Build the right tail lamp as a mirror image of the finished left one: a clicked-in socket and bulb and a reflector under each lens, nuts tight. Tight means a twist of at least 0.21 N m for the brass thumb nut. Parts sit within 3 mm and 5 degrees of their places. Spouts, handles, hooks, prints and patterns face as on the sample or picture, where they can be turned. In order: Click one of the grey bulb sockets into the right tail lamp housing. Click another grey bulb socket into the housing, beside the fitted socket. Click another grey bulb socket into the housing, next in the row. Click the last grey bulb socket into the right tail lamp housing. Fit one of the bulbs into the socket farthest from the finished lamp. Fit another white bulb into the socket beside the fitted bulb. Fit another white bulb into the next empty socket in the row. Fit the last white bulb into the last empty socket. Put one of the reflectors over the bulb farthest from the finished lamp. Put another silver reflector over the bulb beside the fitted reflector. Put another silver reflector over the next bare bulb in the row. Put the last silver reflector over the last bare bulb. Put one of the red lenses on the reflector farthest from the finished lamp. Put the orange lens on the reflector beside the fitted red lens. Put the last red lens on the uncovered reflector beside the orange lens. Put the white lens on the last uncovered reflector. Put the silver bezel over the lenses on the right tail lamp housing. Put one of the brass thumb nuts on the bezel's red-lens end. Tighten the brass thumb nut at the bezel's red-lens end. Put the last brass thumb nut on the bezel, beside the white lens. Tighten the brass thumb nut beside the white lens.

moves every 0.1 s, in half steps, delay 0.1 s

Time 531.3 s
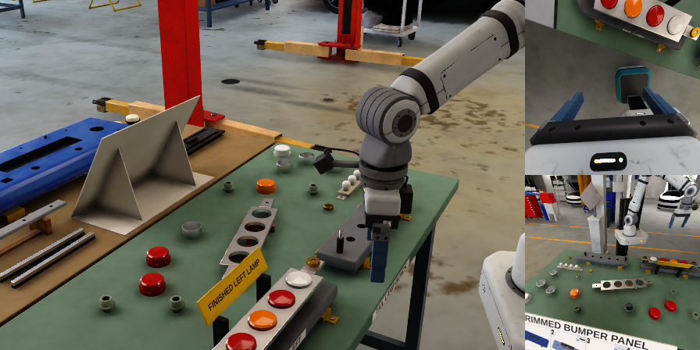C524 R544624451500600501510499599110e621531490

hold
B500500498
B500500493
B500500484
B500500472
R499500502 B500500461
B499500451
B499500442
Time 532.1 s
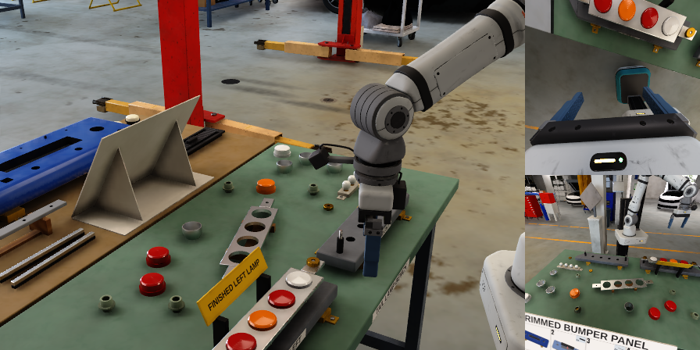C524 R542624456500600501514499599110e621531492

B500499432
R498500504 B500499423
B500499413
B499499406
B500497400
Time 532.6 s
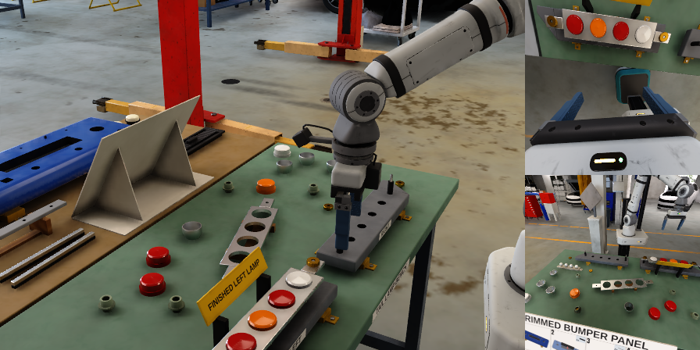C524 R536624476500600501531499595110e620531498

B500497394
R499500502500502500500 B499497386
B499496382
R502500501 B500494380
B500493376
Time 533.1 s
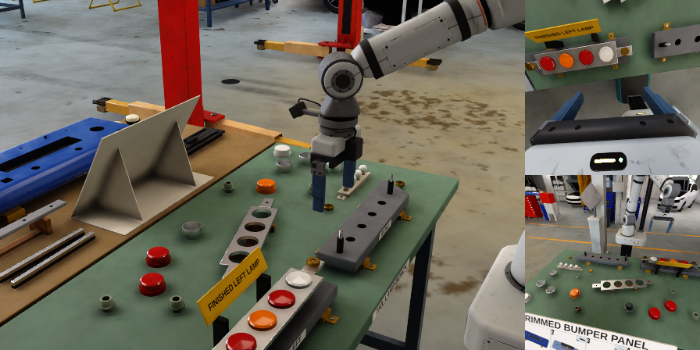C524 R534623508500600501556499583110e620531506

B499494374
B500491374
B500489377
B498490377
B499488378
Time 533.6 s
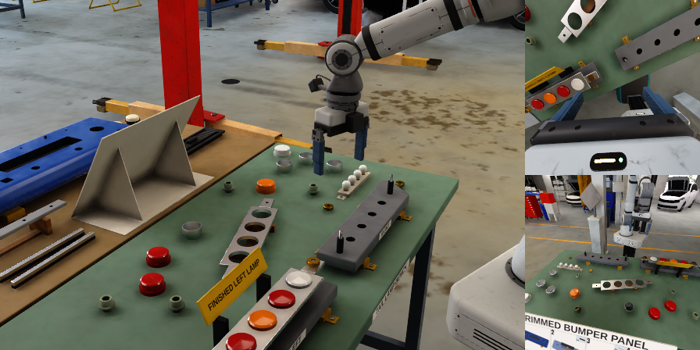C524 R541624546500600500579500562110e623531516

B504483389
B502486396
B500488400
B502482415
B502481425
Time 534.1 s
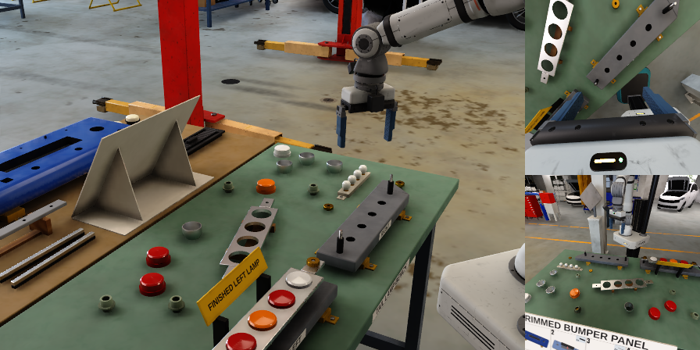C524 R560623577501600501594499534110e629531525

R501500503 B499484427
B501481434
B501479447
R505502507 B499481456
B499480461
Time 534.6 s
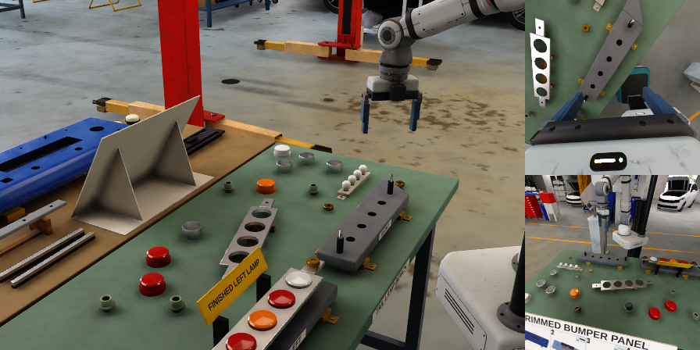C524 R577624597500600500599500515110e634531530

R497500496500498500500 B499478472
B498479480
B502478485
B511478491
B523479502
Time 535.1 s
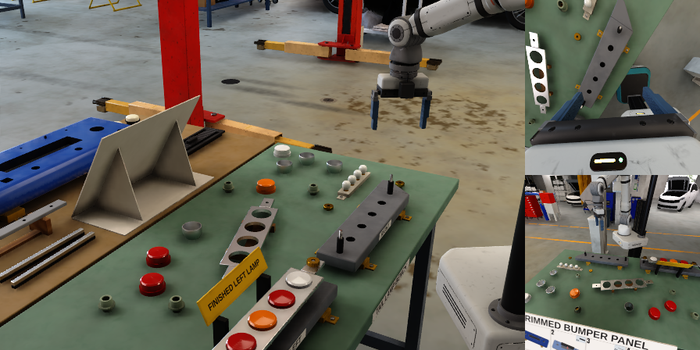C524 R584623601501600500600499508110e636531533

R500502504 B532481515
B535482518
B531483519
B523483519
R497498496 B511483519
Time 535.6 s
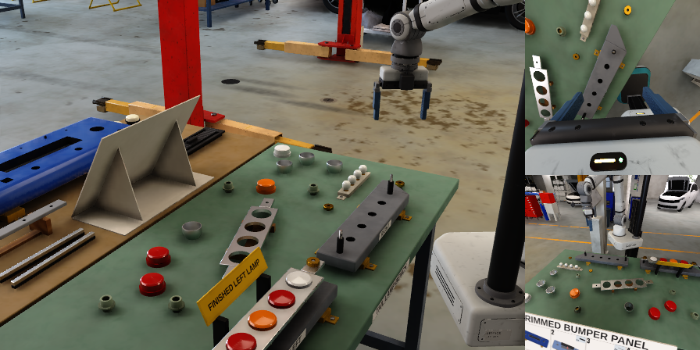C524 R587624620501600500600499505110e637531549

hold
hold
hold
hold
hold
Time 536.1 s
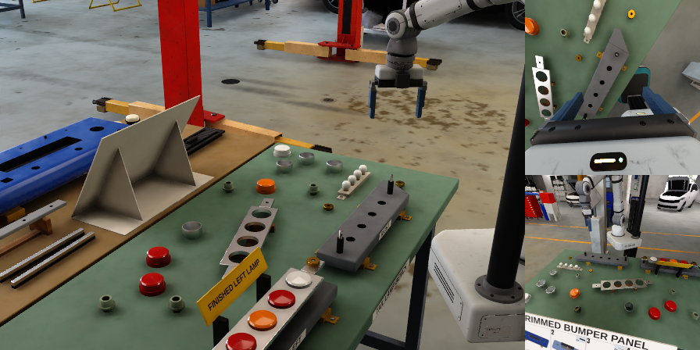C524 R584623621501600500600499507110e636531552

hold
hold
hold
B500500500
B501500504
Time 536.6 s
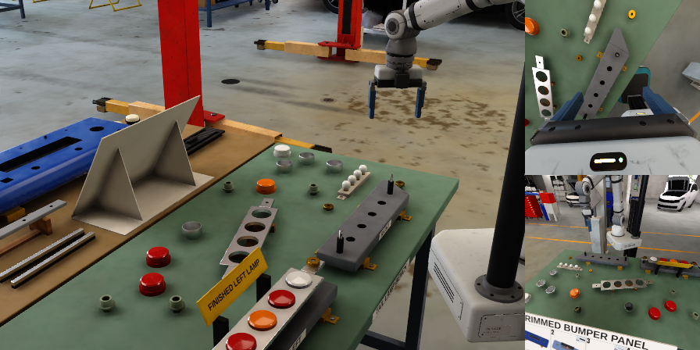C524 R584624621501600500600499507110e636531552

B501500513
B502500525
B505501538
R498500499 B508501553
B509501567
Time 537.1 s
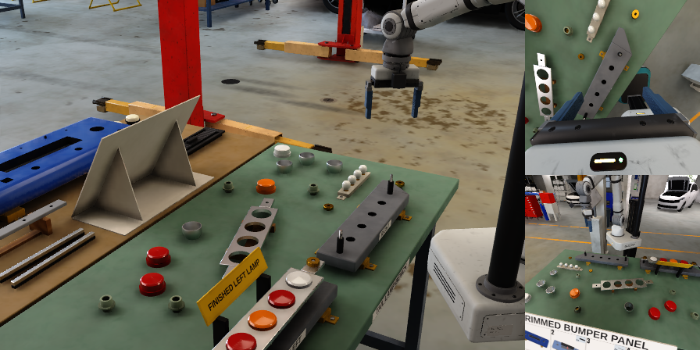C524 R581623620500600500599499511110e635531553

R498500499 B511502580
R499498497 B513503591
B515504600
R497502501 B515504608
B517505614
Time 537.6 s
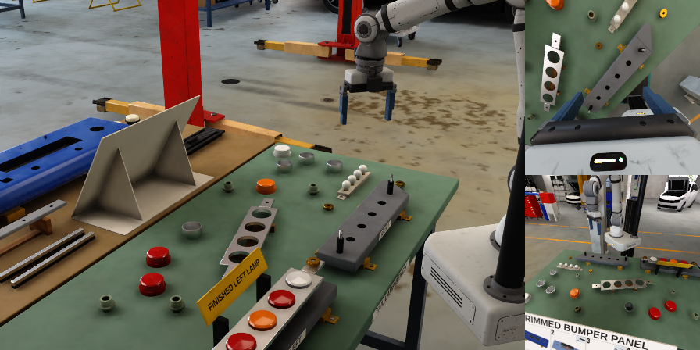C524 R562624611501600500596499529110e629531555

R499500497500498500500 B519508614
B517507612
B514505612
B517511602
B517514585
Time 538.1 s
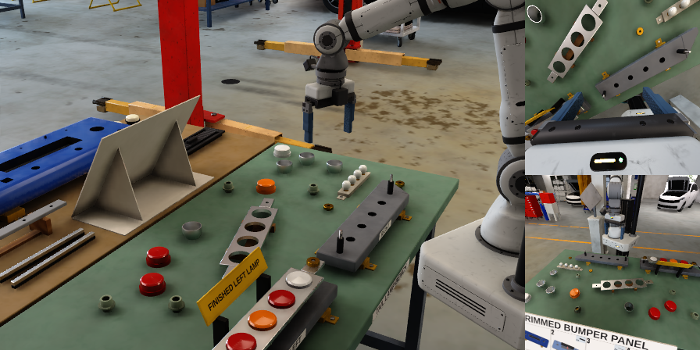C524 R538623583500600500579500561110e618531554

B512507568
R520490506 B511508569
B512513558
B508511550
R501500503500502500500 B505509547
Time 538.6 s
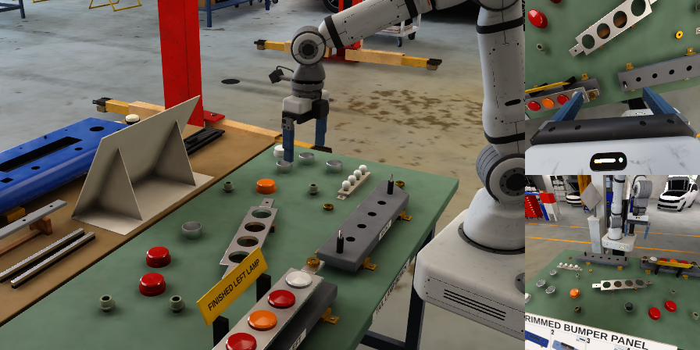C524 R520623556500600501559499581110e607531550

B504512542
R495502497 B503513533
B501512526
B500513517
R504498505
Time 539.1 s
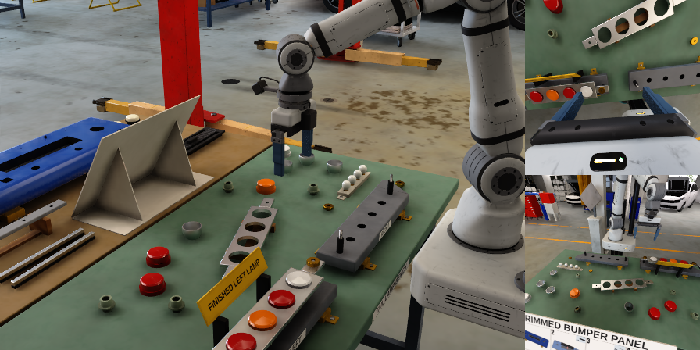C524 R516624544501600501550499587110e603531549

hold
R499500502
hold
hold
hold
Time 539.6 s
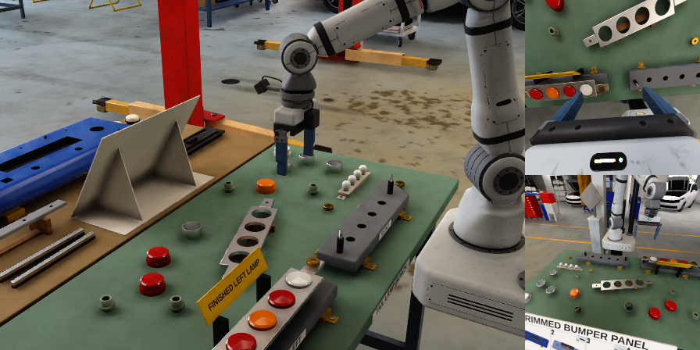C524 R517623544500600501549499587110e603531549

hold
hold
hold
hold
R503500513500500500460 B500500500
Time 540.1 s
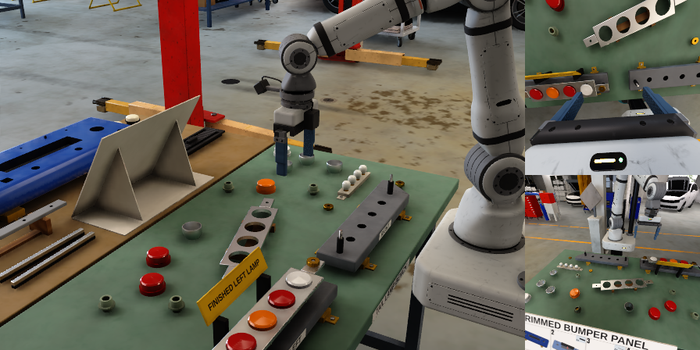C524 R517624544500600501549499587110e603531549

R505502530499500502460
R510516559499500502460
R513528583500500500460
R516540596500500500460
R516544600500500500460
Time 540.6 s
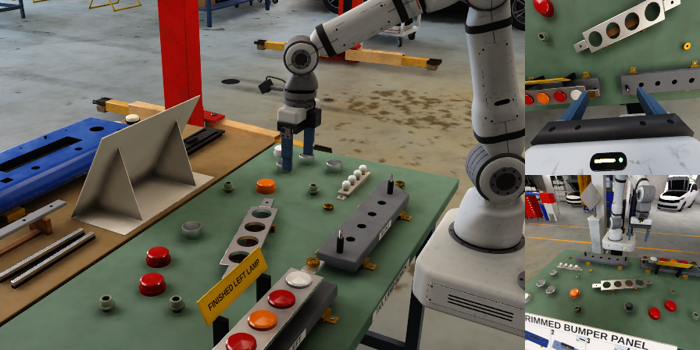C524 R519628558500600500549500587084e604531551

R516548600500500500460
R516548600
R516550600503500499500
R516550600
R516552600
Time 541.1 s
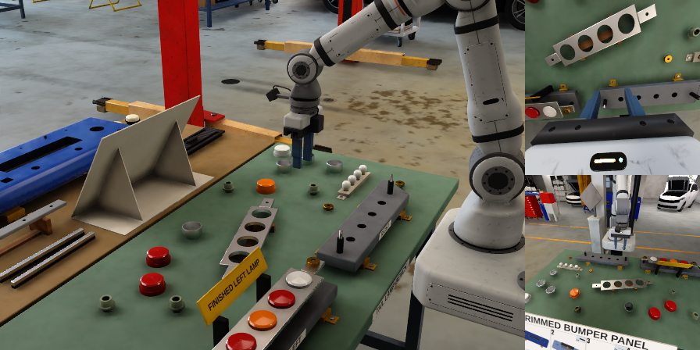C524 R524641584500600499549500587040e599533558

R516552600
R516552600
R515552598
R515552598
R514552599502502501500
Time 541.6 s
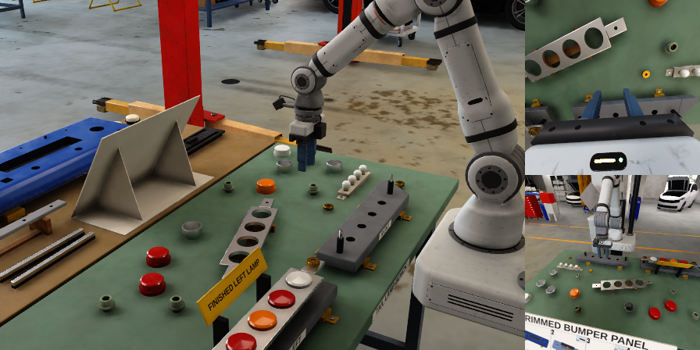C524 R528655611500600499549500587040e591537571

R515554598
R515556598
R516556596
R516556596
R515556593
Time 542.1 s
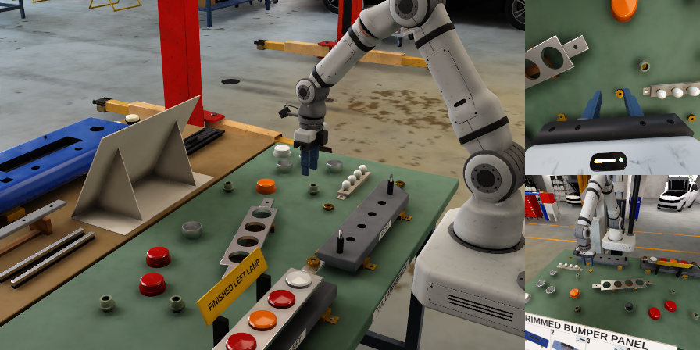C524 R532669637500600499550501587040e583547588

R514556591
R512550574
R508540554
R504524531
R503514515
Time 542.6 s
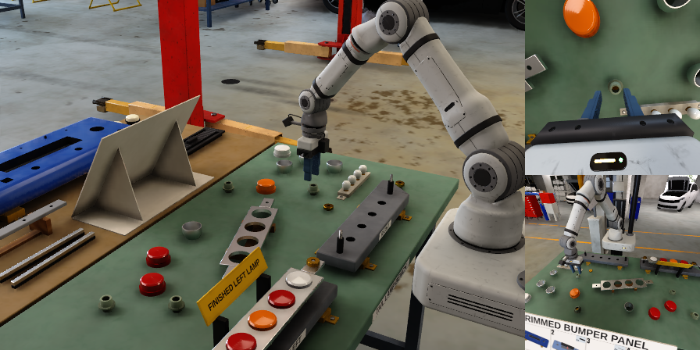C524 R535682656500600499550500587040e579559604

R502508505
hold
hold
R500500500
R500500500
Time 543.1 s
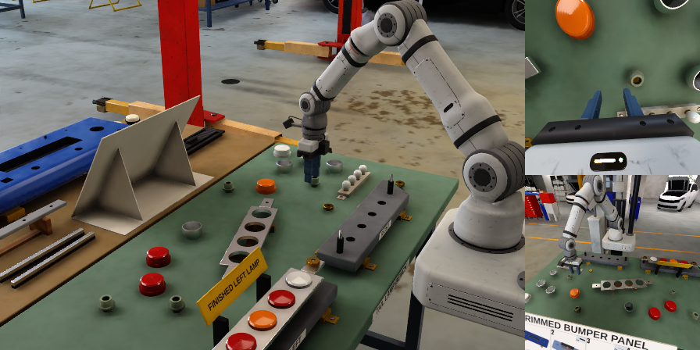C524 R535684657500600500550500587040e578560606

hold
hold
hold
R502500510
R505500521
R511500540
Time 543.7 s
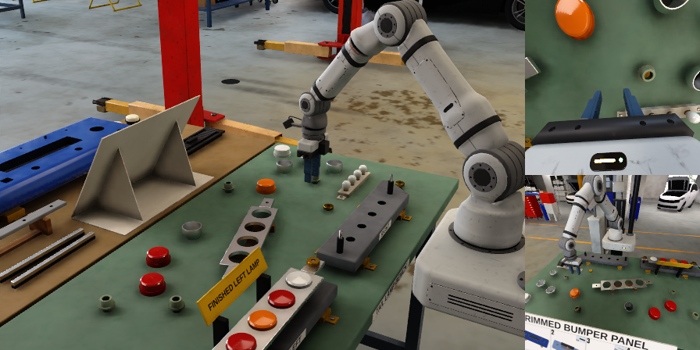C524 R535684658500600500550500587040e578561606

R512500551
R512500547
R508500533
R506498519
R503498511
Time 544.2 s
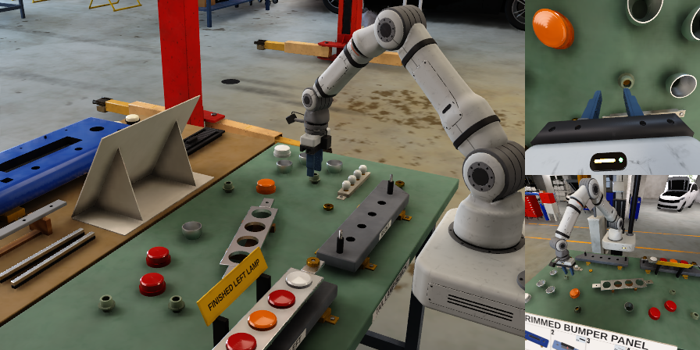C524 R538684668500600500550500587040e580565612

R501498507
hold
hold
hold
R503504508
R502506517
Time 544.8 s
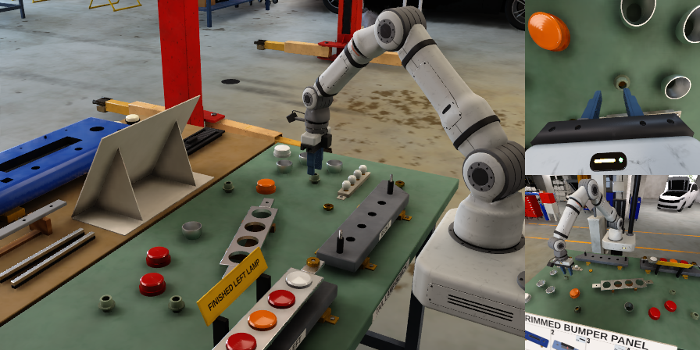C524 R538684670500600500550500587040e580565613

R503506524
R503504524
R502504517
R502502510
R500502504
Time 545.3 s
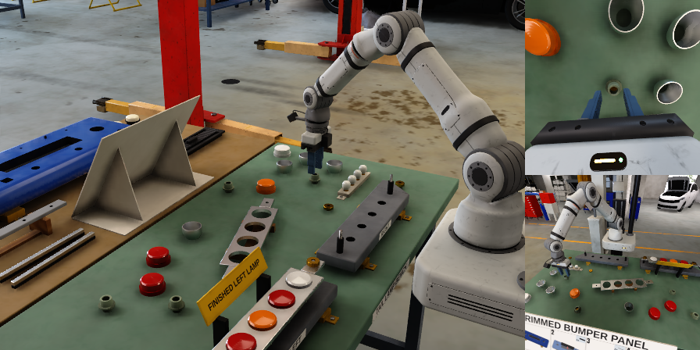C524 R539685675500600500550500587040e580568616

hold
hold
hold
R501504498
R503510499
R503518499
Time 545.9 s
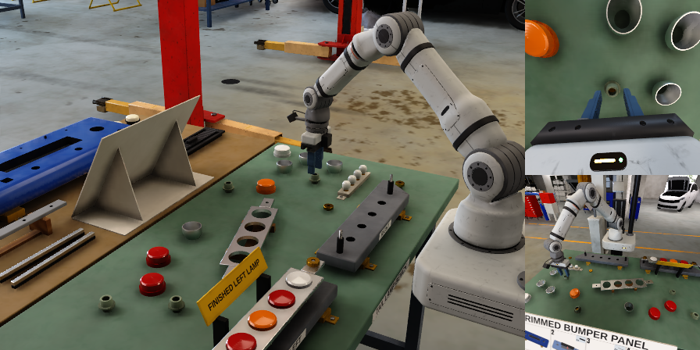C524 R539686676500600500550500587040e580569616

R500524500
R500522500
R500516500
hold
R500502500
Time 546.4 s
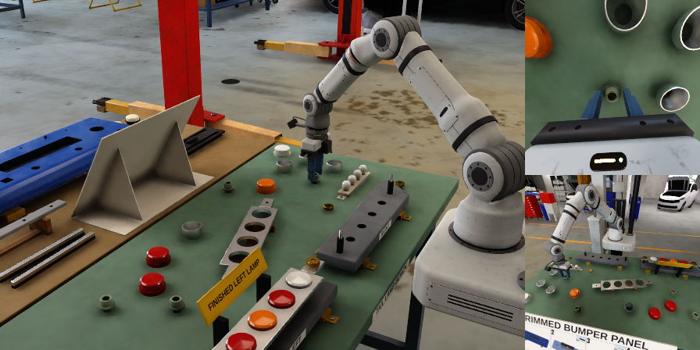C524 R539691676500600500550500587040e579572618

R500500500502500501460
hold
hold
hold
hold
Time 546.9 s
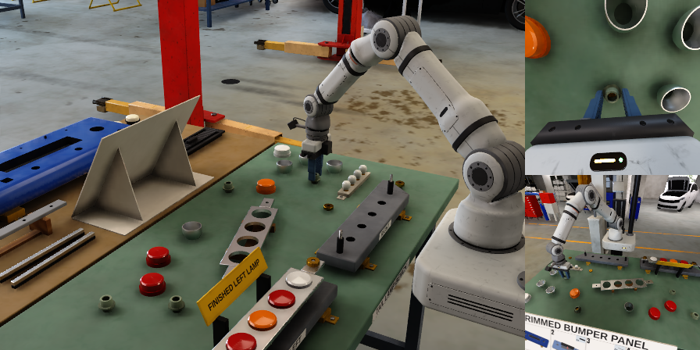C524 R539692676500600501550500587030e579571618

hold
hold
hold
R500484500
R502470496
R511454483
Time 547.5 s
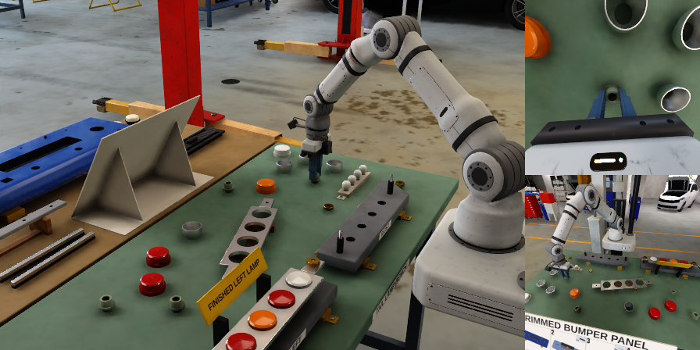C524 R539691676500600501550500587024e579571617

R525446465
R543448443
R556456427
R563468418
R565476414
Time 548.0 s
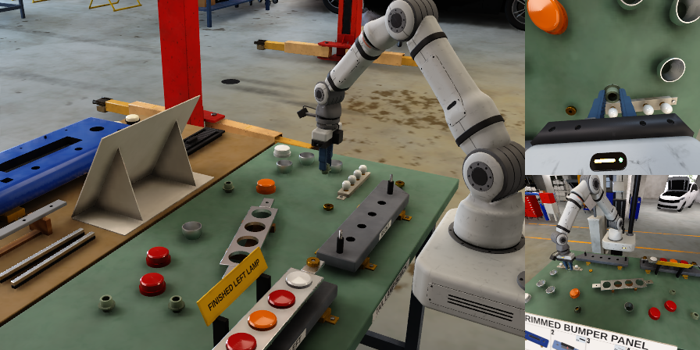C524 R547678665499600501550499587024e586557607

R566482412
R565486414
R565492414
R565496414
R565498414
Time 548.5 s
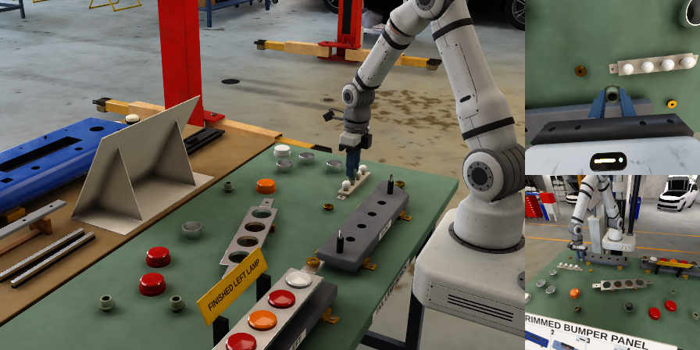C524 R564674642499600501549500587024e597543592

R561502417
R550508434
R536512453
R520510474
R509508487
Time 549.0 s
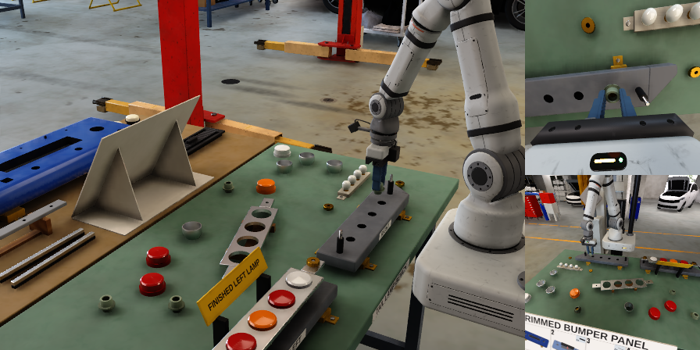C524 R579675623499600501549500587024e605536582

R505506496
R501504498
R500502500
hold
hold
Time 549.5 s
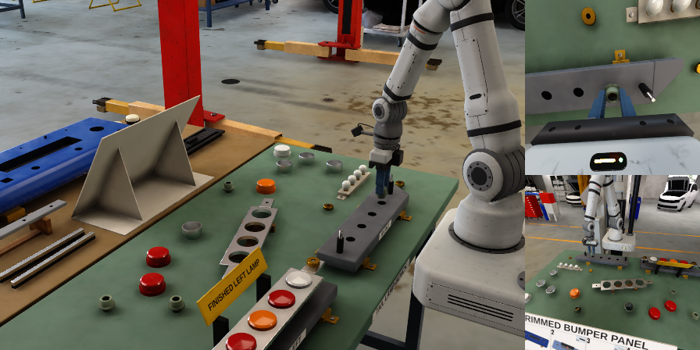C524 R580676621500600500549500587024e605536582

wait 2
R503504495
R505510491
R503514495
R501514498
R500516500
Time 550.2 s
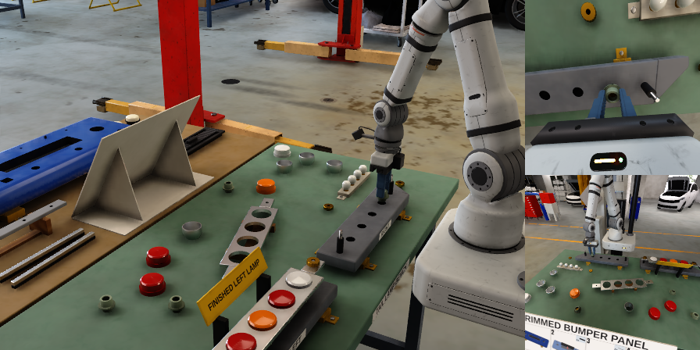C524 R580679620500600500549500587024e604537584

R500520500
R500522500
R500522500
R500524500
R500528500
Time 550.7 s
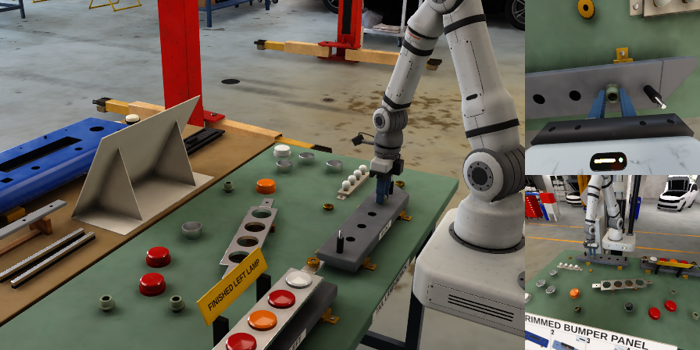C524 R581683620499600501549500587024e602539587

R502526501
R502528501
R502526501
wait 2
R502514501
R500502500
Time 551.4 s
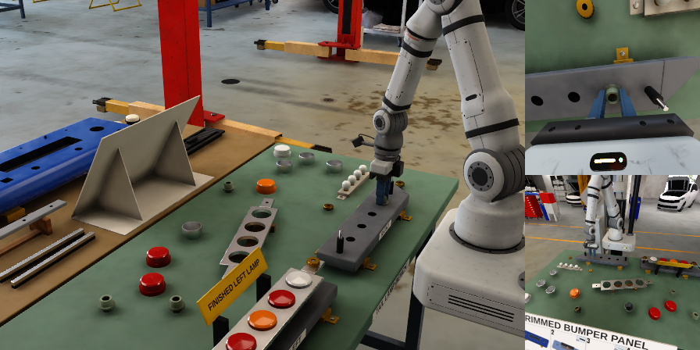C524 R580684620499600501550500587024e601540589

R500498500
R500496500
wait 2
R500498500
R500500500498500499516
hold
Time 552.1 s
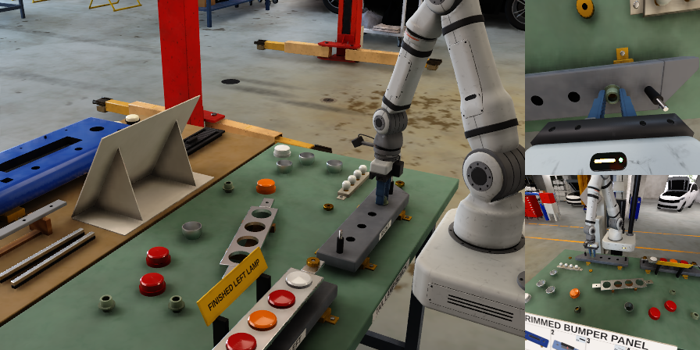C524 R580684620499600500550500587024e601539588

hold
hold
hold
hold
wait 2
R488494505
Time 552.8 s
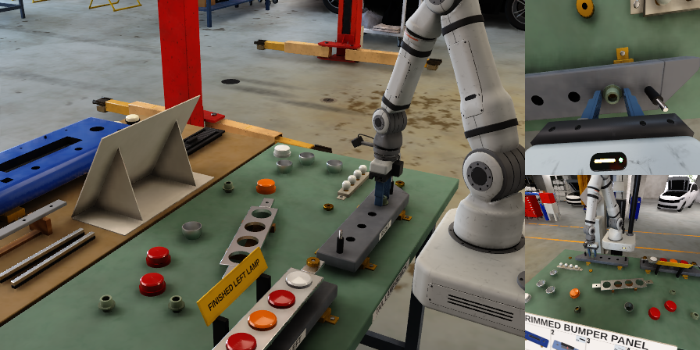C524 R580684620500600500550500587040e601540588

R474488511
R445484519
R421486527
R403490535
R398494537
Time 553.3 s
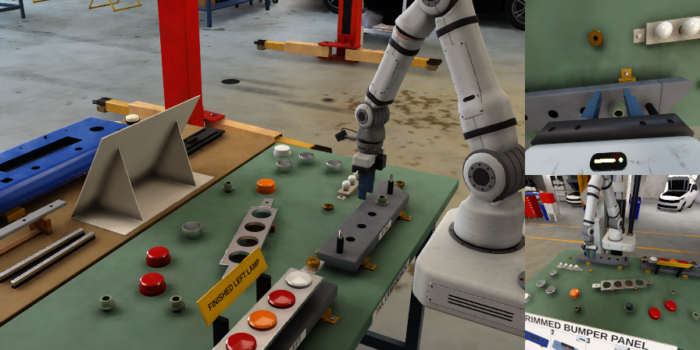C524 R567681624500600500550500587040e597541588

R396496536
R396498536
R395500538
R397500539
R397500539
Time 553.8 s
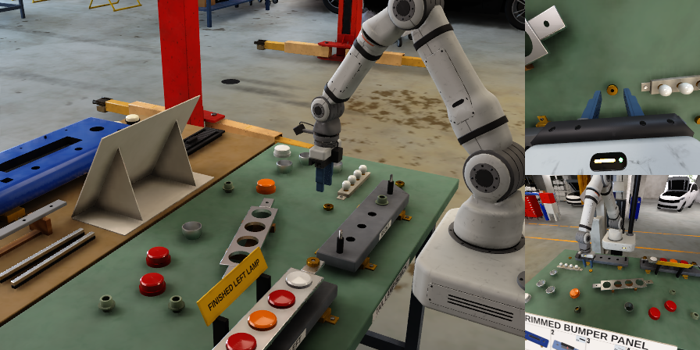C524 R539680635500600500550500587040e583549592

R396500536
R396502536
R398502537
R397504539502498501500
R397504539
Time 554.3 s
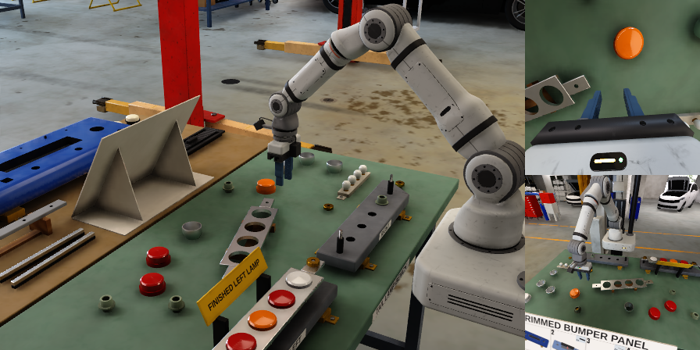C524 R512680645500600500550500587040e569562598

R396506536
R396508536499500502500
R398510537
R402510537
R419512530
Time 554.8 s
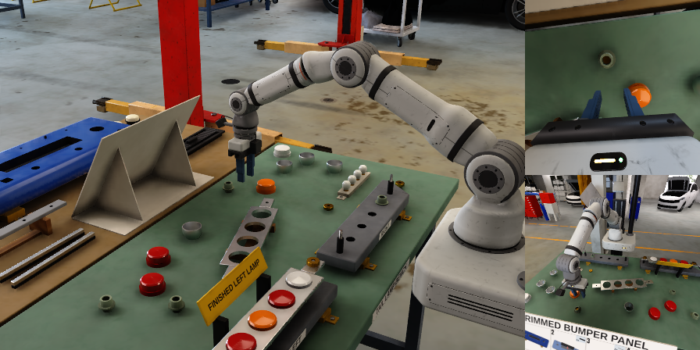C524 R484683655501600500549500587040e554584603

R441512523
R464508513
R481506506
R492504503
hold
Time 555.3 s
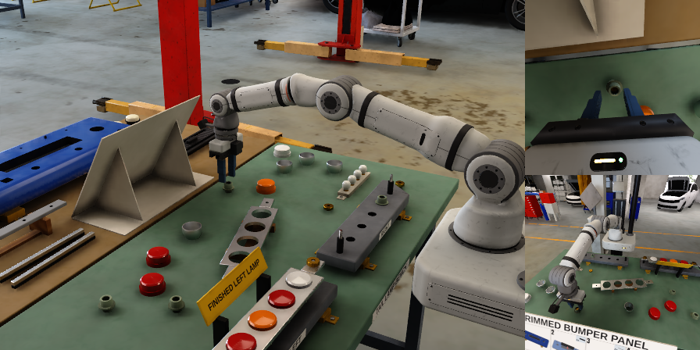C524 R472685659500600500549500587040e546606606

hold
R500500500
hold
hold
R505504503
R509508505
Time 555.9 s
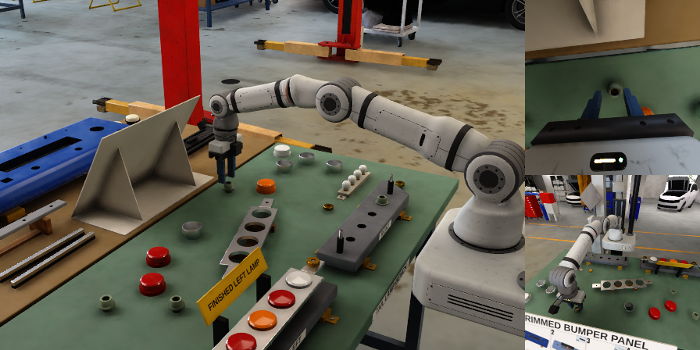C524 R472686659500600500549500587040e546607606

R507516504
R502522501
R500524500
R500516500
hold
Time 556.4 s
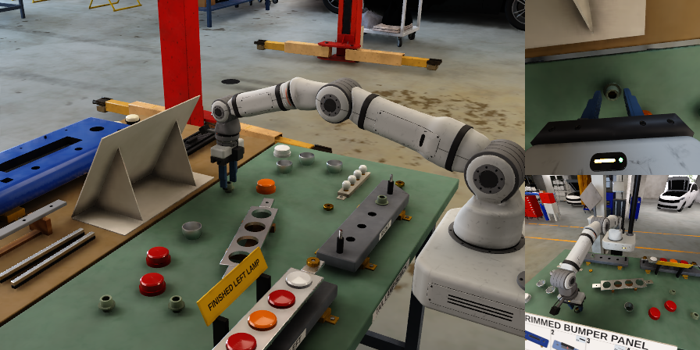C524 R473690660500600500549500587040e546608607

hold
R500500500500500500460
hold
hold
hold
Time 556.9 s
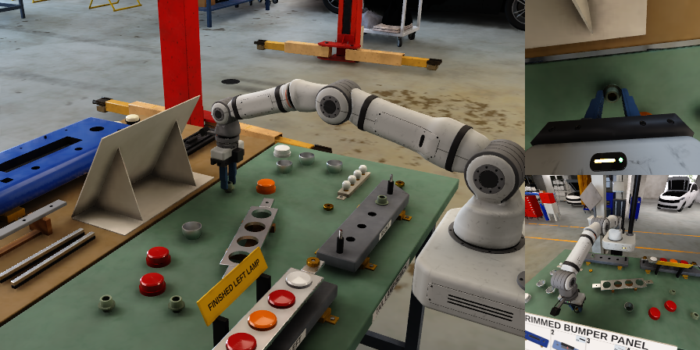C524 R473691660500600500549500587028e546609607

hold
hold
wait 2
R503484499
R509468496
R532452481
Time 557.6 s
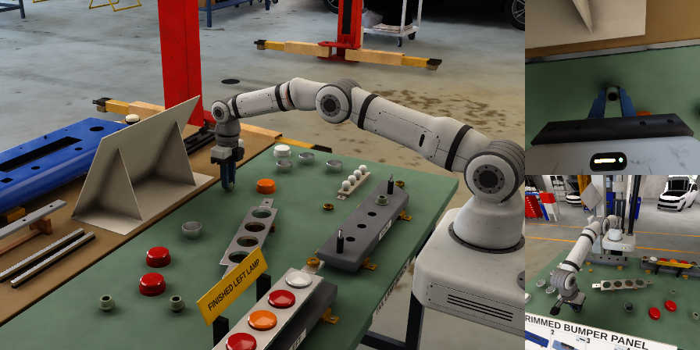C524 R474689660500600500549500587025e546608607

R558444467
R579446455
R592460448
R596474444
R599478443
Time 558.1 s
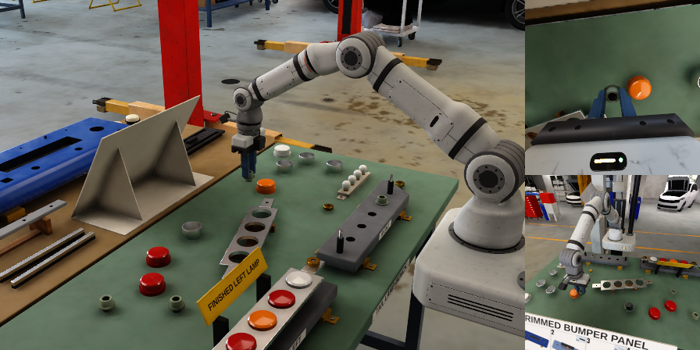C524 R492678650499600500549500587025e556578601

R601482444
R601486444
R599492443
R599492443
R599494443
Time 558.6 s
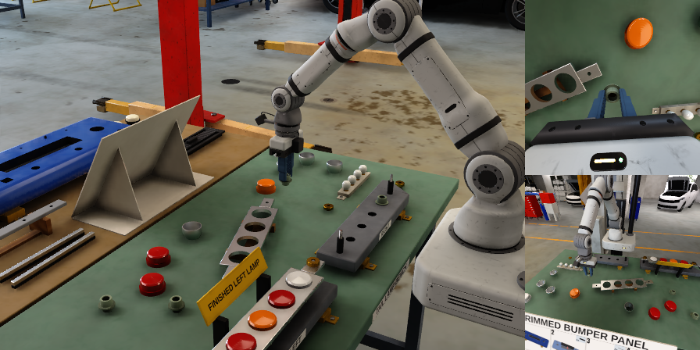C524 R518674634499600500549500587025e572555592

R599496443
R598498445
R598500445
R599502443
R599504443501500498500
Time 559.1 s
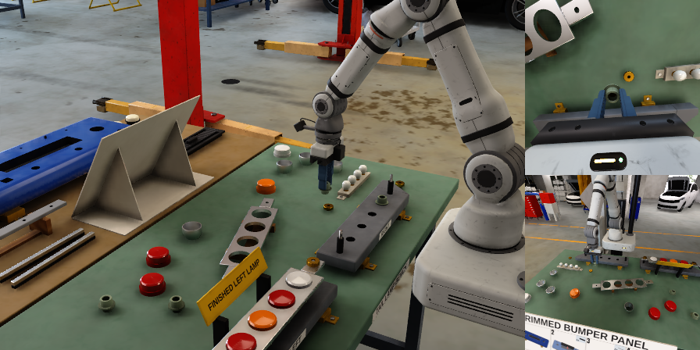C524 R544673619499600500549500587025e587542583

R598506445
R593508447
R578512457
R559512468
R535510480
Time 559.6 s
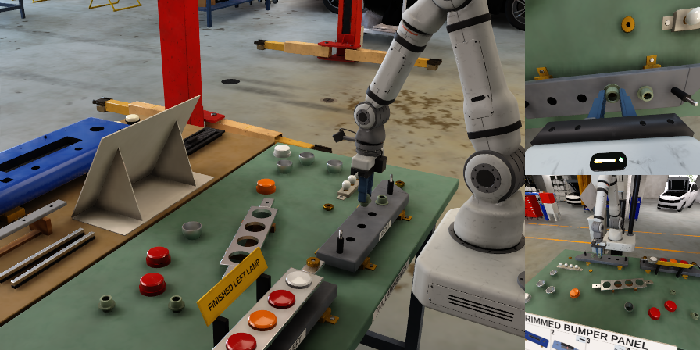C524 R568675606500600501549500587025e600535575

R517508489
R506506497
R503504499
hold
hold
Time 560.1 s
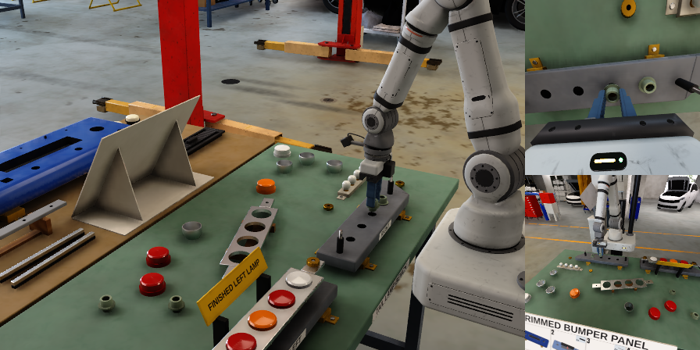C524 R571677604500600500549500587025e601535574

R500500500
hold
R500502500
R500504500
R498508499
R499512497
R501516498
R500516500
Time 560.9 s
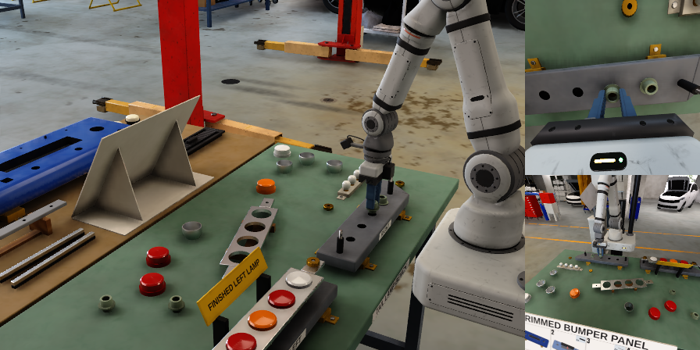C524 R571679603500600500549500587025e600536576

R499518502
R500518500
R500522500
R500526500
R500530500
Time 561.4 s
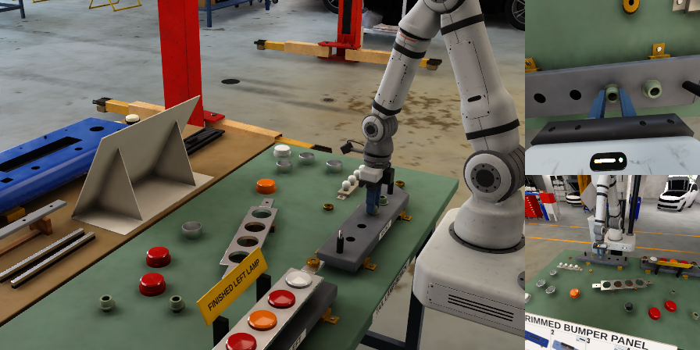C524 R571682603500600500549500587025e597537578

R500528500
R500528500
hold
hold
R500512500
R500502500
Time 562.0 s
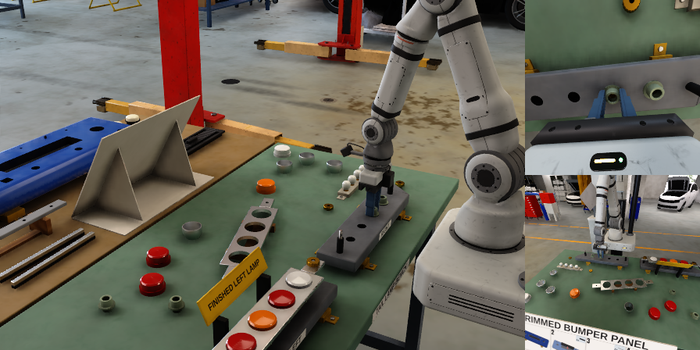C524 R571684603500600501549500587025e595538580

R500498500
hold
R500496500
hold
hold
R500498500
R500500500500500500516
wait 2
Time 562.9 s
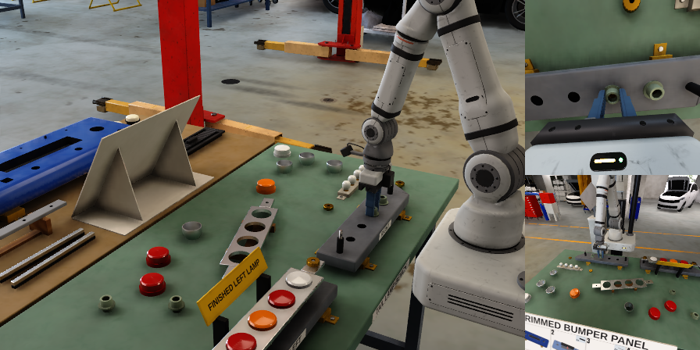C524 R571684603500600500549500587025e595538580

hold
hold
hold
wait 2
R500486500
R496472498
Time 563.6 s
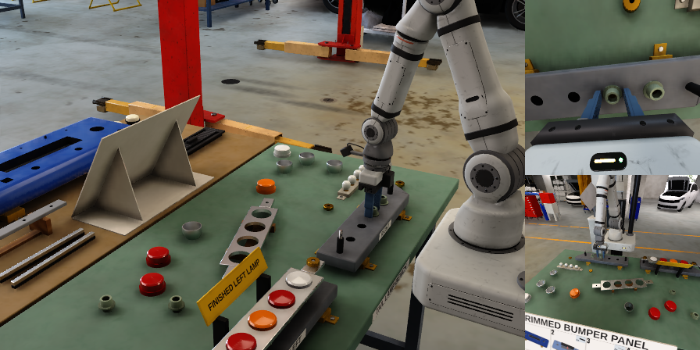C524 R571684603500600500549500587041e595538580

R484464487498500499500
R465464473
R439470453
R419478438499500497500
R410488431
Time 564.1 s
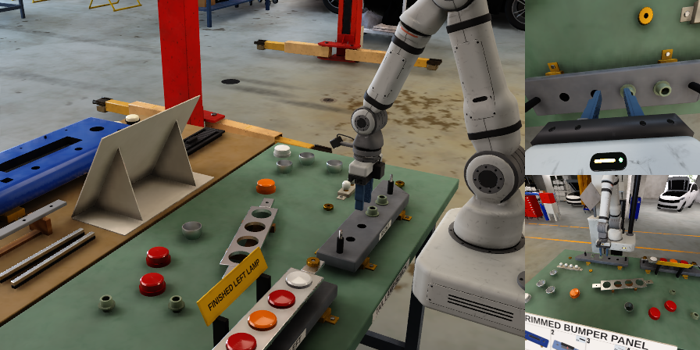C524 R562675596501600500549500587041e599535571

R408494430496500498500
R409498428496500498500
R409500428496500498500
R408502430496500498500
R408502430496500498500
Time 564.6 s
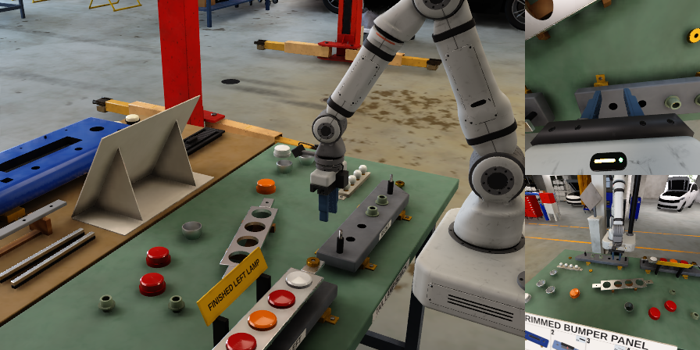C524 R537674578503600499549499587041e587537563

R408504430496500498500
R408506430497500496500
R410508431
R410508431496500498500
R411508429496500498500
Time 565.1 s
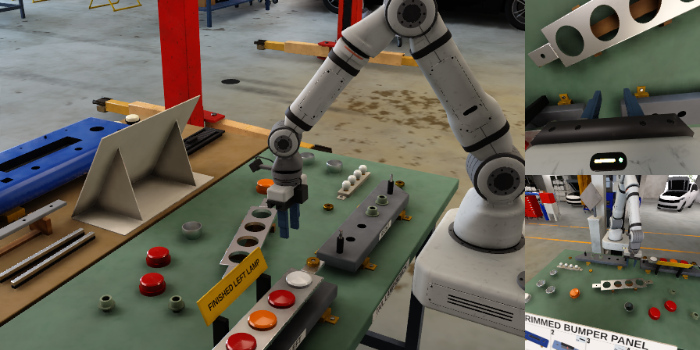C524 R513675559506600497549499587041e572545556

R410510431496500498500
R410510431496500498500
R410510431496500498500
R410512431499500497500
R410514431499500497500
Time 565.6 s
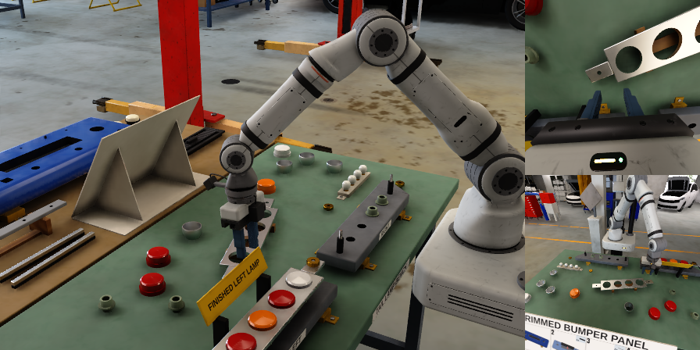C524 R489677541509599495550500587041e556557548

R410514431
R411514432496500498500
R413516433
R414518435
R427518444498500499500
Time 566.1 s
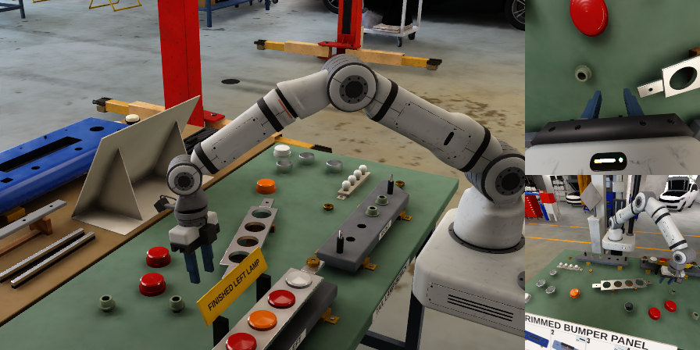C524 R465681523512599494550499587041e541577538

R445516458
R467514476
R481510488
hold
R496502498
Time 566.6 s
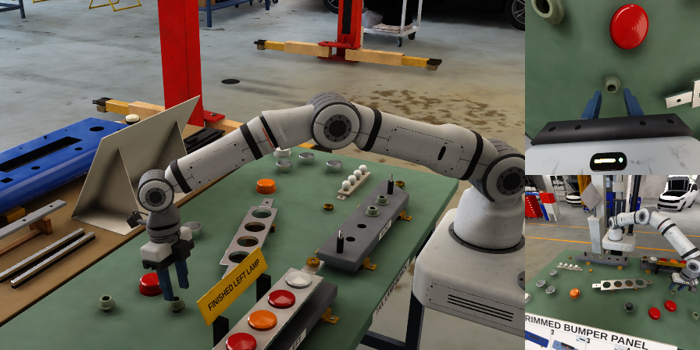C524 R454685515513599493550499587041e533595533

hold
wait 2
R499504502
R498512504
R498520504
R500524500
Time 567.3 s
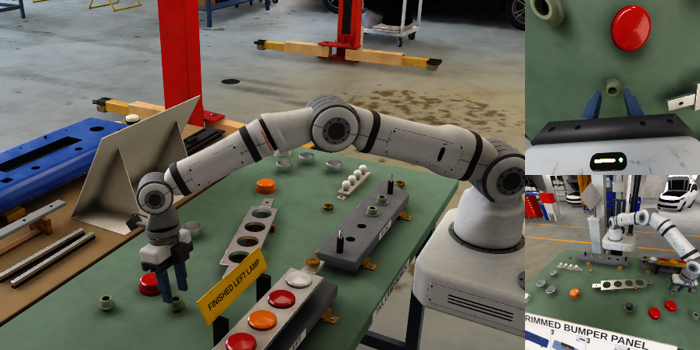C524 R454687515512599493550500587041e533596533

R501522498
R502516501
hold
R500502500
hold
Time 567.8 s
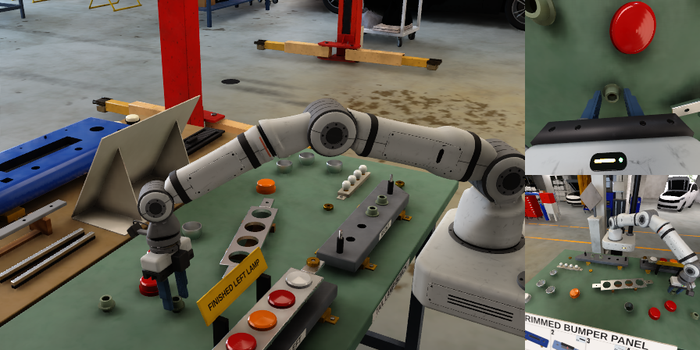C524 R454691515512599493550500587041e532599533

R501500498500498500460
hold
hold
hold
hold
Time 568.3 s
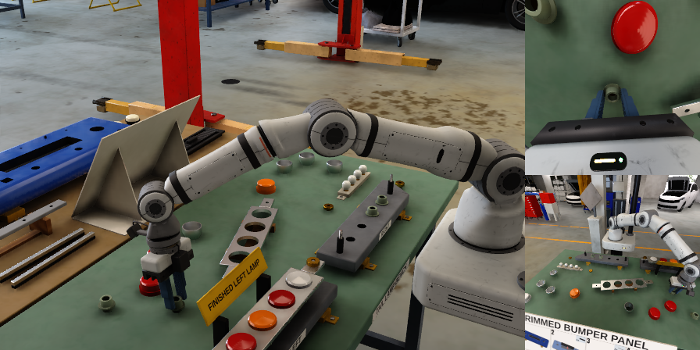C524 R454691515512599493549500587026e532599533

hold
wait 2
R502486501
R506470505
R528454519
R553448536
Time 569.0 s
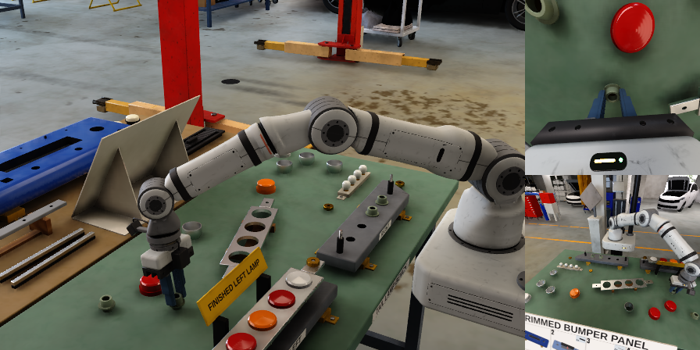C524 R454689515512599493549500587025e533596533

R572452548
R582462554
R587472558
R589478559
R590482560
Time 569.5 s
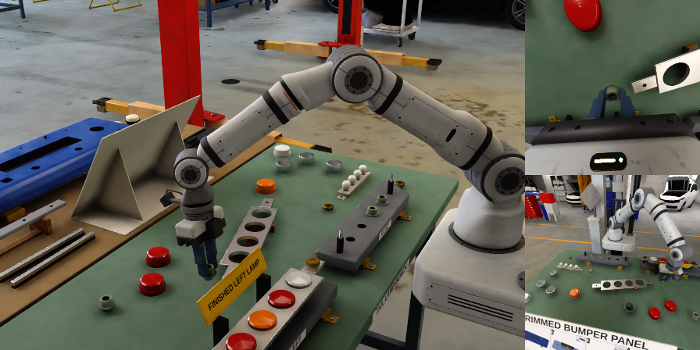C524 R473678528512599493549500587025e545571540

R590486560
R590488562
R590490560500502500500
R590492560
R590492560
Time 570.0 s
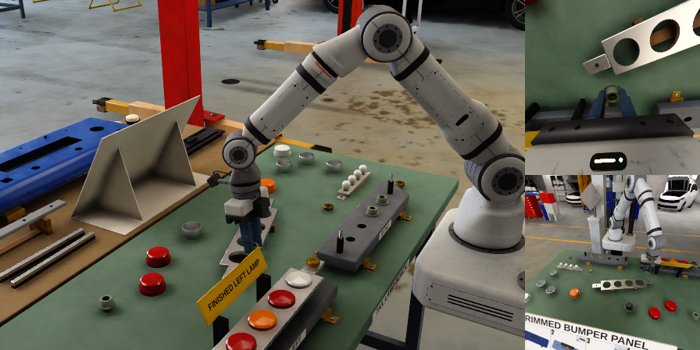C524 R497674544512599493549501587025e560554549

R590494562
R590496562
R590498560
R590500560
R590500560
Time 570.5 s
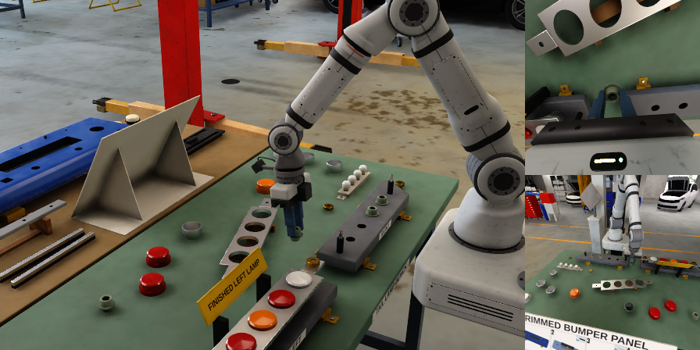C524 R521673560511599492549501587025e574543557

R589500559
R590502560
R590506562
R588508561503500499500
R583510557
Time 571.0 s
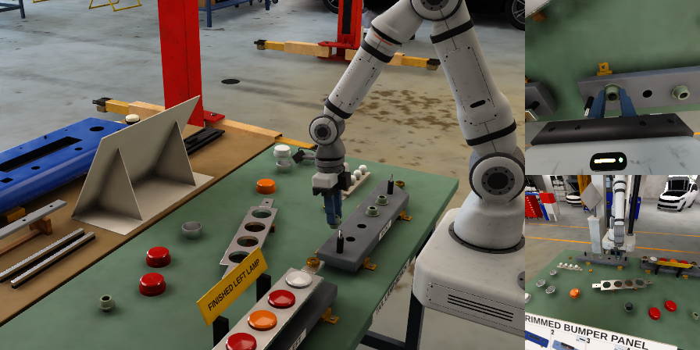C524 R546674576511599492549501587025e587538564

R568510547
R550510535
R527510521
R512508511
R507506504
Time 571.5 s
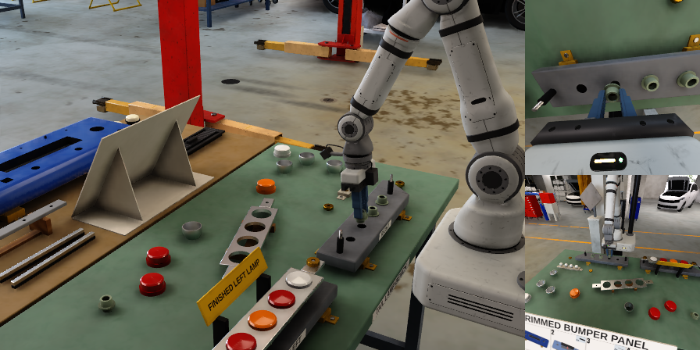C524 R562676587512599493550500587025e593536569

hold
hold
hold
R497506501
R498510499
R498512499
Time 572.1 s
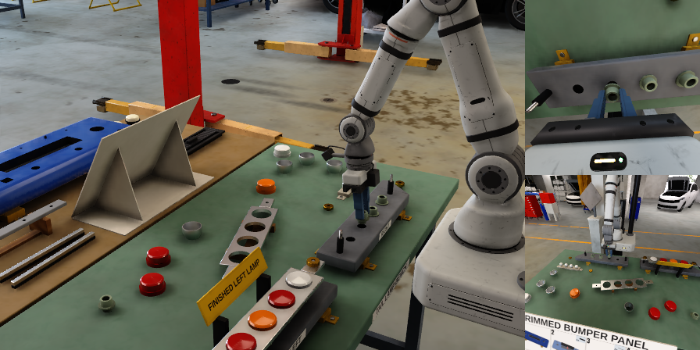C524 R562678587512599493549500587025e592537570

R500514500
R502516501
R500518500
R500518500
R497520501
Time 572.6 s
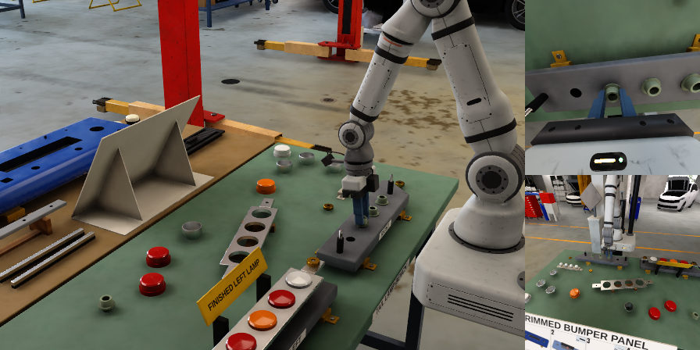C524 R563681587512599493549500587025e589538572

R497526501
R497530501
R497526501
R497526501
hold
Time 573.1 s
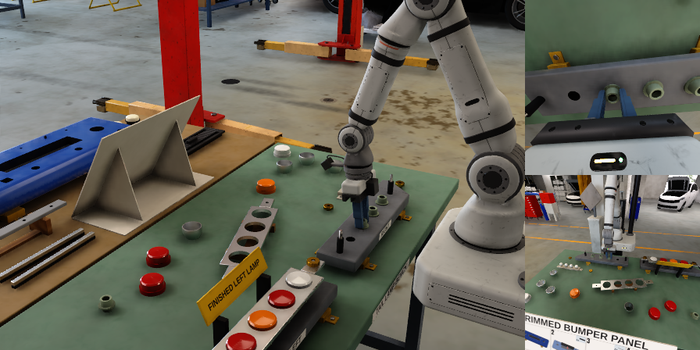C524 R562683587512599493549500587025e586540573

R497528501
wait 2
R498514499
R498504499
R498500499
R498498499
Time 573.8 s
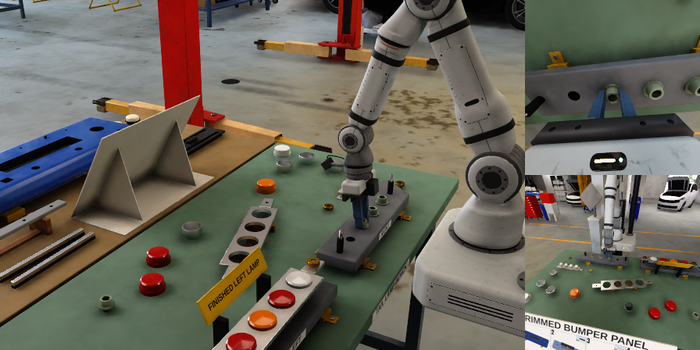C524 R562683587512599493549500587025e587540573

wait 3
R497500501500500500515
hold
hold
R500502500
hold
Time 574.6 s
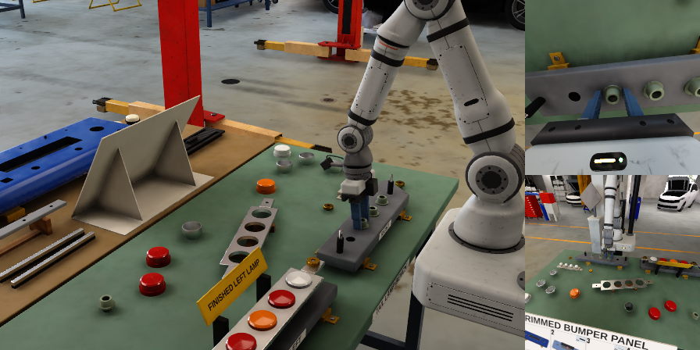C524 R562683587512599493549500587040e587540573

hold
hold
R496486498
R489470494
R464456482503498504500
R440450469503496506500
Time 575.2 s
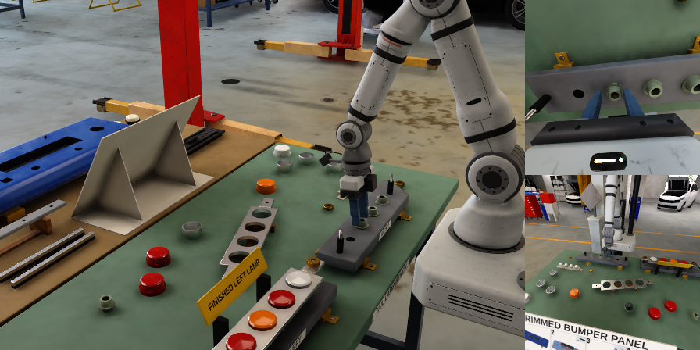C524 R560679586512599493549500587040e589538571

R416458457503494508500
R406470451503494508500
R400482450504494509500
R398488449503494511500
R398494449505492512500
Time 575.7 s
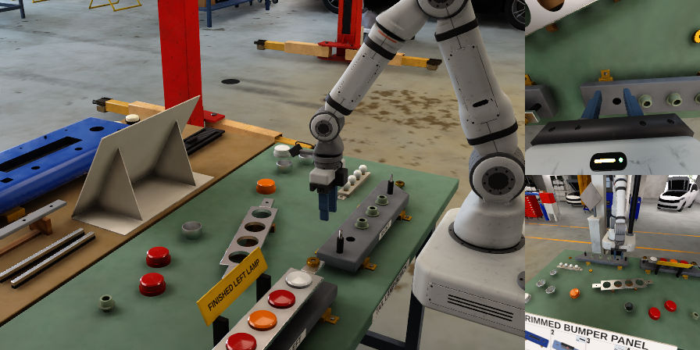C524 R537671575505600498545499590040e588537561

R399496452505492512500
R398500449504492513500
R398502449504492513500
R397504451504492513500
R395504450504492513500
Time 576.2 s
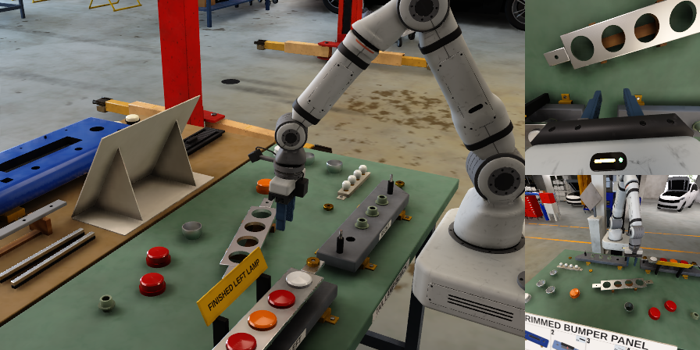C524 R509670561494600503538499593040e577542555

R396506449504492513500
R398508449503492515500
R398510449503492515500
R397510451503492515500
R397510451504492513500
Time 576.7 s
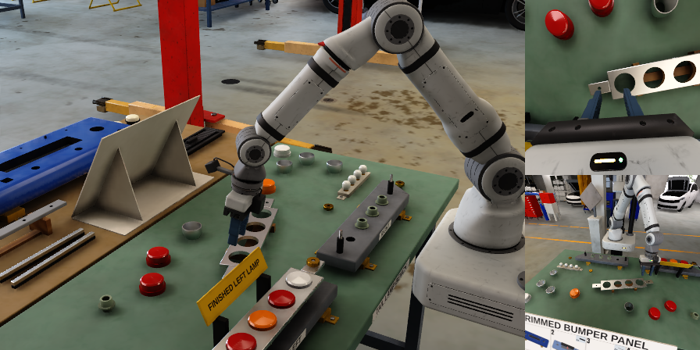C524 R482672548482598506531500595040e563551548

R400512450504492513500
R400514450503492515500
R398514449503492515500
R398514449503492513500
R397516451503492513500
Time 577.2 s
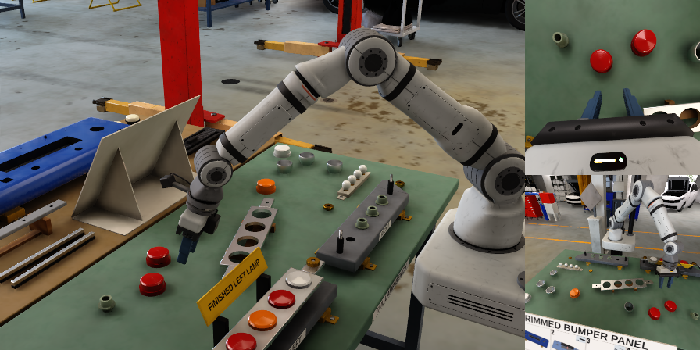C524 R454675534470595508524500597040e550565540

R400518450503494513500
R400518450503494513500
R400520450501494512500
R404522455502494510500
R422522464501496507500
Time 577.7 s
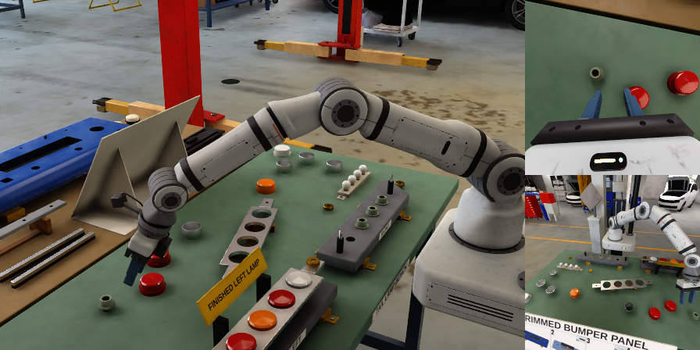C524 R428680521460591508518500598040e537587533

R442520472501496507500
R465514484500498504500
R482510491
R491506495
hold
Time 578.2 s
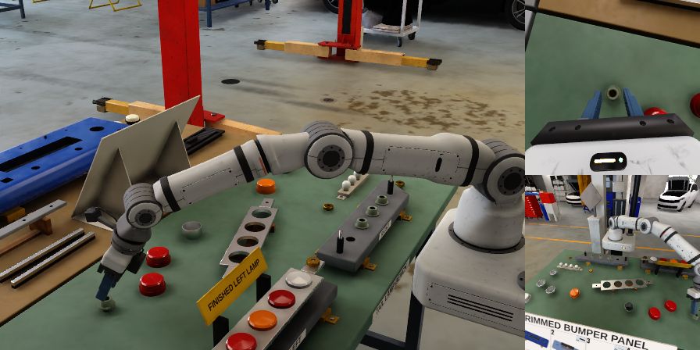C524 R416685515457590507517500599040e530609529

R499500502
hold
hold
hold
R499504502
R501510503
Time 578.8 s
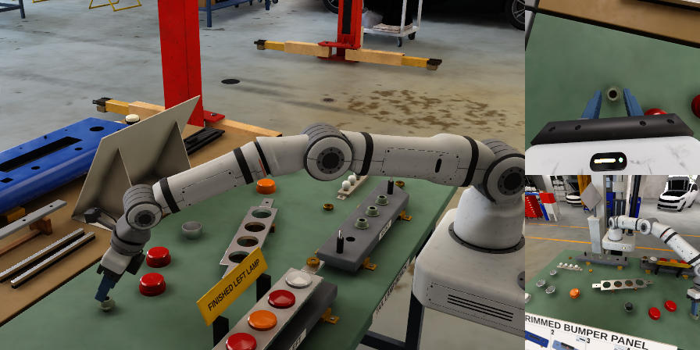C524 R416685515457590507517500599040e530610529

R501518503
R502522501
R500522500
R500518500
hold
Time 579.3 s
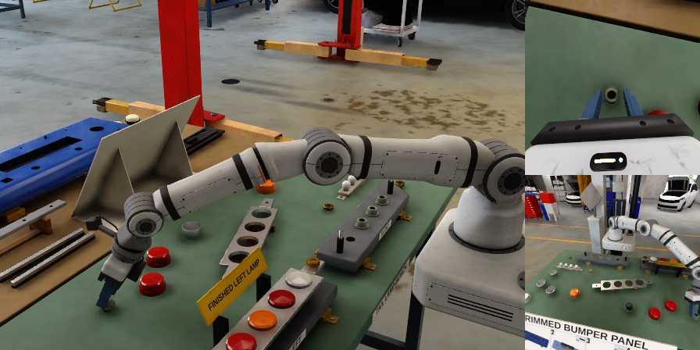C524 R416690516457590507517500599040e529612529

hold
R500498500500500500460
hold
hold
hold
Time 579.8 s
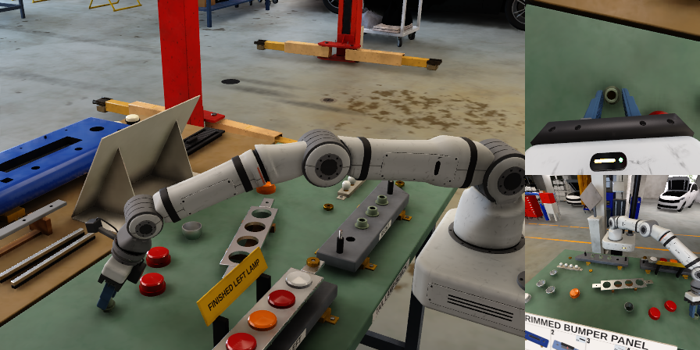C524 R416691516457590507517500599029e529613529

hold
hold
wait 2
R502484501
R508466502500502500500
R529446513500510500500
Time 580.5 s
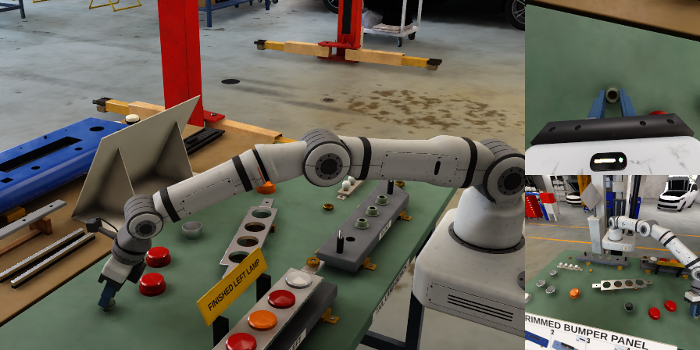C524 R416690516457590507517500599024e529612529

R553436523500518500500
R577436533500524500500
R594448540501528498500
R601462543501532498500
R603470544501534498500
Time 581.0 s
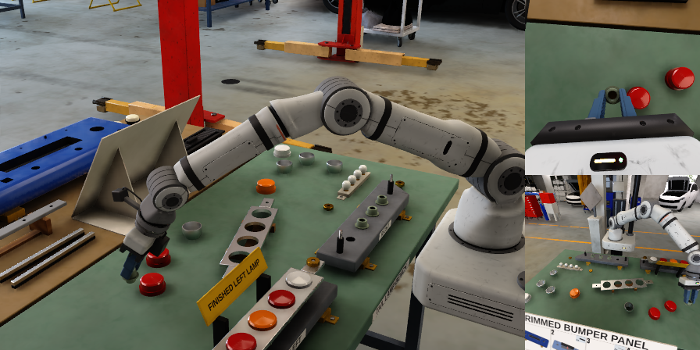C524 R431675522458590514533500595024e539583531

R605478545501536498500
R607480546501536498500
R607484546501538498500
R607486546501540498500
R605490545501540498500
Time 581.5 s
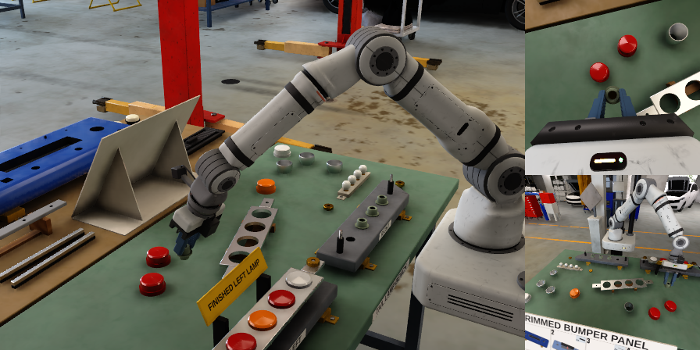C524 R459668534464590526561501579024e554561534

R605492545501540498500
R605494545499540497500
R603496544499542497500
R603498544501542498500
R606500543501540498500
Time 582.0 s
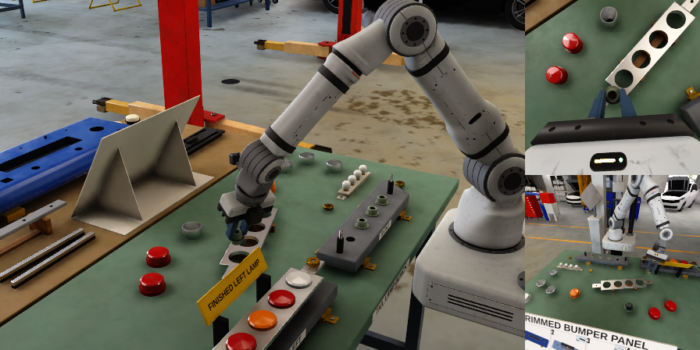C524 R487666546477590537585501552024e567549537

R608502544501540498500
R608502544501540498500
R609504543501538498500
R609508543501536498500
R609510543500534500500
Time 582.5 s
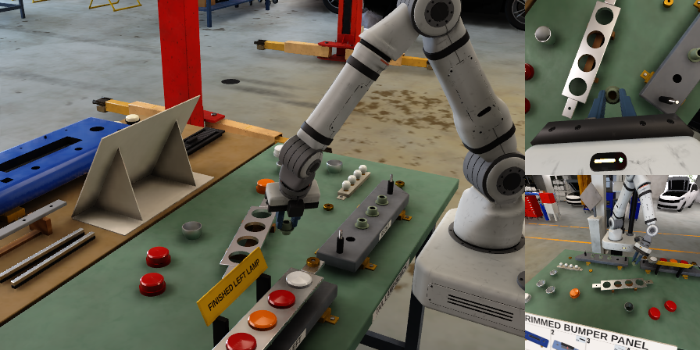C524 R516666557491590543598500519024e579541542

R607514542500532500500
R605518541501530498500
R601522541501528498500
R582526533500522500500
R560528524500514500500
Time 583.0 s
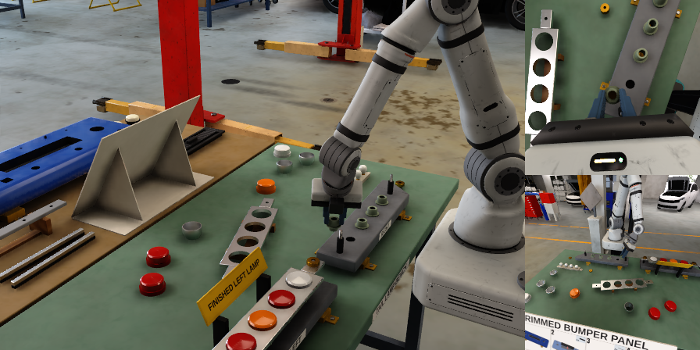C524 R544671568504590544600500490024e587537546

R534524513501508498500
R513516505
R504508500
R502504501
R500502500
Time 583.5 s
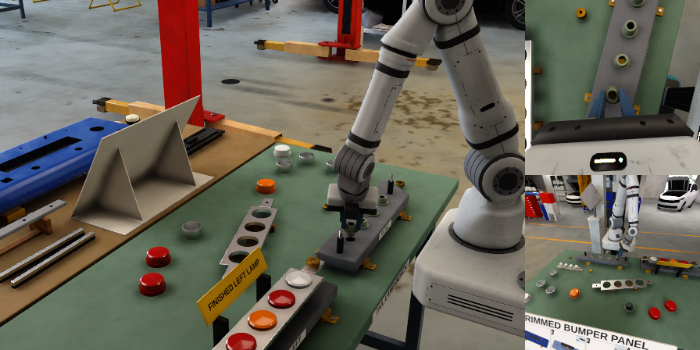C524 R553676571508590543599500483024e585537548

hold
hold
hold
R498504499
R498510499
R498514499
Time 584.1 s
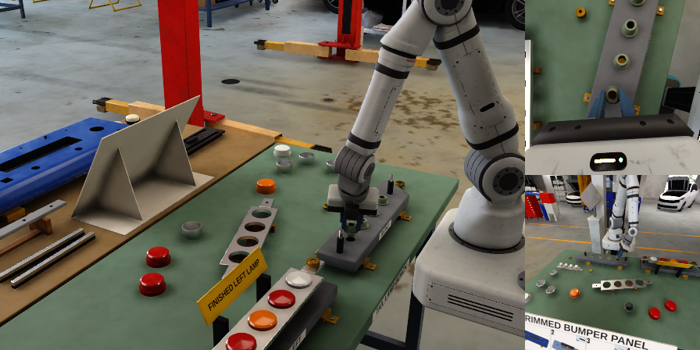C524 R553677571507590543599500483024e584538548

R500514500
R500514500
R501516498
R500518500
R498520499
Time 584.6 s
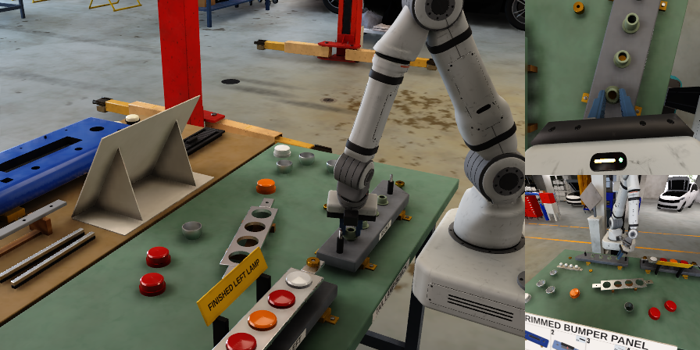C524 R553680571508590544599500483024e580540547

R498522499
R498526499
R498524499
R498526499
hold
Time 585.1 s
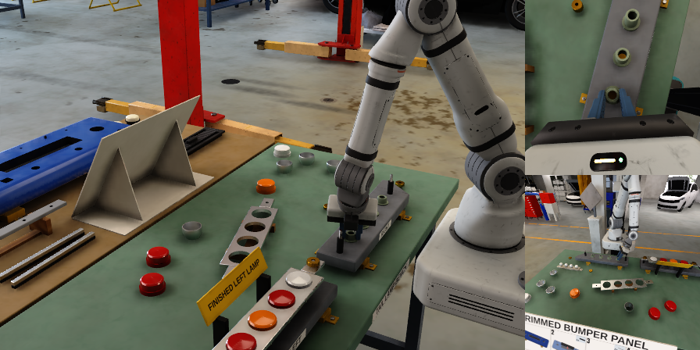C524 R553683571508589545599500483025e576542547

hold
R497512501
R498502499
R498498499
R498496499
hold
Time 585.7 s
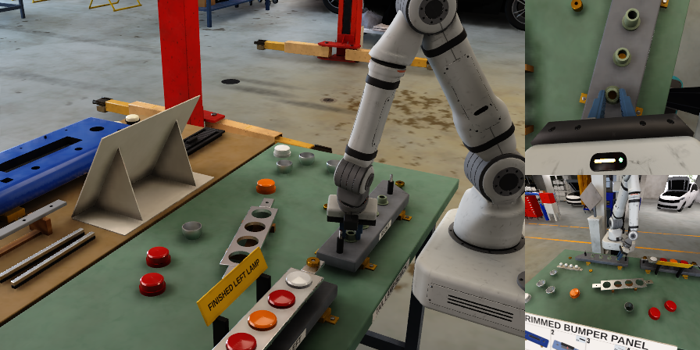C524 R553683571508589544599500483024e578542547

hold
R498498499
R498500499499500502516
hold
hold
hold
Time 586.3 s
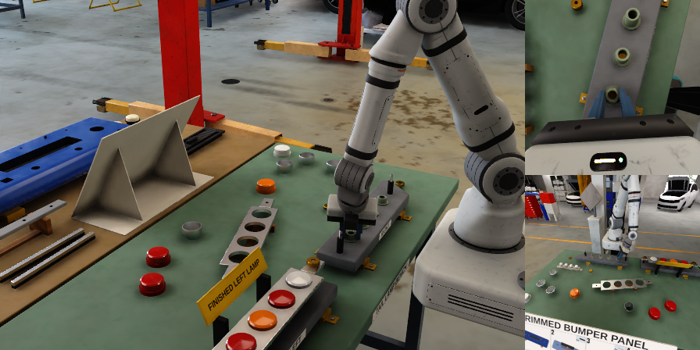C524 R553683571507590543599500483030e577541547

hold
hold
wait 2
R501488507500498500500
R502474517498498499500
R504464545495494502500
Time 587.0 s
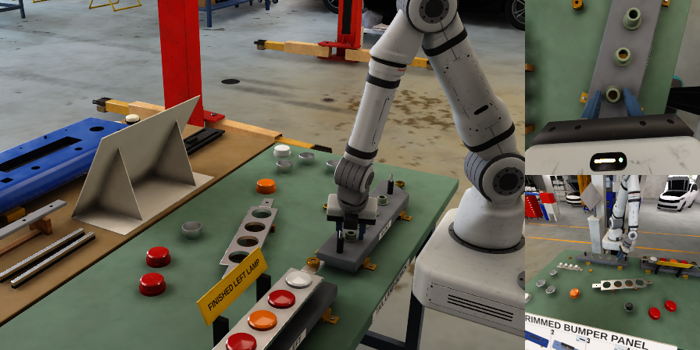C524 R553682572507590543599500484040e579541547

R507462573490488502496
R509468595488486501500
R508476603486484502500
R507482605484482501500
R508488606484480501500
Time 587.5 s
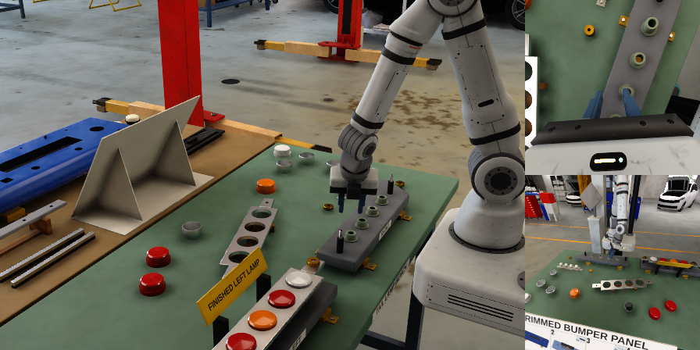C524 R555673591502594535600500494036e593535559

R508492606484478501500
R509496604483478498500
R509500604483478498500
R508504606483478498500
R508506606484478496500
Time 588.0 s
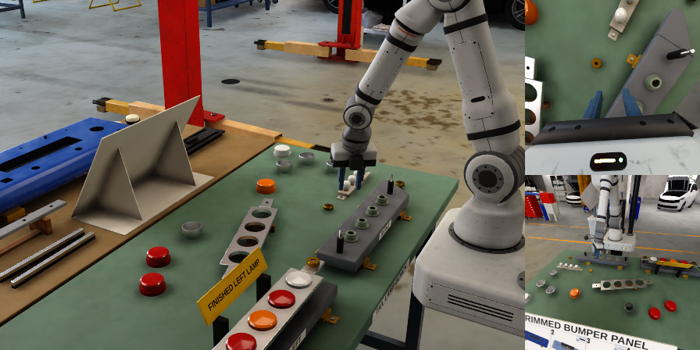C524 R557672619497598519599500512036e597536575

R510510607484478496500
R511518605486480497500
R510524602487482495500
R508530585489484494500
R507534564493488496500
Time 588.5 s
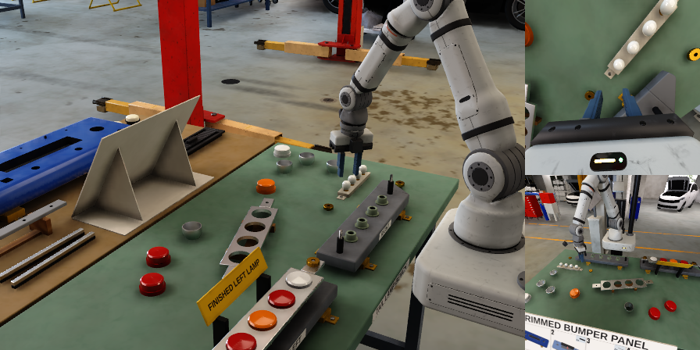C524 R560675647498600503595500530036e595545596

R505530539
R502520519
R500512504
R500506500
hold
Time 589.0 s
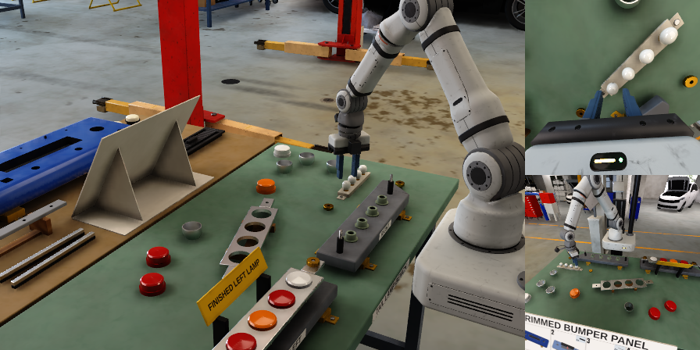C524 R561682657500600500594500535036e592552605

hold
R500500500
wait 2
R501506498
R501516498
R501528498
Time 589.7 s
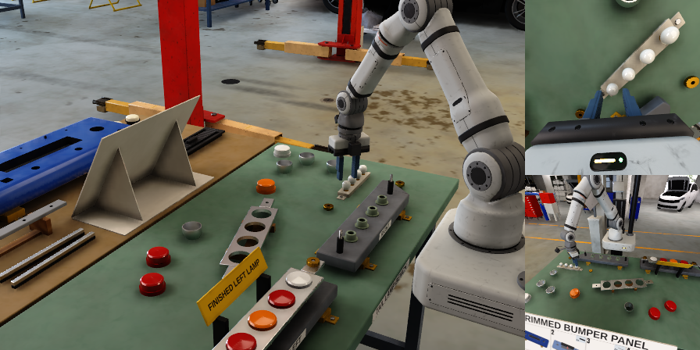C524 R561684656500600500594500535036e592553606

R500534500
R500530500
R500522500
R500510500
hold
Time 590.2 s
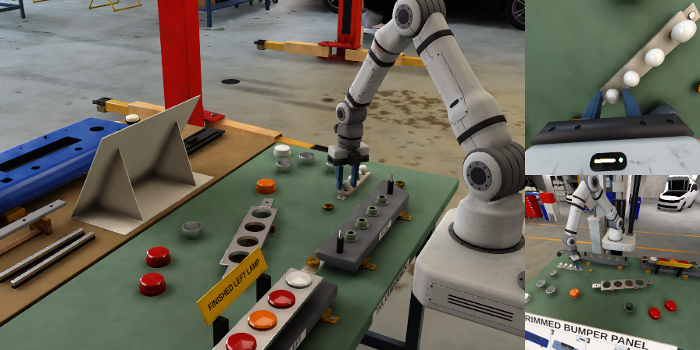C524 R561691656500600500594500535036e590556609

hold
R500500500500500500464
hold
hold
hold
hold
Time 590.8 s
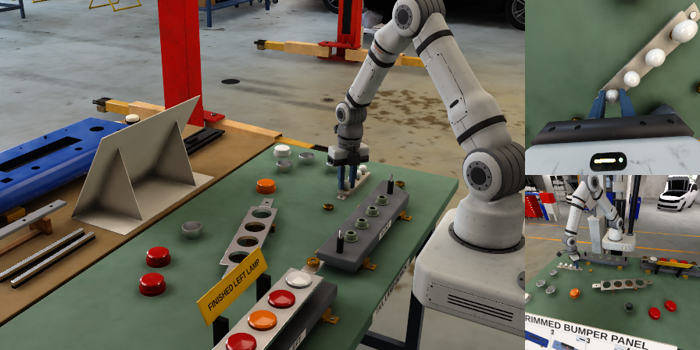C524 R561691656500600500594500535024e589557609

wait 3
R500486500
R501472498
R506462488500498500500
R516458474500494500500
R528456449500486500500
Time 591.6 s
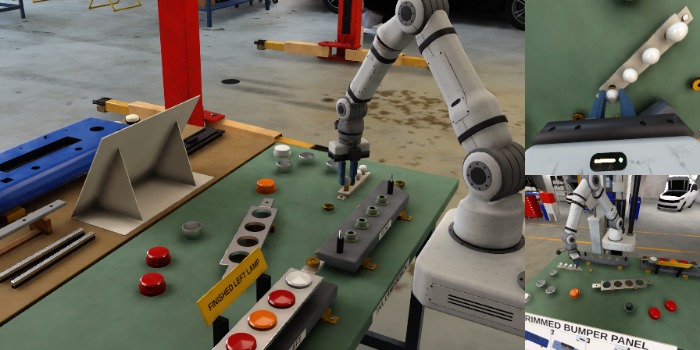C524 R561686655500600500594500535023e591554607

R539454428500478500500
R547456414498474499500
R549462410498472499500
R549470410498472499500
R545476413500474500500
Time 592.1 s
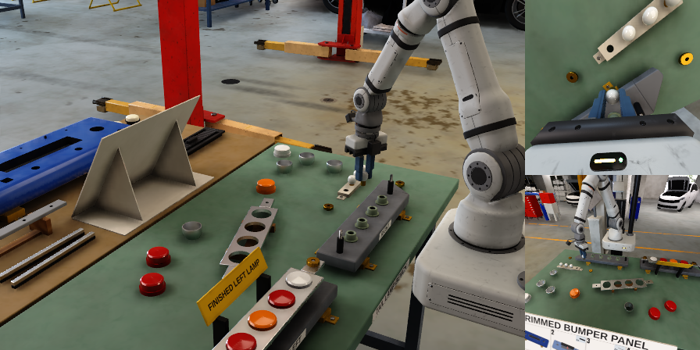C524 R572675637500600500585500553023e601541590

R537486429500482500500
R527496448498488499500
R516504472
R506506488
R503504495
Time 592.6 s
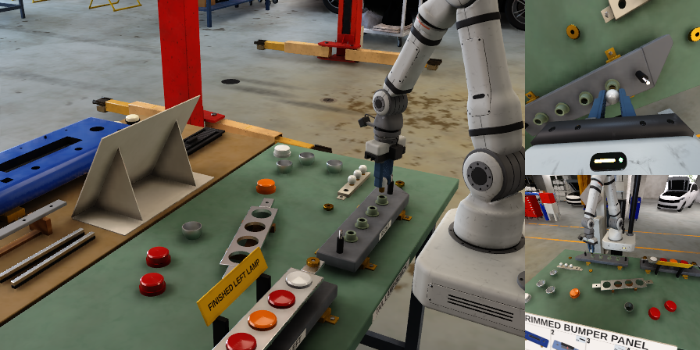C524 R580672620500600500576500565023e608534579

R501504498
hold
hold
hold
R500504500
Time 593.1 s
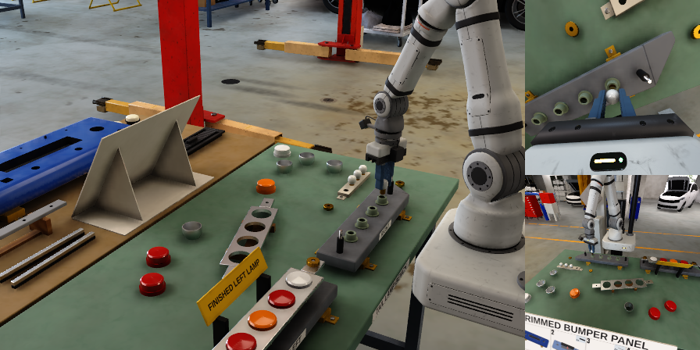C524 R581673620500600500576500565023e607535579

R500510500
R500514500
R501514498
R501516498
R500516500
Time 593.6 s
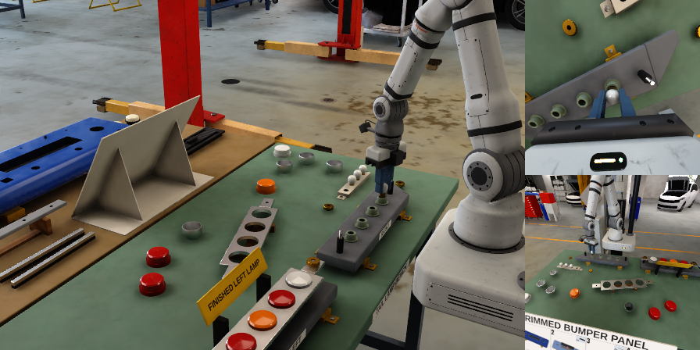C524 R581676620500600500576500565023e606536581

R499516502
R500516500
R500516500
R500522500
R500526500
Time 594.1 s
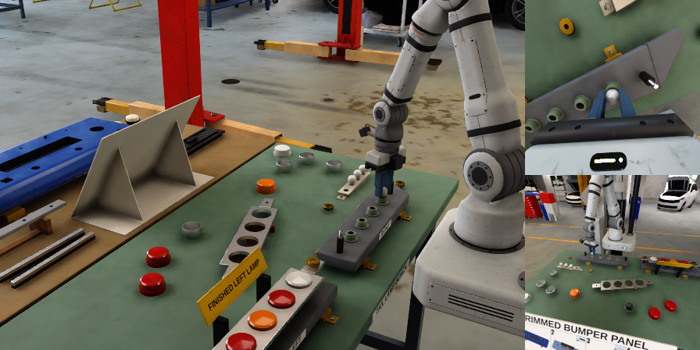C524 R581678620500600500576500565023e604537584

R500526500
hold
hold
R500514500
R500502500
R500498500
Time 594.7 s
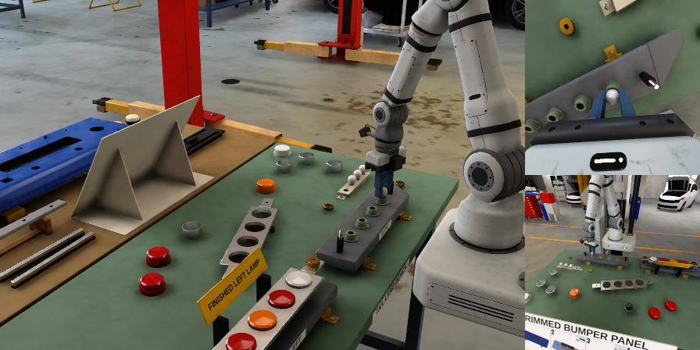C524 R580679620500600500576500565023e604537584

R500496500
hold
hold
R500498500
R500498500500500500513
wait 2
R500500500
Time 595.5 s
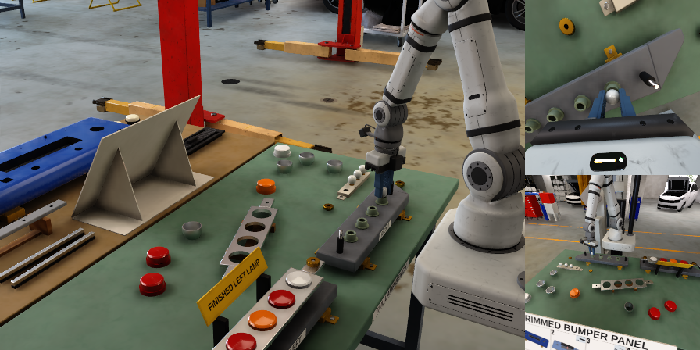C524 R580679620500600500576500565027e604537584

hold
hold
hold
R501486498
R501472503
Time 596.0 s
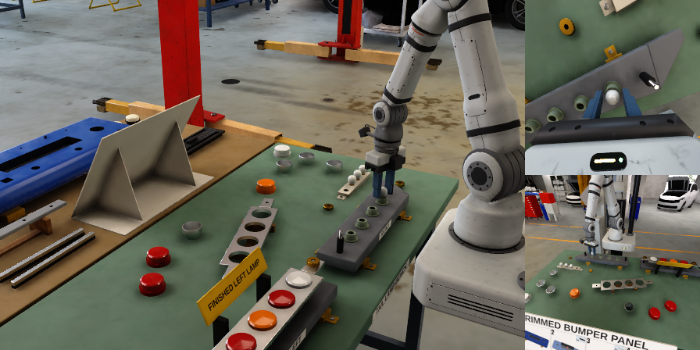C524 R580678620500600500576500565036e604537584

R497460514500502500500
R492456529500506500500
R482464556500512500500
R474480581500516500500
R471498595500520500500
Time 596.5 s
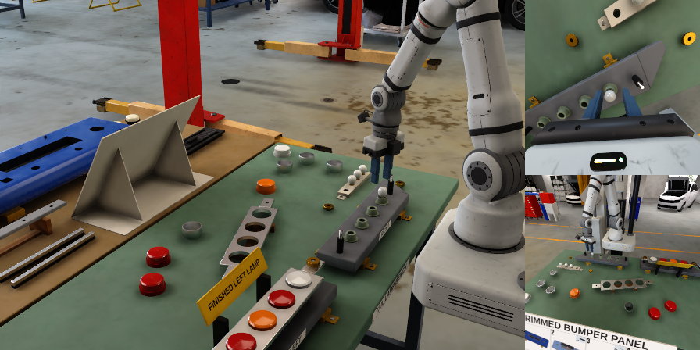C524 R579669626500600500579500562036e608535580

R471510600500522500500
R472520598500524500500
R471528595500524500500
R472536589500520500500
R477540580502516501500
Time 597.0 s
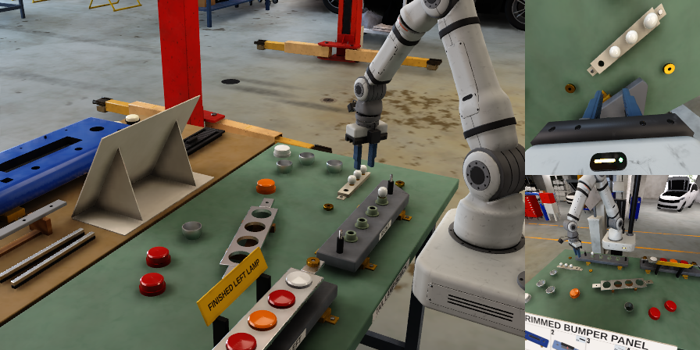C524 R571672652500600499590500544036e600544597

R482538561502512501500
R489534539502508501500
R495524518
R499514506
R499506502
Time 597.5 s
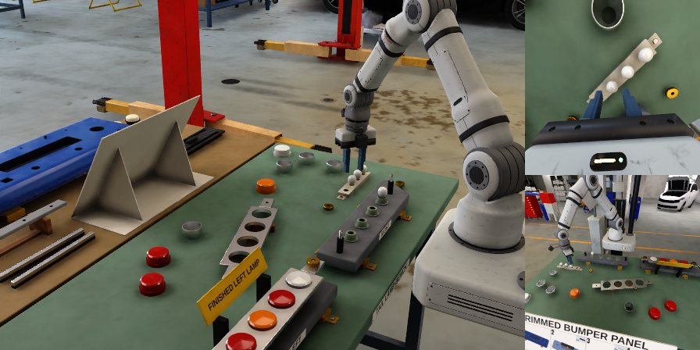C524 R567682666500600500594500535036e595554610

R500504500
hold
hold
R500500500
hold
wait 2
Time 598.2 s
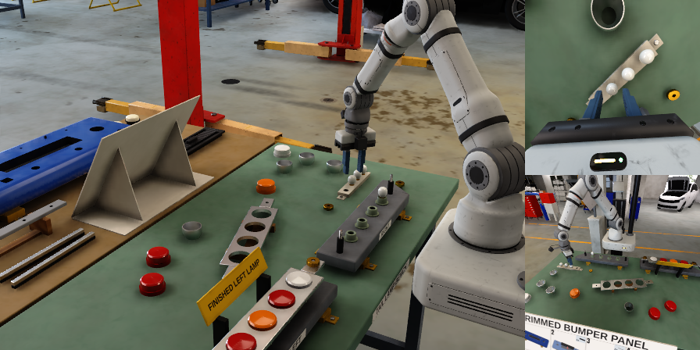C524 R567683666500600500594500535036e595555610

R498506499
R498514499
R498526499
R500532500
R500530500
R500522500500502500500
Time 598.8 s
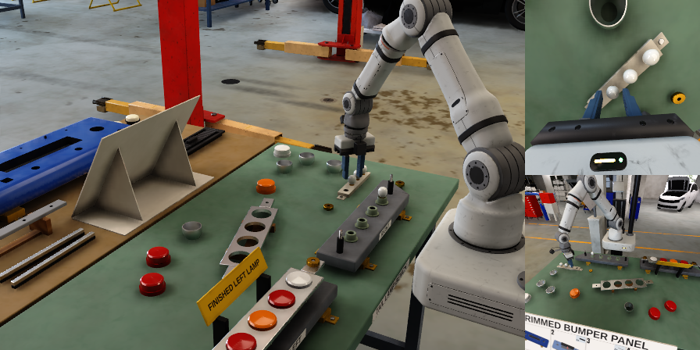C524 R566688666500600500594500535036e594557613

R501510498
hold
R500500500
R500500500500500500464
hold
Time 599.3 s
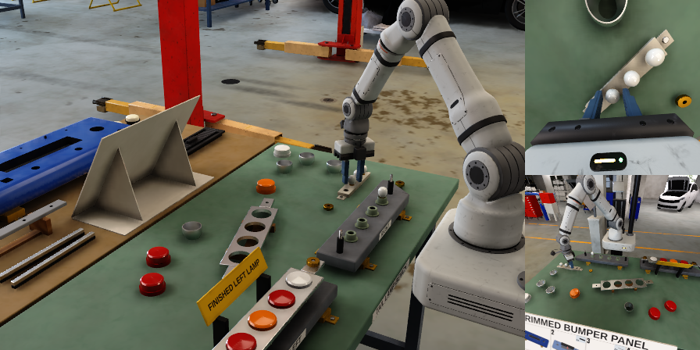C524 R566691666500600500594500534036e593559614

hold
hold
hold
hold
R500486500
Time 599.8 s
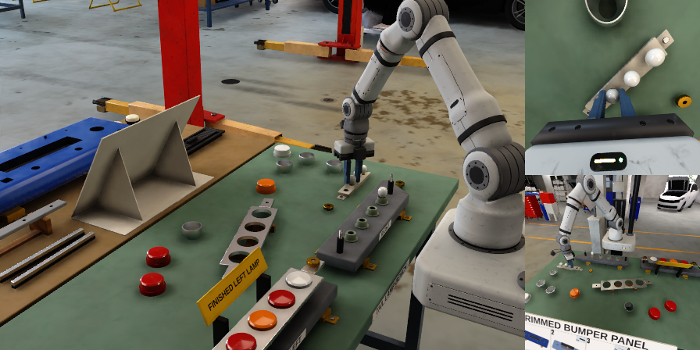C524 R566691666500600500594500534023e593559614

R501472498500498500500
R501460485500496500500
R503454468500492500500
R504452439500484500500
R507454416498474499500
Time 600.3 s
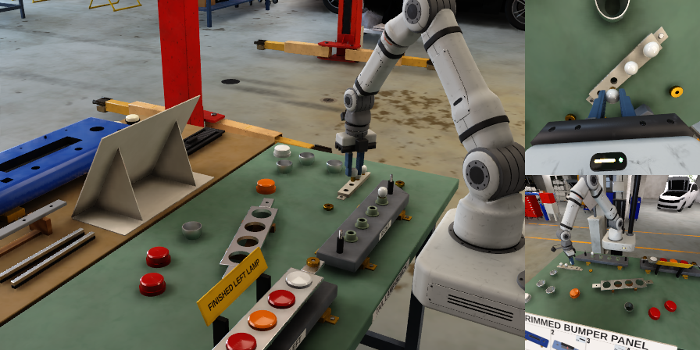C524 R567682661500600500592500539023e595554609

R508458403498468499500
R508466401500466500500
R508472401500464500500
R508476403498464499500
R508478401498464499500
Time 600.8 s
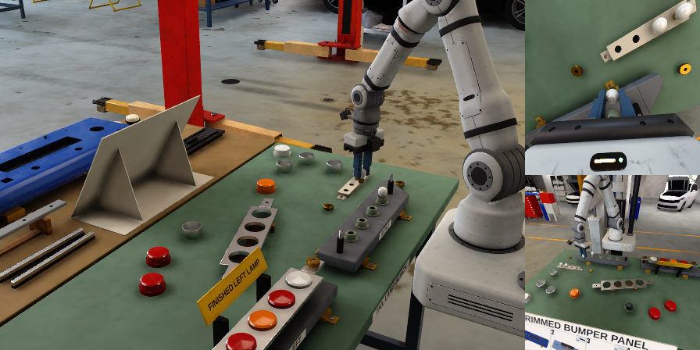C524 R569672636500600500576500565023e600541590

R509482399500464500500
R509488396500466500500
R508496401498470499500
R506504420498478499500
R504510444497486501500
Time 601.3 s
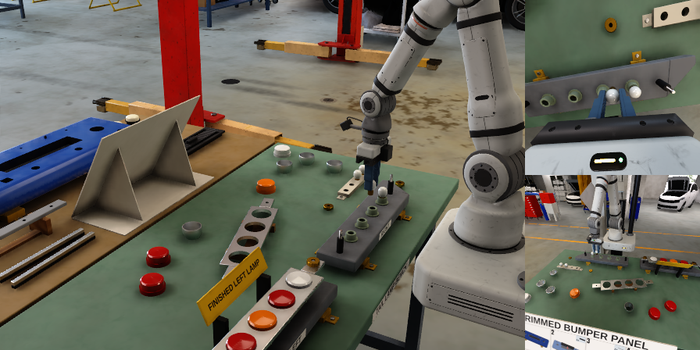C524 R571669609500600500553499585023e606533573

R503514468
R500512487500498500500
R499508497
R500504500
R500502500
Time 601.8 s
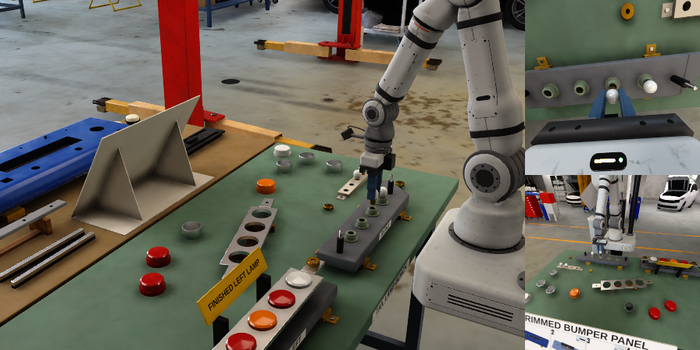C524 R571672603500600500549500587023e605533570

hold
hold
hold
R502506501
R502510501
R500514500
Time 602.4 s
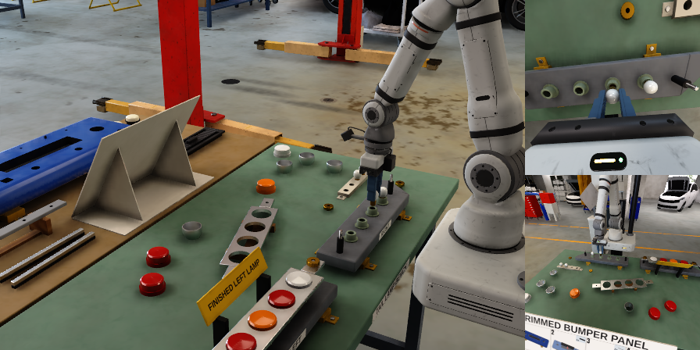C524 R571673603500600500549500587023e605533571

R500514500
R501516498
R500516500
R500516500
R500516500
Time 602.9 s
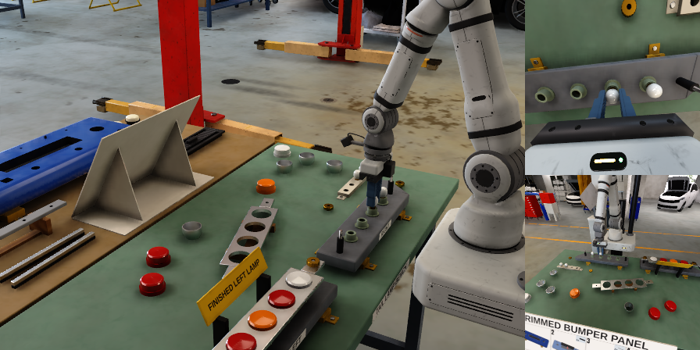C524 R571677603500600500549500587023e601535574

R500518500
R500520500
R500524500
R500526500
hold
R500526500
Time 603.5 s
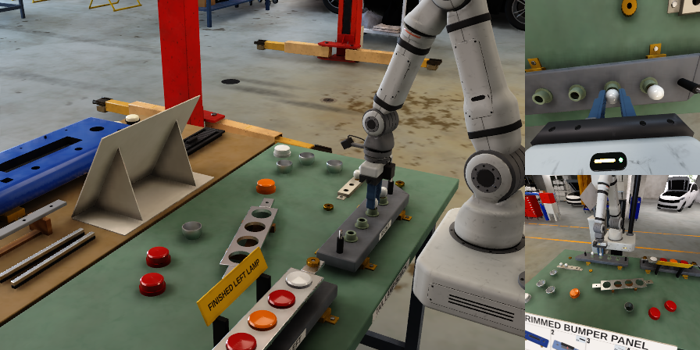C524 R571678603500600501549500587024e600535576

hold
hold
R500512500
R501502498
R501498498
hold
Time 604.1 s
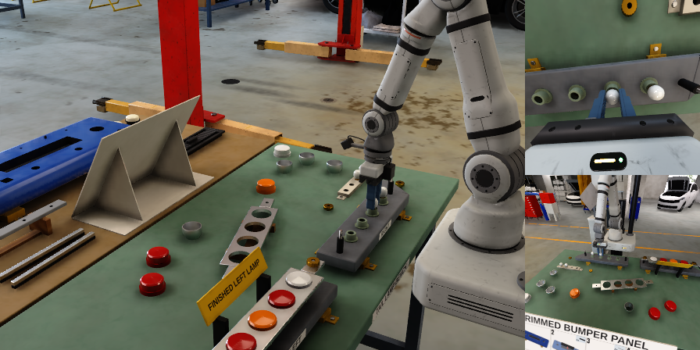C524 R571679603500600501549500587023e600536575

R500496500
hold
hold
R500498500
R500500500498500499513
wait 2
R501500498500500500500
hold
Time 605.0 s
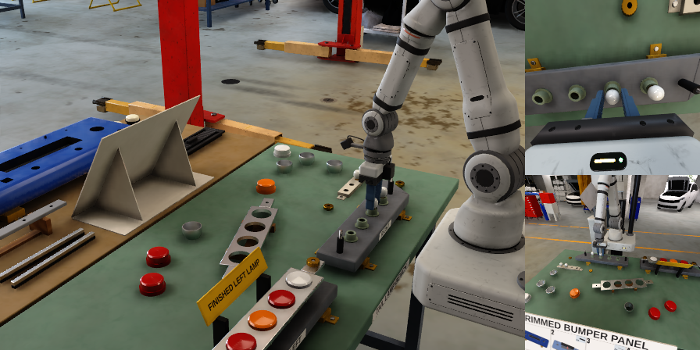C524 R571679603500600500549500587036e600536576

hold
hold
R500488500
R501472503
R502454514500504500500
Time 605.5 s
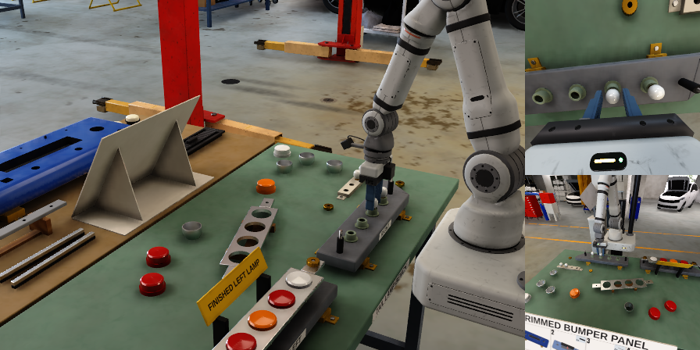C524 R571678603500600500549500587036e601535575

R501446532498510499500
R500456561497516496500
R501472586497520496500
R500490601497526496500
R502502605497530494500
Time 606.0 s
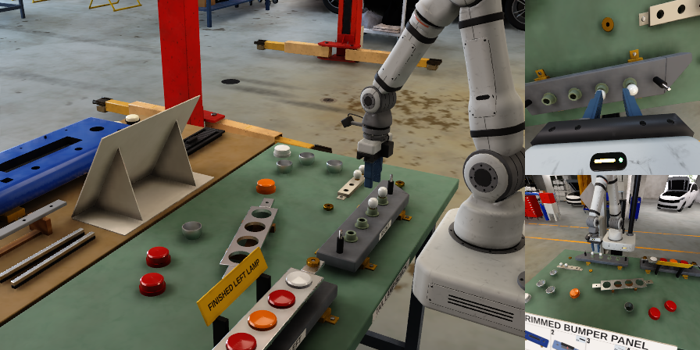C524 R572667615501600499558500581036e607533573

R502510605497532494500
R500516604496532495500
R501520602496532495500
R501524602496532495500
R500528601497530496500
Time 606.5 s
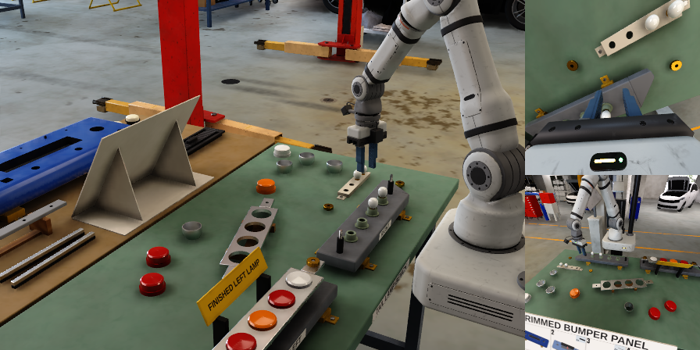C524 R572669643505600493579500561036e601542593

R500530599496528498500
R501532595496526498500
R502534589496522498500
R501532568498516499500
R501526546500510500500
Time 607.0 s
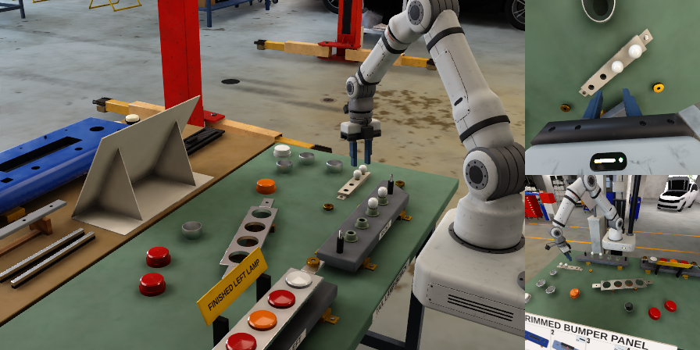C524 R572678669505599487592500539036e597556613

R499518524
R499512511
R500506504
R502502501
hold
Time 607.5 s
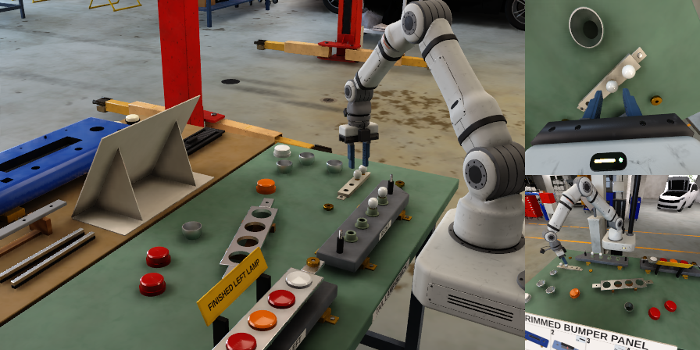C524 R572682676505599487594500535036e597562619

R500500500
hold
R500500500
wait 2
R498506499
R498514499
R498526499
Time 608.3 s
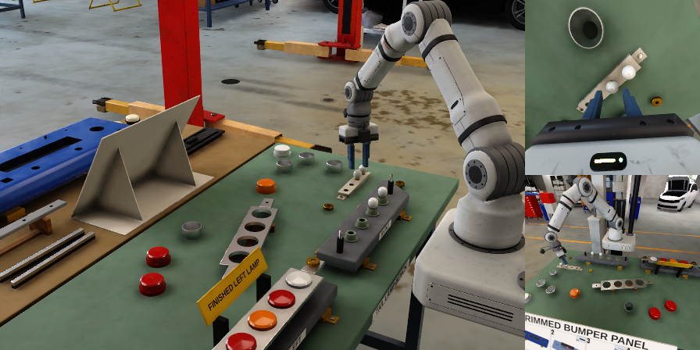C524 R572684676505599487594500535036e596563619

R500532500
R500530500
R500522500
hold
hold
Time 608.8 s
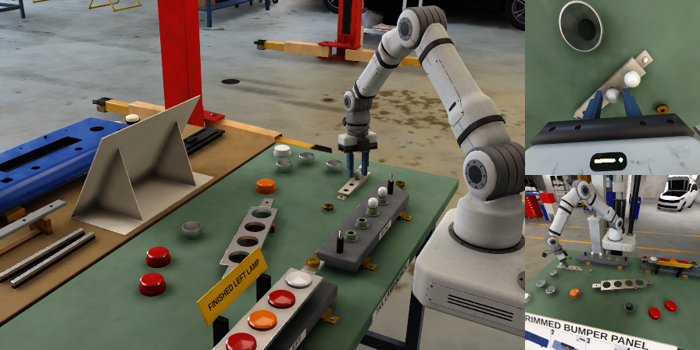C524 R572690676505599487594500535036e595566622

hold
R500500500500502500464
hold
hold
hold
hold
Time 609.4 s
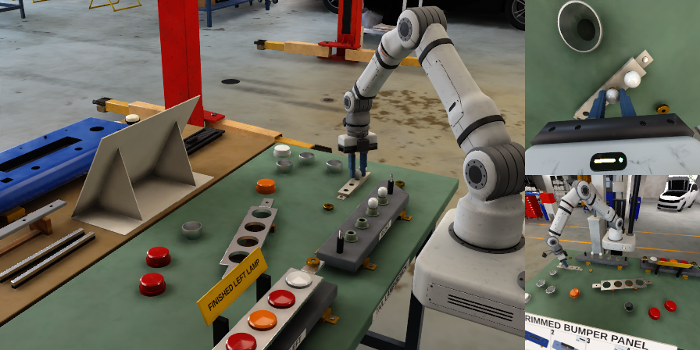C524 R572690676504599487594500534024e595567622

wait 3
R500486500
R501470498
R500452482500496500500
R497442462498492499500
R493440436498486499500
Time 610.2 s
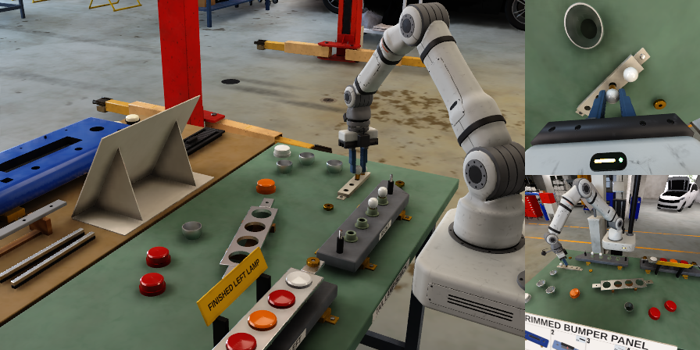C524 R572685674505599487594500535023e596563619

R490446414500482500500
R490454402500480500500
R490460398500478500500
R490466398498476499500
R489470395498474499500
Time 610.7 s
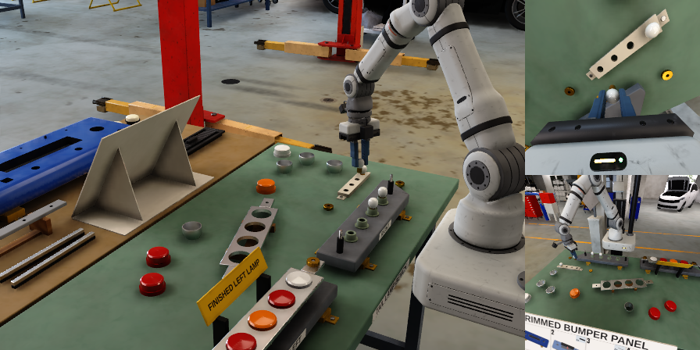C524 R570671652507599488586500550023e598547601

R490474393498474499500
R490476393500472500500
R489480395500472500500
R488484393497474501500
R488490393497476501500
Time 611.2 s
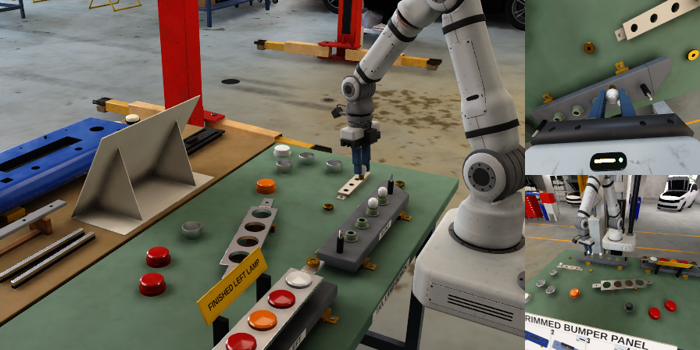C524 R567665624510599491571499570023e600537581

R488496393498476499500
R488504393498476499500
R488514397499480502500
R490528414499484502500
R493536436498488499500
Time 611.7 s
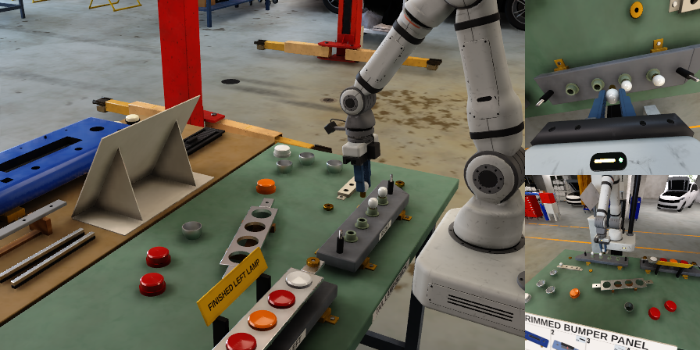C524 R564665596512599493555499584023e603533567

R493534465498494499500
R497524487
R499514497
hold
R500504500
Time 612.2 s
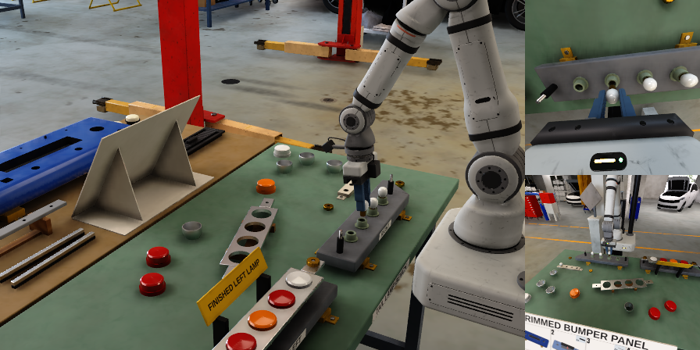C524 R563672587512599493550500587023e597534567

hold
hold
hold
R500504500
R500510500
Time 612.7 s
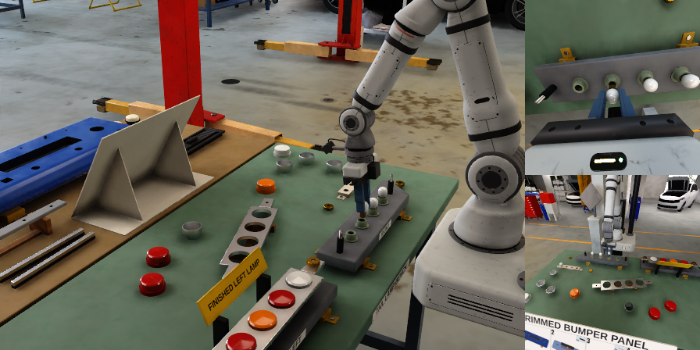C524 R563672587512599493550500587023e597534567

R500512500
R498514499
R500516500
R500516500
R500516500
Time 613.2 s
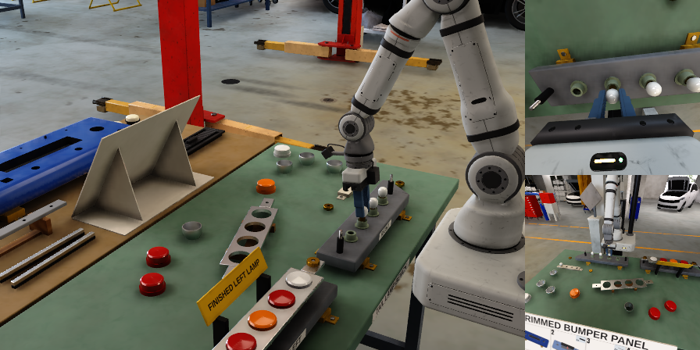C524 R562676587513599493550500587023e594536569

R500518500
R500518500
R500520500
R500524500
R500526500
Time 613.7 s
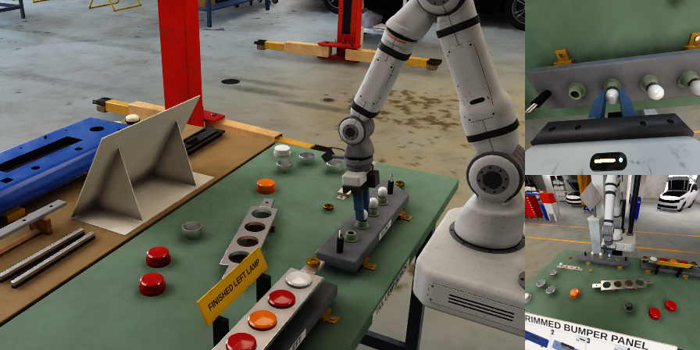C524 R563678587512599493550500587023e591537570

R500528500
hold
hold
hold
R500512500
R500502500
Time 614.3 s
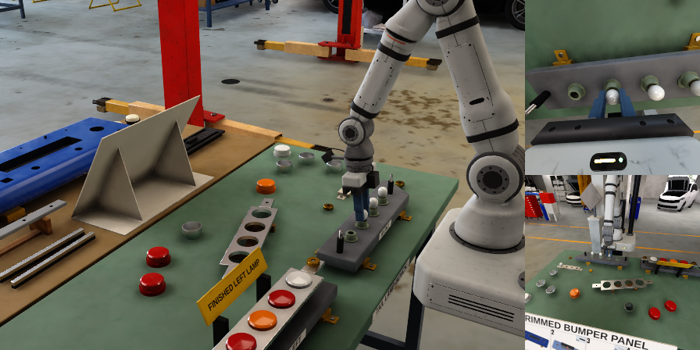C524 R563679587512599493550500587023e591537570

R500498500
R500496500
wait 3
R500498500500500500513
hold
hold
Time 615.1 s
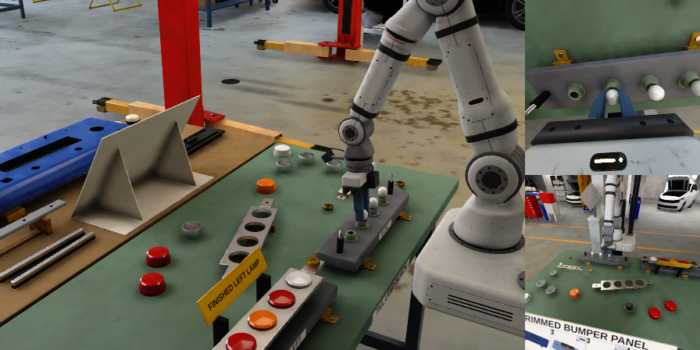C524 R563678587512599493550500587023e591537570

hold
hold
hold
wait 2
R500486500
R500470500
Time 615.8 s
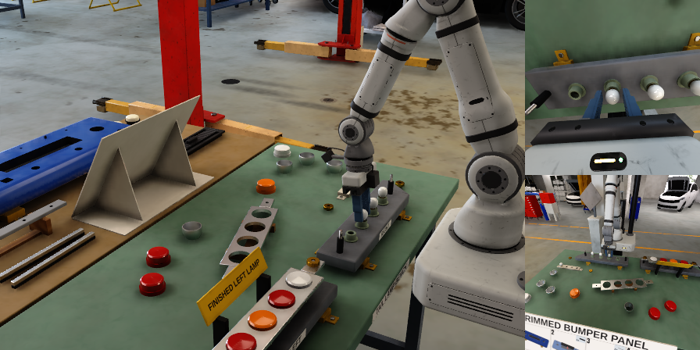C524 R563678587512599493550500587036e591537570

R502458501
R502458510
R505466539
R510478568501500503500
R515490593
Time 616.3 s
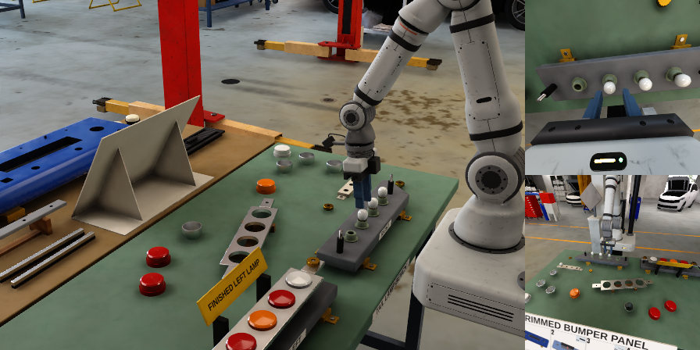C524 R563669590512599493550500587036e600534567

R517498606503500504500
R516506612503500504500
R516508612504500505500
R516510612
R516512612504498505500
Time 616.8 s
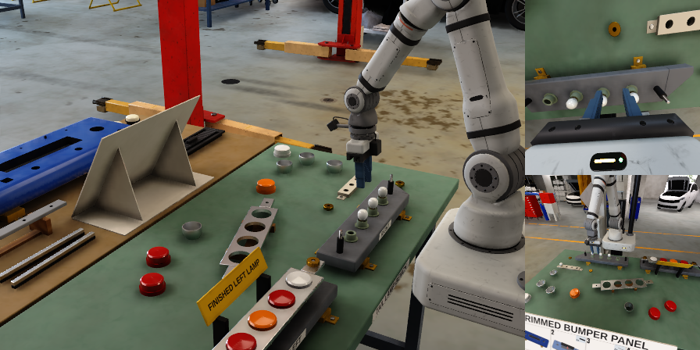C524 R567668618508599494550501587036e600536579

R516516612504498505500
R516516612504500505500
R516518612504500505500
R516518612504500505500
R517520610504500505500
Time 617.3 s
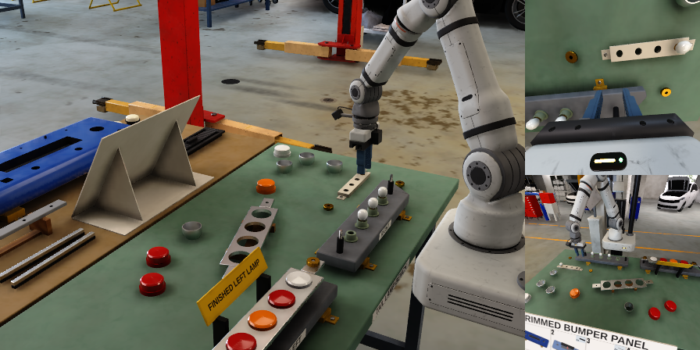C524 R572672647504600497549501587036e600543596

R516522609
R516526609503500504500
R514526604504500505500
R512524585
R508522563
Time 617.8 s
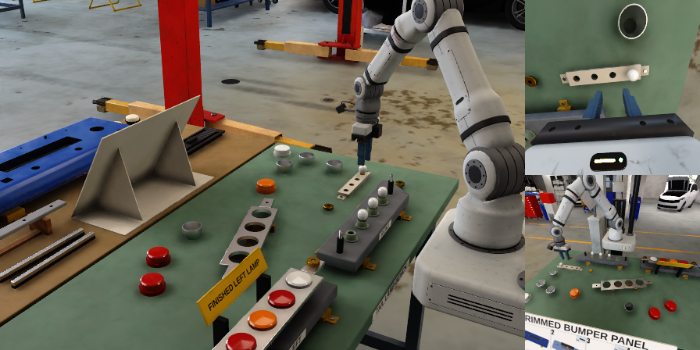C524 R576678676501600499549501587036e601555614

R505518539
R503512520
R502506505
hold
R500502500
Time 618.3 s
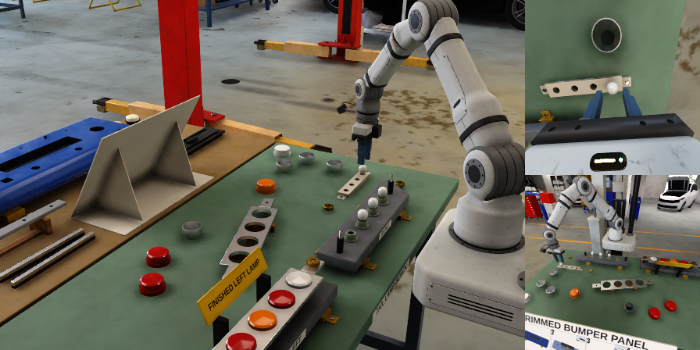C524 R578682686500600500549500587036e601562620

hold
hold
hold
R500506500
R499514502
R499526502
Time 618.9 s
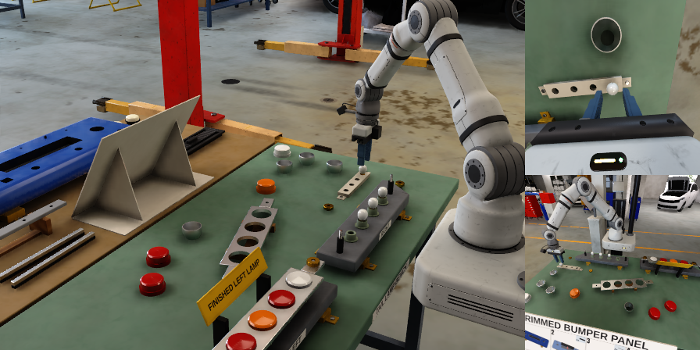C524 R578684686500600500549500587036e601562620

R499532502
R500530500
R501522498
R501512498
R500504500
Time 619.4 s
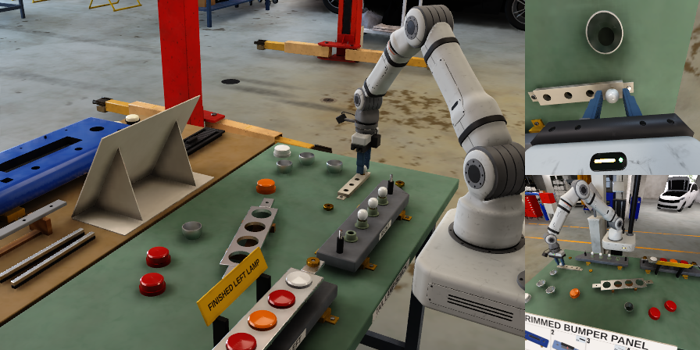C524 R578690686500600500549500587036e599566624

hold
R500500500500500500464
hold
hold
hold
hold
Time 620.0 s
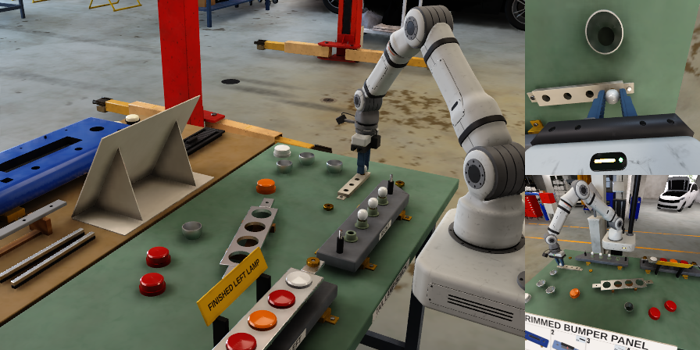C524 R578691686500600500549500587025e599566624

hold
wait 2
R500486500
R499472497
R498464483
R493464465
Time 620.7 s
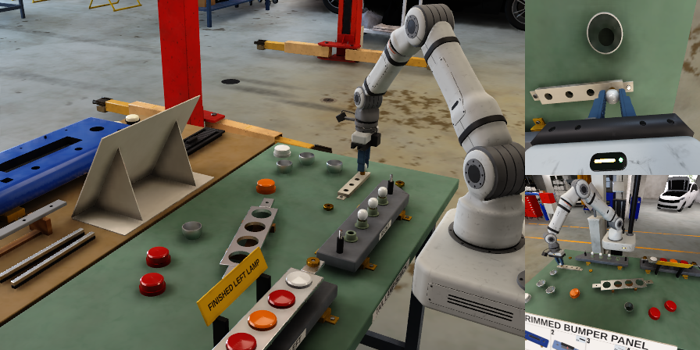C524 R577688686500600500549500587023e600565623

R487462437
R481460414
R480460400
R478462394
R478464394
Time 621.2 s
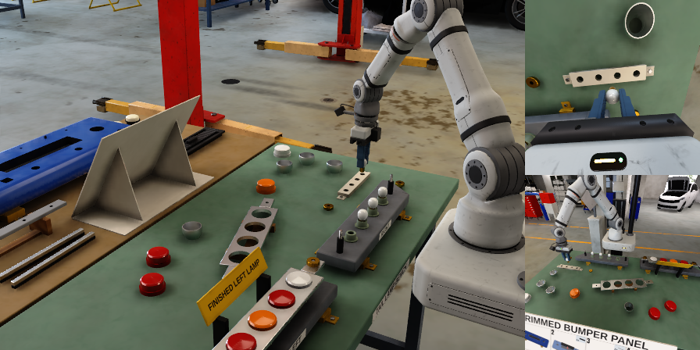C524 R574678668500600500549499587023e600552609

R478466394
R479470392
R477472391
R477472391
R477474391
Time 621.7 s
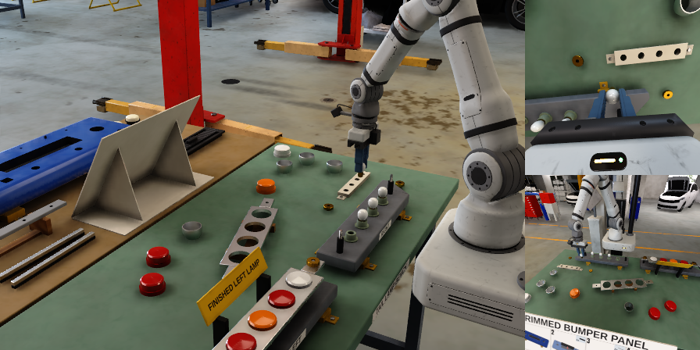C524 R568669640500600501549499587023e601540589

R477476391
R477478391
R475482391
R475486391
R476490389
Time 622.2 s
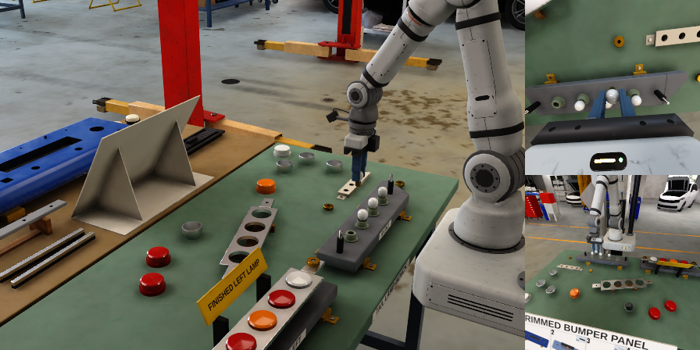C524 R562663611500600501549499587023e605533570

R476494389
R476502389
R476512393
R478530408
R482542426
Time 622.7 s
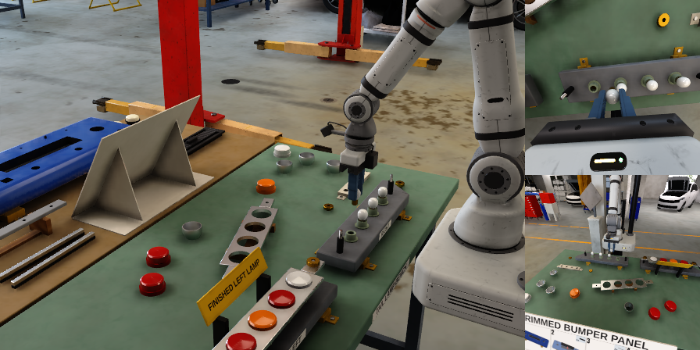C524 R556663582500600501549499587023e608531558

R488542453
R495532479
R498520495
R498510499
hold
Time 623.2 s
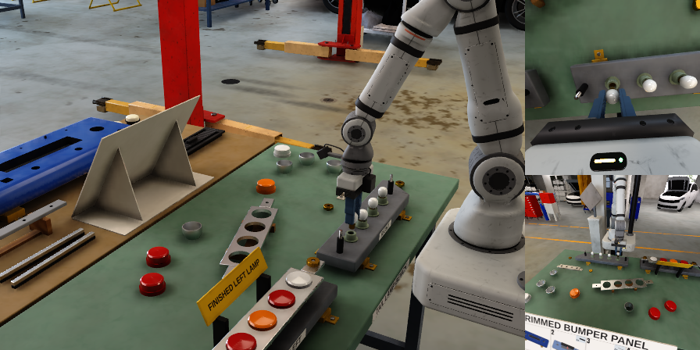C524 R553672571500600500549500587023e599533558

R499502502
hold
hold
hold
hold
R500504500
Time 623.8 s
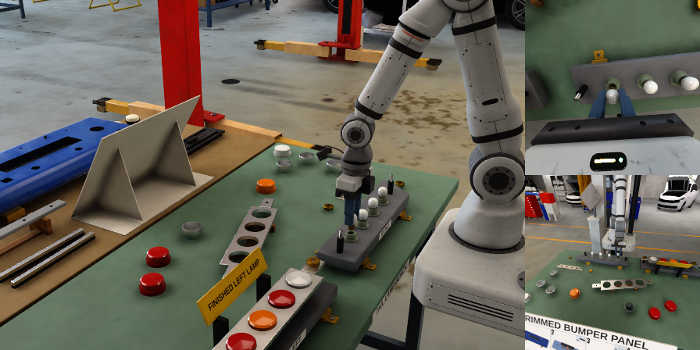C524 R553672571500600500549500587023e598533558

R500510500
R500514500
R500514500
R500514500
R500516500
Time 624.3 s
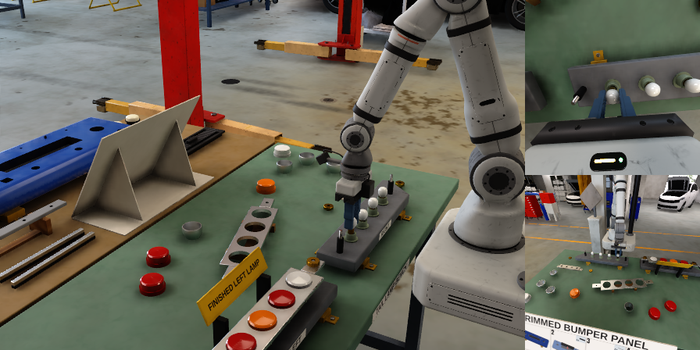C524 R553675571500600500549500587023e595534559

R500518500
R500516500
R500516500
R500520500
R500524500
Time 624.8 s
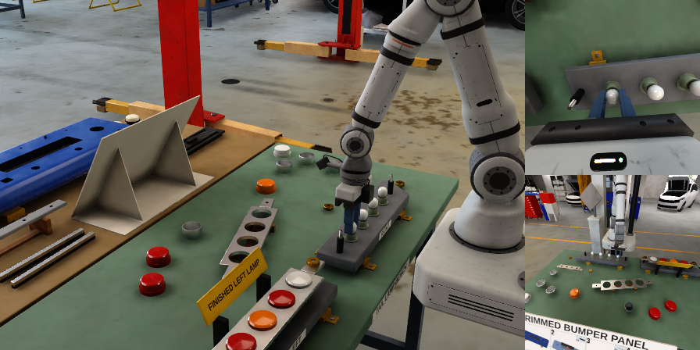C524 R553678571500600500549500587023e591535560

R500526500
hold
R500526500
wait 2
R500512500
R500502500
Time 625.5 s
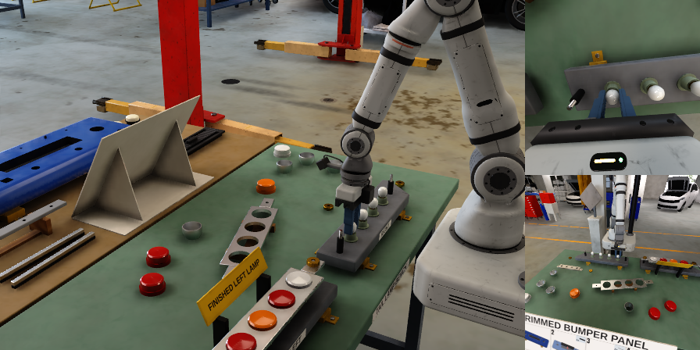C524 R553679571499600500549500587023e591536560

R500498500
R500496500
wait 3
R500498500500500500513
hold
hold
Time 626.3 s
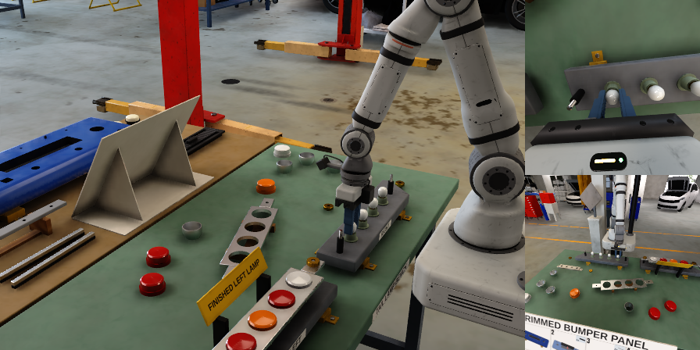C524 R553679571499600500549500587024e591535560

R500500500
hold
hold
hold
R500484500
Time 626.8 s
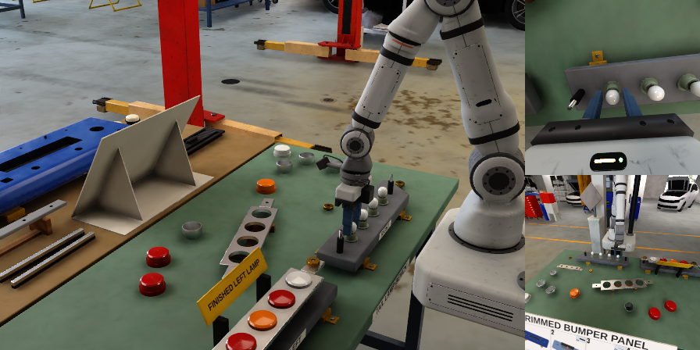C524 R553678571500600500549500587036e591535560

R500468500
R503458504
R503458511500500500530
R502468539
R502480571
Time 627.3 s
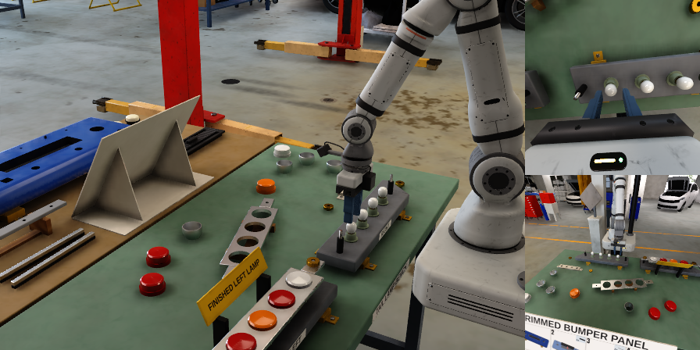C524 R553670573499600500549500587037e600532558

R501492598
R501500611
R503504616
R503508616
R503510616
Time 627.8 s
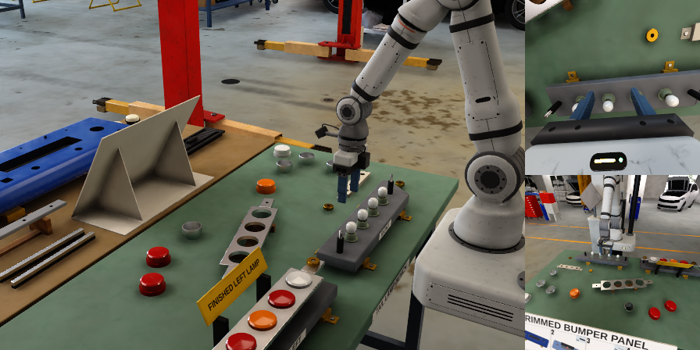C524 R554668600499600499549501587066e600534567

R504510615
R504512615
R503514616
R503514616
R501514615
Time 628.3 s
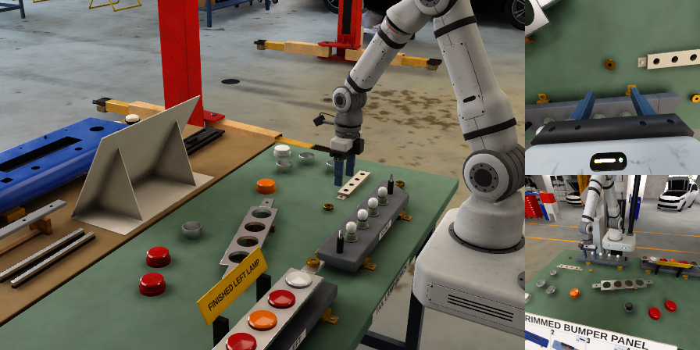C524 R555671630500600499549501587066e595540584

R502516614
R504518615
R504518615
R503518612
R503520612
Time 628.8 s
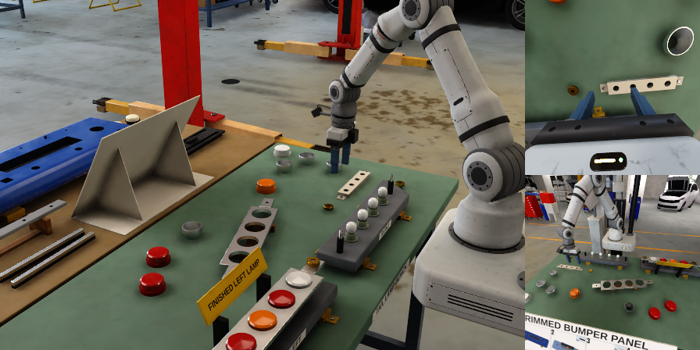C524 R556676660500600499549501587066e592551603

R503522612
R503522612
R503524607
R502524589
R501522568
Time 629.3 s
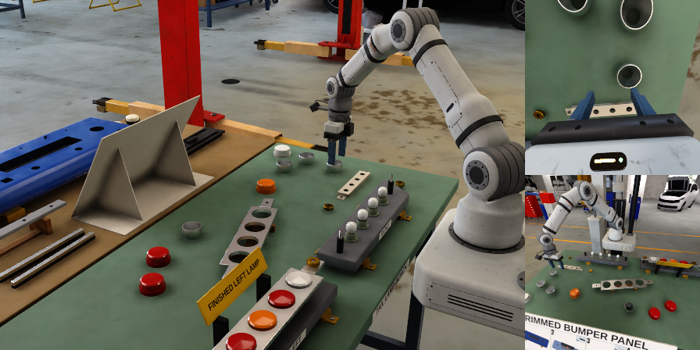C524 R557682690500600499549500587066e590567620

R501514541
R501510521
R498506508
hold
R500500500
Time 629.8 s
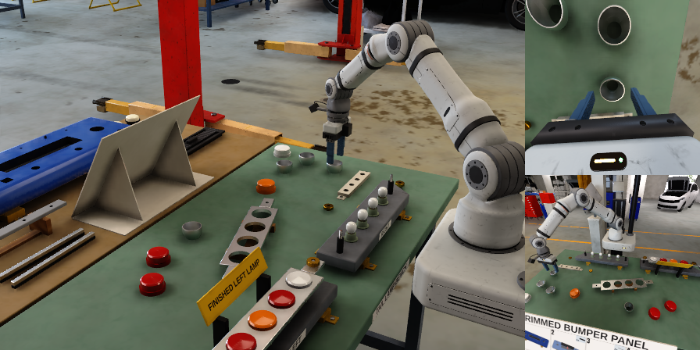C524 R557685698500600500549500587066e590576627

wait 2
R500500500
hold
R501506498
R501512498
R501522498
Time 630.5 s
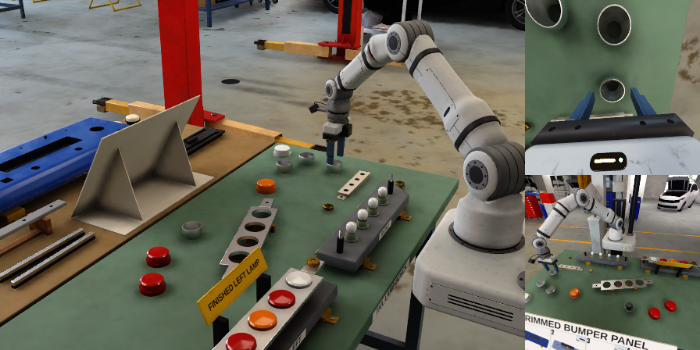C524 R557686697500600500549500587066e590576627

R500528500
R500526500
R500518500
R500508500
hold
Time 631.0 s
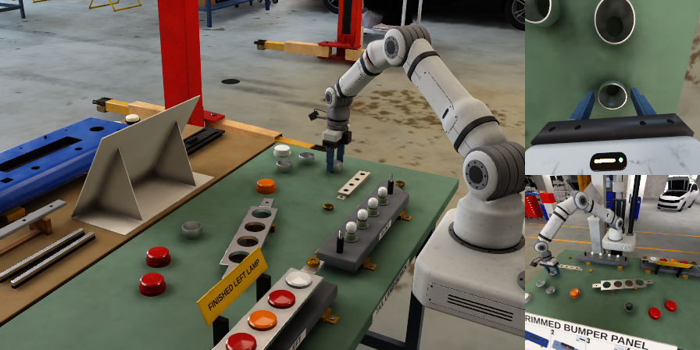C524 R557692697500600500549500587066e589579629

R500500500
R500500500500500500483
hold
hold
hold
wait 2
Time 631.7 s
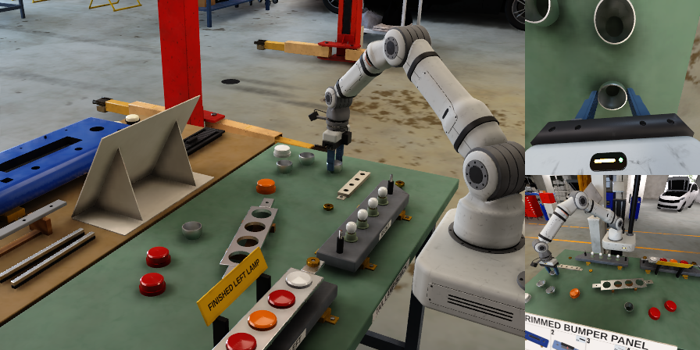C524 R557692698500600500549500587051e589579629

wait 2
R502488496
R504474488
R511460465
R518454439
R524454418
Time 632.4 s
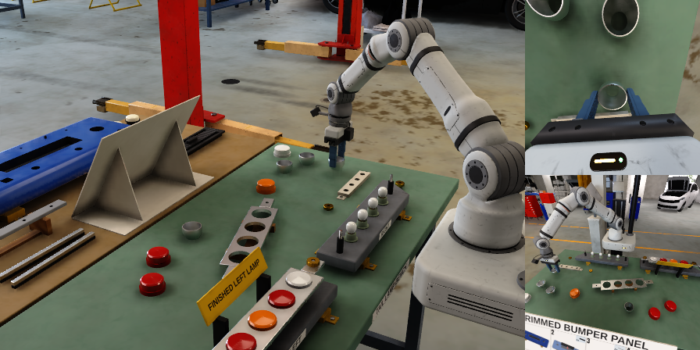C524 R558686693500600500549500587051e590574626

R527458408
R529462405
R532464404
R533468402
R531470401
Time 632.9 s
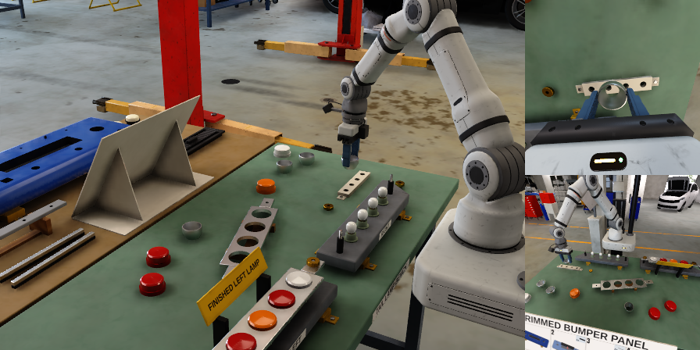C524 R566676668500600501549500587051e596554610

R529472400
R529474400
R532476399
R532478399
R531482401
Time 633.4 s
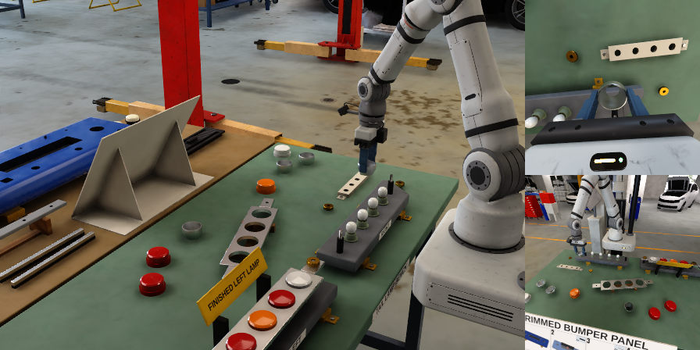C524 R574669641500600501549500587051e603540591

R530486407
R523492424
R517498446
R509504469
R504506484
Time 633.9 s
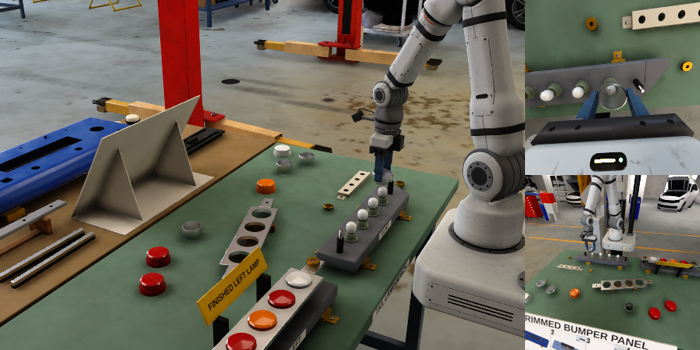C524 R580667621500600501549500587051e610533575

R501504494
R501502498
hold
hold
R501506498
R501514498
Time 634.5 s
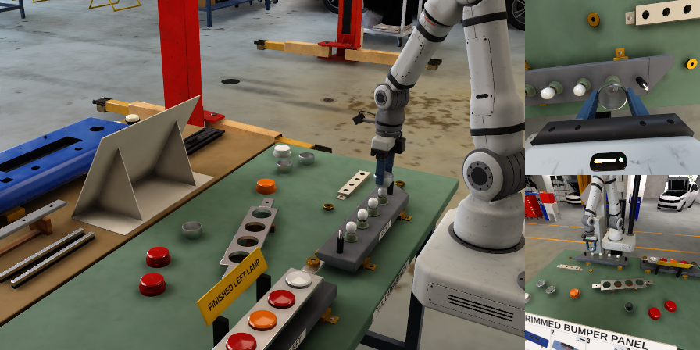C524 R580668620500600500549500587051e610533574

R501526498
R500536500
R500540500
R500538500
R502530501
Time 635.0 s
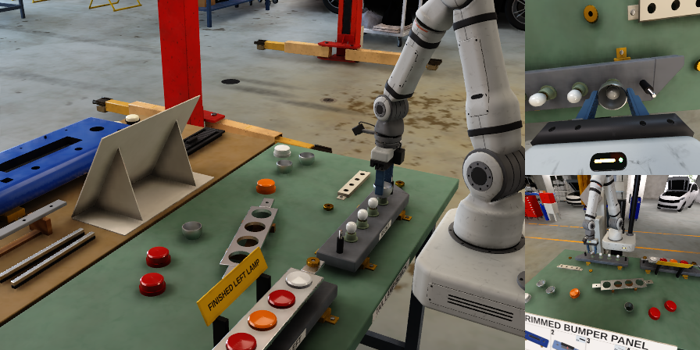C524 R581676619500600500549500587051e606535580

R502520501
R500512500
R500508500500500500515
hold
R500504500
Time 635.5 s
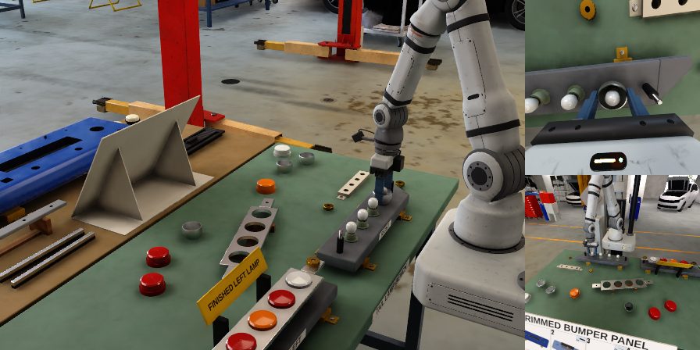C524 R581680619500600500549500587052e603538585

hold
hold
R500498500
hold
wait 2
R500486500
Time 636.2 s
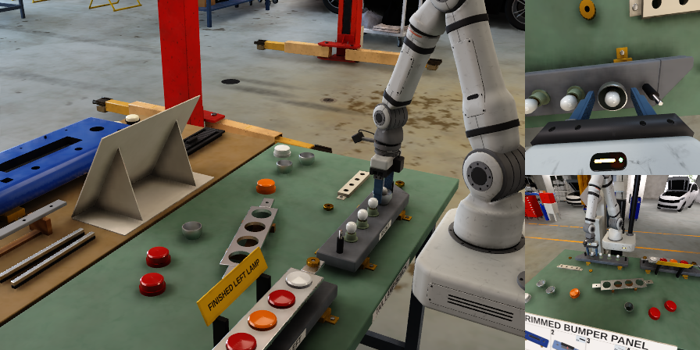C524 R581680620500600500549500587066e603538585

R499472502
R489462512500498500500
R475462530500496500500
R455472553500492500500
R441482571500490500500
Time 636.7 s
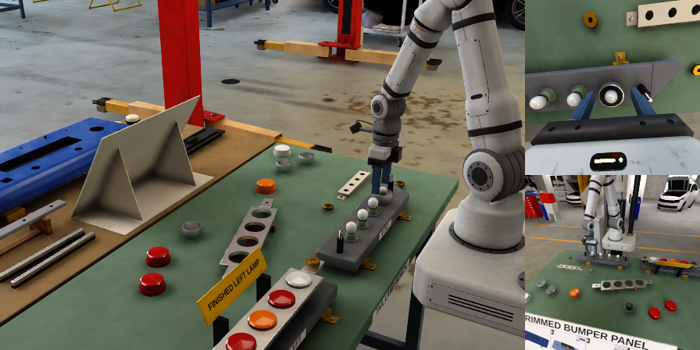C524 R578673622500600500548500588066e605536581

R434492581500486500500
R431498581500484500500
R431504581500482500500
R431506581500482500500
R433508582500482500500
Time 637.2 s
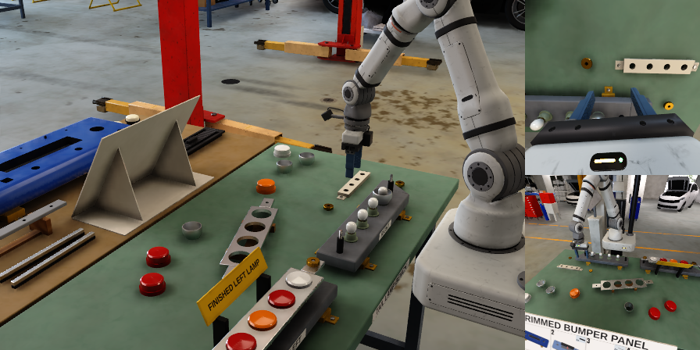C524 R561671643500600500536500593066e596543593

R433510582502482501500
R433514582502482501500
R431516581502482501500
R431516581502482501500
R434516581501482503500
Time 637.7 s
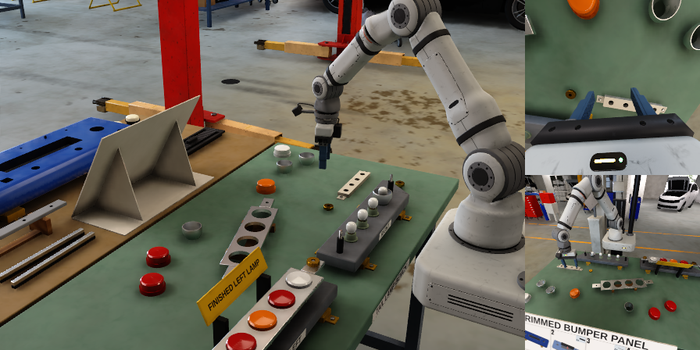C524 R543675665501600500520500598066e585557607

R434520581499482502500
R434522581500484500500
R435524579502486501500
R437524573502486501500
R451524560502490501500
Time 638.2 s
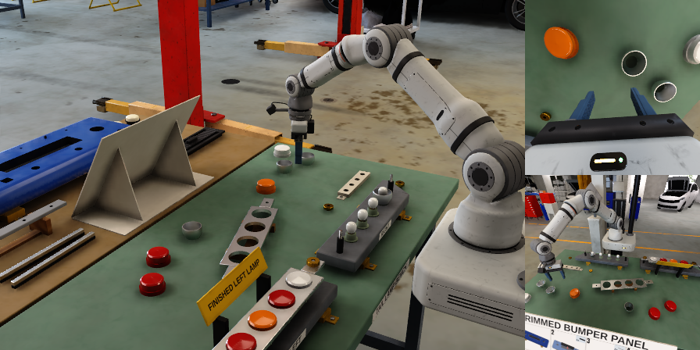C524 R525680687501600499505501600066e574579620

R465520542502494501500
R478512525
R489508512
R497506505
R499504502
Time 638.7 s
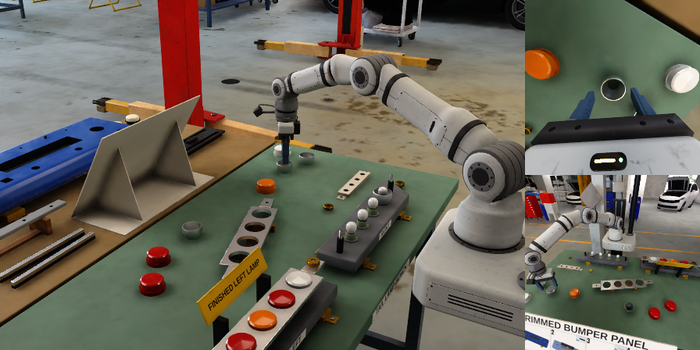C524 R517685697501600500499500600066e569597626

R500500500
hold
hold
hold
R500504500
R500512500
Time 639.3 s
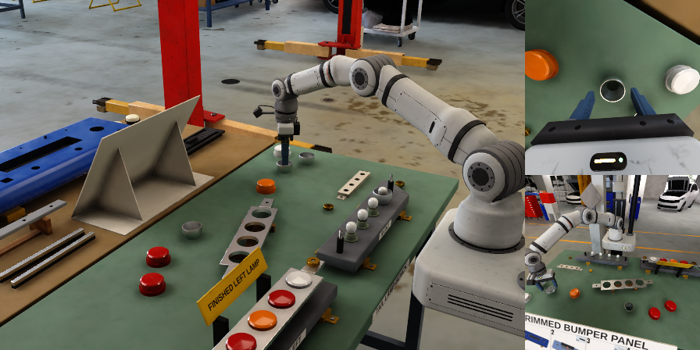C524 R516686697500600500499500600066e569597626

R500522500
R500526500
R500524500
R500518500
hold
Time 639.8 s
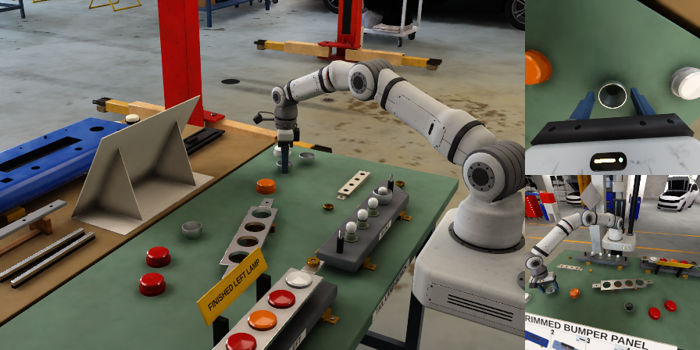C524 R516691697500600500499500600066e568600627

hold
R501498498500500500483
hold
R500500500
hold
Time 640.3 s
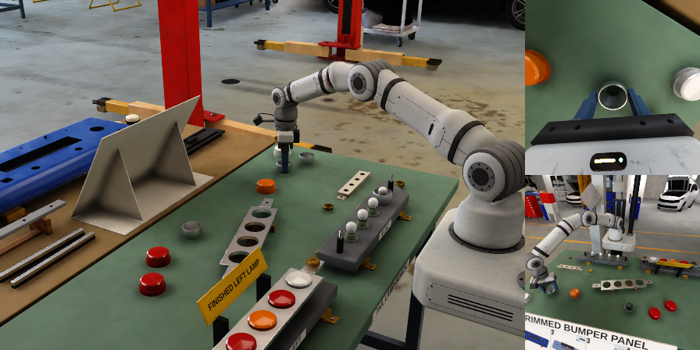C524 R516692697500600500499500600052e568601627

hold
hold
R504486497
R507472490
R519456467
R535450441
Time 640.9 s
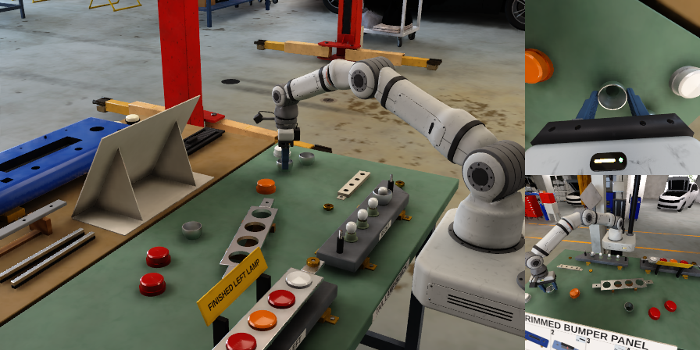C524 R517689696500600500499500600052e569598626

R547450423
R551458414
R553466410
R554470409
R555472407
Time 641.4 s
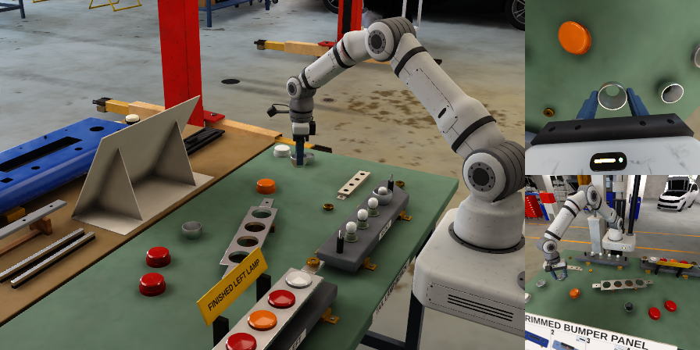C524 R528678677500600500499500600052e576569614

R555474407
R555478407
R555480407
R556480405
R556480405
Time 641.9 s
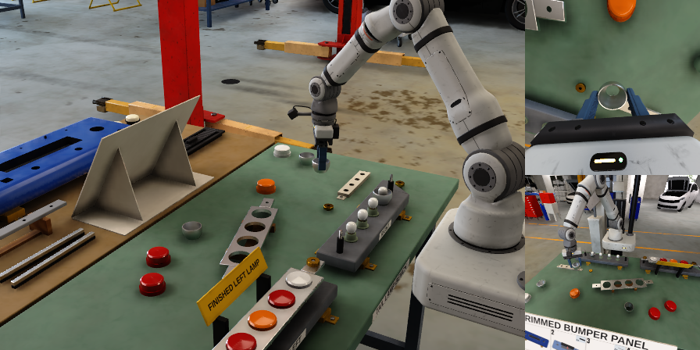C524 R543672652500600500499500600052e587550598

R556482405
R555486407
R555488407
R555488407
R555490407
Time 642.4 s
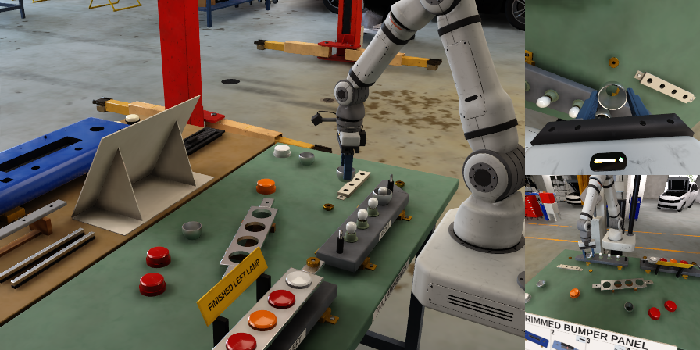C524 R558667627500600500499500600052e598538581

R553494410
R545498426
R532502447
R519506467
R509506482
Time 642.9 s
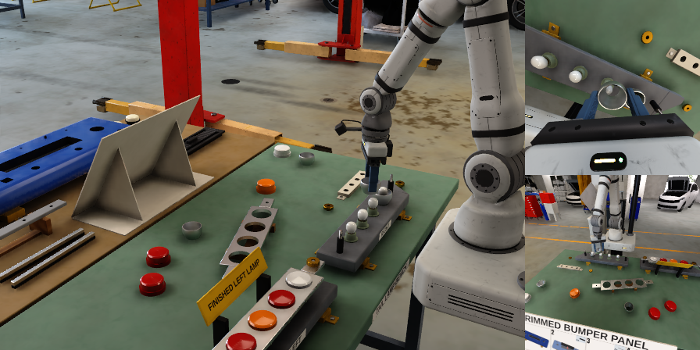C524 R570666606500600500499500600052e609532567

R504504493
R501504498
hold
hold
hold
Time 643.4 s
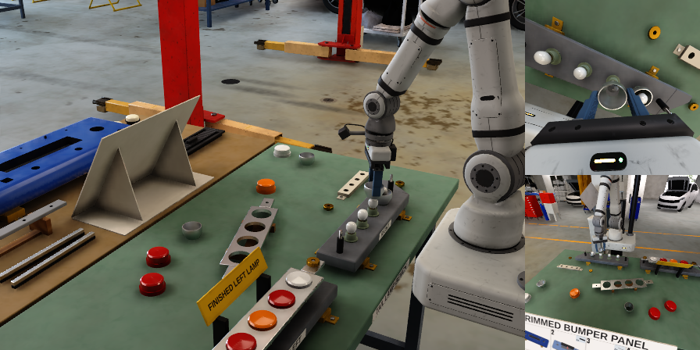C524 R571667603500600500499500600052e609532567

hold
R500504500
R500512500
R500526500
R499536502
R499540502
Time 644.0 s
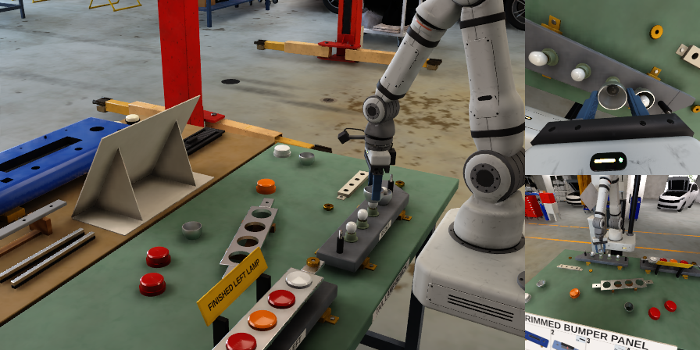C524 R571671603500600500499500600052e607532569

R500538500
R501530498
R500520500
R500512500
R502508501502500501515
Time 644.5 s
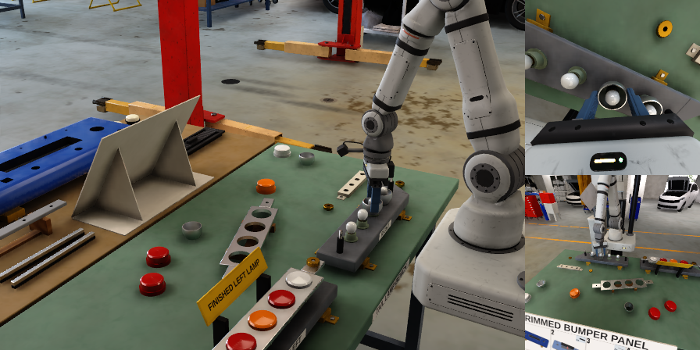C524 R571679603500600500499500600052e599536576

hold
hold
hold
hold
hold
R496486498
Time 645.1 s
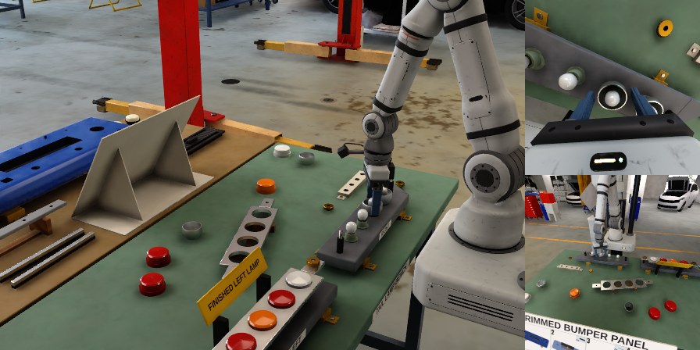C524 R571680603500600500499500600067e599536577

R489470499
R466454496499500497500
R440448494
R414456492
R401470492499500497500
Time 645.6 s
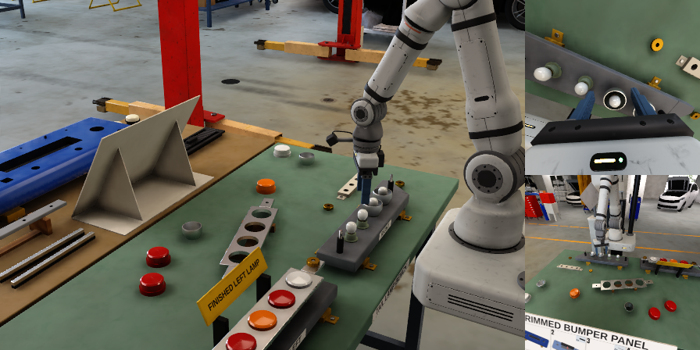C524 R562670602501600500499500600067e602534571

R393484490
R390494491499500497500
R393500490500500496500
R393504490
R391508489499500497500
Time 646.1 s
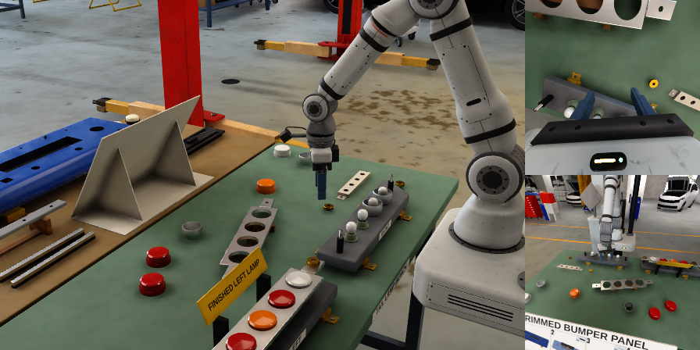C524 R534667600505600500499500600067e588539571

R393510490499500497500
R393512490499500497500
R393514490499500497500
R393516490500500496500
R395520491
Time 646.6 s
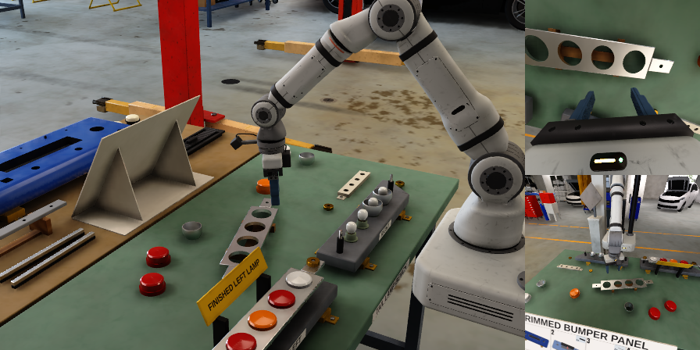C524 R505671597509600500499500600067e568550572

R395522491501500498500
R395522491499500497500
R395524491499500497500
R395526491501500498500
R398528492501500498500
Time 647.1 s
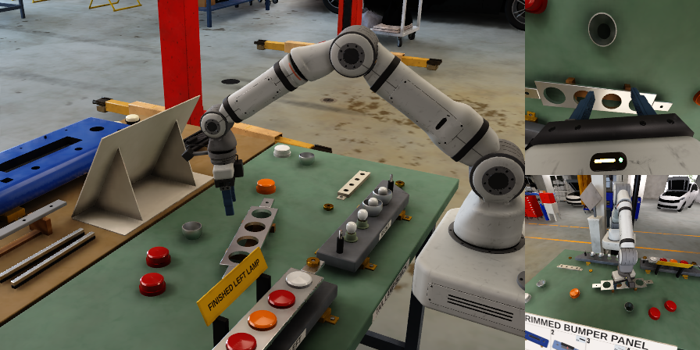C524 R476677595512599500499500600067e549569572

R403530492
R420528494500500500500
R442522495500500500500
R466516496
R483510498
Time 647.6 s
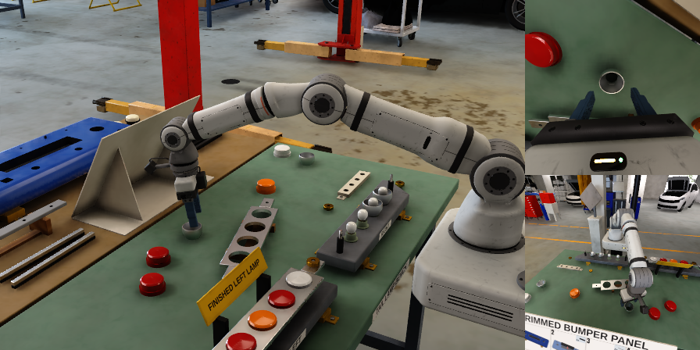C524 R456684593514599500499500600067e534596572

R493504501
R497502501
hold
hold
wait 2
R502506501
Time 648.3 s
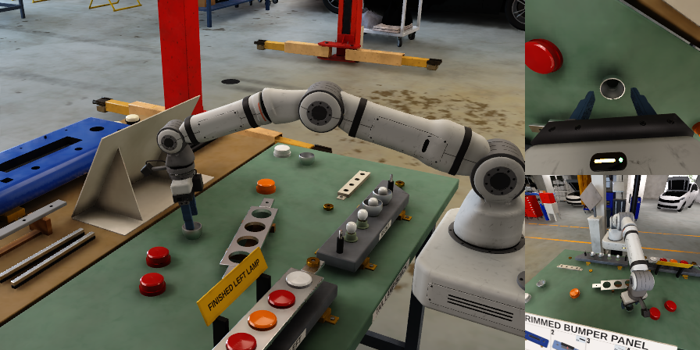C524 R454685593514599500499500600067e533600572

R502514501
R500522500
R500528500
R500526500
R500518500
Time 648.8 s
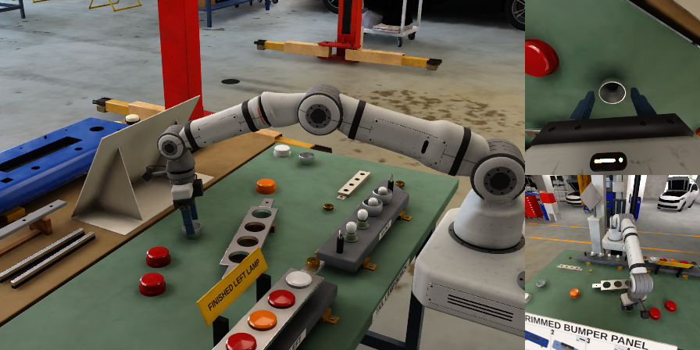C524 R454689593514599500499500600067e532602572

R500508500
hold
hold
R500500500500500500482
hold
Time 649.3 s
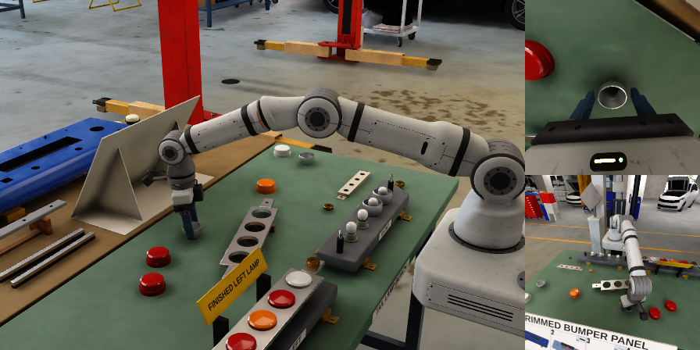C524 R454692593514599500499500600067e532604572

hold
hold
hold
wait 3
R504484500
R512470499
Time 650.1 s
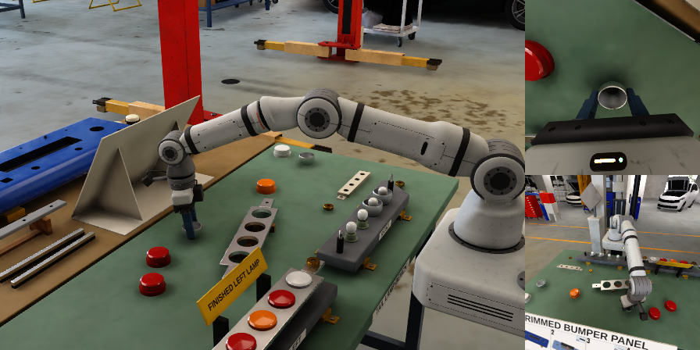C524 R454692593514599500499500600052e532604572

R538456497
R567452496
R590450495
R602458494
R605466493
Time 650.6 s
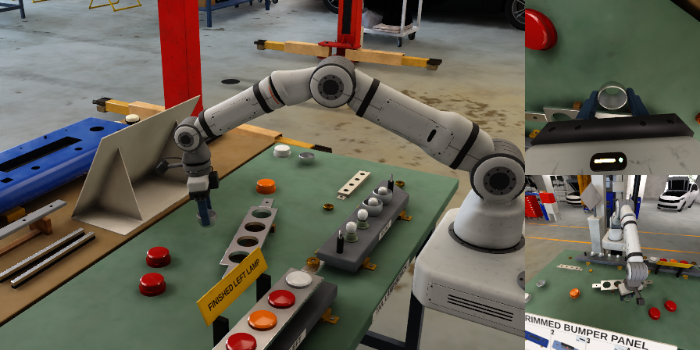C524 R467682593513599500499500600052e540583572

R607470494
R608472495
R608474495
R608478495
R609480493
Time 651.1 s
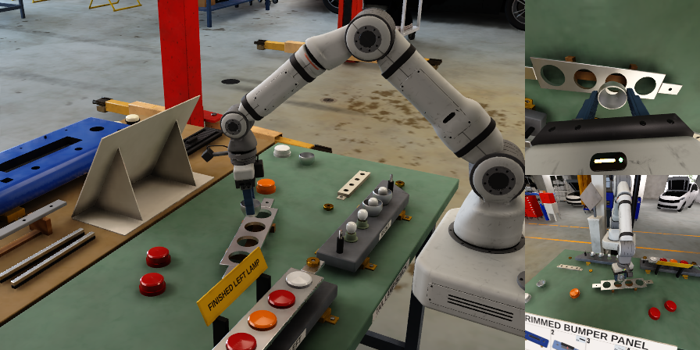C524 R495674591513599500499500600052e558558570

R609480493
R609482493
R608484495
R608484495
R609486493
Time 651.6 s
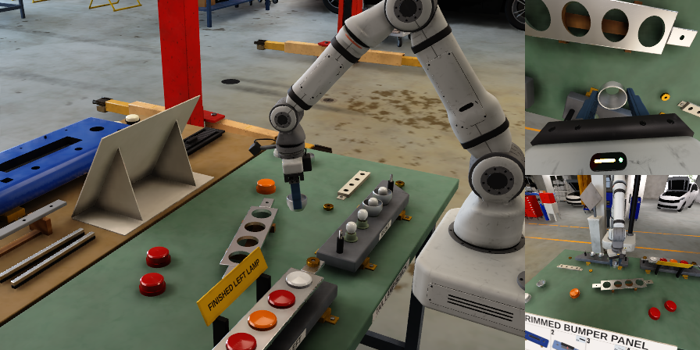C524 R524669589513599500499500600052e577543567

R609488493
R608492495
R604494495
R586498495
R563502496
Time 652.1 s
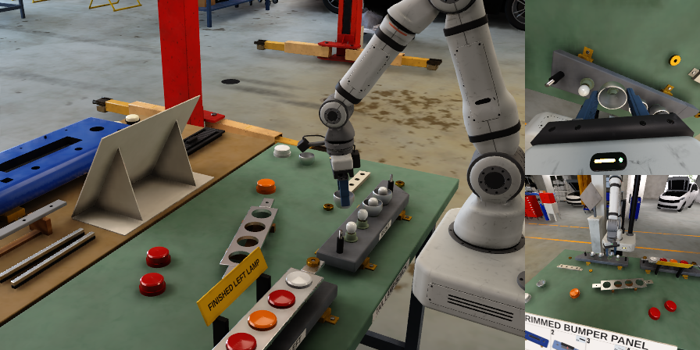C524 R553666588513599500499500600052e597534564

R537506499
R518506500
R506504501
R503502499
R500502500
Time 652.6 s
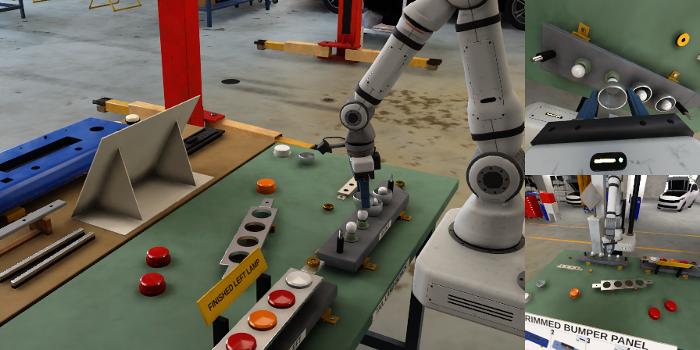C524 R563667587514599500499500600052e602532563

hold
R500500500
hold
hold
R499506502
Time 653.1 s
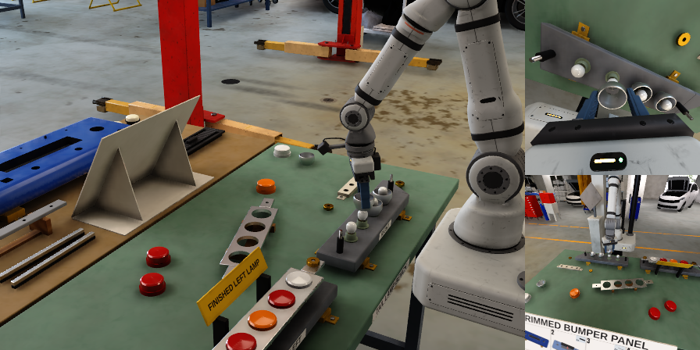C524 R563668587514599500499500600052e601533563

R497512501
R497524501
R500536500
R500540500
R500538500
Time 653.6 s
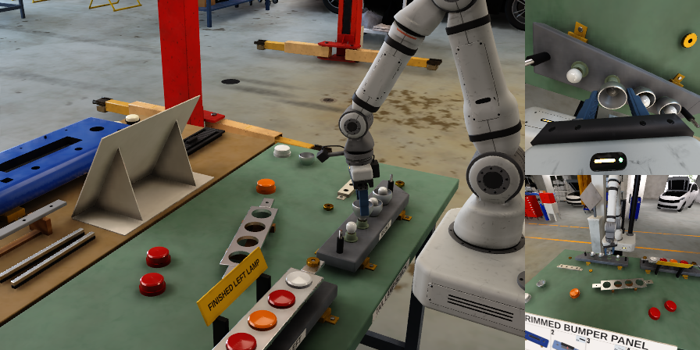C524 R562674587514599500499500600052e597534565

R500530500
R500520500
R500512500
R500508500500500500515
hold
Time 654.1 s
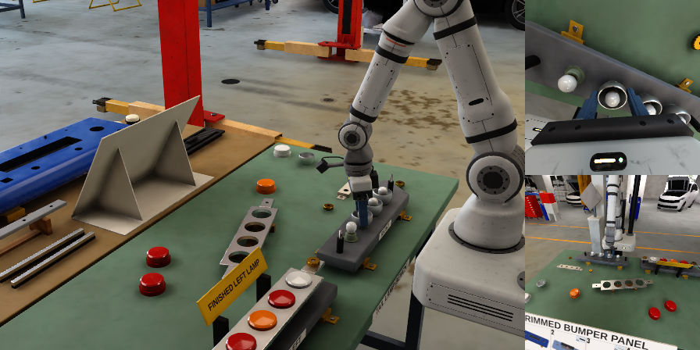C524 R562680587514599500499500600052e590537569

hold
hold
hold
hold
R500486500
R500468504
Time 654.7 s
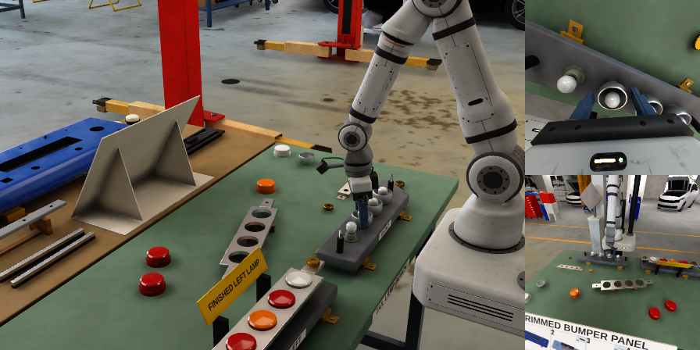C524 R562680587514599500499500600067e589538569

R497448519
R491438538501500503500
R485446569
R481462594501500503500
R477478605
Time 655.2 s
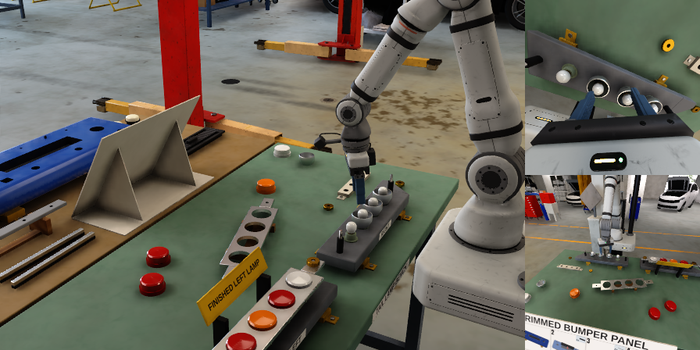C524 R560667598512599500499500600067e599534567

R478490608499500502500
R477498610501500503500
R476502612502500505500
R475506609
R475510609501500503500
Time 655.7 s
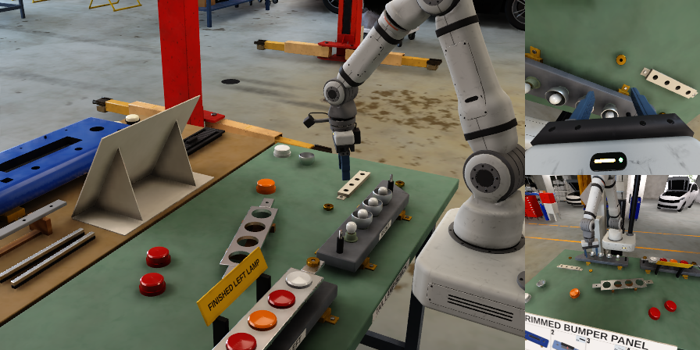C524 R554665627509600500499501600067e595538580

R475512609501500503500
R477514610502500505500
R478516608502500505500
R475518609502500505500
R475520609
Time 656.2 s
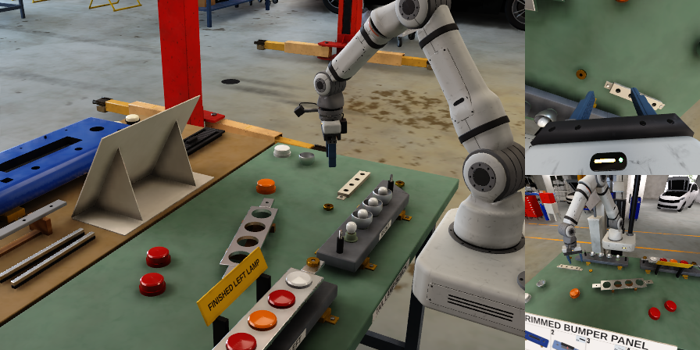C524 R548669656506600499499501600067e588549598

R476522607503500504500
R477522605502500505500
R477524605
R476526607500500504500
R476528607
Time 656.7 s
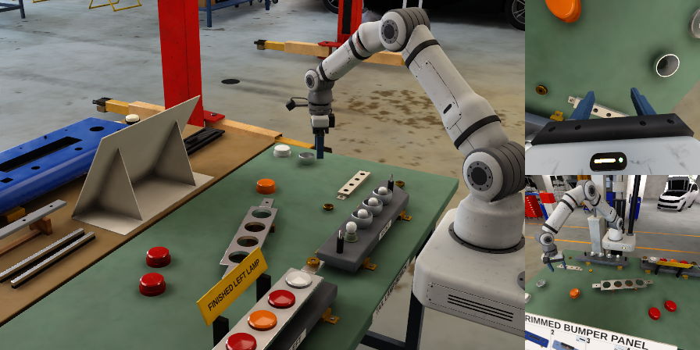C524 R542675685503600499499501600067e583566616

R477530605503500504500
R478532599503500504500
R481530580
R488526559501500503500
R491516536
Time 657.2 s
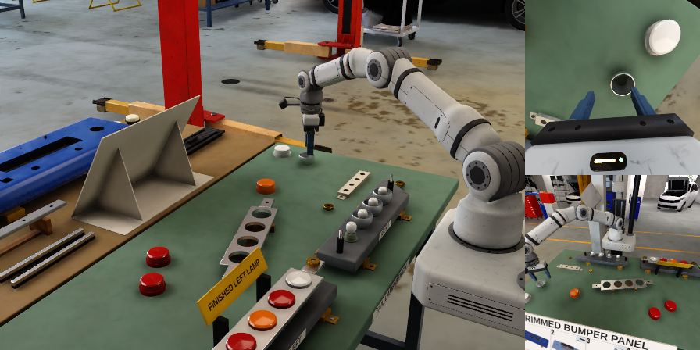C524 R536683710501600499499501600067e579593632

R495510518
R498506508
hold
hold
R500500500
hold
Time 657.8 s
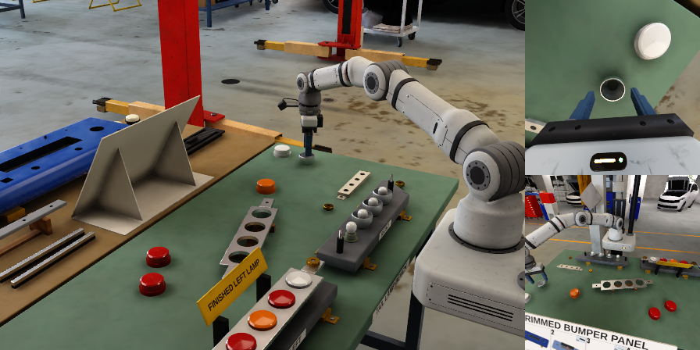C524 R536685714500600500499500600067e579603635

hold
R498504499
R498512499
R498522499
R498528499
R500526500
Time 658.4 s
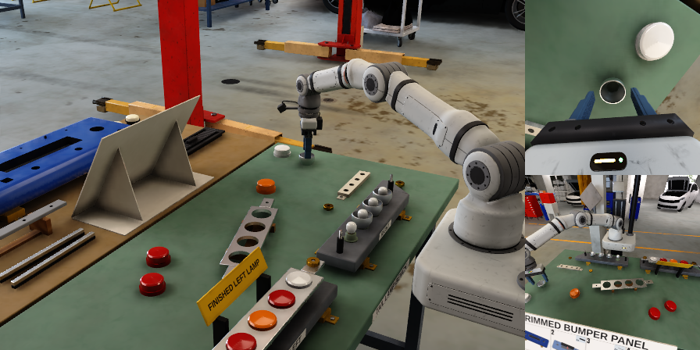C524 R535688714500600500499500600067e578604635

R500518500
R500510500
R500502500
hold
R500498500500500500482
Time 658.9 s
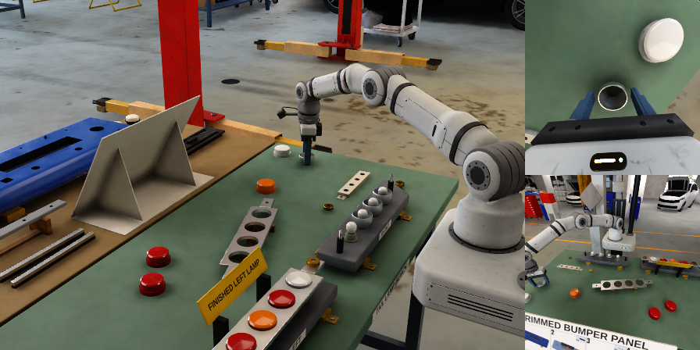C524 R535692714500600500499500600067e578607636

hold
hold
hold
hold
hold
R502486496
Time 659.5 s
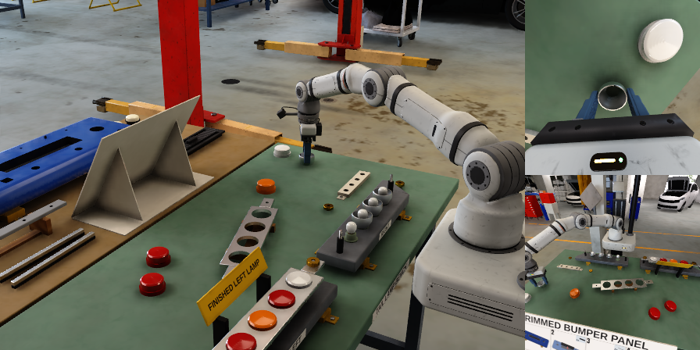C524 R535692714500600500499500600051e578607636

R502472488
R506460463
R508456432
R511454409
R514460399
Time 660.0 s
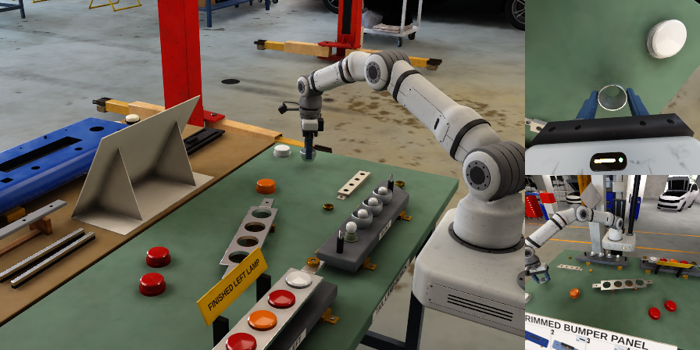C524 R536685706500600500499500600051e579592631

R516468396
R514472395
R515474393
R513476392
R515478393
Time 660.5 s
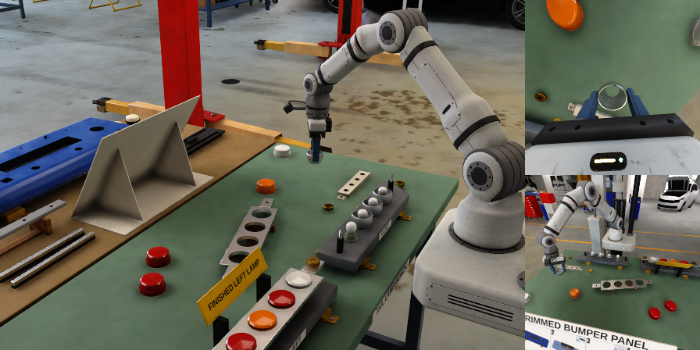C524 R539676678500600501499499600051e583565614

R513480392
R515482393
R513482392
R514482390
R514484390
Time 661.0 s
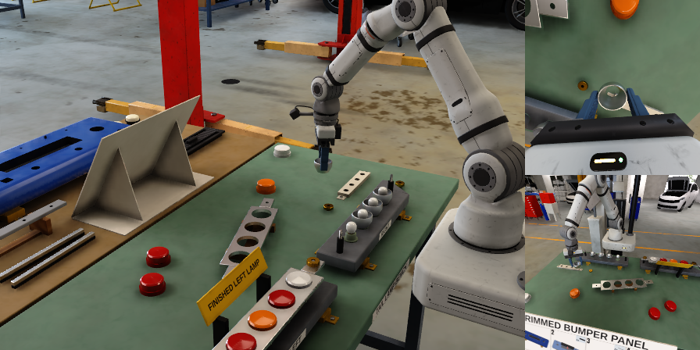C524 R543671650500600501499499600051e587549597

R515484393
R515486393
R513486392
R513488392
R514490390
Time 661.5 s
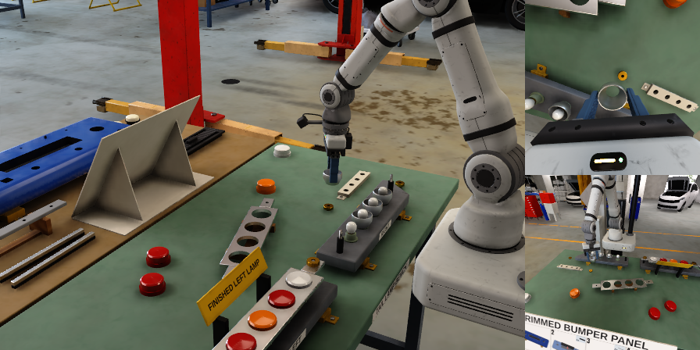C524 R547667621500600501499499600051e593539579

R514490390
R514492390
R513494392
R513498392498500499500
R513500396
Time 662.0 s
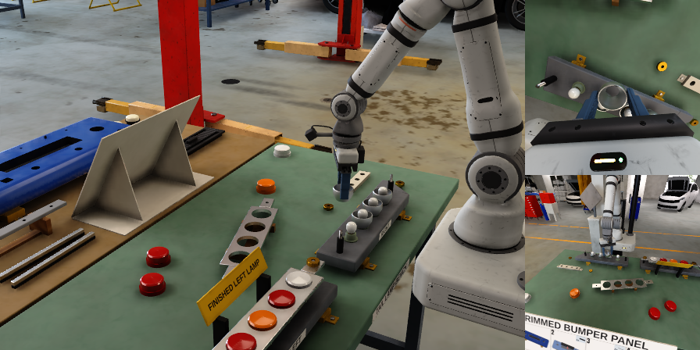C524 R550665591499600501499499600051e601533564

R510506415
R505510437
R502510465
R500508482
R499506493
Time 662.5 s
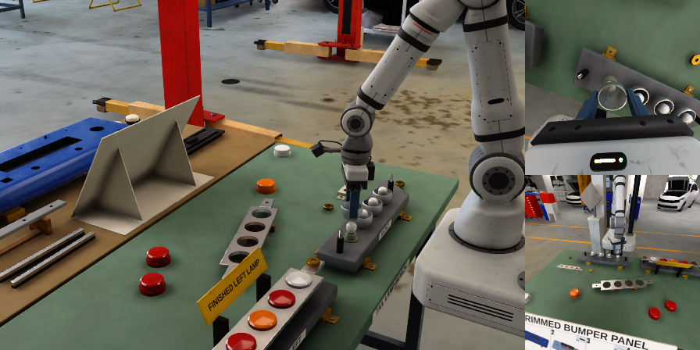C524 R553666572500600501499499600051e604531557

R499504497
hold
hold
R500500500
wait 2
R500506500
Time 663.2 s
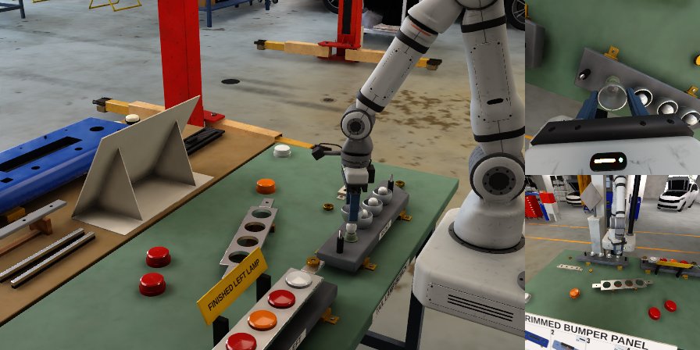C524 R553667571500600500499500600051e603532557

R501512503
R499524502
R500536500
R500540500
R500538500
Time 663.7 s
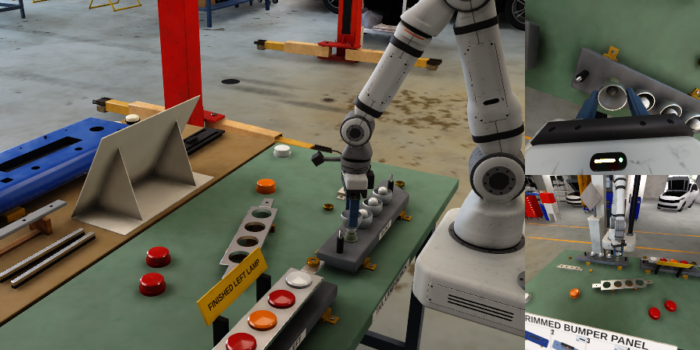C524 R553672571500600500499500600051e598533558

R502530501
R500522500
R500514500
R500508500500500500515
hold
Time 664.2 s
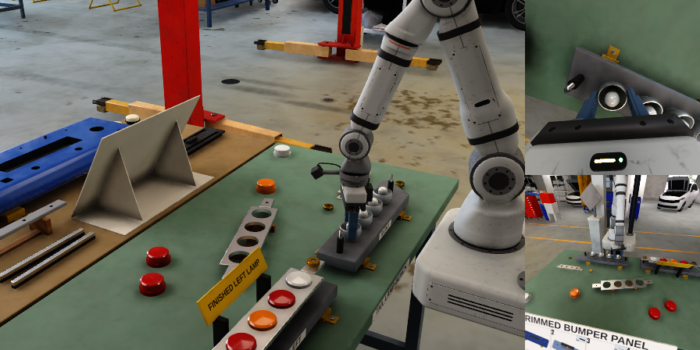C524 R553680571500600500499500600051e590536560

hold
hold
hold
hold
R500486500
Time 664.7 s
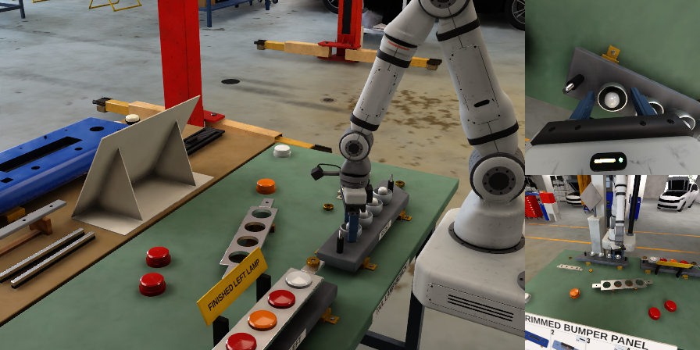C524 R553680571500600500499500600066e589536561

R498468499
R483448498500504500500
R462438496499506502500
R430444496501508503500
R406460494501510503500
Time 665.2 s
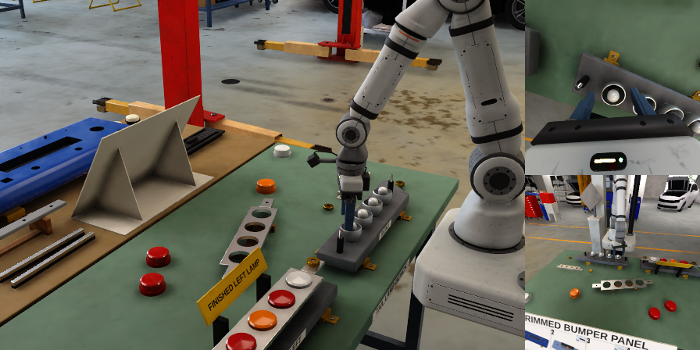C524 R549671571499600500501500600066e597533558

R392480491499512502500
R387492491500514504500
R389498492500514504500
R389502492500514504500
R387510491500516504500
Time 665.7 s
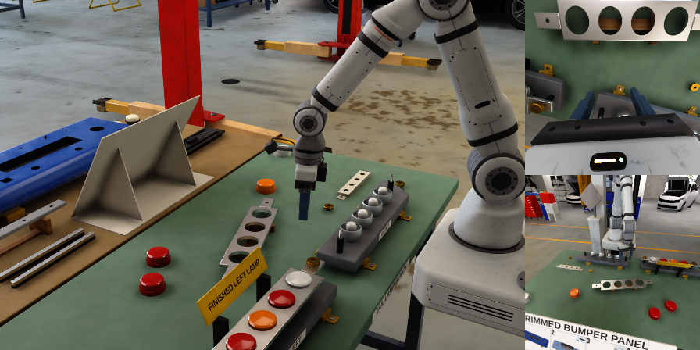C524 R521665569497600501513500599066e585538557

R387514491502518505500
R389516492502516505500
R391516493501516507500
R390520495501516507500
R389522492502516505500
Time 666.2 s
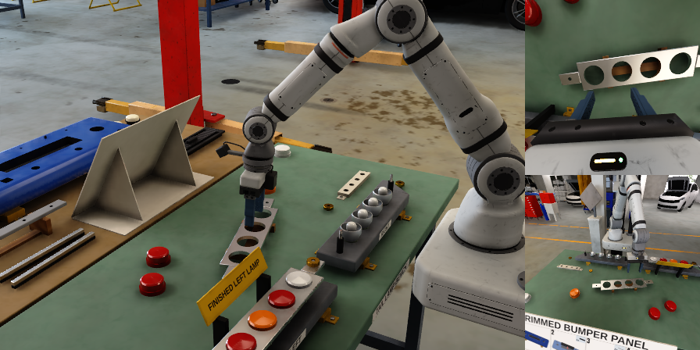C524 R491668567493600502527500596066e566549557

R389524492500516504500
R391524493500516504500
R393526494502514505500
R394530492502512505500
R395534493502512505500
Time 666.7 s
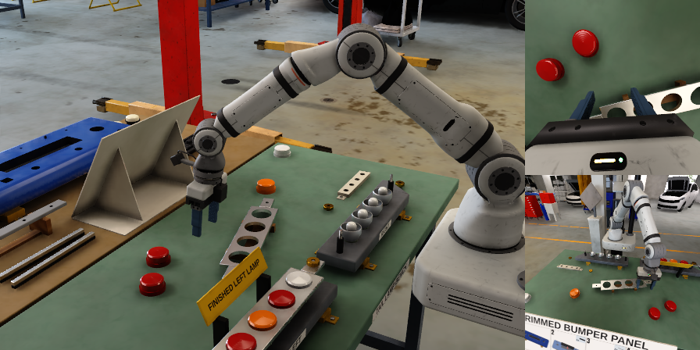C524 R462675565490599505541500591066e547568556

R399534495503512504500
R417530495501508503500
R440526494501504503500
R465518498
R483512498
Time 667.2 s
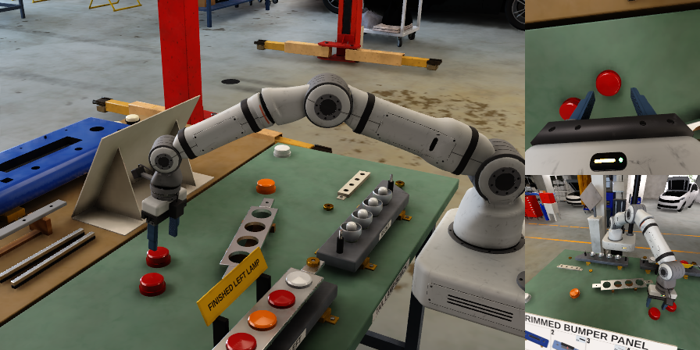C524 R439683564489599507549500587066e533593555

R493506501499500502500
R497504501
hold
hold
hold
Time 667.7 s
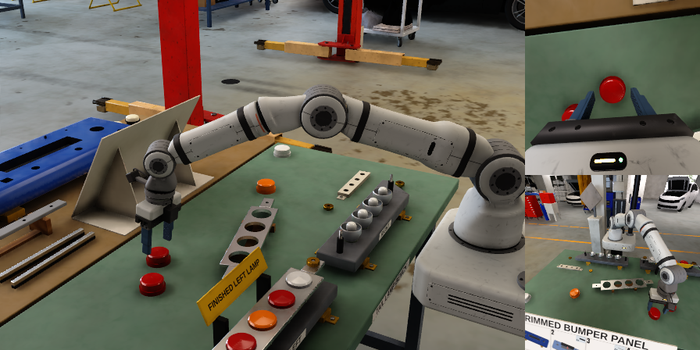C524 R436685563488599507549500587066e531597555

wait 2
R503504499
R504512497
R502522496
R501528498
R500526500
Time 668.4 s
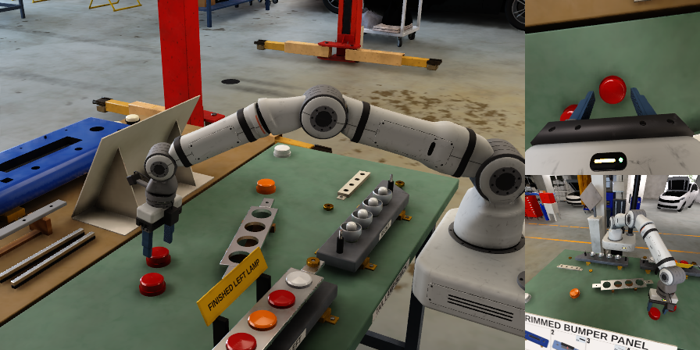C524 R436688563488599507549500587066e531598554

R502518501
R502510501
hold
R500500500
R500498500500500500483
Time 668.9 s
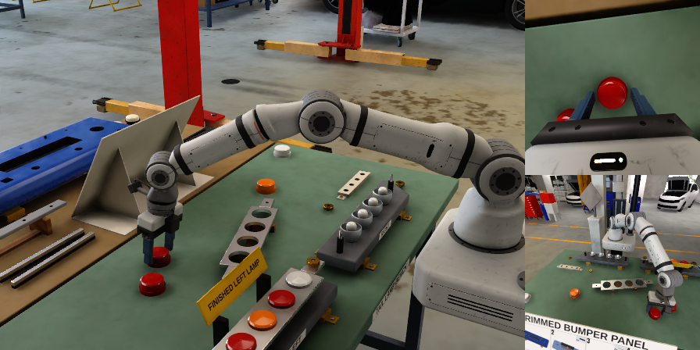C524 R436692563488599507549500587066e530600554

hold
hold
hold
hold
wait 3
R504488502
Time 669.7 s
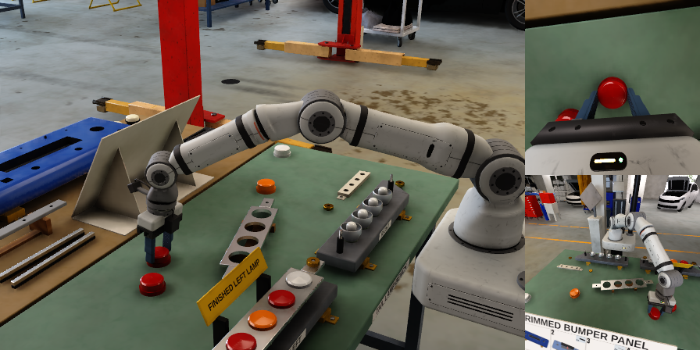C524 R436692563488599507549500587052e530600554

R512474504
R536458514
R564452524
R585454532
R593460537
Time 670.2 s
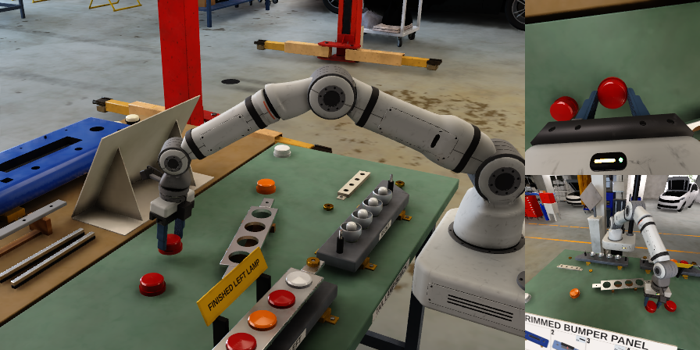C524 R446684567487599507549500587052e535587556

R597466539501502498500
R599470540
R601472539
R601474539
R601476541
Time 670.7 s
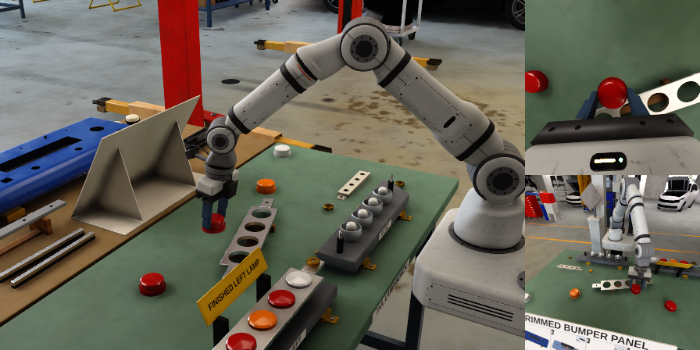C524 R472675577487599507550500587052e551563561

R601476541
R601478539
R601480539
R601482541
R601482541
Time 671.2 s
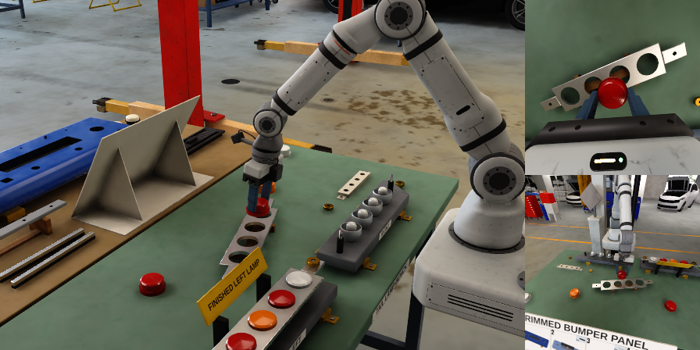C524 R499669587488599507550500587052e569548565

R601482541
R601484539
R601486539
R601486541
R601486541
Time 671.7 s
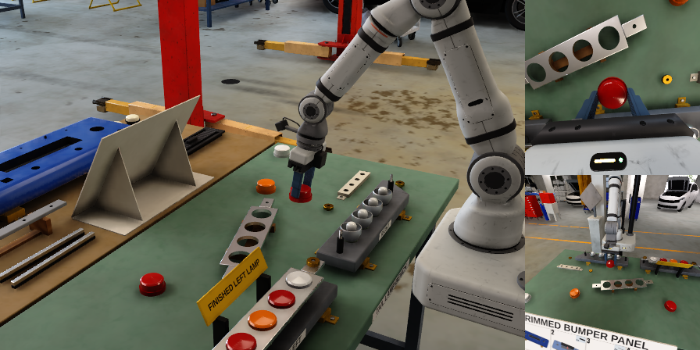C524 R526665598488599507550500587052e588538567

R602488542
R603490540
R603492540
R602494542
R601498541
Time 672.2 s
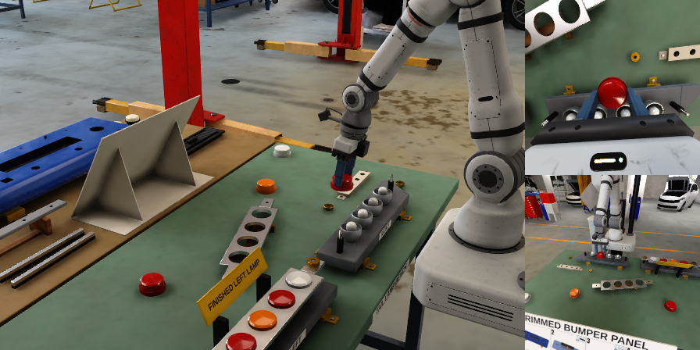C524 R554663609488599506550501587052e605532567

R601502541
R596506541
R579512534
R557518525
R531518514
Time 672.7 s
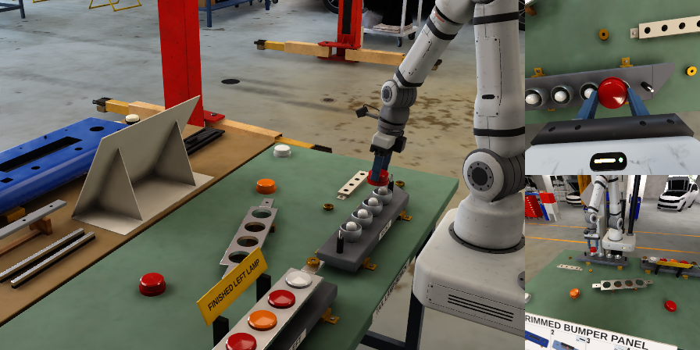C524 R578664618488599506550501587052e615531567

R512514506
R504508502
R502504501502500501500
hold
R500500500
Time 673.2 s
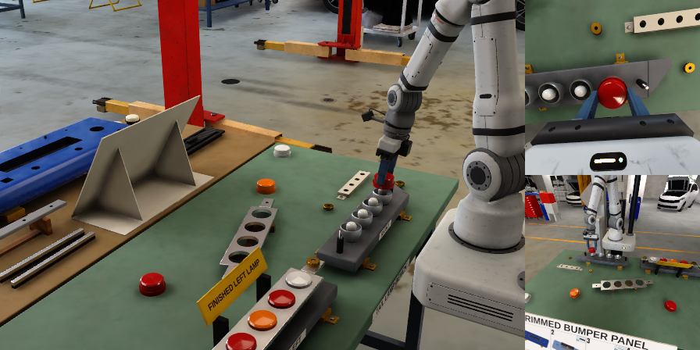C524 R581667619488599507550500587052e614531570

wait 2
R499506502
R498512504
R498520504
R499524502
R500524500
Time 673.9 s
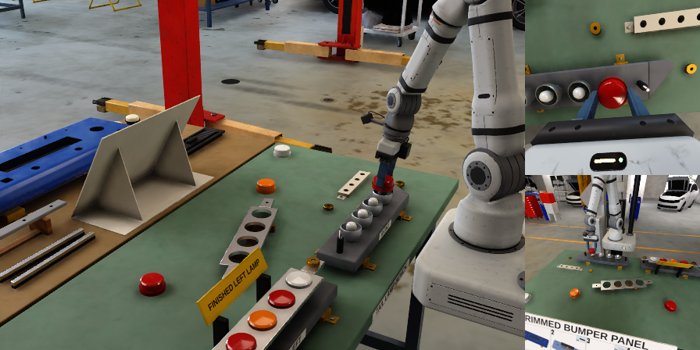C524 R580669620488599507549500587052e613532573

R500518500
R501512498
R500508500500500500514
R500504500
hold
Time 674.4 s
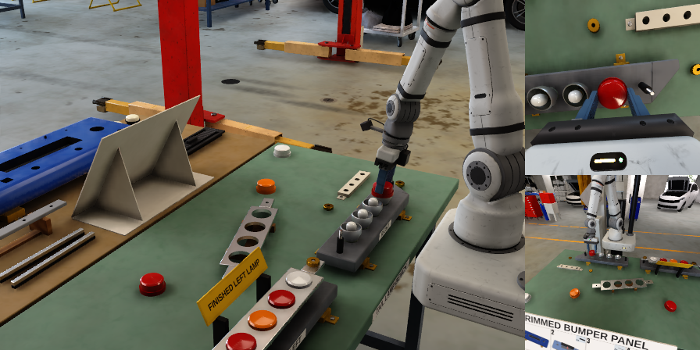C524 R580674620488599507549500587053e610534577

hold
hold
hold
hold
hold
R488494505
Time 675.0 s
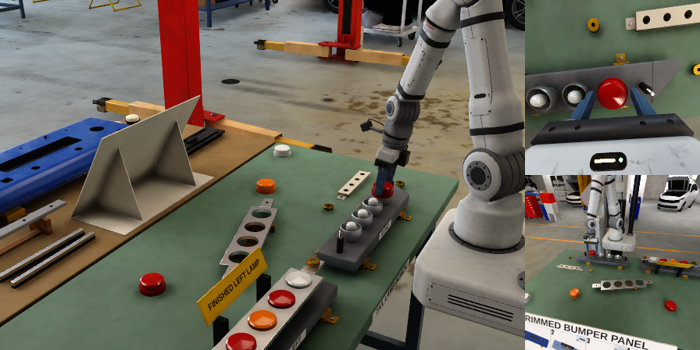C524 R580674620488599507549500587067e610534578

R473490513500502500500
R448490527499506497500
R427494541497512496500
R411500551497516496500
R405506552497518496500
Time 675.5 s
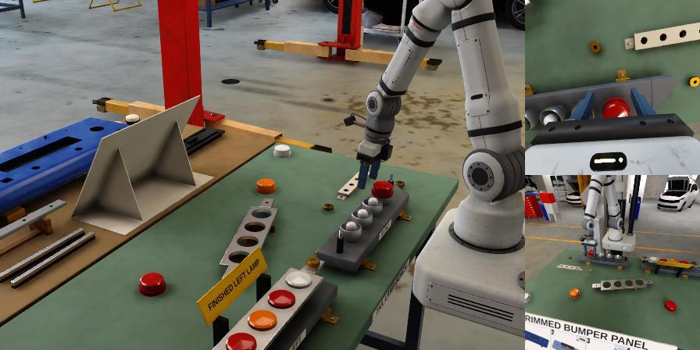C524 R568672627490599507555500584067e605536580

R404508552497518496500
R404510552496520498500
R404512552496522498500
R404512552497522496500
R404514552497522496500
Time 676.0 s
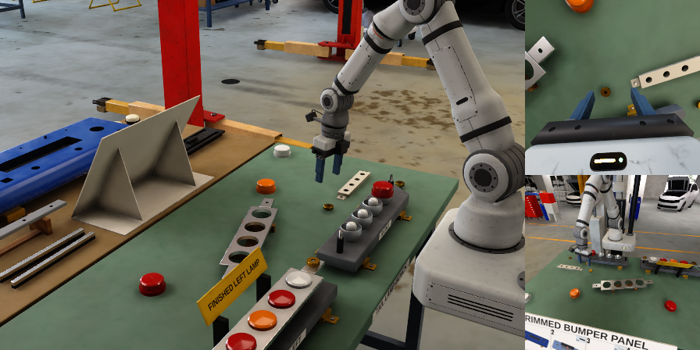C524 R542675641495600505569500572067e589545591

R406516551496522498500
R406516551495520497500
R406518551495518497500
R405520550496518498500
R410522548498516499500
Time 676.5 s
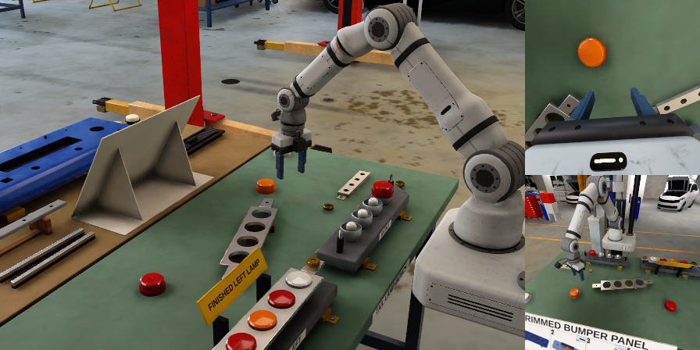C524 R517680654500600501582500558067e572562602

R428522539498512499500
R447520529499508502500
R468514517
R485510508
R494504503500500500500
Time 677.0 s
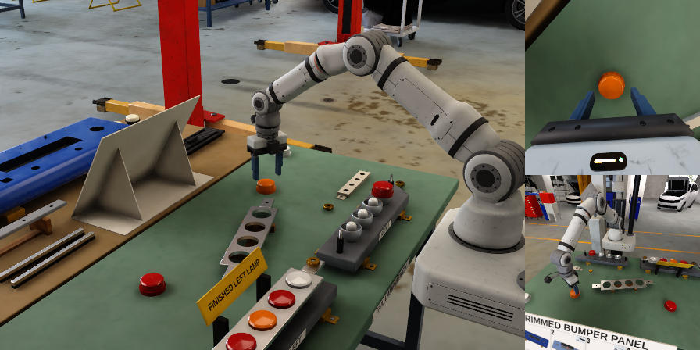C524 R502685663500600500586500550067e562579608

R499502502
hold
R502500501
R500500500
hold
hold
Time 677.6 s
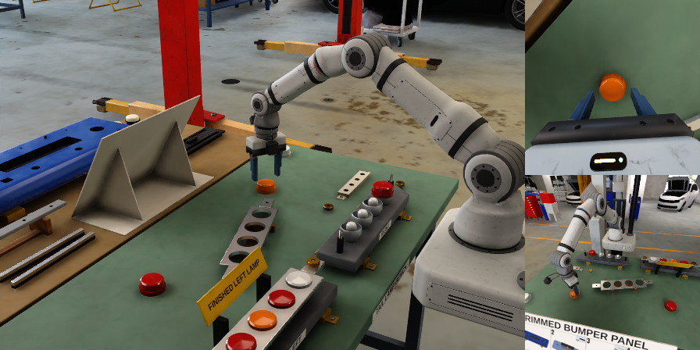C524 R501686663500600500586500550067e561580609

R501504498
R501512498
R501522498
R503528499
R502526501
R500520500
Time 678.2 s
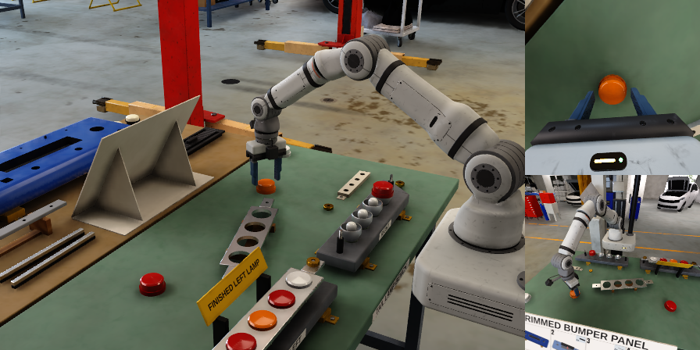C524 R502690663500600500586500551067e560582609

R500510500
hold
hold
R500498500500500500483
hold
hold
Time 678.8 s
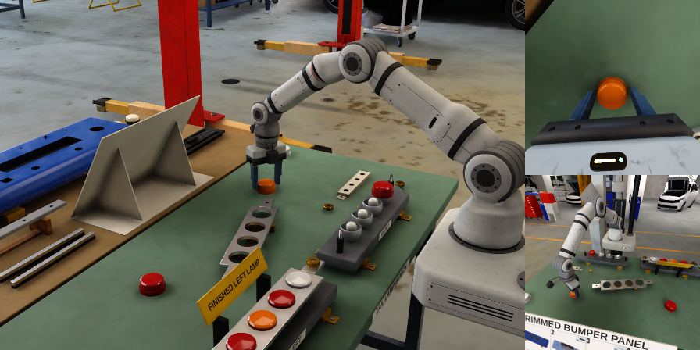C524 R502692663500600500586500550067e560583610

hold
hold
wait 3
R504488497
R508476493
R527462478
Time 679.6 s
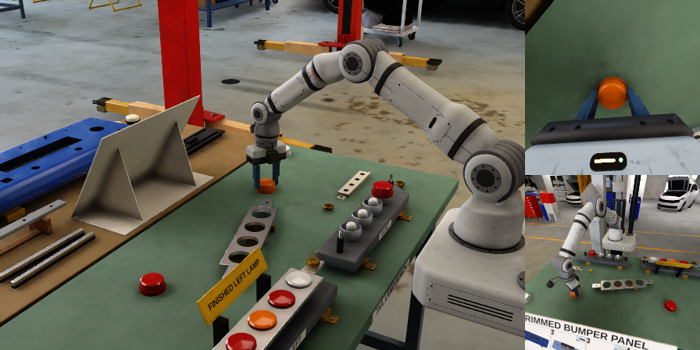C524 R502692662500600500586500550052e560583610

R548456459
R564454445
R572456438
R576462436
R579464435
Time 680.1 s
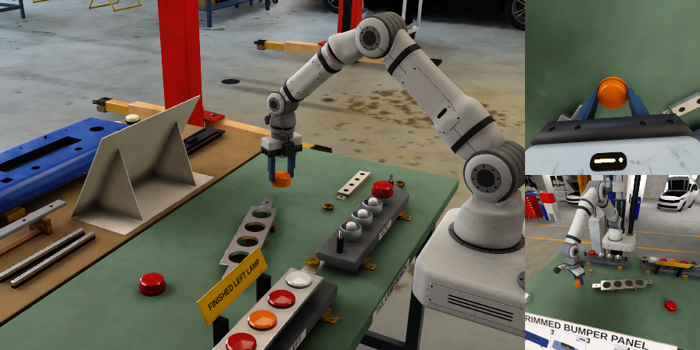C524 R515681652500600500586500551052e569565602

R580468433
R580468433
R580472433
R579474435
R578474432
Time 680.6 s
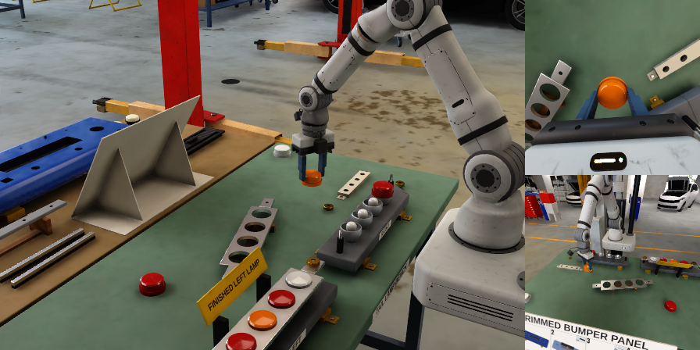C524 R536672634500600500586500551052e583547589

R578476432
R580480433
R581482434
R580486433
R576492436
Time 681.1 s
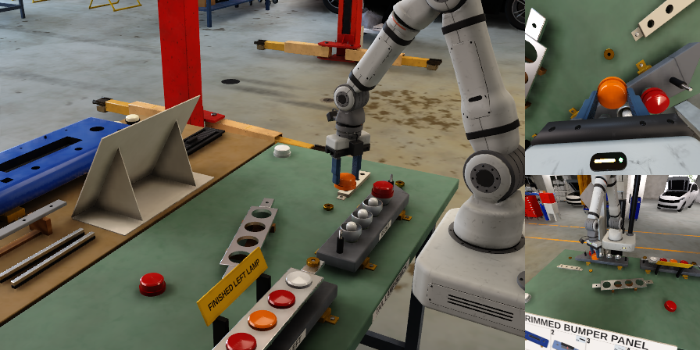C524 R557667616500600500586500551052e600536575

R561500448
R543506464
R524510481
R511508492
R504506497
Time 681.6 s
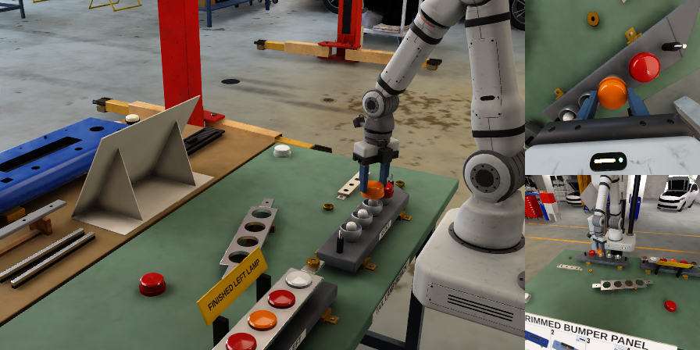C524 R571667604500600500586500551052e609531567

R501504498
hold
hold
hold
R499506502
R501512503
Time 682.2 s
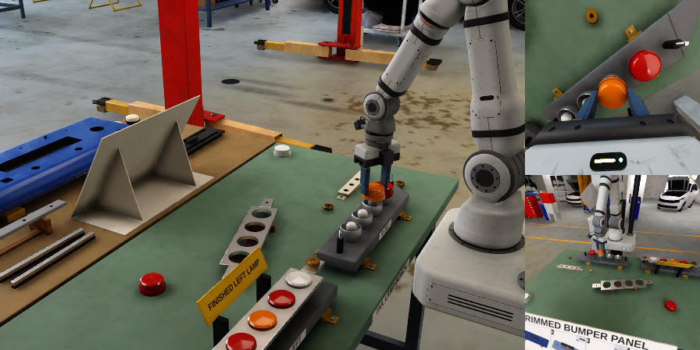C524 R571668603500600500586500551052e609532567

R501520503
R500524500
R500522500
R500516500
R500512500502500501500
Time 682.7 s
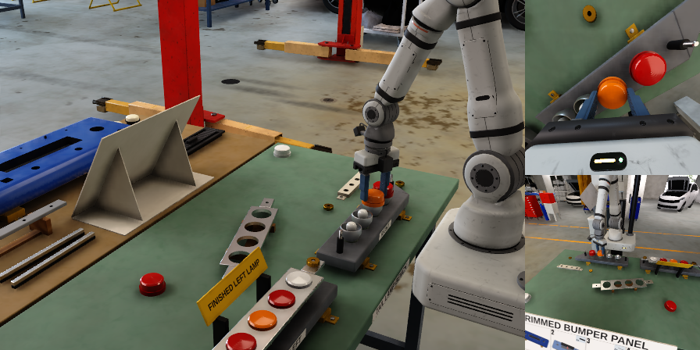C524 R571673603500600499586500551052e604533571

R500508500502500501514
hold
hold
hold
hold
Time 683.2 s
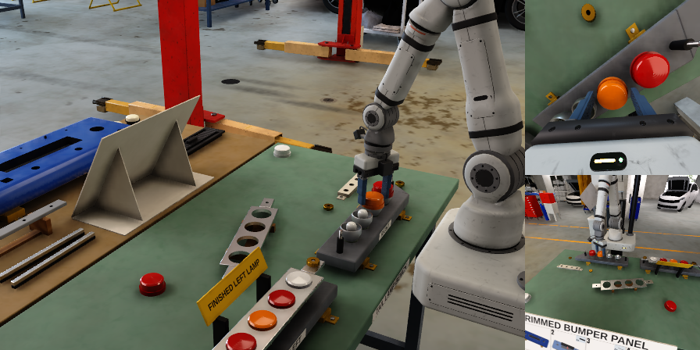C524 R571675604500600500586500551066e603534573

hold
R500486500
R496468498
R485450490
R465444480
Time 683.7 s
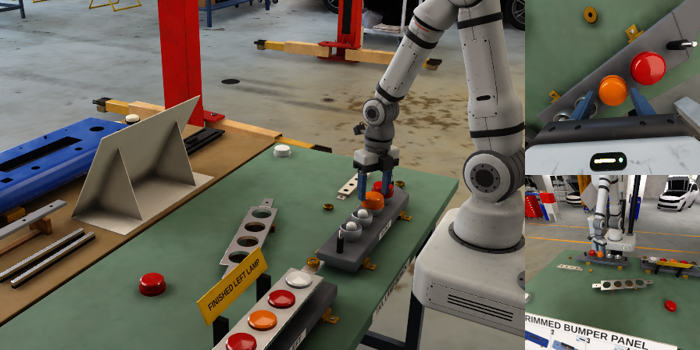C524 R571670603500600500586500551066e606533570

R438452468
R416466457
R404480450498500499500
R400490449
R400498449
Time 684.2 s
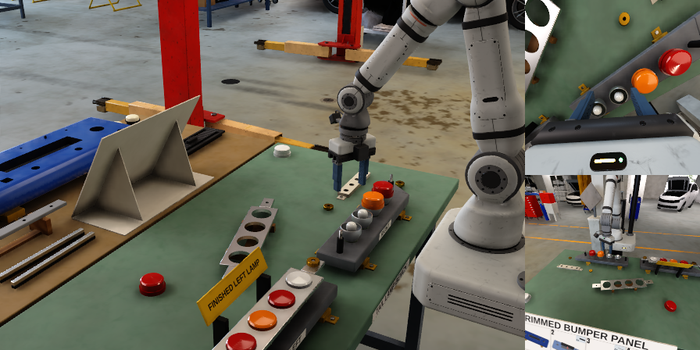C524 R552661593500600501586499551066e606531563

R400504449
R400508449
R400510449
R400512449
R401514447
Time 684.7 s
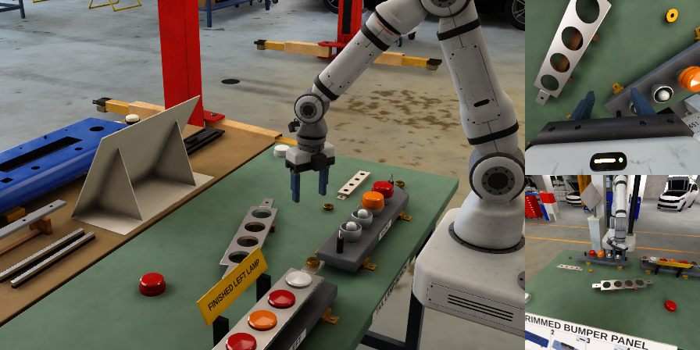C524 R525662580501600501586499551066e590536561

R403518448
R402518450
R402520450
R402520450
R404522450
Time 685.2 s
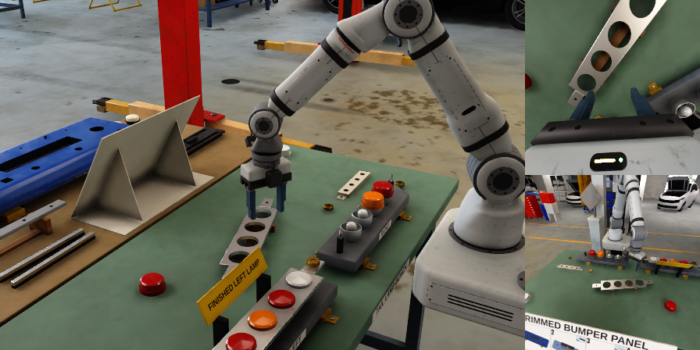C524 R499666566501600500586499551066e571546557

R404522450
R404522450
R404524450
R404526450
R406526451
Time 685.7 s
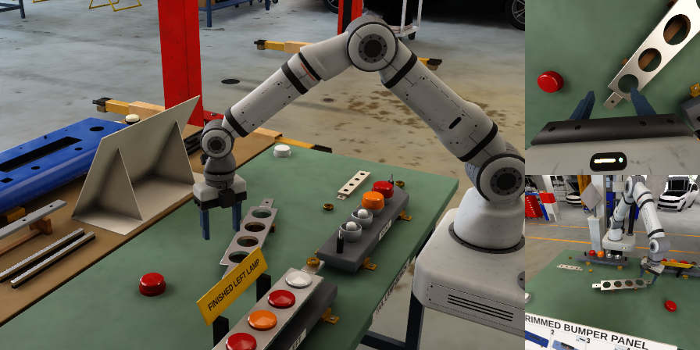C524 R473672553501600500586499550066e553561552

R406528451
R406528451
R408532452
R411532454
R426530464
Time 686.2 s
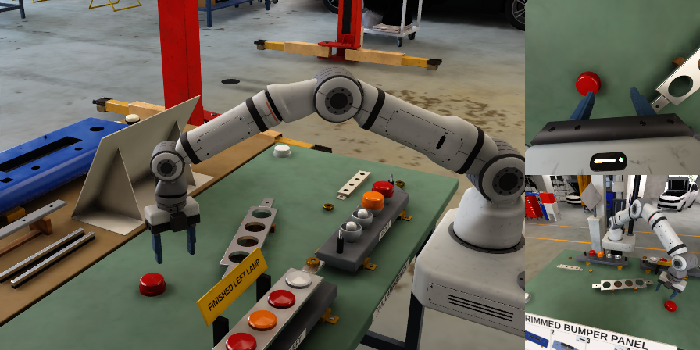C524 R448680540501600501586499550066e536585545

R446524474
R470516484
R484510492
R493504496
hold
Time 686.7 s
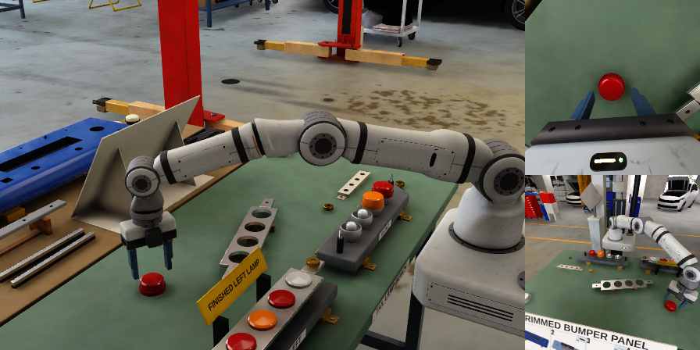C524 R438686535500600501586500550066e529607542

R500500500
hold
hold
R500506500
R498512499
R498522499
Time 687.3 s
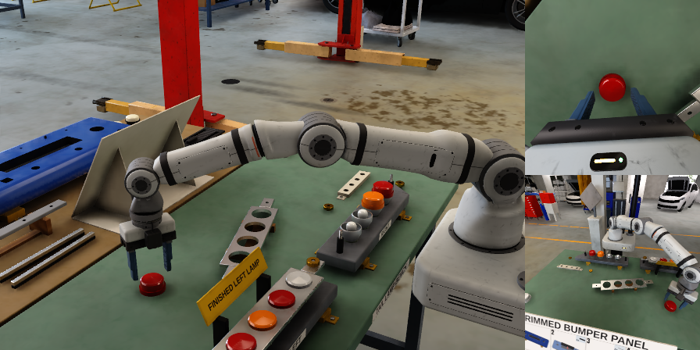C524 R438687535500600500586500550066e528608542

R500528500
R500526500
R500518500
R500510500
hold
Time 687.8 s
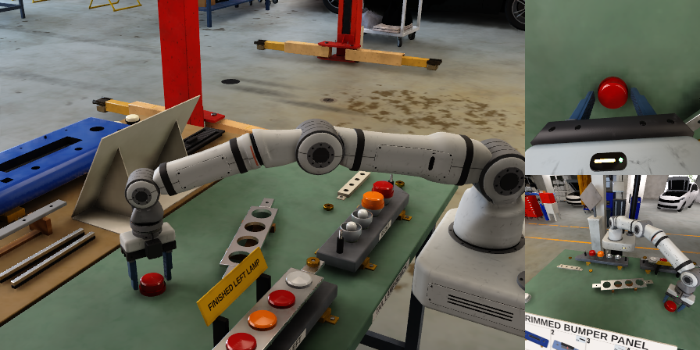C524 R437692535500600500586500550066e528612541

hold
R500498500500498500483
hold
hold
hold
hold
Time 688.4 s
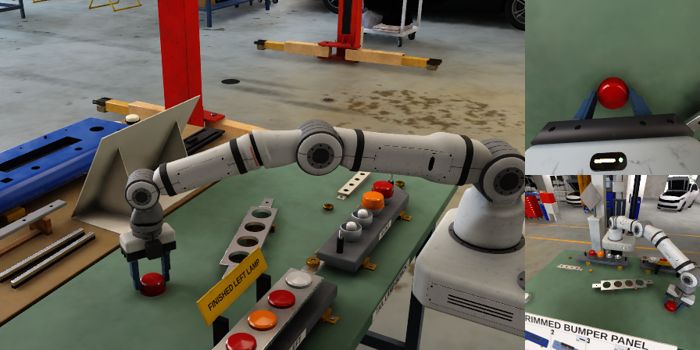C524 R437693535500600500586500551053e528612541

hold
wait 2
R504486502
R512472504
R537458515
R563454526
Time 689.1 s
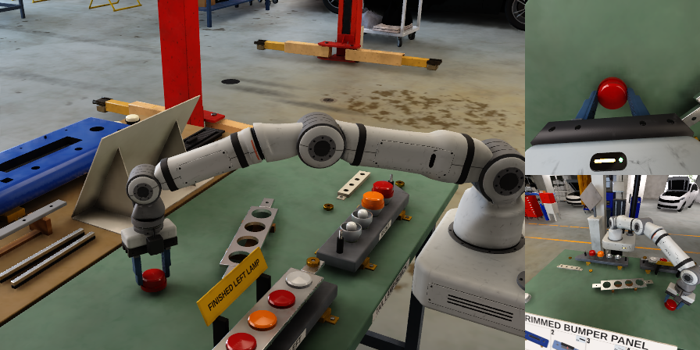C524 R439689535500600500586500551052e528608542

R583452536
R594460540
R600466542
R601470543
R604474543
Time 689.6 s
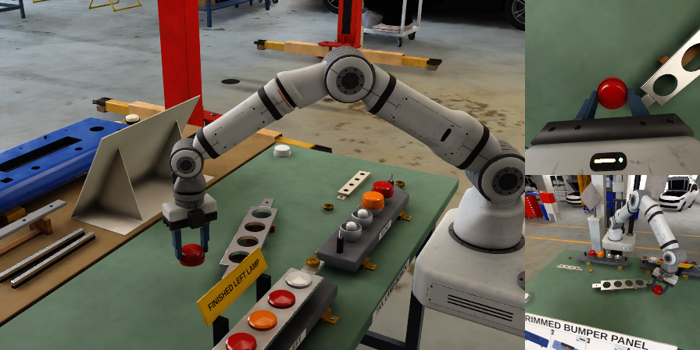C524 R462678545499600500586501551052e542575547

R604476543
R601478543501502498500
R601478543
R603480544
R603482544
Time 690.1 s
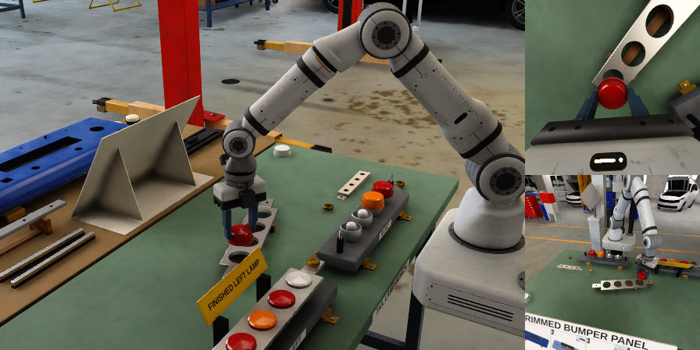C524 R489672556499600500586500551052e559555552

R603482544
R601484543
R601484543
R601486543
R603488544
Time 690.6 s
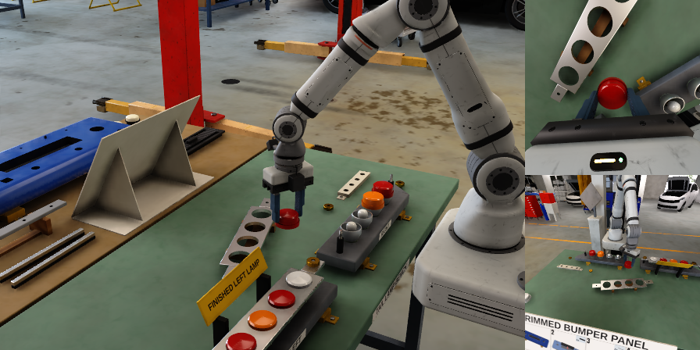C524 R517668568499600500586500551052e578541557

R603488544
R603490544
R603492544
R601496543
R599500544
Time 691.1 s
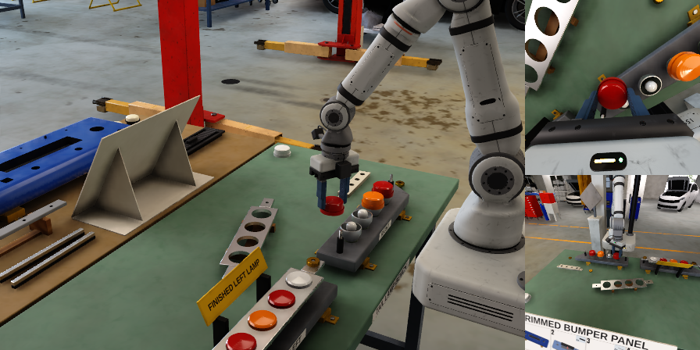C524 R544665580499600500586501551052e597533560

R584504539
R564508529
R538510517
R518510509
R507508504
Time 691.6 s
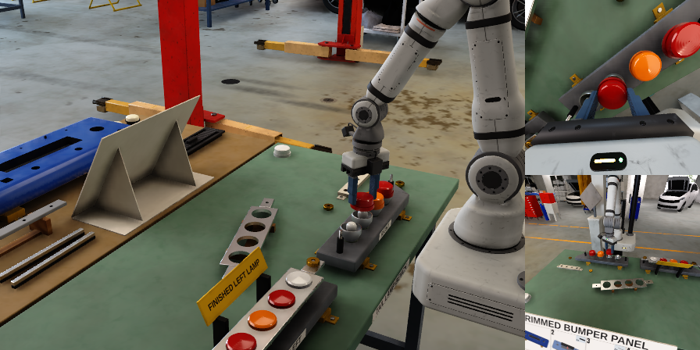C524 R562667587500600500586500551052e607531561

R502504501
hold
hold
R500506500
R500514500
R500520500
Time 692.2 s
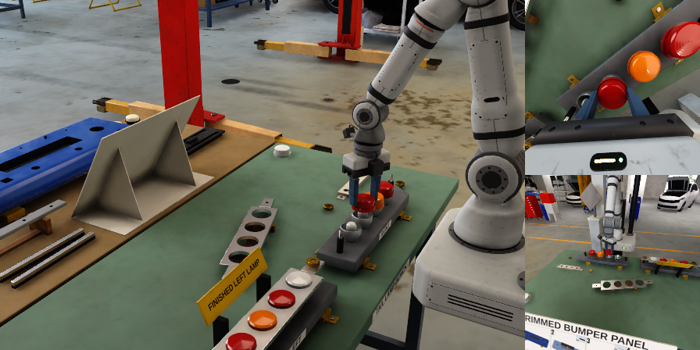C524 R562668587500600500586500551052e606531562

R501524498
R500522500
R500518500
R500512500
R500508500500500500514
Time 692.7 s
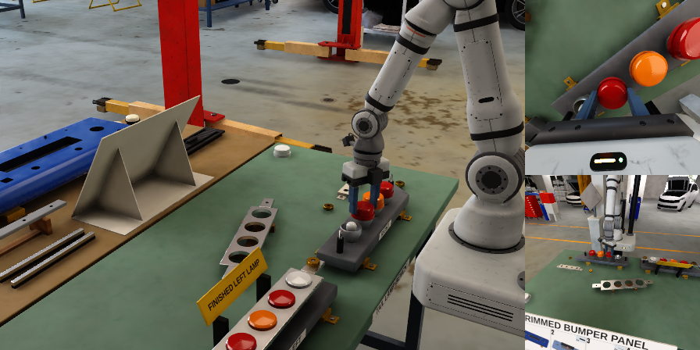C524 R562674587500600500586500551053e601533565

hold
hold
R500502500
hold
hold
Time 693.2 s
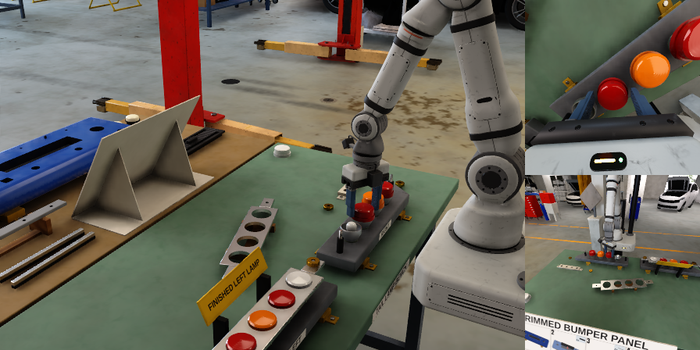C524 R562675587500600500586500551067e600533566

hold
R500484500
R501468503
R495452518502500501500
R487444538504500502500
R477450567504502502500
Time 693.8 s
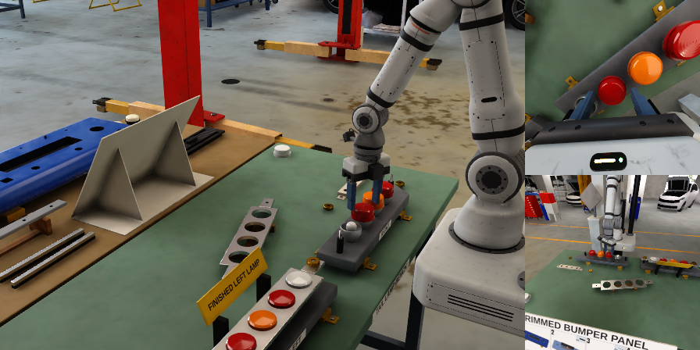C524 R562669589500600501586500551067e605532563

R471464591505504503500
R466480604507504504500
R465490608507502504500
R465498608509502505500
R465504608511504506500
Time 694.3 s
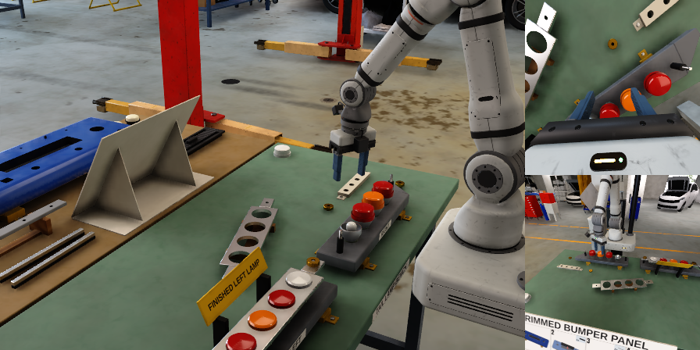C524 R554660612497600505587500549067e604533568

R465506608511504506500
R465508608511504506500
R465512608511504506500
R465514608511504506500
R466514606511504506500
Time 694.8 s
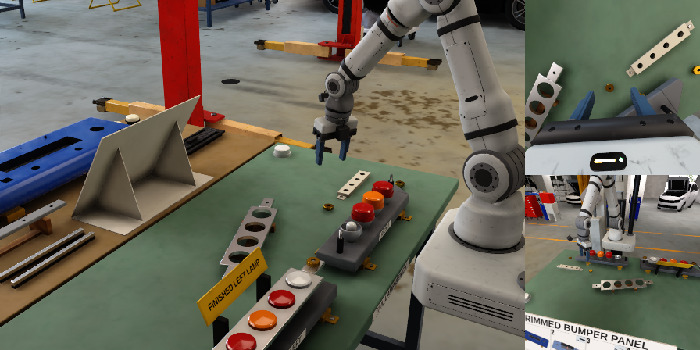C524 R545662641493599514589500545067e595539583

R466516606512504504500
R463518607512506504500
R463520607512506506500
R466520606512504506500
R466520606511504506500
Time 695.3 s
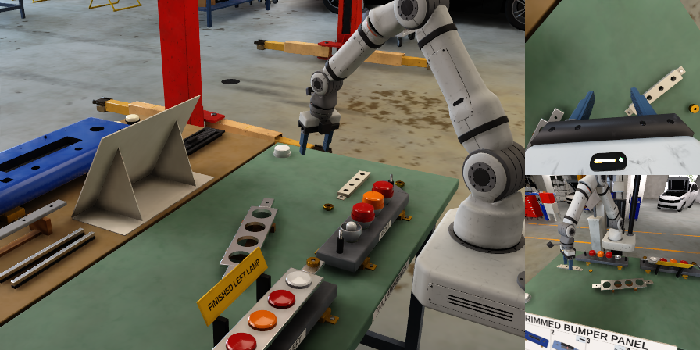C524 R536666669490597523591500541067e587551599

R464522605511504506500
R464524605512504504500
R465524603512504504500
R465526603511504506500
R465528603509502505500
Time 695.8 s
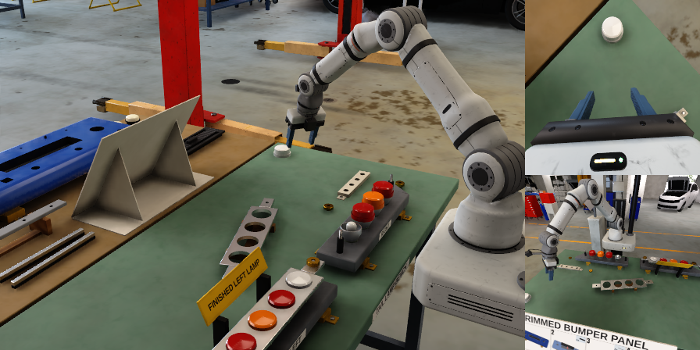C524 R527672697487594532592500538067e580567614

R465528603509502505500
R464530601509502505500
R467532595510502503500
R473530578
R480524557504502502500
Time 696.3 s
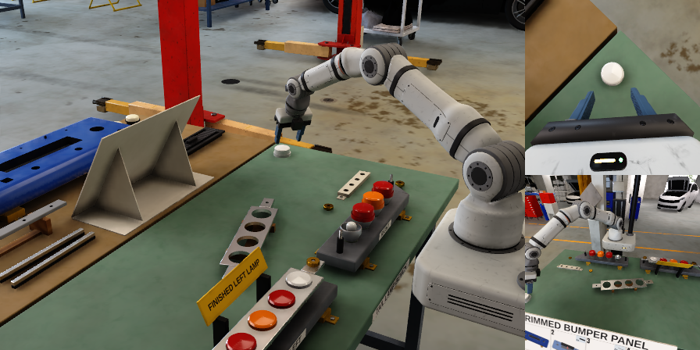C524 R518680725485591539593500536067e574593628

R487516534
R492510516
R495506504502500501500
R499504502
hold
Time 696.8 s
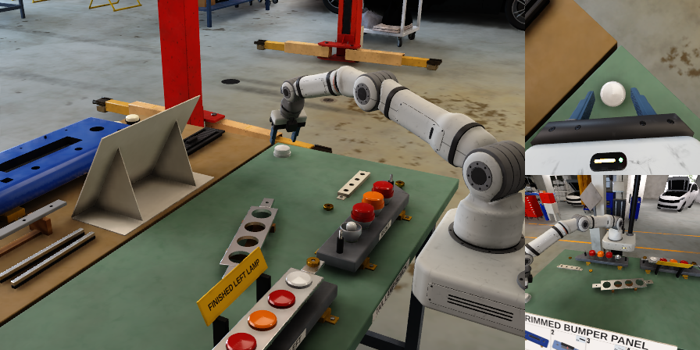C524 R515684733485590541594500535067e573609633

R500500500
hold
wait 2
R499506497
R499514497
R499524497
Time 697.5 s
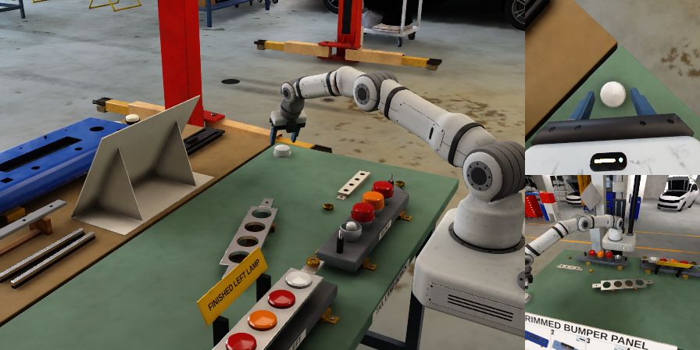C524 R515685733485590541594500535067e573609633

R501528498
R501526498
R500520500
hold
hold
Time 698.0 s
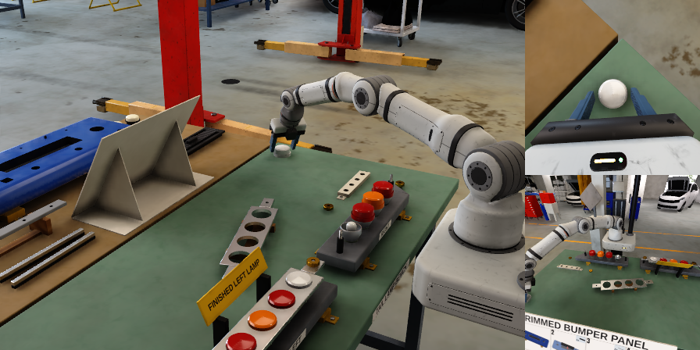C524 R515691733485590541594500535067e572613633

hold
R500498500500500500483
R500500500
hold
hold
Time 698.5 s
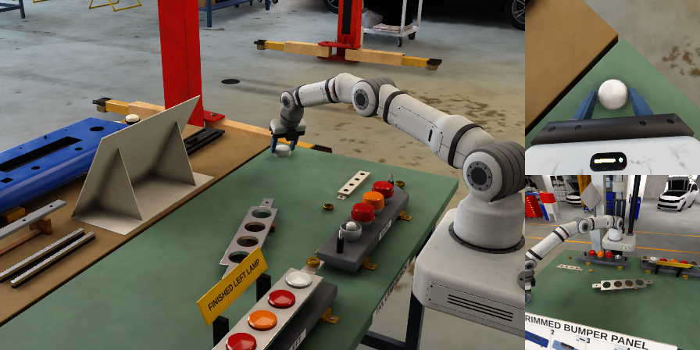C524 R515692733485590541594500535056e572613633

hold
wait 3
R502486496
R504472488
R510458463500502500500
R516454434500506500500
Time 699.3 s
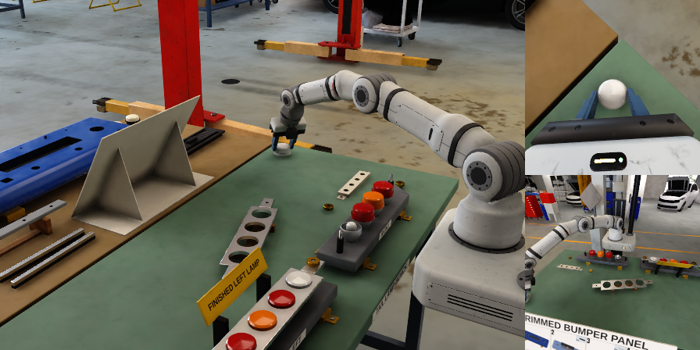C524 R515689732485590541594500535052e572609633

R521454412500506500500
R525460400500508500500
R526466397498508499500
R526468397498510499500
R526472397498510499500
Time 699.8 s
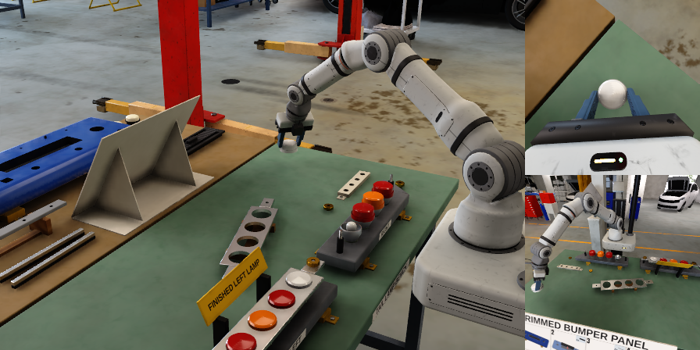C524 R520678710487590542596500529052e575577620

R526474394499510497500
R526476394499510497500
R526476394500512500500
R527478395498512499500
R527480395498512499500
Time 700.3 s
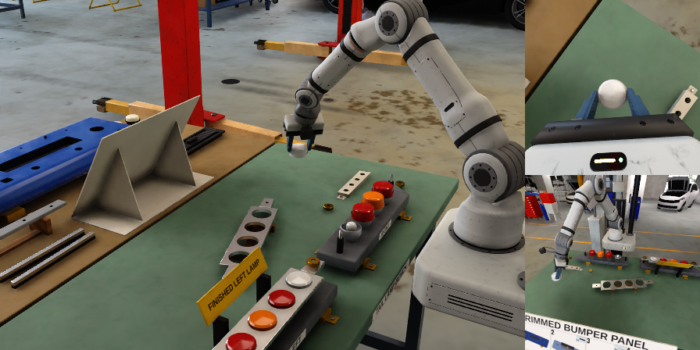C524 R527671682491589544598500520052e579557603

R525480396498512499500
R526482394498512499500
R526482394500512500500
R526484394500512500500
R526484394498512499500
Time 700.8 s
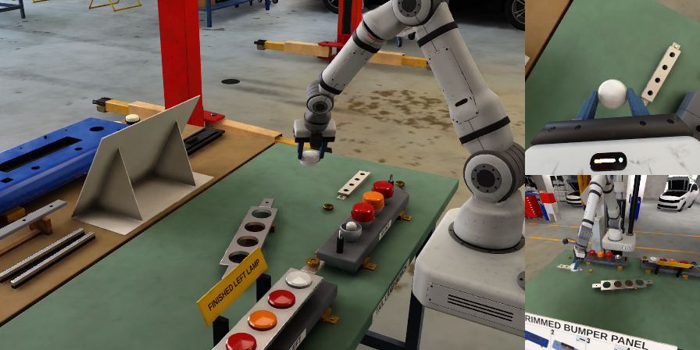C524 R534665653495590544600501510052e585545585

R526486394498512499500
R524488393498512499500
R524488393499512497500
R526490394499512497500
R526492392498512499500
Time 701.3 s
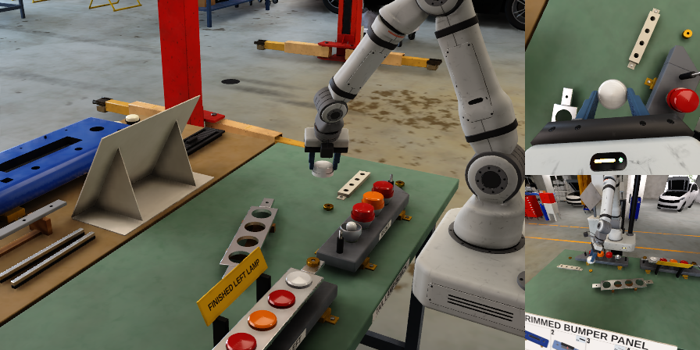C524 R541661625500590544600500499052e592537569

R525494391500510500500
R525494391500510500500
R525498391498510499500
R525502391498510499500
R522510392498508499500
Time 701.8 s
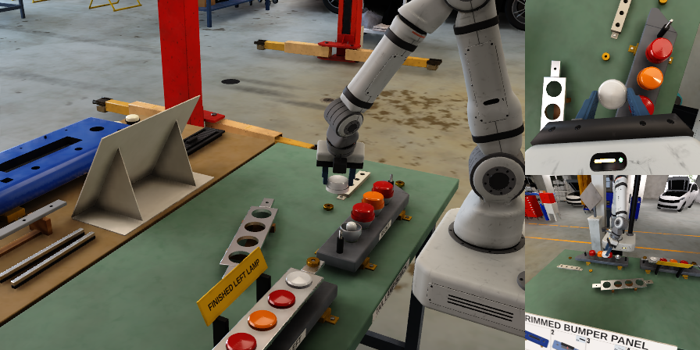C524 R548660596504589544599500490052e600532557

R521518398498506499500
R517524419498506499500
R511528443
R505526469498502499500
R500518487498502499500
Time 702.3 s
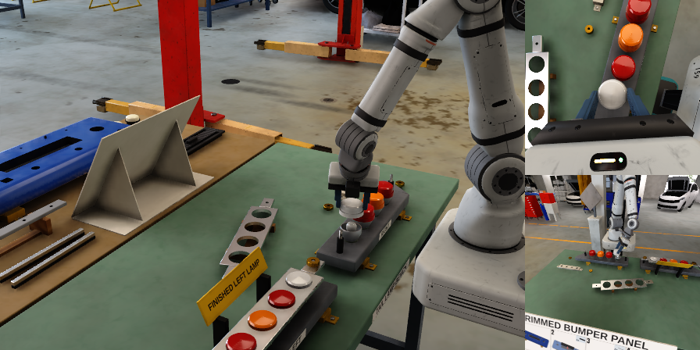C524 R553664573507590544599500484052e598533549

R500510496
hold
R500502500
hold
hold
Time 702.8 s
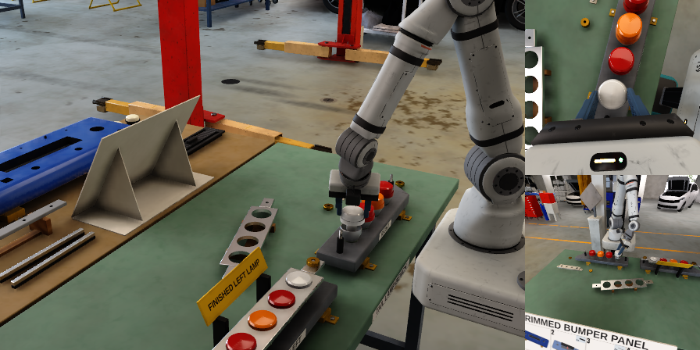C524 R553667571507590543599500483052e595533548

hold
R498504499
R498512499
R500520500
R500524500
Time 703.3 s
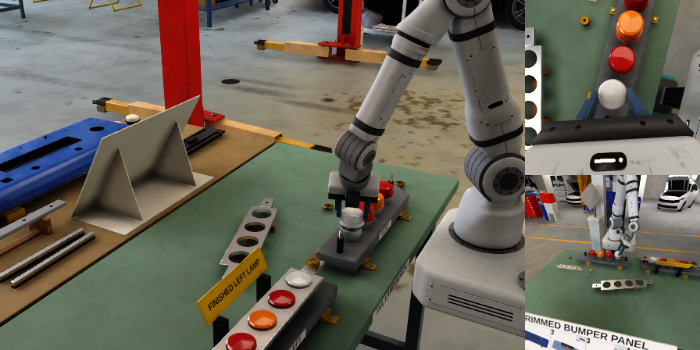C524 R553669571507590543599500483052e594534548

R500520500
R500516500
R500512500
R500508500500500500514
hold
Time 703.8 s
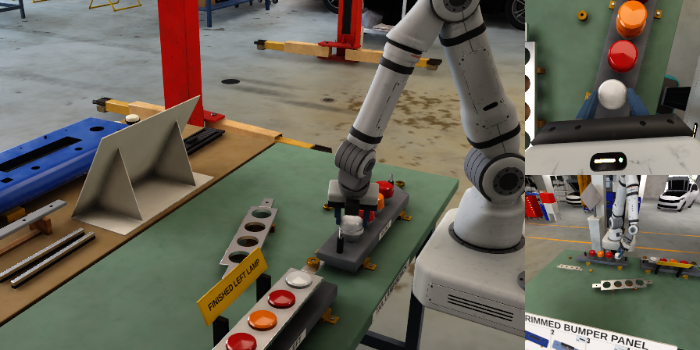C524 R553673571507590543599500483052e588536548

hold
hold
hold
hold
R500486500
R497470501
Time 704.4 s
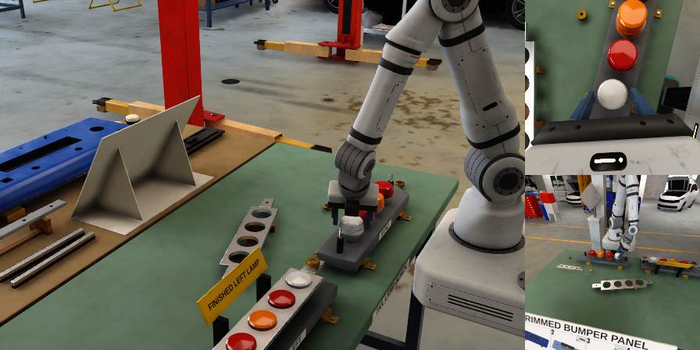C524 R553674571507590543599500483066e588536548

R487452504497500501500
R467444508492500503530
R436456514487502503500
R409476518483502502500
R394498522480502503500
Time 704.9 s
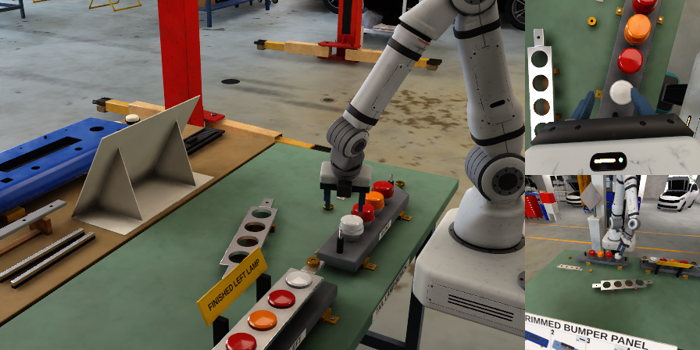C524 R546663573506592539598501483067e596533550

R391512523479502505500
R396524523478502504500
R397532521478502504500
R397540521477502506500
R400546520478504507500
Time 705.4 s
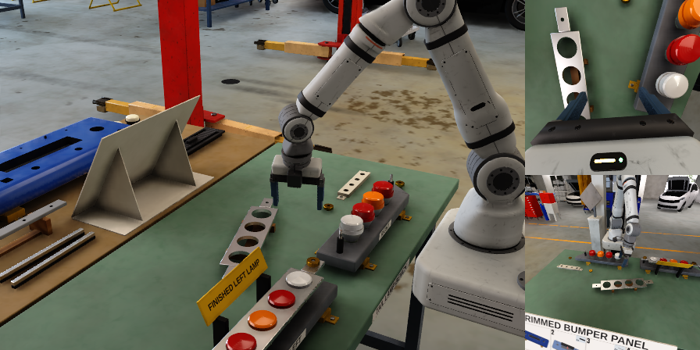C524 R518666579505598520598499480096e578541557

R407554519479504505500
R415558517481502506500
R437556513487500504500
R460548508491500504500
R480534503
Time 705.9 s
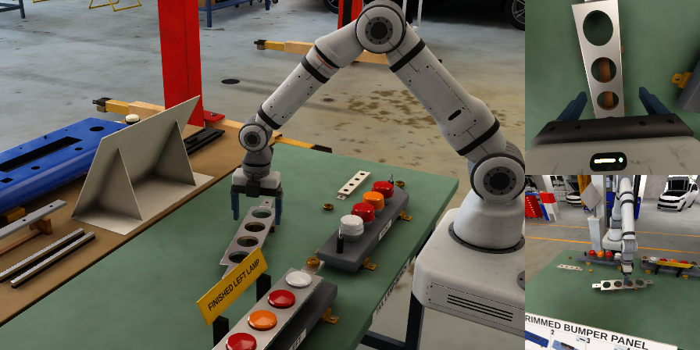C524 R495680584501600502598499478096e559556566

R493520501
R501510498
R501504498
hold
hold
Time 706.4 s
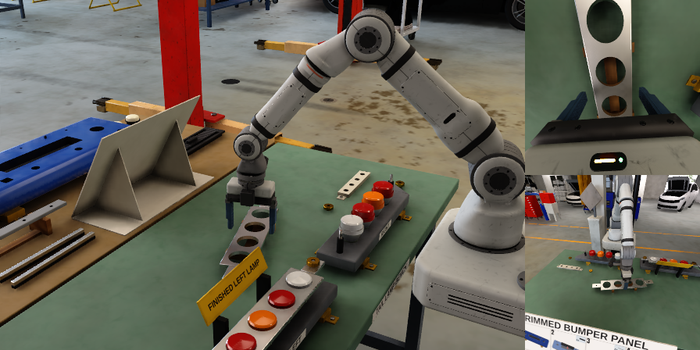C524 R492686584500600500598500478096e555560568

hold
R500506500
R502514501500498500500
R502524501
R501530498
R501530498
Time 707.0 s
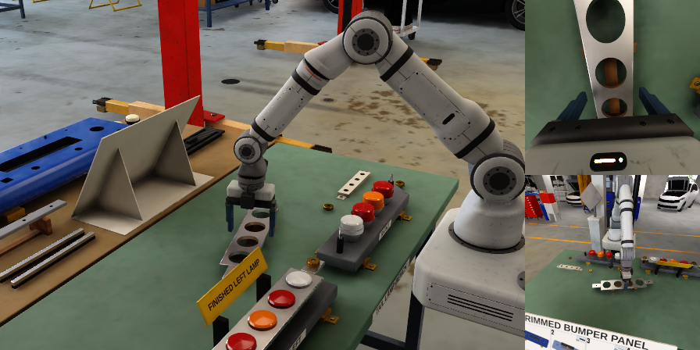C524 R492689584500600500598500479096e554562568

R500522500
hold
R500502500
R500500500500500500460
R500500500500500500460
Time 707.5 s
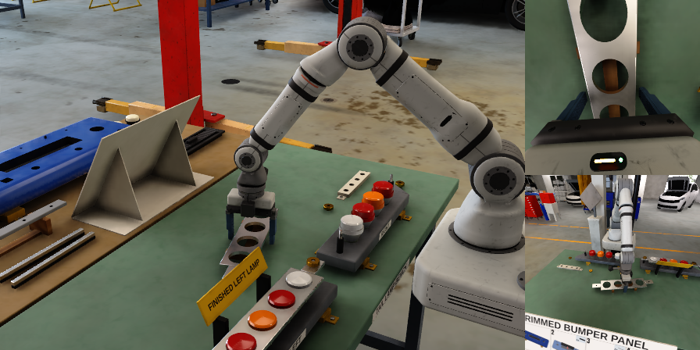C524 R492693584500600500598500479096e552564569

R500498500500500500460
R500498500500500500460
R500500500500500500460
R500500500500500500460
R500500500500500500490
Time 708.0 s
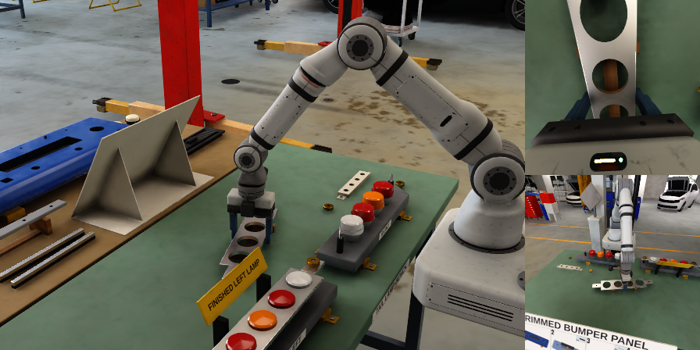C524 R492693584500600500598500479077e552564569

R500500500500500500490
R500500500500500500490
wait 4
R501486498
R504470500
R525450504500502500500
R548436507500504500500
R570432509500508500500
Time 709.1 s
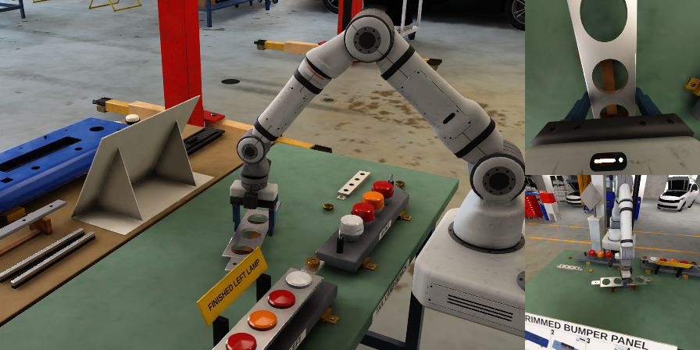C524 R496686584500600500598500478077e555560568

R584438512500510500500
R592446514501512498500
R596452516501512498500
R598458515499512497500
R600462516498512499500
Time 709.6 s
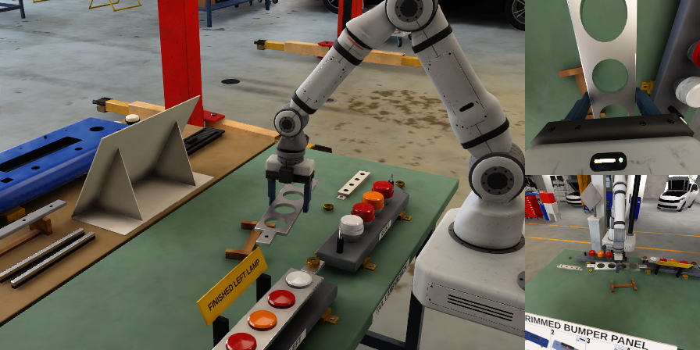C524 R519671588499600500595501469077e575544567

R600466516500514500500
R603470515501514498500
R603476515501512498500
R604482516501512498500
R605492518501510498500
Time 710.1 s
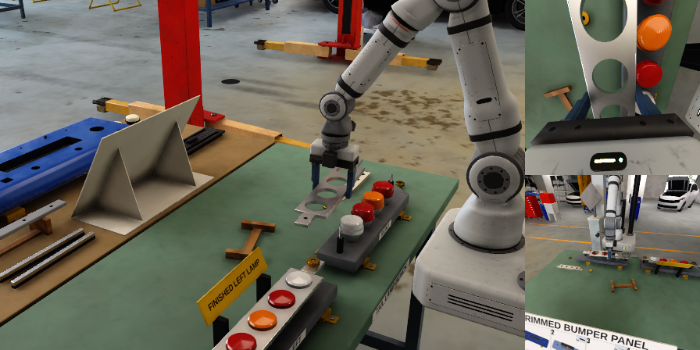C524 R546663592499600500591501458077e597534564

R602504517500510500500
R581520513500508500500
R556532509501506498500
R529532506
R512522504
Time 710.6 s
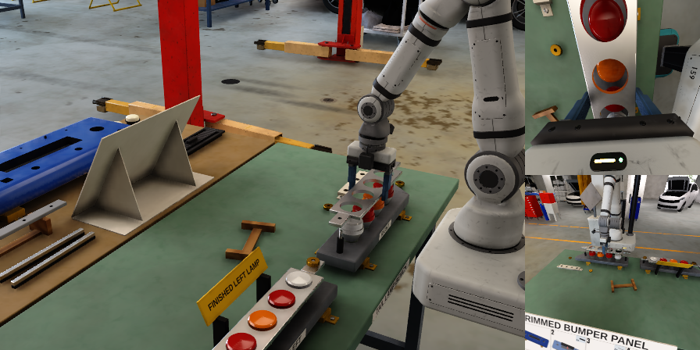C524 R567668595500600500587500451077e609531563

R504512500
hold
R500502500
hold
hold
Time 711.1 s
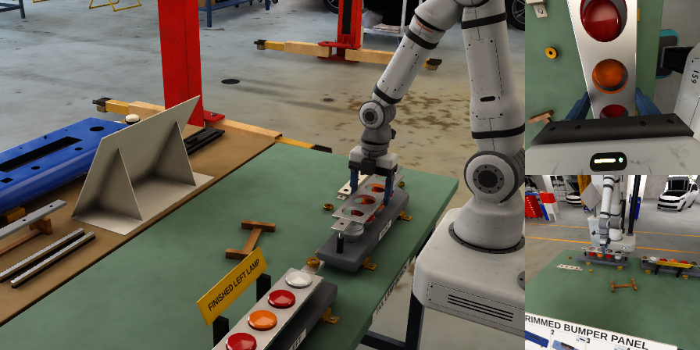C524 R568670595500600500587500451077e606532565

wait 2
R495502502
R493508501498498499500
R495512502
R499512502
R502510501
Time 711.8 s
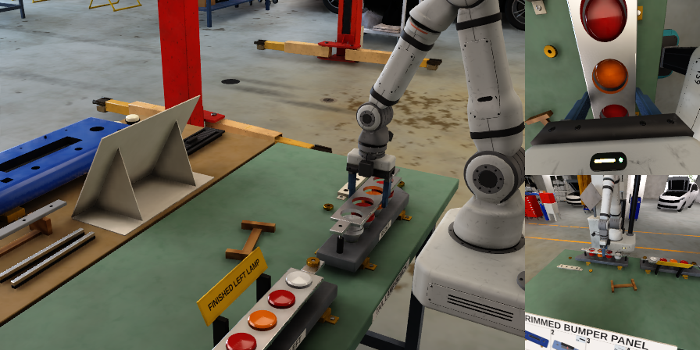C524 R567672595500600500588499452077e604533567

R501508498
R500506500
R500502500502500501500
hold
hold
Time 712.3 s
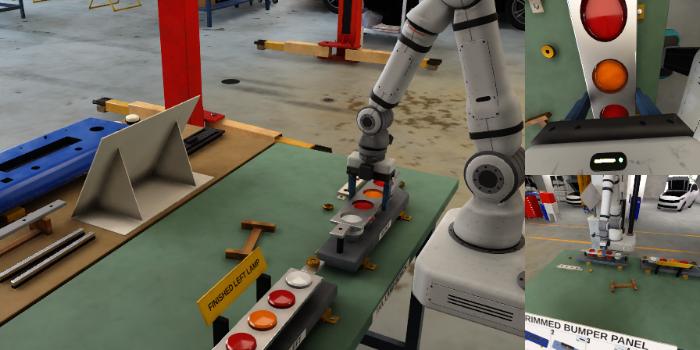C524 R567674595500600500588500452077e602533568

hold
R500504500
R500510500
R500514500
R500514500
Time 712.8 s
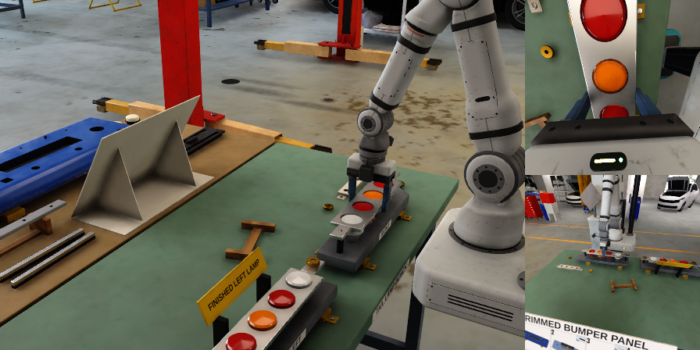C524 R567675595500600500588500452077e601534569

R500512500
R500508500500500500513
R500504500
hold
hold
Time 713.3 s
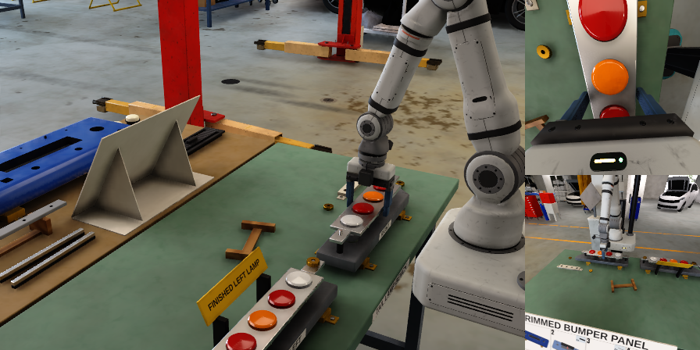C524 R567678595500600500588500452090e598535571

hold
hold
R500484500
R500470500
R502460501
R505456507
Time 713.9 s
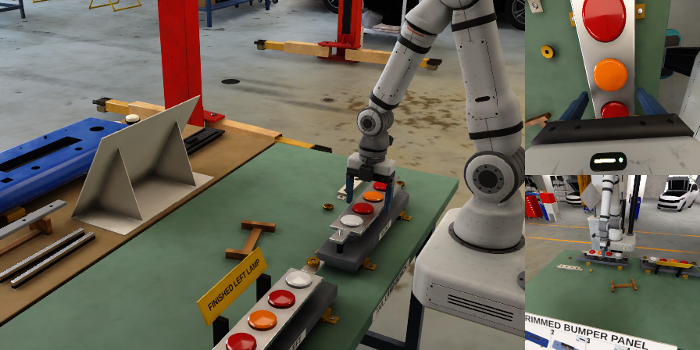C524 R567674595500600500588500452090e601534569

R515456532498494499500
R529460558498488499460
R538466578500482500460
R544470590502478501460
R547474596502474501463
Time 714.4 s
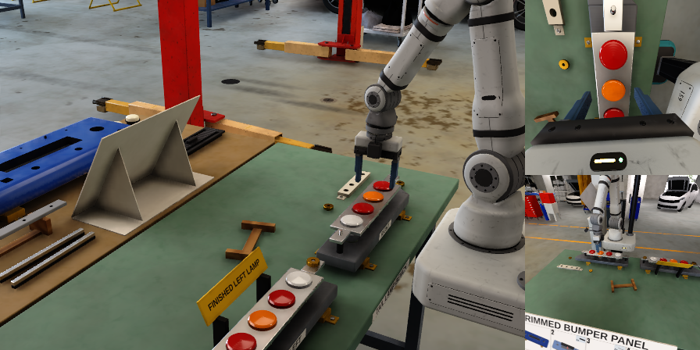C524 R573663608499600499592500461074e611531566

R550480600501472498500
R550486600501470498500
R550492600501468498500
R549498602503466499500
R549508602503466499500
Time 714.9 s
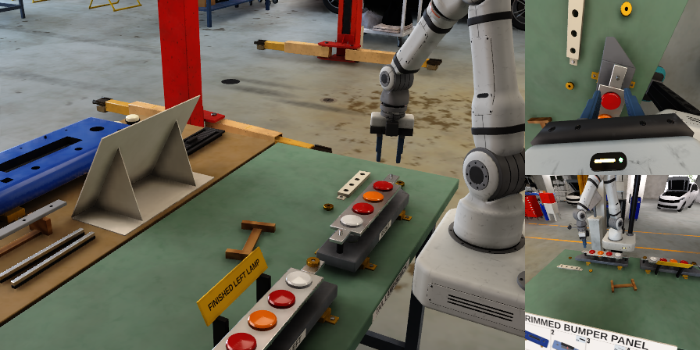C524 R586659634500600499599500487042e614532575

R550520600501468498500
R549530597501468498500
R545546591503468499500
R540560584503470499500
R532578568501472498500
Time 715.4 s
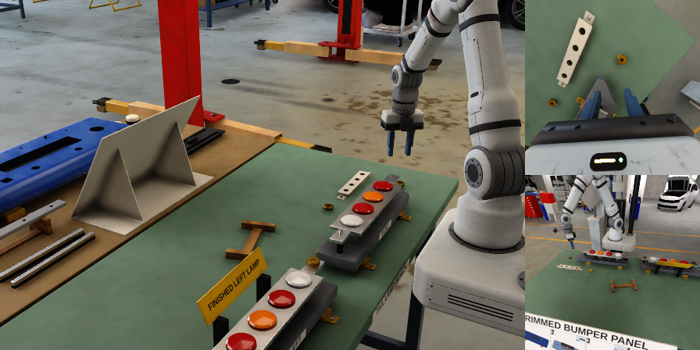C524 R599667659500600500599500517042e614540594

R524590553500476500500
R515588532502480501500
R509572518503486499500
R503548506
R500526500500498500500
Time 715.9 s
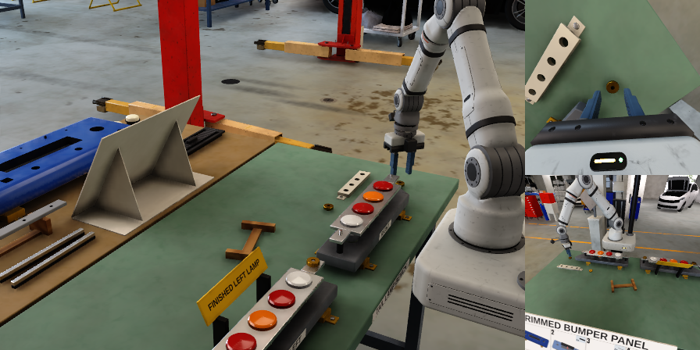C524 R604687670500600500594500534042e614553614

R500512500
R500506500
hold
hold
hold
R501504498
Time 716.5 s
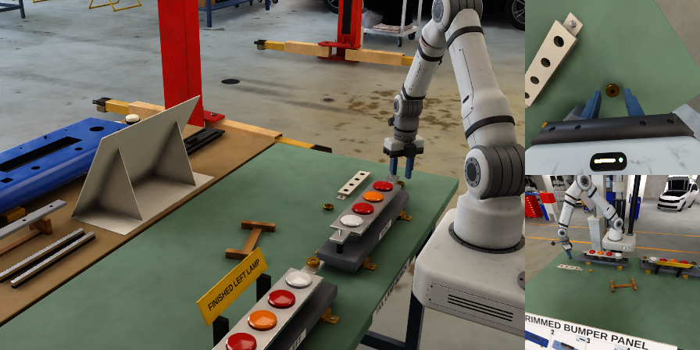C524 R604690670500600500594500535042e613555617

R501510498
R500518500
R500522500
R500520500
R500514500
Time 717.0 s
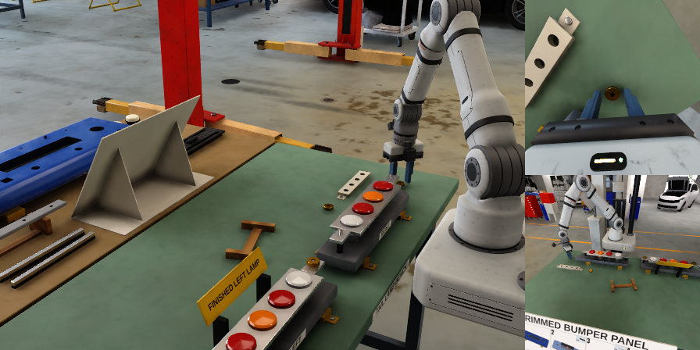C524 R604694670500600500594500535042e613557619

R500506500
hold
hold
R500500500500500500460
R500500500500500500460
R500500500500500500460
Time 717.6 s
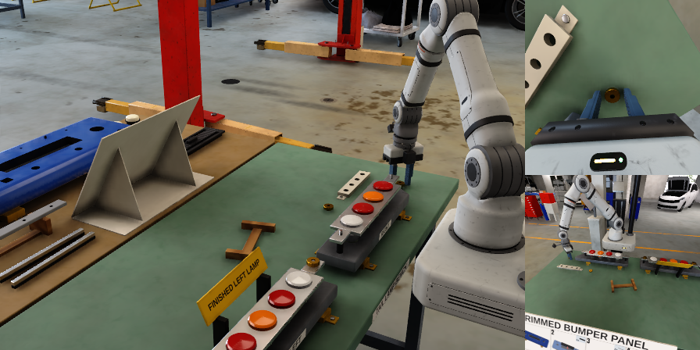C524 R604695670500600500594500534042e613558620

R500500500502500501461
hold
hold
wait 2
R501486498
R499470493500498500500
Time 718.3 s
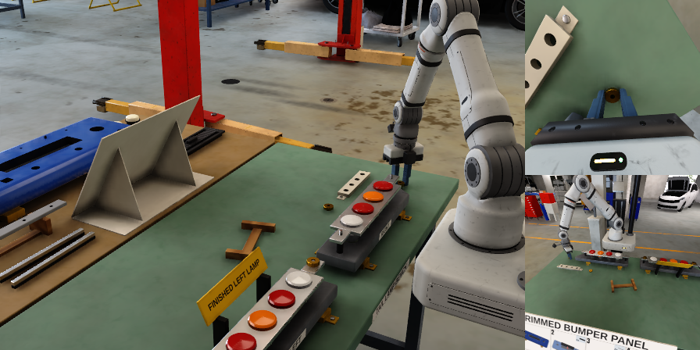C524 R604695670499600500594500535027e613558620

R490446477501490498500
R481428459499480497500
R476420442498470499500
R473422434499466502500
R471426429499464502500
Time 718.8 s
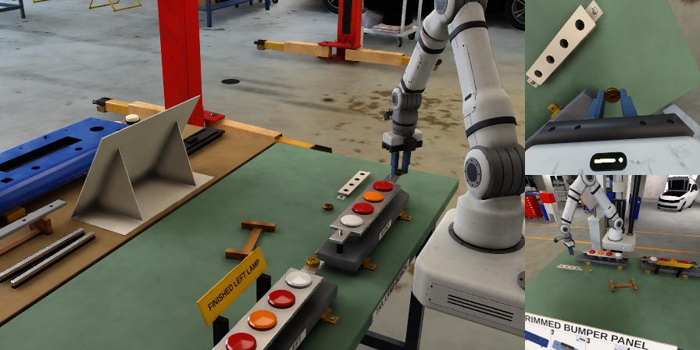C524 R600680662501600500588499547027e613547607

R471428426500464500500
R467434424500466500500
R468442423498468499500
R472460432498476499500
R478480446497484501500
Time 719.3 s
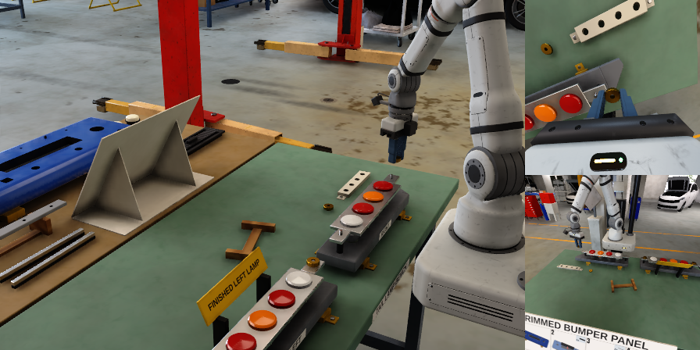C524 R592662642500600501569499572027e614535583

R485498468
R493506487500498500500
R497508496
hold
R500502500
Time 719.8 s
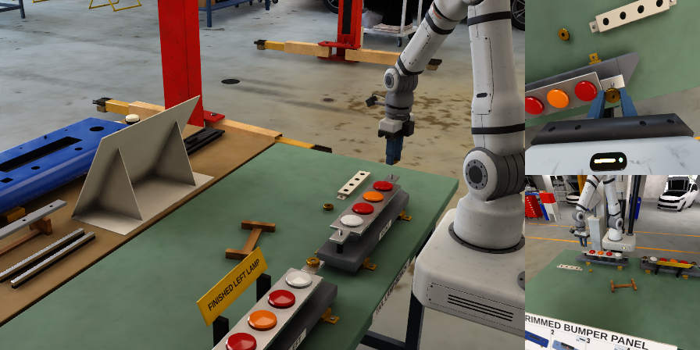C524 R589661634500600500564499577027e614533577

hold
hold
R500500500
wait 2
R500508500
R499518502
R501528503
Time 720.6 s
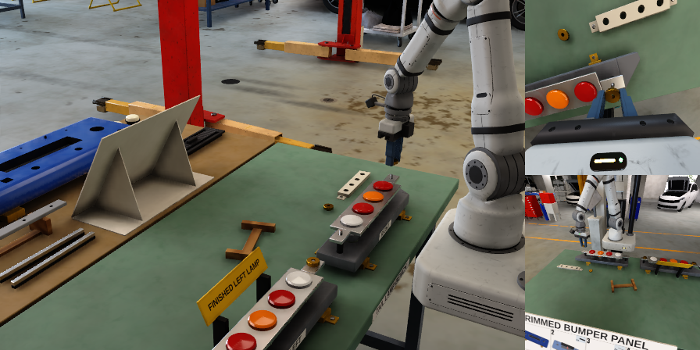C524 R589662634500600500564499577027e614533578

R501534503
R500530500
R500520500
R501514498
R500512500
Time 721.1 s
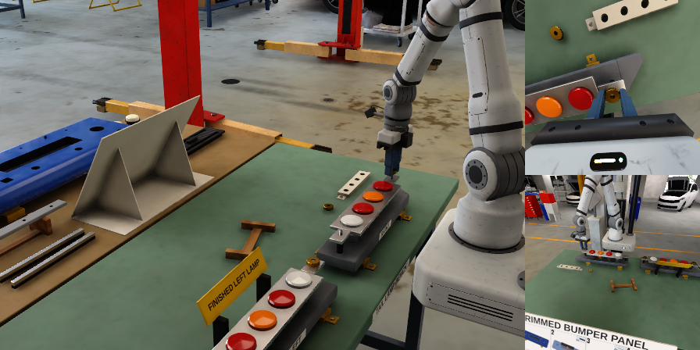C524 R589669634500600500564500577027e611536584

R500510500
R500508500
hold
hold
R500504500500542500500
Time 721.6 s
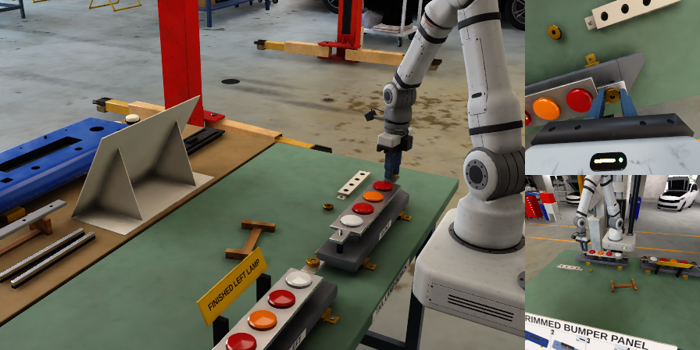C524 R589671634500600500564500577027e610536585

R500504500500584500500
R500504500500602500500
R500504500500604500500
R500504500500604500500
R500504500499602502500
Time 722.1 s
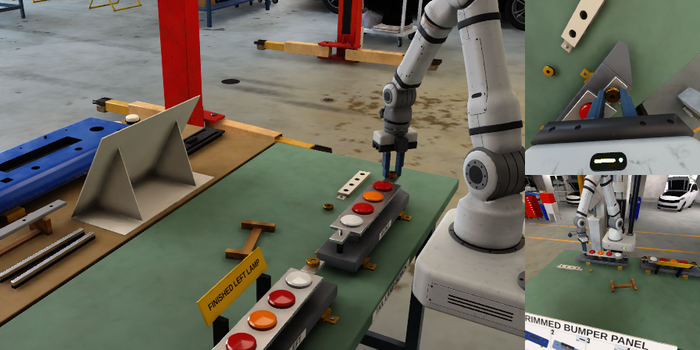C524 R589671634500600500598500521027e610536585

R500504500499604502500
R500504500500604500500
R500504500500604500500
R500504500499604502500
R500504500500604500500
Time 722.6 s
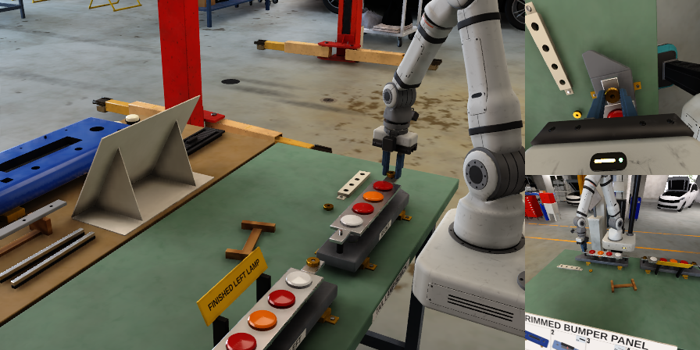C524 R589671634500600500575500433027e610536585

R500504500500604500500
R500504500500604500500
R500504500500604500500
R500504500499604502500
R500504500499604502500
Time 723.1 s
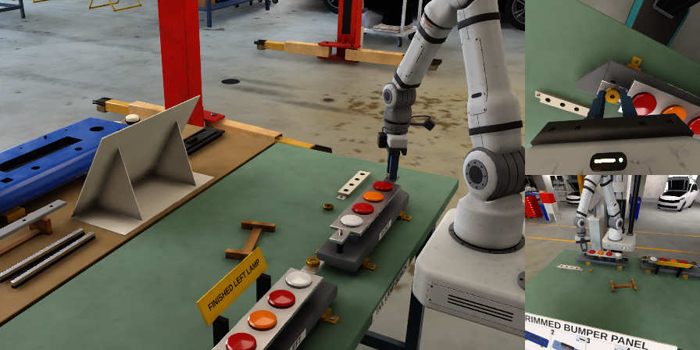C524 R589671634500600500490500401027e610536585

R500504500500602500500
R500504500500596500500
R500504500500562500500
R500504500500524500500
hold
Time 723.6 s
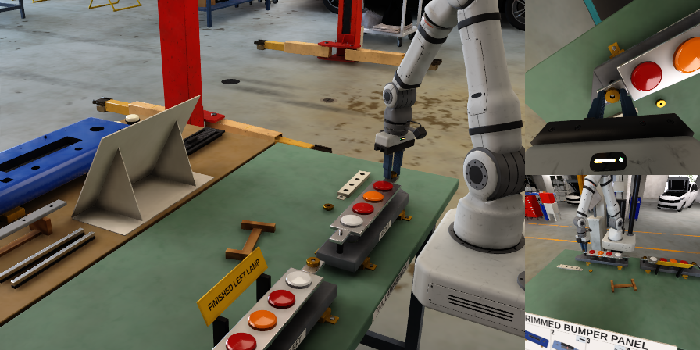C524 R589671634500600501420501440027e610536585

hold
R500504500500500500510
hold
hold
hold
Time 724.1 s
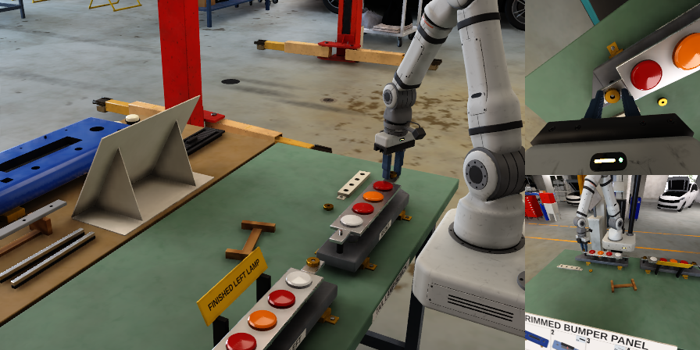C524 R589672634500600501419500441037e610536586

R500500500500496500500
R500502500500486500500
R500502500500460500500
R500500500500424500500
R500500500500398500500
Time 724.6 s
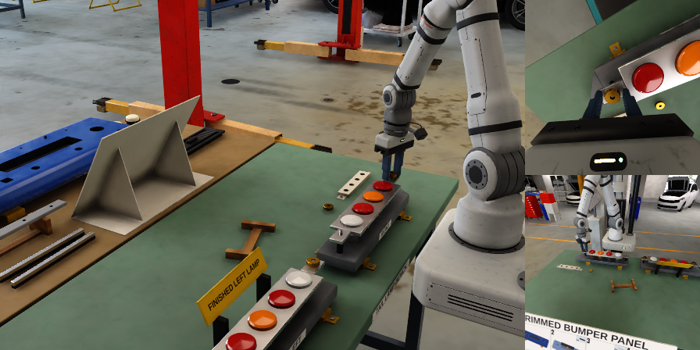C524 R589672634500600501428500430037e610537586

R500500500500388500500
R500500500500388500500
R502500501500388500500
R502500501500388500500
R500500500500388500500
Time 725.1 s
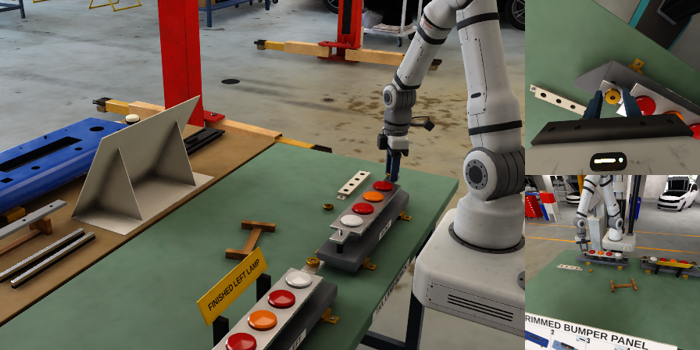C524 R589672634500600500519500402037e610537586

R498500499500388500500
R500500500500388500500
R500500500500388500500
R500498500500388500500
R500498500502388501500
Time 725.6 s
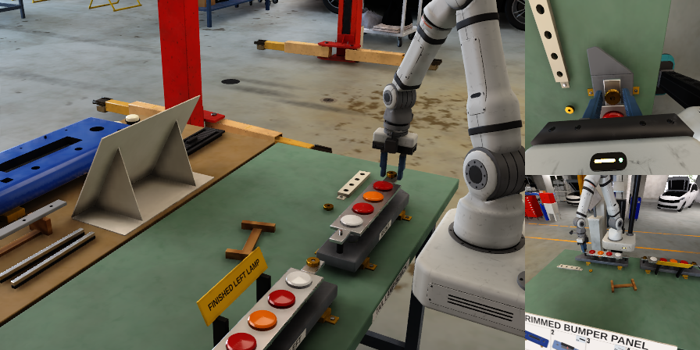C524 R589672634500600500594500465037e610537586

R500500500502388501500
R501500498500388500500
R500500500501388498500
R500500500501388498500
R500500500500388500500
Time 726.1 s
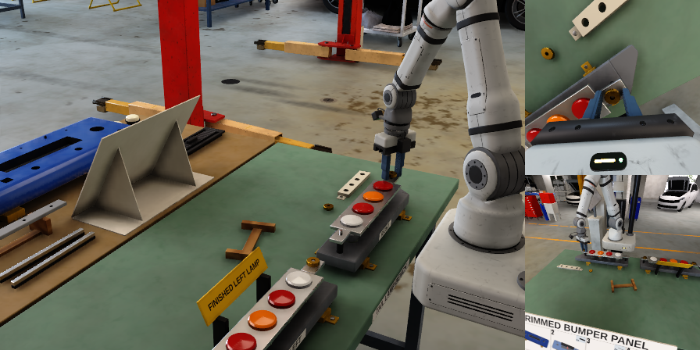C524 R589672634500600500578500563037e610537586

R500500500500388500500
R500500500502388501500
R500500500502388501500
R500500500500388500500
R500500500500388500500
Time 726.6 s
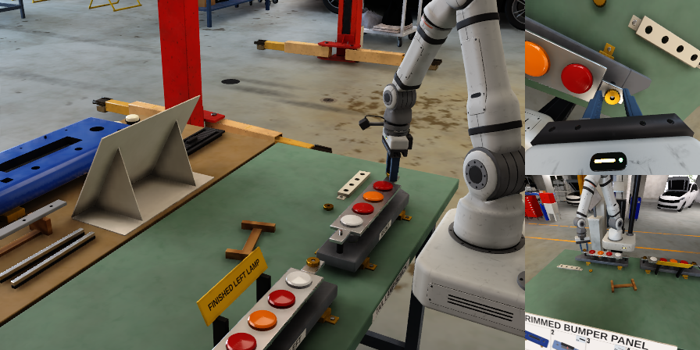C524 R589672634500600500486500599037e610537586

R500500500500388500500
R503498499500388500500
R502498501502388501500
R500500500502388501500
R500500500501388498500
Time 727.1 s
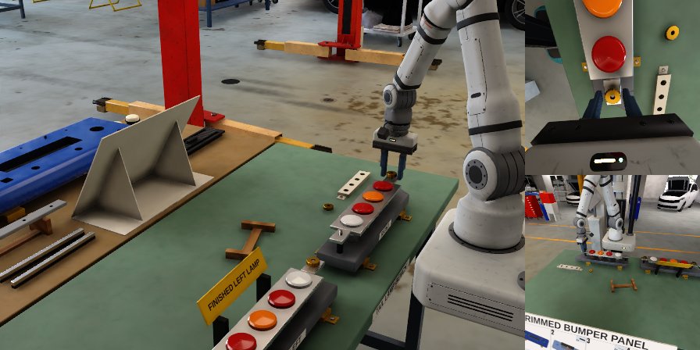C524 R589672634500600500408500539037e610537586

R500500500501414498500
R500500500500458500500
R500500500499488502500
hold
R500500500500500500463
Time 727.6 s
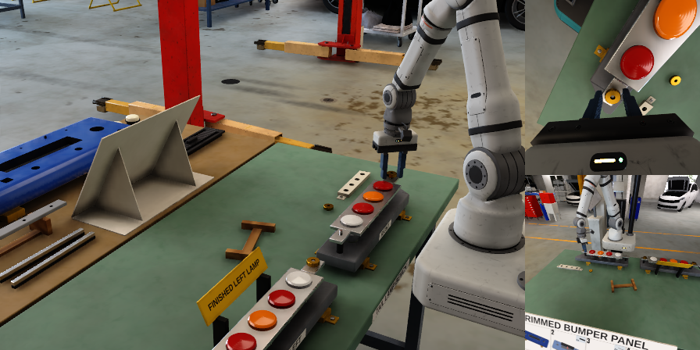C524 R589672634500600500402500480037e610537586

hold
hold
hold
hold
hold
R500500500500526500500
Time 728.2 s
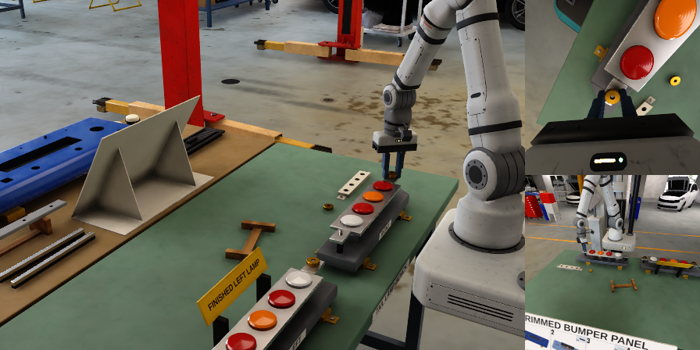C524 R589672634500600500402500480026e610537586

R500500500500570500500
R500500500500602500500
R500498500500612500500
R500498500500614500500
R500498500500614500500
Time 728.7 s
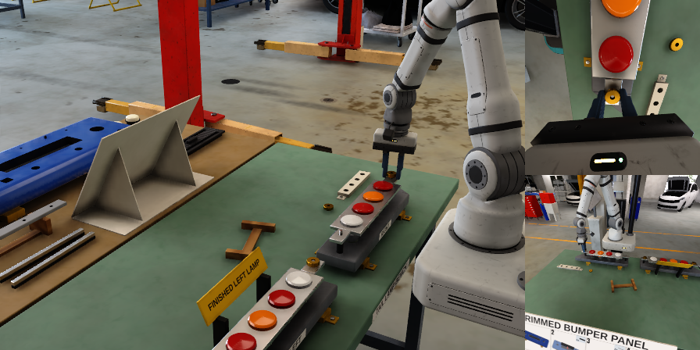C524 R589672634500600500409500542026e610537586

R500498500500614500500
R500498500500614500500
R500498500499614502500
R500498500499614502500
R500498500500614500500
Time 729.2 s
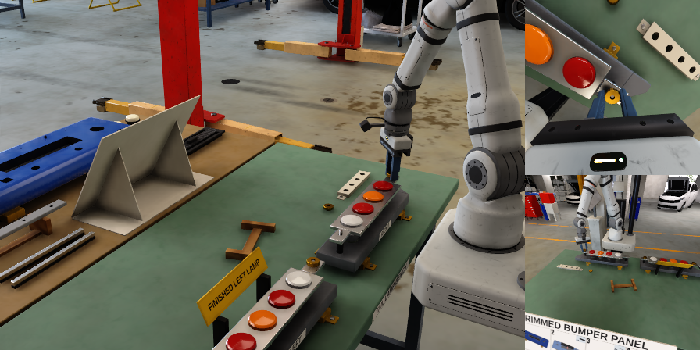C524 R589672634500600500492500600026e610537586

R499498502498614499500
R499498502497614501500
R499498502499614502500
R499498502500614500500
R499498502500614500500
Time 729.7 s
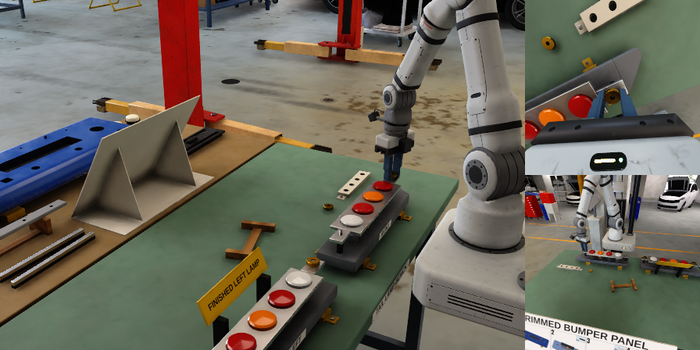C524 R589672634500600500582500557026e610537586

R499498502499614502500
R499498502500614500500
R501498503500614500500
R501498503500614500500
R501498503500614500500
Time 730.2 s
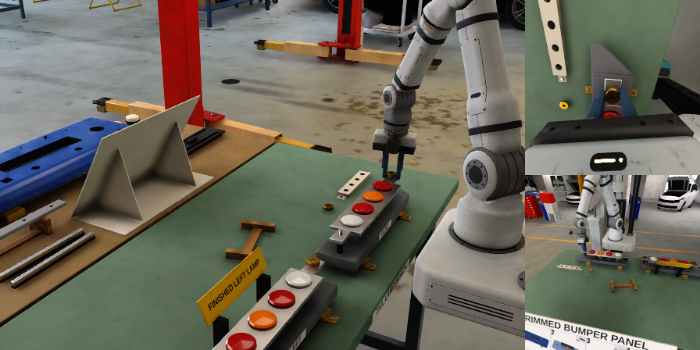C524 R589672634500600500591500458026e610537586

R501498503500614500500
R502498501500614500500
R502498501500614500500
R502498501500614500500
R502498501500614500500
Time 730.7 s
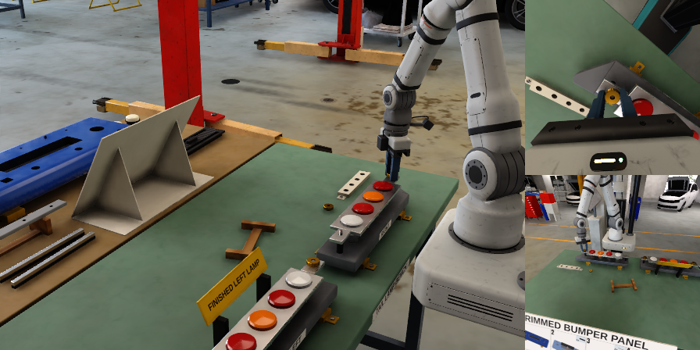C524 R589672634500600500508500400026e610537586

R502498501500614500500
R502498501500614500500
R502496501500588500500
R500496500500544500500
hold
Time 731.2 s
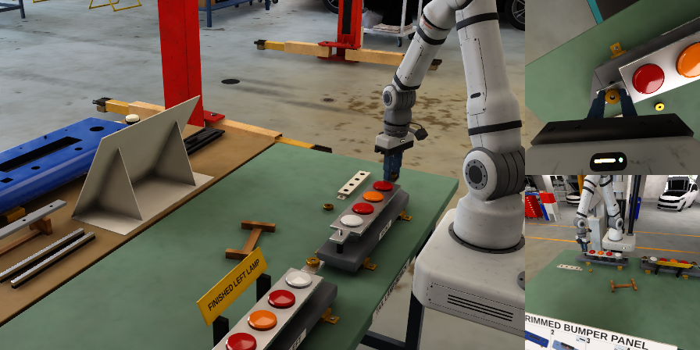C524 R589672634500600500422500437026e610537586

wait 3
R500494500
hold
hold
R500492500499500502511
hold
R500492500500500500500
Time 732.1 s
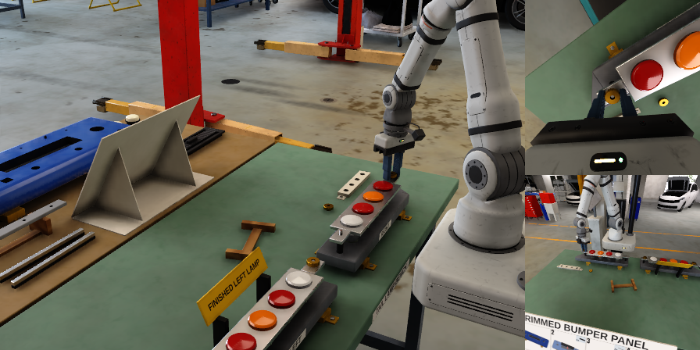C524 R589672634500600500419500442026e610537586

hold
R500502500500476500500
R501502498500436500500
R503500499500406500500
R500500500500394500500
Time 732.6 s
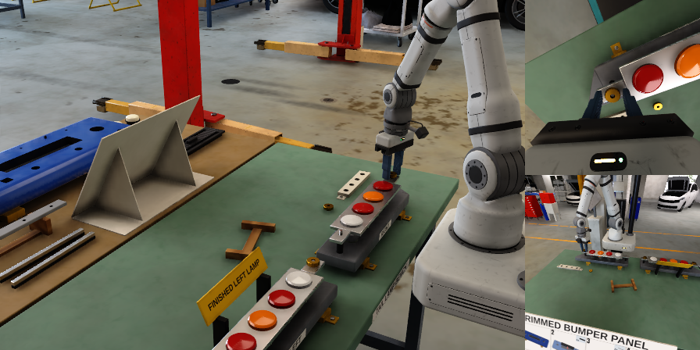C524 R589672634500600500433500426037e610536586

R500500500500394500500
R500500500500394500500
R500500500500394500500
R500500500502394501500
R500500500502394501500
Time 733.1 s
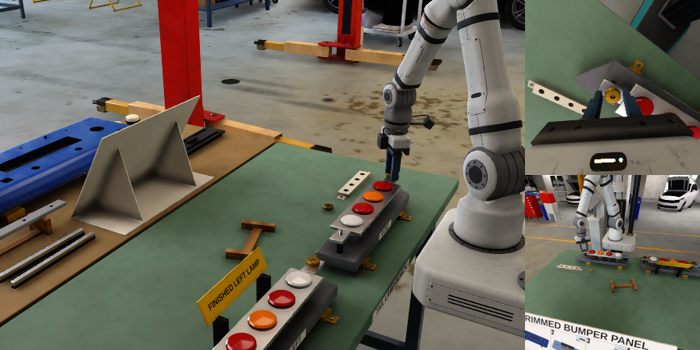C524 R589672634500600500524500403037e610536586

R500498500500394500500
R500500500500394500500
R500500500500394500500
R501500498501394498500
R500500500500392500500
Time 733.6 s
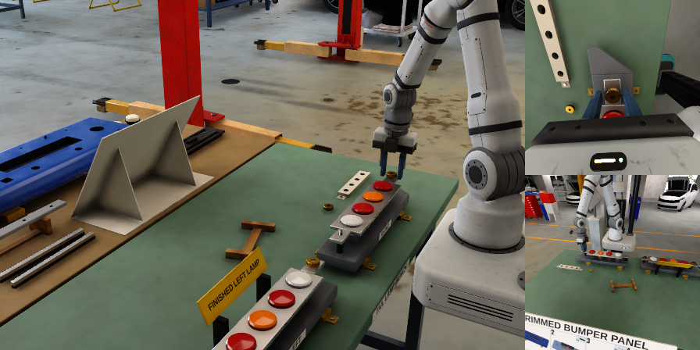C524 R589672634500600500594500465037e610536586

R500500500500392500500
R502500501502394501500
R500498500502394501500
R500498500500394500500
R500500500500394500500
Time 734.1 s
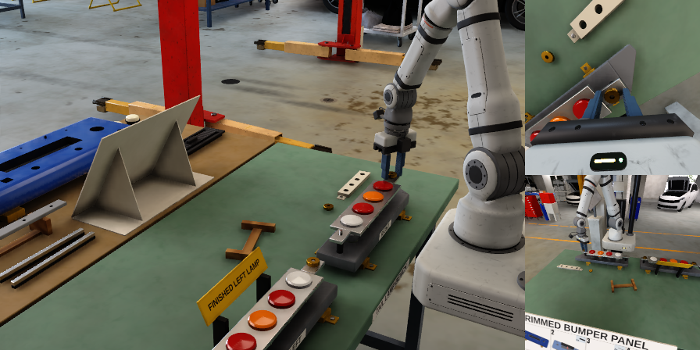C524 R589672634500600500581500559037e610536586

R500500500500394500500
R500500500501394498500
R500500500503394499500
R500500500502394501500
R500498500500394500500
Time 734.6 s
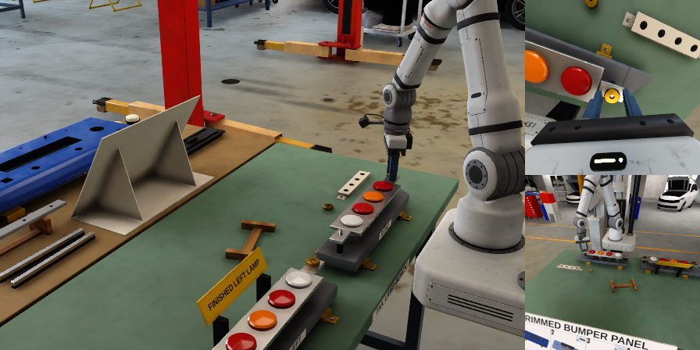C524 R589672634500600500497500600037e610536586

R500500500500394500500
R500500500500394500500
R501500498500394500500
R500498500500394500500
R500500500502394501500
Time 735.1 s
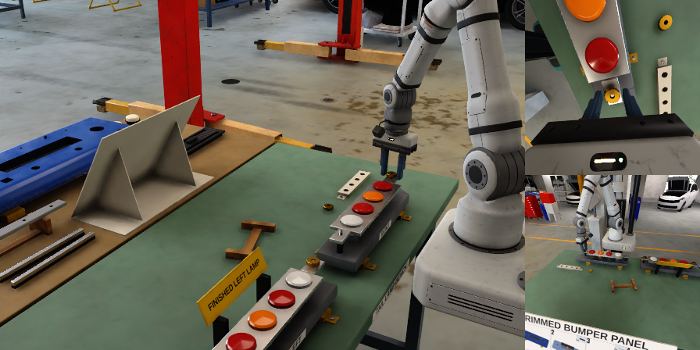C524 R589672634500600500415500553037e610536586

R500500500502394501500
R500500500500416500500
R500500500500458500500
hold
hold
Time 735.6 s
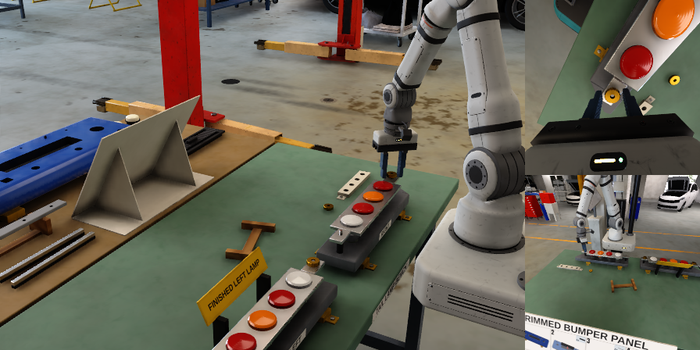C524 R589672634500600500402500479037e610536586

R500498500500500500463
hold
R500500500
hold
hold
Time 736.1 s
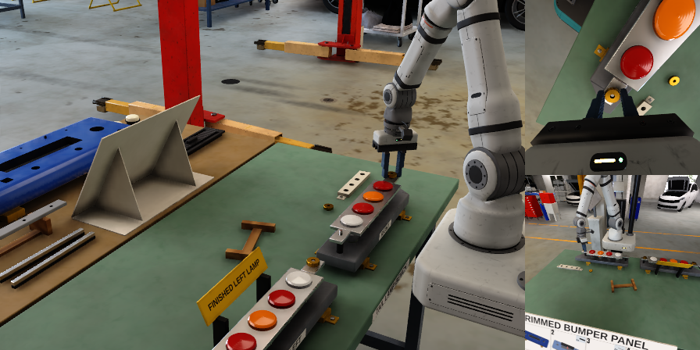C524 R589672634500600500402500479027e610536586

hold
R500500500500526500500
R500500500500570500500
R500500500500602500500
R500500500500612500500
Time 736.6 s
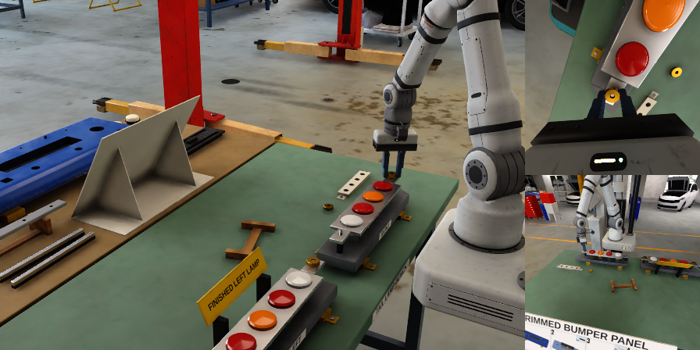C524 R589672634500600500400500502026e610536586

R500500500498614499500
R500500500498614499500
R500500500500614500500
R500500500500614500500
R500500500500614500500
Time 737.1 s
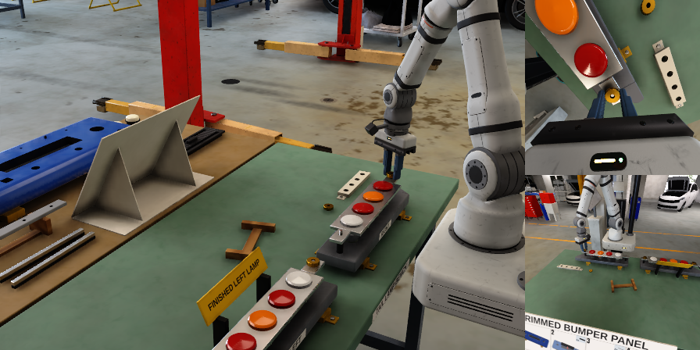C524 R589672634500600500451500587026e610536586

R500500500500614500500
R499500502499614502500
R499500502499614502500
R499500502500614500500
R499500502498614499500
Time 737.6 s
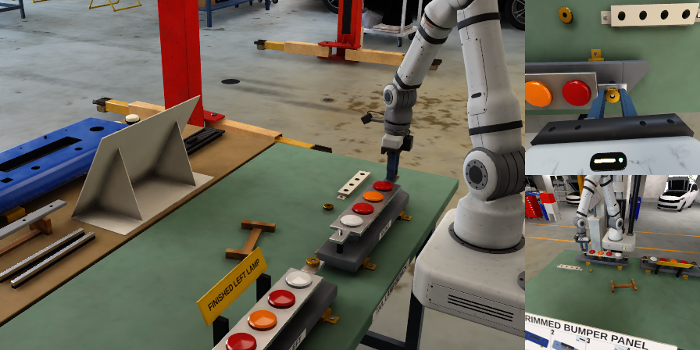C524 R589672634500600500551500586026e610536586

R499500502499614502500
R499500502499614502500
R499500502499614502500
R501500503499614502500
R501498503500614500500
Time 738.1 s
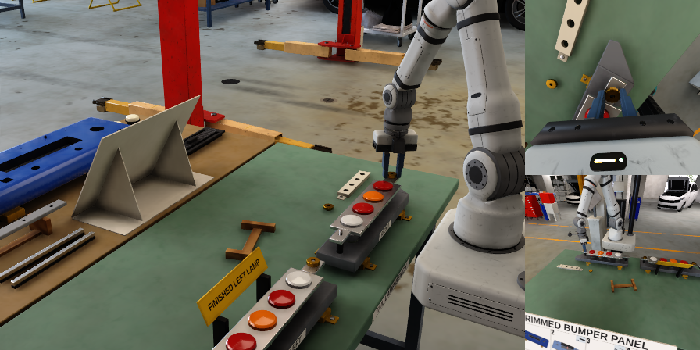C524 R589672634500600500600500499026e610536586

R501498503500614500500
R501498503500614500500
R501498503500614500500
R502498501500614500500
R502498501500614500500
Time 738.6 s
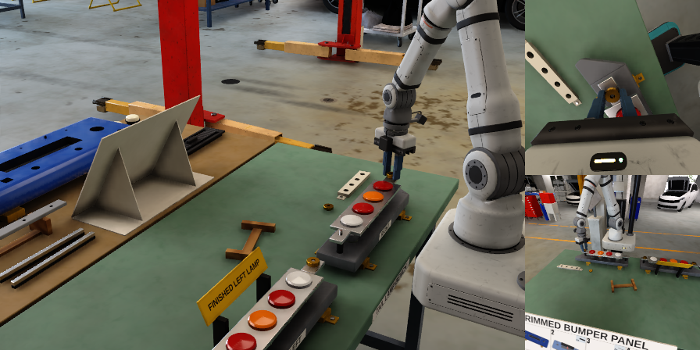C524 R589672634500600500549500413026e610536586

R502498501500614500500
R502498501500614500500
R502498501500614500500
R502498501500614500500
R502498501500588500500
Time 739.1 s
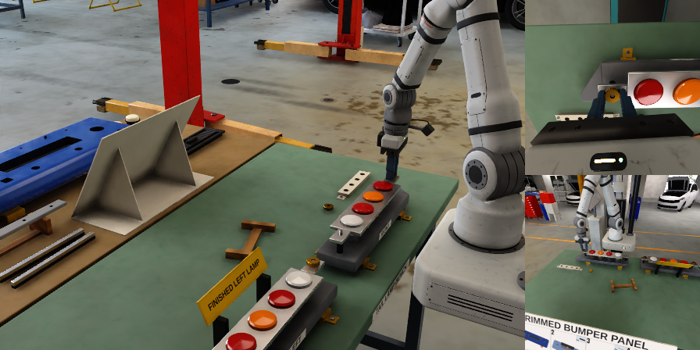C524 R589672634500600500449500414026e610536586

R502498501500544500500
hold
hold
R500498500500500500511
hold
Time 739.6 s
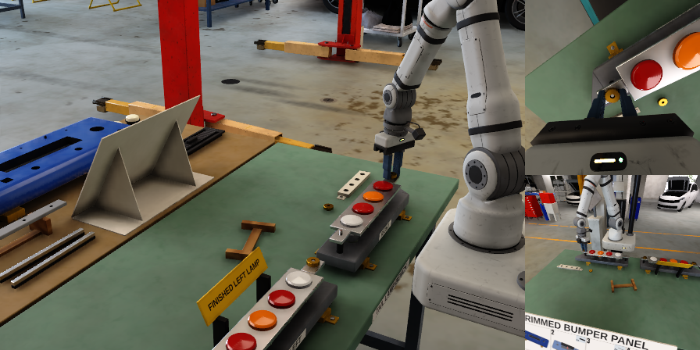C524 R589672634500600500419500441026e610536586

hold
hold
R501500498500492500500
R501500498500454500500
R500500500500412500500
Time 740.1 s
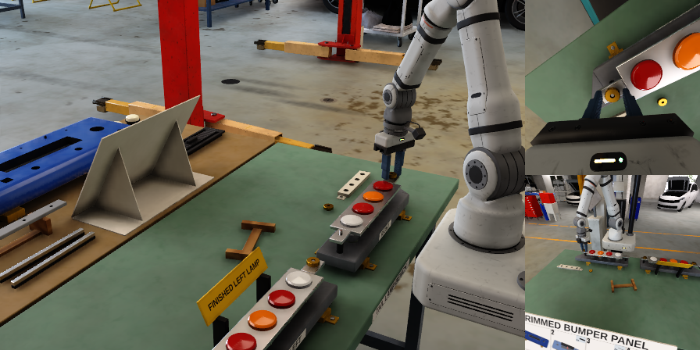C524 R589672634500600500420500440037e610536586

R500500500500390500500
R500500500500386500500
R500500500500386500500
R500500500500386500500
R502500501500386500500
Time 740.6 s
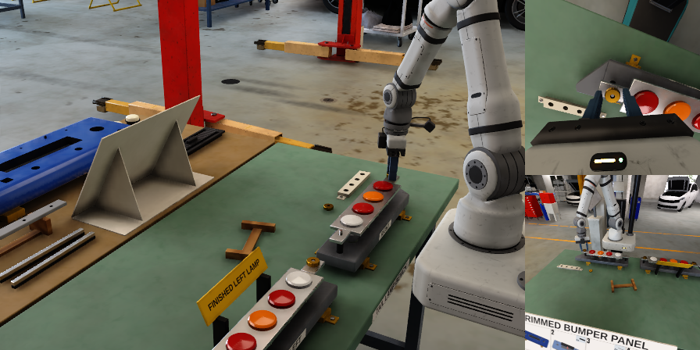C524 R589672634500600500502500400037e610536586

R502498501500386500500
R500498500500386500500
R500500500500388500500
R500500500502388501500
R500500500502386501500
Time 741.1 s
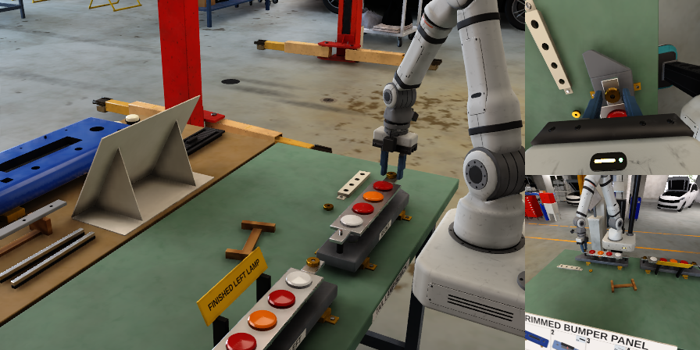C524 R589672634500600500587500451037e610536586

R500500500500386500500
R500500500501386498500
R500500500500386500500
R501500498500386500500
R500500500500386500500
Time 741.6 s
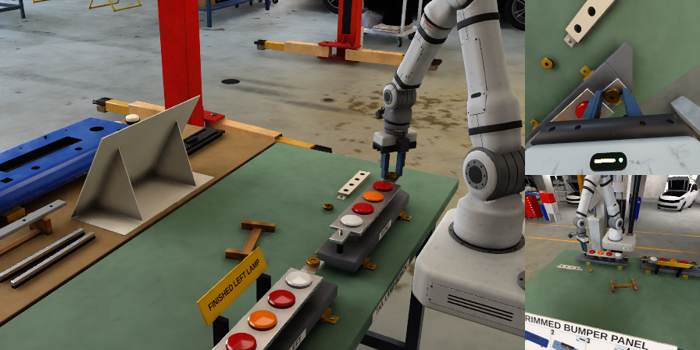C524 R589672634500600500586500551037e610536586

R500500500502386501500
R500498500502388501500
R500498500501388498500
R500500500501386498500
R500500500500386500500
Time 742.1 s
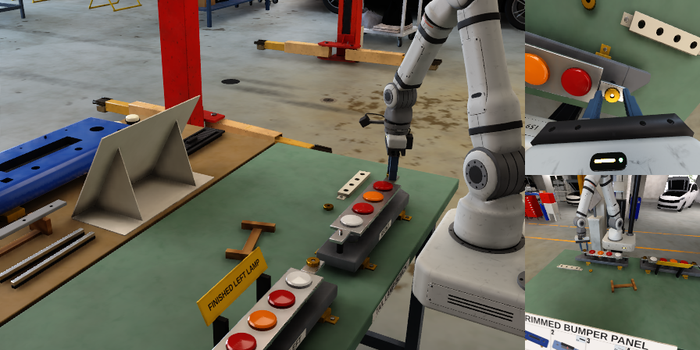C524 R589671634500600500499500600037e610536586

R500500500500386500500
R500500500502386501500
R500500500502386501500
R500500500500386500500
R500500500500386500500
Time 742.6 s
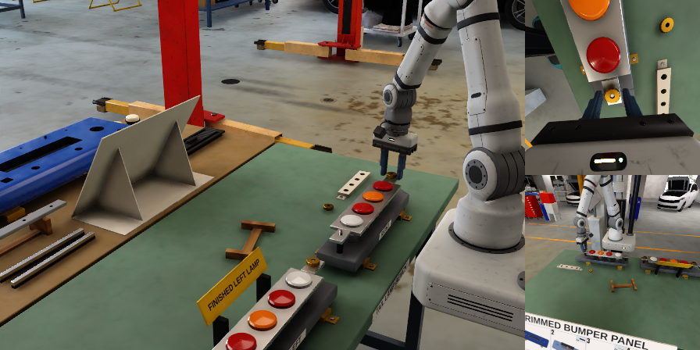C524 R589672634500600500413500549037e610536586

R500500500500394500500
R500498500500434500500
R500498500500476500500
R500500500
R500500500500500500463
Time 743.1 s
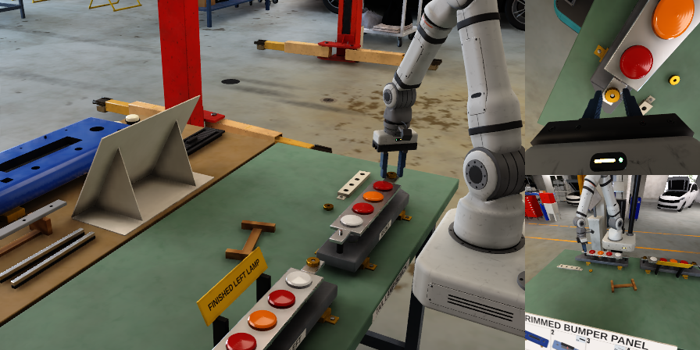C524 R589672634500600500402500480037e610536586

hold
hold
hold
hold
hold
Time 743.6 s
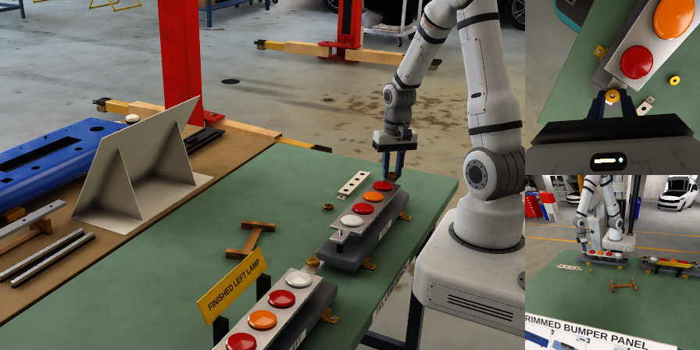C524 R589672634500600500402500480027e610536586

R500500500500508500500
R500500500500546500500
R500500500500588500500
R500500500500610500500
R500500500500614500500
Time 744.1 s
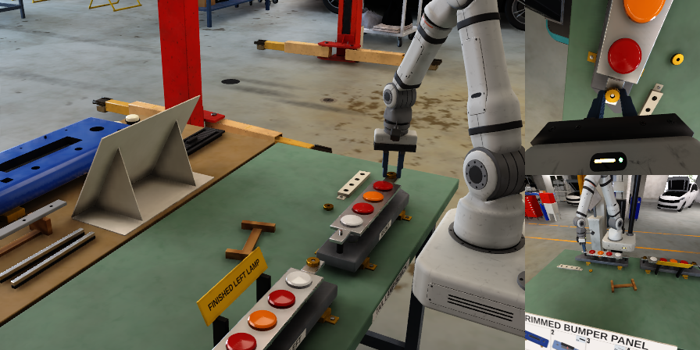C524 R589672634500600500403500523027e610536586

R500500500500614500500
R500500500500614500500
R500500500500614500500
R500500500500614500500
R500500500500614500500
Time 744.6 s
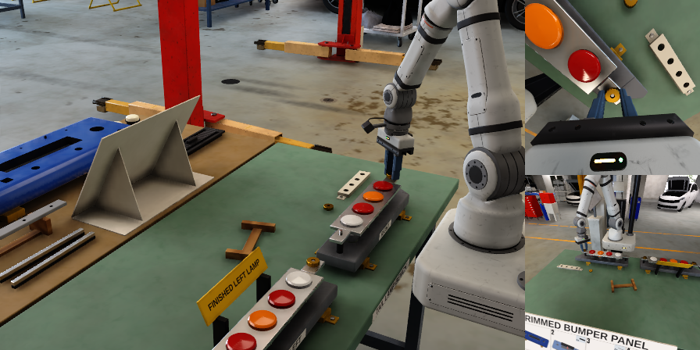C524 R589672634500600500471500596027e610536586

R500500500497614501500
R499500502497614501500
R499500502500614500500
R499500502500614500500
R499500502500614500500
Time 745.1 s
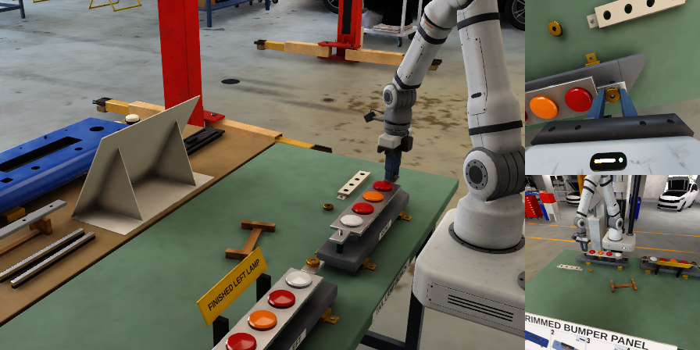C524 R589672634500600500568500573027e610536586

R499498502500614500500
R499498502499614502500
R499498502499614502500
R501498503500614500500
R501498503500614500500
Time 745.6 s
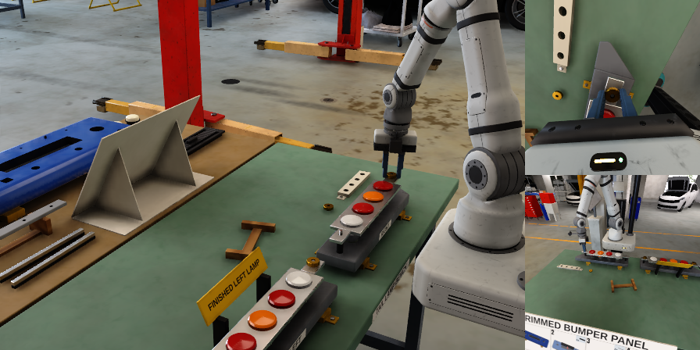C524 R589672634500600500597500477027e610536586

R501498503500614500500
R501498503500614500500
R502498501500614500500
R502498501500614500500
R502498501500614500500
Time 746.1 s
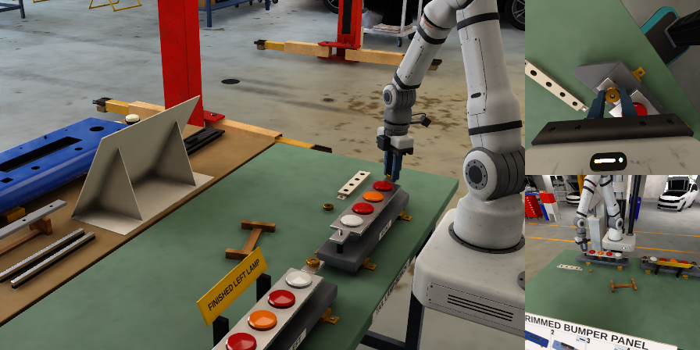C524 R589672634500600500529500404027e610536586

R502498501500614500500
R502498501500614500500
R502498501500614500500
R502498501500606500500
R502498501499568502500
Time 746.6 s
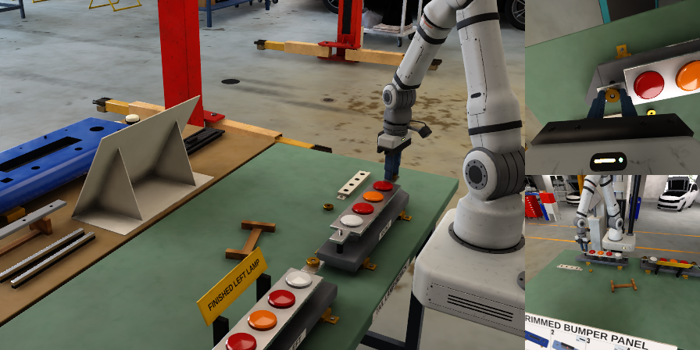C524 R589672634500600500432500427027e610536586

hold
R500498500500504500500
hold
hold
R500498500500500500511
hold
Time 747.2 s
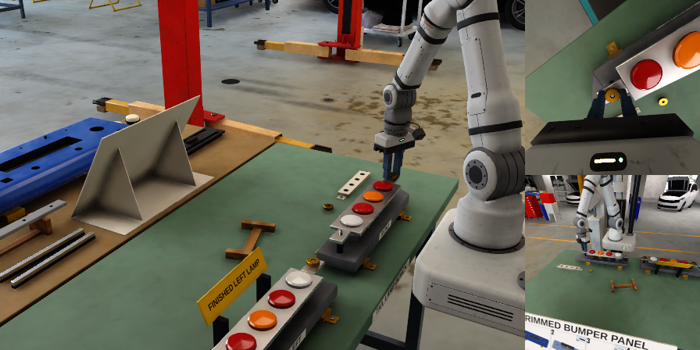C524 R589672634500600500419500442027e610536586

hold
hold
hold
hold
R500500500500492500500
R501500498500456500500
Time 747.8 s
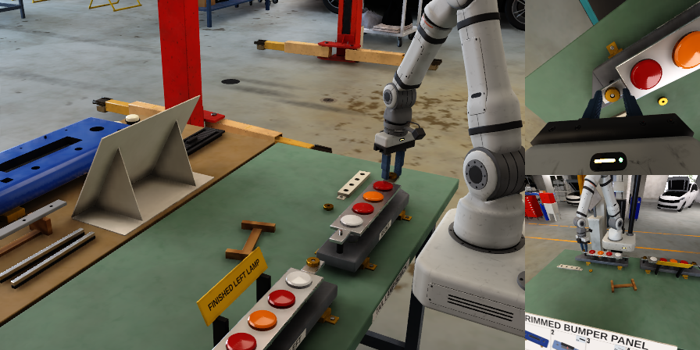C524 R589672634500600500419500442038e610536586

R500500500500416500500
R502500501500396500500
R502500501500394500500
R500500500500394500500
R500498500500392500500
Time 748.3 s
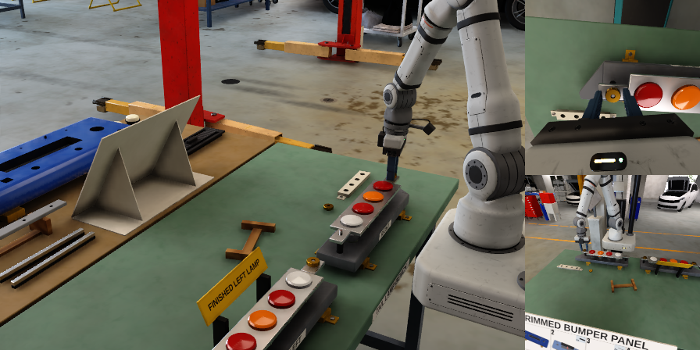C524 R589672634500600500476500403038e610536586

R500498500500392500500
R500500500502392501500
R500500500502392501500
R500500500500394500500
R500500500501394498500
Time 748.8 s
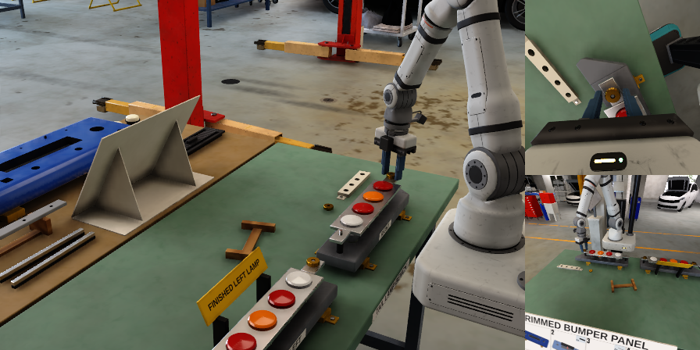C524 R589672634500600500568500427038e610536586

R500500500500392500500
R501500498500392500500
R500500500500394500500
R500500500500392500500
R500498500500392500500
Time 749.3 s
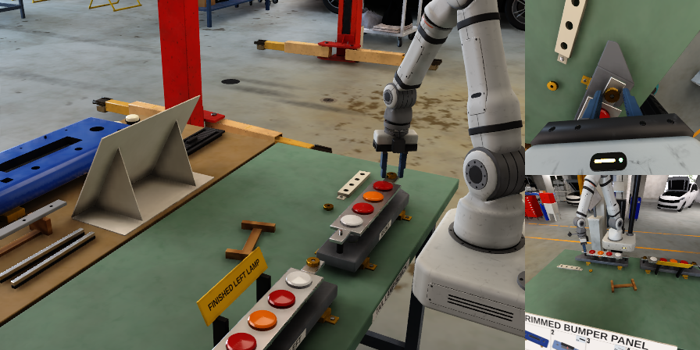C524 R589672634500600500599500516038e610536586

R500498500502394501500
R500500500502394501500
R500500500500392500500
R500500500501392498500
R500500500502392501500
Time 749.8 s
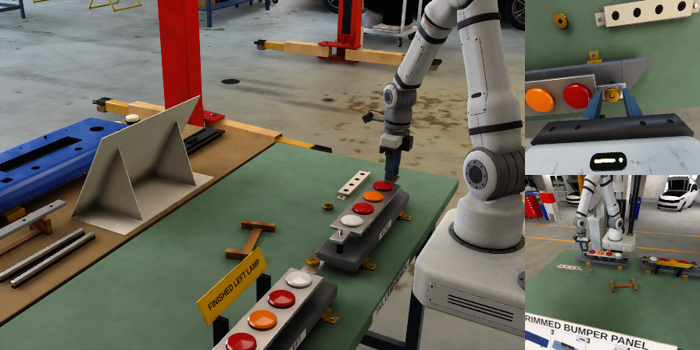C524 R589672634500600500541500591038e610536586

R500500500500392500500
R500500500500394500500
R500500500500394500500
R500500500502394501500
R500498500502400501500
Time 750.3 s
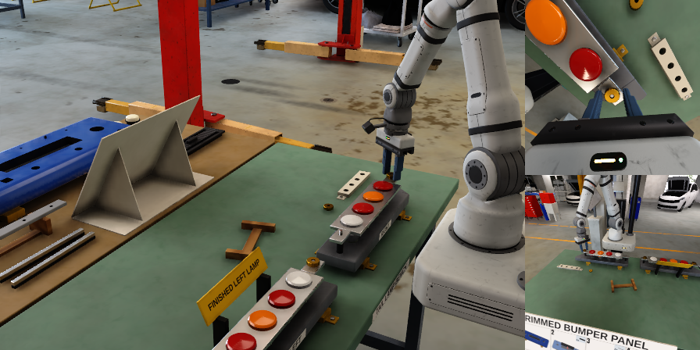C524 R589672634500600500447500585038e610536586

R500498500500436500500
R500500500500476500500
hold
R501500498500500500463
hold
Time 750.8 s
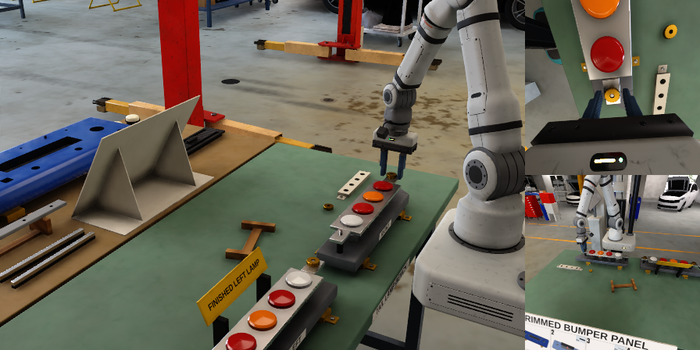C524 R589672635500600500413500550038e610536586

R500500500
hold
R500500500500508500500
R500500500500542500500
R500500500500580500500
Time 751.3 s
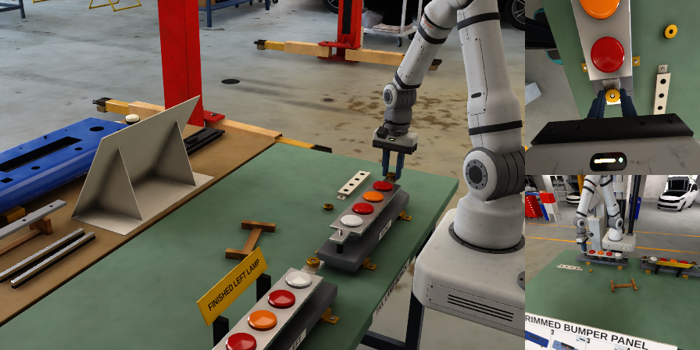C524 R589672634500600500414500552026e610536586

R500500500500600500500
R500500500500604500500
R500500500498606499500
R500500500498606499500
R500500500498604499500
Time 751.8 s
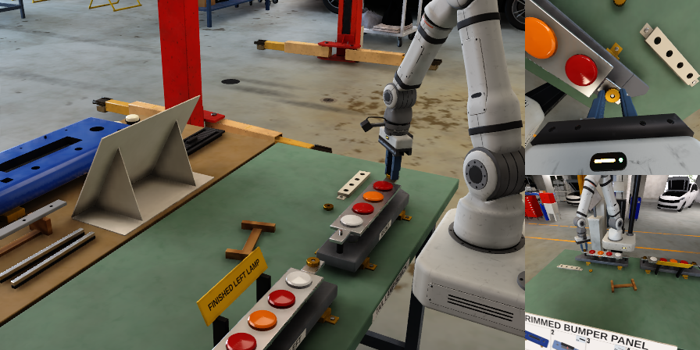C524 R589672634500600500483500599026e610536586

R500500500500604500500
R500500500499604502500
R500500500499604502500
R500500500497604501500
R500500500497604501500
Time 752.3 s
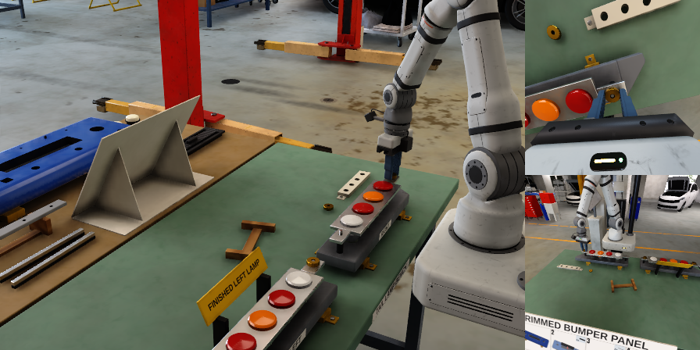C524 R589672634500600501571500570026e610536586

R500498500499606502500
R500498500500606500500
R500498500500604500500
R500498500499604502500
R500498500499604502500
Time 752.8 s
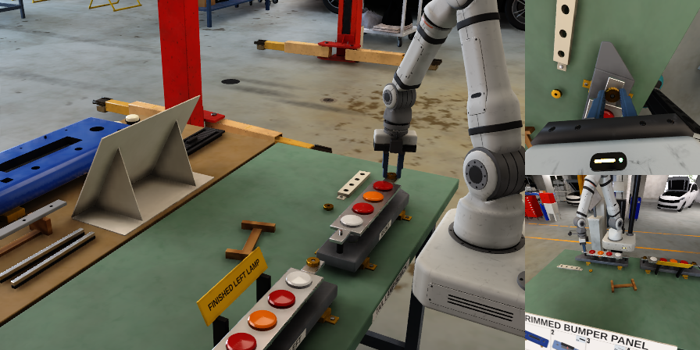C524 R589672634500600500598500482026e610536586

R500498500500604500500
R500498500500604500500
R500498500500604500500
R500498500500604500500
R500498500500604500500
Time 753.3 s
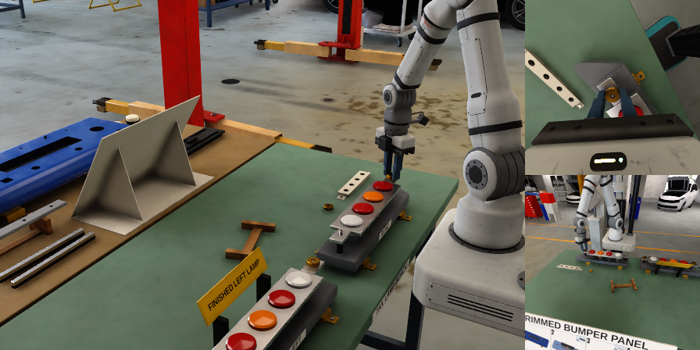C524 R589672634500600500542500409026e610536586

R500498500499604502500
R500498500499604502500
R502498501500592500500
R502498501500576500500
R500498500500552500500
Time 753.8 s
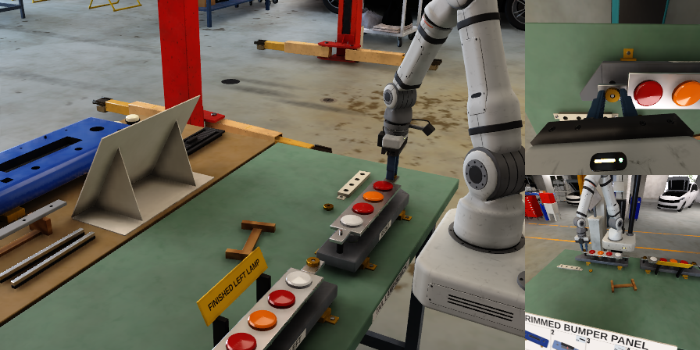C524 R589672634500600500454500411027e610536586

R499500502500532500500
R500500500500518500500
hold
hold
hold
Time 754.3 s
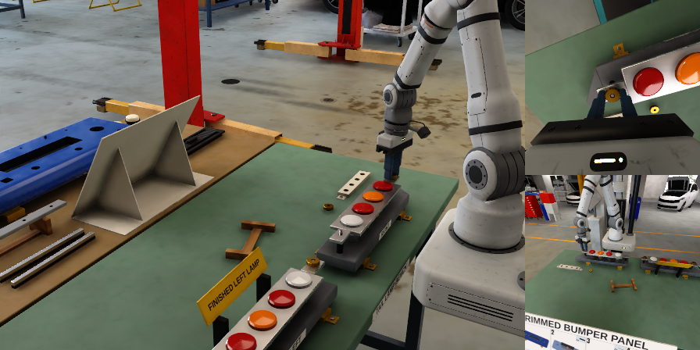C524 R589672634500600500433500426026e610536586

hold
R502502501
hold
R502504501
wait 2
R502504501500518500500
R502504501498532499500
R500504500498526499500
hold
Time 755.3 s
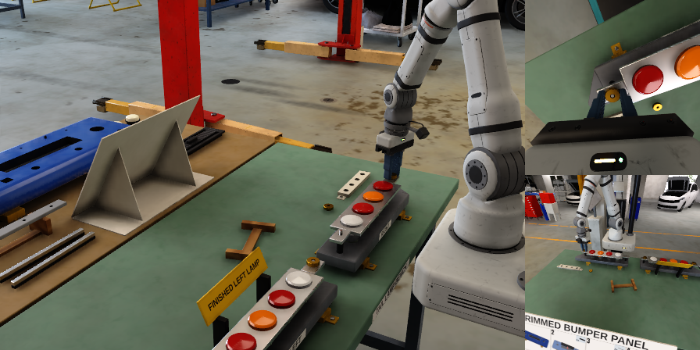C524 R589672634500600500425500434027e610536586

hold
R500502500500502500510
hold
hold
hold
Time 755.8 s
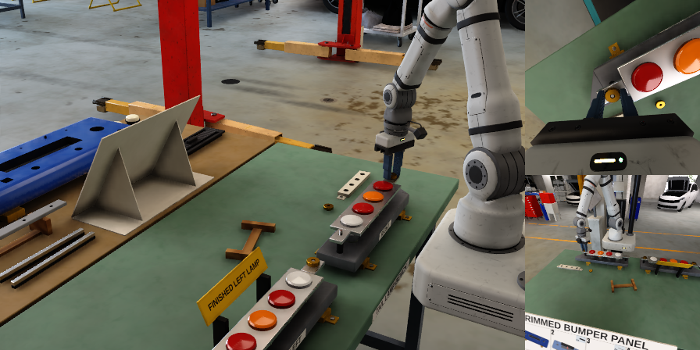C524 R589672634500600500422500437033e610537586

R500500500500496500500
R500500500502468501500
R500500500502436501500
R500500500500420500500
R502500501500418500500
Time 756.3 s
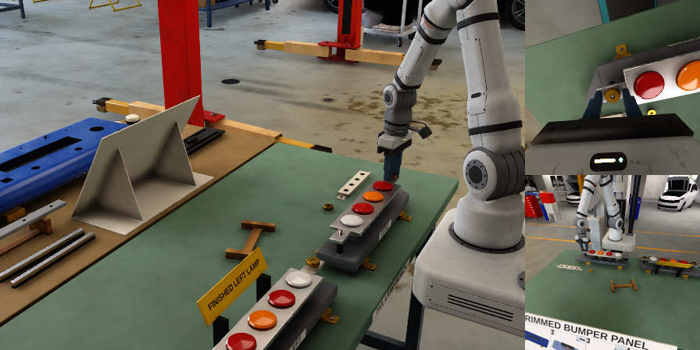C524 R589672634500600500445500416037e610537586

R500500500500420500500
R500500500500424500500
R500498500500452500500
R500500500500482500500
hold
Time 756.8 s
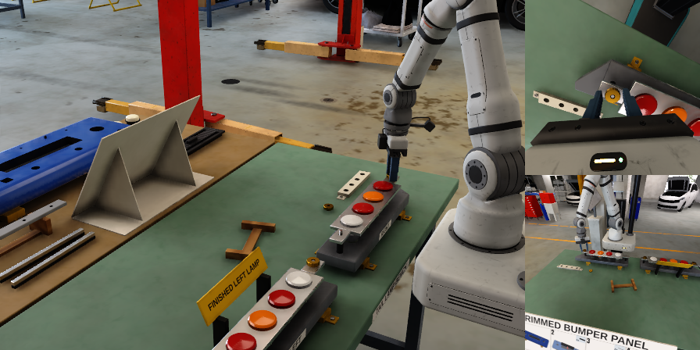C524 R589672634500600500501500400037e610537586

R500500500500500500463
hold
hold
hold
hold
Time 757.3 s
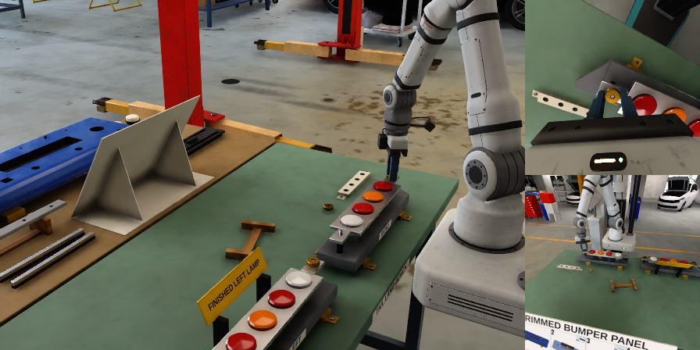C524 R589672634500600500501500400027e610537586

hold
R500500500500504500500
R500500500500526500500
R500500500500550500500
R500500500500560500500
R500500500500564500500
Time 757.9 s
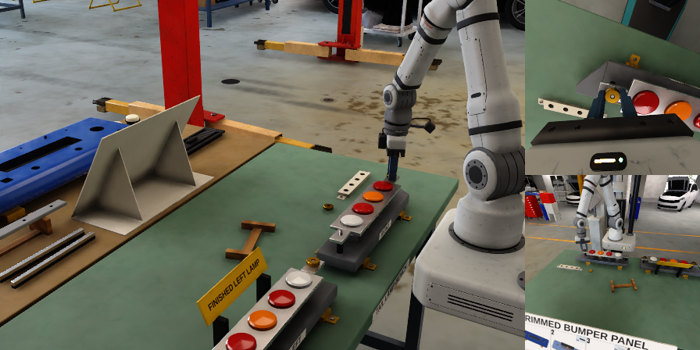C524 R589672634500600500484500401027e610537586

R500500500500568500500
R500500500500566500500
R500500500500550500500
R500500500500532500500
R502500501500518500500
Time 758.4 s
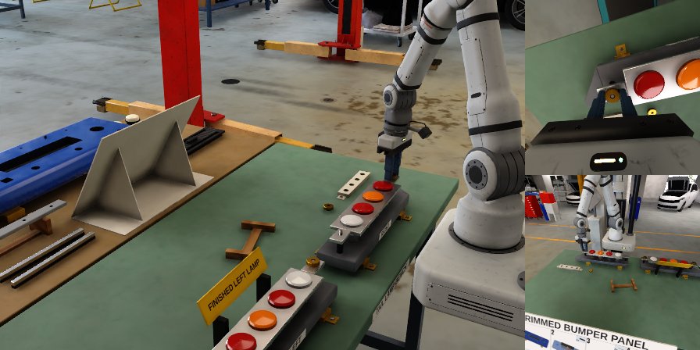C524 R589672634500600500436500423027e610537586

hold
hold
R500500500500518500500
R500500500500532500500
R500500500500526500500
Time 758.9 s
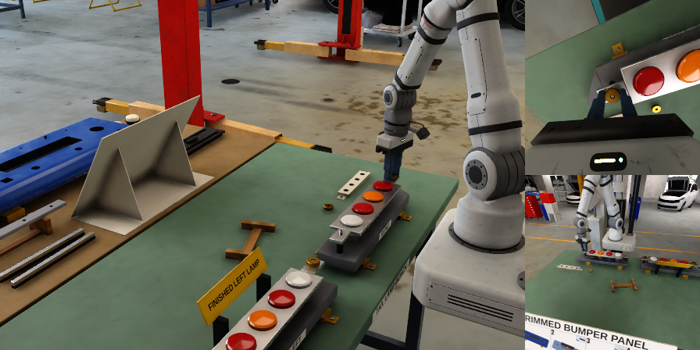C524 R589672634500600500428500430027e610537586

hold
hold
R500500500498502499515
hold
hold
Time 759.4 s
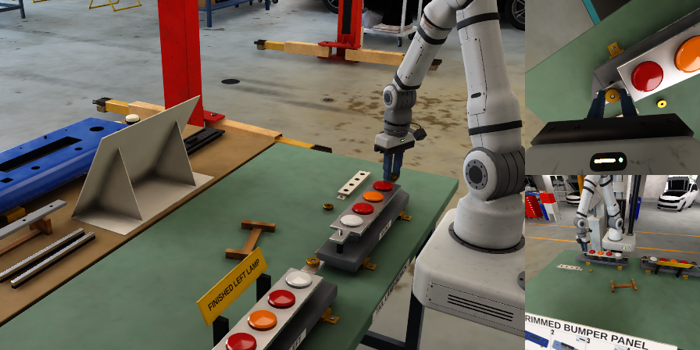C524 R589672634500600500421500439027e610537586

hold
hold
hold
R500486500
R496472500500498500500
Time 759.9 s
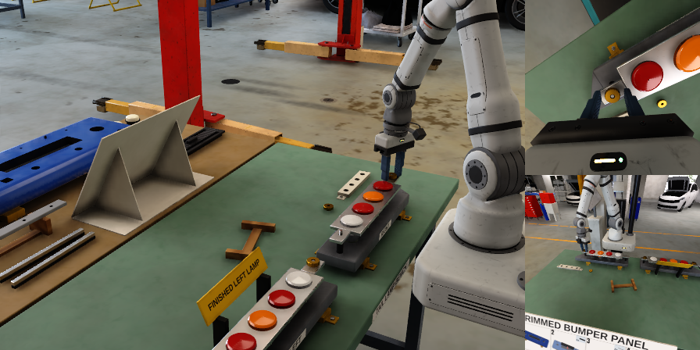C524 R589672634500600500421500439042e610537586

R479462498502492501500
R457462496500484500500
R431478494500478500500
R413500493500472500500
R404522493500468500500
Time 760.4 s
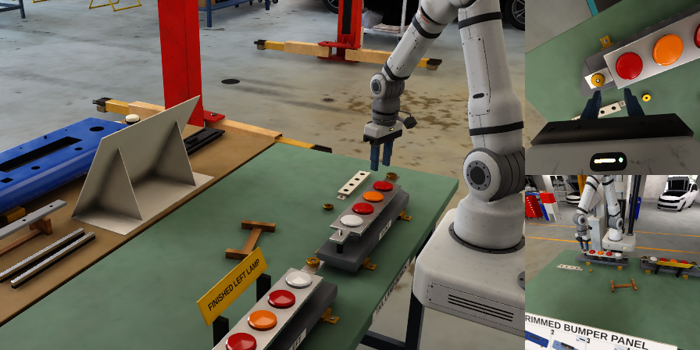C524 R578665633500600500429500429042e609535581

R406538494499466502500
R412550493499466502500
R416558493500466500500
R424566495500468500500
R437570496499472502500
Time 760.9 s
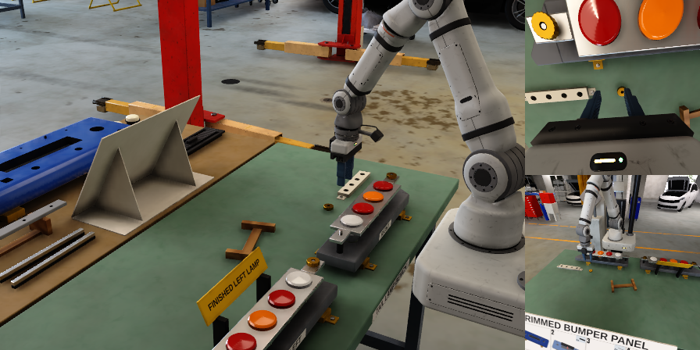C524 R554676632501600500454501411042e593542588

R459560497501482503500
R477546497501490503500
R489528499
R497516501500498500500
R500508500
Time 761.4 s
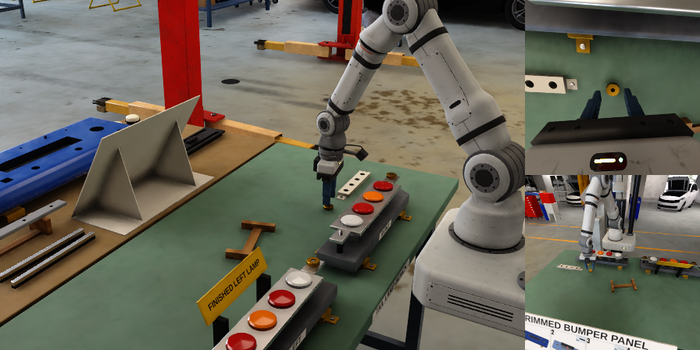C524 R546689631500600500466500406042e581552595

hold
hold
R502500501
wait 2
R501504498
R501510498
R501516498
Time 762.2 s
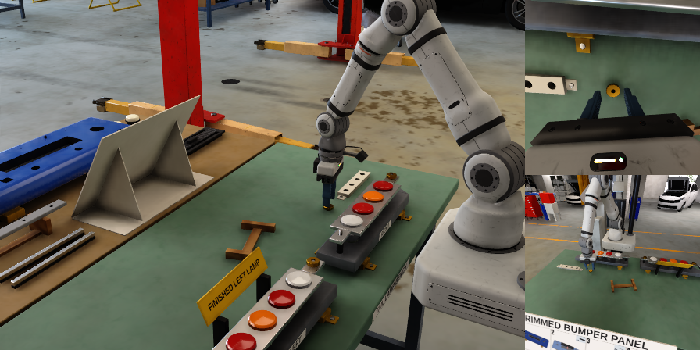C524 R546690631500600500466500406042e580552596

R500520500
R500518500
R500514500
hold
hold
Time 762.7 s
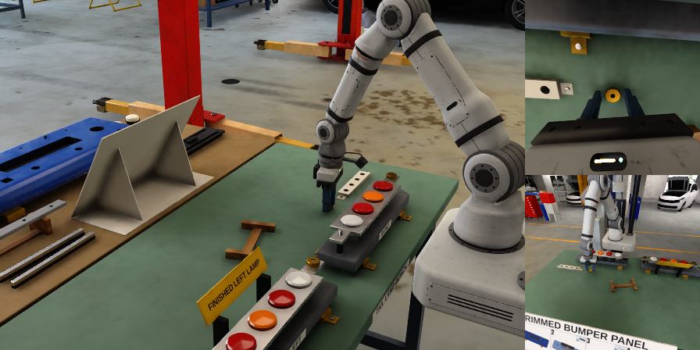C524 R546695631500600500466500406042e578555598

R500500500500500500460
R500500500500500500460
R500500500500500500460
hold
hold
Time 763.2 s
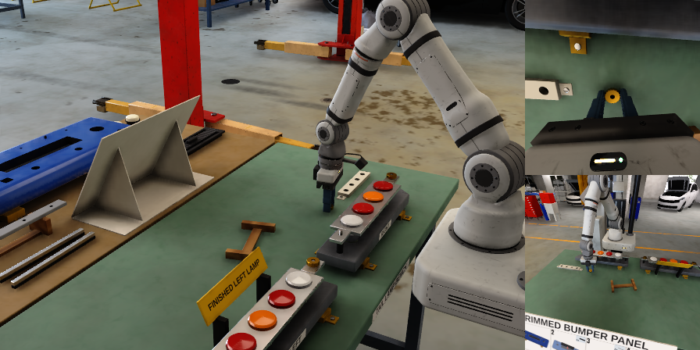C524 R546695631500600500466500406027e578555598

hold
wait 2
R501486498
R500472491500498500500
R501454467500492500500
R501442442500484500500
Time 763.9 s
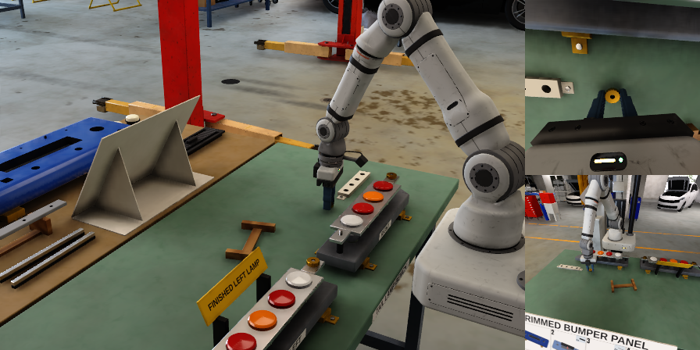C524 R546692630500600500467500406027e579553597

R499438423500476500500
R499440414500470500500
R501444411498466499500
R500446408498466499500
R500450408497464501500
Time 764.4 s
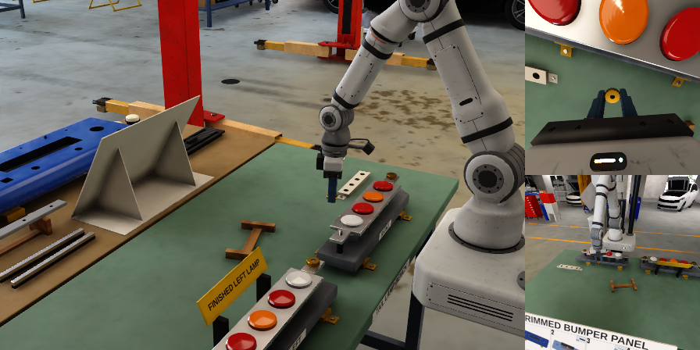C524 R546677611500600501489501401027e587541579

R500454408499464502500
R500456408500464500500
R499458405498464499500
R499460402498464499500
R500462401498464499500
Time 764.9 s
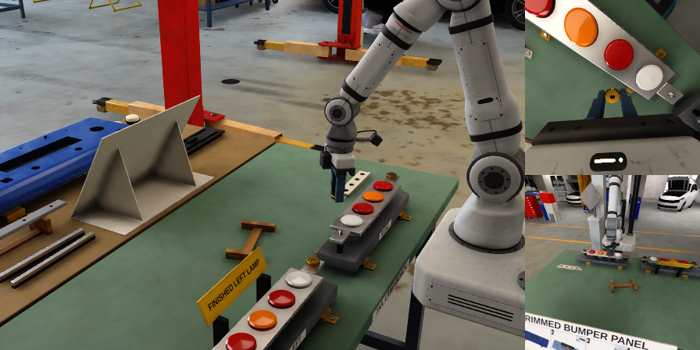C524 R546665586500600501522501402027e599533562

R500468399498468499500
R500478401497472501500
R499494419497478501500
R498506438498486499500
R498512465498494499500
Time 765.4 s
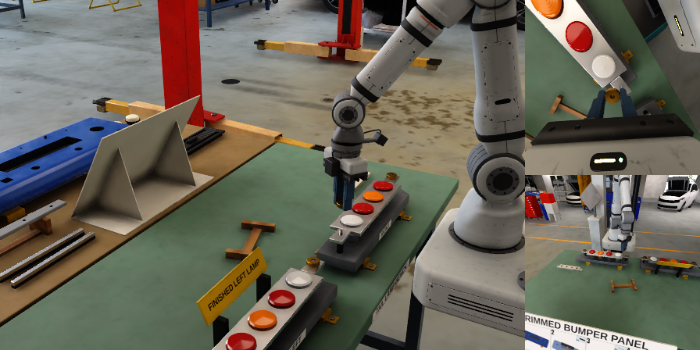C524 R546658561500600500548500412027e608530553

R498514486
R500510496
R498506499
hold
hold
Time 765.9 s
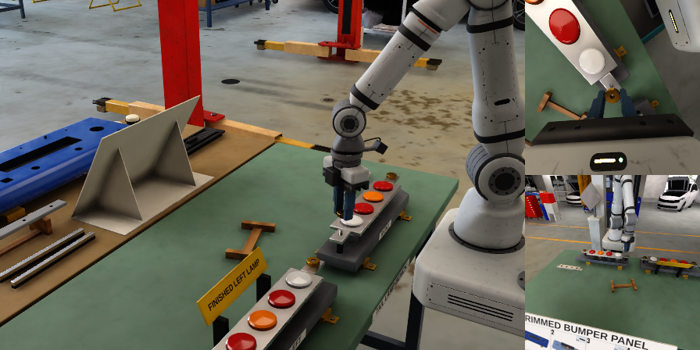C524 R545661556500600500550500413027e605531552

R502500501
hold
hold
hold
R498508499
R496518500
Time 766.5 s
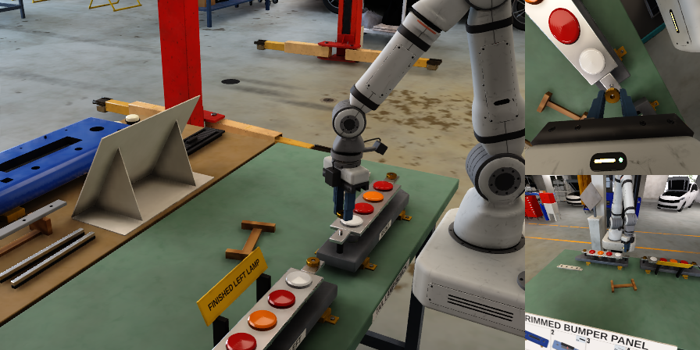C524 R546661556500600500550500413027e605531552

R497530501
R499534502
R500528500
R500520500
R500516500
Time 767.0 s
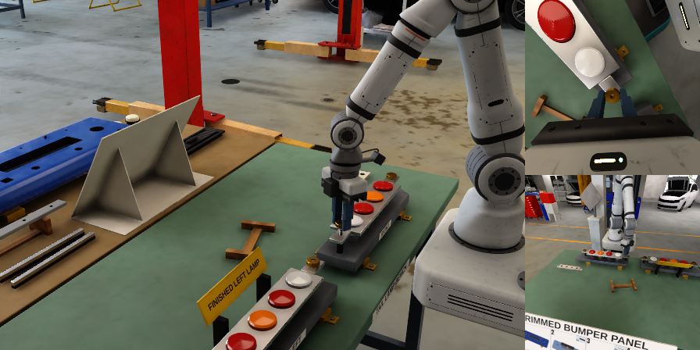C524 R545668556500600500550499413027e598533552

R500512500
R500510500
R500506500
R500504500
hold
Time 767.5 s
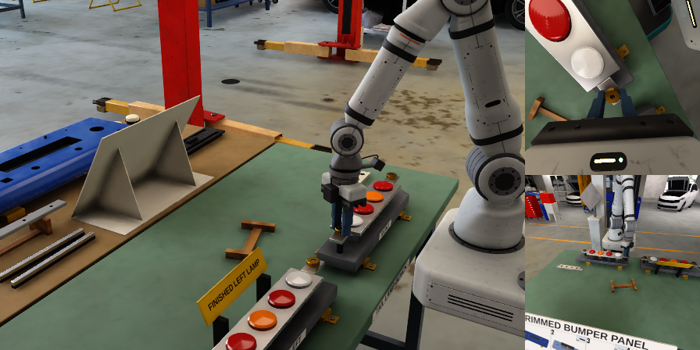C524 R545671556500600500550499413027e595534553

hold
R500504500502500501510
hold
hold
hold
R502500501500494500500
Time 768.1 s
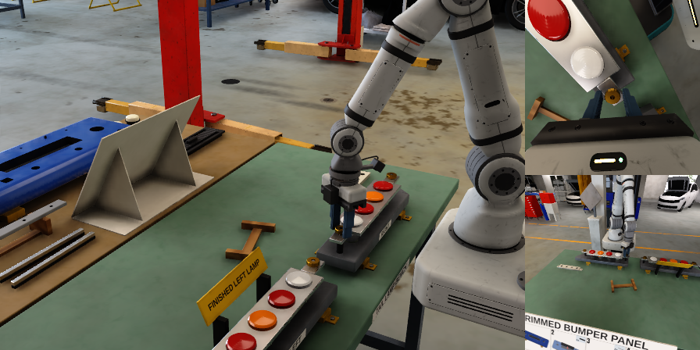C524 R545672556500600500550500414037e594534552

R500502500500486500500
R500502500500460500500
R500500500500422500500
R500500500500396500500
R500500500500390500500
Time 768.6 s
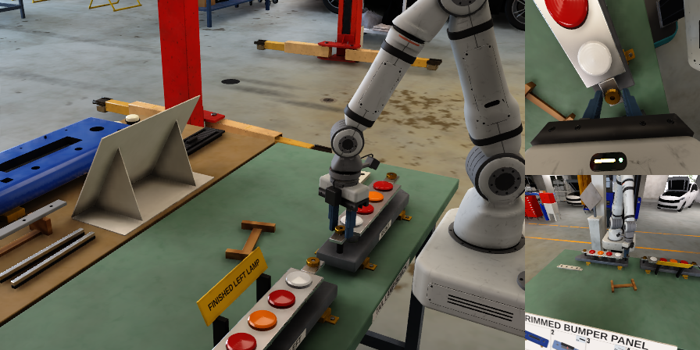C524 R545672556500600500574500433037e594534552

R500500500500388500500
R500500500500388500500
R500500500500388500500
R500500500500388500500
R500500500500388500500
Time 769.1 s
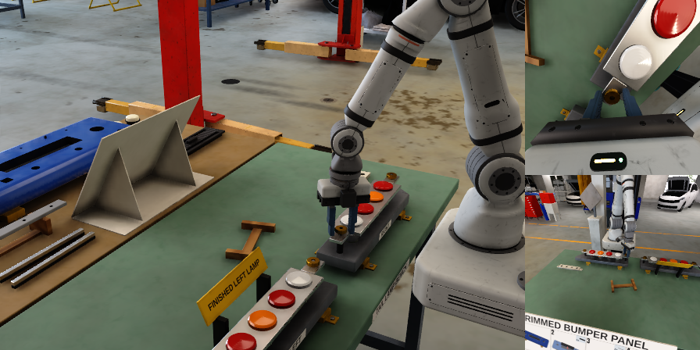C524 R545672556500600500596500529037e594534552

R500500500500388500500
R500500500500388500500
R500500500502388501500
R500498500502388501500
R500498500500388500500
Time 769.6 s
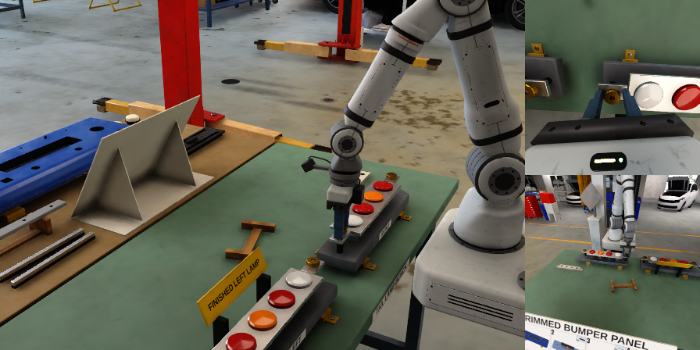C524 R545672556500600500524500597037e594534552

R500500500500388500500
R500500500500388500500
R500500500500388500500
R500500500500388500500
R500500500500388500500
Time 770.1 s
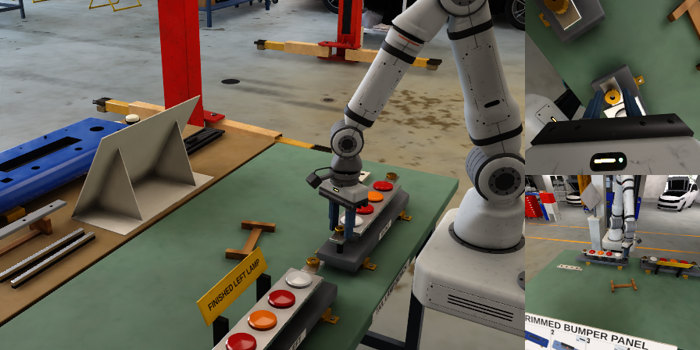C524 R545672556500600500429500571037e594534552

R500500500502388501500
R500500500502388501500
R500500500500388500500
R500500500500388500500
R500500500500388500500
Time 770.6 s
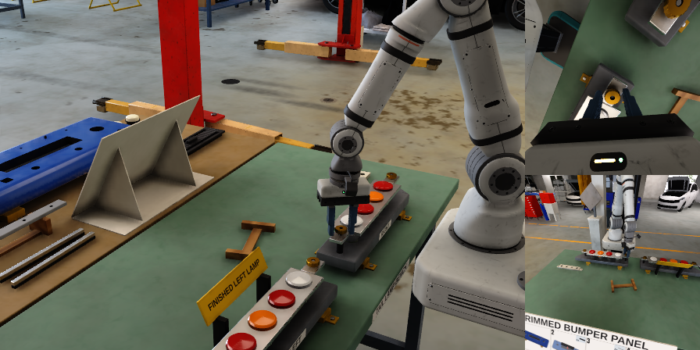C524 R545672556500600500403500475037e594534552

R502498501500388500500
R500498500500388500500
R500500500500412500500
R500500500500456500500
hold
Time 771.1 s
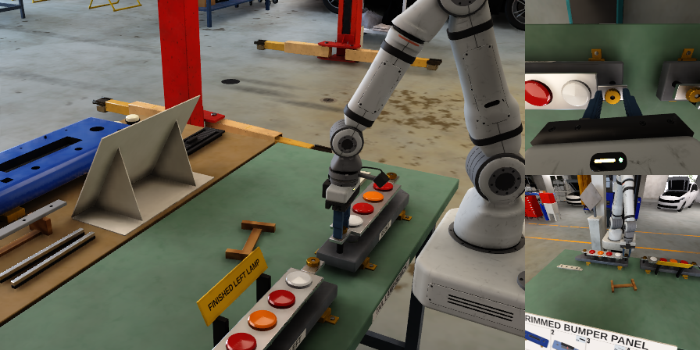C524 R545672556500600500465500406037e594534552

hold
R500500500500500500463
hold
hold
hold
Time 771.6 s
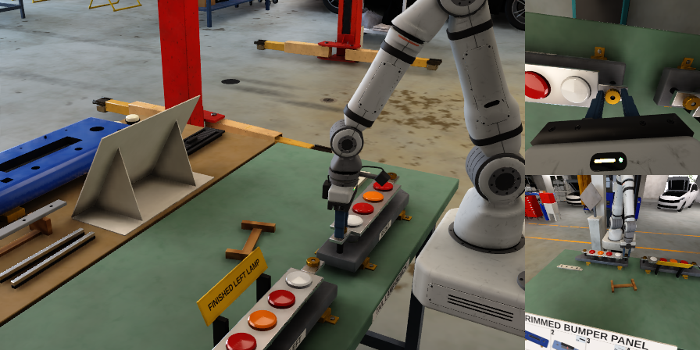C524 R545672556500600500471500404028e594534552

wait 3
R502502501
R502502501500526500500
R500502500500570500500
R500502500500602500500
R500502500500614500500
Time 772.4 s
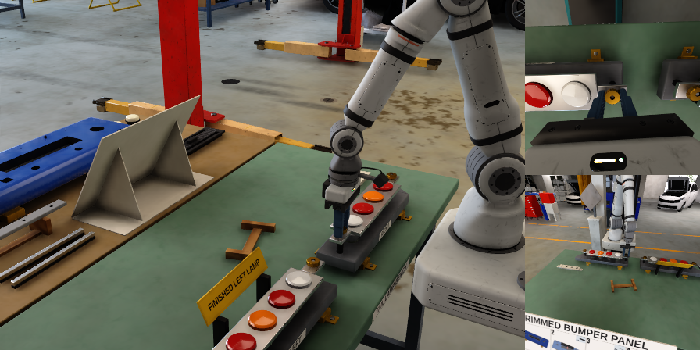C524 R545672556500600500450500414027e594534552

R500502500500616500500
R500502500500614500500
R500502500500614500500
R500502500500616500500
R500502500500616500500
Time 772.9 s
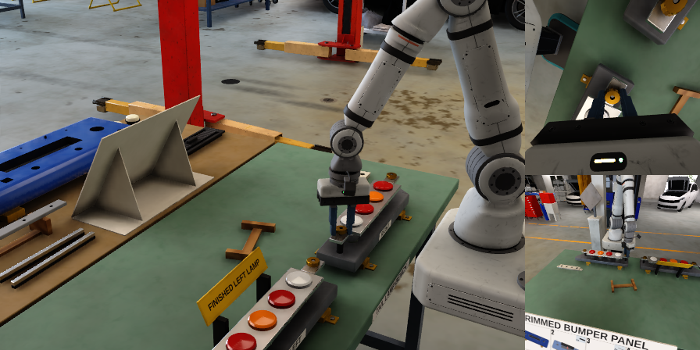C524 R545672556500600500400500499027e594534552

R500502500500616500500
R500502500500614500500
R500502500500614500500
R500502500500616500500
R500502500500616500500
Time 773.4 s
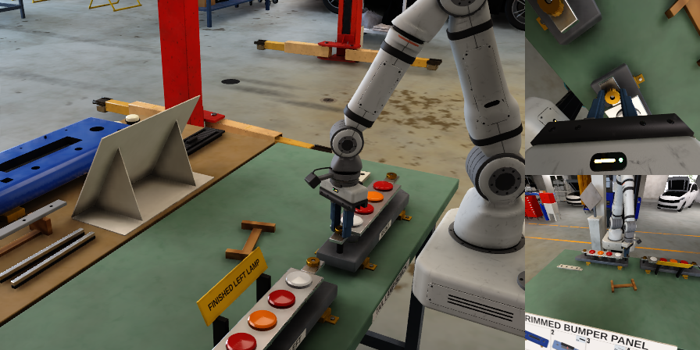C524 R545672556500600500449500586027e594534552

R500502500500616500500
R500502500500614500500
R500502500500614500500
R500502500500616500500
R500502500500616500500
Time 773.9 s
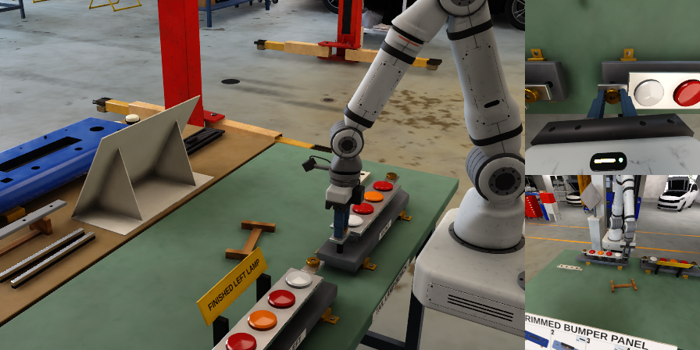C524 R545672556500600500549500587027e594534552

R500502500500616500500
R500502500500614500500
R500502500500614500500
R500500500500616500500
R500500500500616500500
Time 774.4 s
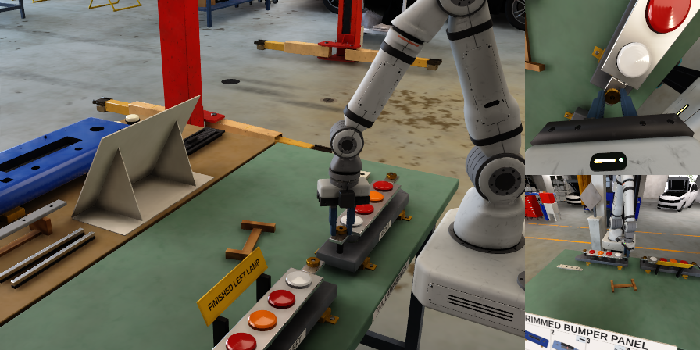C524 R545672556500600500600500501027e593534552

R500500500500614500500
R502500501500614500500
R502500501500614500500
R502500501500614500500
R502500501500588500500
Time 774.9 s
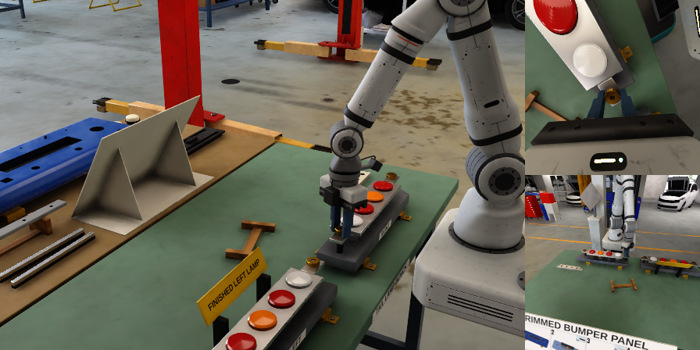C524 R545672556500600500550500413027e593534552

R502500501500544500500
hold
hold
R502500501500500500510
hold
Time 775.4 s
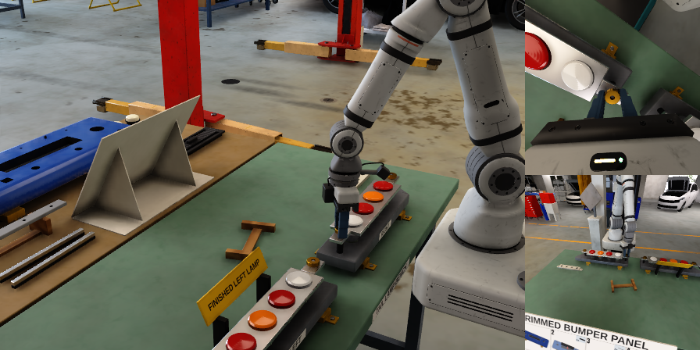C524 R545672556500600500512500401027e593534552

hold
hold
R498500499499492502500
R498500499499456502500
R500500500500416500500
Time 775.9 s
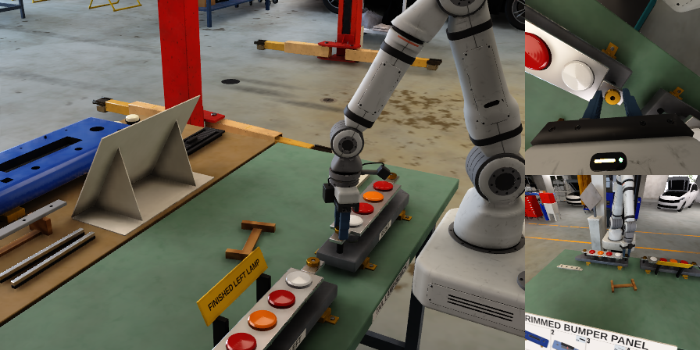C524 R545672556500600500514500401037e593534552

R500500500500398500500
R500500500500394500500
R500500500500394500500
R500500500500394500500
R500500500502394501500
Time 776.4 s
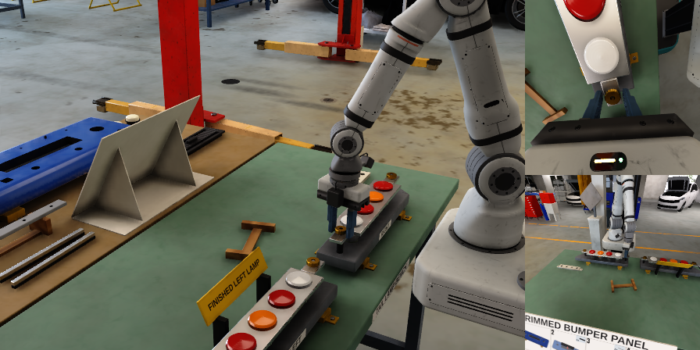C524 R545672556500600500585500447037e593534553

R502498501502392501500
R502498501500392500500
R500500500500394500500
R498500499500394500500
R500500500500394500500
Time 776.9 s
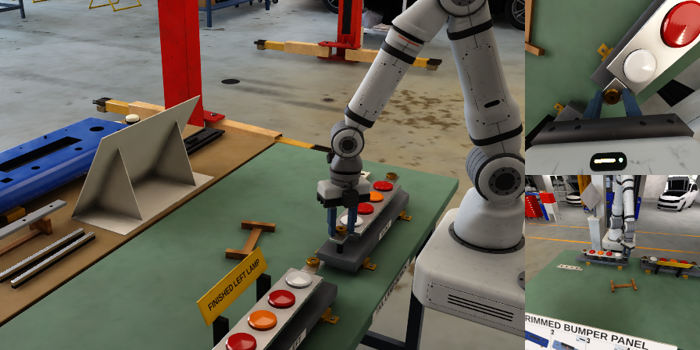C524 R545672556500600500591500541037e594534552

R500500500500394500500
R500500500500394500500
R500500500502394501500
R500500500502394501500
R500500500500392500500
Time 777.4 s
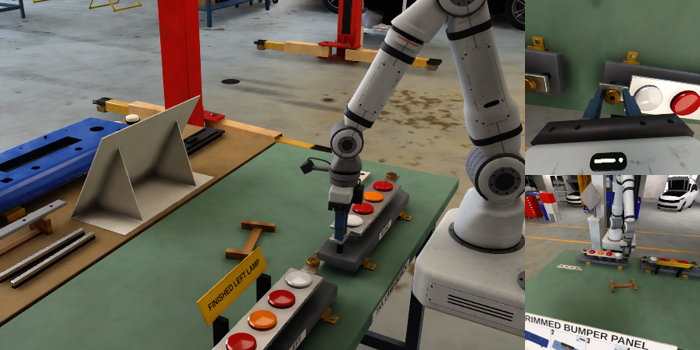C524 R545672556500600500517500599037e593534552

R500500500500394500500
R500500500500394500500
R502498501502394501500
R500498500502394501500
R500500500500394500500
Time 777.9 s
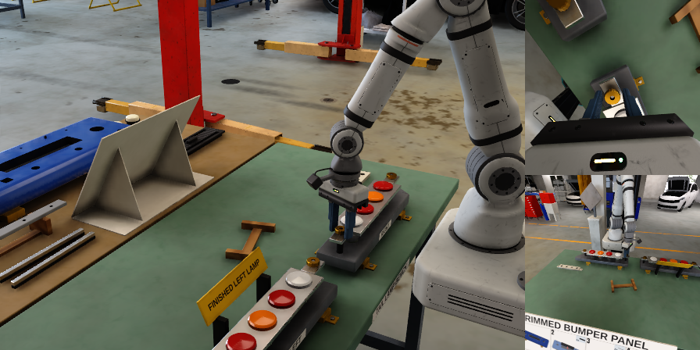C524 R545672556500600500427500569037e594534552

R500500500500392500500
R500500500500392500500
R500500500502394501500
R500500500502394501500
R500500500500394500500
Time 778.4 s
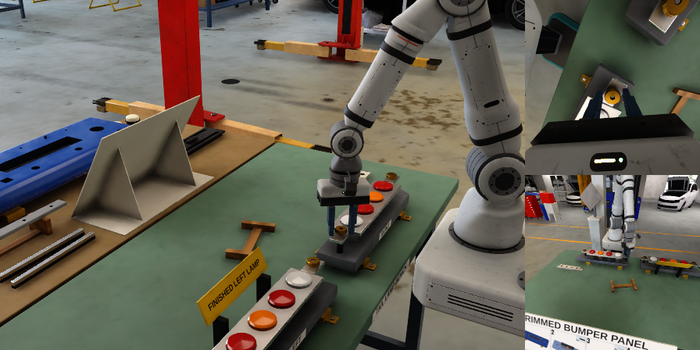C524 R545672556500600500403500478037e593534552

R500500500500394500500
R500500500500394500500
R500500500500400500500
R500498500500438500500
R500498500500476500500
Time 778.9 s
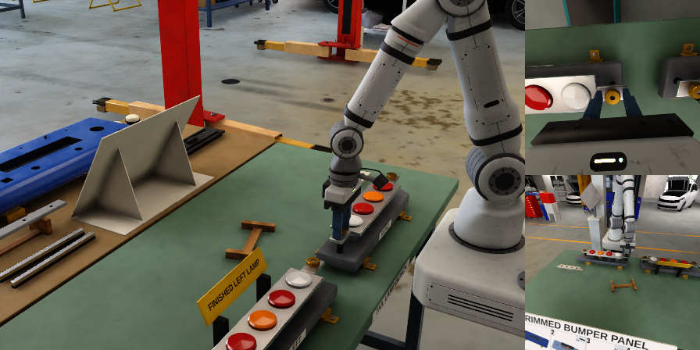C524 R545672556500600500463500407037e593534552

hold
R500500500500500500463
hold
hold
hold
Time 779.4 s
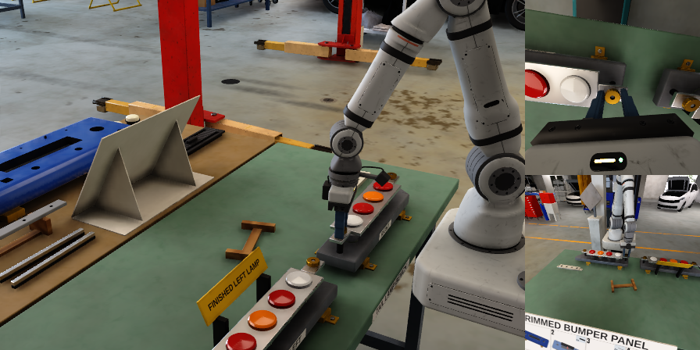C524 R545672556500600500473500404027e593534552

R502500501500508500500
R502500501500548500500
R502500501500590500500
R502500501500610500500
R502500501500612500500
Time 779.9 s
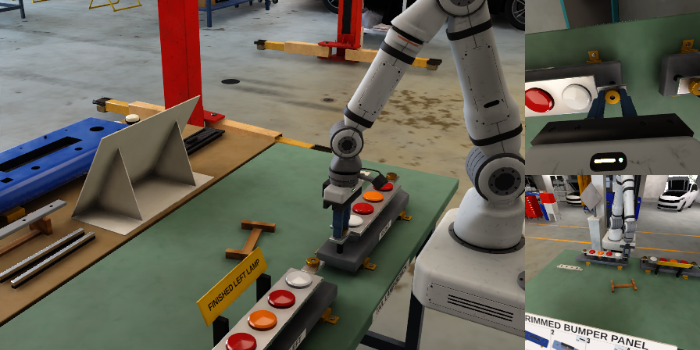C524 R545672556500600500442500418026e593534552

R500500500500612500500
R500500500500614500500
R500500500500614500500
R500500500500614500500
R500500500500614500500
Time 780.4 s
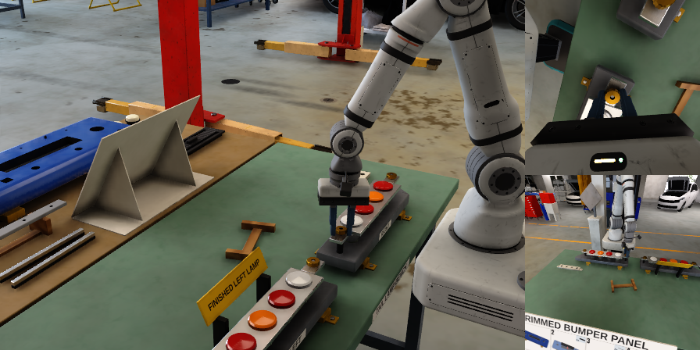C524 R545672556500600500400500508026e593534552

R500500500500614500500
R500500500500614500500
R500500500500614500500
R500500500500614500500
R500500500499614502500
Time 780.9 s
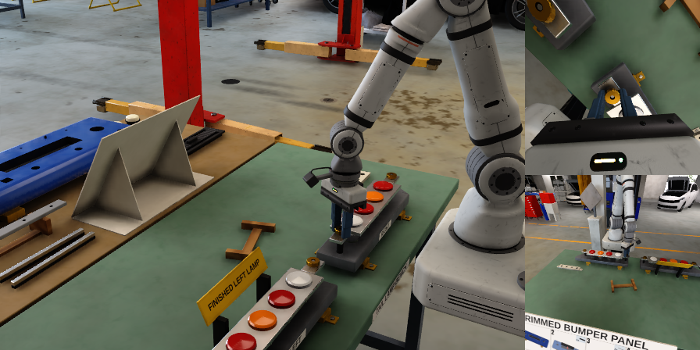C524 R545672556500600500457500590026e593534552

R500500500499614502500
R500500500498614499500
R500500500498614499500
R500498500500614500500
R499498502500614500500
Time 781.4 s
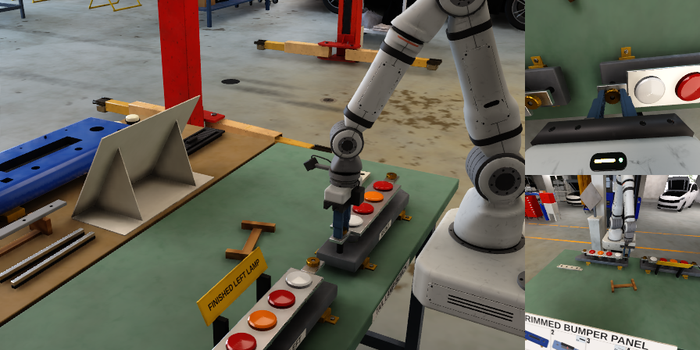C524 R545672556500600500557500582026e593534552

R499498502500614500500
R499498502500614500500
R499498502499614502500
R501498503500614500500
R502498501500614500500
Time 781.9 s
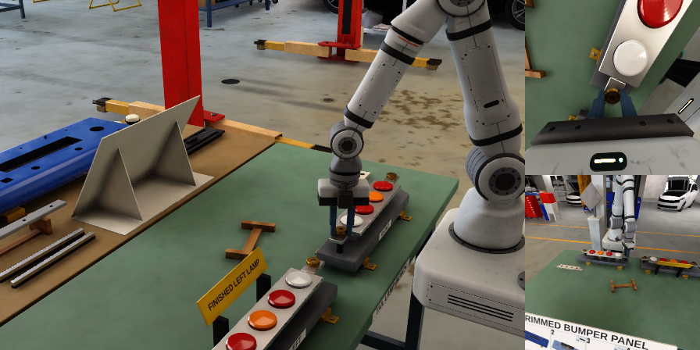C524 R545672556500600500600500492026e593534552

R502498501500614500500
R502498501500614500500
R502498501500614500500
R502498501500606500500
R502498501500568500500
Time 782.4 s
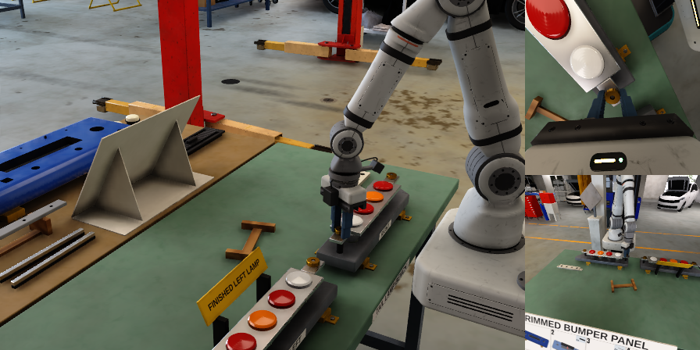C524 R545673556500600500543500409026e593534552

hold
hold
hold
R502498501500500500511
hold
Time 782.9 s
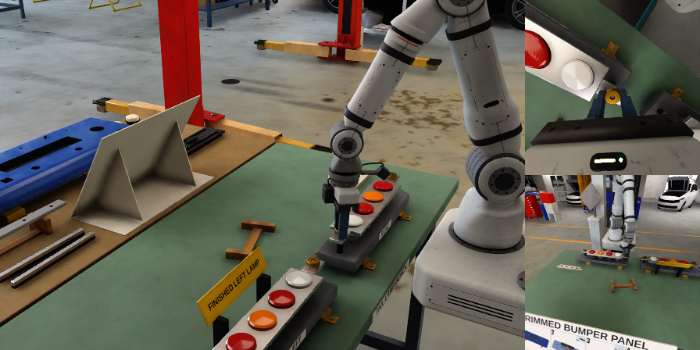C524 R545673556500600500514500401026e593534552

hold
hold
R500500500500476500500
R500500500500434500500
R500500500500404500500
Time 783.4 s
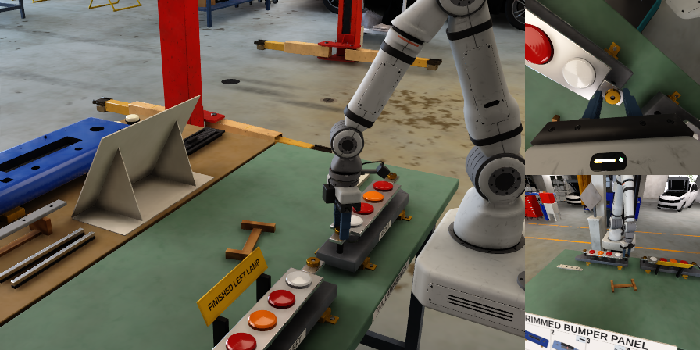C524 R545672556500600500526500403037e593534552

R500500500500396500500
R500500500500394500500
R500500500500394500500
R500500500500394500500
R500498500500394500500
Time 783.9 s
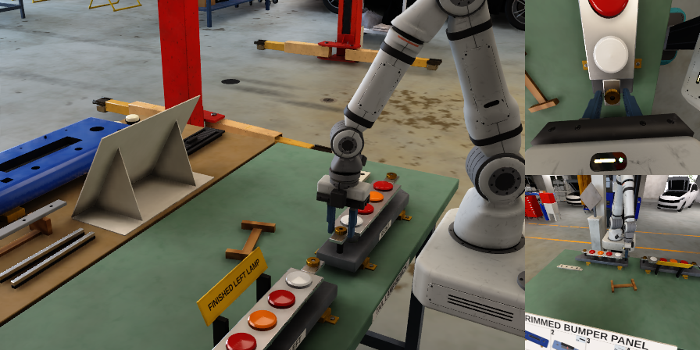C524 R545672556500600500594500466037e593534552

R500498500500394500500
R500500500500394500500
R500500500500394500500
R500500500500394500500
R500500500500394500500
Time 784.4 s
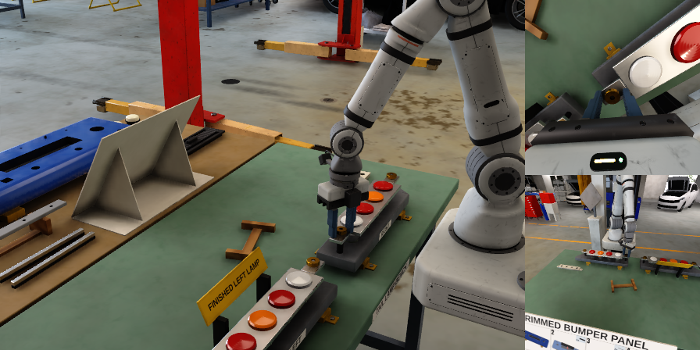C524 R545672556500600500581500559037e593534552

R500500500500394500500
R500500500500394500500
R500500500500394500500
R500500500500394500500
R500498500500394500500
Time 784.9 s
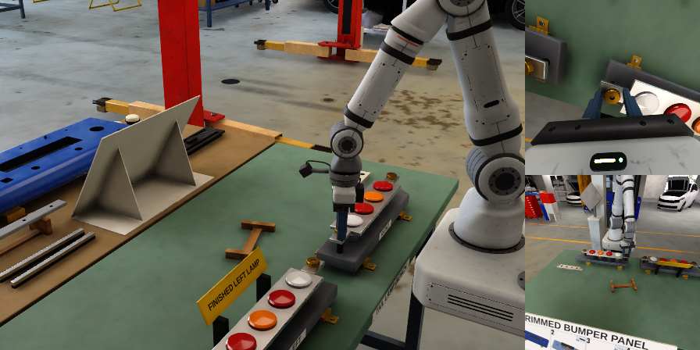C524 R545672556500600500496500600037e593534552

R500498500502394501500
R500500500502394501500
R500500500500394500500
R500500500500394500500
R500500500500394500500
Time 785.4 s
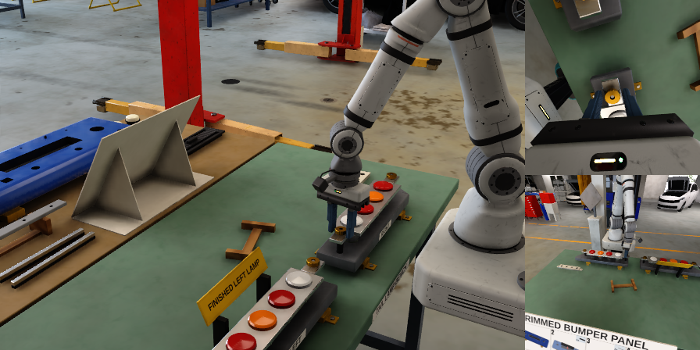C524 R545672556500600500415500553037e593534552

R500500500500394500500
R500500500500394500500
R500500500500394500500
R500498500500394500500
R500498500500394500500
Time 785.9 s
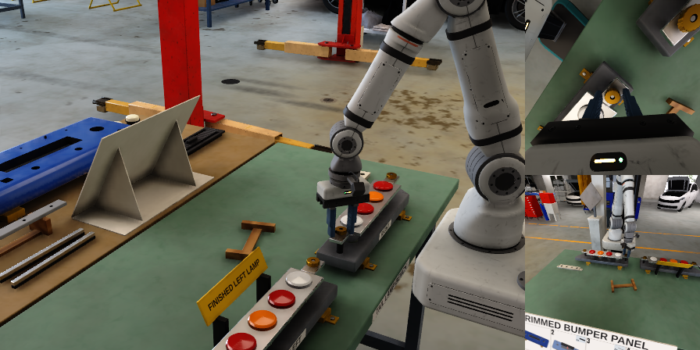C524 R545672556500600500409500459037e593534552

R500500500499394502500
R502500501499394502500
R502500501500418500500
R500500500500458500500
hold
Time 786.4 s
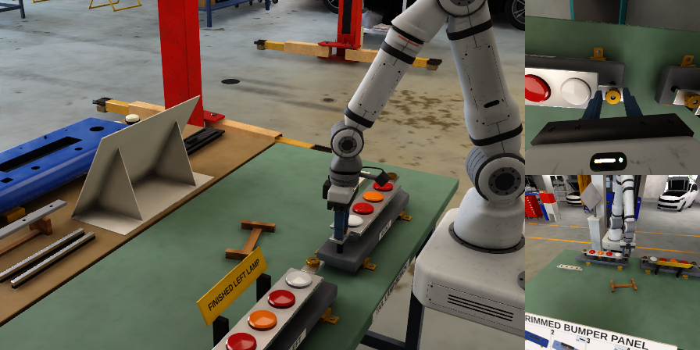C524 R545672556500600500471500404037e593534553

hold
R500500500500502500463
hold
hold
hold
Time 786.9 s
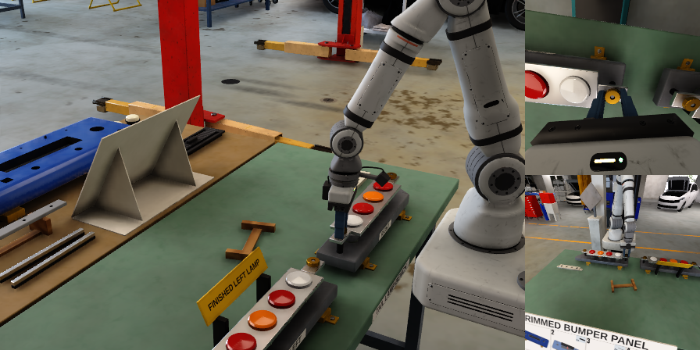C524 R545672556500600500472500404027e593534553

hold
hold
R502498501500524500500
R502498501500568500500
R502498501500602500500
R502498501500612500500
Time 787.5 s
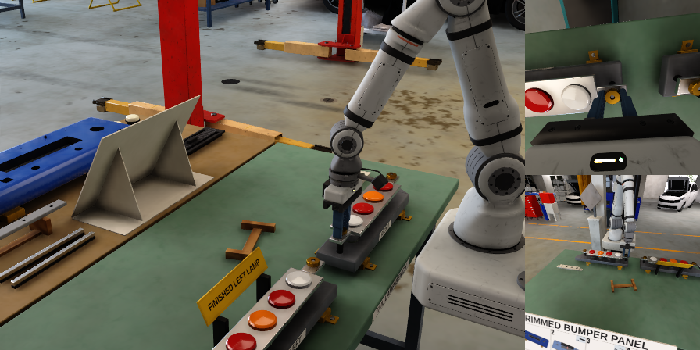C524 R545672556500600500443500418026e593534553

R502498501500614500500
R500498500500614500500
R500498500500614500500
R500498500498614499500
R500498500498614499500
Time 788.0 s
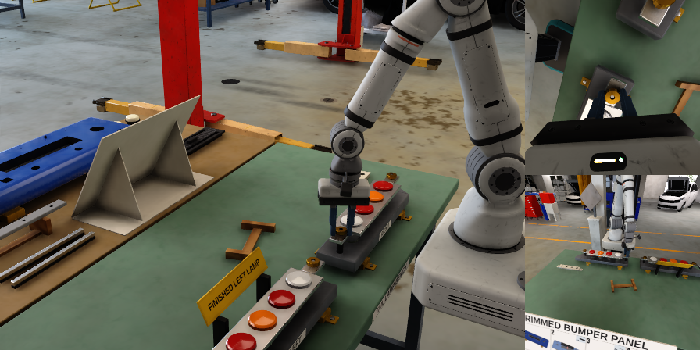C524 R545673556500600500400499508026e593534552

R500498500500614500500
R500498500500614500500
R500498500498614499500
R500498500498614499500
R500498500500614500500
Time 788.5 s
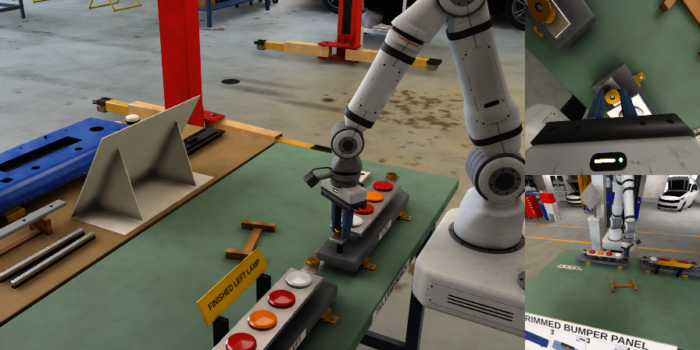C524 R545673556500600500458500591026e593534552

R500498500500614500500
R500498500498614499500
R500498500498614499500
R500498500500614500500
R500498500500614500500
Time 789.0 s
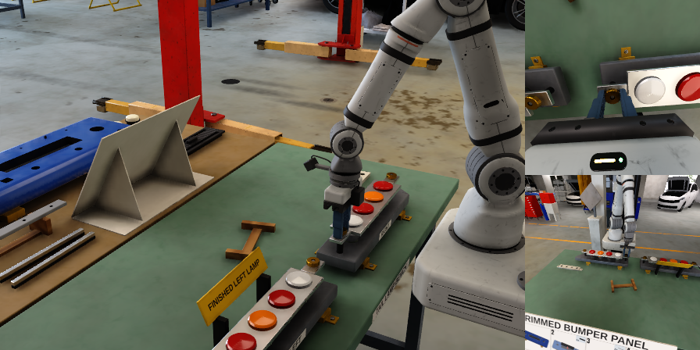C524 R545673556500600500557500582026e593534552

R500498500500614500500
R500498500500614500500
R500498500500614500500
R500498500500614500500
R500498500500614500500
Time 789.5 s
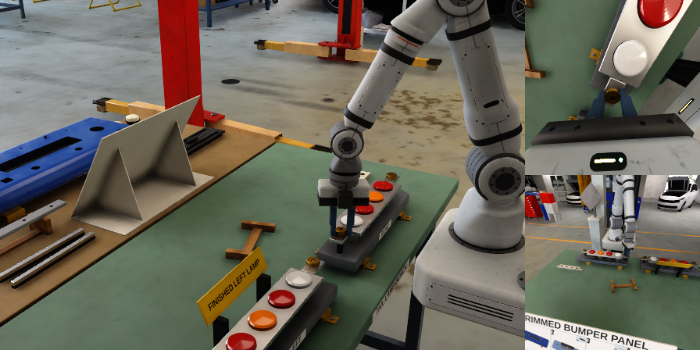C524 R545673556500600500600500491026e593534552

R500498500500614500500
R502498501500614500500
R502498501500614500500
R502496501500614500500
R502496501500588500500
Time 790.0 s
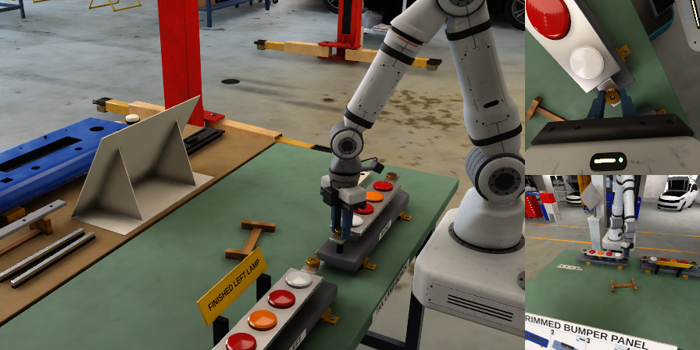C524 R545673556500600500542500409026e593534552

R502496501500544500500
hold
hold
R502496501499500502511
hold
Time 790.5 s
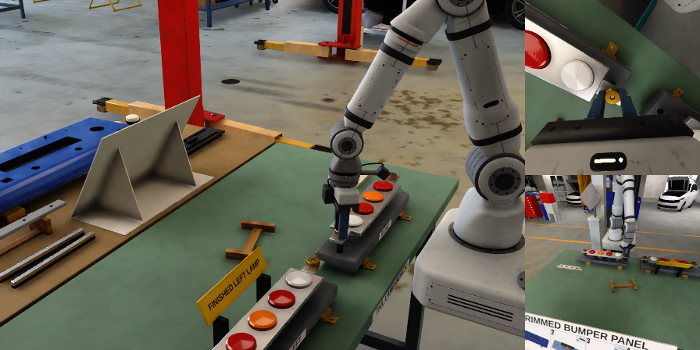C524 R545673556500600500514500401026e593534552

hold
R500498500
R500500500501492498500
R500500500501456498500
R500500500500416500500
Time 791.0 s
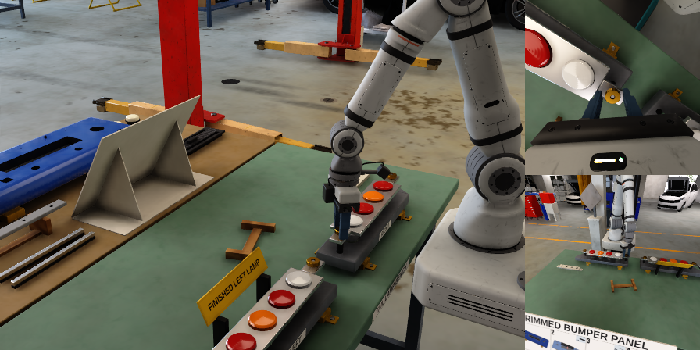C524 R545672556500600500519500402037e594534552

R500500500500398500500
R500500500500394500500
R500500500500394500500
R500500500500394500500
R500500500500394500500
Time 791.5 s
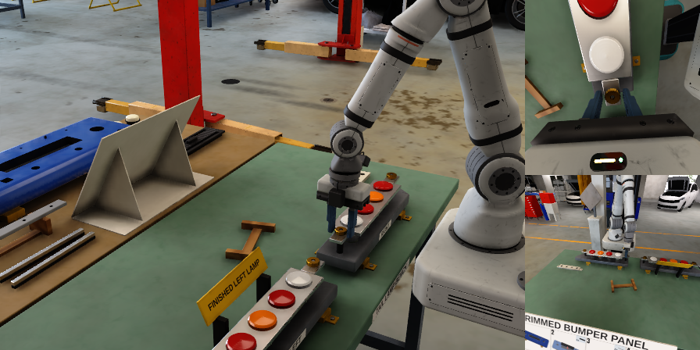C524 R545672556500600500590500457037e593534552

R500500500500394500500
R500500500500394500500
R500500500500394500500
R500500500500394500500
R500498500500394500500
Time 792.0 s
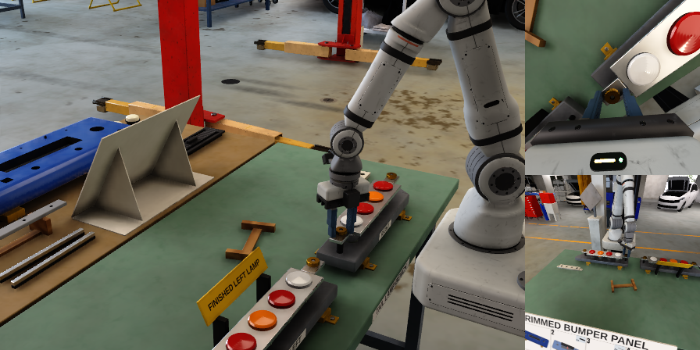C524 R545672556500600500586500551037e593534552

R500498500500394500500
R500500500500394500500
R500500500500394500500
R500500500500394500500
R500500500500394500500
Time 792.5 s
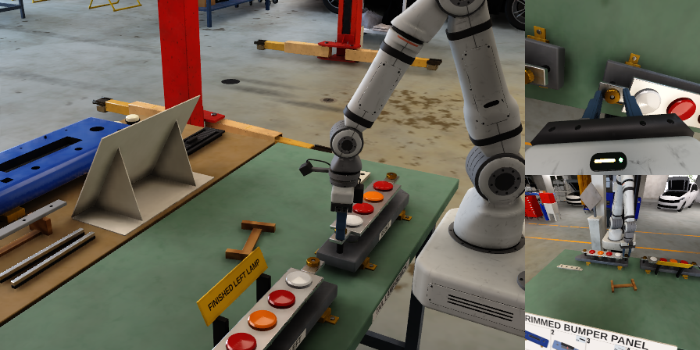C524 R545672556500600500506500600037e593534552

R500500500500394500500
R500500500502394501500
R500498500502394501500
R500498500500392500500
R500500500500394500500
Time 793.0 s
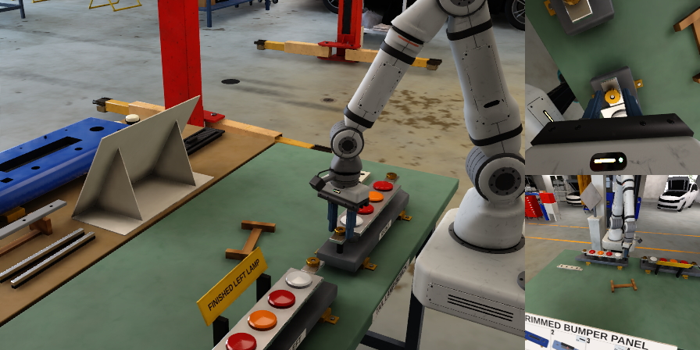C524 R545672556500600501420500561037e593534552

R500500500500394500500
R502500501500394500500
R500500500500394500500
R500500500500394500500
R500500500500394500500
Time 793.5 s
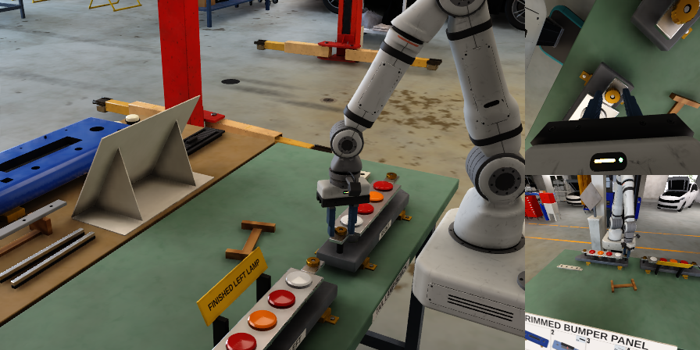C524 R545672556500600500405500468037e593534552

R500500500500394500500
R500500500499394502500
R500498500499400502500
R502498501500436500500
hold
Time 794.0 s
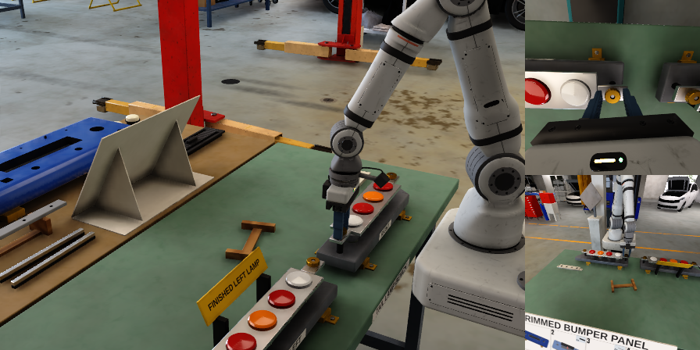C524 R545672556500600500469500405037e593534553

hold
R500500500500500500463
hold
hold
hold
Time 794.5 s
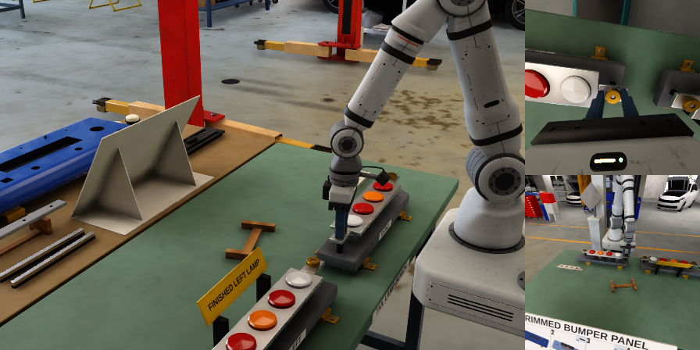C524 R545672556500600500473500404028e593534553

hold
hold
R500500500500508500500
R500500500500548500500
R500500500500590500500
R500500500500610500500
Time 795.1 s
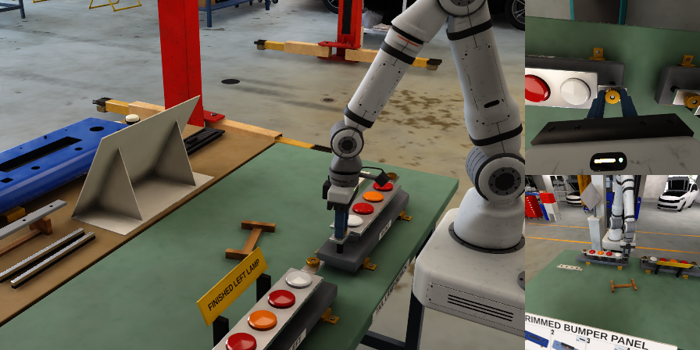C524 R545672556500600500460500408027e593534552

R499500502500612500500
R499500502500612500500
R499500502500614500500
R499500502500614500500
R502500501500614500500
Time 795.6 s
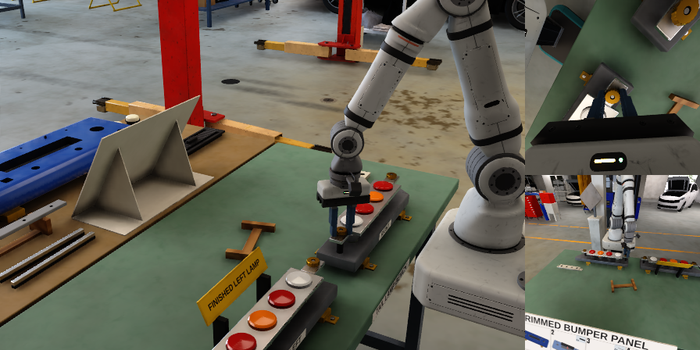C524 R545672556500600500401500487027e593534552

R502500501498614499500
R502500501498614499500
R502500501500614500500
R502500501500614500500
R502500501498614499500
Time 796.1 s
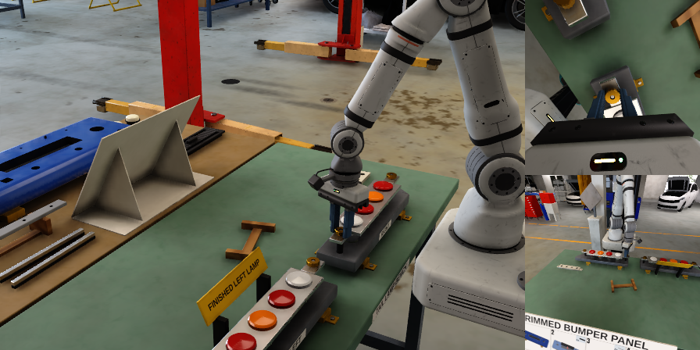C524 R545672556499600500439500579027e594534552

R502500501498614499500
R502500501498614499500
R502498501498614499500
R502498501498614499500
R502498501498614499500
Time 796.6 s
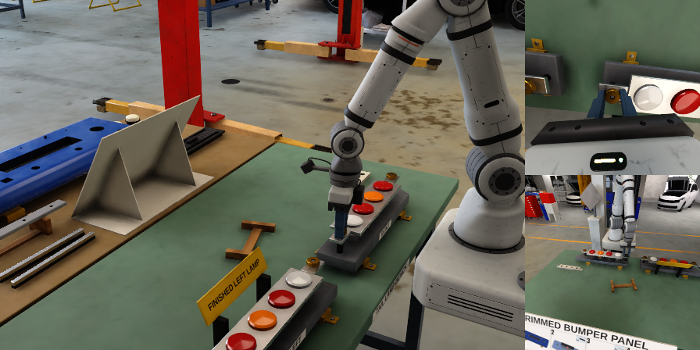C524 R545672556500600501538500592027e593534552

R502498501498614499500
R500498500498614499500
R500498500500614500500
R500498500500614500500
R500498500500614500500
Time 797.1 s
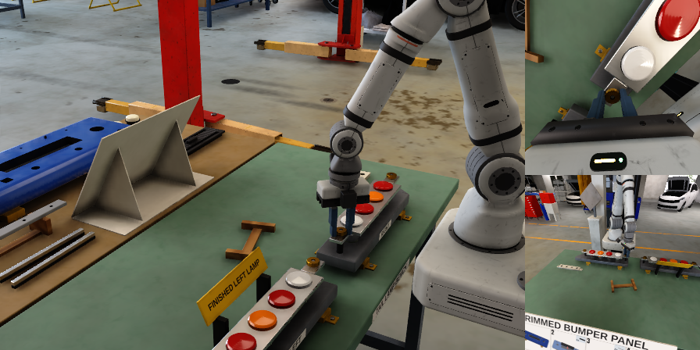C524 R545673556500600500599500513027e593534552

R500498500500614500500
R500498500500614500500
R500498500500614500500
R500498500500614500500
R500498500500606500500
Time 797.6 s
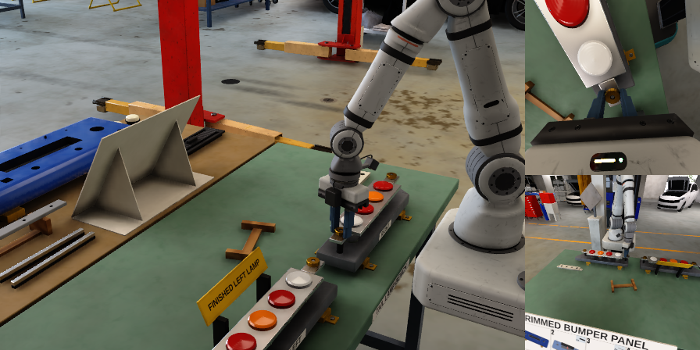C524 R545673556500600500561500421027e593534552

R500498500500566500500
R500498500500526500500
hold
hold
hold
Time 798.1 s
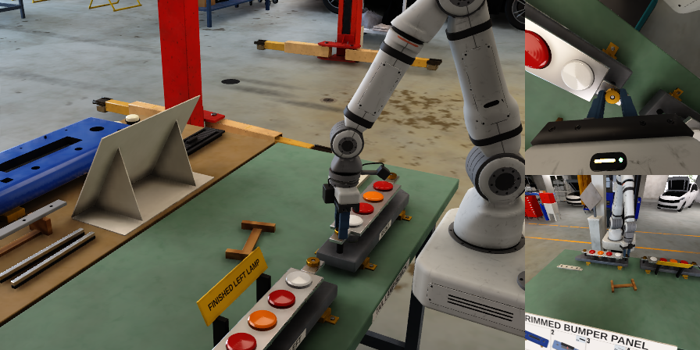C524 R545673556500600500514500401027e593534552

hold
R499496502
hold
hold
R499496502500500500510
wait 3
R501500498500476500500
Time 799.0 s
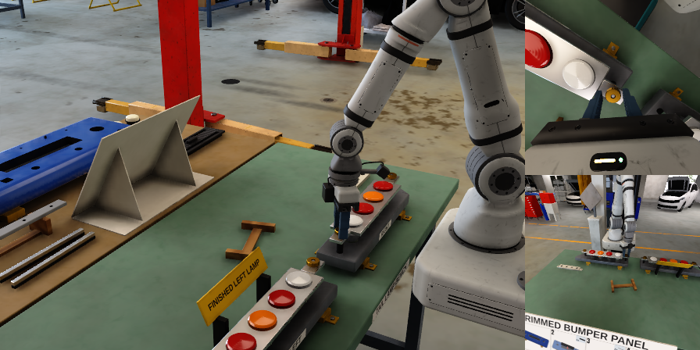C524 R545672556500600500514500401037e594534552

R500500500500436500500
R500500500500408500500
R500500500500398500500
R500500500500396500500
R502500501500396500500
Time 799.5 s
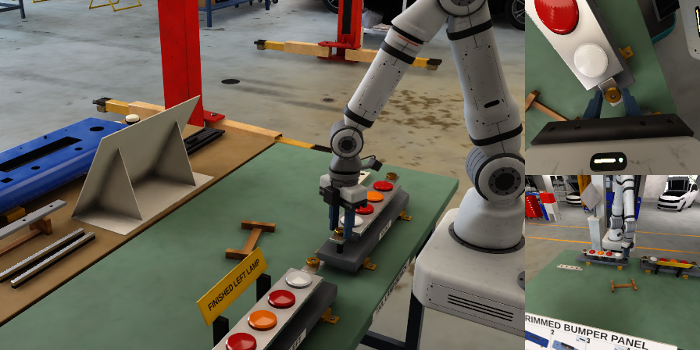C524 R545672556500600500566500425037e594534552

R500500500500398500500
R500500500500398500500
R500500500500396500500
R500498500500396500500
R500498500500396500500
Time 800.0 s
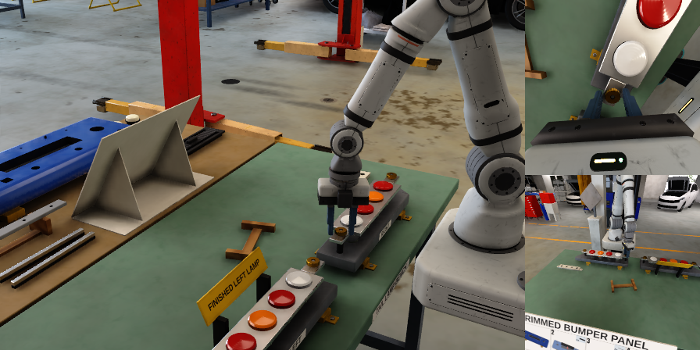C524 R545672556500600500599500511037e593534552

R500500500500398500500
R500500500500398500500
R500500500500396500500
R500500500500418500500
R500500500500460500500
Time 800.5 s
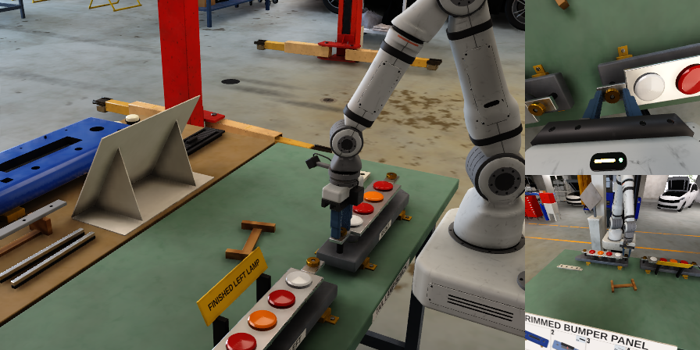C524 R545672556500600500549500587037e594534553

hold
hold
R502498501500500500463
hold
R500500500
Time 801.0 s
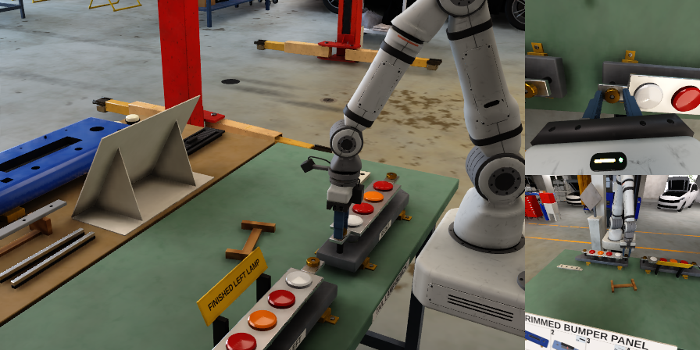C524 R545672556500600500533500595035e594534553

hold
hold
hold
R502500501500522500500
R502500501500560500500
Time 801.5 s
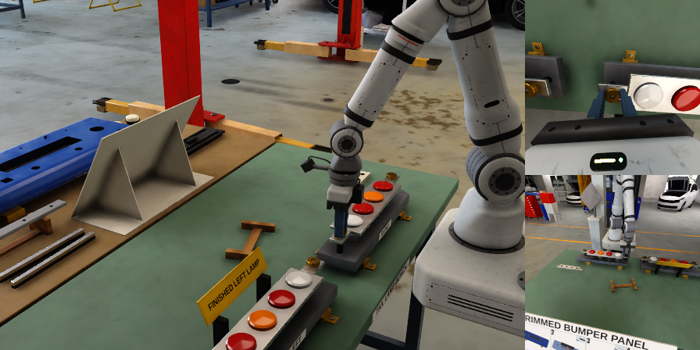C524 R545672556500600500534500594027e594534552

R502500501500588500500
R502500501500596500500
R502500501500596500500
R500500500500596500500
R500500500500598500500
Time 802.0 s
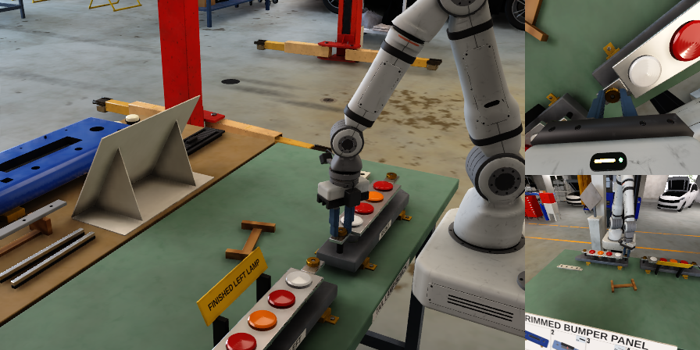C524 R545672556500600500591500541027e594534552

R500500500500598500500
R500500500500598500500
R500500500498596499500
R500500500498596499500
R500500500500598500500
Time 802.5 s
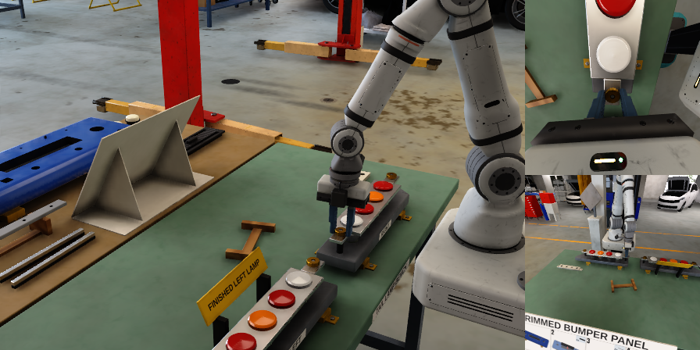C524 R545672556500600500589500455027e594534552

R500500500500592500500
R500500500500580500500
R499500502500562500500
R499500502500544500500
R499500502500526500500
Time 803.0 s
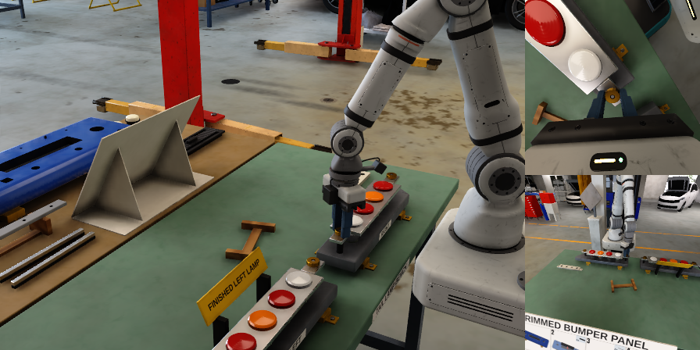C524 R545672556500600500540500409027e594534552

R499500502500512500500
hold
hold
R499500502500516500500
R499500502500530500500
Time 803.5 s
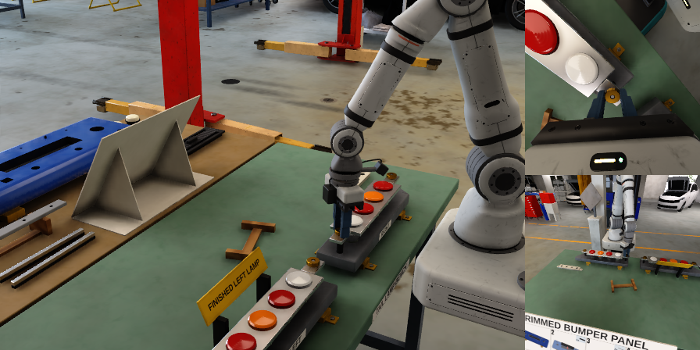C524 R545672556500600500532500405027e594534552

R497500501500524500500
hold
hold
R499500502502500501516
hold
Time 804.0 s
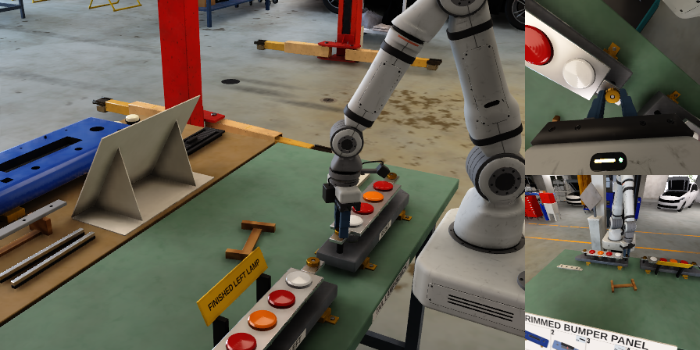C524 R545672556500600500519500402027e594534553

hold
hold
hold
hold
hold
hold
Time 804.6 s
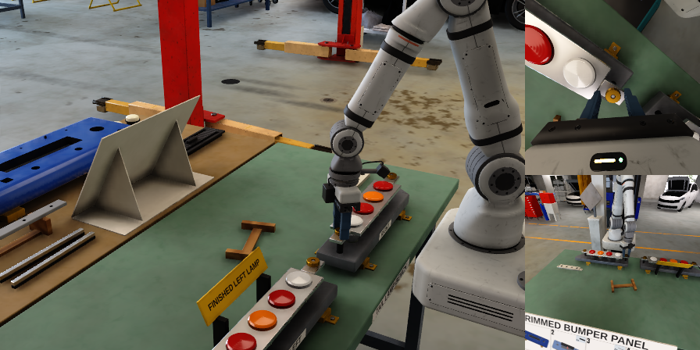C524 R545672556500600501519501402043e594534552

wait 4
R500494500
R500484500500500500518
R500466500
R501452498
R501438498
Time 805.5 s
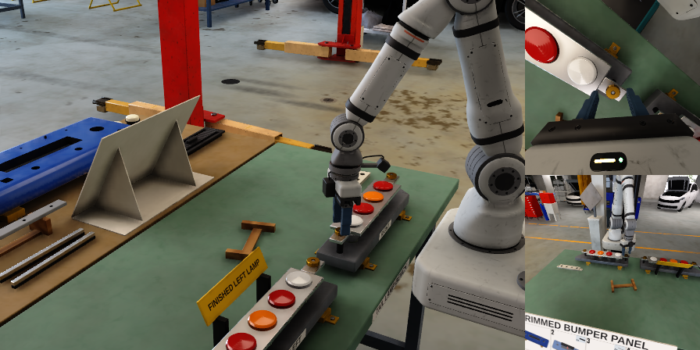C524 R545667556500600501519501402056e597533552

R500430500498500499500
R500432500
R500440500
R500454500
R500466500
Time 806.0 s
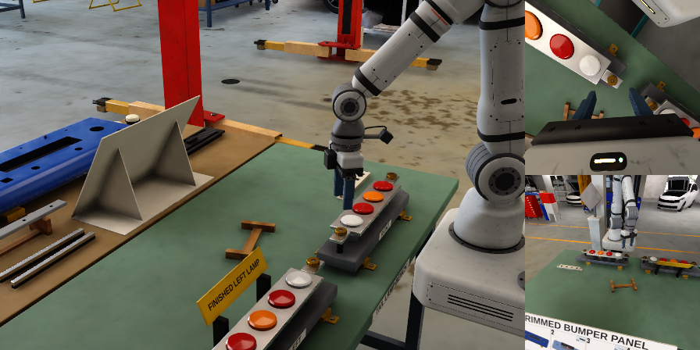C524 R545650556500600500519500402061e613529551

R502482501
hold
hold
hold
hold
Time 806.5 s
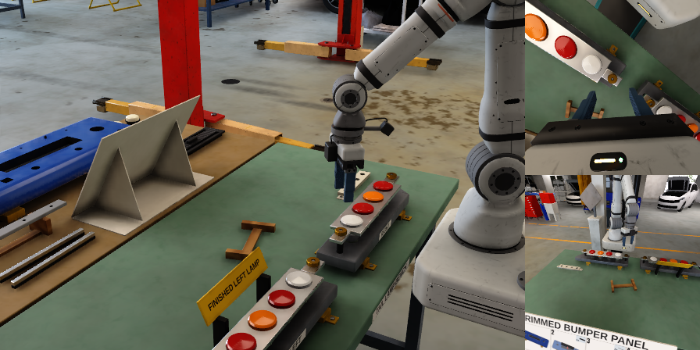C524 R545647556500600500519500402061e617529551

hold
hold
hold
hold
hold
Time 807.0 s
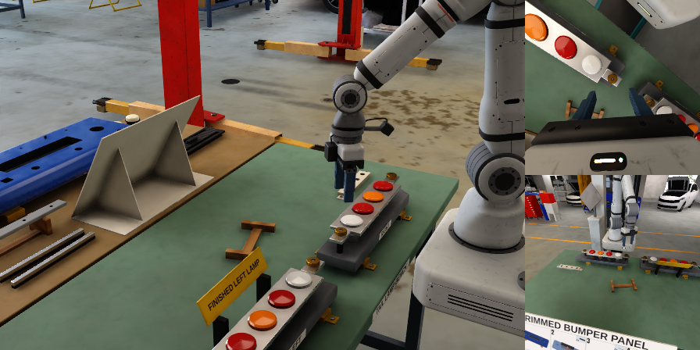C524 R545647556500600500519500402061e616529551

done
